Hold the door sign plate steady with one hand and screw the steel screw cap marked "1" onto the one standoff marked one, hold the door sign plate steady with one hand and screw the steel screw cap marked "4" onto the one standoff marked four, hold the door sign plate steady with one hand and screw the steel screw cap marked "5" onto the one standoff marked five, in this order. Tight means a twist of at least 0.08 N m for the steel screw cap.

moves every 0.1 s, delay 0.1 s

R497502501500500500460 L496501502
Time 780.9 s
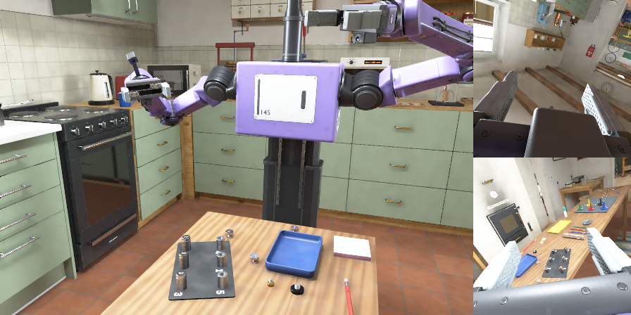C516 R443522478533505406406509467094e429556607 L539482420412506453547511412094e653499486

R498506497502501501460
R501511492505501501465
R509519484508502502500
R516526475512503503500
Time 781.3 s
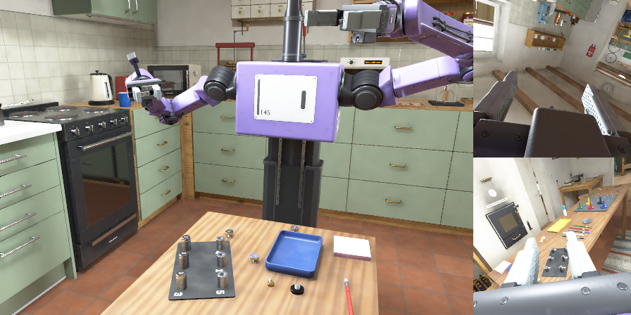C516 R444523476532508406406509468038e429554607 L539482419412506454547512412094e653500486

R524533467514503505500
R528536461515503505500
R531539459515503505500
R531539458515504505500
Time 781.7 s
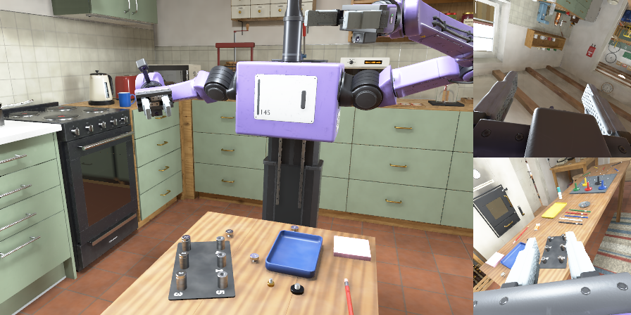C516 R454535463528527408404509474038e415533596 L539482419412506453547512413094e653500486

R531540458515504505500
R533539457515503505500
R535539456515503504500
R537538456515503504500
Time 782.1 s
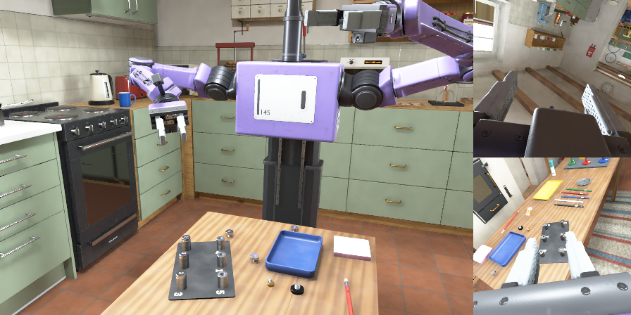C516 R465548448522544413403508479038e410508570 L539482419412506453547512413094e653500486

R536539456515503504500
R536538457515504505500
R535539457515504505500
R535538457515504505500
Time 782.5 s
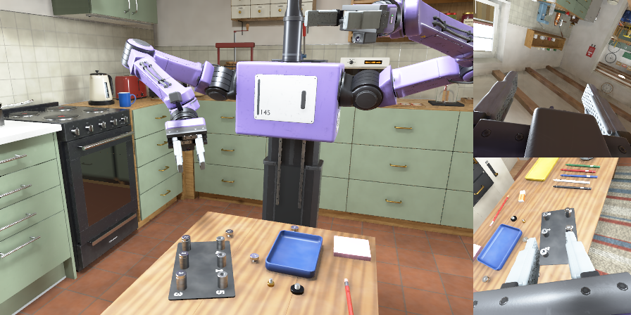C516 R476559434518557420402507483038e416500548 L539482419412507453547512413094e653500486

R533540458515504505500
R531542461515504505500
R526543469514504505500
R519543478514504505500
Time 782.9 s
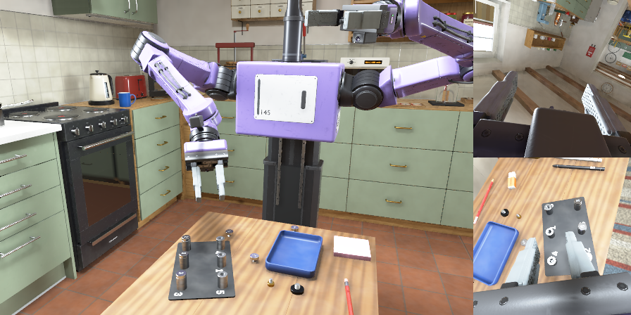C516 R488575419510573432401504489038e435497519 L539482419412507453547512413094e653499486

R511537488512504505500
R504530495510503504500
R500520499
R499511501503501501500
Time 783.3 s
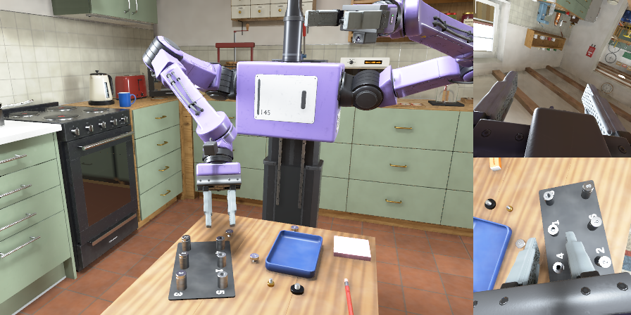C516 R491585416504581442400500493038e444501511 L539482419412506453547512413094e653499486

hold
R499501501
hold
hold
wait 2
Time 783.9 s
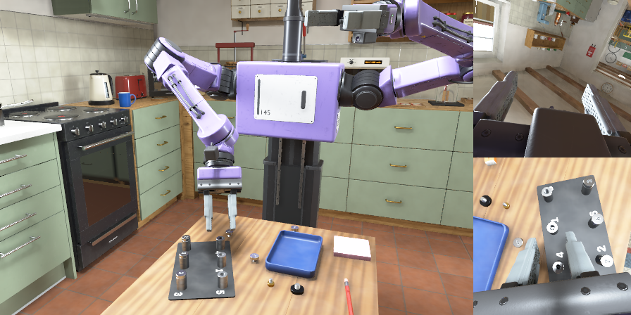C516 R491586416504582442400500494038e444501510 L539482419412506453547512412094e653500486

R497502500
R496502501
hold
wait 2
R499502500
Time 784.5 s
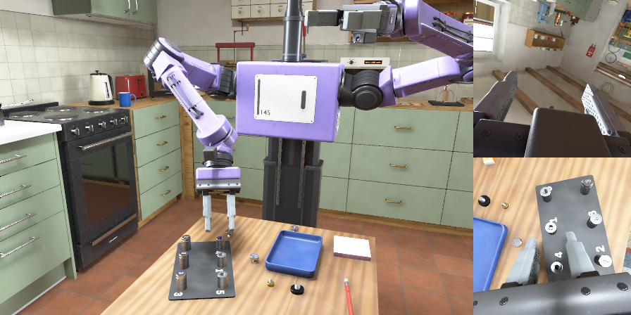C516 R490586416504582442400500494038e444501510 L539482419412506453547512412094e653500486

R499506497
R500511494
R501518488
R502523485
R501526483
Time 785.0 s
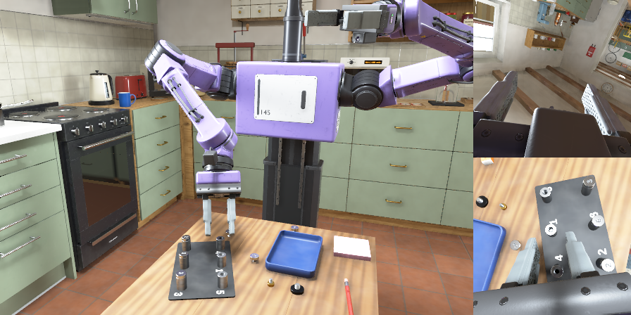C516 R491590413504582442400500494038e446505508 L539482419412506453547512412094e653500486

R501525484
R500520487
R500515491
hold
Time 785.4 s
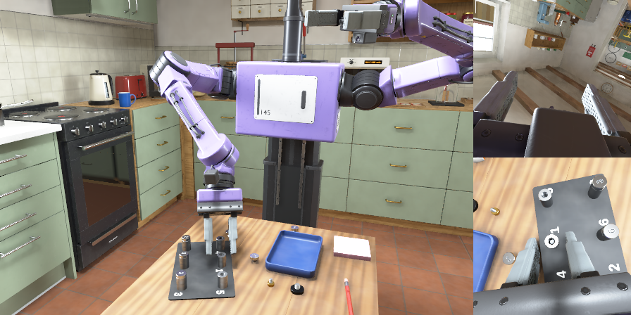C516 R491597408504582443400500494038e449511505 L539482419412507453547512413094e653500486

hold
hold
R498501501
R498501501500500500462
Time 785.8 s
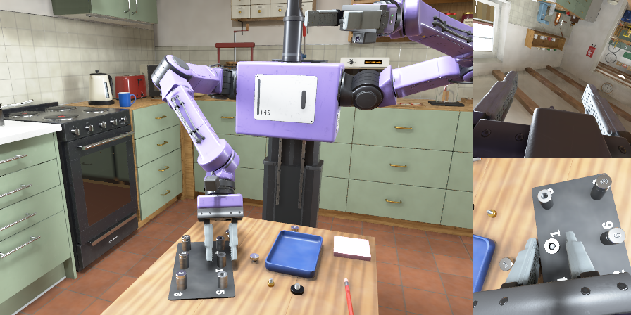C516 R492599407504582442400500494038e450513504 L539482419412506453547512412094e653500486

hold
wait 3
R498499501
R498497501500499500500
R497496504500496500500
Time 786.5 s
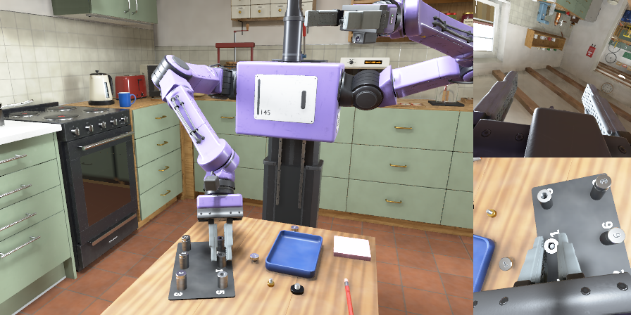C516 R491599407504582442400500493018e450513504 L539482419412506453547512412094e653500486

R496495507500493500500
R494495511500489501500
R493496514499487501500
R493497519499484501500
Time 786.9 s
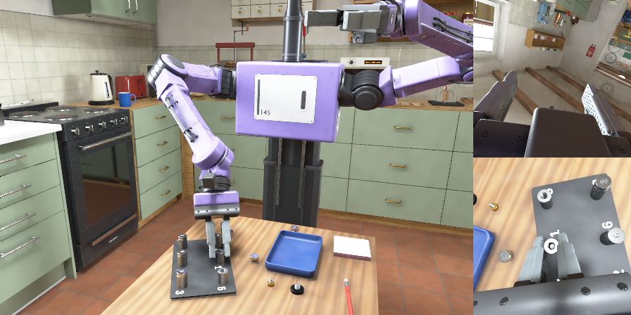C516 R490598409509582443401501485018e447512506 L539482419412507454547512412094e653500486

R495498521499484500500
R498498523500484500500
R501499522500485500500
R502499520500487501500
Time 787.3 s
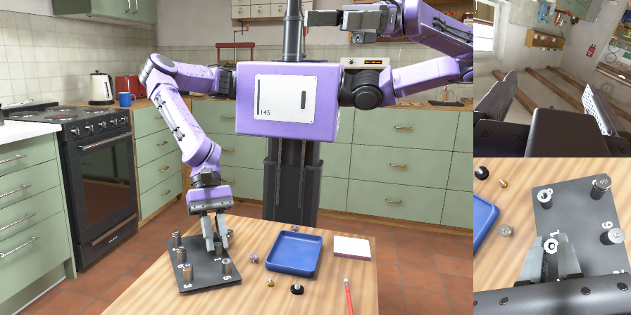C516 R490597417521582446406501465018e438512512 L539482419412507454547512412094e653500486

R503500519500490501500
R503500516
R502500514
R501501511
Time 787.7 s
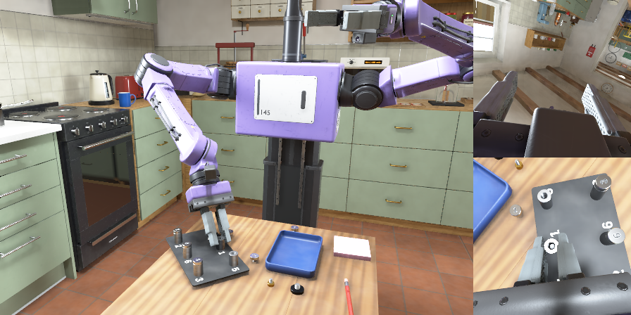C516 R491597422525582448410500457018e435512514 L539482419412507454547512412094e653500486

R500503509
R499504505
R499504503
hold
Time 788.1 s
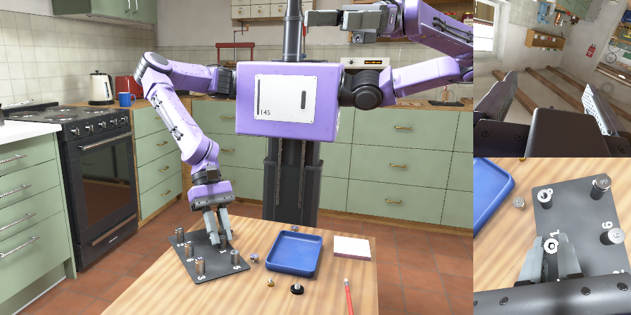C516 R491599424525582448410500457018e435511514 L539482419412507454547512412094e653500486

R499501501
hold
hold
R499502500500499500515 L494509502507499499500
R499501500 L491518500515498499500
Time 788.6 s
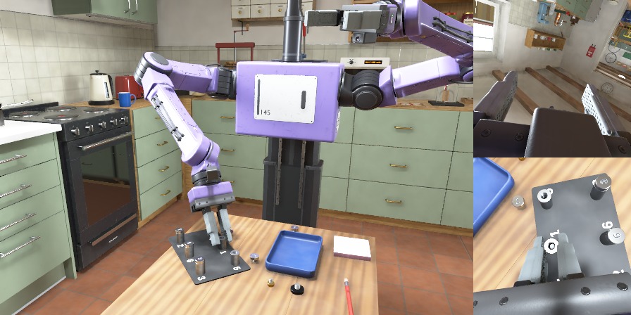C516 R492599424525582448410500457018e435511514 L539482419412507454547512412094e653500486

R499497501 L486533498528496499500
R498492501 L481546496537493499500
R498483501 L477557495543490498500
R496476500501501498500 L476563495544488497460
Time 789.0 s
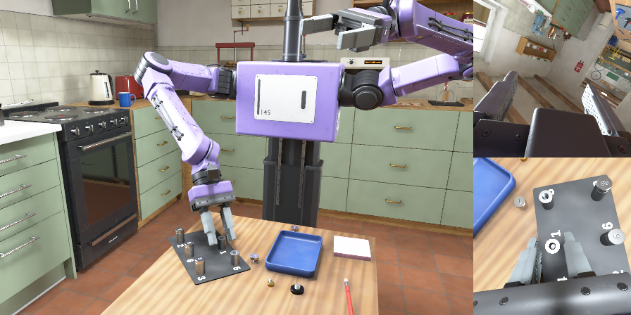C516 R492597424525582448410500456034e434510515 L536493418414522454551537423094e649494484

R487472499504504490500 L475565495544485497460
R476474498510509481466 L476566495543483497460
R465483497515513472500 L476566495542480496478
R458492496520515468500 L475566495541478495500
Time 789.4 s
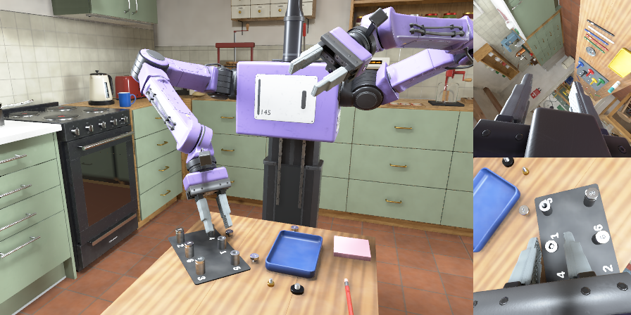C516 R489589424530581450409509460022e430510519 L529512417421545458561564454046e641488480

R455499495523515466500 L476566495539476494500
R457502495525514467500 L477565495537473493500
R465509497527514468500 L478565495536471492500e456494481
R475517499528513470500 L478564495534470492500e452499480
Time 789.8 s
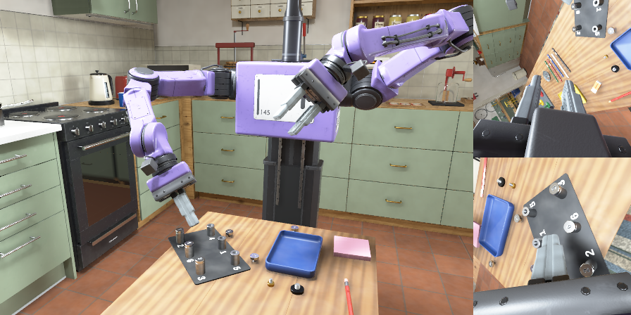C516 R473587423555576464417554487000e425525523 L520536415438571466572568510032e620480472

R486523501526511474500 L478564495532468491500
R493524501522508480500 L479564495530467490500
R498520501514504488500 L480564495528465488500
R499515500507502495500 L481563496526464487500
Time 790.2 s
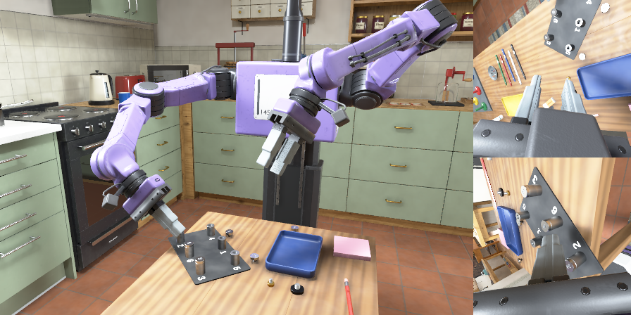C516 R469593423572565477436576515000e432534517 L513557413457587477566547559032e598482466

R499509500 L484562497523462486500
L487560499521462485500
L492554500518461484500
L496547501516463484500
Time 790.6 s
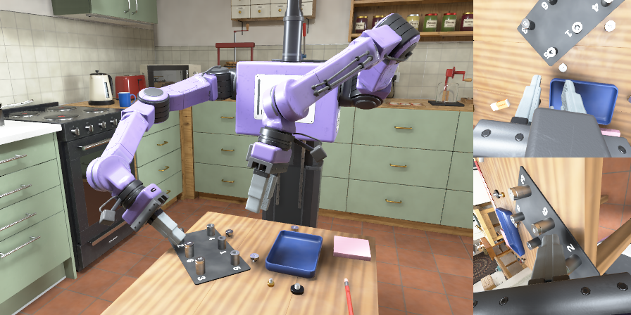C516 R469596423574564478439577518000e433536516 L509575412478597488542521588032e582490463

L499535501512469486500
L500524501508478489500
L500514501504488493500
hold
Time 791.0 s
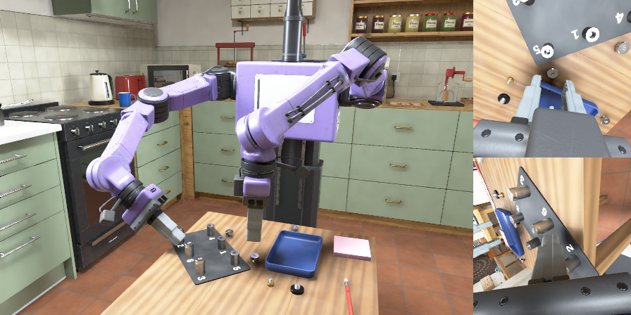C516 R469596423573564478438577518000e433535516 L508589413498600500506500600032e565503463

L499503499500498499500
hold
hold
R499502500
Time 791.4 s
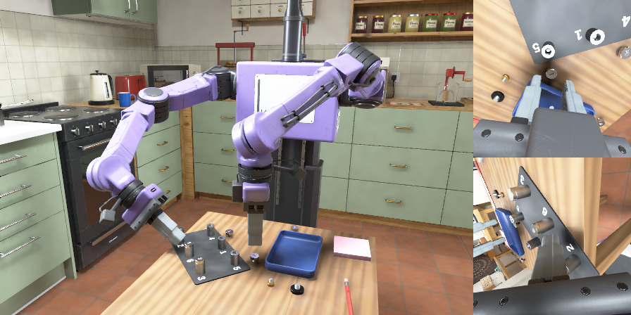C516 R469596423573564478438577518000e433535516 L509590413500600500503500600032e565504464

hold
hold
R500502500 L498501499
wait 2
L498502499
hold
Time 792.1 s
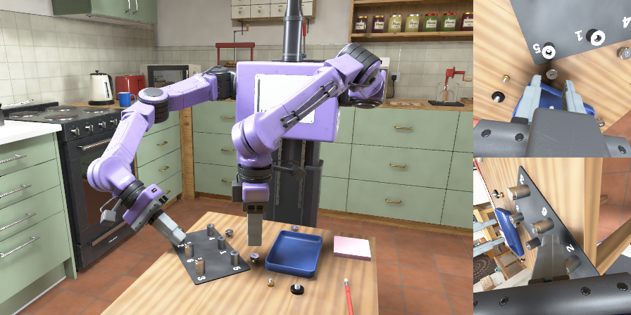C516 R469596423573564478438577518000e433536516 L508590413500600500503500600032e565504464

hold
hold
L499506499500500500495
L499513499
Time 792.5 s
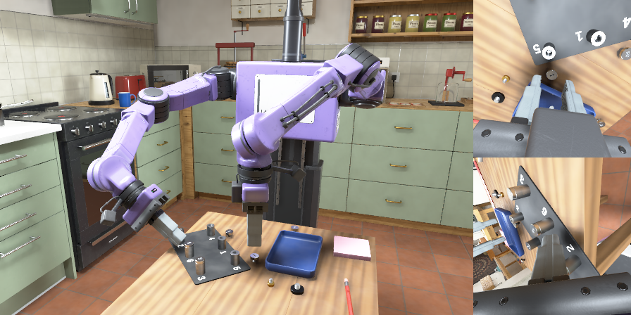C516 R469596423573564478438577518000e433536516 L508590413500600500503500600029e564504464

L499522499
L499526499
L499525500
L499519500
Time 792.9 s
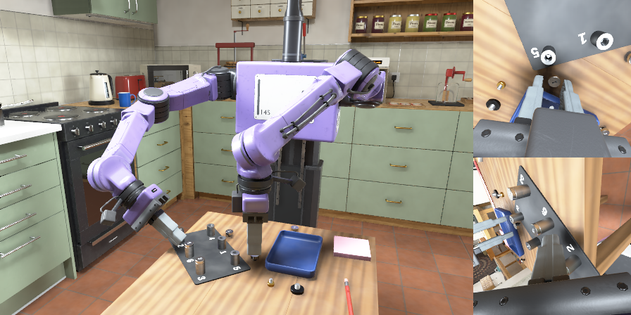C516 R469596423573564478438577518000e433536516 L508597413500600500503500600027e564508463

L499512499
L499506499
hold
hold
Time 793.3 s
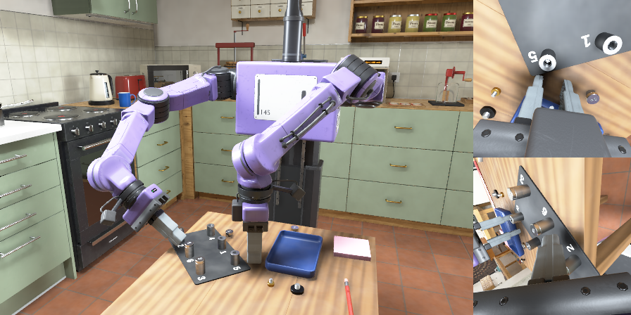C516 R469596423573564478438577518000e433536516 L508600413500600500503500600027e563511463

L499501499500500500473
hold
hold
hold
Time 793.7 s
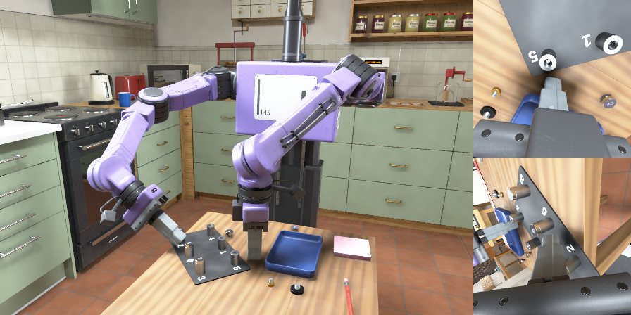C516 R469596423573564478438577518000e433536516 L509600413499600500503500600000e564511463

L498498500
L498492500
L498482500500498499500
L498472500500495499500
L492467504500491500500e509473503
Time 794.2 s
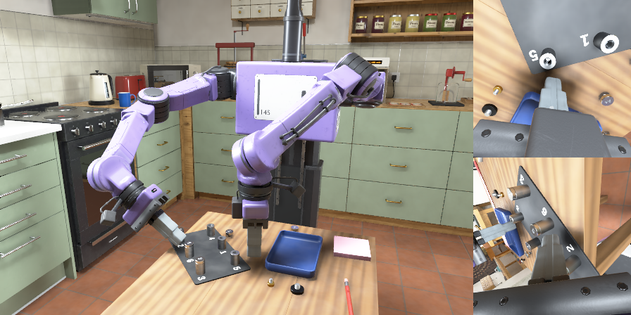C516 R469597423573564478438577518000e433536516 L508597413500600500502500600000e564508463

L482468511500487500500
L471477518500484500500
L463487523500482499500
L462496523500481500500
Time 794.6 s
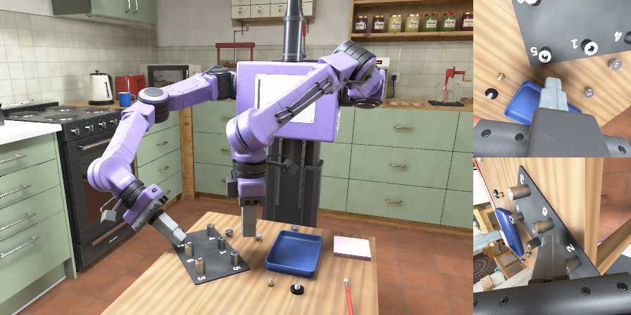C516 R469596423573564478438577518000e433536516 L503587417500600500487500599000e560503467

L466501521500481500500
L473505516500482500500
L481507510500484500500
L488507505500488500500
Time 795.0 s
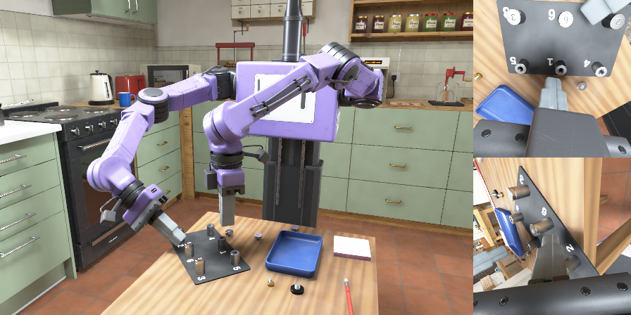C516 R469596423573564478438577518000e433536516 L492587424500600500466500594000e553505471

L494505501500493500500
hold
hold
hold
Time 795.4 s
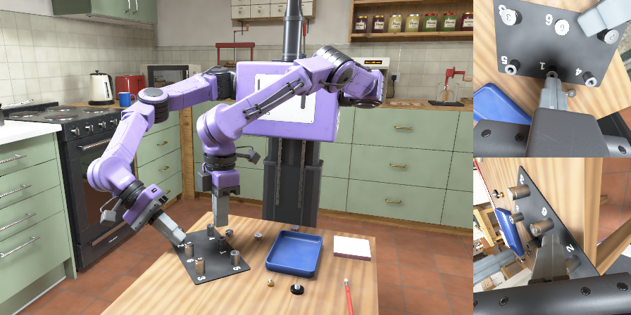C516 R469596423573564478438577518000e433536516 L491588425500600500458500591000e552506471

L503501501500503500500
L509502505500506500532
L519501510500510500500
L528501516500511499500
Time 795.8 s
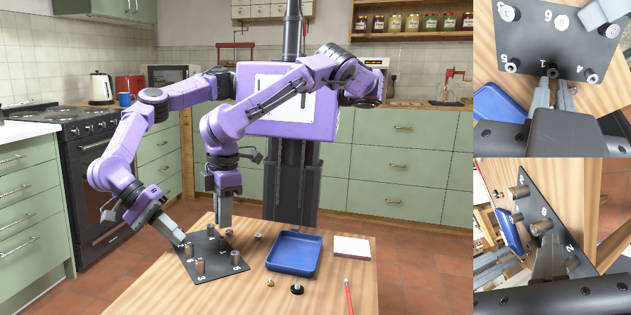C516 R469597423573564478438577518000e433536516 L494588427499600500463500593032e555502470

L534500519500512499500
L536502521500512500500
L534503519500513500500
L529504516501512500500
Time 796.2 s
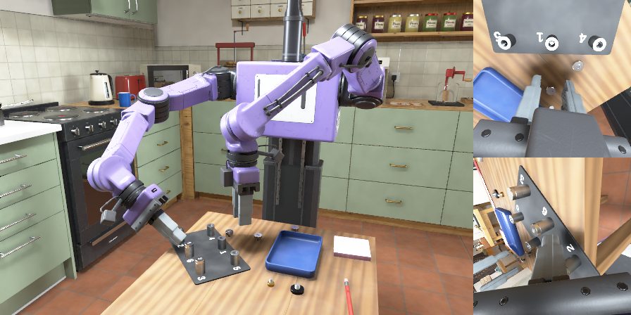C516 R469596423573564478438577518000e433536516 L506588433499600499477501597032e566491468

L520505511501511499500
L513506507501510499500
L506506504
L502504501
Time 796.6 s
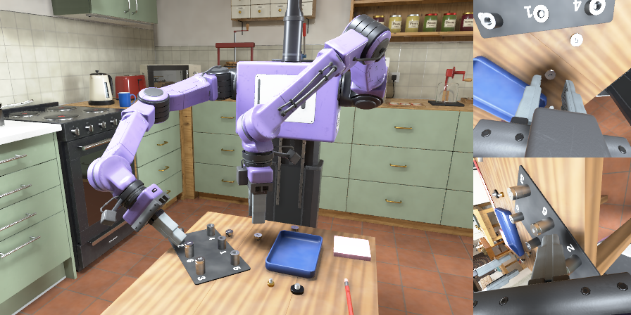C516 R469596423573564478438577518000e433536516 L511589436499600500488500599032e570488468

hold
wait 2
L499505499
L499509498
L499516497
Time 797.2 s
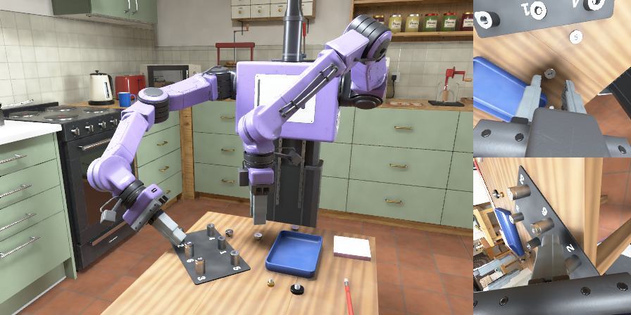C516 R469596423573564478438577518000e433536516 L512591436500600500489500599032e570489467

L499520497
L499522497
L499521498
L499517499e506505495
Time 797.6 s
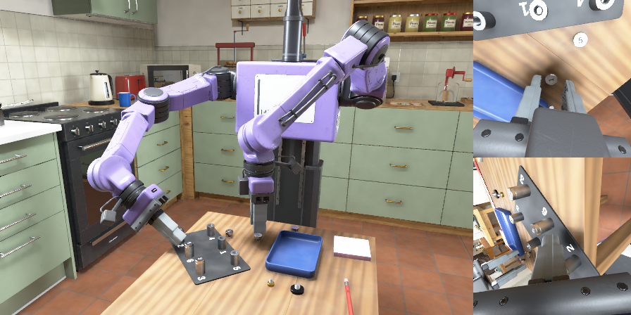C516 R469596423573564478438577518000e433536516 L512596435500600501489499599032e569492466

L499513500
hold
L499504500
hold
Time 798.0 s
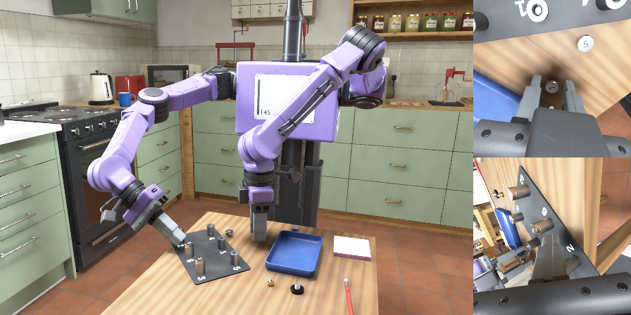C516 R469596423573564478438577518000e433536516 L512600435500600500489500599032e567495466

hold
hold
L499501500500500500468
hold
hold
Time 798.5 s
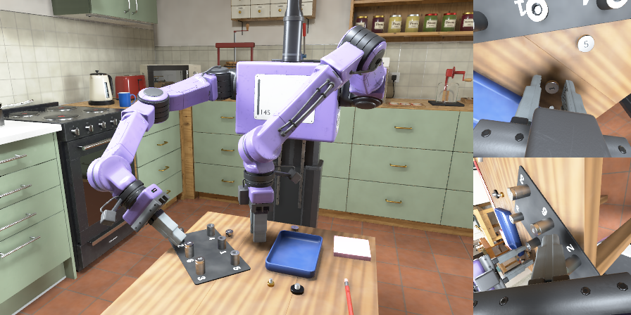C516 R469596423573564478438577518000e433536516 L512601435500600500489500599018e568495466

hold
L498497499
L498492499
L498481499499499500500
L498470500500497500500
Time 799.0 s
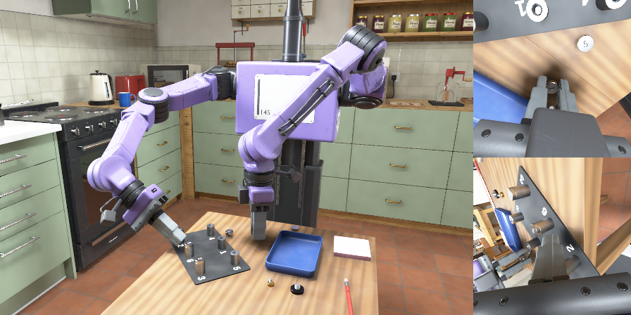C516 R469597423573564478438577518000e433536516 L512599435500600500489500599017e568493466

L491465496500493500500
L479469490500490499500
L466479483500488499500
R498502499 L457490479500488499500
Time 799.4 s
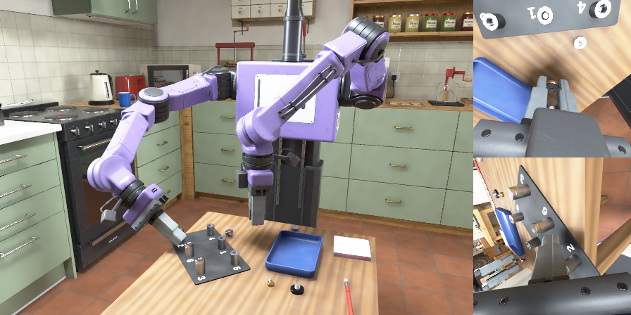C516 R469596423573564478438577518000e433536516 L510589434499600500483500599017e568489468

L457497479500487500500
L461502481499487500500
L470504484499487501500
L479507489499489500500
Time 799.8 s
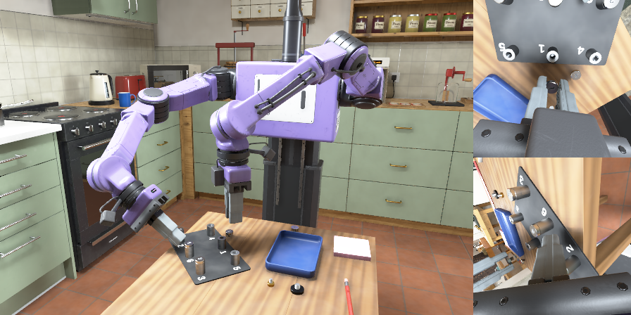C516 R469597423573564478438577518000e433536516 L496586428500600501469499595017e558499470

L487507492499491500500
hold
hold
hold
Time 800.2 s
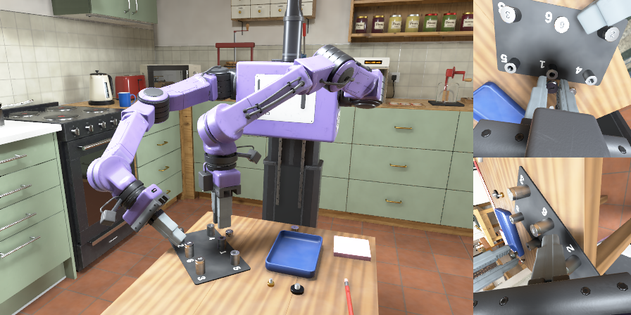C516 R469597423573564478438577518000e433536516 L491588425500600500458500591017e553506471

L498501499
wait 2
R498504499 L498505498
R498507499 L498509498
R499511499 L498514498500500500500
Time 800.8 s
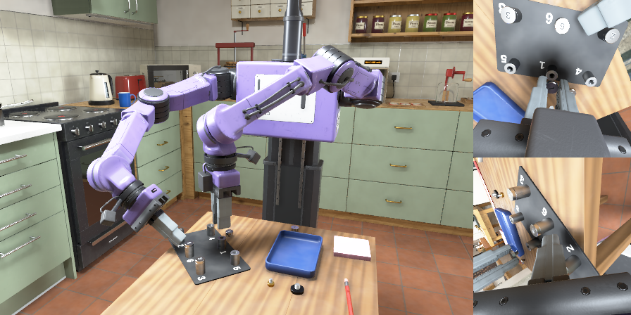C516 R469597423573564478438577518000e434536515 L491588425500600500458500591017e552506471

R499512499 L498516498
R499512500 L498515499
R498510500 L498512499
L498508499
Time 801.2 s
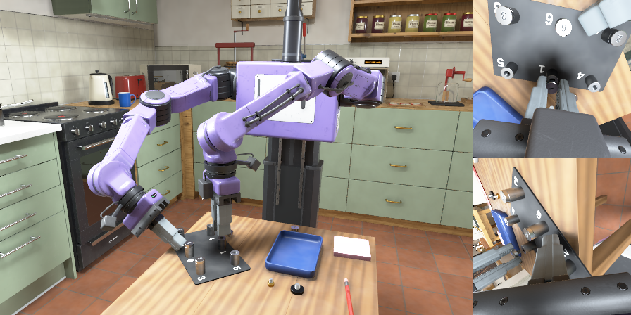C516 R469600423573564478438577518000e435538515 L491592425500600500458500591017e552508471

L498505499500502500500
L498503498500511500500
L498502498500524500500
L498502498500542500500
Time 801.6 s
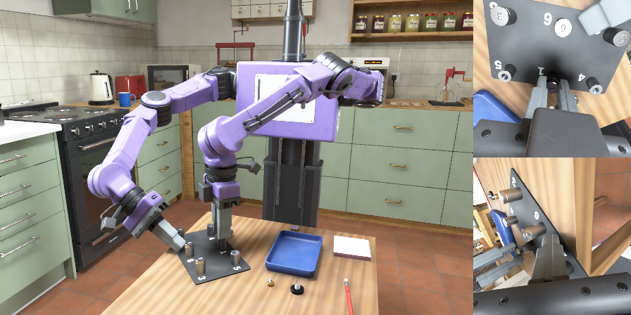C516 R469600423574564478439577518000e436538515 L491594425500600500464500593017e552509470

L498502498500557500500
L498502498500567500500
L498502498500570499500e512497492
L498502498500571499500
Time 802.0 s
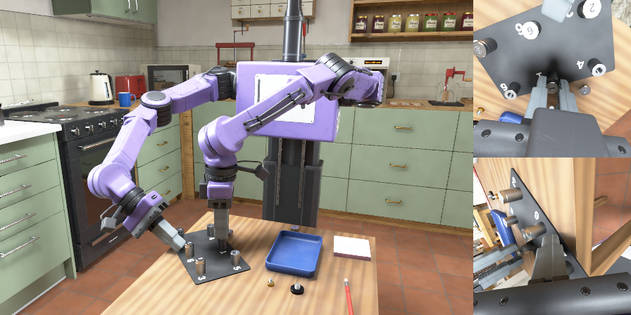C516 R469600423574564478439577518000e435538515 L491594425499600500516500599017e553510469

L498502498499571500500
L498502498500571500500
L498502498500571500500
L498502498500571500500
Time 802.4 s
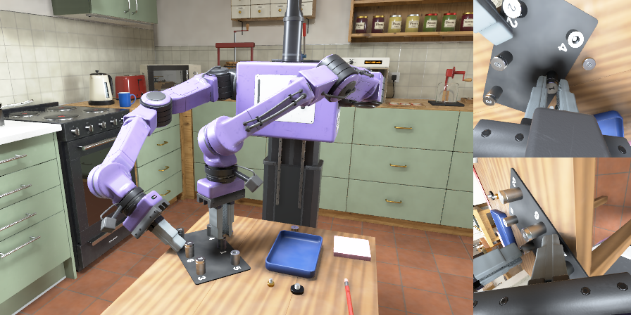C516 R469600423574564478439577518000e435538515 L491594426500600500583500556017e554511468

L498502498499571500500
L498501497500571500500
L497501497499571500500e513496491
L497501497500571500500
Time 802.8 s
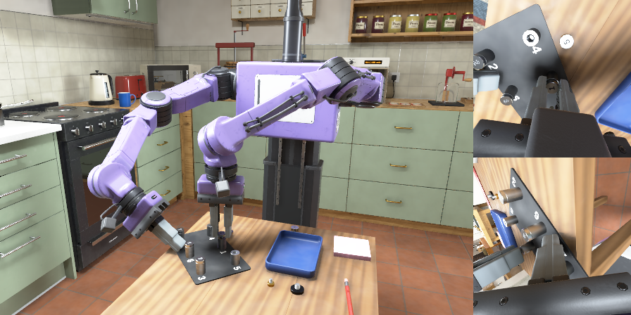C516 R469600423574564478439577518000e435538515 L491594426500600500597500478017e555513467

L497501497500571500500
L497501498500571500500
L497501498500571500500
L497501498500571501500
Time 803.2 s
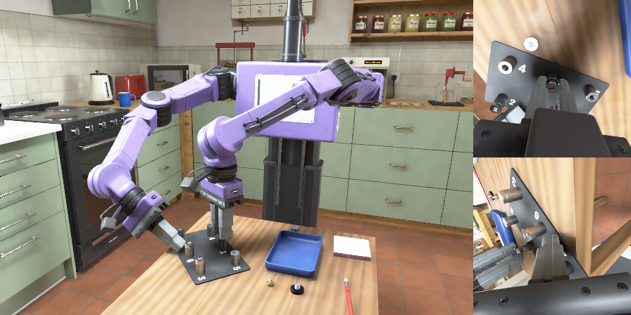C516 R469600423574564478439577518000e435538515 L491594425500600500542500409017e556514467

L497501498500571500500
L497501498500571500500e514494493
L497501498500571500500
L497501499500571500500
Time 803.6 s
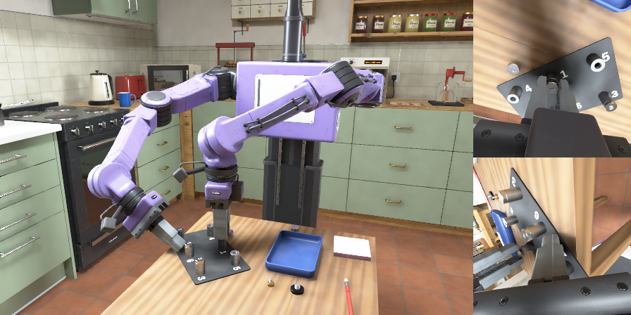C516 R469600423574564478439577518000e435538515 L491594425500600500472500404017e557514466

L497501499500571500500
L497501499500571500500
L497501499500569500500
L497501499500560500500
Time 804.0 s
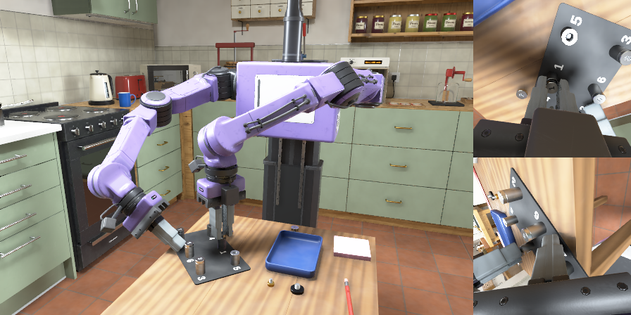C516 R469600423574564478439577518000e435538515 L491594425500600500411500455017e557515466

L497501499500547500500
L498501499500529500500
hold
hold
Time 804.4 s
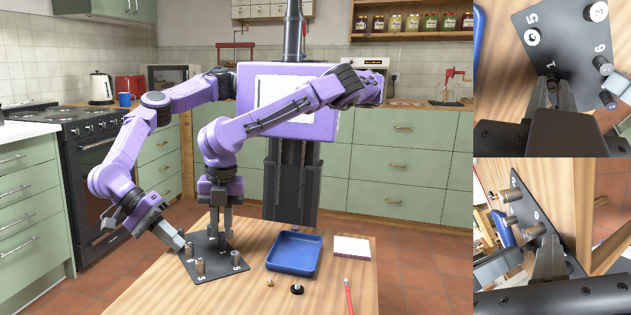C516 R469600423574564478439577518000e435538515 L491594425500600500401500513017e557516466

hold
hold
L498501499500500500515
L498501499500500500509
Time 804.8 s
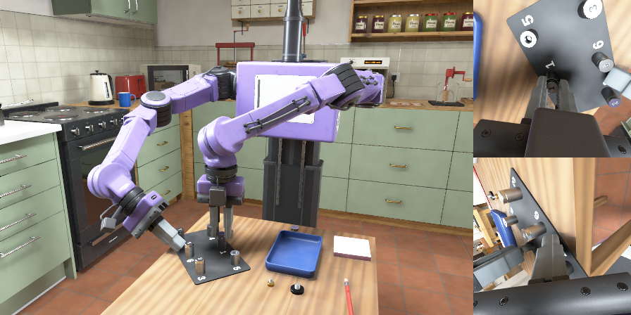C516 R469600423574564478439577518000e435538515 L491594425500600500401500517022e557515465

hold
hold
L497502498500494500500
L497502498500483500500
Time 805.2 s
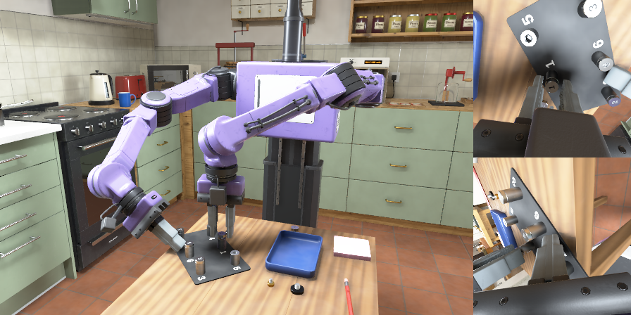C516 R469600423574564478439577518000e435538515 L491594425499600500401500516026e558515465

L498502498500467500500
L498502498501450499500e510493496
L498502498501438499500
L497501498500432500500
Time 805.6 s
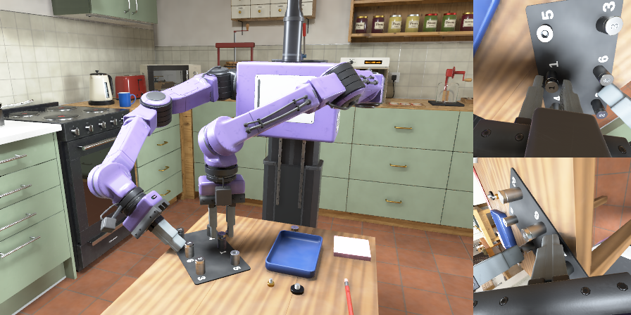C516 R469600423574564478439577518000e435538515 L491594425500600500403500477026e558515465

L497501498500431500500
L498501498500430500500
L498502498500430500500
L498502499500430500500
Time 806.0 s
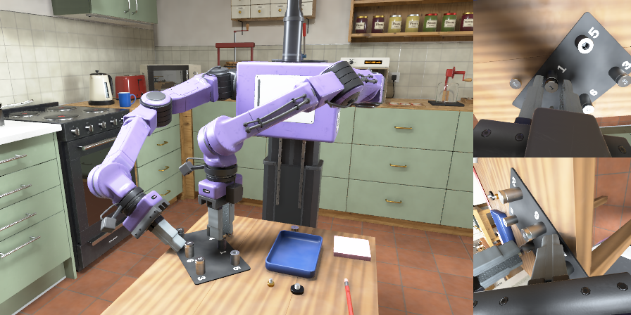C516 R469600423574564478439577518000e435538515 L491594425500600500448500415026e557515466

L498502499500430500500e510490494
L498501499500430500500
L498501498500430500500
L498502498500430500500
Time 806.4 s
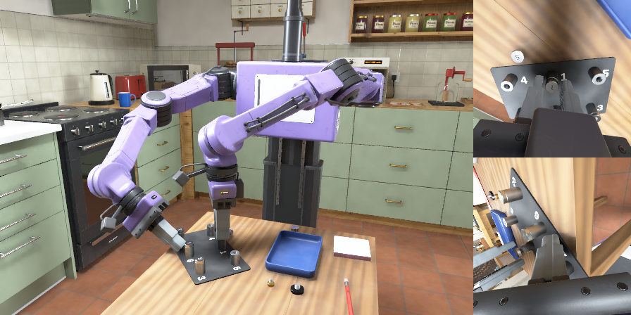C516 R469600423574564478439577518000e436538515 L491594425499600500535500406026e556513467

L498502498501430500500
L498502498501430499500
L498501498500430499500e508492496
L497502498500430499500
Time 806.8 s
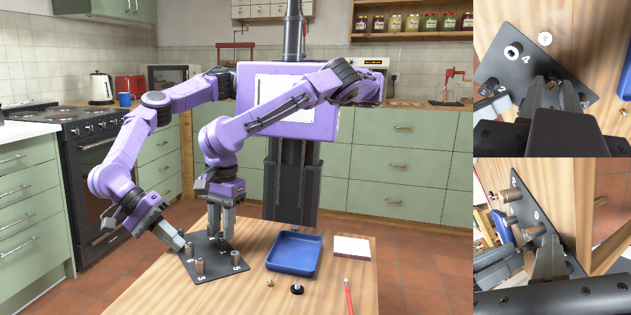C516 R469600423574564478439577518000e436538515 L491594425500600500592500461026e555513467

L497501498500430500500
L497502499500430500500e509490496
L498501498500430500500
L498502498500430499500
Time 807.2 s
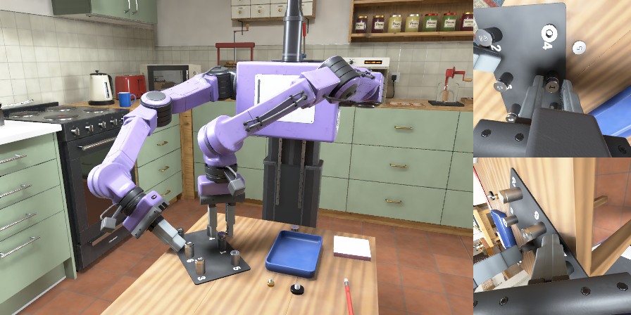C516 R469600423574564478439577518000e435538515 L491594425499600500596501530026e555512468

L498501498500430500500
L498502498500430500500e506489497
L498502499500430500500
L498502498501430500500
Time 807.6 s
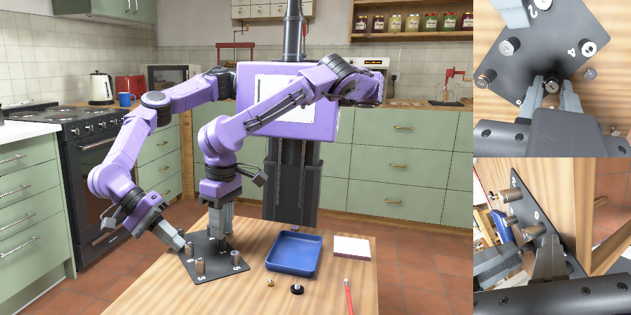C516 R469600423574564478439577518000e435538515 L491594425499600499545501589026e554511469

L498502498501436500500
L498501498501446500500
L498501498500463499500
L498501499500480499500
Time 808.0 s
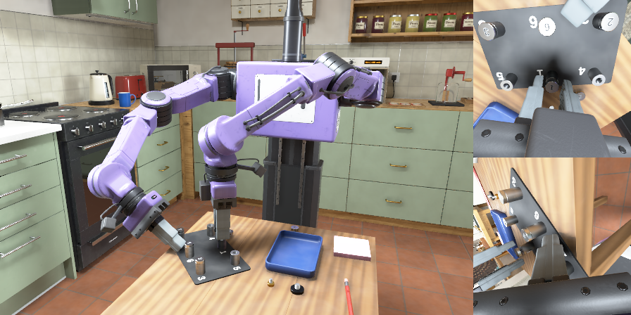C516 R469600423574564478439577518000e435538515 L491594425499600500471500596026e552509470

L498502498500492499500
L498502498
L498502498500500500474
hold
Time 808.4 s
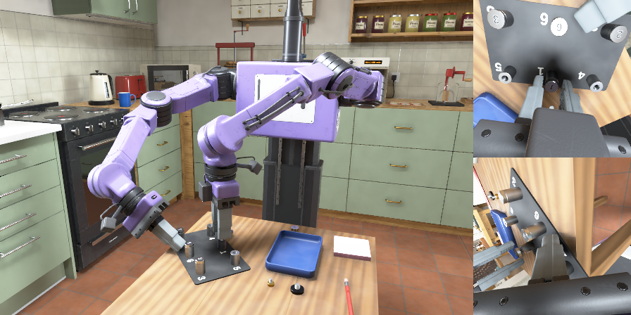C516 R469600423574564478439577518000e435538515 L491594425500600500464500593018e552510470

hold
hold
L498502498500506500500
L498502498500517500500
L498502498500533500500
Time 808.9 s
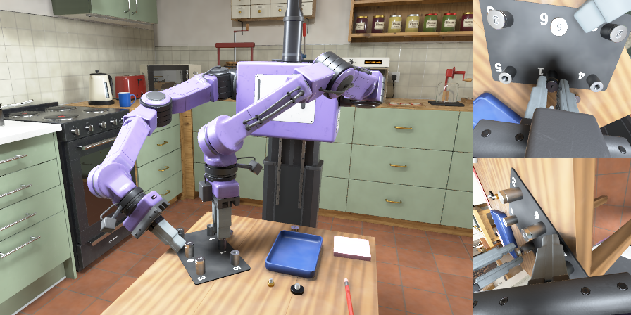C516 R469600423574564478439577518000e435538515 L491594425499600500467500595018e553509470

L498502498500550499500
L498502498500562499500
L498502498500569500500
L498502498500571500500e515495491
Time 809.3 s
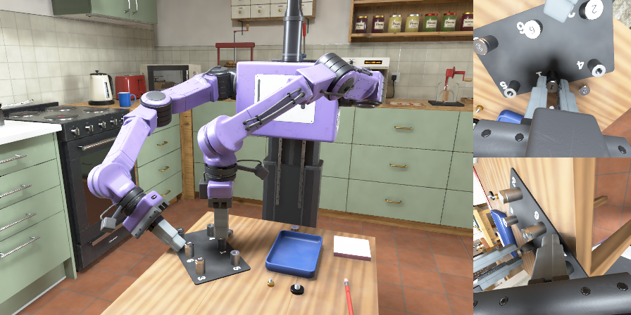C516 R469600423574564478439577518000e435538515 L491594425500600500513500599018e553510469

L498502498500571500500
L498502498499571500500
L498502498499571500500
L498502498500572500500
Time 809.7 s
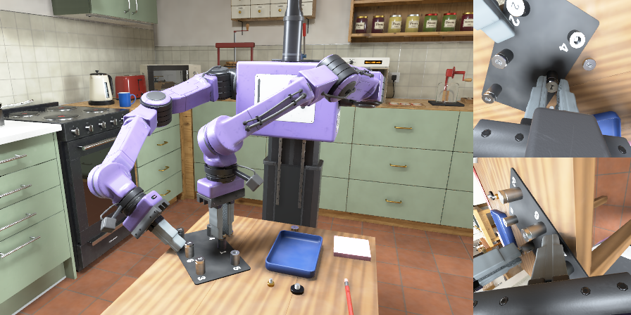C516 R469600423574564478439577518000e436538515 L491594425500600500581500559018e554511468

L498502498500571500500
L497502498500571500500
L497502498500571500500
L497502498500571500500e514495493
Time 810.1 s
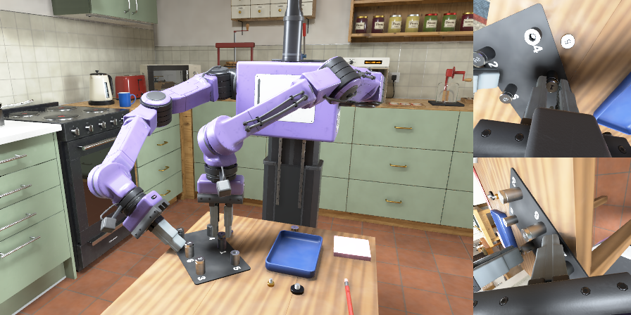C516 R469600423574564478439577518000e436538515 L491594425500600500596500471018e555513467

L497502498500571500500
L497502498500571500500
L497502498500572500500
L497502498500572500500
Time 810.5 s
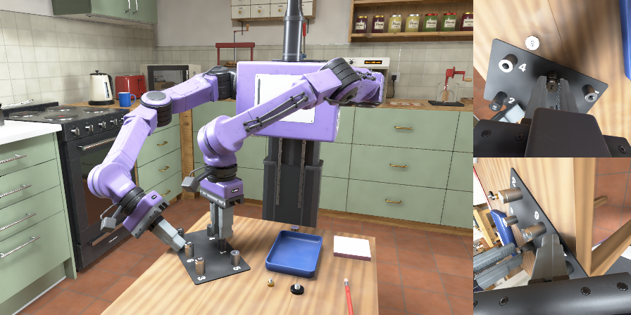C516 R469600423574564478439577518000e435538515 L491594425500600500544500410018e556513467

L497502498500572500500
L497502498500571500500
L497502498500571500500
L497502498500571500500
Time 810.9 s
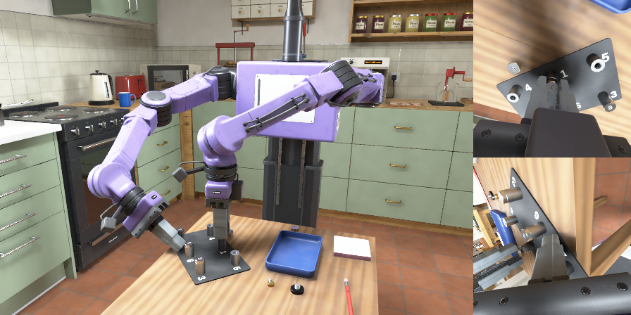C516 R469600423574564478439577518000e435538515 L491594425500600500474500404018e556514466

L497502498500571500500
L497502498500571500500e513496492
L497502498500571500500
L497502498500565500500
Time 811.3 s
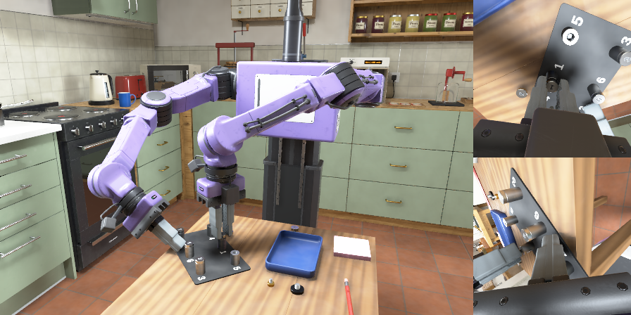C516 R469600423574564478439577518000e436538515 L491594425500600500412500453018e557515466

L497502499500554500500
L497502499500538500500
L497502499500521500500
hold
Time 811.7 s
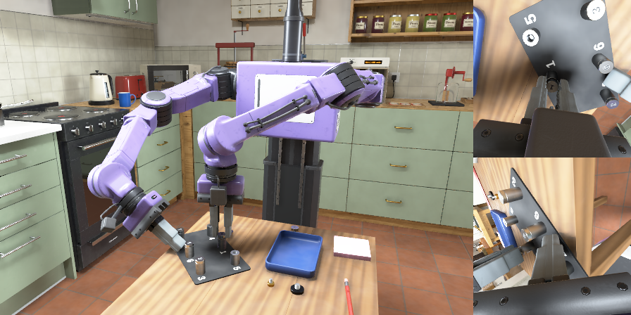C516 R469600423574564478439577518000e435538515 L491594425500600500402500517018e557515466

hold
hold
L498502498500500500515
L498502498500500500508
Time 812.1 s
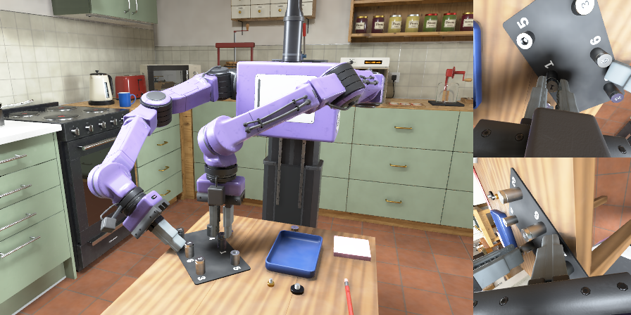C516 R469600423574564478439577518000e435538515 L491594425500600500403500525019e557515465

L498502498
hold
L498502499500497500500
L498502498500488500500
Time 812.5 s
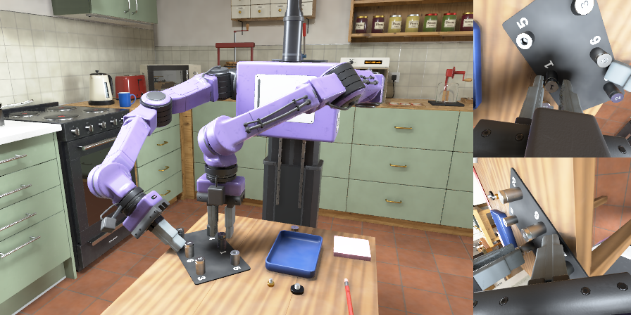C516 R469600423574564478439577518000e435538515 L491594425500600500403500525026e558515465

L498502498500475500500
L498502498501458500500
L497502499501443499500
L497502499501434499500e509493496
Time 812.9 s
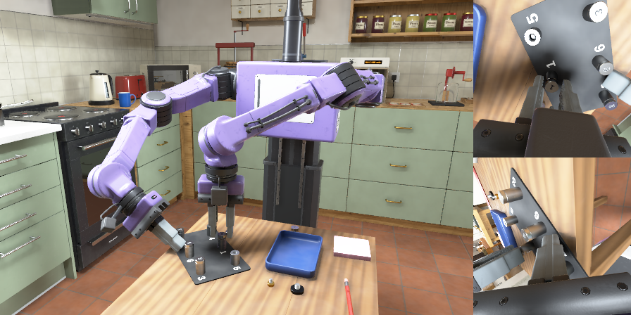C516 R469600423574564478439577518000e435538515 L491594425499600500400499502026e558515465

L497502498500430499500
L498502498500429500500
L498502498500429500500
L498502498500429500500
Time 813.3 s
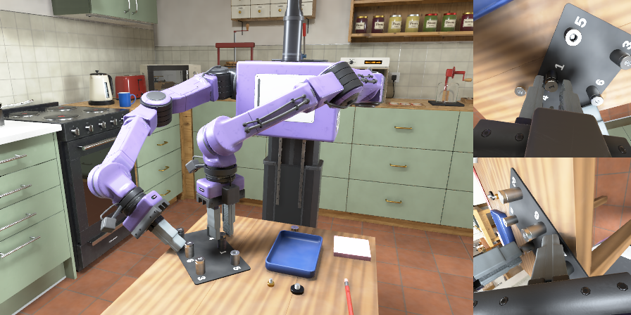C516 R469600423574564478439577518000e436538515 L491594425500600500434500425026e557515466

L498502498500429500500
L498502498500428500500e510491494
L498502498500428500500
L498502498500429499500
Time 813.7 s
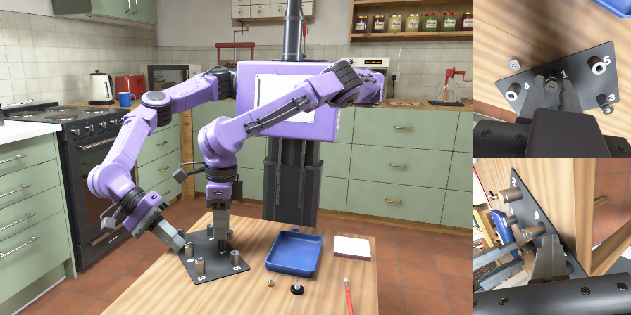C516 R469600423574564478439577518000e436538515 L491594425499600500510500401026e556514466

L498502499500429499500
L498502499500429499500
L497502498500429500500
L497502498500429500500e509489497
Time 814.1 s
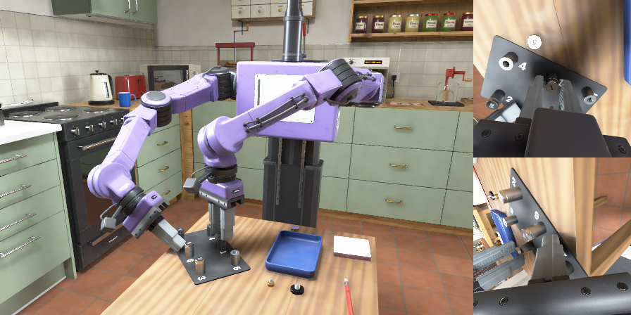C516 R469600423574564478439577518000e435538515 L491594425500600500580500440026e556513467

L497502498500429500500
L498501498500429500500
L498502498500429500500
L498502498500428500500
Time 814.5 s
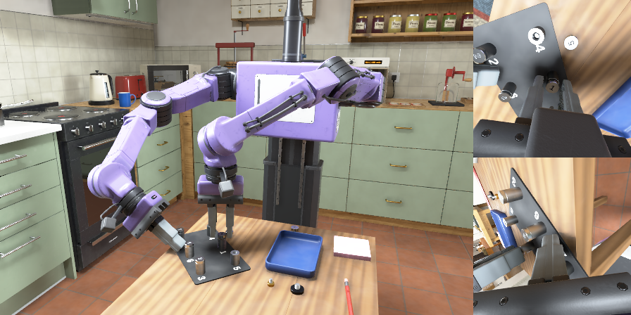C516 R469600423574564478439577518000e435538515 L491594425499600500600501507026e555512468

L498502499501428499500
L498502498501429499500
L498502498500429499500
L498502498500429500500e507488497
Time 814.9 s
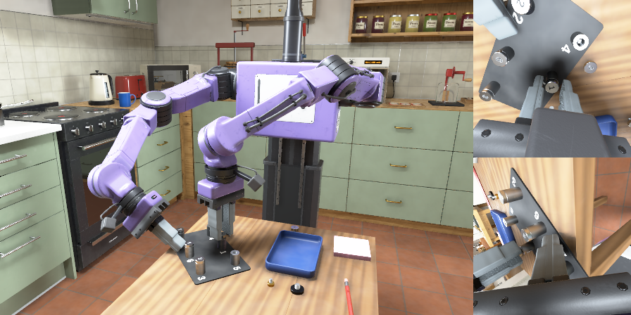C516 R469600423574564478439577518000e435538515 L491594425500600500555500584026e554511469

L498502498500431500500
L498502498500440500500
L498502499500453500500
L498502498500471500500
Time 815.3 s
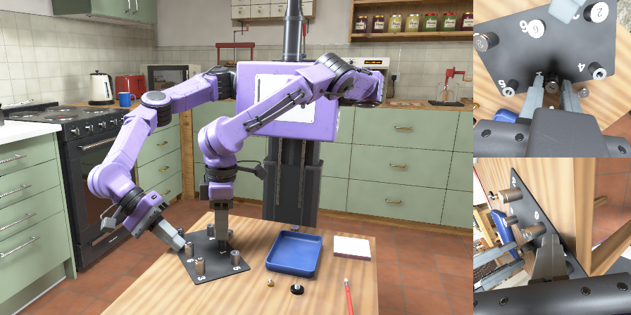C516 R469600423574564478439577518000e436538515 L491594425499600500489500599026e553510470

hold
L498502498
L498502498500499499474
hold
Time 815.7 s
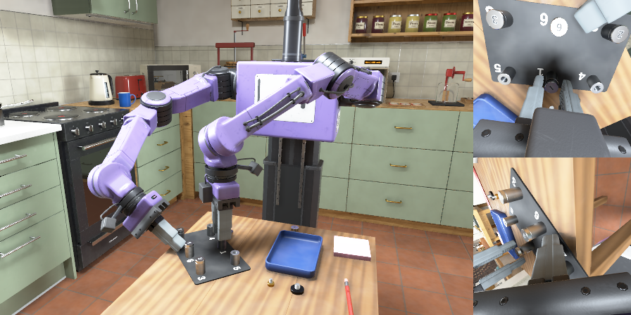C516 R469600423574564478439577518000e436538515 L491594425499600500464500593021e552510470

hold
hold
L498502498500502500500
L498502498500512500500
L498502498500525500500
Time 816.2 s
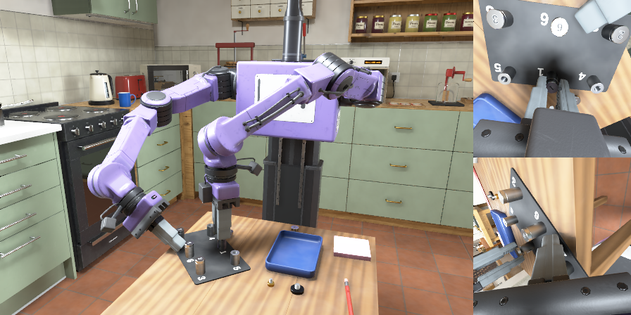C516 R469600423574564478439577518000e436538515 L491594425500600500464500593018e552510470

L498502498500543499500
L498502498500557499500
L498502498500566500500
L498502498500570500500
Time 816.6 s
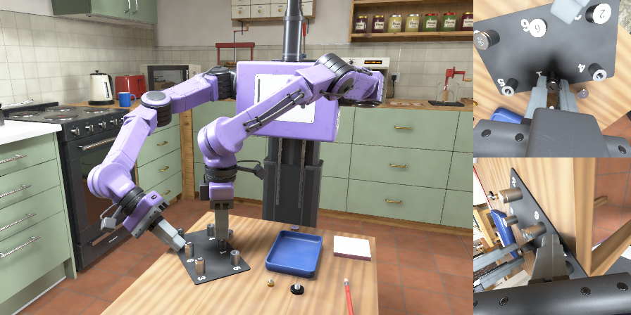C516 R469600423574564478439577518000e436538515 L491594425500600500513500599018e553511469

L498502498500571500500
L498502498500571500500e513494493
L498502498500571500500
L498502498500571500500
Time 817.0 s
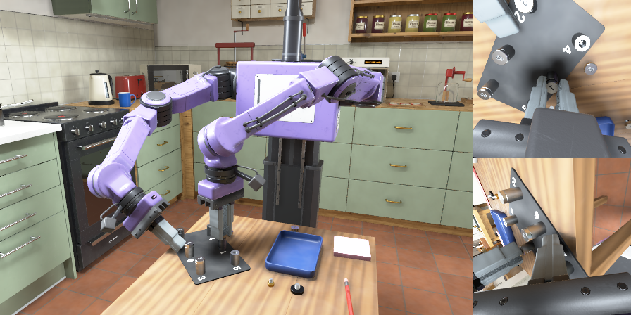C516 R469600423574564478439577518000e436538515 L491594425500600500575500566018e554512468

L498502498499571500500
L497502498499571500500
L497502498500571500500
L497502498500571500500
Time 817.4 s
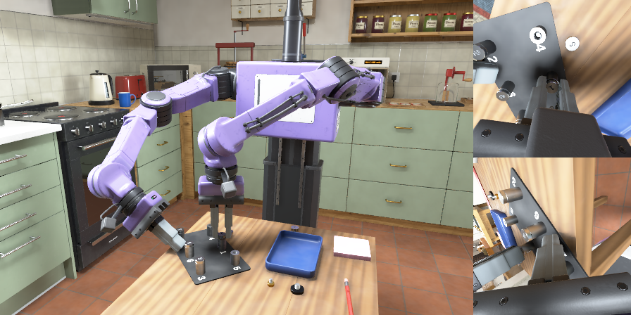C516 R469600423574564478439577518000e435538515 L491595425500600500600500491018e555512468

L497502498500572500500
L497502498500572500500
L497502498500571500500
L497502498500571500500
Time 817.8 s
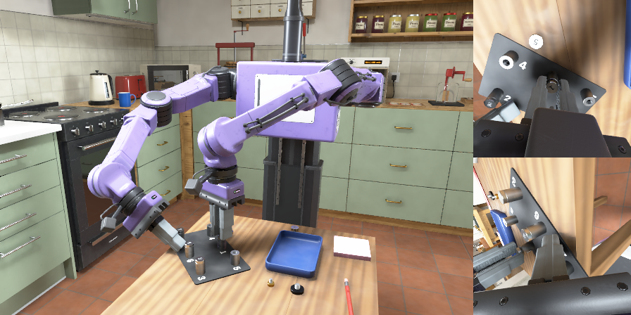C516 R469600423574564478439577518000e435538515 L491595425500600500561500421018e556514467

L497502498500571500500
L497502498500571500500
L497502498500571500500e514494493
L497502498500571500500
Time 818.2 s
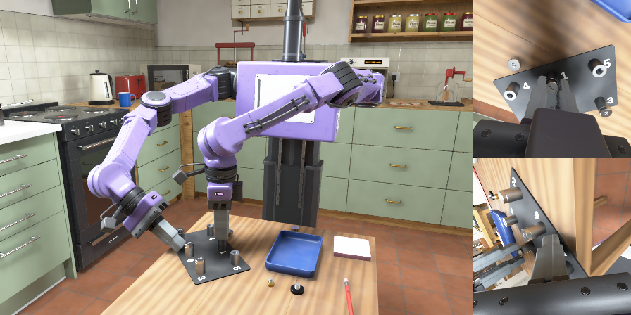C516 R469600423574564478439577518000e435538515 L491595425500600500484500401018e556515466

L497502498500572500500
L497502498500571500500
L497502498500571500500
L497502498500569500500
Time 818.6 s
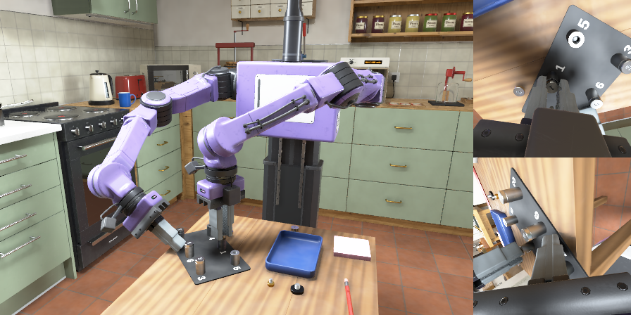C516 R469600423574564478439577518000e435538515 L491595425500600500412500453018e557515466

L497502498500560500500
L497502498500547500500
L497502498500529500500
hold
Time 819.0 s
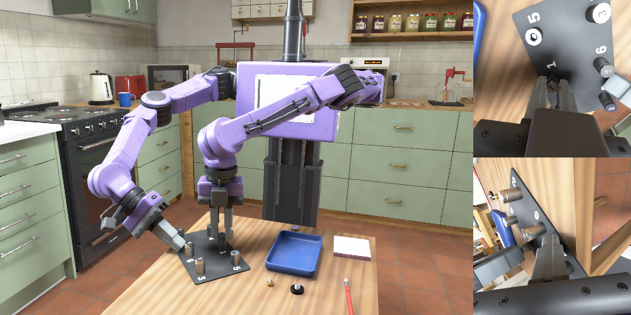C516 R469600423574564478439577518000e435538515 L491595425500600500401500512018e557516466

hold
L498502498500501500500
hold
hold
hold
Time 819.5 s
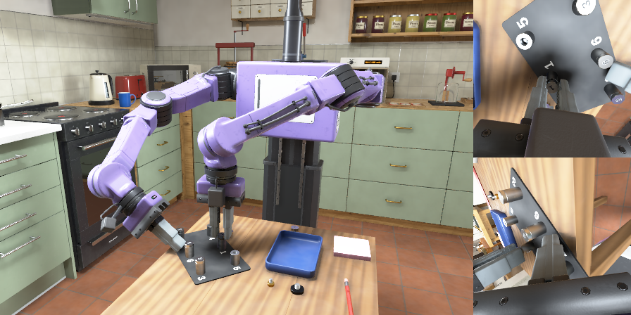C516 R469600423574564478439577518000e435538515 L491595425500600500403500525018e557516465

hold
hold
L497503498
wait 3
L497503498500500500515
L497503498500500500508
hold
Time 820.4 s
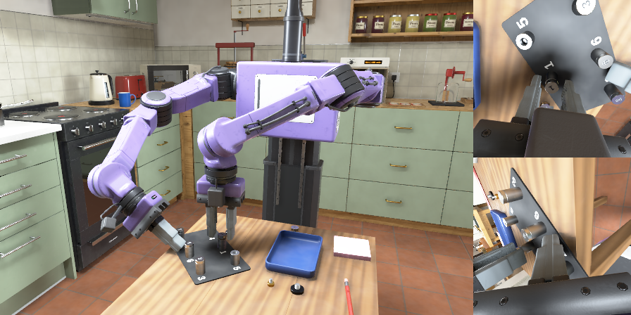C516 R469600423574564478439577518000e436538515 L491595425500600500403500525033e557516465

hold
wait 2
L498501498500494500500
L498501498500483500500
L498502498500466500500
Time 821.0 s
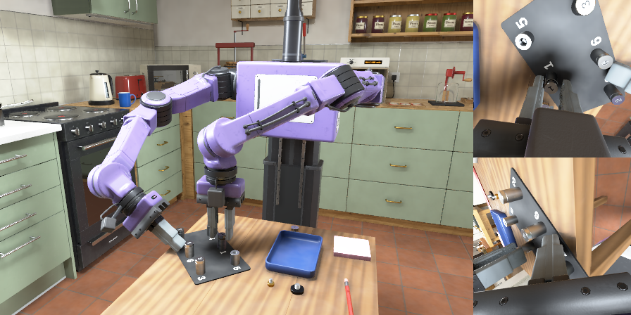C516 R469600423574564478439577518000e435538515 L491595425500600500403500524026e557516465

L498502498500449500500
L498502498500437499500e510493495
L498502498500431500500
L498502498500430500500
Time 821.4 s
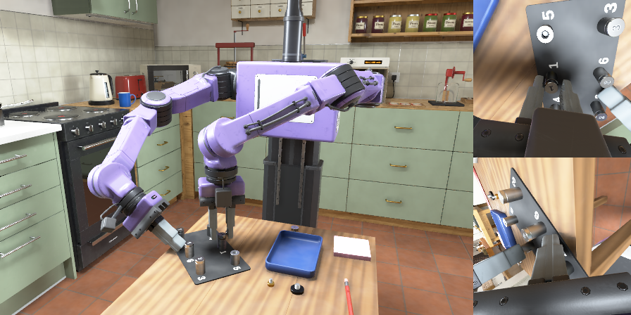C516 R469600423574564478439577518000e435538515 L491595425500600500403499475026e557516465

L497502499500429500500
L498502499501429500500e510492494
L497502499501428500500
L498502498500429500500
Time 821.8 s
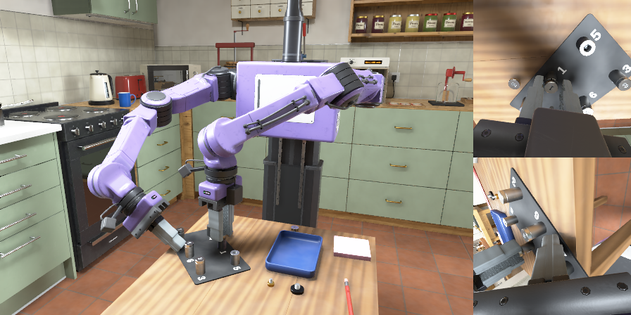C516 R469600423574564478439577518000e435538515 L491595425500600500451500413026e557515466

L498502498500429500500
L498502497500429499500
L498502498500428500500
L497502498500428500500e509490496
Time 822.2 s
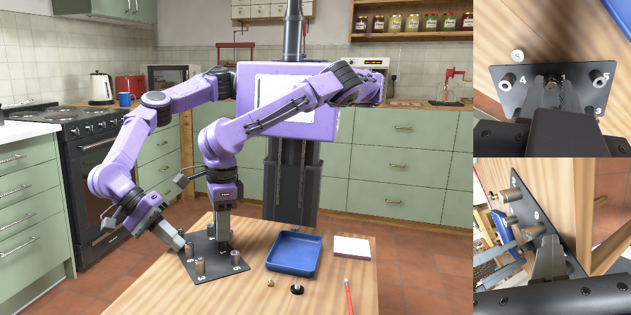C516 R469600423574564478439577518000e436538515 L491595425500600500540500408026e556514467

L498502498500429500500
L498501498500429499500
L498501498500429499500
L497501498500429500500
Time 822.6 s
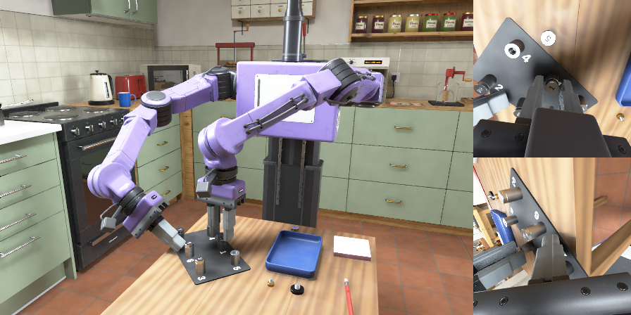C516 R469600423574564478439577518000e435538515 L491595425500600500594500467026e555513468

L498502498500429500500
L498502498500429500500
L498502498501429500500e509489497
L498502499501428500500
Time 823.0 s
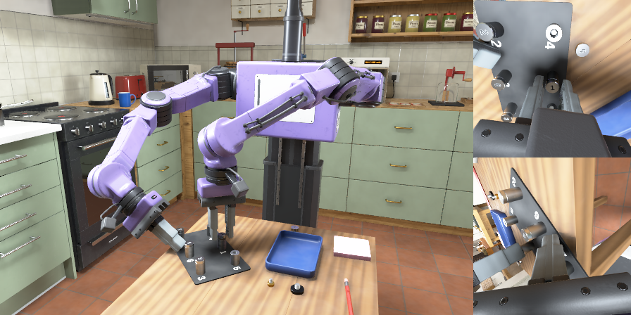C516 R469600423574564478439577518000e435538515 L491595425500600500589501546026e554512468

L498502499500428500500
L498502499500429499500
L497502498500429499500
L498502498501435500500
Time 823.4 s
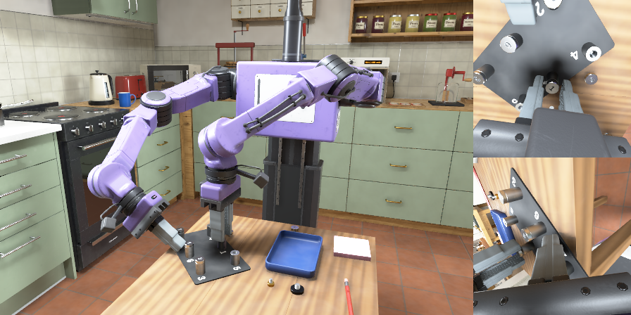C516 R469600423574564478439577518000e436538515 L491595425499600500536501593026e553511469

L498502498500445500500
L498502498500462500500
hold
hold
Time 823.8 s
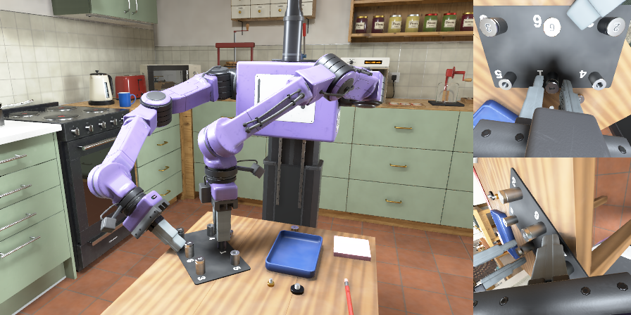C516 R469600423574564478439577518000e436538515 L491595425500600500467500594026e553511470

hold
L498502498500500500474
hold
hold
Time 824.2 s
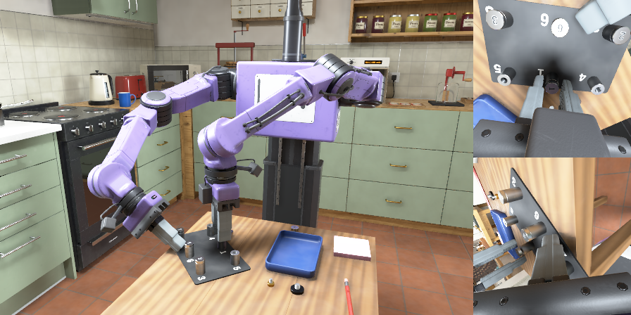C516 R469600423574564478439577518000e436538515 L491595425500600500464500593018e553511470

hold
L498502498500506499500
L498502498500517499500
L498502498500533499500
L498502498500550500500
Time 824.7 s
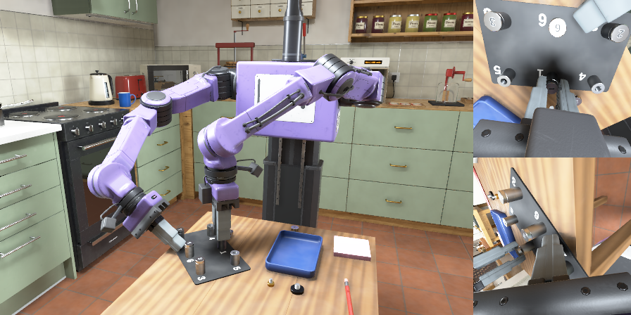C516 R469600423574564478439577518000e436538515 L491595425500600500470500595018e553511470

L498502498500562500500
L498502498500569500500e514494492
L498502498500571499500
L498502498500571500500
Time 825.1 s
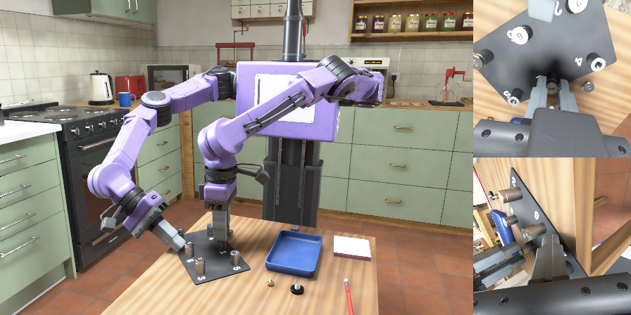C516 R469600423574564478439577518000e435538515 L491595425499600500542500591018e554512469

L498502498500571500500
L498502497500571500500
L498502497499571500500
L498502497499571500500
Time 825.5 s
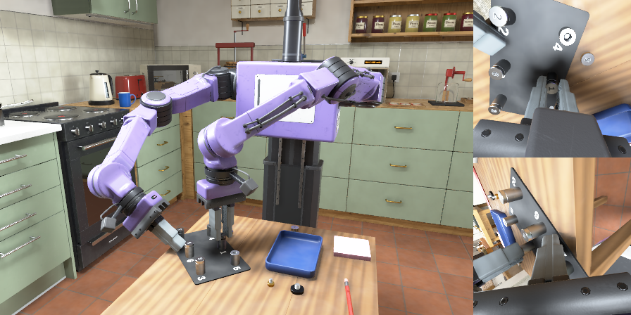C516 R469600423574564478439577518000e435538515 L491595425500600500595500532018e555513468

L497502497499571500500
L497502497500572500500
L497502497500572500500
L497502497500571500500e514495493
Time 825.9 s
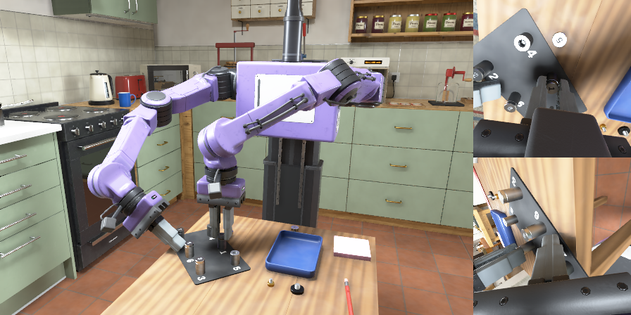C516 R469600423574564478439577518000e435538515 L491595425500600500588500452018e556514467

L497502498500571500500
L497502498500571500500
L497502498500571500500
L497502498500571500500
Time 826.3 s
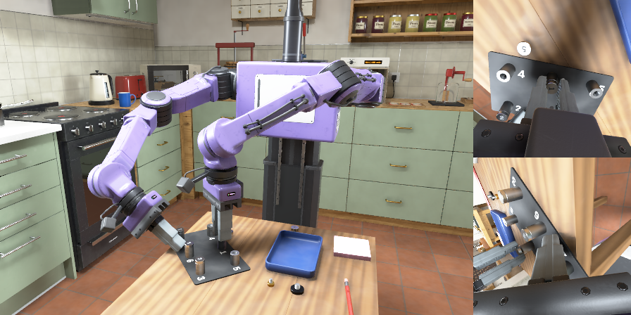C516 R469600423574564478439577518000e435538515 L491595425500600500535500406018e556514467

L497502498500571500500
L497502498500572500500
L497502499500572500500
L497502499500572500500
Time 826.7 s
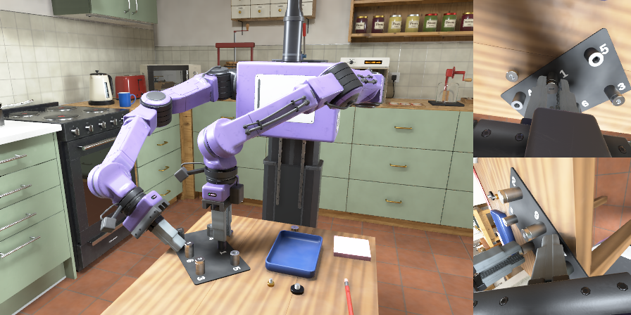C516 R469600423574564478439577518000e435538515 L491595425500600500447500415018e557516466

L497502499500571500500
L497502499500571500500e513495492
L497502499500565500500
L497502499500554500500
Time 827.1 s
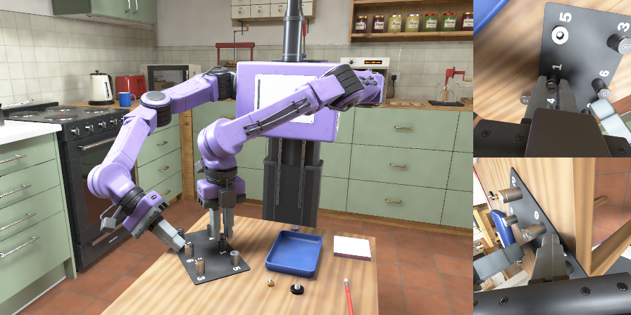C516 R469600423574564478439577518000e435538515 L491595425500600500404500471018e557516466

L497502499500538500500
hold
hold
L497502499501502500500
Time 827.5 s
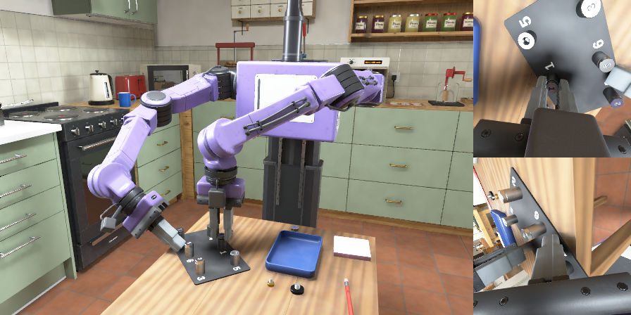C516 R469600423574564478439577518000e436538515 L491595425500600499403500522018e557516466

hold
hold
L497502499500500500500
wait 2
L498502499500500500514
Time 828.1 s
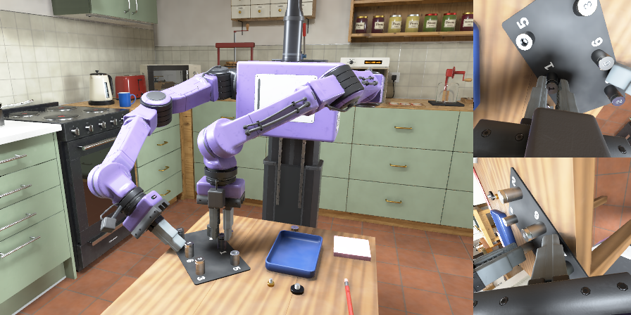C516 R469600423574564478439577518000e436538515 L491595425500600500403500524018e557516466

L498502499500500500508
L498501498500498500500
L498501498500488500500
L498501498500475500500
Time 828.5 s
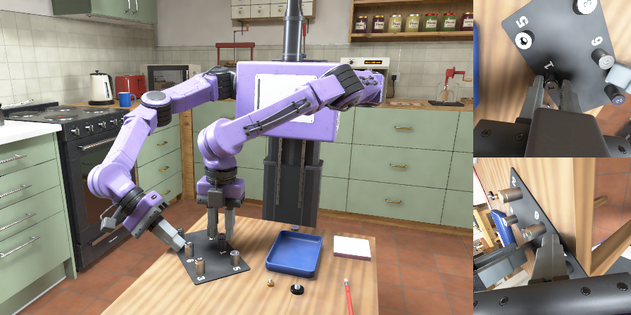C516 R469600423574564478439577518000e436538515 L491595425500600500403500523026e557516465

L498502498500457500500
L498502498500443500500
L498502498501434500500
L498502498501430500500e510493494
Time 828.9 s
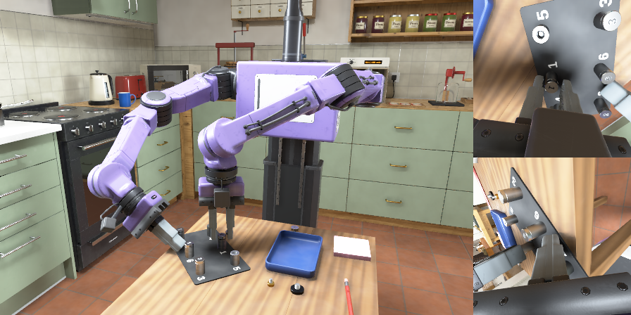C516 R469600423574564478439577518000e436538515 L491595425500600500403499475026e557516465

L498502498500429500500
L497502498500429499500
L497502499500429499500
L498501498500429500500
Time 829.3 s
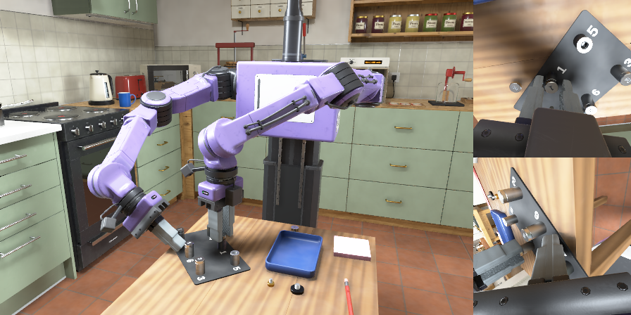C516 R469600423574564478439577518000e436538515 L491595425500600500452500412026e556515466

L498502498500429500500
L498501498500429500500
L498502498500428500500e509491495
L498502498500428500500
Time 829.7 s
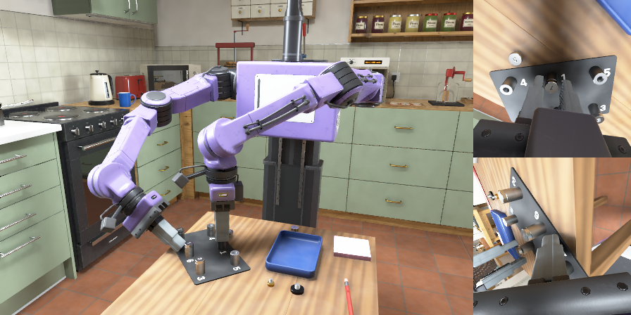C516 R469600423574564478439577518000e436538515 L491595425500600500521500402026e556515466

L498502498500429500500
L498501498500429500500
L498501499500429500500
L497501499500429499500
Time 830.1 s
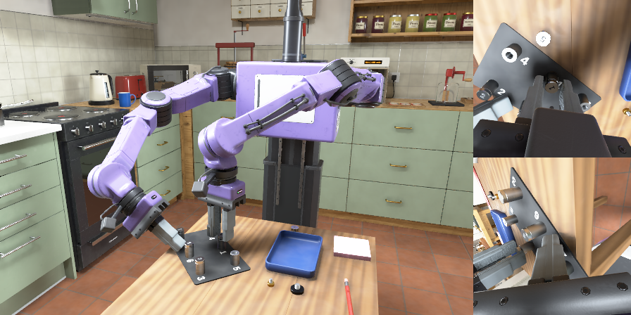C516 R469600423574564478439577518000e435538515 L491595425499600500586500449026e556514467

L497502499500429500500e508490496
L497502498500429500500
L498502498500429500500
L499502498501429500500
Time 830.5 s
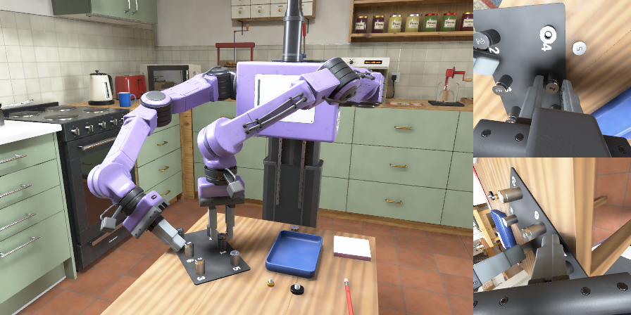C516 R469600423574564478439577518000e435538515 L491595425499600499596501528026e555513468

L498502498501429500500
L498502498501428500500
L498501498500428499500e505490498
L498501498500430499500
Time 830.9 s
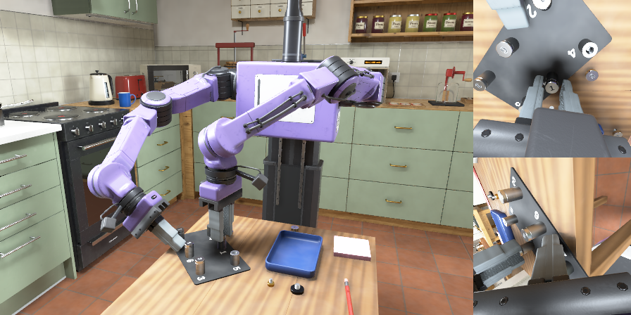C516 R469600423574564478439577518000e435538515 L491595425499600500536500593026e554512469

L498501498500440499500
L498502498500453500500
L498502498500472500500
hold
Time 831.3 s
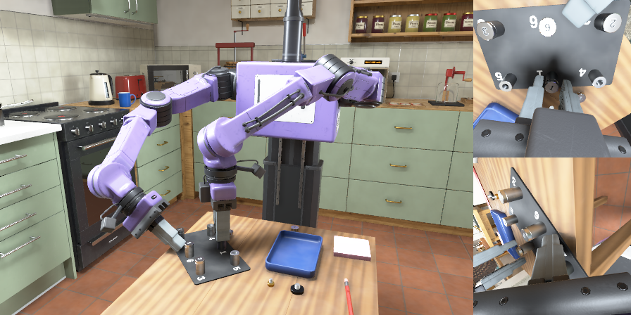C516 R469600423574564478439577518000e435538515 L491595425500600500470500595026e553511470

hold
L498502499500499500474
hold
hold
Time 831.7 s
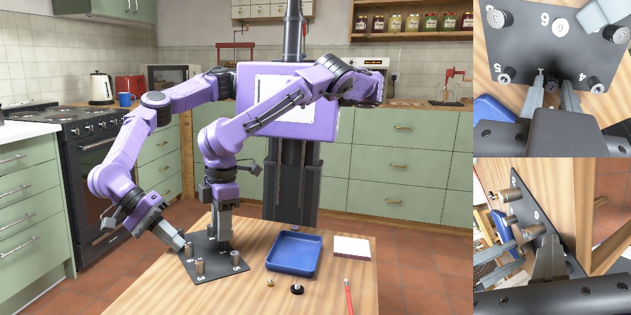C516 R469600423574564478439577518000e435538515 L491595425500600499464500593018e553510470

hold
L498502498501502499500
L498502498500512499500
L498502498500525500500
L498502498500543500500
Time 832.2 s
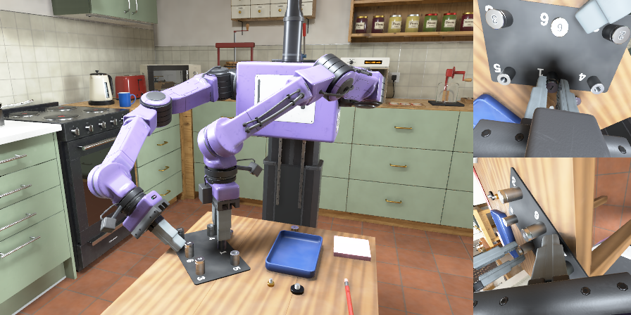C516 R469600423574564478439577518000e435538515 L491595425500600500466500594018e552511470

L498502498500557500500
L498502498500566499500
L498502498500570500500e513497490
L498502498500571500500
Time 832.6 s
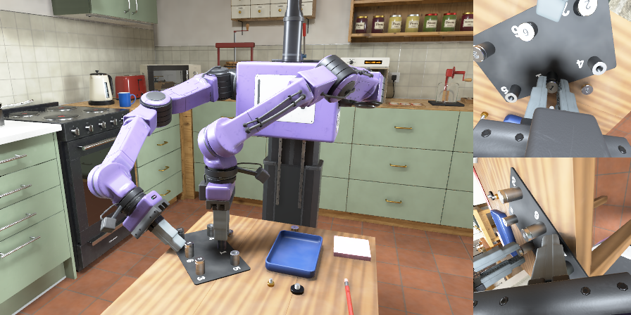C516 R469600423574564478439577518000e435538515 L491595425500600500532500595018e554512468

L498502498500571500500
L497502498500571500500
L497502498500571500500
L497502498500571500500
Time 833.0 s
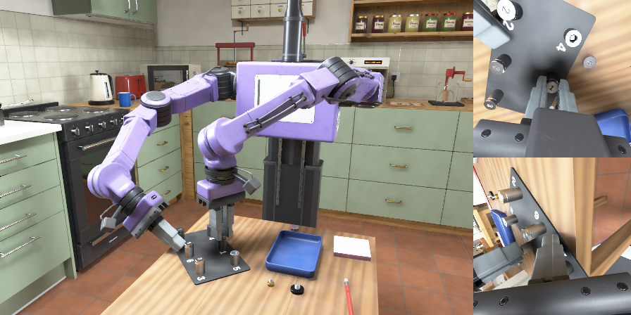C516 R469600423574564478439577518000e435538515 L491595425500600500586500550018e554513468

L497502498499571500500
L497502498499571500500e514495491
L497502498500572500500
L497502498500572500500
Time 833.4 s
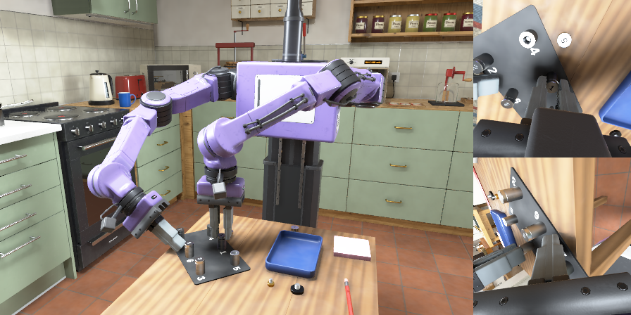C516 R469600423574564478439577518000e435538515 L491595425500600500596500472018e555514467

L497502498500571500500
L497502498500571500500
L497502498500571500500
L497502498500571500500
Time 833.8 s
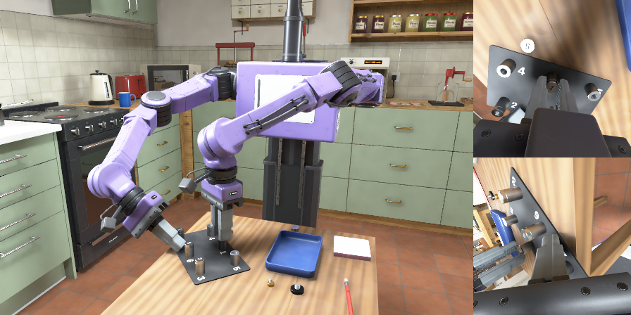C516 R469600423574564478439577518000e435538515 L491595425500600500535500406018e556515466

L497502498500571500500e514494493
L497502498500571500500
L497502498500572500500
L497502498500572500500
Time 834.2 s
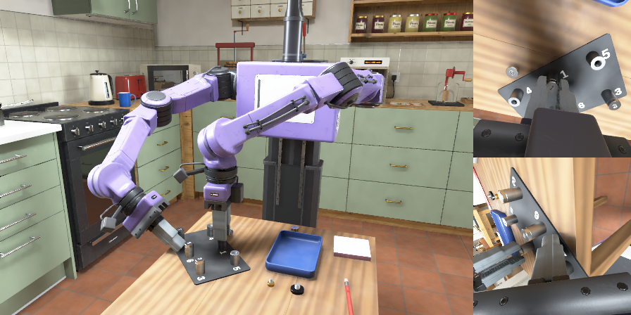C516 R469600423574564478439577518000e435538515 L491595425500600500465500406018e556515466

L497502498500571500500
L497502498500571500500
L497502498500569500500
L497502499500560500500
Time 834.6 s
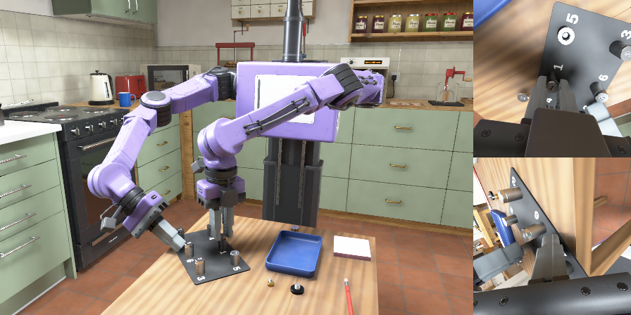C516 R469600423574564478439577518000e435538515 L491595425500600500408500462018e557516466

L497502499500547500500
L497502499500529500500
hold
hold
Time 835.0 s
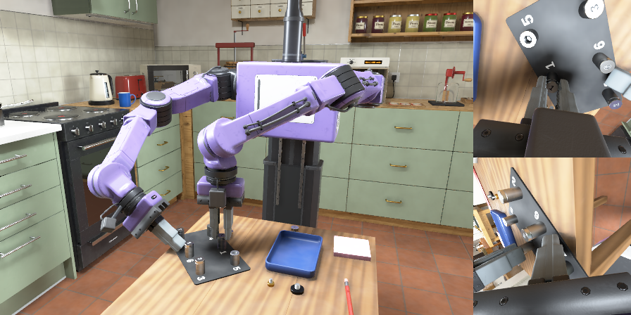C516 R469600423574564478439577518000e435538515 L491595425500600500402500520018e557516465

hold
hold
L497502498500500500515
L497502498500500500508
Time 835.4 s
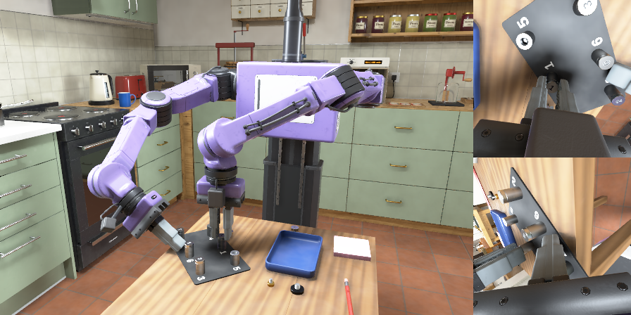C516 R469600423574564478439577518000e435538515 L491595425500600500403500524029e557517465

L498502498
hold
L498502498500493500500
L498502498500483500500
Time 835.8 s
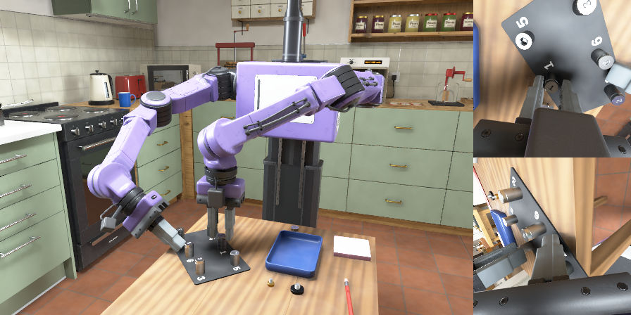C516 R469600423574564478439577518000e435538515 L491595425500600500403500523026e557516465

L498502498500466500500
L498502499501450500500e511492494
L498501498501437500500
L497502498500431500500
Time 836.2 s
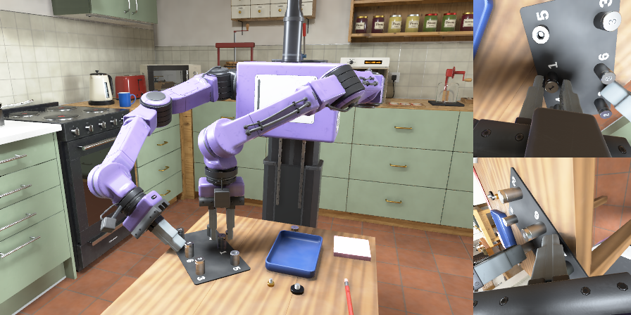C516 R469600423574564478439577518000e435538515 L491595425499600500403499475026e557516466

L498502498500429499500
L497502499500429499500
L498502498500429500500
L498502498500429500500
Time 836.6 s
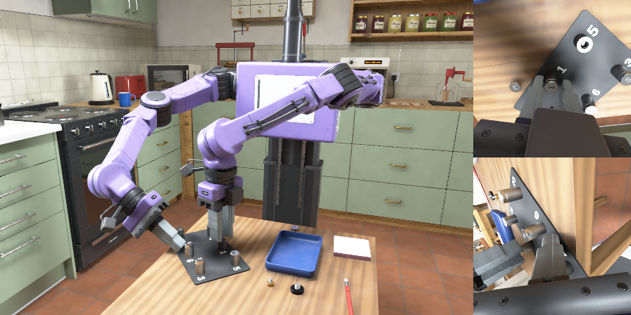C516 R469600423574564478439577518000e435538515 L491595425500600500452500412026e556516466

L498502498500429500500
L498502498500429500500e510490495
L497502498500429500500
L498502498500429500500
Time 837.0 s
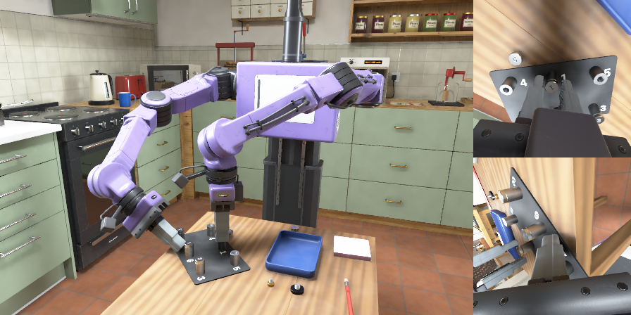C516 R469600423574564478439577518000e435538515 L491595425500600500531500405026e556515467

L498502498500429500500
L498502498500429500500
L498502499500429500500
L498501499500429500500
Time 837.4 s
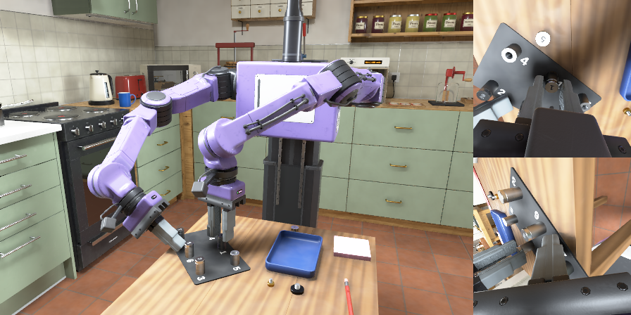C516 R469600423574564478439577518000e435538515 L491595425499600500591500457026e556514467

L498501499501429500500e507489496
L498502498501429500500
L497502498501429499500
L498502498500428499500
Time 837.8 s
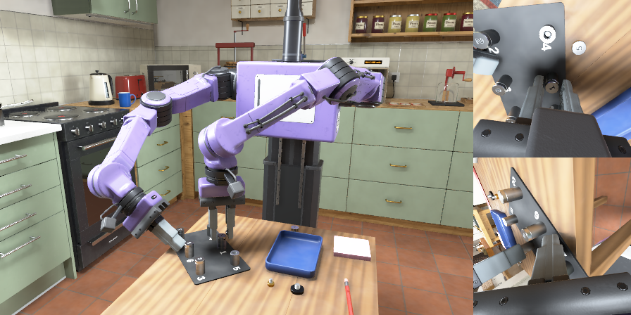C516 R469600423574564478439577518000e435538515 L491595425499600500593501537026e554512468

L498502498500428499500
L498502498500429500500
L498502498500429500500
L498502498500429500500
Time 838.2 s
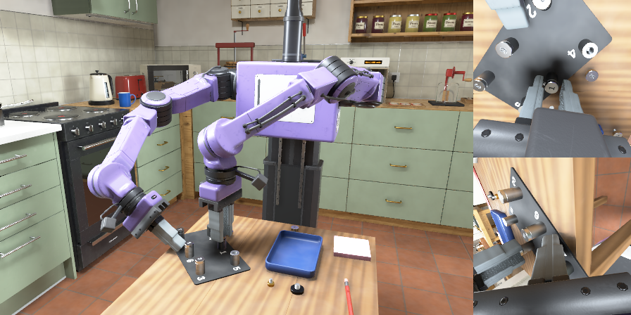C516 R469600423574564478439577518000e435538515 L491595425500600500546500589026e554512469

L498501498500435500500
L498501498500446500500
L498501498501462500500
hold
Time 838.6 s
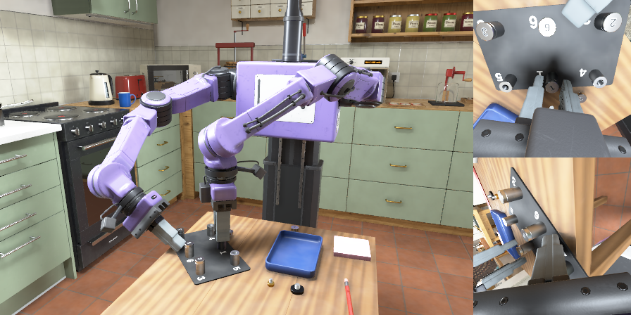C516 R469600423574564478439577518000e435538515 L491595425499600499471500596026e553511469

hold
L498503498500498499500
L498502498500500499474
hold
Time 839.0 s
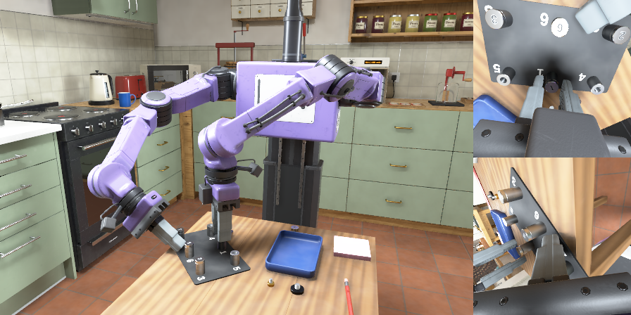C516 R469600423574564478439577518000e435538515 L491595425500600500464500593018e553511469

hold
hold
L498502498500506500500
L498502498500517500500
L498502498500533500500
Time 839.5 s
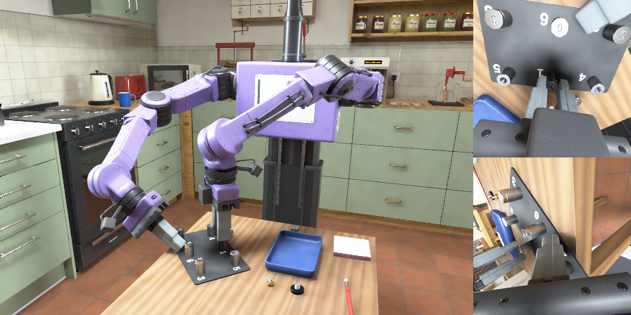C516 R469600423574564478439577518000e435538515 L491595425500600500465500594018e553511469

L498502498500550500500e513493493
L498502498500562500500
L498502498499569500500
L498502498499571500500
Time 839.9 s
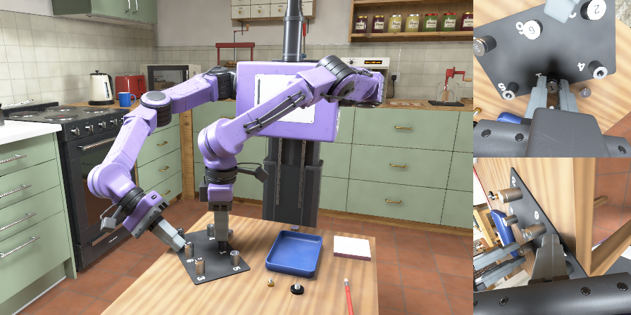C516 R469600423574564478439577518000e435538515 L491595425500600500513500599018e553511469

L498502498499571500500
L498502498500571500500
L497502498500571500500
L497502498500571500500
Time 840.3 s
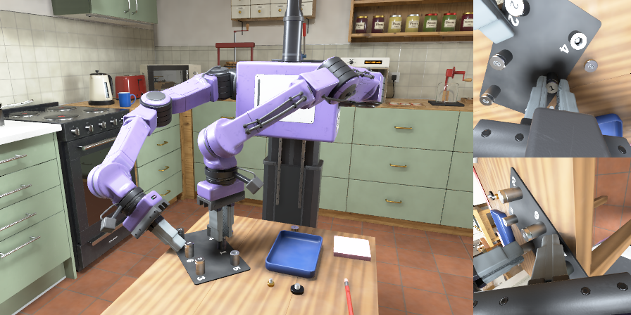C516 R469600423574564478439577518000e435538515 L491595425500600500581500559018e554513468

L497502498499572500500
L497502498499571500500
L497502498500572500500e514494493
L497502498500571500500
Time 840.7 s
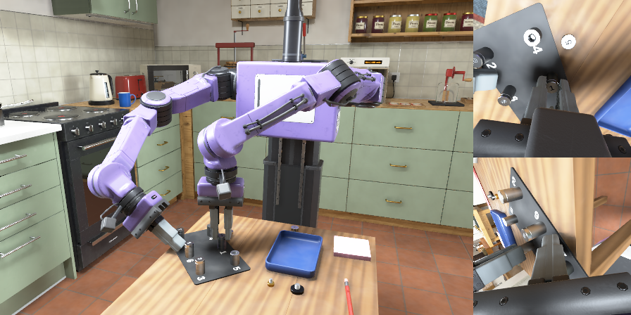C516 R469600423574564478439577518000e435538515 L491595425500600500596500471018e555514467

L497502498500571500500
L497502498500571500500
L497502498500571500500
L497502498500571500500
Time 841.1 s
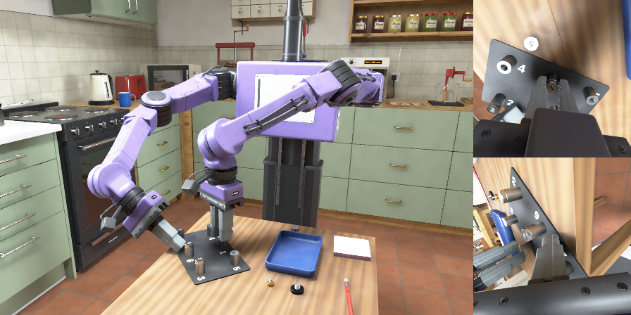C516 R469600423574564478439577518000e436538515 L491595425500600500544500410018e556515467

L497502498500571500500
L497502498500572500500
L497502498500572500500
L497502498500572500500
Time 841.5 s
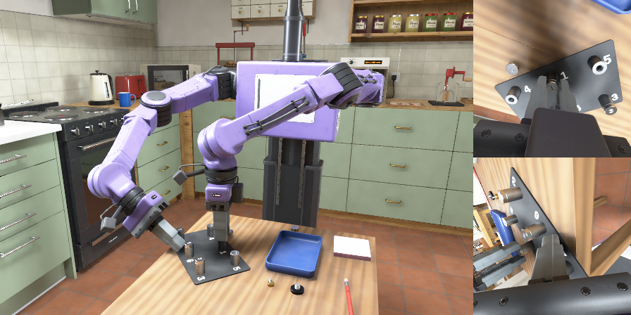C516 R469600423574564478439577518000e436538515 L491595425500600500474500403018e556515466

L497502498500571500500
L497502498500571500500
L497502498500571500500e513495493
L497502499500565500500
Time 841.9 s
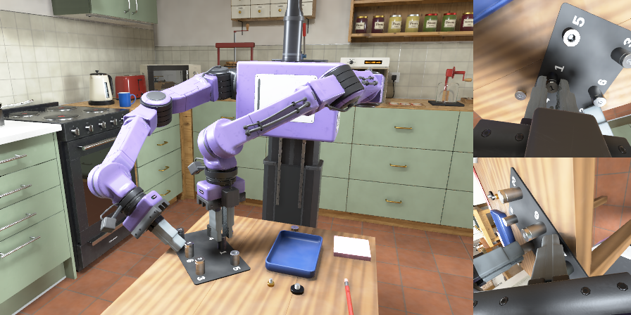C516 R469600423574564478439577518000e436538515 L491595425500600500407500462018e557516466

L497502499500555500500
L497502498500538500500
L497502498500522500500
hold
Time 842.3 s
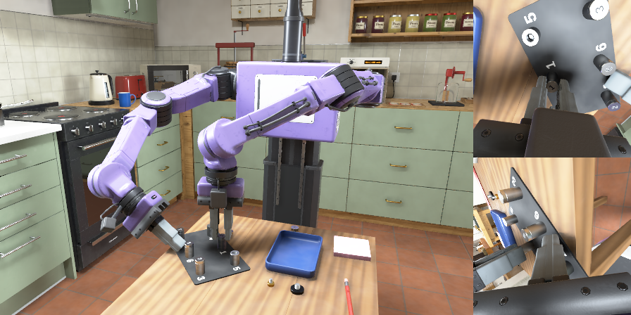C516 R469600423574564478439577518000e435538515 L491595425500600500401500517018e557516466

hold
hold
L497502498
L497502498500500500514
hold
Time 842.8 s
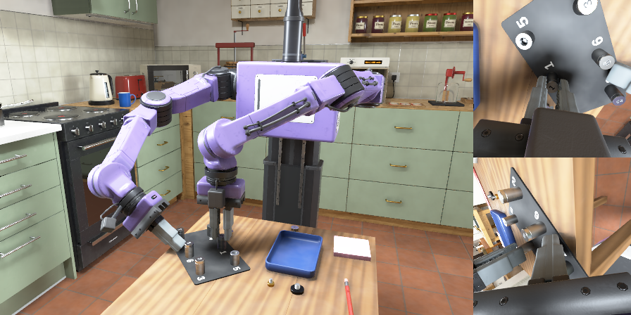C516 R469600423574564478439577518000e435538515 L491595425500600500403500525018e557516466

hold
hold
L498501498500498500500
L498497498500488500500
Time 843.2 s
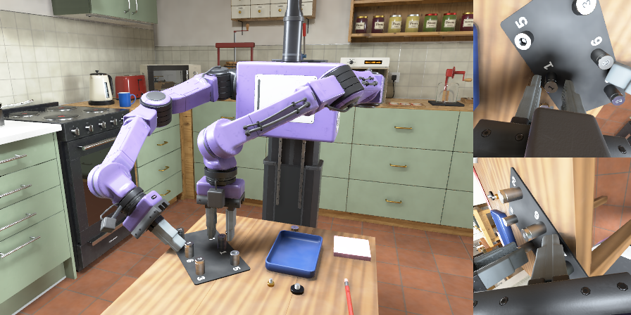C516 R469600423574564478439577518000e435538515 L491595425500600500403500525032e557516466

L499492499500475500500
L503484501500459499500
L510480504500448499500
L522482510500441499500
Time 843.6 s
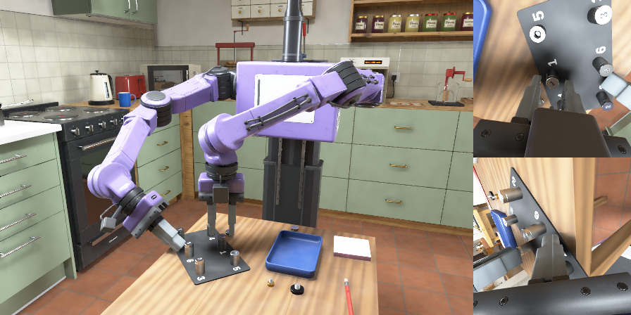C516 R469600423574564478439577518000e435538515 L492591426500600499401500487032e559512465

L533489515501438500500e552461485
L541496519501438500500
L544500521501437500500
L545502522501438500500
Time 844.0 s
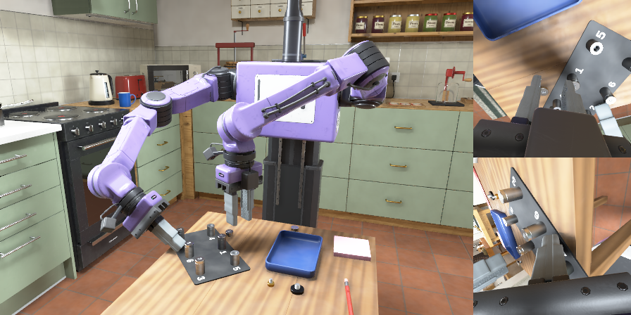C516 R469600423574564478439577518000e435538515 L505588431500600499433499425032e572501461

L545502523501437500500
L546502522501438500500e554473500
L545501522501438499500
L542501520501438499500
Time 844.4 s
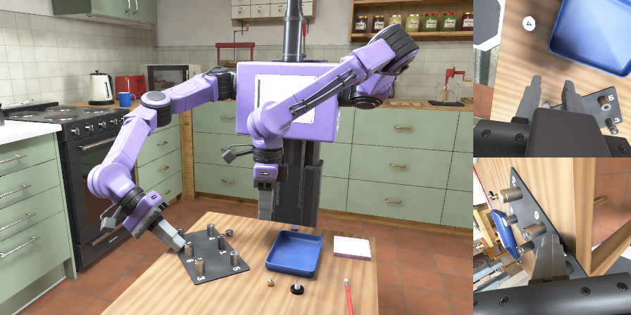C516 R469600423574564478439577518000e435538515 L518588437499600499490499401032e583494461

L537502518501437499500
L531503515501437499500
L525505512501439499500
L517507508500447499500e522492505
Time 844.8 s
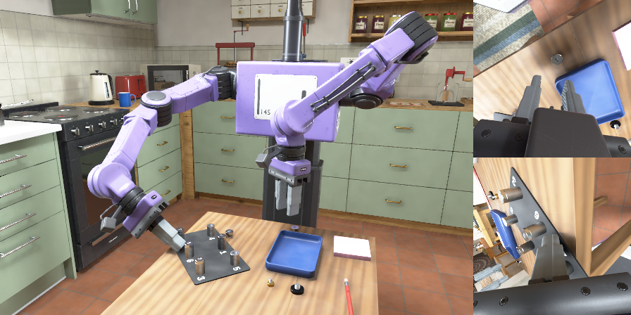C516 R469600423574564478439577518000e436538515 L531588443499600500558500419032e594487462

L509508505500459499500e516495504
L504507502500475499500e513498502
L500504501500488500500e513500501
L499502499500496500500
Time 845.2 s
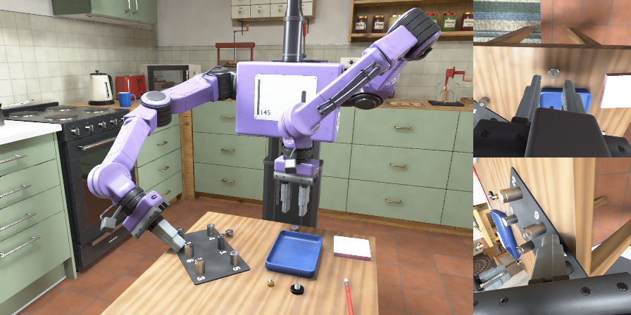C516 R469600423574564478439577518000e435538515 L535590445500600500588500453032e596485464

hold
hold
hold
L499505499
L500510499
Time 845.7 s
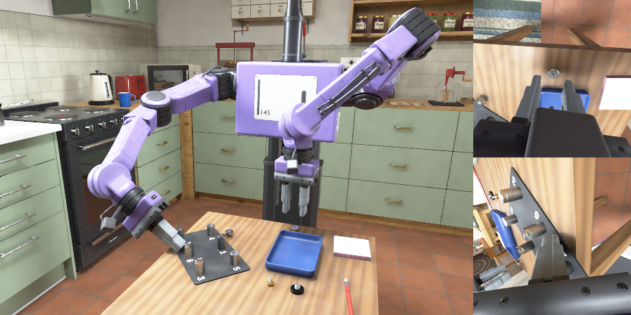C516 R469600423574564478439577518000e435538515 L535590445500600500589500454032e596485464

L501516499
L501521499
L500522499
L499521499
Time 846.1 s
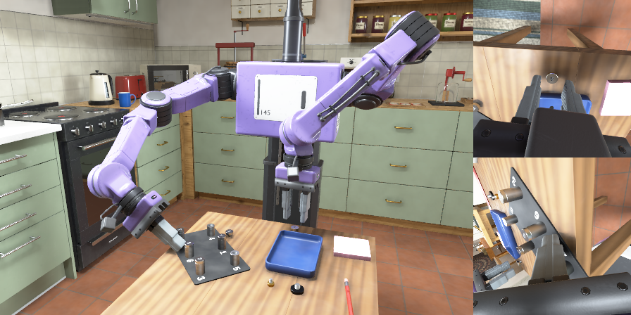C516 R469600423574564478439577518000e435538515 L535595445500600500589500454032e595487463

L499517499
L499513499
L499508500
L499505500500500500468
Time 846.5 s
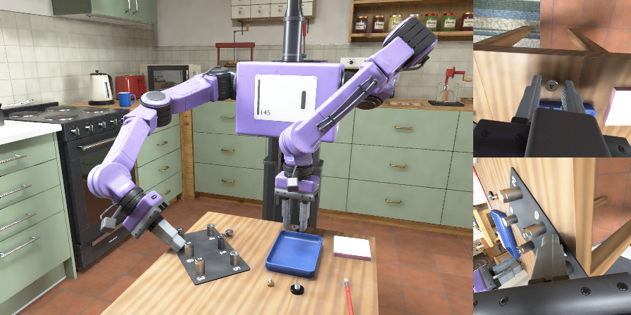C516 R469600423574564478439577518000e435538515 L535600445500600500589500454032e593490461

hold
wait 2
L499500499
L499493499
L498484499
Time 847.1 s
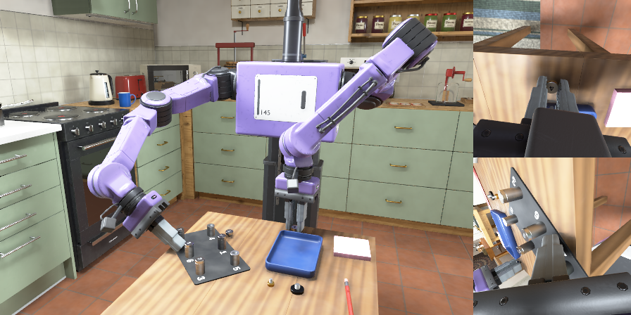C516 R469600423574564478439577518000e435538515 L535601445500600500589500454017e593491461

L495470499500497500500
L489461499500491499500
L473465497500473499500
L457477495500455499500e480493505
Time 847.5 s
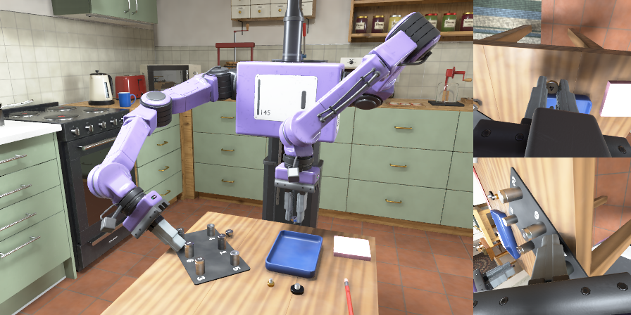C516 R469600423574564478439577518000e435538515 L534590445499600500591500459017e594485464

L443491494501441500500e464501502
L438498492500435500500
L436501492500433500500
L437502492499432500500
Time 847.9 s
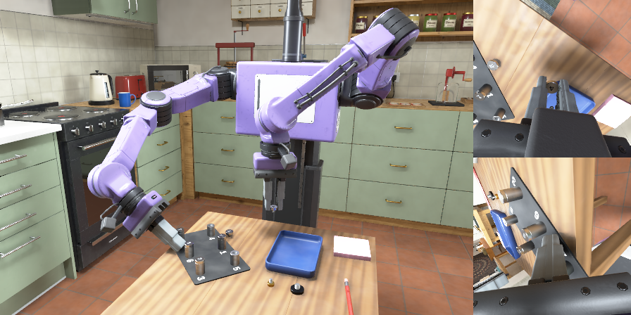C516 R469600423574564478439577518000e435538515 L516586443500600500597500522017e577487466

L437502492499432500500
L438502492499432500500
L443502492499432500500
L451503493499433501500e470516512
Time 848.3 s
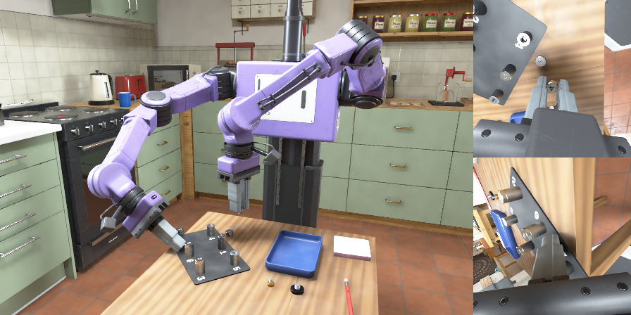C516 R469600423574564478439577518000e435538515 L499586442501600500561499579017e563493469

L464506494499439501500
L475508495499449501500
L486508496500467500500
L493505496500483500500
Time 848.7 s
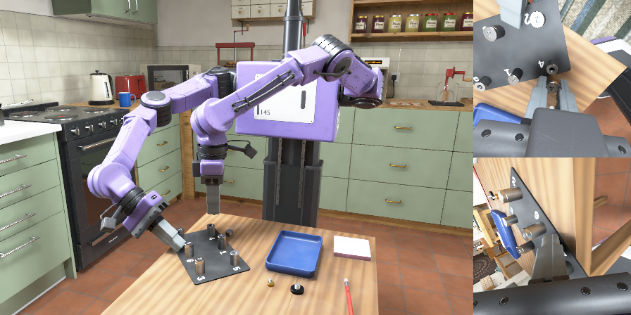C516 R469600423574564478439577518000e435538515 L485587441500600500488500599017e550501475

L497503497
hold
hold
L497506498
L497510498
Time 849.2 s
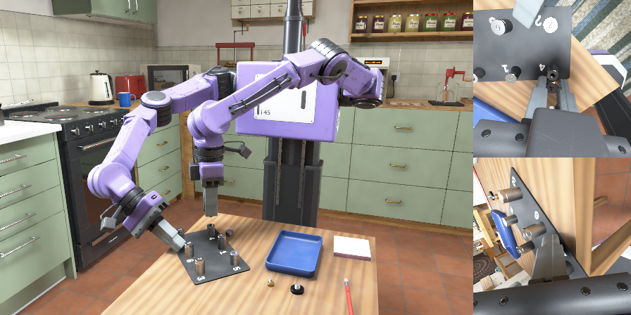C516 R469600423574564478439577518000e435538515 L484588440500600500479500598017e550501475

L497515499
L497516499
L498516499
L498513498
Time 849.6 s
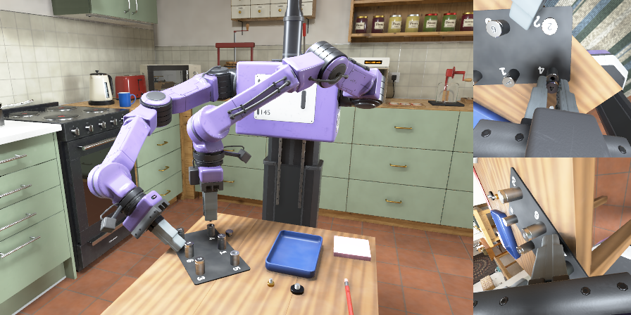C516 R469600423574564478439577518000e435538515 L484591440500600500480500598017e549504475

L498509498
L498505498500502500500
L498503498499511500500
L498503498500524500500
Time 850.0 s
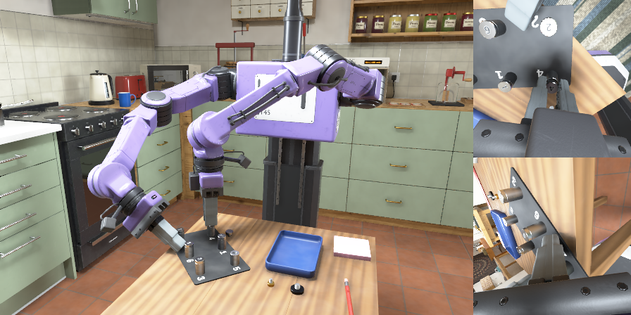C516 R469600423574564478439577518000e435538515 L484594441500600500480500598017e549505474

L498503498500542500500
L498503498500556499500
L498503497499566500500
L498503497499570500500
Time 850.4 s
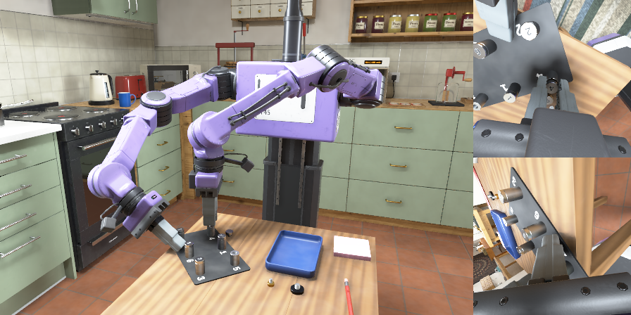C516 R469600423574564478439577518000e435538515 L484594441500600500527500596017e550506473

L498503497500571500500e515497489
L498503497499571500500
L497503497499571500500
L497503497499571500500
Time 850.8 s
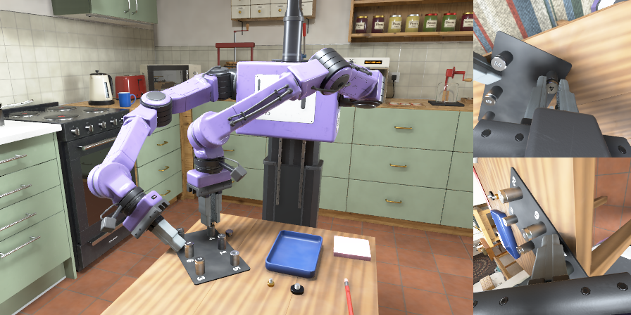C516 R469600423574564478439577518000e435538515 L484594441500600500588500547017e551508471

L497503497499571500500
L497503497500571500500
L497503497500571500500
L497503497500570500500e515497490
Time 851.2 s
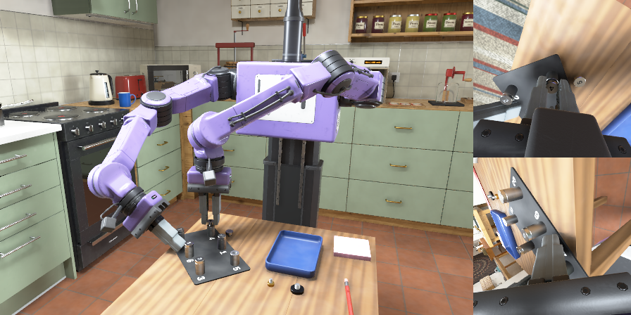C516 R469600423574564478439577518000e435538515 L484594441500600500595500468017e552510470

L497503497499571501500
L497502497499571501500
L497502497500571500500
L496502497500571500500
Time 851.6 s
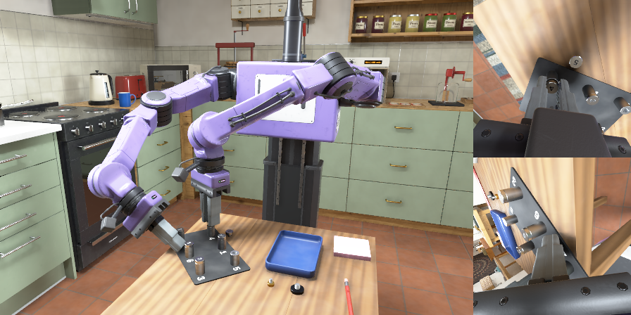C516 R469600423574564478439577518000e435538515 L484594441500600500543500410017e554510469

L496502497500571500500
L496502497500571500500e513496492
L496502498500571500500
L496502498500571500500
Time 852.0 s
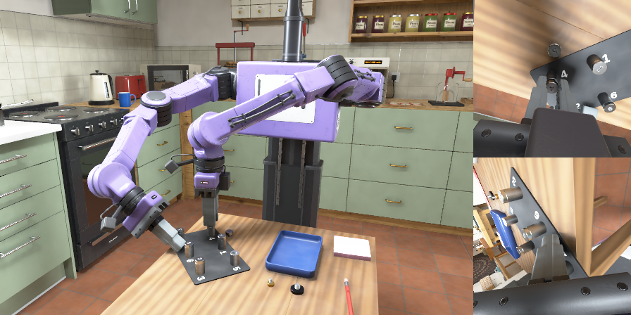C516 R469600423574564478438577518000e435538515 L484594441500600500464500407017e554511469

L496502498500571500500
L497502498500571500500
L497502498500570500500
L497502498500569500500
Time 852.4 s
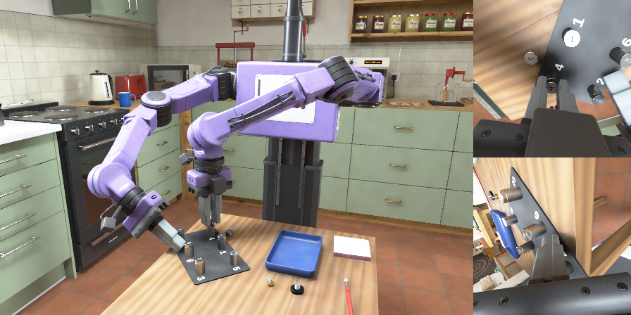C516 R469600423574564478438577518000e435538515 L484594440500600500412500453017e554512468

L497502498500559500500
L497502498500546500500
L497502498500528500500
L497502498500514500500
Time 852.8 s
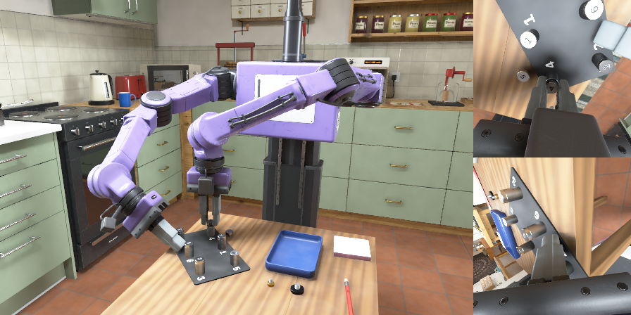C516 R469600423574564478439577518000e435538515 L484594440500600500402500521017e555513468

hold
hold
hold
L497502498500500500514
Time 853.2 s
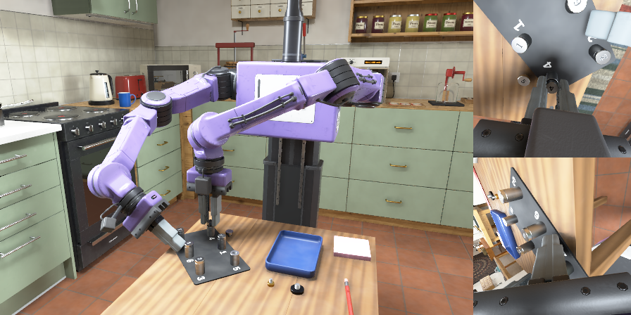C516 R469600423574564478439577518000e435538515 L484594440500600500406500533017e555513468

L498502498500500500509
hold
L498502499
L498502499500498500500
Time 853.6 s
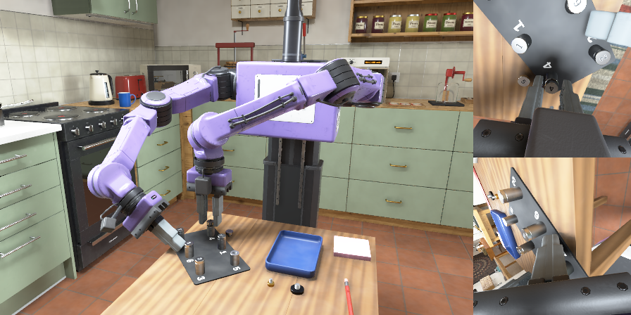C516 R469600423574564478439577518000e435538515 L484594440500600500406500533026e555513467

L497502499500489500500e511491494
L498502499500476500500
L498502498500458499500
L498501498500444499500
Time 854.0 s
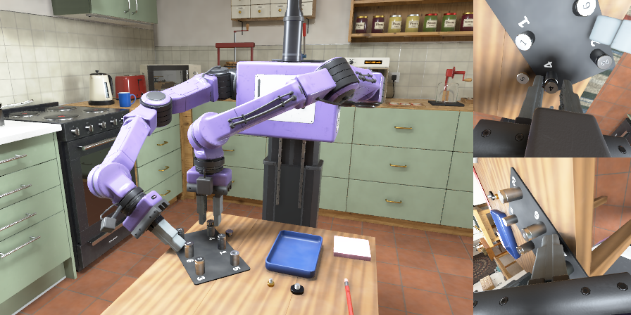C516 R469600423574564478439577518000e435538515 L484594440499600500401500512026e555512468

L498501498500434500500
L498501498500431500500
L498502499500430500500
L498502498500430500500
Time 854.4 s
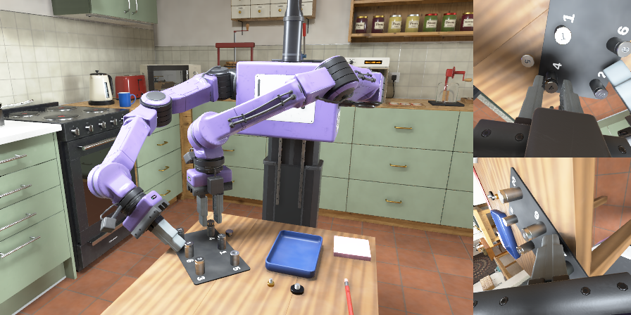C516 R469600423574564478439577518000e435538515 L484594440500600500415500448026e554512468

L497502499500430500500e511490495
L497502498500430500500
L497502499500430500500
L498502498500430500500
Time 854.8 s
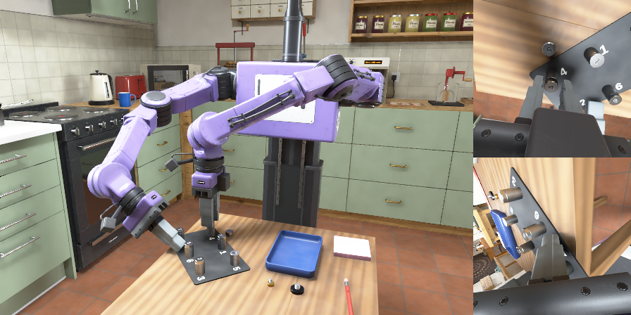C516 R469600423574564478439577518000e435538515 L484594440500600500479500402026e554511469

L498501498500430500500
L498501498500430500500
L498501498500430500500e509489495
L498502499500430500500
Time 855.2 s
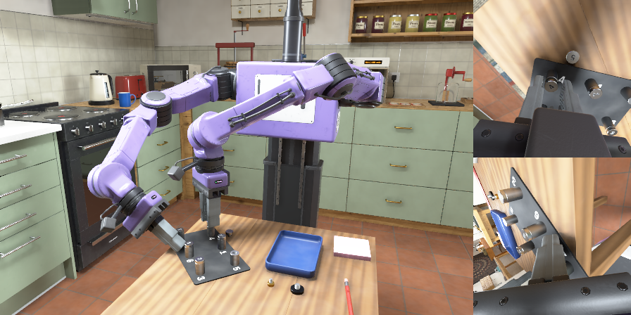C516 R469600423574564478439577518000e435538515 L484594440500600500556500417026e553510469

L498502499500430500500
L498502499500430500500
L498502498501430500500
L498502498501430500500e506489497
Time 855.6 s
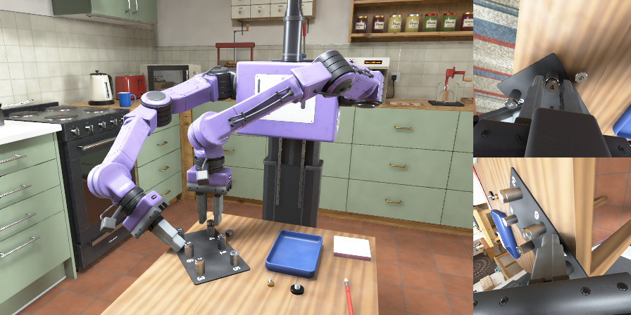C516 R469600423574564478439577518000e435538515 L484594441499600500600501493026e552508470

L498502498500430499500
L497501498500430499500
L498501499500430499500
L498501498500430500500
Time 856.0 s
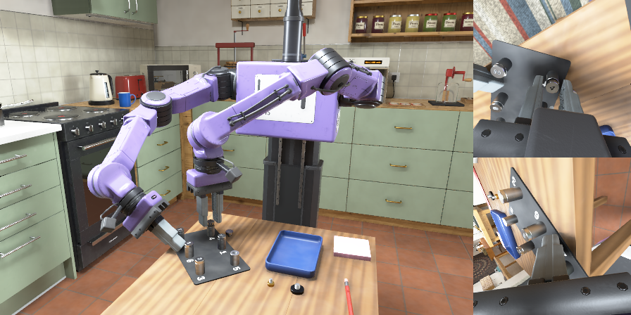C516 R469600423574564478439577518000e435538515 L484594440500600500581500559026e551507472

L498502499500431500500
L498502498500432500500
L498502498500442500500
L498502498500454500500
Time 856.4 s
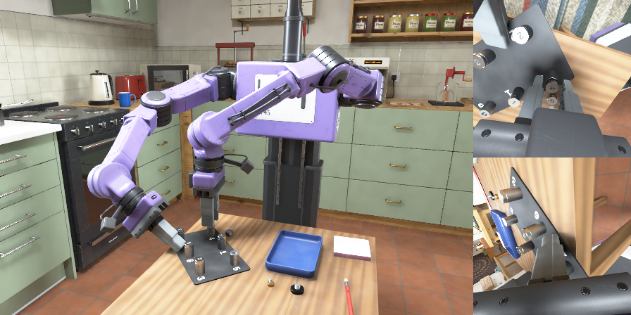C516 R469600423574564478439577518000e435538515 L484594440500600500515500599026e550506473

L498502498500472500500e508489497
hold
hold
L498502498501499499474
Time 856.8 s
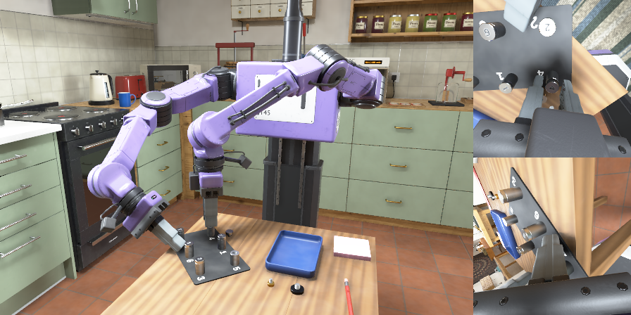C516 R469600423574564478439577518000e435538515 L484594440499600499482501598026e549505474

hold
hold
hold
L498502498500502500500
L498502498500512500500
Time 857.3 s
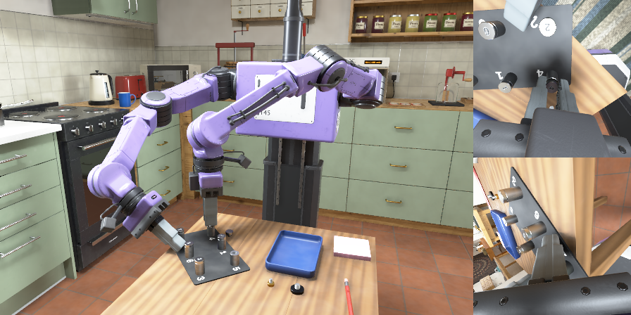C516 R469600423574564478439577518000e435538515 L484594440500600500481500598018e549505474

L498502498500525500500
L498502498500543500500
L498502498500557500500
L498502498500566500500
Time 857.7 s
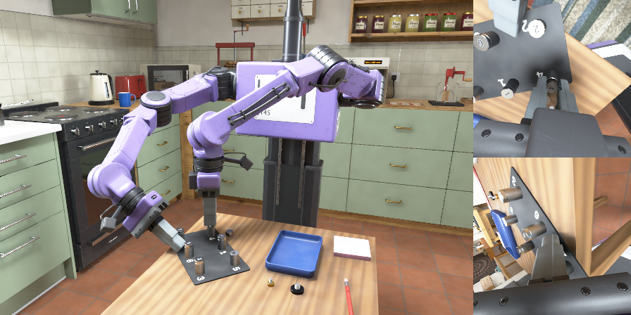C516 R469600423574564478439577518000e435538515 L484594440500600500505500600018e549506474

L498502498500570500500
L498502498500571500500
L498502498500571500500e515495490
L497502498500571500500
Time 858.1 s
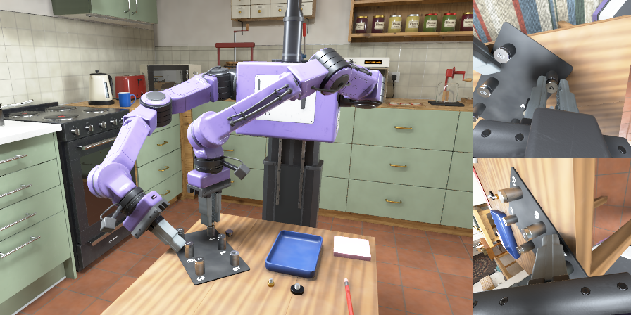C516 R469600423574564478439577518000e435538515 L484594441500600500580500560018e551508471

L497502497499571500500
L497502497499572500500
L497502497500572500500
L497502497500572500500
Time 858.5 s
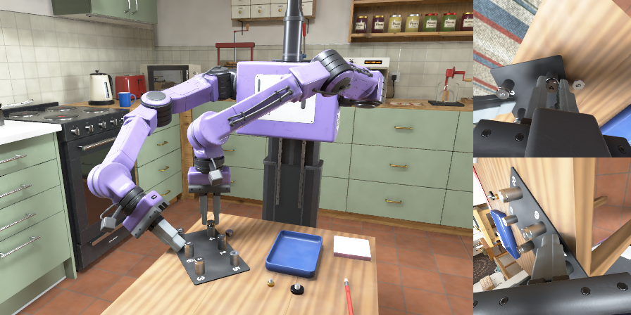C516 R469600423574564478439577518000e435538515 L484594441500600500600500493018e552508471

L497502497500571500500
L497502497500571501500
L497502497500571501500e515495490
L496502498500571501500
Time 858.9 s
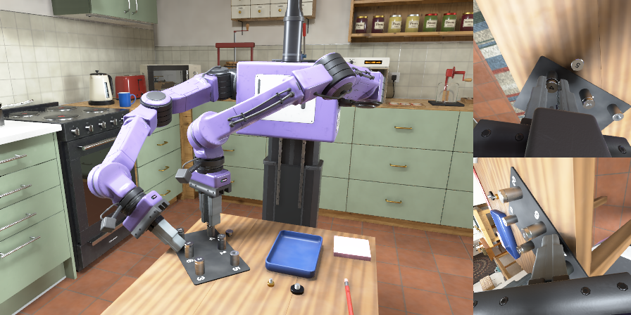C516 R469600423574564478439577518000e435538515 L484594441500600500563500422018e553510469

L496502498500572500500
L496502498500572500500
L496502498500572500500
L496502498500571501500
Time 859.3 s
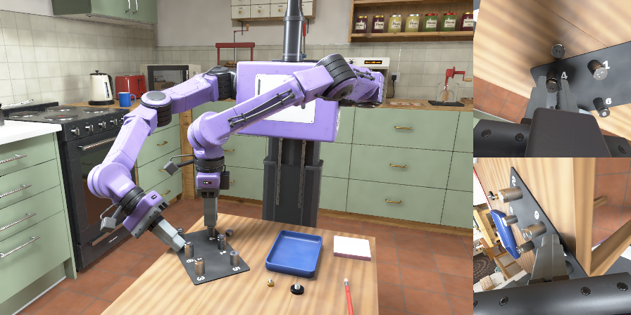C516 R469600423574564478438577518000e435538515 L484594440500600500475500403018e554511469

L496502498500571501500
L497502498500571501500
L497502499500572500500
L497502499500572500500e515494492
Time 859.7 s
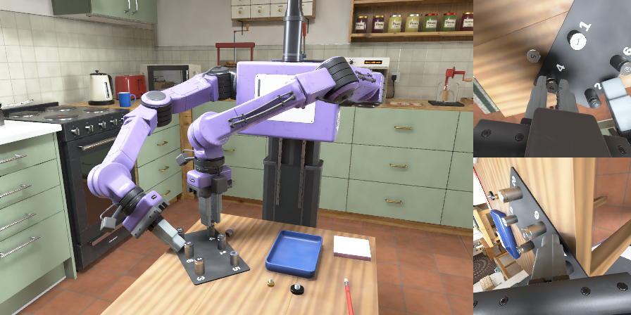C516 R469600423574564478439577518000e435538515 L484594440500600500413500452018e555512468

L497502499500570500500
L497502499500560500500
L497502499500547500500
L497502499500528500500
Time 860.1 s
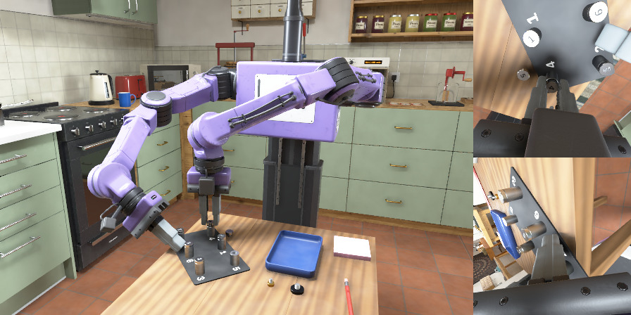C516 R469600423574564478439577518000e435538515 L484594440500600500402500519018e555512468

L497502499500514500500
hold
hold
hold
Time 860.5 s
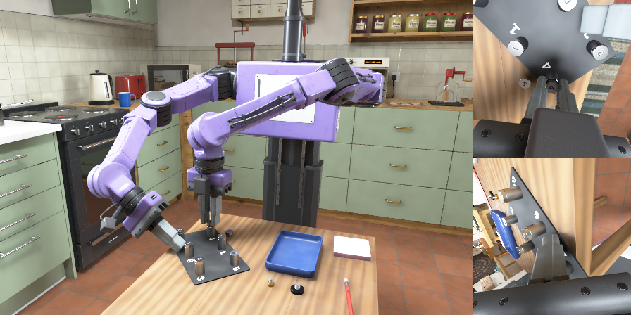C516 R469600423574564478439577518000e435538515 L484594440500600500410500543018e555513468

L497502499500500500514
L497502499500500500508
hold
L498502498
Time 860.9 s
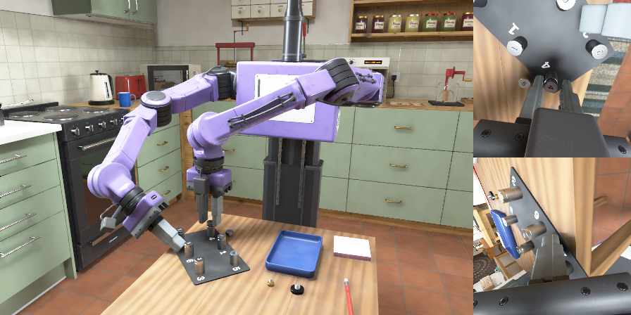C516 R469600423574564478439577518000e435538515 L484594441500600500410500543026e555513468

L498502498500498500500
L498502498500488500500
L498502498500475500500
L498502498500457500500
L498502498500443500500
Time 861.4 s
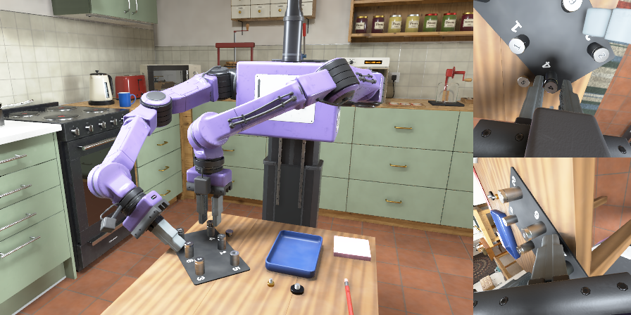C516 R469600423574564478439577518000e435538515 L484594440499600500406500533026e555513468

L498502499500434500500e511492493
L498502499500430500500
L498501499501429500500
L498501498500428500500
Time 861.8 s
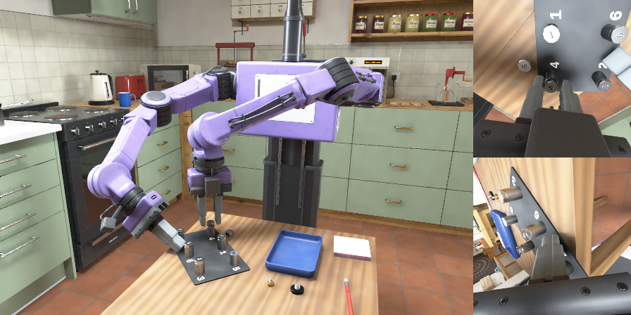C516 R469600423574564478439577518000e435538515 L484594441500600500410499456026e554512468

L498501498500428500500e510489495
L498502498500428499500
L498502498500429500500
L498502498500429500500
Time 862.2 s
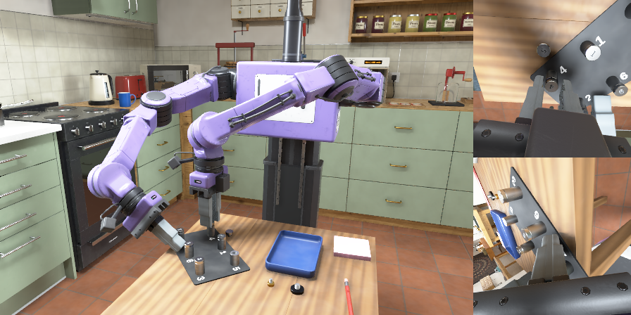C516 R469600423574564478439577518000e435538515 L484594440500600500472500404026e553511469

L498502499500429500500
L498502498500429500500
L498502498500429500500
L497502498500429500500e509488497
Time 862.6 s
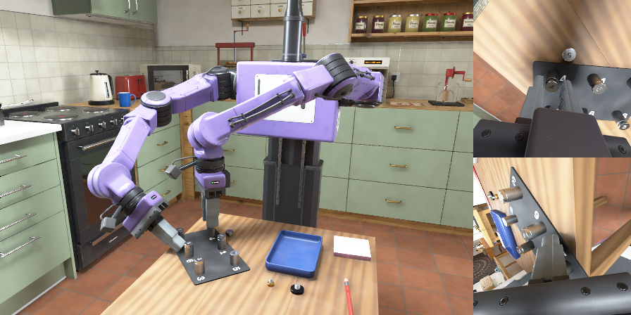C516 R469600423574564478439577518000e435538515 L484594440500600500551500414026e553510469

L497502499500428500500
L497502499500428500500
L498502498501428500500
L498501498501429500500
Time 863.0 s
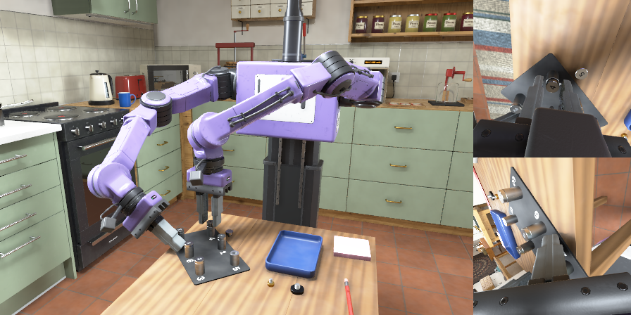C516 R469600423574564478439577518000e435538515 L484594440499600500598500479026e552509471

L498501498501429500500
L498501499500429499500
L498502499500429499500e507488498
L498502498500429499500
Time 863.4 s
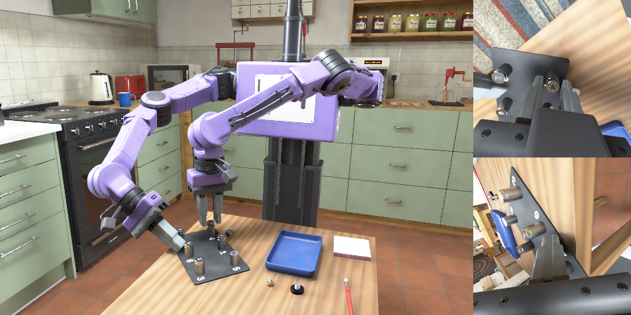C516 R469600423574564478439577518000e435538515 L484594440499600500588501548026e552508471

L498502498500428500500
L498502498500430500500
L498502499500440500500
L498502498501453500500e507489498
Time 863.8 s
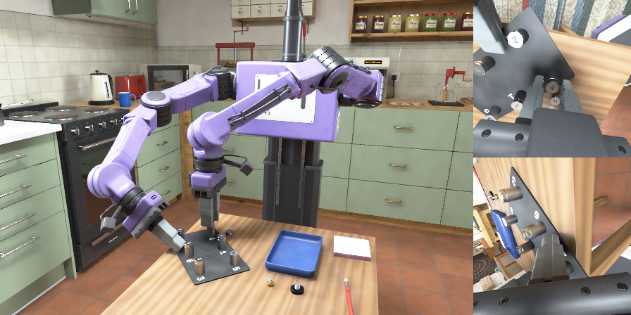C516 R469600423574564478439577518000e435538515 L484594440499600500524501597026e550506473

L498502498501471500500
hold
L498502499500496499500
L498502499500500499474
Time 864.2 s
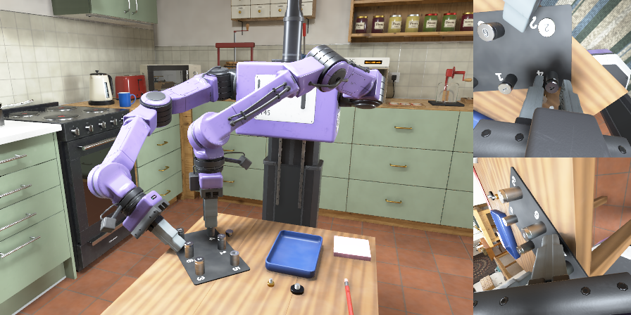C516 R469600423574564478439577518000e435538515 L484594440499600500481500598026e549505474

hold
hold
hold
L498502498500502500500
L498502498500511500500
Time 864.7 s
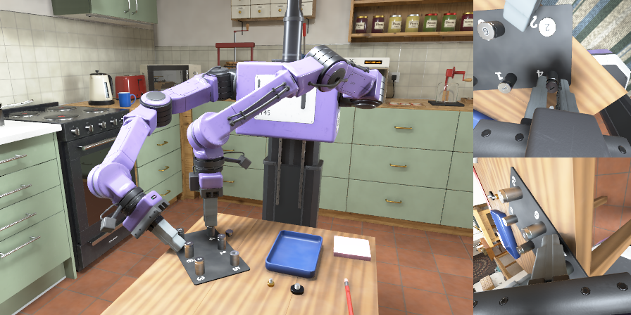C516 R469600423574564478439577518000e435538515 L484594440500600500482500598018e549506474

L498502498500524500500
L498502498500543500500
L498502498500557500500
L498502498500567500500
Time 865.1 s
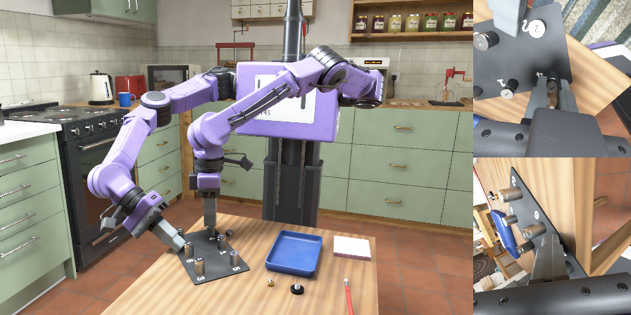C516 R469600423574564478439577518000e435538515 L484594440500600500513500599018e550506473

L498502498500570500500
L498502498499571500500
L498502498499571500500
L497502498499571500500e515495490
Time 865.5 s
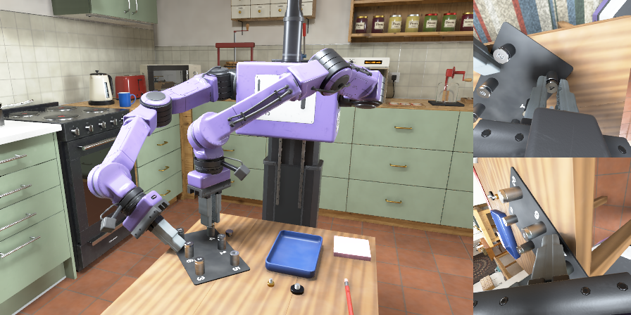C516 R469600423574564478439577518000e435538515 L484594441500600500573500568018e551508472

L497502498500571500500
L497502497500572500500
L497502497500572500500
L497502497500572500500
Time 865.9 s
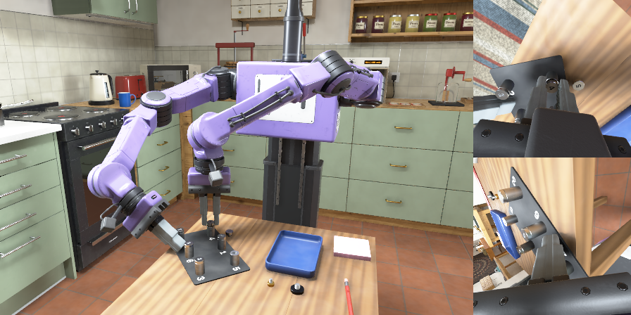C516 R469600423574564478439577518000e435538515 L484594441500600500600500493018e552509471

L497502497500571500500
L497502497500571501500
L497502498500571501500e515496489
L497502498500571501500
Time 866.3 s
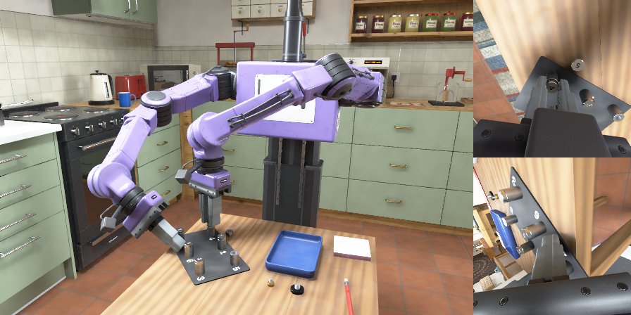C516 R469600423574564478438577518000e435538515 L484594441500600500563500422018e553511469

L497502498500572500500
L497502498500572500500
L497502498500572500500
L497502498500571500500
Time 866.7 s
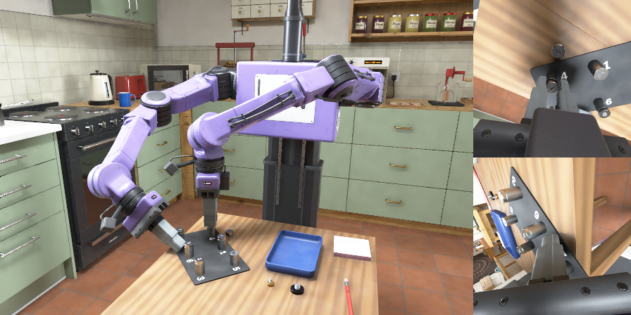C516 R469600423574564478439577518000e435538515 L484594440500600500486500401018e554511469

L497502498500571500500e514496491
L497502498500571500500
L497502498500571500500
L497502498500571500500
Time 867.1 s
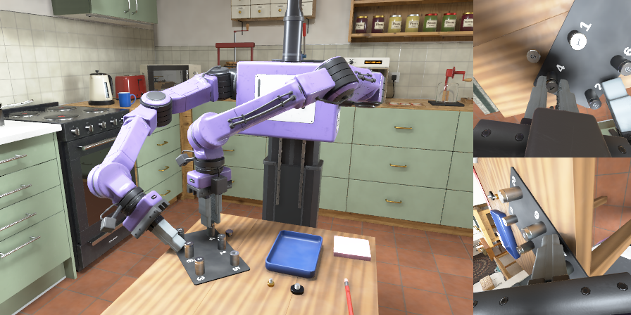C516 R469600423574564478439577518000e435538515 L484594440500600500413500452018e554512468

L497502499500570500500
L497502499500560500500
L497502499500547500500
L497502499500529500500
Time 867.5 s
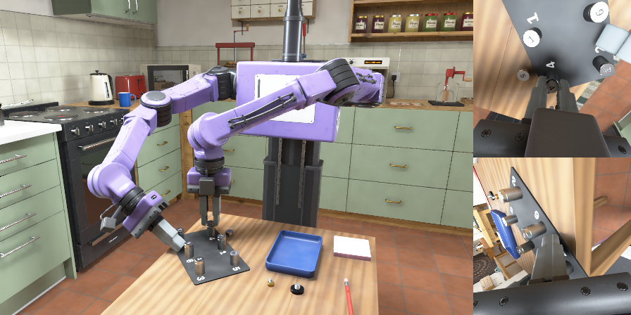C516 R469600423574564478439577518000e435538515 L484594440500600500402500518018e555513468

hold
hold
hold
hold
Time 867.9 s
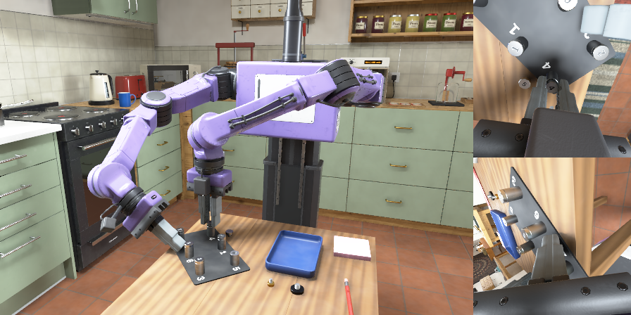C516 R469600423574564478439577518000e435538515 L484594440500600500409500542018e555513467

L497502499500500500514
L497502499500500500508
hold
L498502498
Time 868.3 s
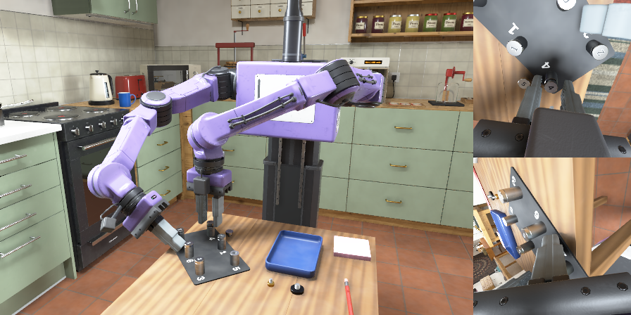C516 R469600423574564478439577518000e435538515 L484594441500600500409500543026e555513467

L498502498500494500500
L498502498500483500500e512492493
L498502498500466500500
L498501498500450500500
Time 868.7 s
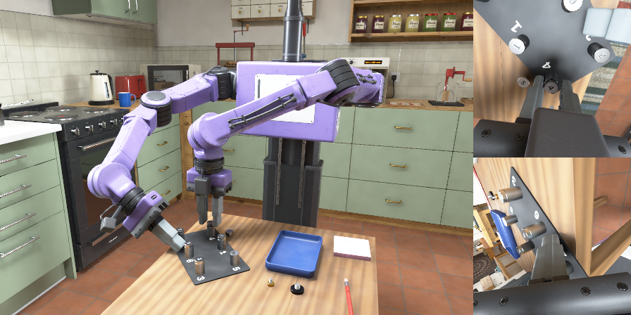C516 R469600423574564478439577518000e435538515 L484595440499600500406500533026e555513467

L498501498501437500500
L498502499501431500500
L498502499501429500500
L498502499500429499500e510491495
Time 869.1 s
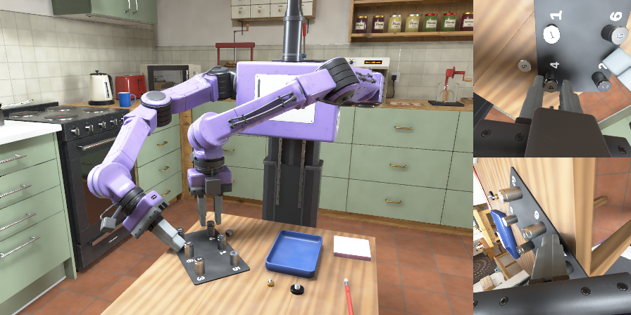C516 R469600423574564478439577518000e435538515 L484595440499600500411500455026e555513468

L498502498500429499500
L498502498500429499500
L498502498500429500500
L498502498500429500500
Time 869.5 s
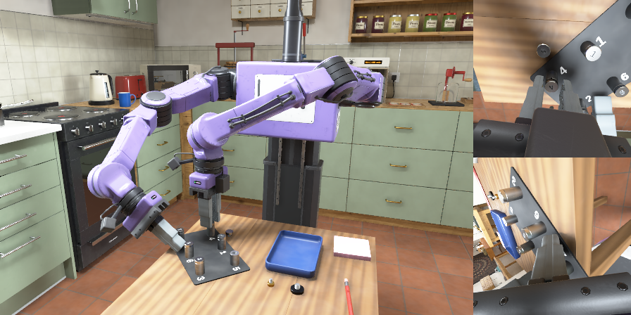C516 R469600423574564478439577518000e435538515 L484594440500600500462500408026e554512469

L498502498500429500500e511490494
L498502498500429500500
L497502499500429500500
L497502499500429499500
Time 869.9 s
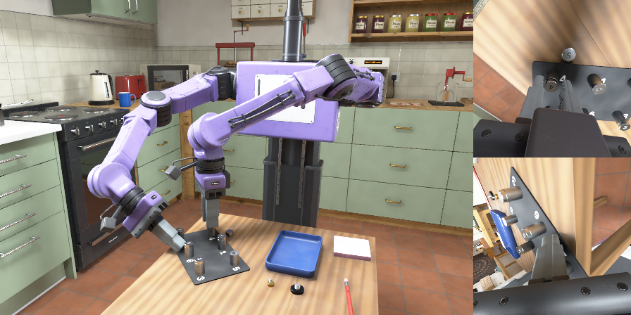C516 R469600423574564478439577518000e435538515 L484595440499600500541500409026e553511469

L497501499500428499500
L498501498500428499500e509488497
L498501498500428500500
L498502498500429500500
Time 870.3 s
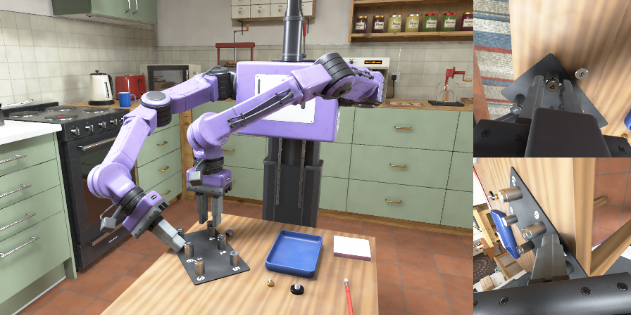C516 R469600423574564478439577518000e435538515 L484594440500600500595500469026e553510470

L498502498500429500500
L498502498500429499500
L498502498500429499500
L498502499500429500500e506488497
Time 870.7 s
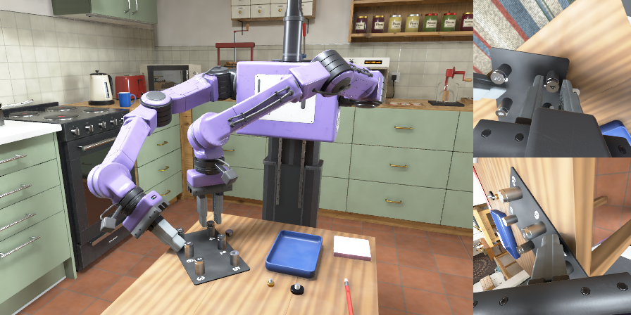C516 R469600423574564478439577518000e435538515 L484594440500600500588500548026e552508471

L498502499500429500500
L498502499500429500500
L498502498500435500500
L498502498500446500500
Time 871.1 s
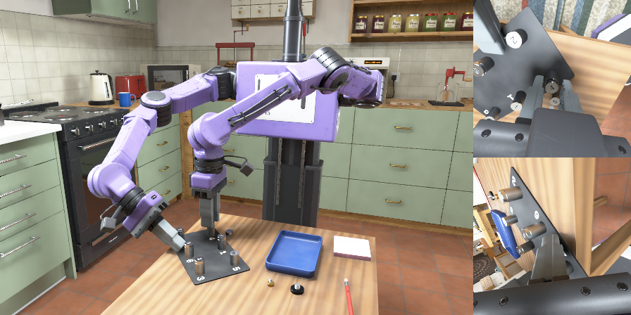C516 R469600423574564478439577518000e435538515 L484594440500600500516501599026e550507473

L498502498500462500500
L498502498501479500500
hold
hold
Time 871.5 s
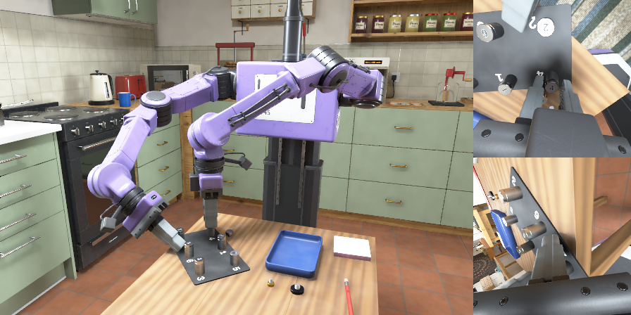C516 R469600423574564478439577518000e435538515 L484595440499600500483500599026e550506473

L498502499500500499474
hold
hold
hold
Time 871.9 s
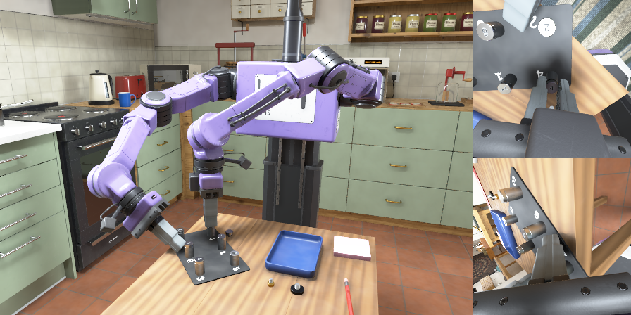C516 R469600423574564478439577518000e435538515 L484595440500600500482500598018e550506473

L498502498500506500500
L498502498500517500500
L498502498500534500500e512493492
L498502498500551500500
L498502498500563500500
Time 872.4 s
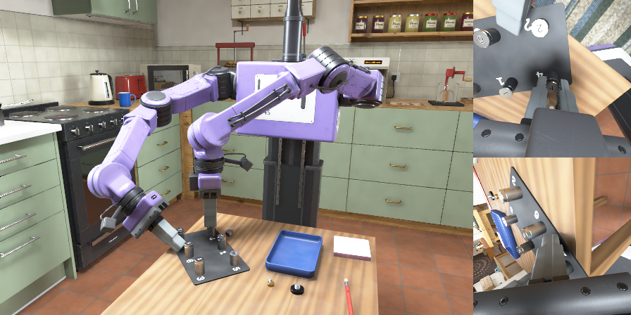C516 R469600423574564478439577518000e435538515 L484595440500600500505500600018e550507473

L498502498500569500500
L498502498499570500500
L497502498499571500500
L497502498499571500500
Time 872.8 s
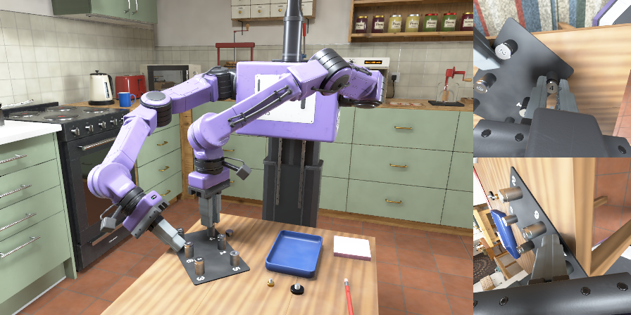C516 R469600423574564478439577518000e435538515 L484595441500600500574500568018e551508471

L497502498500571500500
L497502498500571500500e515496490
L497502498500571500500
L497502498500572500500
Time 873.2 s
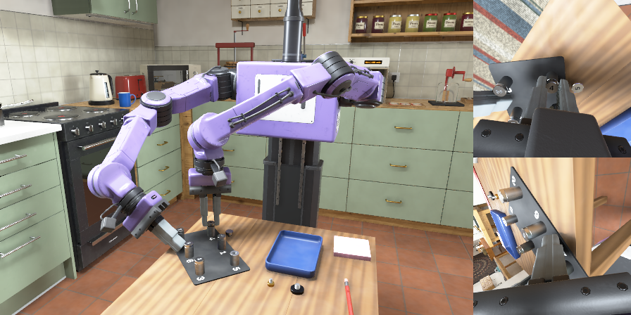C516 R469600423574564478439577518000e435538515 L484595441500600500600500503018e552509470

L497502498500572500500
L497502498500572500500
L497502498500571501500
L497502498500571501500
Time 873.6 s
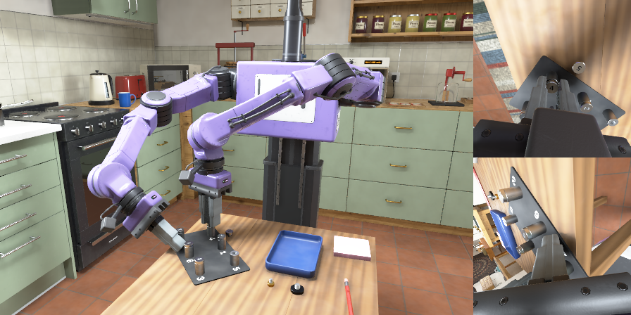C516 R469600423574564478439577518000e436538515 L484595441500600500570500428018e553511469

L496502498500571500500e515495492
L496502498500572500500e514496492
L496502498500572500500e514496492
L496502498500572500500e515495492
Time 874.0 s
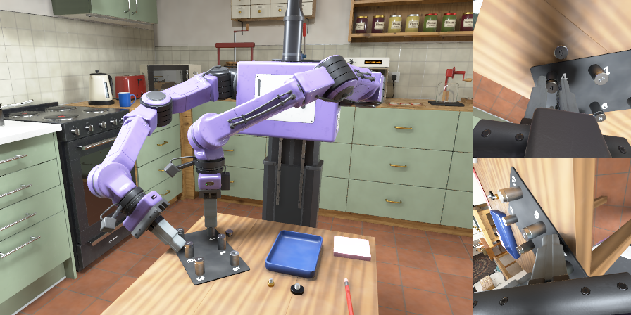C516 R469600423574564478438577518000e435538515 L484595440500600500485500401018e554512469

L496502498500571500500
L496502499500571500500
L497502499500571500500
L497502499500572500500
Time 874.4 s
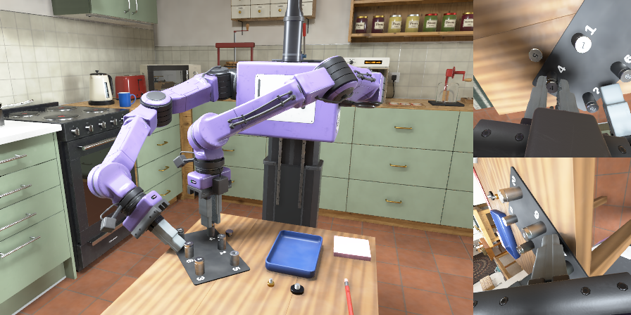C516 R469600423574564478438577518000e435538515 L484595440500600500424500435018e554512468

L497502499500572500500
L497502499500565500500
L497502499500554500500
L497502499500538500500
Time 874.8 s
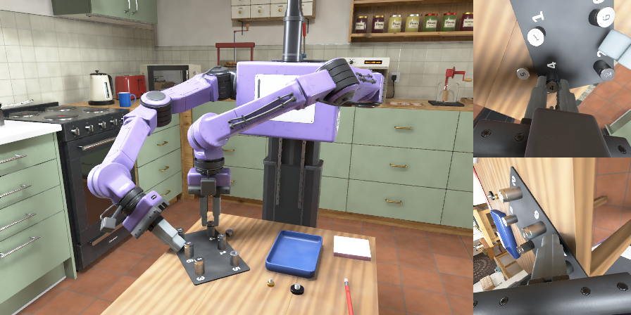C516 R469600423574564478439577518000e435538515 L484595440500600500401500511018e555513468

hold
hold
L497502499500502500500
hold
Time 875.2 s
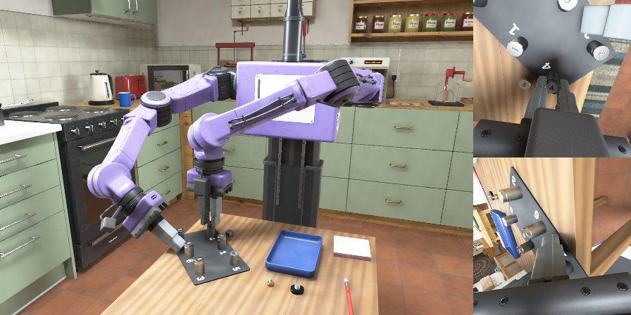C516 R469600423574564478439577518000e435538515 L484595440500600500410500543018e555513467

hold
L497502499501500500515
L497502499501500500508
hold
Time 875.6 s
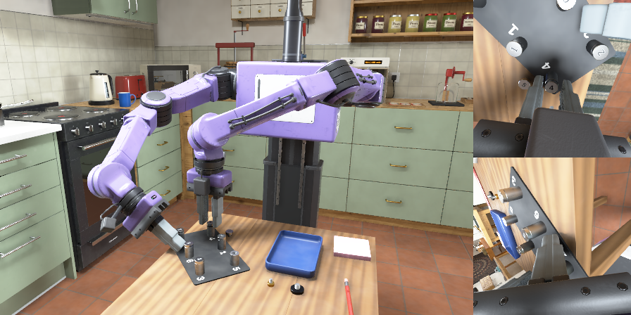C516 R469600423574564478439577518000e435538515 L484595440500600500410500543031e555514467

hold
L498502498500498500500
L498502498500488500500
L498502498500475499500
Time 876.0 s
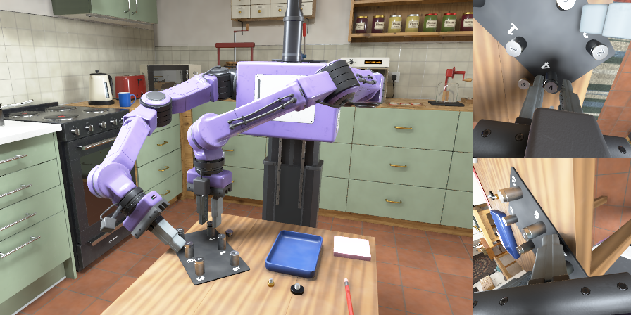C516 R469600423574564478439577518000e435538515 L484595440499600500409499541026e555514467

L498501498500457499500
L498501498500443499500e510490495
L498502498500434500500
L498502499500430500500
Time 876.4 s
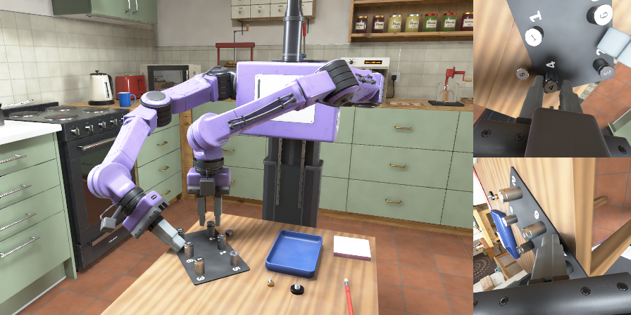C516 R469600423574564478439577518000e435538515 L484595440500600500401500485026e554513468

L498502499500429500500
L498501498500428500500
L498502498500429499500
L498502498500429499500
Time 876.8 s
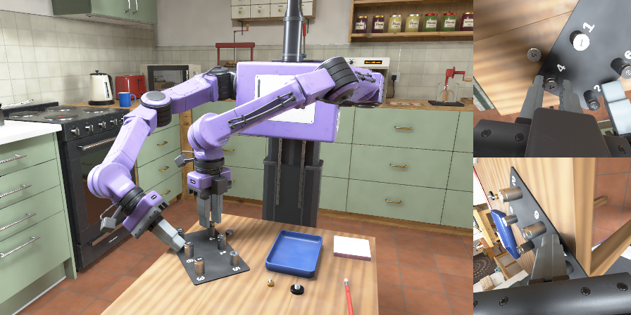C516 R469600423574564478439577518000e435538515 L484595440499600500435500424026e554512468

L498502498500429500500
L498502498500428500500e510488495
L498502498500428500500
L498502499500429499500
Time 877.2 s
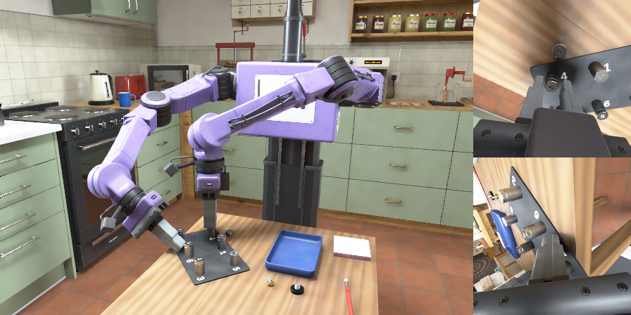C516 R469600423574564478439577518000e435538515 L484595440499600500512500401026e554512468

L497502499500429499500
L497501499500429500500
L498502498500429500500
L498502498500429500500
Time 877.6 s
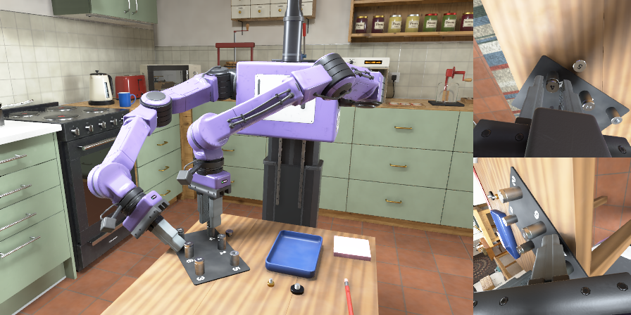C516 R469600423574564478439577518000e435538515 L484595440499600500586501449026e553510470

L498502498500429499500
L498502498500428499500e508489497
L498502499500428499500
L498502499500429500500
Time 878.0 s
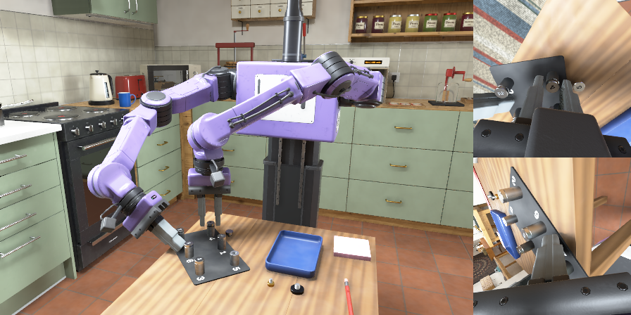C516 R469600423574564478439577518000e435538515 L484595440500600500598500519026e552509470

L497502499500429500500
L498502498500429500500
L498502498500428500500e508487498
L498502498500430500500
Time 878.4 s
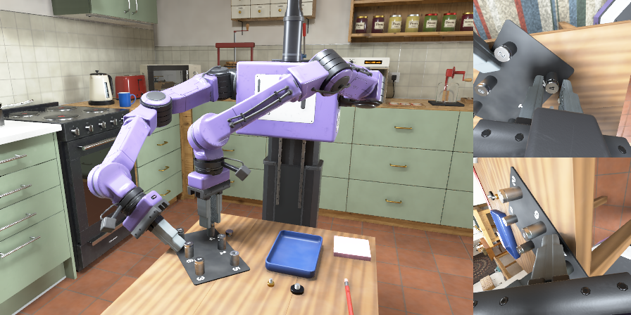C516 R469600423574564478439577518000e435538515 L484595440500600500545500590026e551508472

L498502498500440500500
L498501498501453499500
L498501498501472500500
L498502498500486500500
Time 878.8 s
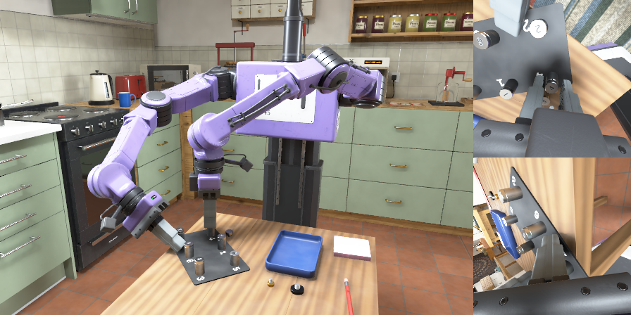C516 R469600423574564478439577518000e435538515 L484595440500600500490500599026e550506473

L498502499500496500500
L498502499500499499474
hold
hold
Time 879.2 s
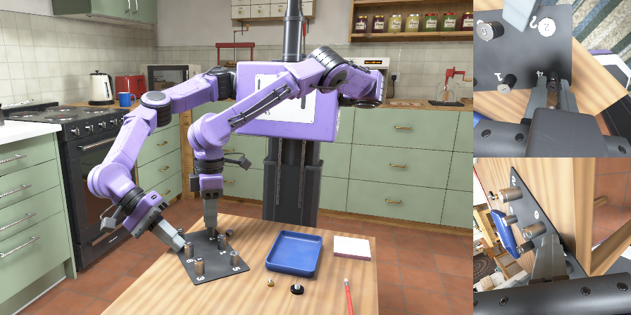C516 R469600423574564478439577518000e435538515 L484595440500600500482500598018e550506473

hold
L498502498500502500500
L498502498500512500500
L498502498500525500500
L498502498500543500500
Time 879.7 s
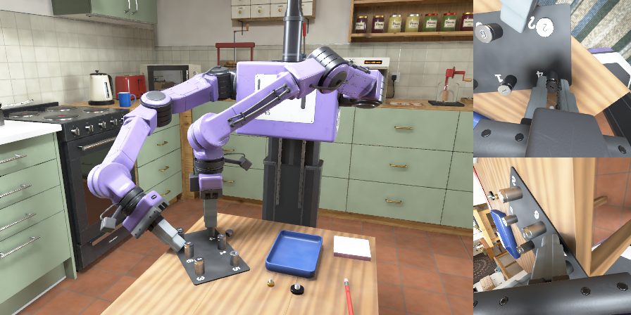C516 R469600423574564478439577518000e435538515 L484595440500600500493500600018e550507473

L498502498500557500500
L498502498500566500500e515496489
L498502498500570500500
L497502498500571500500
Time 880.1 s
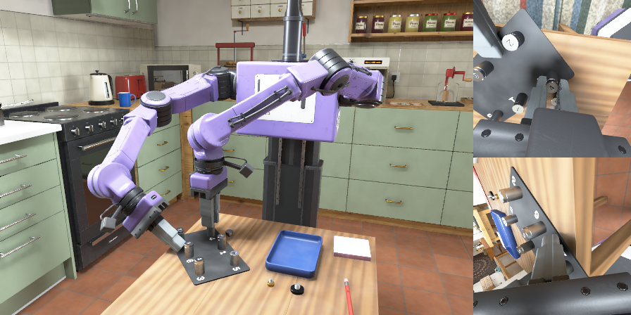C516 R469600423574564478439577518000e435538515 L484595440500600500550500587018e551508472

L497502498499571500500
L497502498499571500500
L497502498500572500500
L497502498500572500500
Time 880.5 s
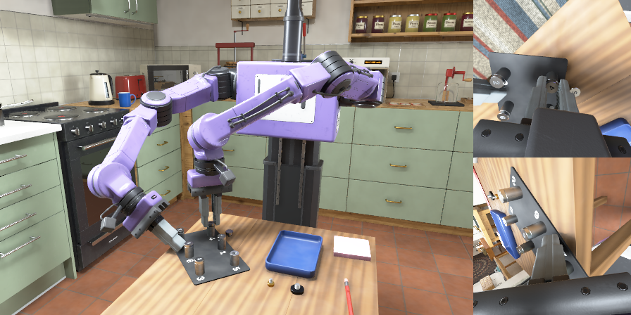C516 R469600423574564478439577518000e435538515 L484595441500600500599500513018e552509470

L497502498500572500500e514497490
L497502498500571500500
L497502498500571500500
L497502498500571500500
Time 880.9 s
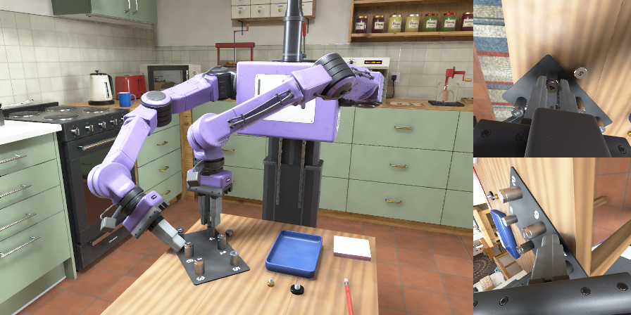C516 R469600423574564478439577518000e435538515 L484595441500600500583500444018e553510470

L497502498500572501500
L497502498500572500500
L497502498500572500500e514494492
L497502498500571500500
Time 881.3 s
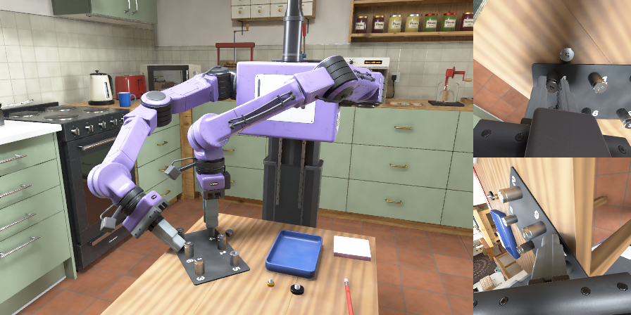C516 R469600423574564478439577518000e435538515 L484595440500600500515500401018e554512469

L497502498500571500500
L497502498500571500500
L497502498500571500500
L497502498500571500500
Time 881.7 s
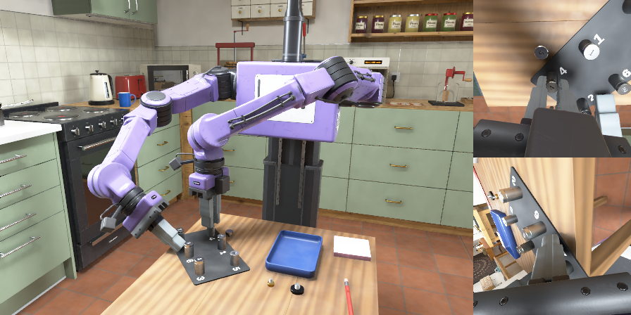C516 R469600423574564478439577518000e435538515 L484595440500600500438500421018e554512468

L497502499500572500500
L497502499500572500500
L497502499500570500500
L497502499500560500500
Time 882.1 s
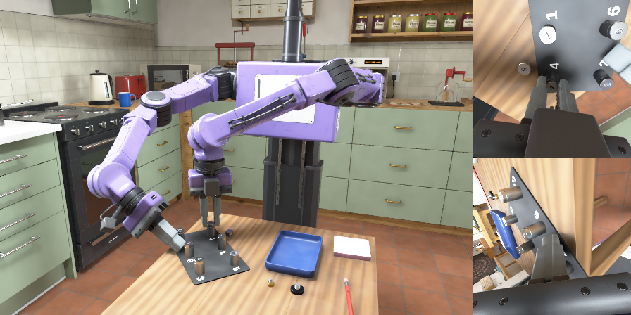C516 R469600423574564478439577518000e435538515 L484595440500600500400500502018e555513467

L497502499500547500500
L497502499500529500500
hold
hold
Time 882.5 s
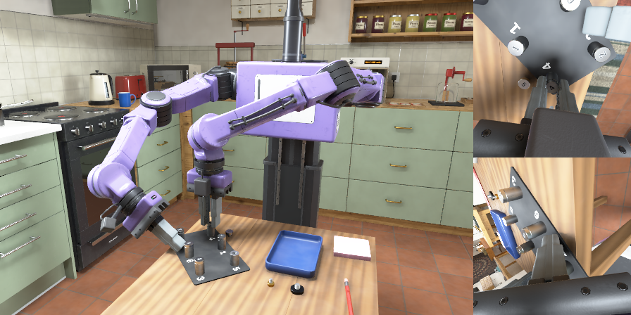C516 R469600423574564478439577518000e435538515 L484595440500600500409500542018e555514467

hold
hold
L497502499500500500515
L497502499500500500508
hold
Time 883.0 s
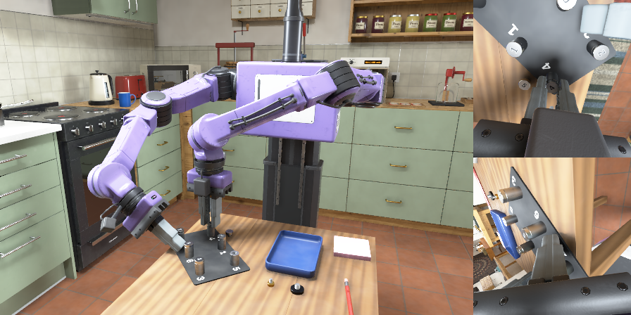C516 R469600423574564478439577518000e435538515 L484595440500600500410500544026e555514467

L498502498
L498502498500494500500e512492493
L498502498500483500500
L498502498500466499500
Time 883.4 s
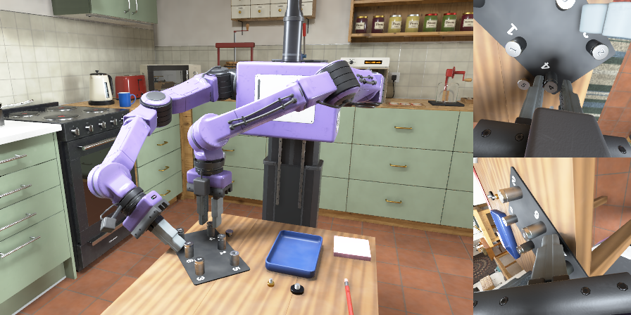C516 R469600423574564478439577518000e435538515 L484595440499600500409500541026e555513468

L498502498501449499500
L498502498501437500500
L498502499500431500500
L498502499500429500500
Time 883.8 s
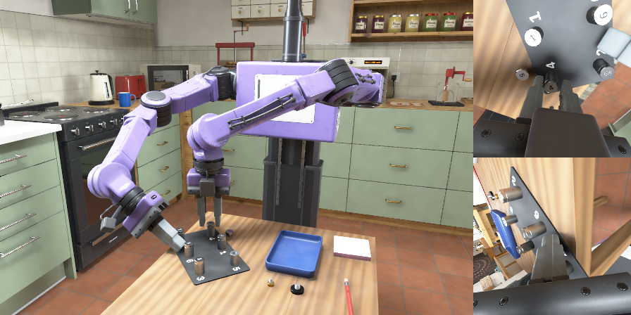C516 R469600423574564478439577518000e435538515 L484595440500600500401500485026e555513468

L498502499500429500500e510490494
L498502498500429500500
L498502498500429500500
L498501498500428500500
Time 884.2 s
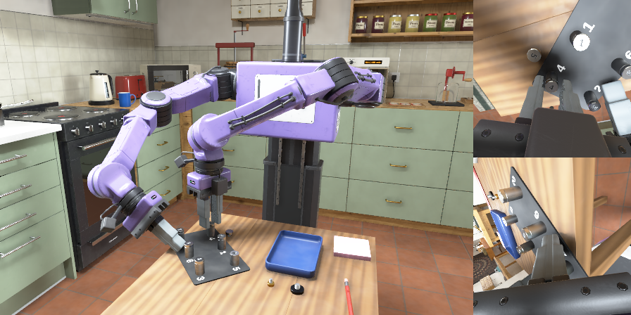C516 R469600423574564478439577518000e435538515 L484595440500600500435500424026e554512468

L498502498500428500500
L498502498500428499500
L498502498500429499500
L497502499500429500500e510490495
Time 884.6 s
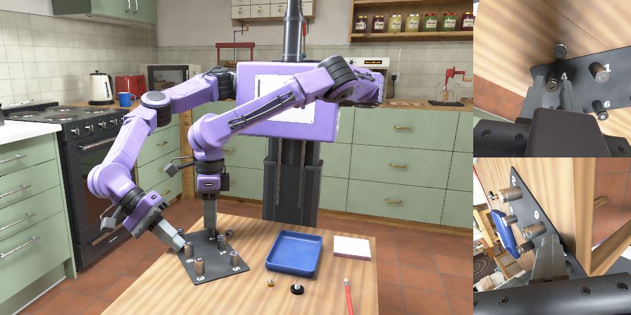C516 R469600423574564478439577518000e435538515 L484595440500600500522500402026e553512469

L497502499500429500500
L498502499500429500500
L498501498500429500500
L498501498500429500500
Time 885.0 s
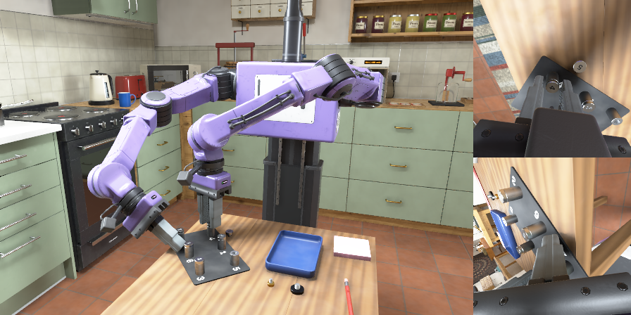C516 R469600423574564478439577518000e435538515 L484595440500600500586500449026e553510470

L498502498500428500500e508488496
L498502498500428500500
L498502498500428499500
L498502498500429500500
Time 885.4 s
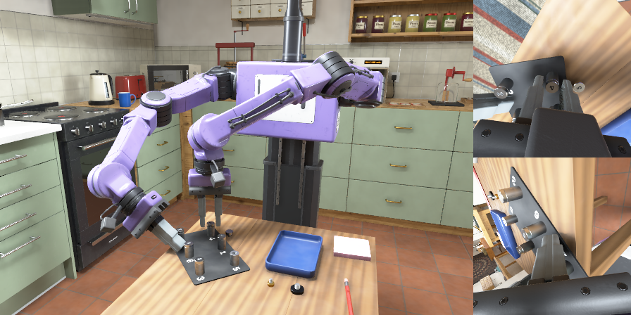C516 R469600423574564478439577518000e435538515 L484595440499600500598501519026e552509470

L498502499501429500500
L498502499500429500500
L498502499501429500500e505487499
L497502498500435499500
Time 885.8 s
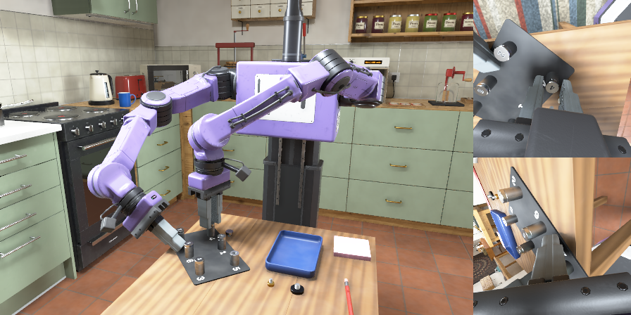C516 R469600423574564478439577518000e435538515 L484595440499600500554501584026e551508471

L498502498500445500500
L498501498500462500500
L498502498500479500500
hold
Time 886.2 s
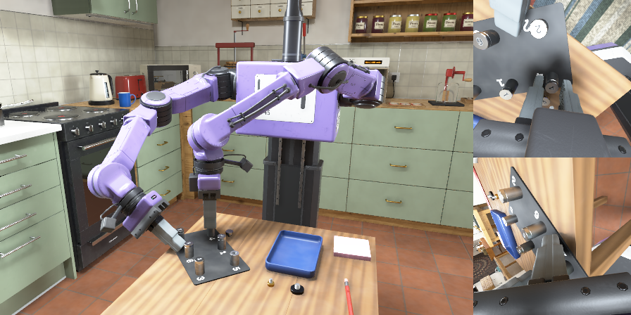C516 R469600423574564478439577518000e435538515 L484595440500600500490500599026e549506473

hold
L498502499500500499474
hold
hold
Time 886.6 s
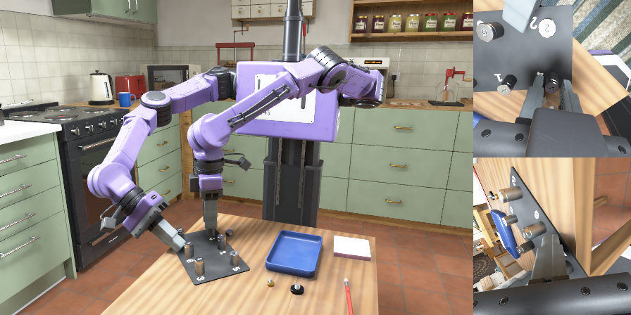C516 R469600423574564478439577518000e435538515 L484595440500600500482500598021e549506474

hold
L498502498500506500500
L498502498500517500500
L498502498500534500500
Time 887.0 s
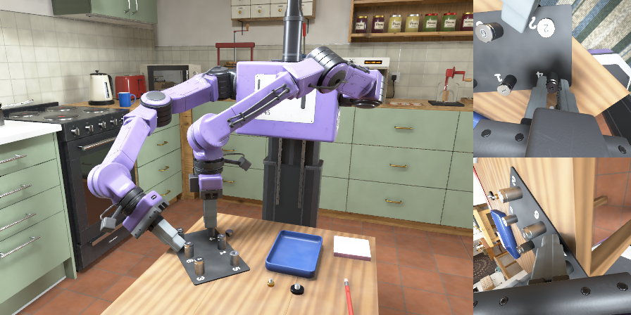C516 R469600423574564478439577518000e435538515 L484595440500600500488500599018e549506473

L498502498500551500500
L498502498500563500500
L498502498500569500500
L498502498500570499500
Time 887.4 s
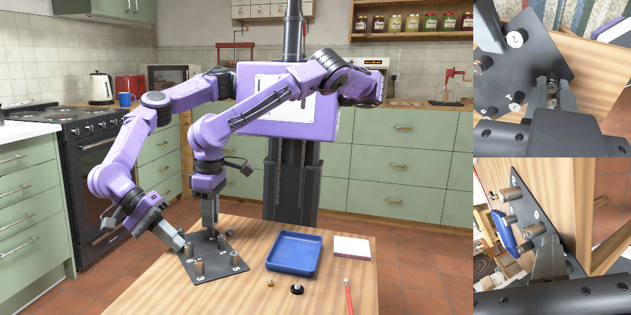C516 R469600423574564478439577518000e435538515 L484595441499600500541500591018e550507472

L498502498500571500500
L498502498500571500500
L498502497500571500500
L497502497499571500500e515495491
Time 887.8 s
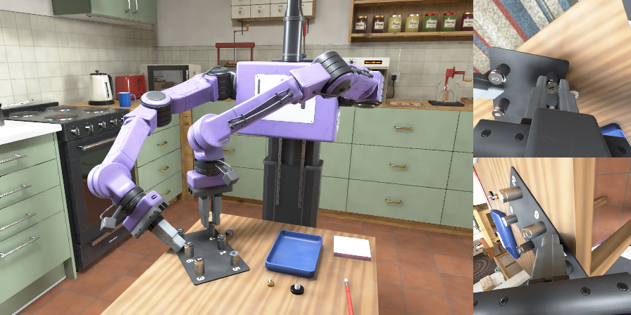C516 R469600423574564478439577518000e435538515 L484595441500600500595500532018e552509470

L497502497499571500500
L497502497499572500500
L497502497500572500500
L497502497500572500500
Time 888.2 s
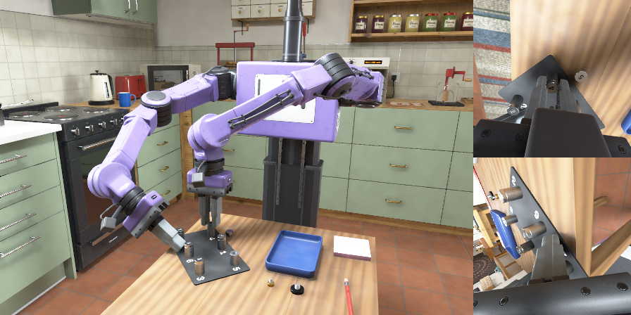C516 R469600423574564478439577518000e435538515 L484595441500600500583500444018e553511470

L496502497500571500500
L496502497500571500500
L496502498500571501500
L496502498500571501500e515494491
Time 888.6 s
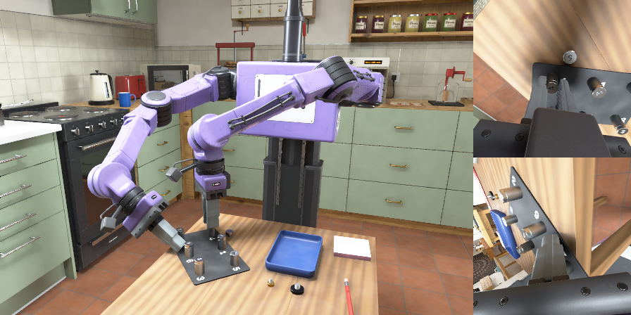C516 R469600423574564478438577518000e435538515 L484595440501600500516500401018e554512469

L496502498500572501500
L496502498500572500500
L496502498500572500500
L496502499500571500500
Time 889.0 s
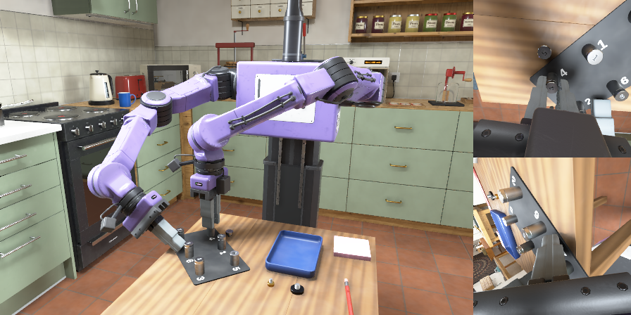C516 R469600423574564478438577518000e435538515 L484595440500600500438500421018e554513468

L496502499500571500500
L496502499500571500500
L497502499500572500500
L497502499500566500500
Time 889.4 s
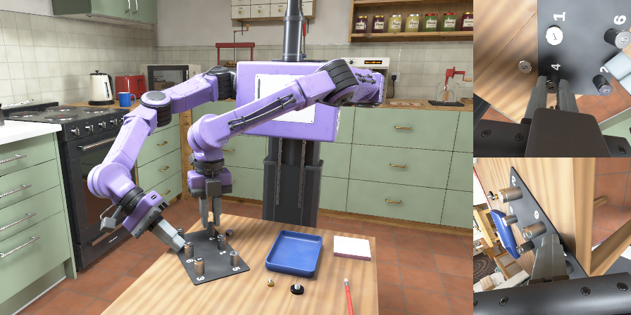C516 R469600423574564478439577518000e435538515 L484595440500600500402500481018e554513468

L497502499500555500500
L497502499500538500500
L497502499500521500500
hold
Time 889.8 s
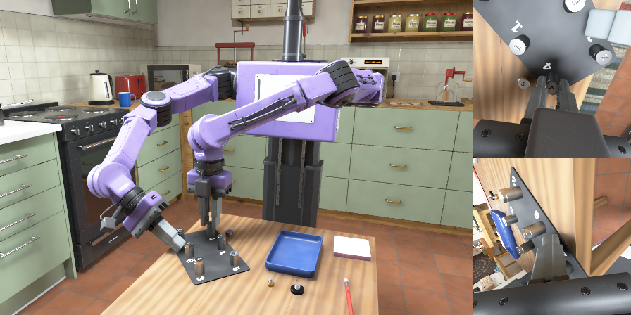C516 R469600423574564478439577518000e435538515 L484595440500600500408500539018e555514467

hold
hold
L498502499500501500514
L498502499500501500510
hold
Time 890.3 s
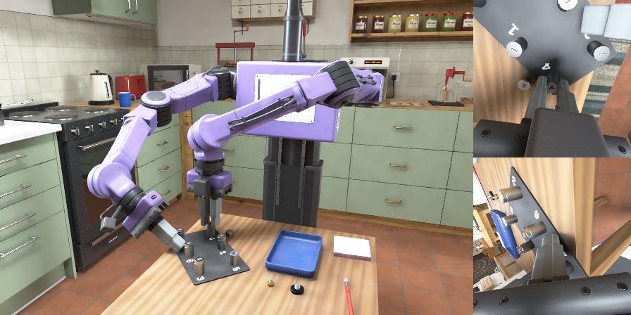C516 R469600423574564478439577518000e435538515 L484595440500600499410500543019e555514467

hold
L498501498501498500500
L497500498501486500500e510492494
L497498498500472500500
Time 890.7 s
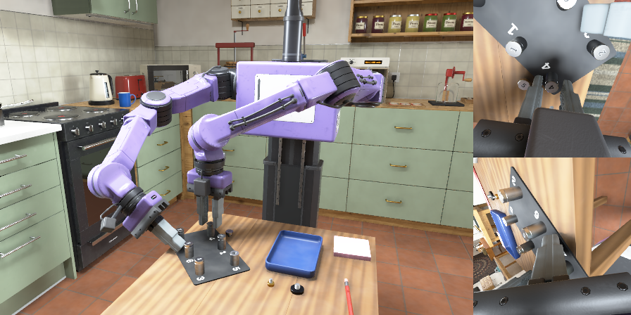C516 R469600423574564478439577518000e436538515 L484595440499600500410500543027e555514467

L498494498500455499500
L499491499500444499500
L500488499501436500500
L502486498500434500500
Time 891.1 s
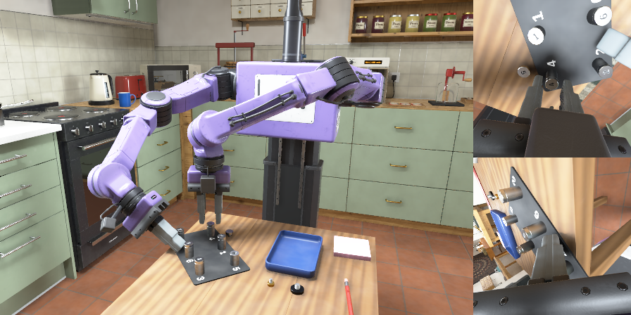C516 R469600423574564478439577518000e435538515 L484593440500600500400500493027e555512468

L508486498500433500500
L513488498500434499500
L516493498500434500500e530476489
L517497498500434500500
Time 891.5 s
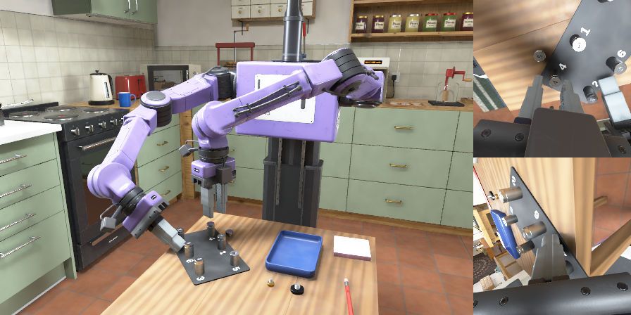C516 R469600423574564478439577518000e435538515 L488587440500600500440499420027e559506466

L516501498500433500500
L514503498501433500500
L511505498501433500500
L508506498501435500500
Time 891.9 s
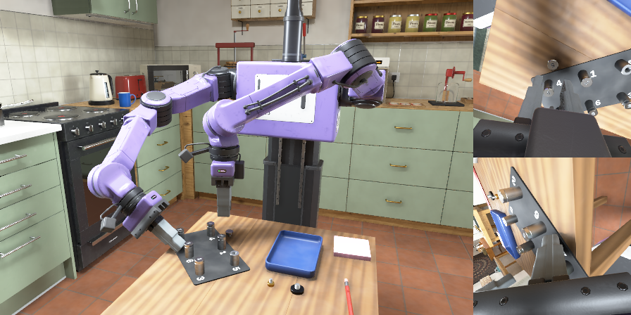C516 R469600423574564478439577518000e435538515 L493588440499600500512500401027e564502465

L504506499500443499500e514492496
L501506499500454499500e512493497
L499504499500471499500e511494497
Le512495496
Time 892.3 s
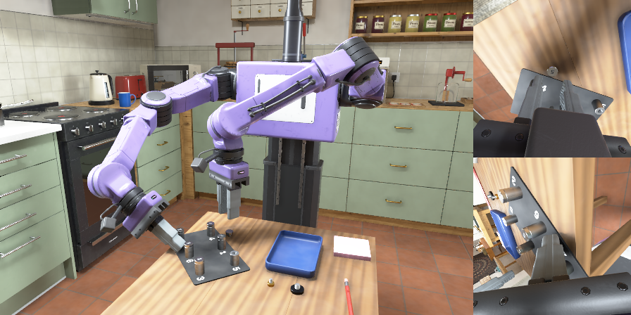C516 R469600423574564478439577518000e435538515 L495589440500600500561500421027e564501465

hold
L498502499500499500500
hold
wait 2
L499505499
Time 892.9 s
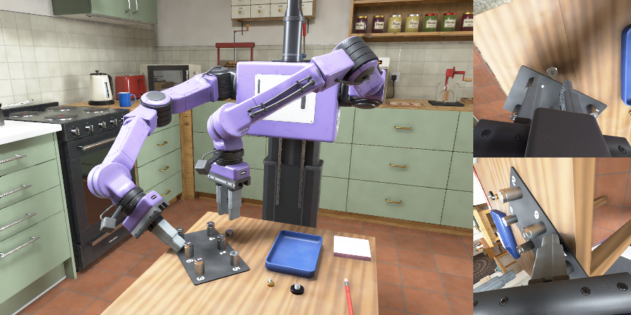C516 R469600423574564478439577518000e435538515 L495589440500600500567500426027e563501465

L499510499
L500517500
L499523500
L499525500
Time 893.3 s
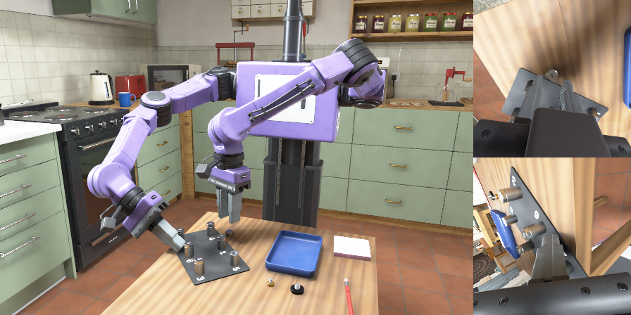C516 R469600423574564478439577518000e435538515 L495592440500600500567500426027e563502465

L499524499
L499519498
L499514499
L498509499
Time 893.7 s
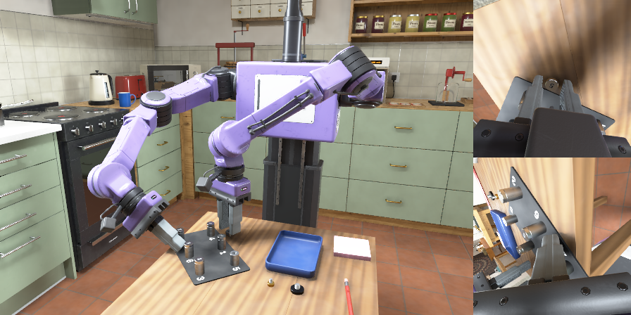C516 R469600423574564478439577518000e435538515 L495600440500600500567500426027e562507464

L498505499500500500473
hold
hold
hold
hold
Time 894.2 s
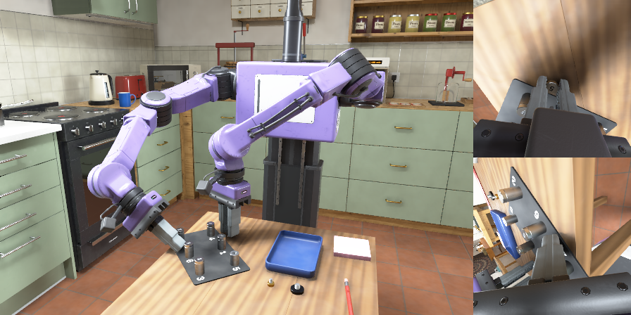C516 R469600423574564478439577518000e435538515 L495601440500600500567500426017e562507464

L498499499
L498495499
L498490499
L499486499500499500500
L499481499500492499500
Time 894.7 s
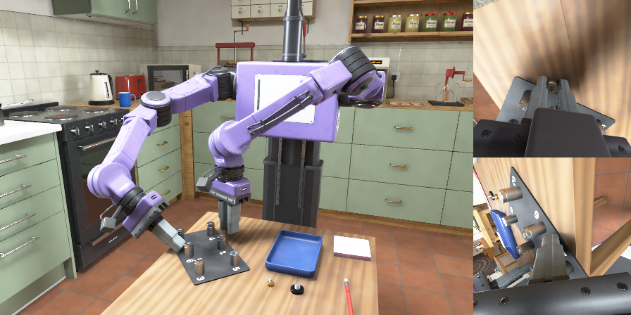C516 R469600423574564478439577518000e435538515 L495598440499600500567500426017e562506464

L499476498500481499500
L499474493500464499500
L499475487500449500500e513480500
L501482478500438500500
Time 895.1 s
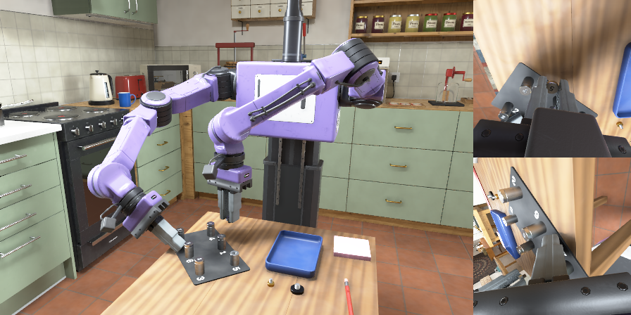C516 R469600423574564478439577518000e435538515 L496590439500600500584500445017e564502465

L501490471500434500500
L502497467500433499500
L503501465500434499500
L503502465500434500500
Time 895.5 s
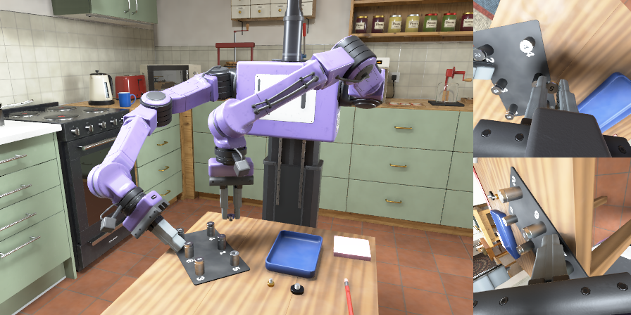C516 R469600423574564478439577518000e436538515 L496586430500600500599500517017e562500466

L503502465500434500500
L502501467500433500500
L502502469499433499500
L501502473499433499500e499510498
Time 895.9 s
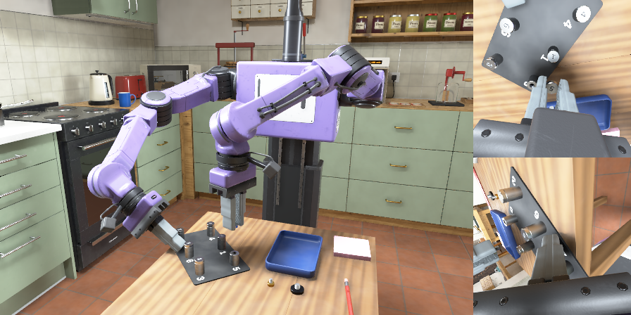C516 R469600423574564478439577518000e435538515 L498586418500600500551500586017e559507466

L501503475499434500500e499510497
L499503478500434500500
L499505482500435500500
L498506487500444500500
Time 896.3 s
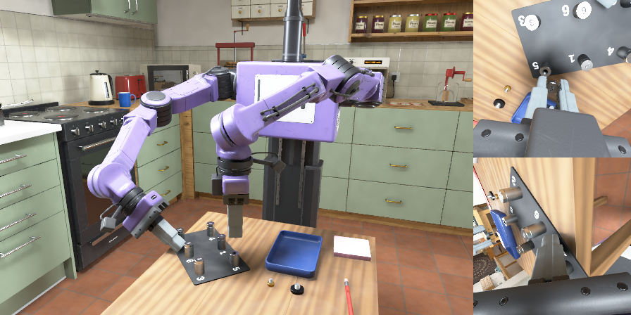C516 R469600423574564478439577518000e435538515 L498587412500600500486500599017e556511467

L498507491499456500500
L497505494500473500500
hold
hold
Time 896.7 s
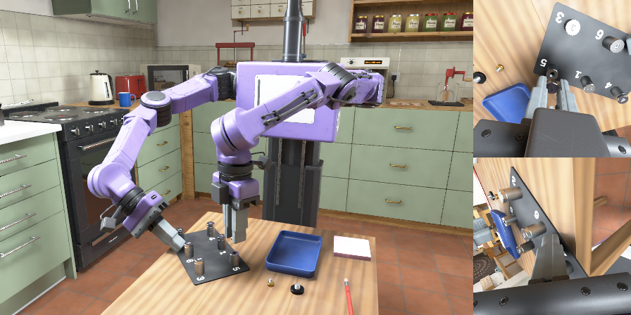C516 R469600423574564478439577518000e435538515 L499588410500600500442500581017e554516468

hold
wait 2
L497506497
L496510497
L496515497
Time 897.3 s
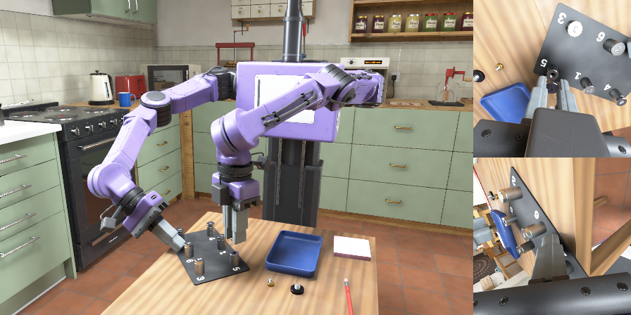C516 R469600423574564478439577518000e435538515 L499588409500600500440500580017e554517468

L495517496
L496516496499499500500
L496513497
L497509497
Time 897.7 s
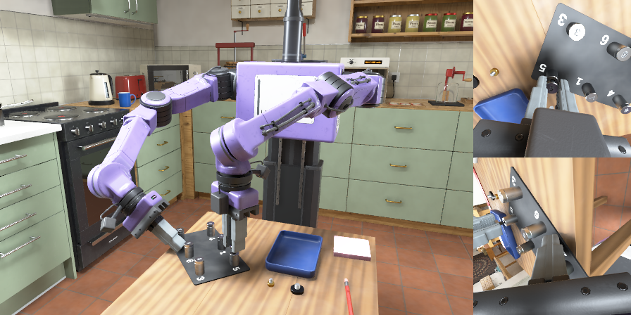C516 R469600423574564478439577518000e435538515 L498593409500600500440500580017e552521469

L497505497500502500500
L497503497500512500500
L497503497500524499500
L497503497500542499500
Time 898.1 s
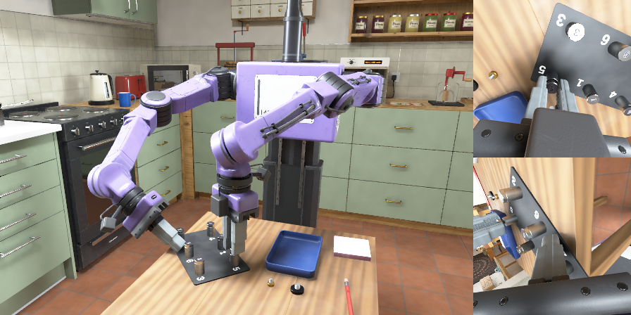C516 R469600423574564478439577518000e435538515 L498594409499600499445500583017e553521468

L497503497500556499500
L497503497500566499500
L497503497499570499500
L497503496499571499500
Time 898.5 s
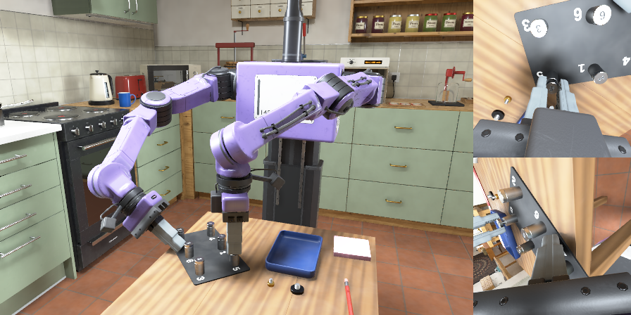C516 R469600423574564478439577518000e435538515 L498594410499600500515500599017e553522468

L497503496499571500500
L497503496500571500500
L497503496499570500500
L497503496499570500500
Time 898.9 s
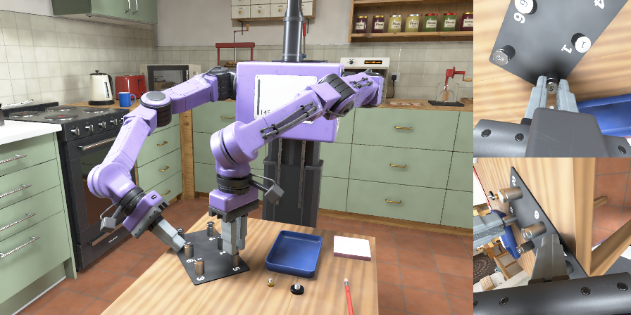C516 R469600423574564478439577518000e435538515 L498594410499600500582500557017e553522468

L497503496499570500500
L497503495499571500500
L497503495499571500500
Re505498496 L496503495499571500500e509495494
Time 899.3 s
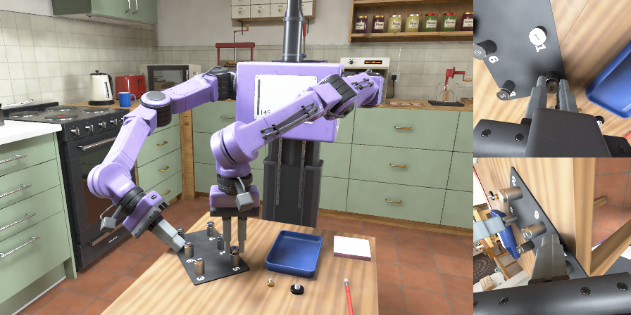C516 R469600423574564478439577518000e435538515 L498594410499600500600501490017e554522467

L496503495499570500500
L496503495499570500500
L496503496499571500500
L496503496499571499500
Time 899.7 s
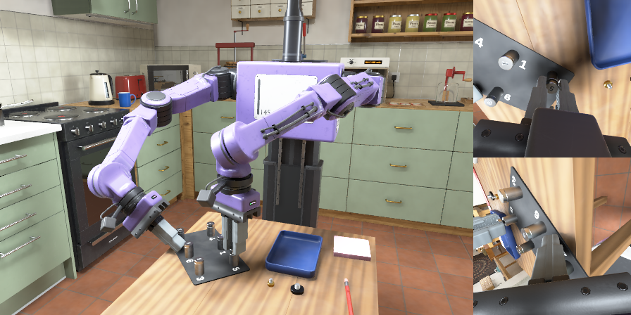C516 R469600423573564478438577518000e435538515 L498594410499600500553500415017e554522467

L496502496499571499500
L496502496500570499500
L496502497500570500500
L496502497500571500500
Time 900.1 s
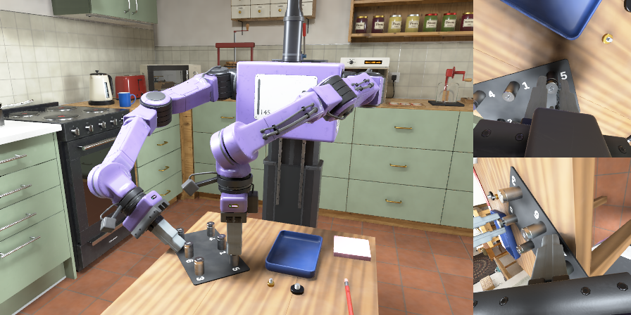C516 R469600423574564478439577518000e435538515 L498594409500600500485500401017e554523467

L496502497499571500500
L496502497499571500500
L496502497499569500500
L496502497500559500500
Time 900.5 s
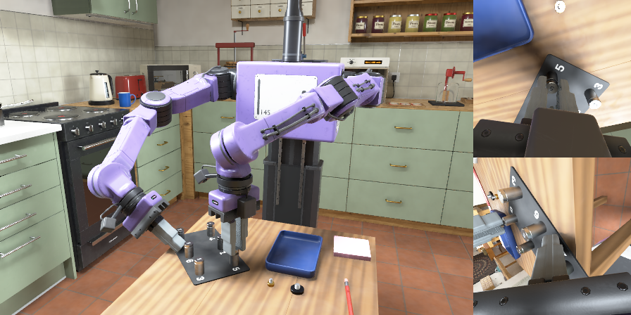C516 R469600423574564478439577518000e435538515 L498594409499600499413499451017e555523467

L496502497500546500500
L496502497500528500500
L496502497500514500500
hold
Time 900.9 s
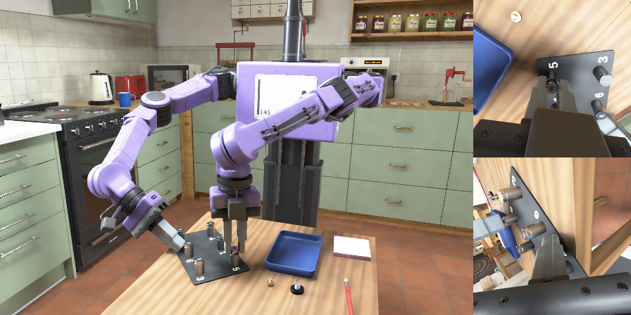C516 R469600423574564478439577518000e435538515 L498594409499600499401499490017e555524467

hold
hold
L497502497500500500514
L497502497500500500509
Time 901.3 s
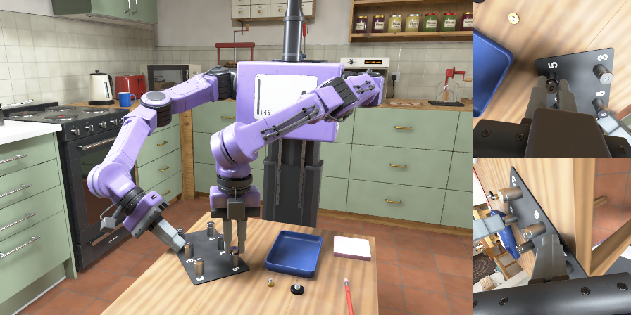C516 R469600423574564478439577518000e435538515 L498594409499600499400499492020e554524467

L497502497500498500500
L497502497500488500500
L497502497500476500500
L497502497501458500500
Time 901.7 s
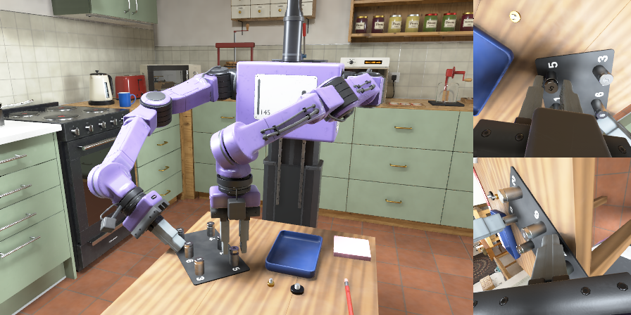C516 R469600423574564478439577518000e435538515 L498594409499600499402499481026e555523467

L497502497501444500500
L497502497501434500500
Re505499495 L497502497500430500500e508492494
L497502497500429500500
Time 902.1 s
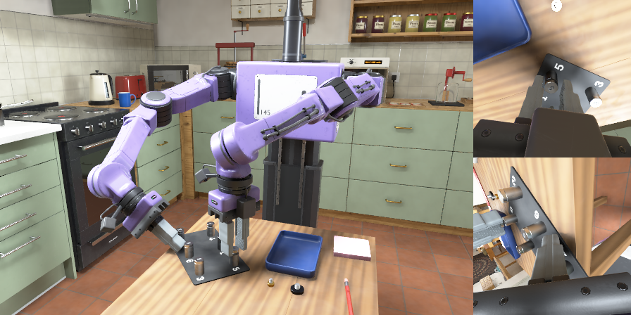C516 R469600423574564478439577518000e435538515 L498594409499600500428499430026e555524467

L497502497500429500500
L497502497501429500500
L497502497501429500500
L497502497501429500500
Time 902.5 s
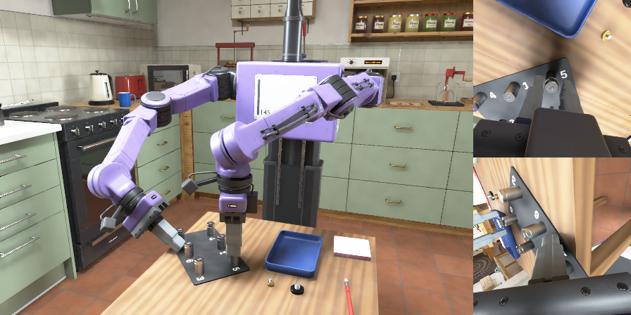C516 R469600423574564478439577518000e435539515 L498594409499600500502500400026e554523467

L497502497500429500500
L497502497500429500500
L497502497500429500500
L497501497501429500500
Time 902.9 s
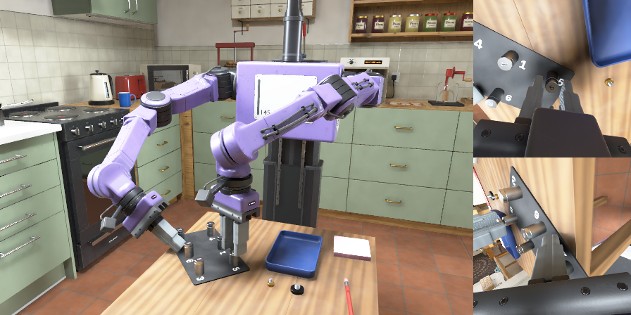C516 R469600423574564478439577518000e435539515 L498594409499600499574500433026e554523467

L497501497501430500500
L497501497501430500500
L497502497500430499500
Re505498495 L497502497500429499500e507492495
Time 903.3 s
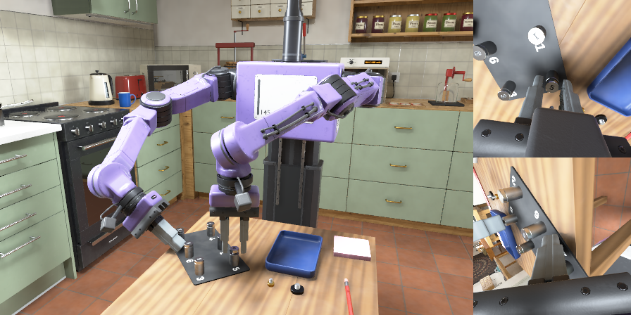C516 R469600423574564478439577518000e435539515 L498594409499600500598501517026e554523467

L497502497500429500500
L497502497500429500500
L497502497501429500500
L497502497501429500500
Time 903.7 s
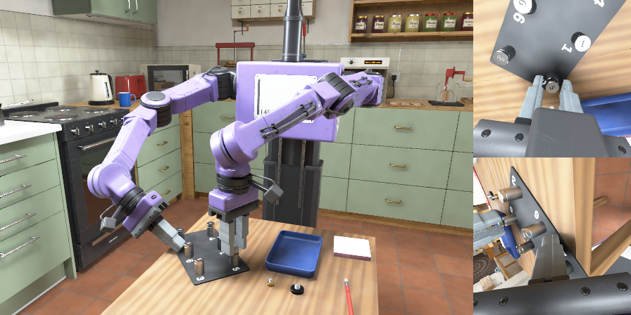C516 R469600423574564478439577518000e435538515 L498594409499600499555501584026e553522468

L497502497501429500500
L497502497500429500500
L497502497500431500500
L497502497500441500500
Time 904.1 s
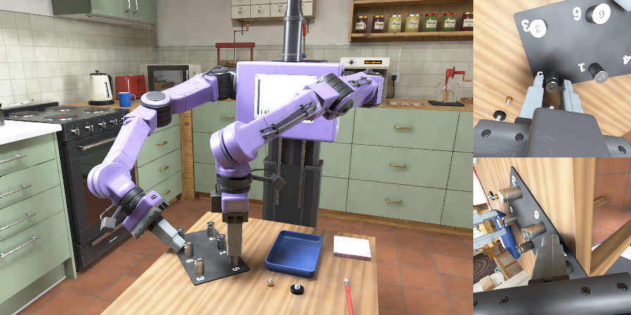C516 R469600423574564478439577518000e435538515 L498594409499600499486501599026e553522468

L497502497501454500500
L497502497501472500500
L497502497500486500500
hold
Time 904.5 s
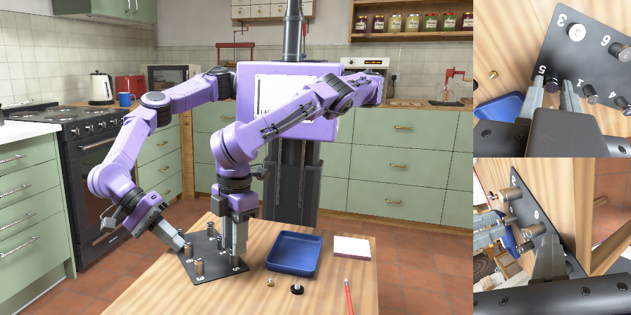C516 R469600423574564478439577518000e435538515 L498594409499600500440500580026e553522468

L497502497500499500474
hold
hold
hold
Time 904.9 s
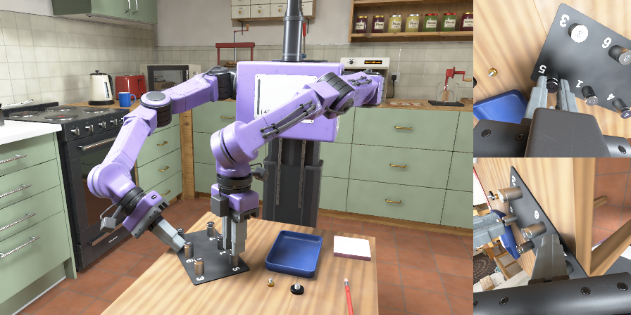C516 R469600423574564478439577518000e435538515 L498594409499600499438500579017e553521468

L497502497500502499500
L497502497500512499500
L497502497500525499500
L497502497500543500500
L497502497500557500500
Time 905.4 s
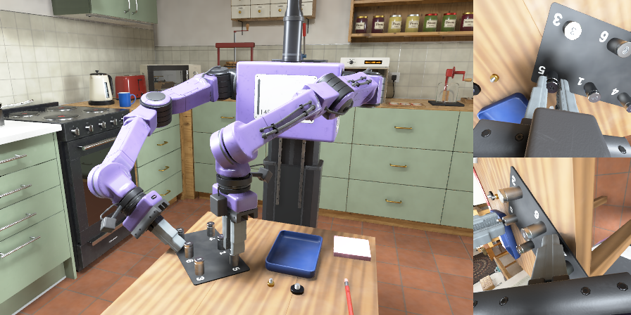C516 R469600423574564478439577518000e435538515 L498594409500600499452500588017e553522468

Re505498495 L497502497500566499500e510493493
L497502497500570499500
L497502497499571499500
L497502497499571499500
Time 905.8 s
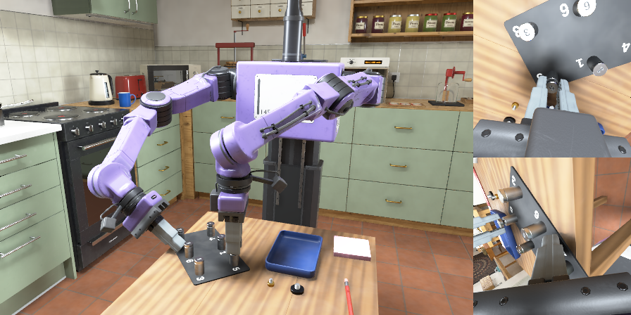C516 R469600423574564478439577518000e435538515 L498594409499600500524500597017e553522468

L497502496499571500500
L497502496500571500500
L497502496500571500500
L497502496499572500500
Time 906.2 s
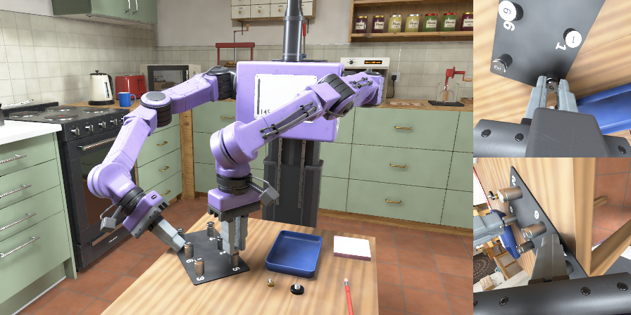C516 R469600423574564478439577518000e436538515 L498594410499600500587500549017e553522468

L497502496499572500500
L497502496499572500500
L497502496499571500500
L496502496499571500500
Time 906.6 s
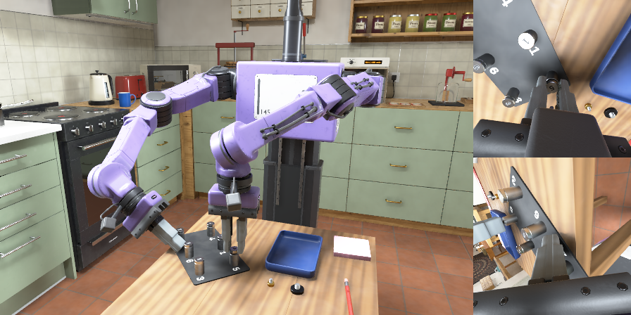C516 R469600423574564478439577518000e436538515 L498594410499600500592500460017e554522467

L496502496499571500500
L496502496500571499500
L496502497500571499500
L497502497500571499500
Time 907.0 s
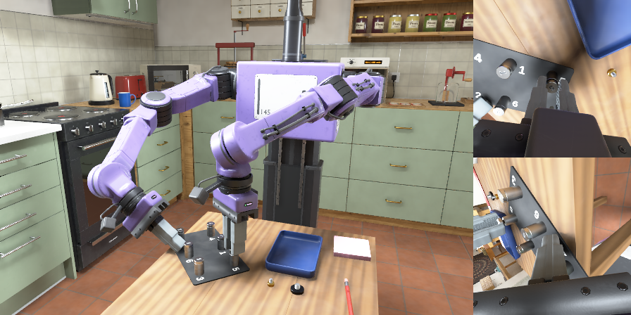C516 R469600423574564478438577518000e435538515 L498594409500600500543500410017e554523467

L496502497500572500500
L496502497500572500500
L496502497500572500500
L496502497499571500500
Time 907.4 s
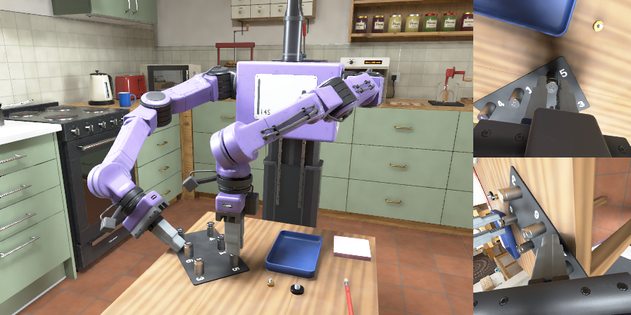C516 R469600423574564478439577518000e435538515 L498594409500600500454500411017e554524467

Re505497495 L496502498499571500500e511492492
L496502498499569500500
L496502498500560499500
L497502498500547500500
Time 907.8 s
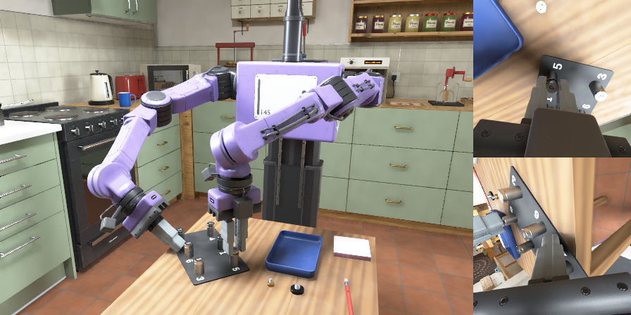C516 R469600423574564478439577518000e435538515 L498594409500600499404499470017e554523467

L497502498500529500500
hold
hold
hold
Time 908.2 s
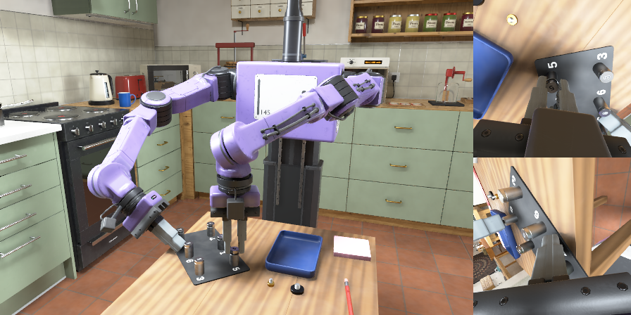C516 R469600423574564478439577518000e435538515 L498594409499600499400499495017e555523467

hold
L496502497501500500515
L496502497501500500508
L497502497
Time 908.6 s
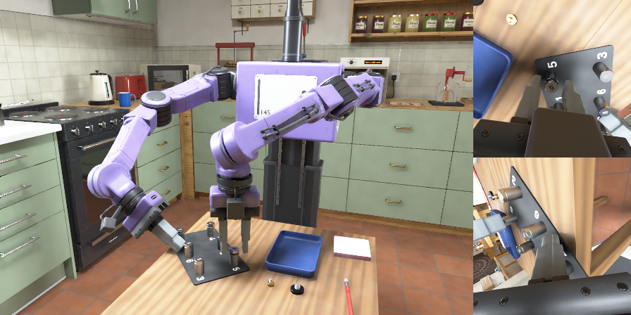C516 R469600423574564478439577518000e435538515 L498594409499600500400499496033e555523467

hold
L498502497500494499500
L497502497500483499500
L497502497500466500500
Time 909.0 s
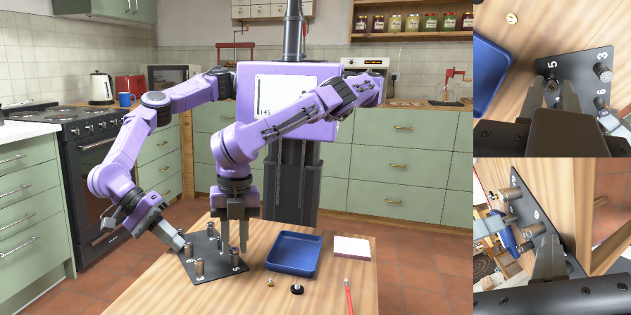C516 R469600423574564478439577518000e435538515 L498594409499600500400499493026e554523467

L497502497500449500500
L497502496500437500500
L497502497500432500500
L497502497500430500500
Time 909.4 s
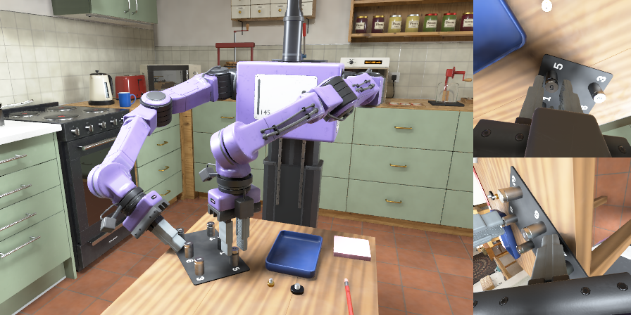C516 R469600423574564478439577518000e435538515 L498594409500600500420499440026e554523467

L497502497500429500500
L497502497500429500500
L497502497501429500500
L497502497500429500500
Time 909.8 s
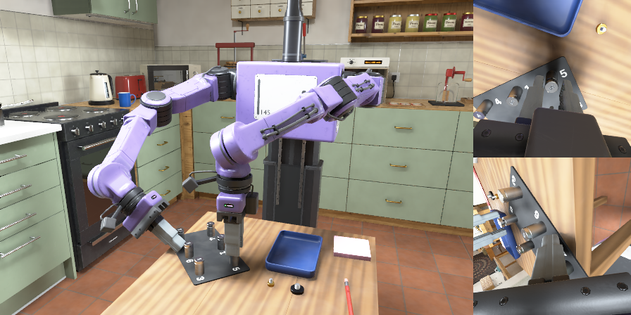C516 R469600423574564478439577518000e435538515 L498594409500600499488499401026e554523467

Re505498495 L497502497500429500500e509492494
L497502497500429500500
L496502497500429500500
L497502497500429500500
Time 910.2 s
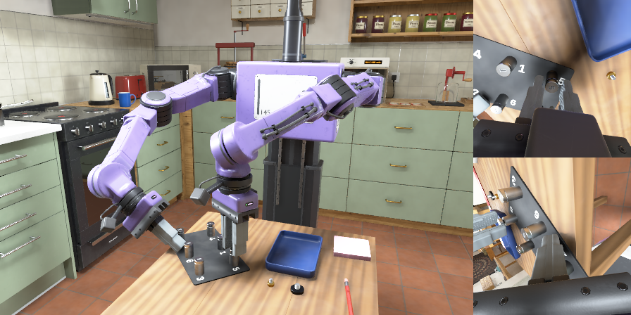C516 R469600423574564478439577518000e435538515 L498594409500600499565500424026e554523468

L496502497500429500500
L497502497500429500500
L497502497500429500500
L497502497501429500500
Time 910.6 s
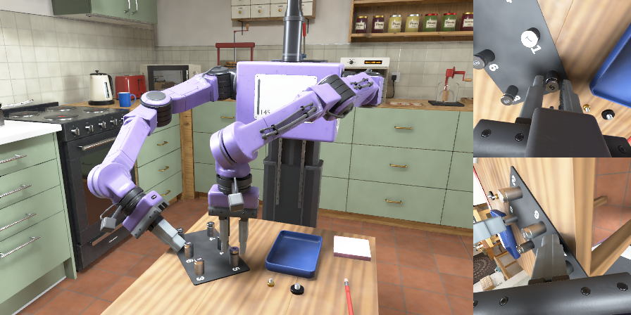C516 R469600423574564478439577518000e435538515 L498594409500600499600500505026e554523468

L497502497501429500500
L497502497501428500500
Re505498495 L497502497500429500500e509490494
L497502497500429500500
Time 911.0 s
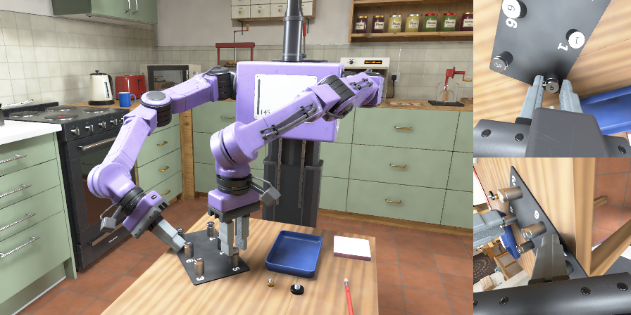C516 R469600423574564478439577518000e435538515 L498594409499600500564501577026e553523468

L497502497500429500500
L497502497501429500500
L497502497501429500500
L497502497500435500500
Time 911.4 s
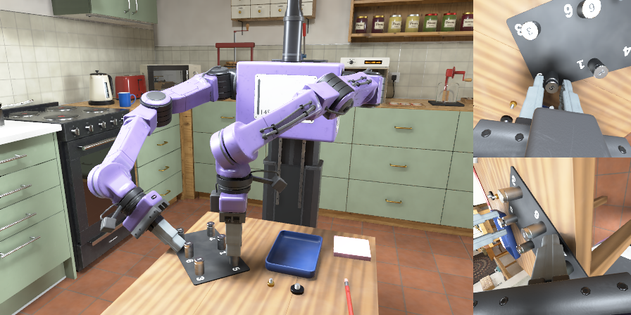C516 R469600423574564478439577518000e435538515 L498594409499600499499501600026e553522468

L497502497500446500500
L497502497500462500500
L497502497500479500500
hold
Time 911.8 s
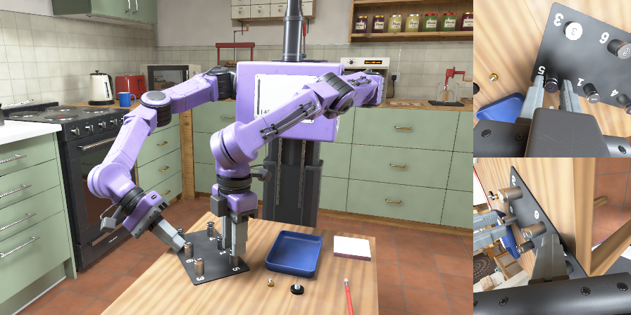C516 R469600423574564478439577518000e435538515 L498594409499600499443500582026e553522468

hold
L498502497501500500474
hold
L497502497
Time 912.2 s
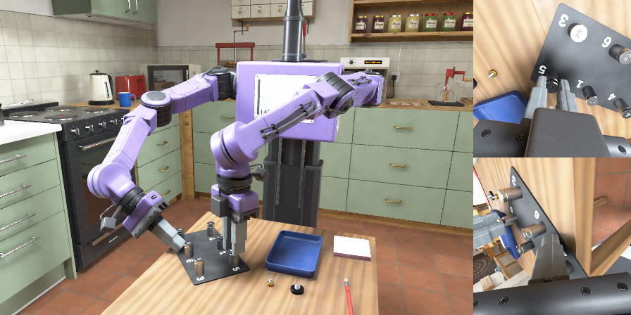C516 R469600423574564478439577518000e435538515 L498594409499600500439500579018e553521468

L497502497500500499500
L497502497500506499500
L497502497500517499500
L497502497500534499500
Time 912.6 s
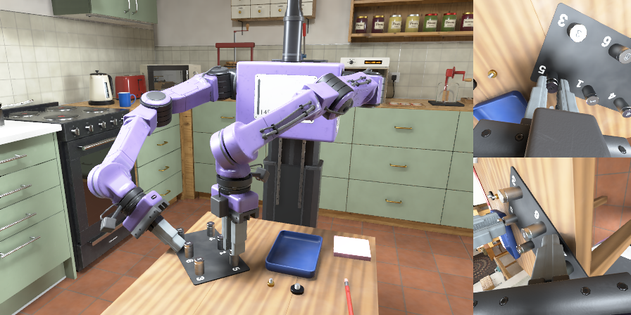C516 R469600423574564478439577518000e435538515 L498594409499600500442500581018e553522468

L497502497500551499500
L497502497500563500500
L497502497499569500500
L497502497499570500500
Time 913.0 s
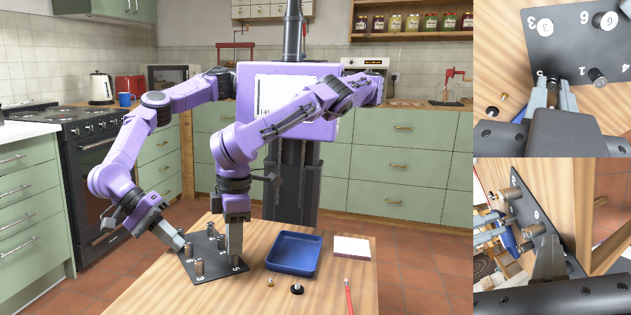C516 R469600423574564478439577518000e435538515 L498594409499600500495500600018e553523468

L497502496499571499500
L497502496499571499500
L497502496499572499500
L497502496499571500500
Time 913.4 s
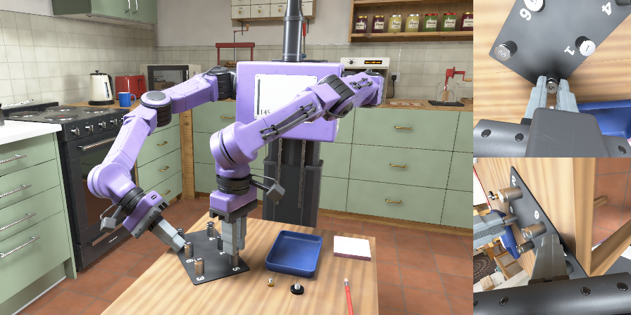C516 R469600423574564478439577518000e435538515 L498594410500600500576500565018e553523468

L497502496499571500500
Re505498495 L497502496499571500500e510493493
L497502496500572500500
L497502496500572500500
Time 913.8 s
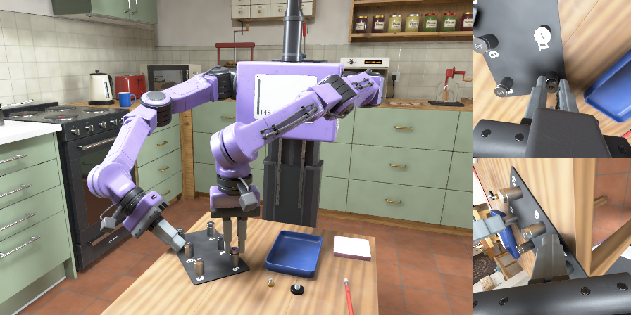C516 R469600423574564478439577518000e435538515 L498594410500600500599500488018e554522468

L497502496499571500500
L496502496499571500500
L496502496499571500500
L496502496500571499500
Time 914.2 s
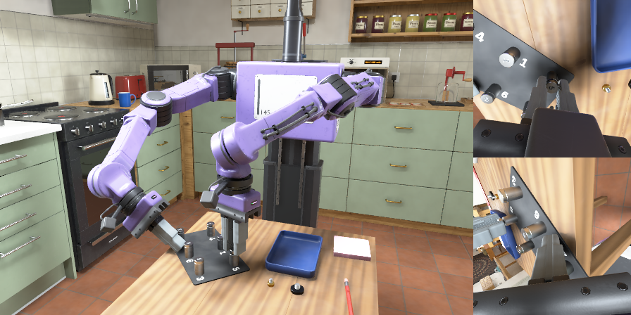C516 R469600423574564478439577518000e435538515 L498594409499600500559500420018e554523467

L496502496500571499500
L496502497499571499500
L496502497499572500500
L496502497500572500500
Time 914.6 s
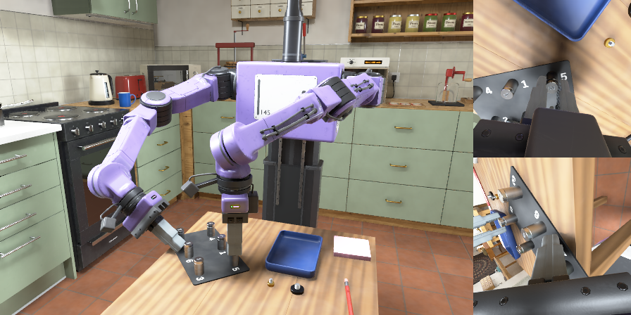C516 R469600423574564478439577518000e435538515 L498594409500600499482499402018e554523467

L496502497500572500500
L496502497500571499500
L496502498500571500500
L497502498500565499500
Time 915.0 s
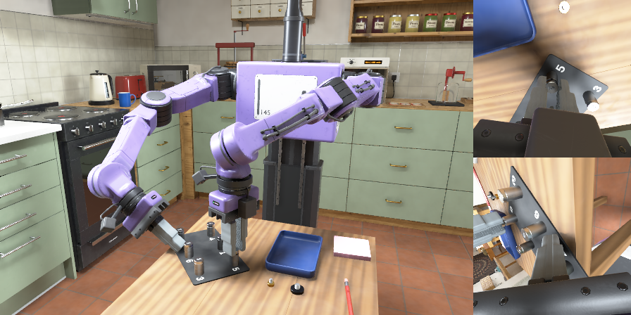C516 R469600423574564478439577518000e435538515 L498594409500600499421499438018e554524467

L497502498500554500500
L497502498500538500500
L497502498500521500500
hold
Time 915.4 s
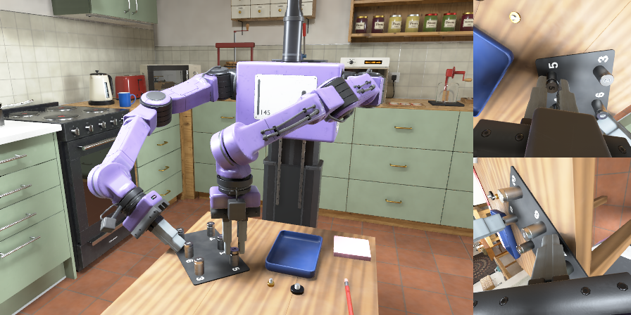C516 R469600423574564478439577518000e435538515 L498595409499600499400499493018e555524467

hold
hold
L497502498500500499515
L497502498500500499508
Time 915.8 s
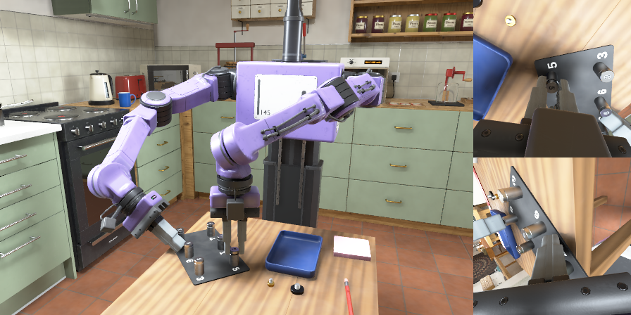C516 R469600423574564478439577518000e435538515 L498595409499600499400499497019e555523467

L497502497
hold
L497502496501498500500
L497502497501488500500
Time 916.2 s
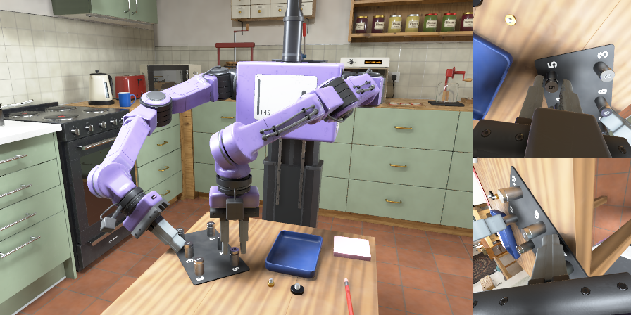C516 R469600423574564478439577518000e435538515 L498595409500600499400500497026e554524467

L497502497500475500500
L497502497500457500500
L497502496500443500500e511492493
L497502497500434500500e510493493
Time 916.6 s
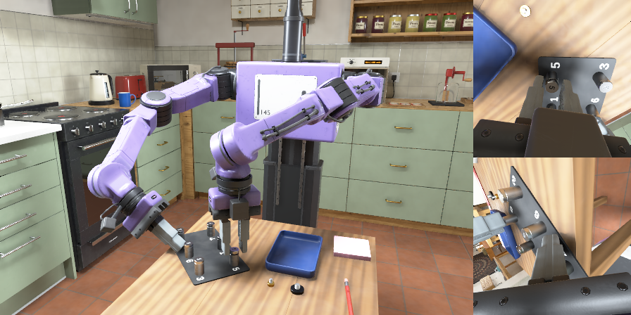C516 R469600423574564478439577518000e435538515 L498595409500600499406499466026e554524467

L497502497500430500500
L497502497500429500500
L497502497500428500500
L497502497500429500500
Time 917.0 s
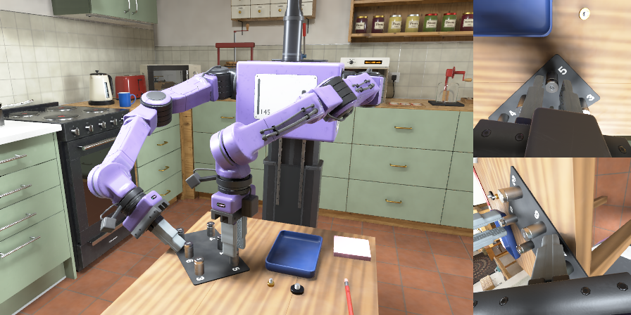C516 R469600423574564478439577518000e436538515 L498595409500600499458499409026e554523467

L497502497501429500500
L497502497500429501500
Re504498496 L497502497500428500500e509492494
L496502497500428500500
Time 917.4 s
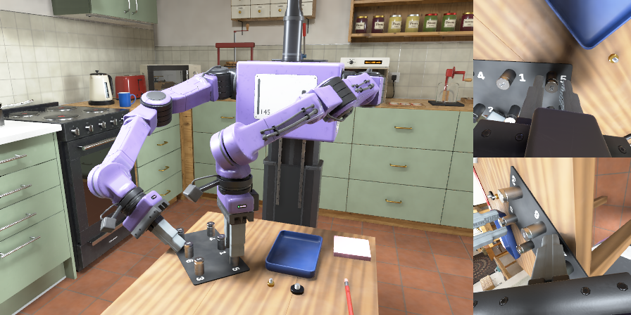C516 R469600423574564478439577518000e436538515 L498595409499600500538500407026e554524467

L496502497500429500500
L496502497500429500500
L497502497500429500500
L497502497501429500500
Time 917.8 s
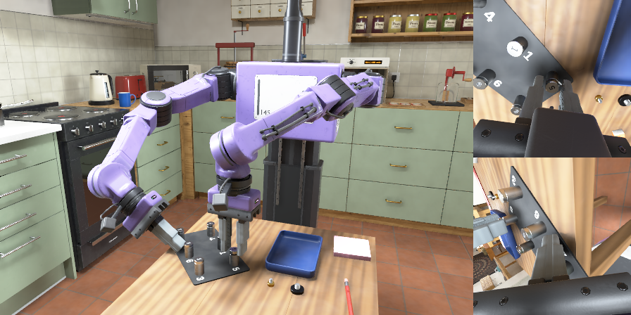C516 R469600423574564478439577518000e435538515 L498595409500600499597500474026e553523468

L497502497501429500500
L497502497501429500500
L497502497500429500500
L497502497500428500500
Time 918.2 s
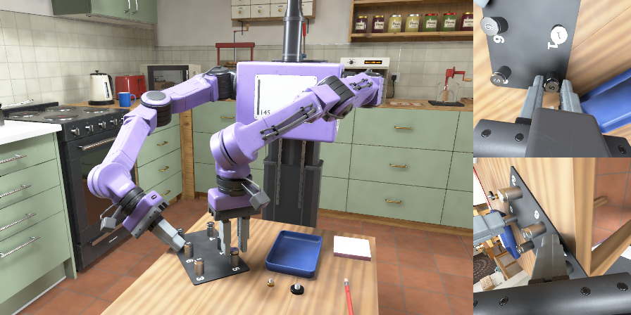C516 R469600423574564478439577518000e435538515 L498595409499600500590501544026e553523468

L497502497500428500500
L497502497500428500500e508491495
L497502497501429500500
L497502497501429500500
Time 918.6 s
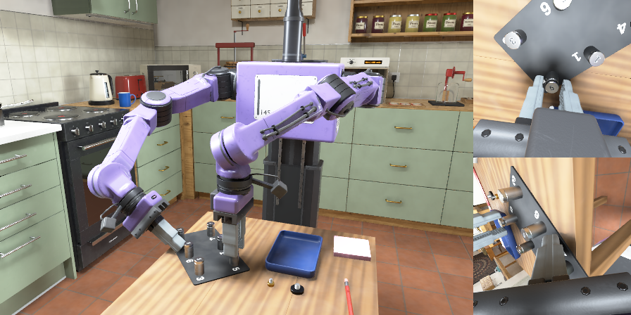C516 R469600423574564478439577518000e435538515 L498595409499600499528501596026e553522468

L497502497501431500500
L497502497500440500500
L497502497500453500500
L497502497500471500500
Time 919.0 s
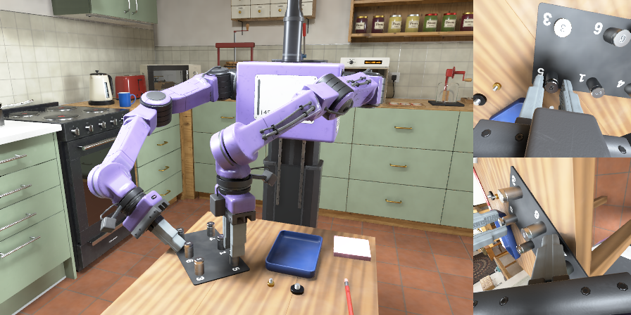C516 R469600423574564478439577518000e435538515 L498595409499600499449500586026e553522468

hold
hold
L497502497500500499474
hold
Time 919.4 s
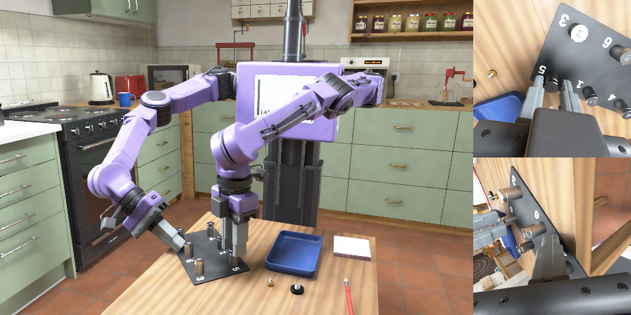C516 R469600423574564478439577518000e435538515 L498595409499600499439500579024e553522468

hold
L497502497500500500500
L497502497500502500500
L497502497500511500500
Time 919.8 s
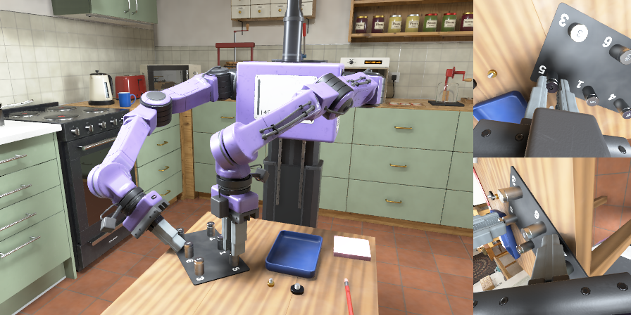C516 R469600423574564478439577518000e435538515 L498595409499600499439500580018e553522468

L497502497500524499500
L497502497500542499500
L497502497500557499500
L497502497500567500500
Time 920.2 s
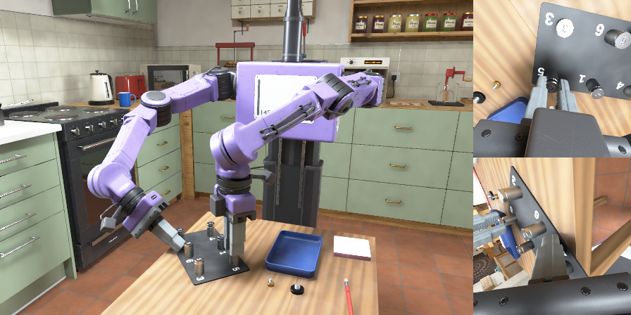C516 R469600423574564478439577518000e435538515 L498595409500600499466500594018e553522468

L497502497500570500500
L497502497500571499500
L497502497499571499500
L497502497499572499500
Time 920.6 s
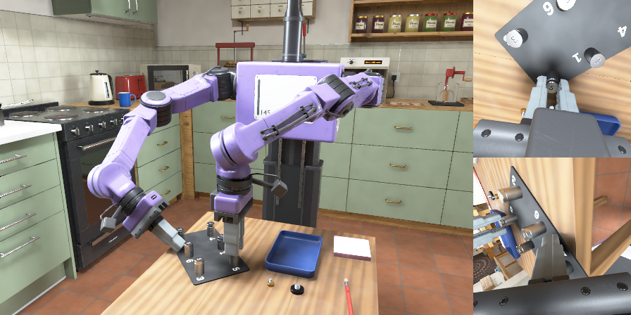C516 R469600423574564478439577518000e435538515 L498595409500600500553500585018e553523468

L497502497499572500500
L497502496500571500500
L497502496500571500500
Re505498496 L497502496500571500500e509495494
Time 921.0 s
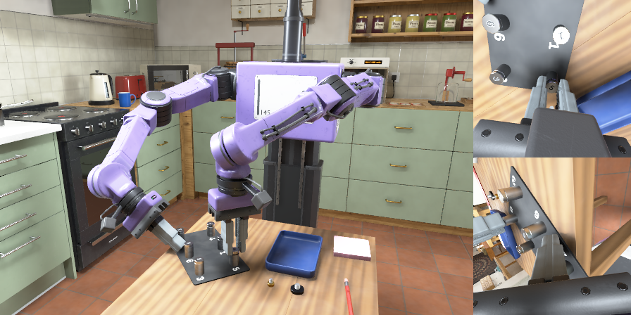C516 R469600423574564478439577518000e435538515 L498595409500600500598500519018e554523468

L497502496499572500500
L497502496499571500500
L497502496499571500500
L497502496499571499500
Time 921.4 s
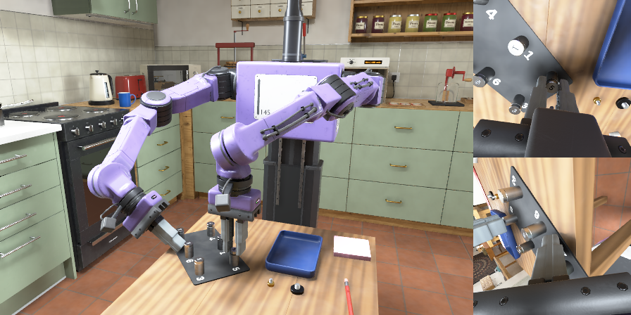C516 R469600423574564478439577518000e436538515 L498595409499600500587500450018e554523468

L496502496499571499500
L496502496500572499500
L496502497500571500500
L496502497500572500500
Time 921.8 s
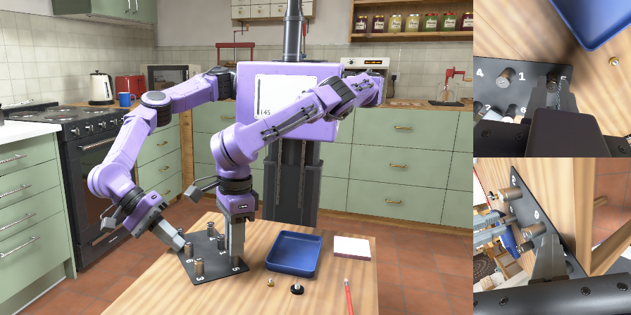C516 R469600423574564478439577518000e435538515 L498595409500600500522500403018e554523468

L497502497499571500500
L497502497499572499500
L497502497499571499500
L496502497500571499500
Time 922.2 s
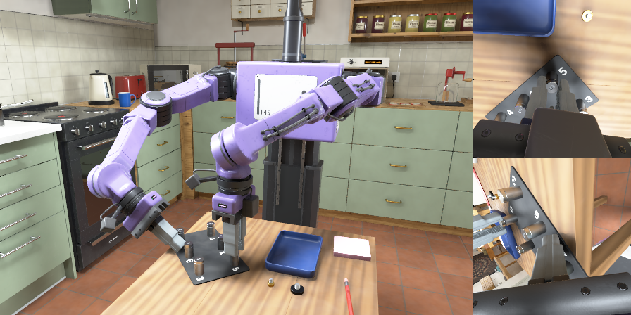C516 R469600423574564478439577518000e435538515 L498595409500600499436499423018e554523467

L496502497500569500500
L497502497500560500500
L497502497500547500500
L497502497500529499500
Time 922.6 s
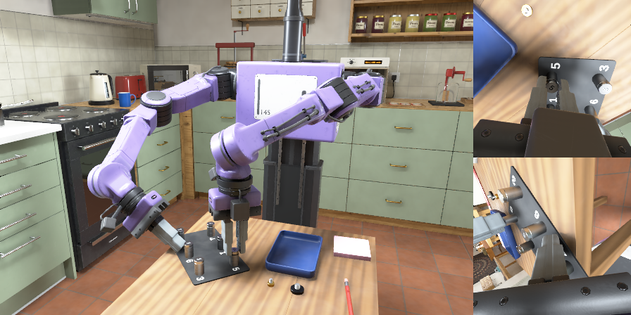C516 R469600423574564478439577518000e435538515 L498595409499600499402499478018e555524467

hold
hold
hold
L497502497500500500500
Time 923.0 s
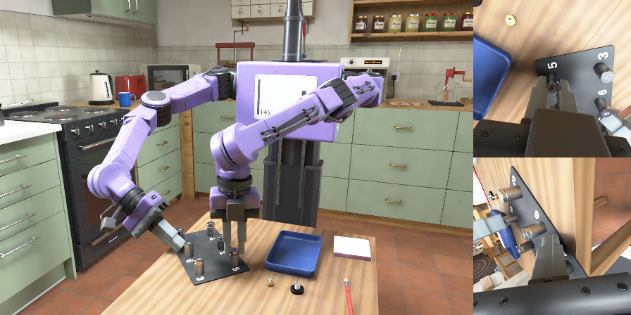C516 R469600423574564478439577518000e435538515 L498595409499600499400499497018e554524467

hold
hold
hold
L497502497500500500515
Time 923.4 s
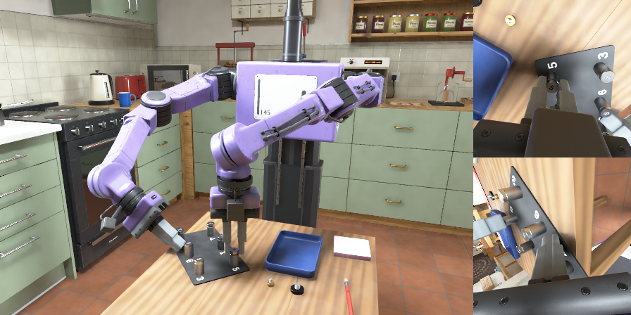C516 R469600423574564478439577518000e435538515 L498595409499600499400499497018e555524467

L497502497500500500508
hold
hold
L496502497500494499500
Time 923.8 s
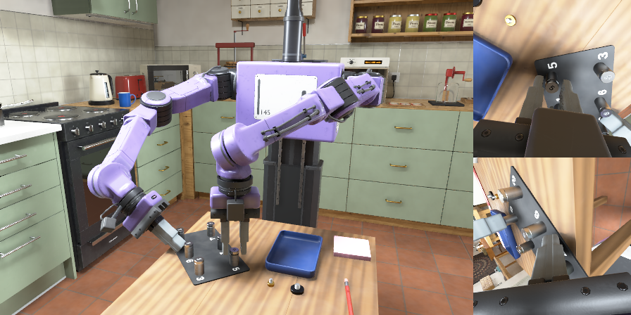C516 R469600423574564478439577518000e435538515 L498595409499600499400499497026e555524467

L497502497500483499500
L497502498501466499500
L497502497501450500500
L497502497500437500500
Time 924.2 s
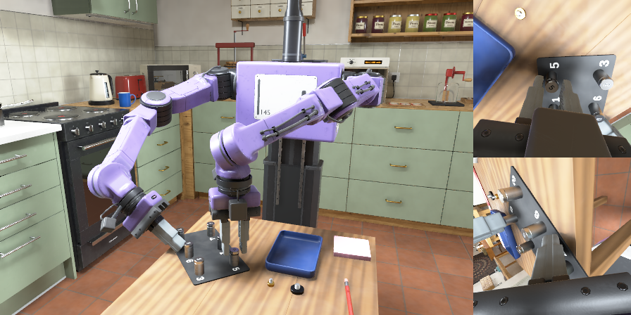C516 R469600423574564478439577518000e435538515 L498595409500600500403500474026e554524467

L497503497500431500500e511491492
L497503497500429500500
L497502497500429500500
L497502497500429500500
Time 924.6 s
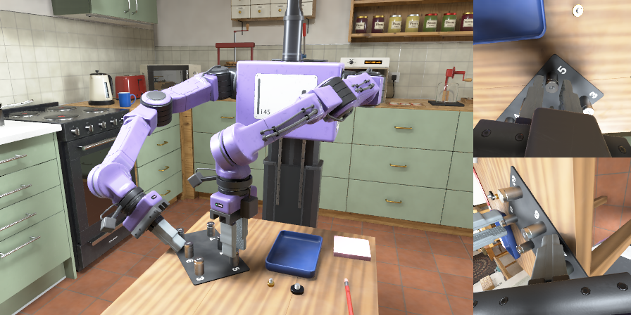C516 R469600423574564478439577518000e436538514 L498595409500600500458499409026e554524467

L496502497500429500500
L496502497500428500500
L497502497500428500500
L497502497500428500500
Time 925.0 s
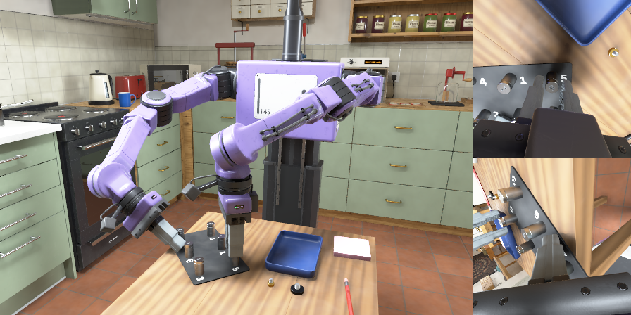C516 R469600423574564478439577518000e436538514 L498595409500600499529499404026e554524468

L497502496500429500500
L497502496500429501500
Re504498496 L497502497500429500500e509492494
L497502497500429500500
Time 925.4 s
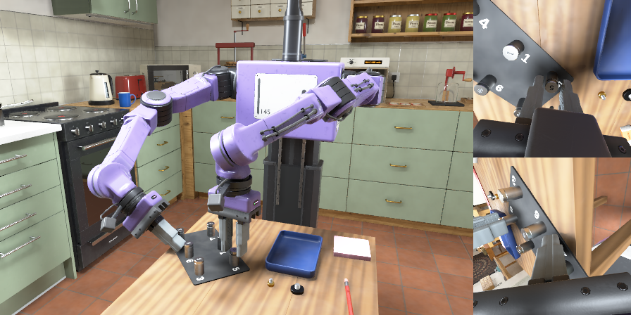C516 R469600423574564478439577518000e436538515 L498595409499600499594500465026e554523467

L497502497501429500500
L497502497501428500500
L497502497501428500500
L497502497500428500500
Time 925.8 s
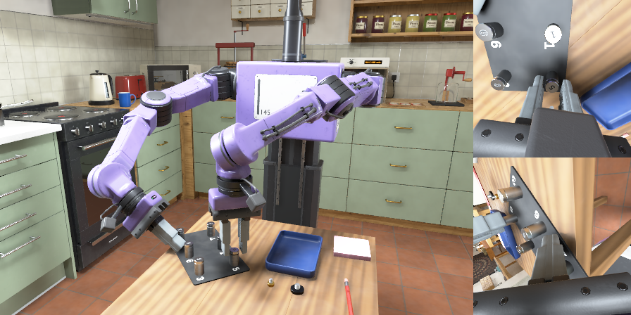C516 R469600423574564478439577518000e436538515 L498595409499600500593501536026e553523468

L497502497500429500500
L497502497500429500500
L497502497501429500500
L497502497501429500500
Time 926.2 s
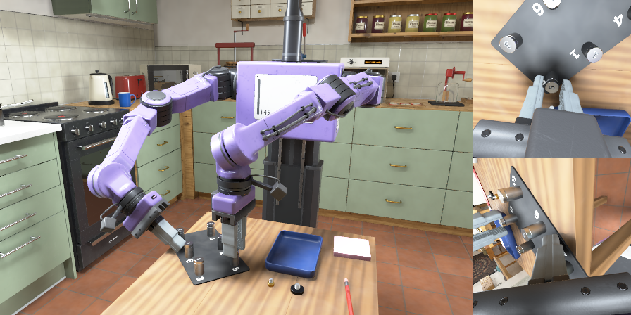C516 R469600423574564478439577518000e436538515 L498595409499600499528501596026e553523468

Re505498495 L497502497501428500500e507492495
L497502497500434500500
L497502497500445500500
L497502497500462500500
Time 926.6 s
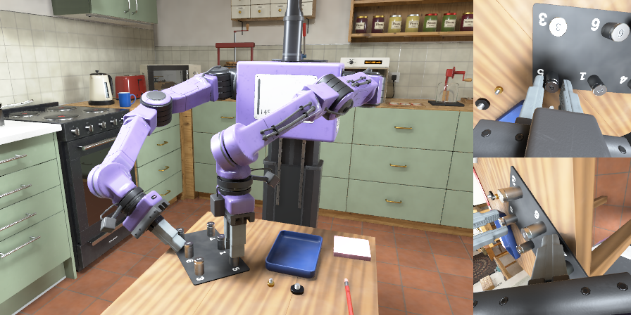C516 R469600423574564478439577518000e436538515 L498595409499600499460500592026e553522468

hold
L497502497
hold
L497502497500500499474
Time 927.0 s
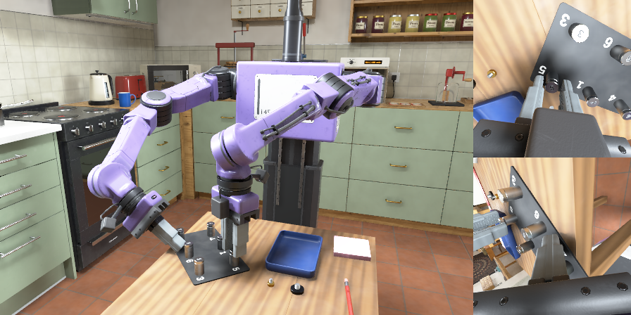C516 R469600423574564478439577518000e436538515 L498595409499600499439500579026e553522468

hold
L497502497
hold
L497502497500506500500
L497502497500517500500
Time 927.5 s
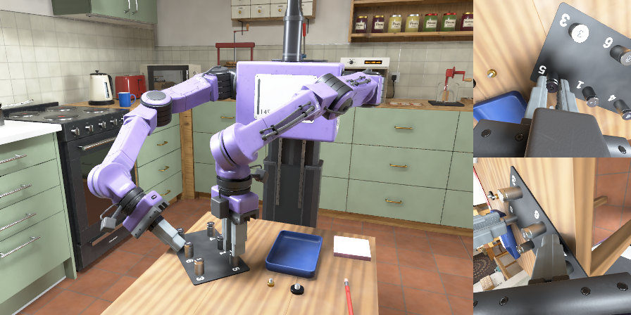C516 R469600423574564478439577518000e436538515 L498595409500600499439500579018e552522469

L497502497500533500500
L497502497500550499500
L497502497500563499500
L497502497500569499500
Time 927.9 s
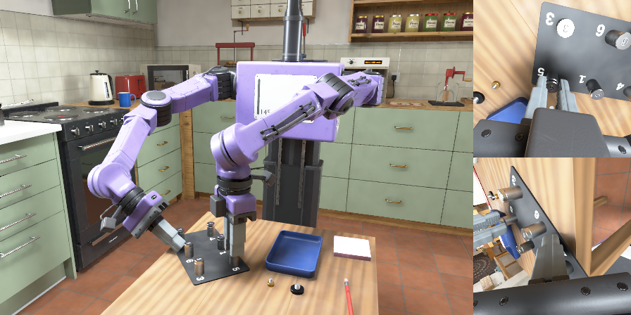C516 R469600423574564478439577518000e436538515 L498595409499600499465500594018e553522468

L497502497500571500500
L497502497500571500500
L497502497499571499500
L497502497499571499500
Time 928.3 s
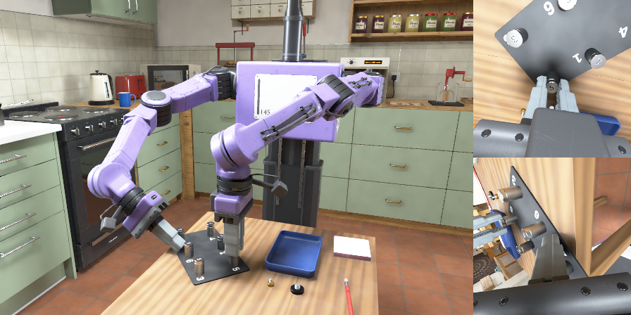C516 R469600423574564478439577518000e436538515 L498595409499600500552500585018e553523468

L497502497499571499500
L497502497500571500500
L497502497500572500500
L497502497500572500500
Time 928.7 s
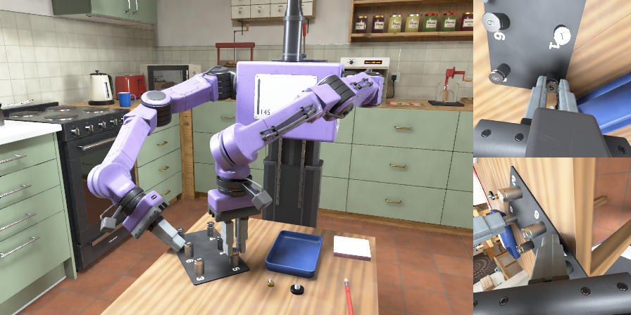C516 R469600423574564478439577518000e436538515 L498595409499600500598501521018e554523468

L497502497500572500500
L497502497500571500500
L496502497499571500500
L496502497499571500500
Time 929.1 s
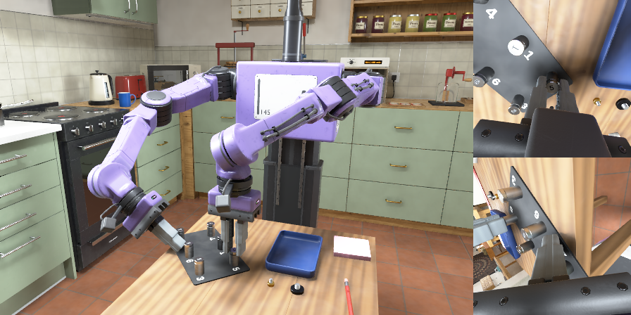C516 R469600423574564478439577518000e436538515 L498595409499600500587500451018e554523467

L496502497499571499500
L497502497500571499500
L497502497500571499500
L496502497500572500500
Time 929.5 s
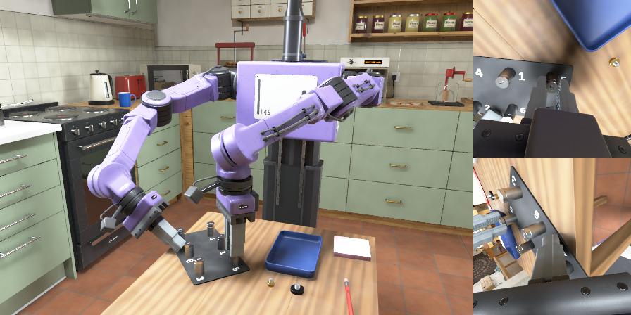C516 R469600423574564478439577518000e436538515 L498595409500600500514500401018e554524467

L496502497500572500500
L496502497499572500500
L496502497499571499500e510493493
L496502497499571500500e511493492
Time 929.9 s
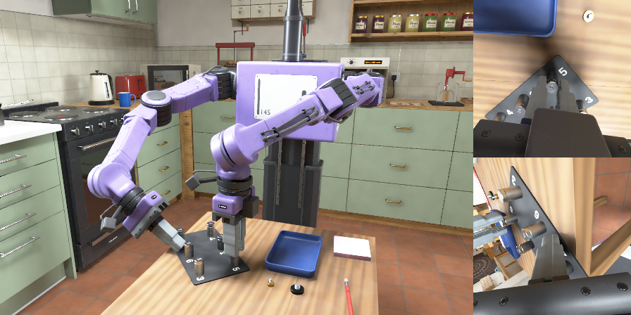C516 R469600423574564478439577518000e436538515 L498595409499600500445499417018e554524467

L496502497500565499500e509494494
L497502497500554500500
L497502497500538499500
L497502497500521500500
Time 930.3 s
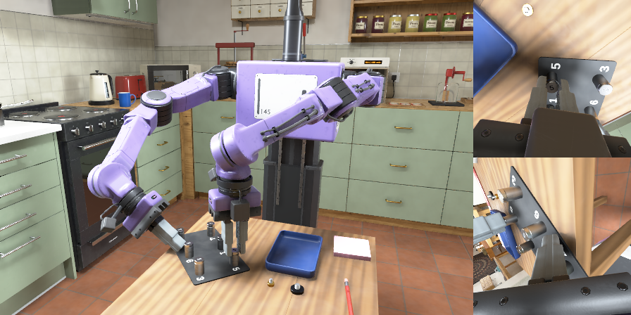C516 R469600423574564478439577518000e436538515 L498595409499600499403499478018e554524467

hold
hold
hold
hold
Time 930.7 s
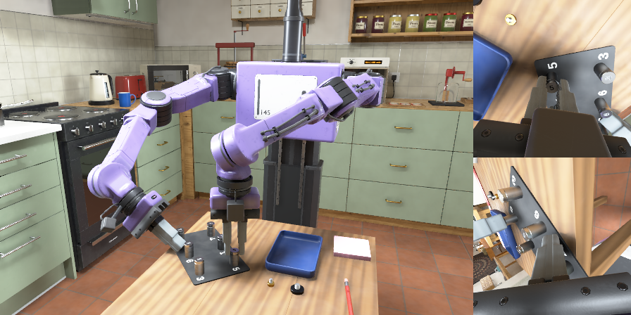C516 R469600423574564478439577518000e435538515 L498595409499600499400499496018e554524467

hold
hold
L497502498
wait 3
L497502498500500499514
L497502498500500499508
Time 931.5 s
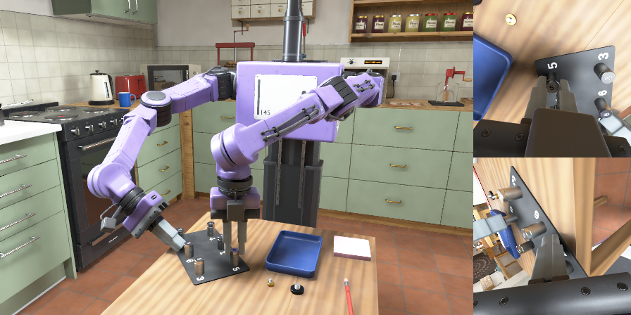C516 R469600423574564478439577518000e435538515 L498595409499600499400499496018e555523467

hold
L497502496500500500500
L497502496500498500500
L497502497500489500500
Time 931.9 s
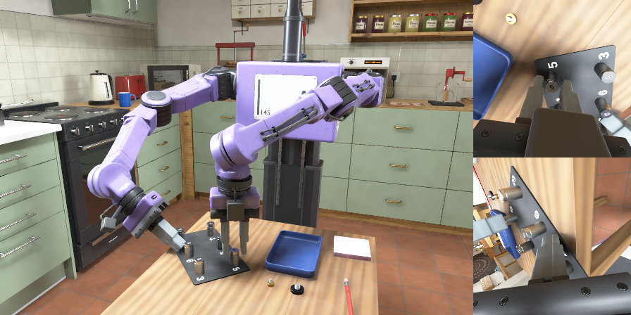C516 R469600423574564478439577518000e436538515 L498595410500600499400500496026e554523467

L497502497500476500500
L497501497500458500500
L497502497501443500500
L497502497501433500500
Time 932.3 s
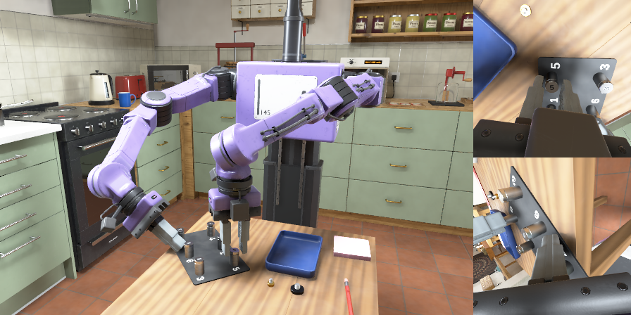C516 R469600423574564478439577518000e435538515 L498595409500600499406499466026e555523467

L497503497501430500500
L497502497500429500500
L496502497500429500500
L496501497500429500500
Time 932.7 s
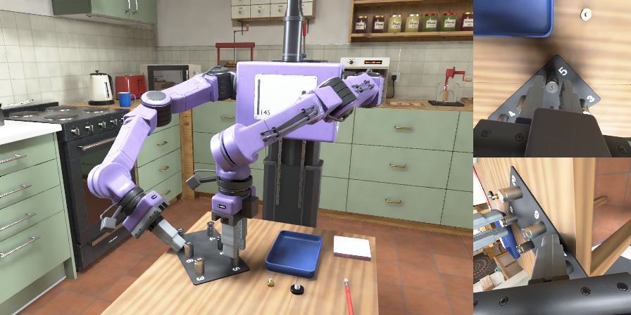C516 R469600423574564478439577518000e435538515 L498595410500600500459500409026e554524467

L497502497500429500500
L497502497500429500500
L497502497500429500500
Re505498495 L497502497500428500500e509492494
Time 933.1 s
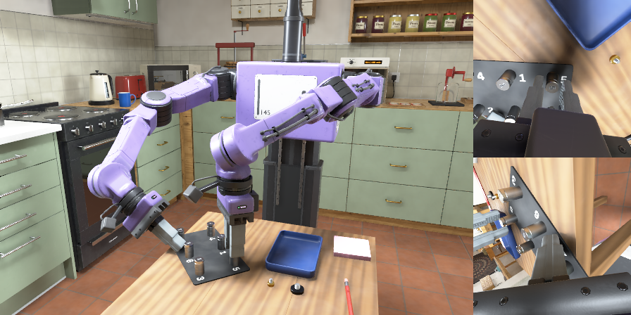C516 R469600423574564478439577518000e435538515 L498595410500600499538500408026e554523467

L497502497500428500500
L497502497500429500500
L497502497501429500500
L497502497501429500500
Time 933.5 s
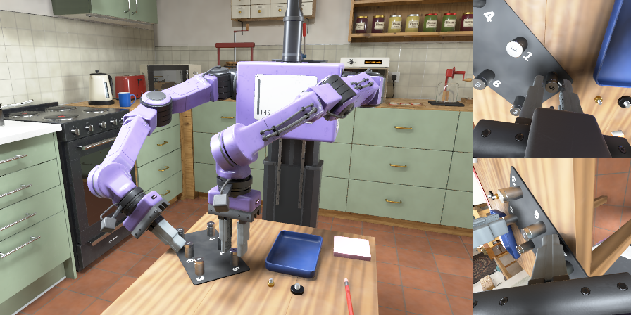C516 R469600423574564478439577518000e435538515 L498595409499600499594500465026e554523467

L497502497501429500500
L497502497500429500500
L497502497500429500500
L497502497500429500500
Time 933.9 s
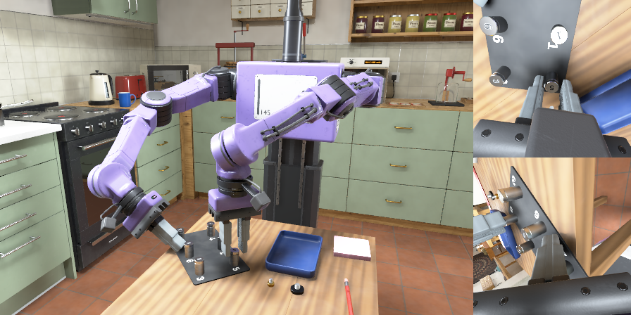C516 R469600423574564478439577518000e435538515 L498595409499600500590501545026e554523468

L497502497500429500500
Re505498495 L497502497501429500500e507493496
L497502498501429500500
L497502497501429500500
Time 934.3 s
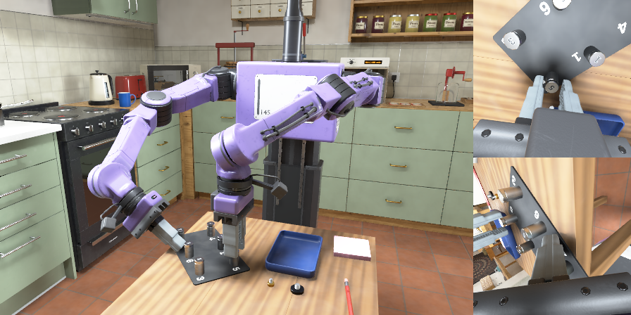C516 R469600423574564478439577518000e435538515 L498595410499600499519501598026e553522468

L497502497500430500500
L497502497500440500500
L497502497500453500500
L497502497501471500500
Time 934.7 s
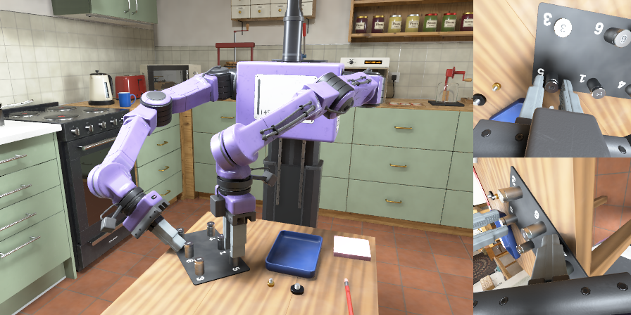C516 R469600423574564478439577518000e435538515 L498595409499600499455501589026e553522468

hold
hold
L497502497500500499474
hold
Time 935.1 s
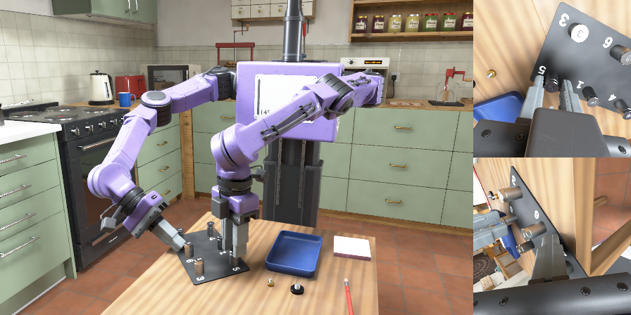C516 R469600423574564478439577518000e435538515 L498595409499600500439500579026e553522468

hold
L497502497500500500500
L497502497500502500500
L497502497500511500500
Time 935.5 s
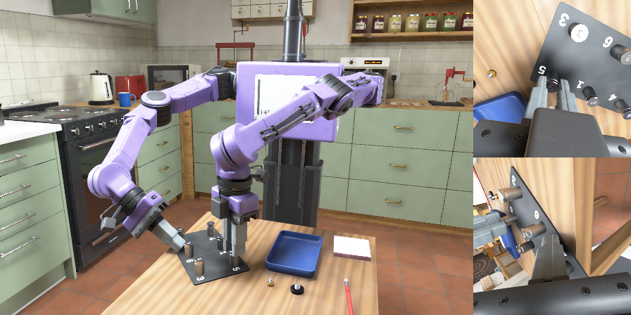C516 R469600423574564478439577518000e435538515 L498595409499600500439500580018e553522468

L497502497500524500500
L497502497500543499500
L497502497500557499500
L497502497500567499500
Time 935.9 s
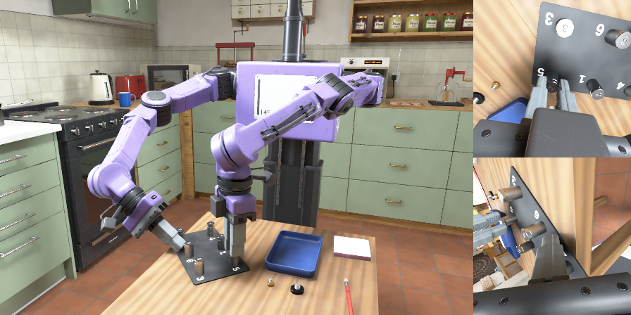C516 R469600423574564478439577518000e435538515 L498595409500600500475500597018e553522468

L497502497500570500500
L497502497499571500500
L497502497499571500500
L497502497499571499500
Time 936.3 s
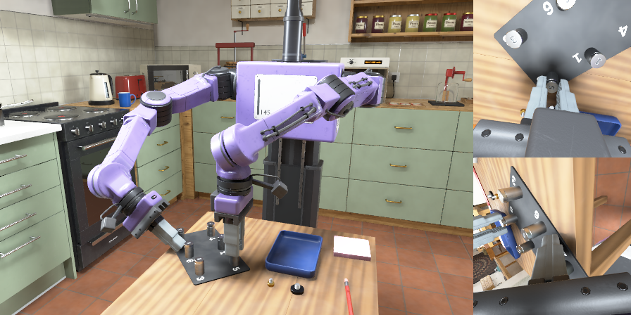C516 R469600423574564478439577518000e435538515 L498595409499600500544501590018e553523468

L497502497499571499500
L497502497499571499500
L497502497500572500500
L497502497500572500500
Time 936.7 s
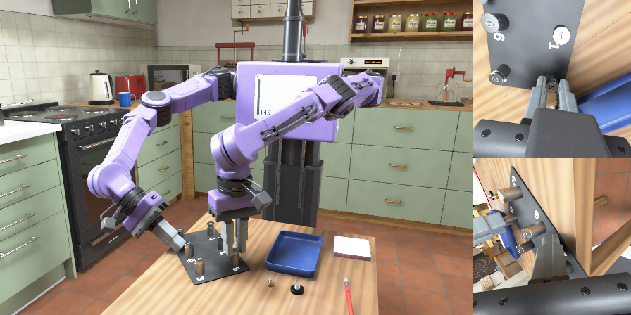C516 R469600423574564478439577518000e436538515 L498595410500600499598501519018e554523467

L497502497500572500500
L497502497500571499500
L496502497500571499500
L496502497500571499500e509495494
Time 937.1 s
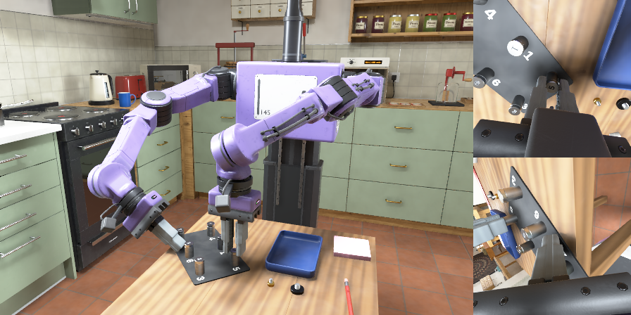C516 R469600423574564478439577518000e435538515 L498595410500600500587500450018e554523467

L496502497500571500500e511494493
L496502497499571500500e511493491
L496502497499571500500e512493491
L496502497499572500500
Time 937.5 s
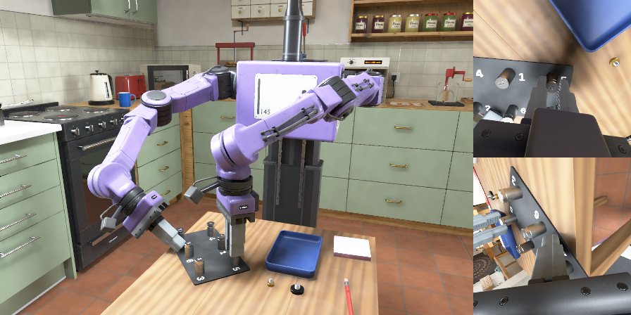C516 R469600423574564478439577518000e436538514 L498595409499600500523500403018e554523467

L496502497500572499500
L496502497500572499500
L496502497500571499500
L496502497500571500500
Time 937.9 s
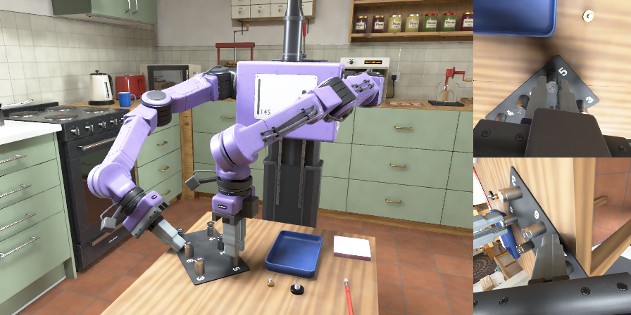C516 R469600423574564478439577518000e436538514 L498595409500600500436500423018e554524468

L496502497500569500500
L497502497500560500500
L497502497500548500500
L497502497500530500500
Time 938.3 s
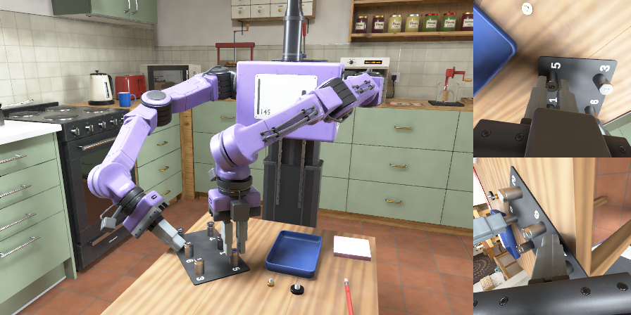C516 R469600423574564478439577518000e436538515 L498595410499600500403499478018e554524467

hold
hold
hold
hold
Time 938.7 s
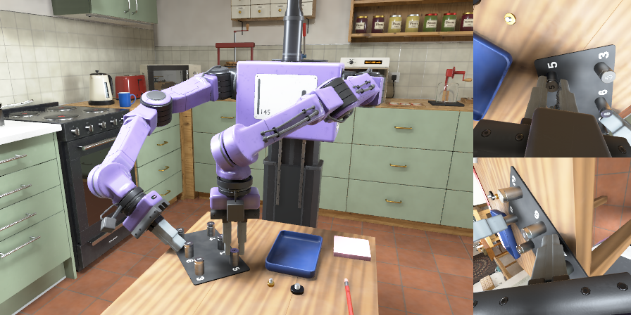C516 R469600423574564478439577518000e436538515 L498595410499600500400499496017e554524467

L497502497500500500517
hold
hold
hold
L497500497
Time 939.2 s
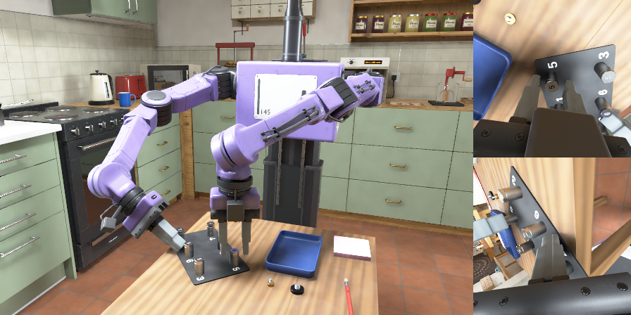C516 R469600423574564478439577518000e436538515 L498595410499600500400499496034e555524467

L497495497
R498501500 L497487497
R497495500 L497478497500500499500
R495484501 L502471500498496500500
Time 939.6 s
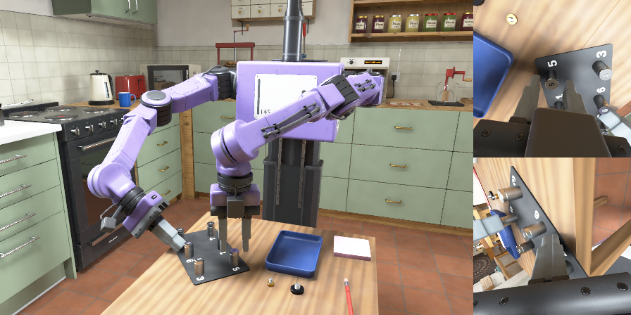C516 R469600423574564478438577518000e435537515 L498592409499600500400499496034e555521466

R491471502 L508465503495489504500e548445480
R484463504500500502500 L516464507492480508540e568432480
R473461508501500505500 L524466512489471514540
R461465512503500508540 L528470515488465518540
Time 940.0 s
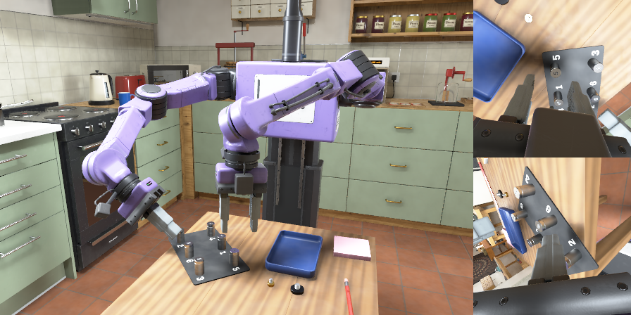C516 R465589424572566478437575518000e430531518 L503580411493599491403491479074e570503462

R452470514504500510540 L528474515489463522520
R452475514504500511540 L524478515490463524500
R456480513503500512540 L520482512492463525500
R464485510503500512540 L515486509494465526500
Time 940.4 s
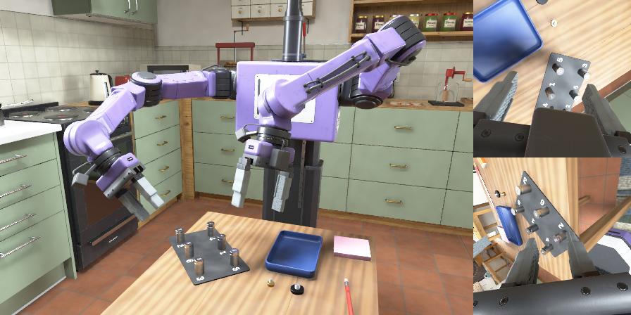C516 R452580429565574480429568521054e427524521 L511572414477594473422466448094e587490462

R472490508503500511525 L510489506496469525500
R481494505503499509500 L506493504497475522500
R489497502 L502497502499485514500
L500500501
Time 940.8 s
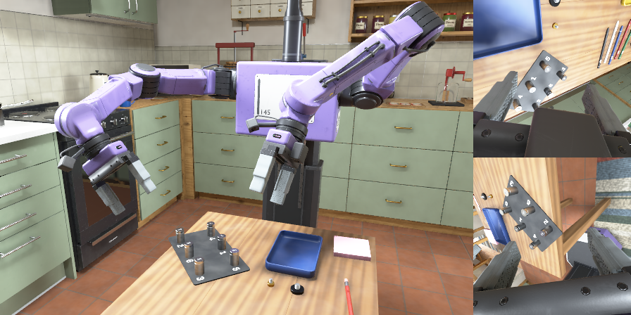C516 R443576432555582483422558523094e425518523 L515568416464583458456445429094e598482466

hold
hold
hold
hold
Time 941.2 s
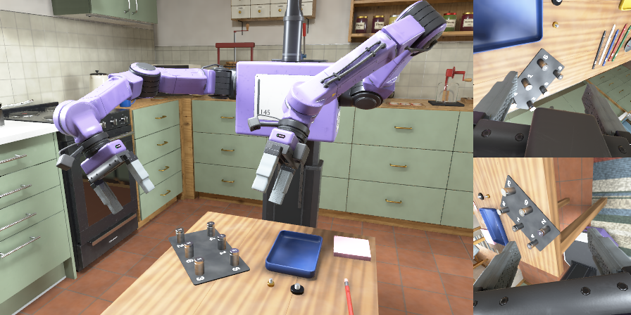C516 R442576432555582484421557523094e425518523 L515568416462582458460444427094e600481466

hold
L499501500
hold
hold
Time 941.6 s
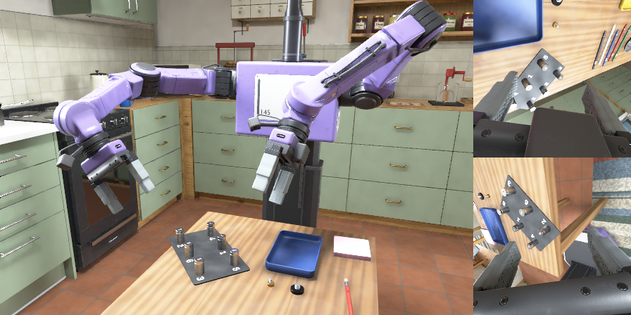C516 R442576432555582484421557523094e425518523 L515568416462582458460444427094e600481466

hold
hold
hold
hold
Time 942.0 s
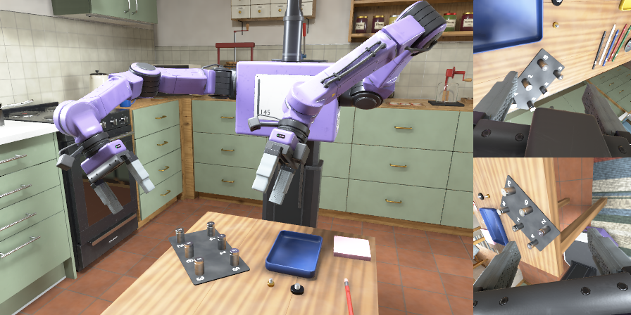C516 R442576432555582484421557523094e425518523 L515568416462582458460444427094e600481466

done
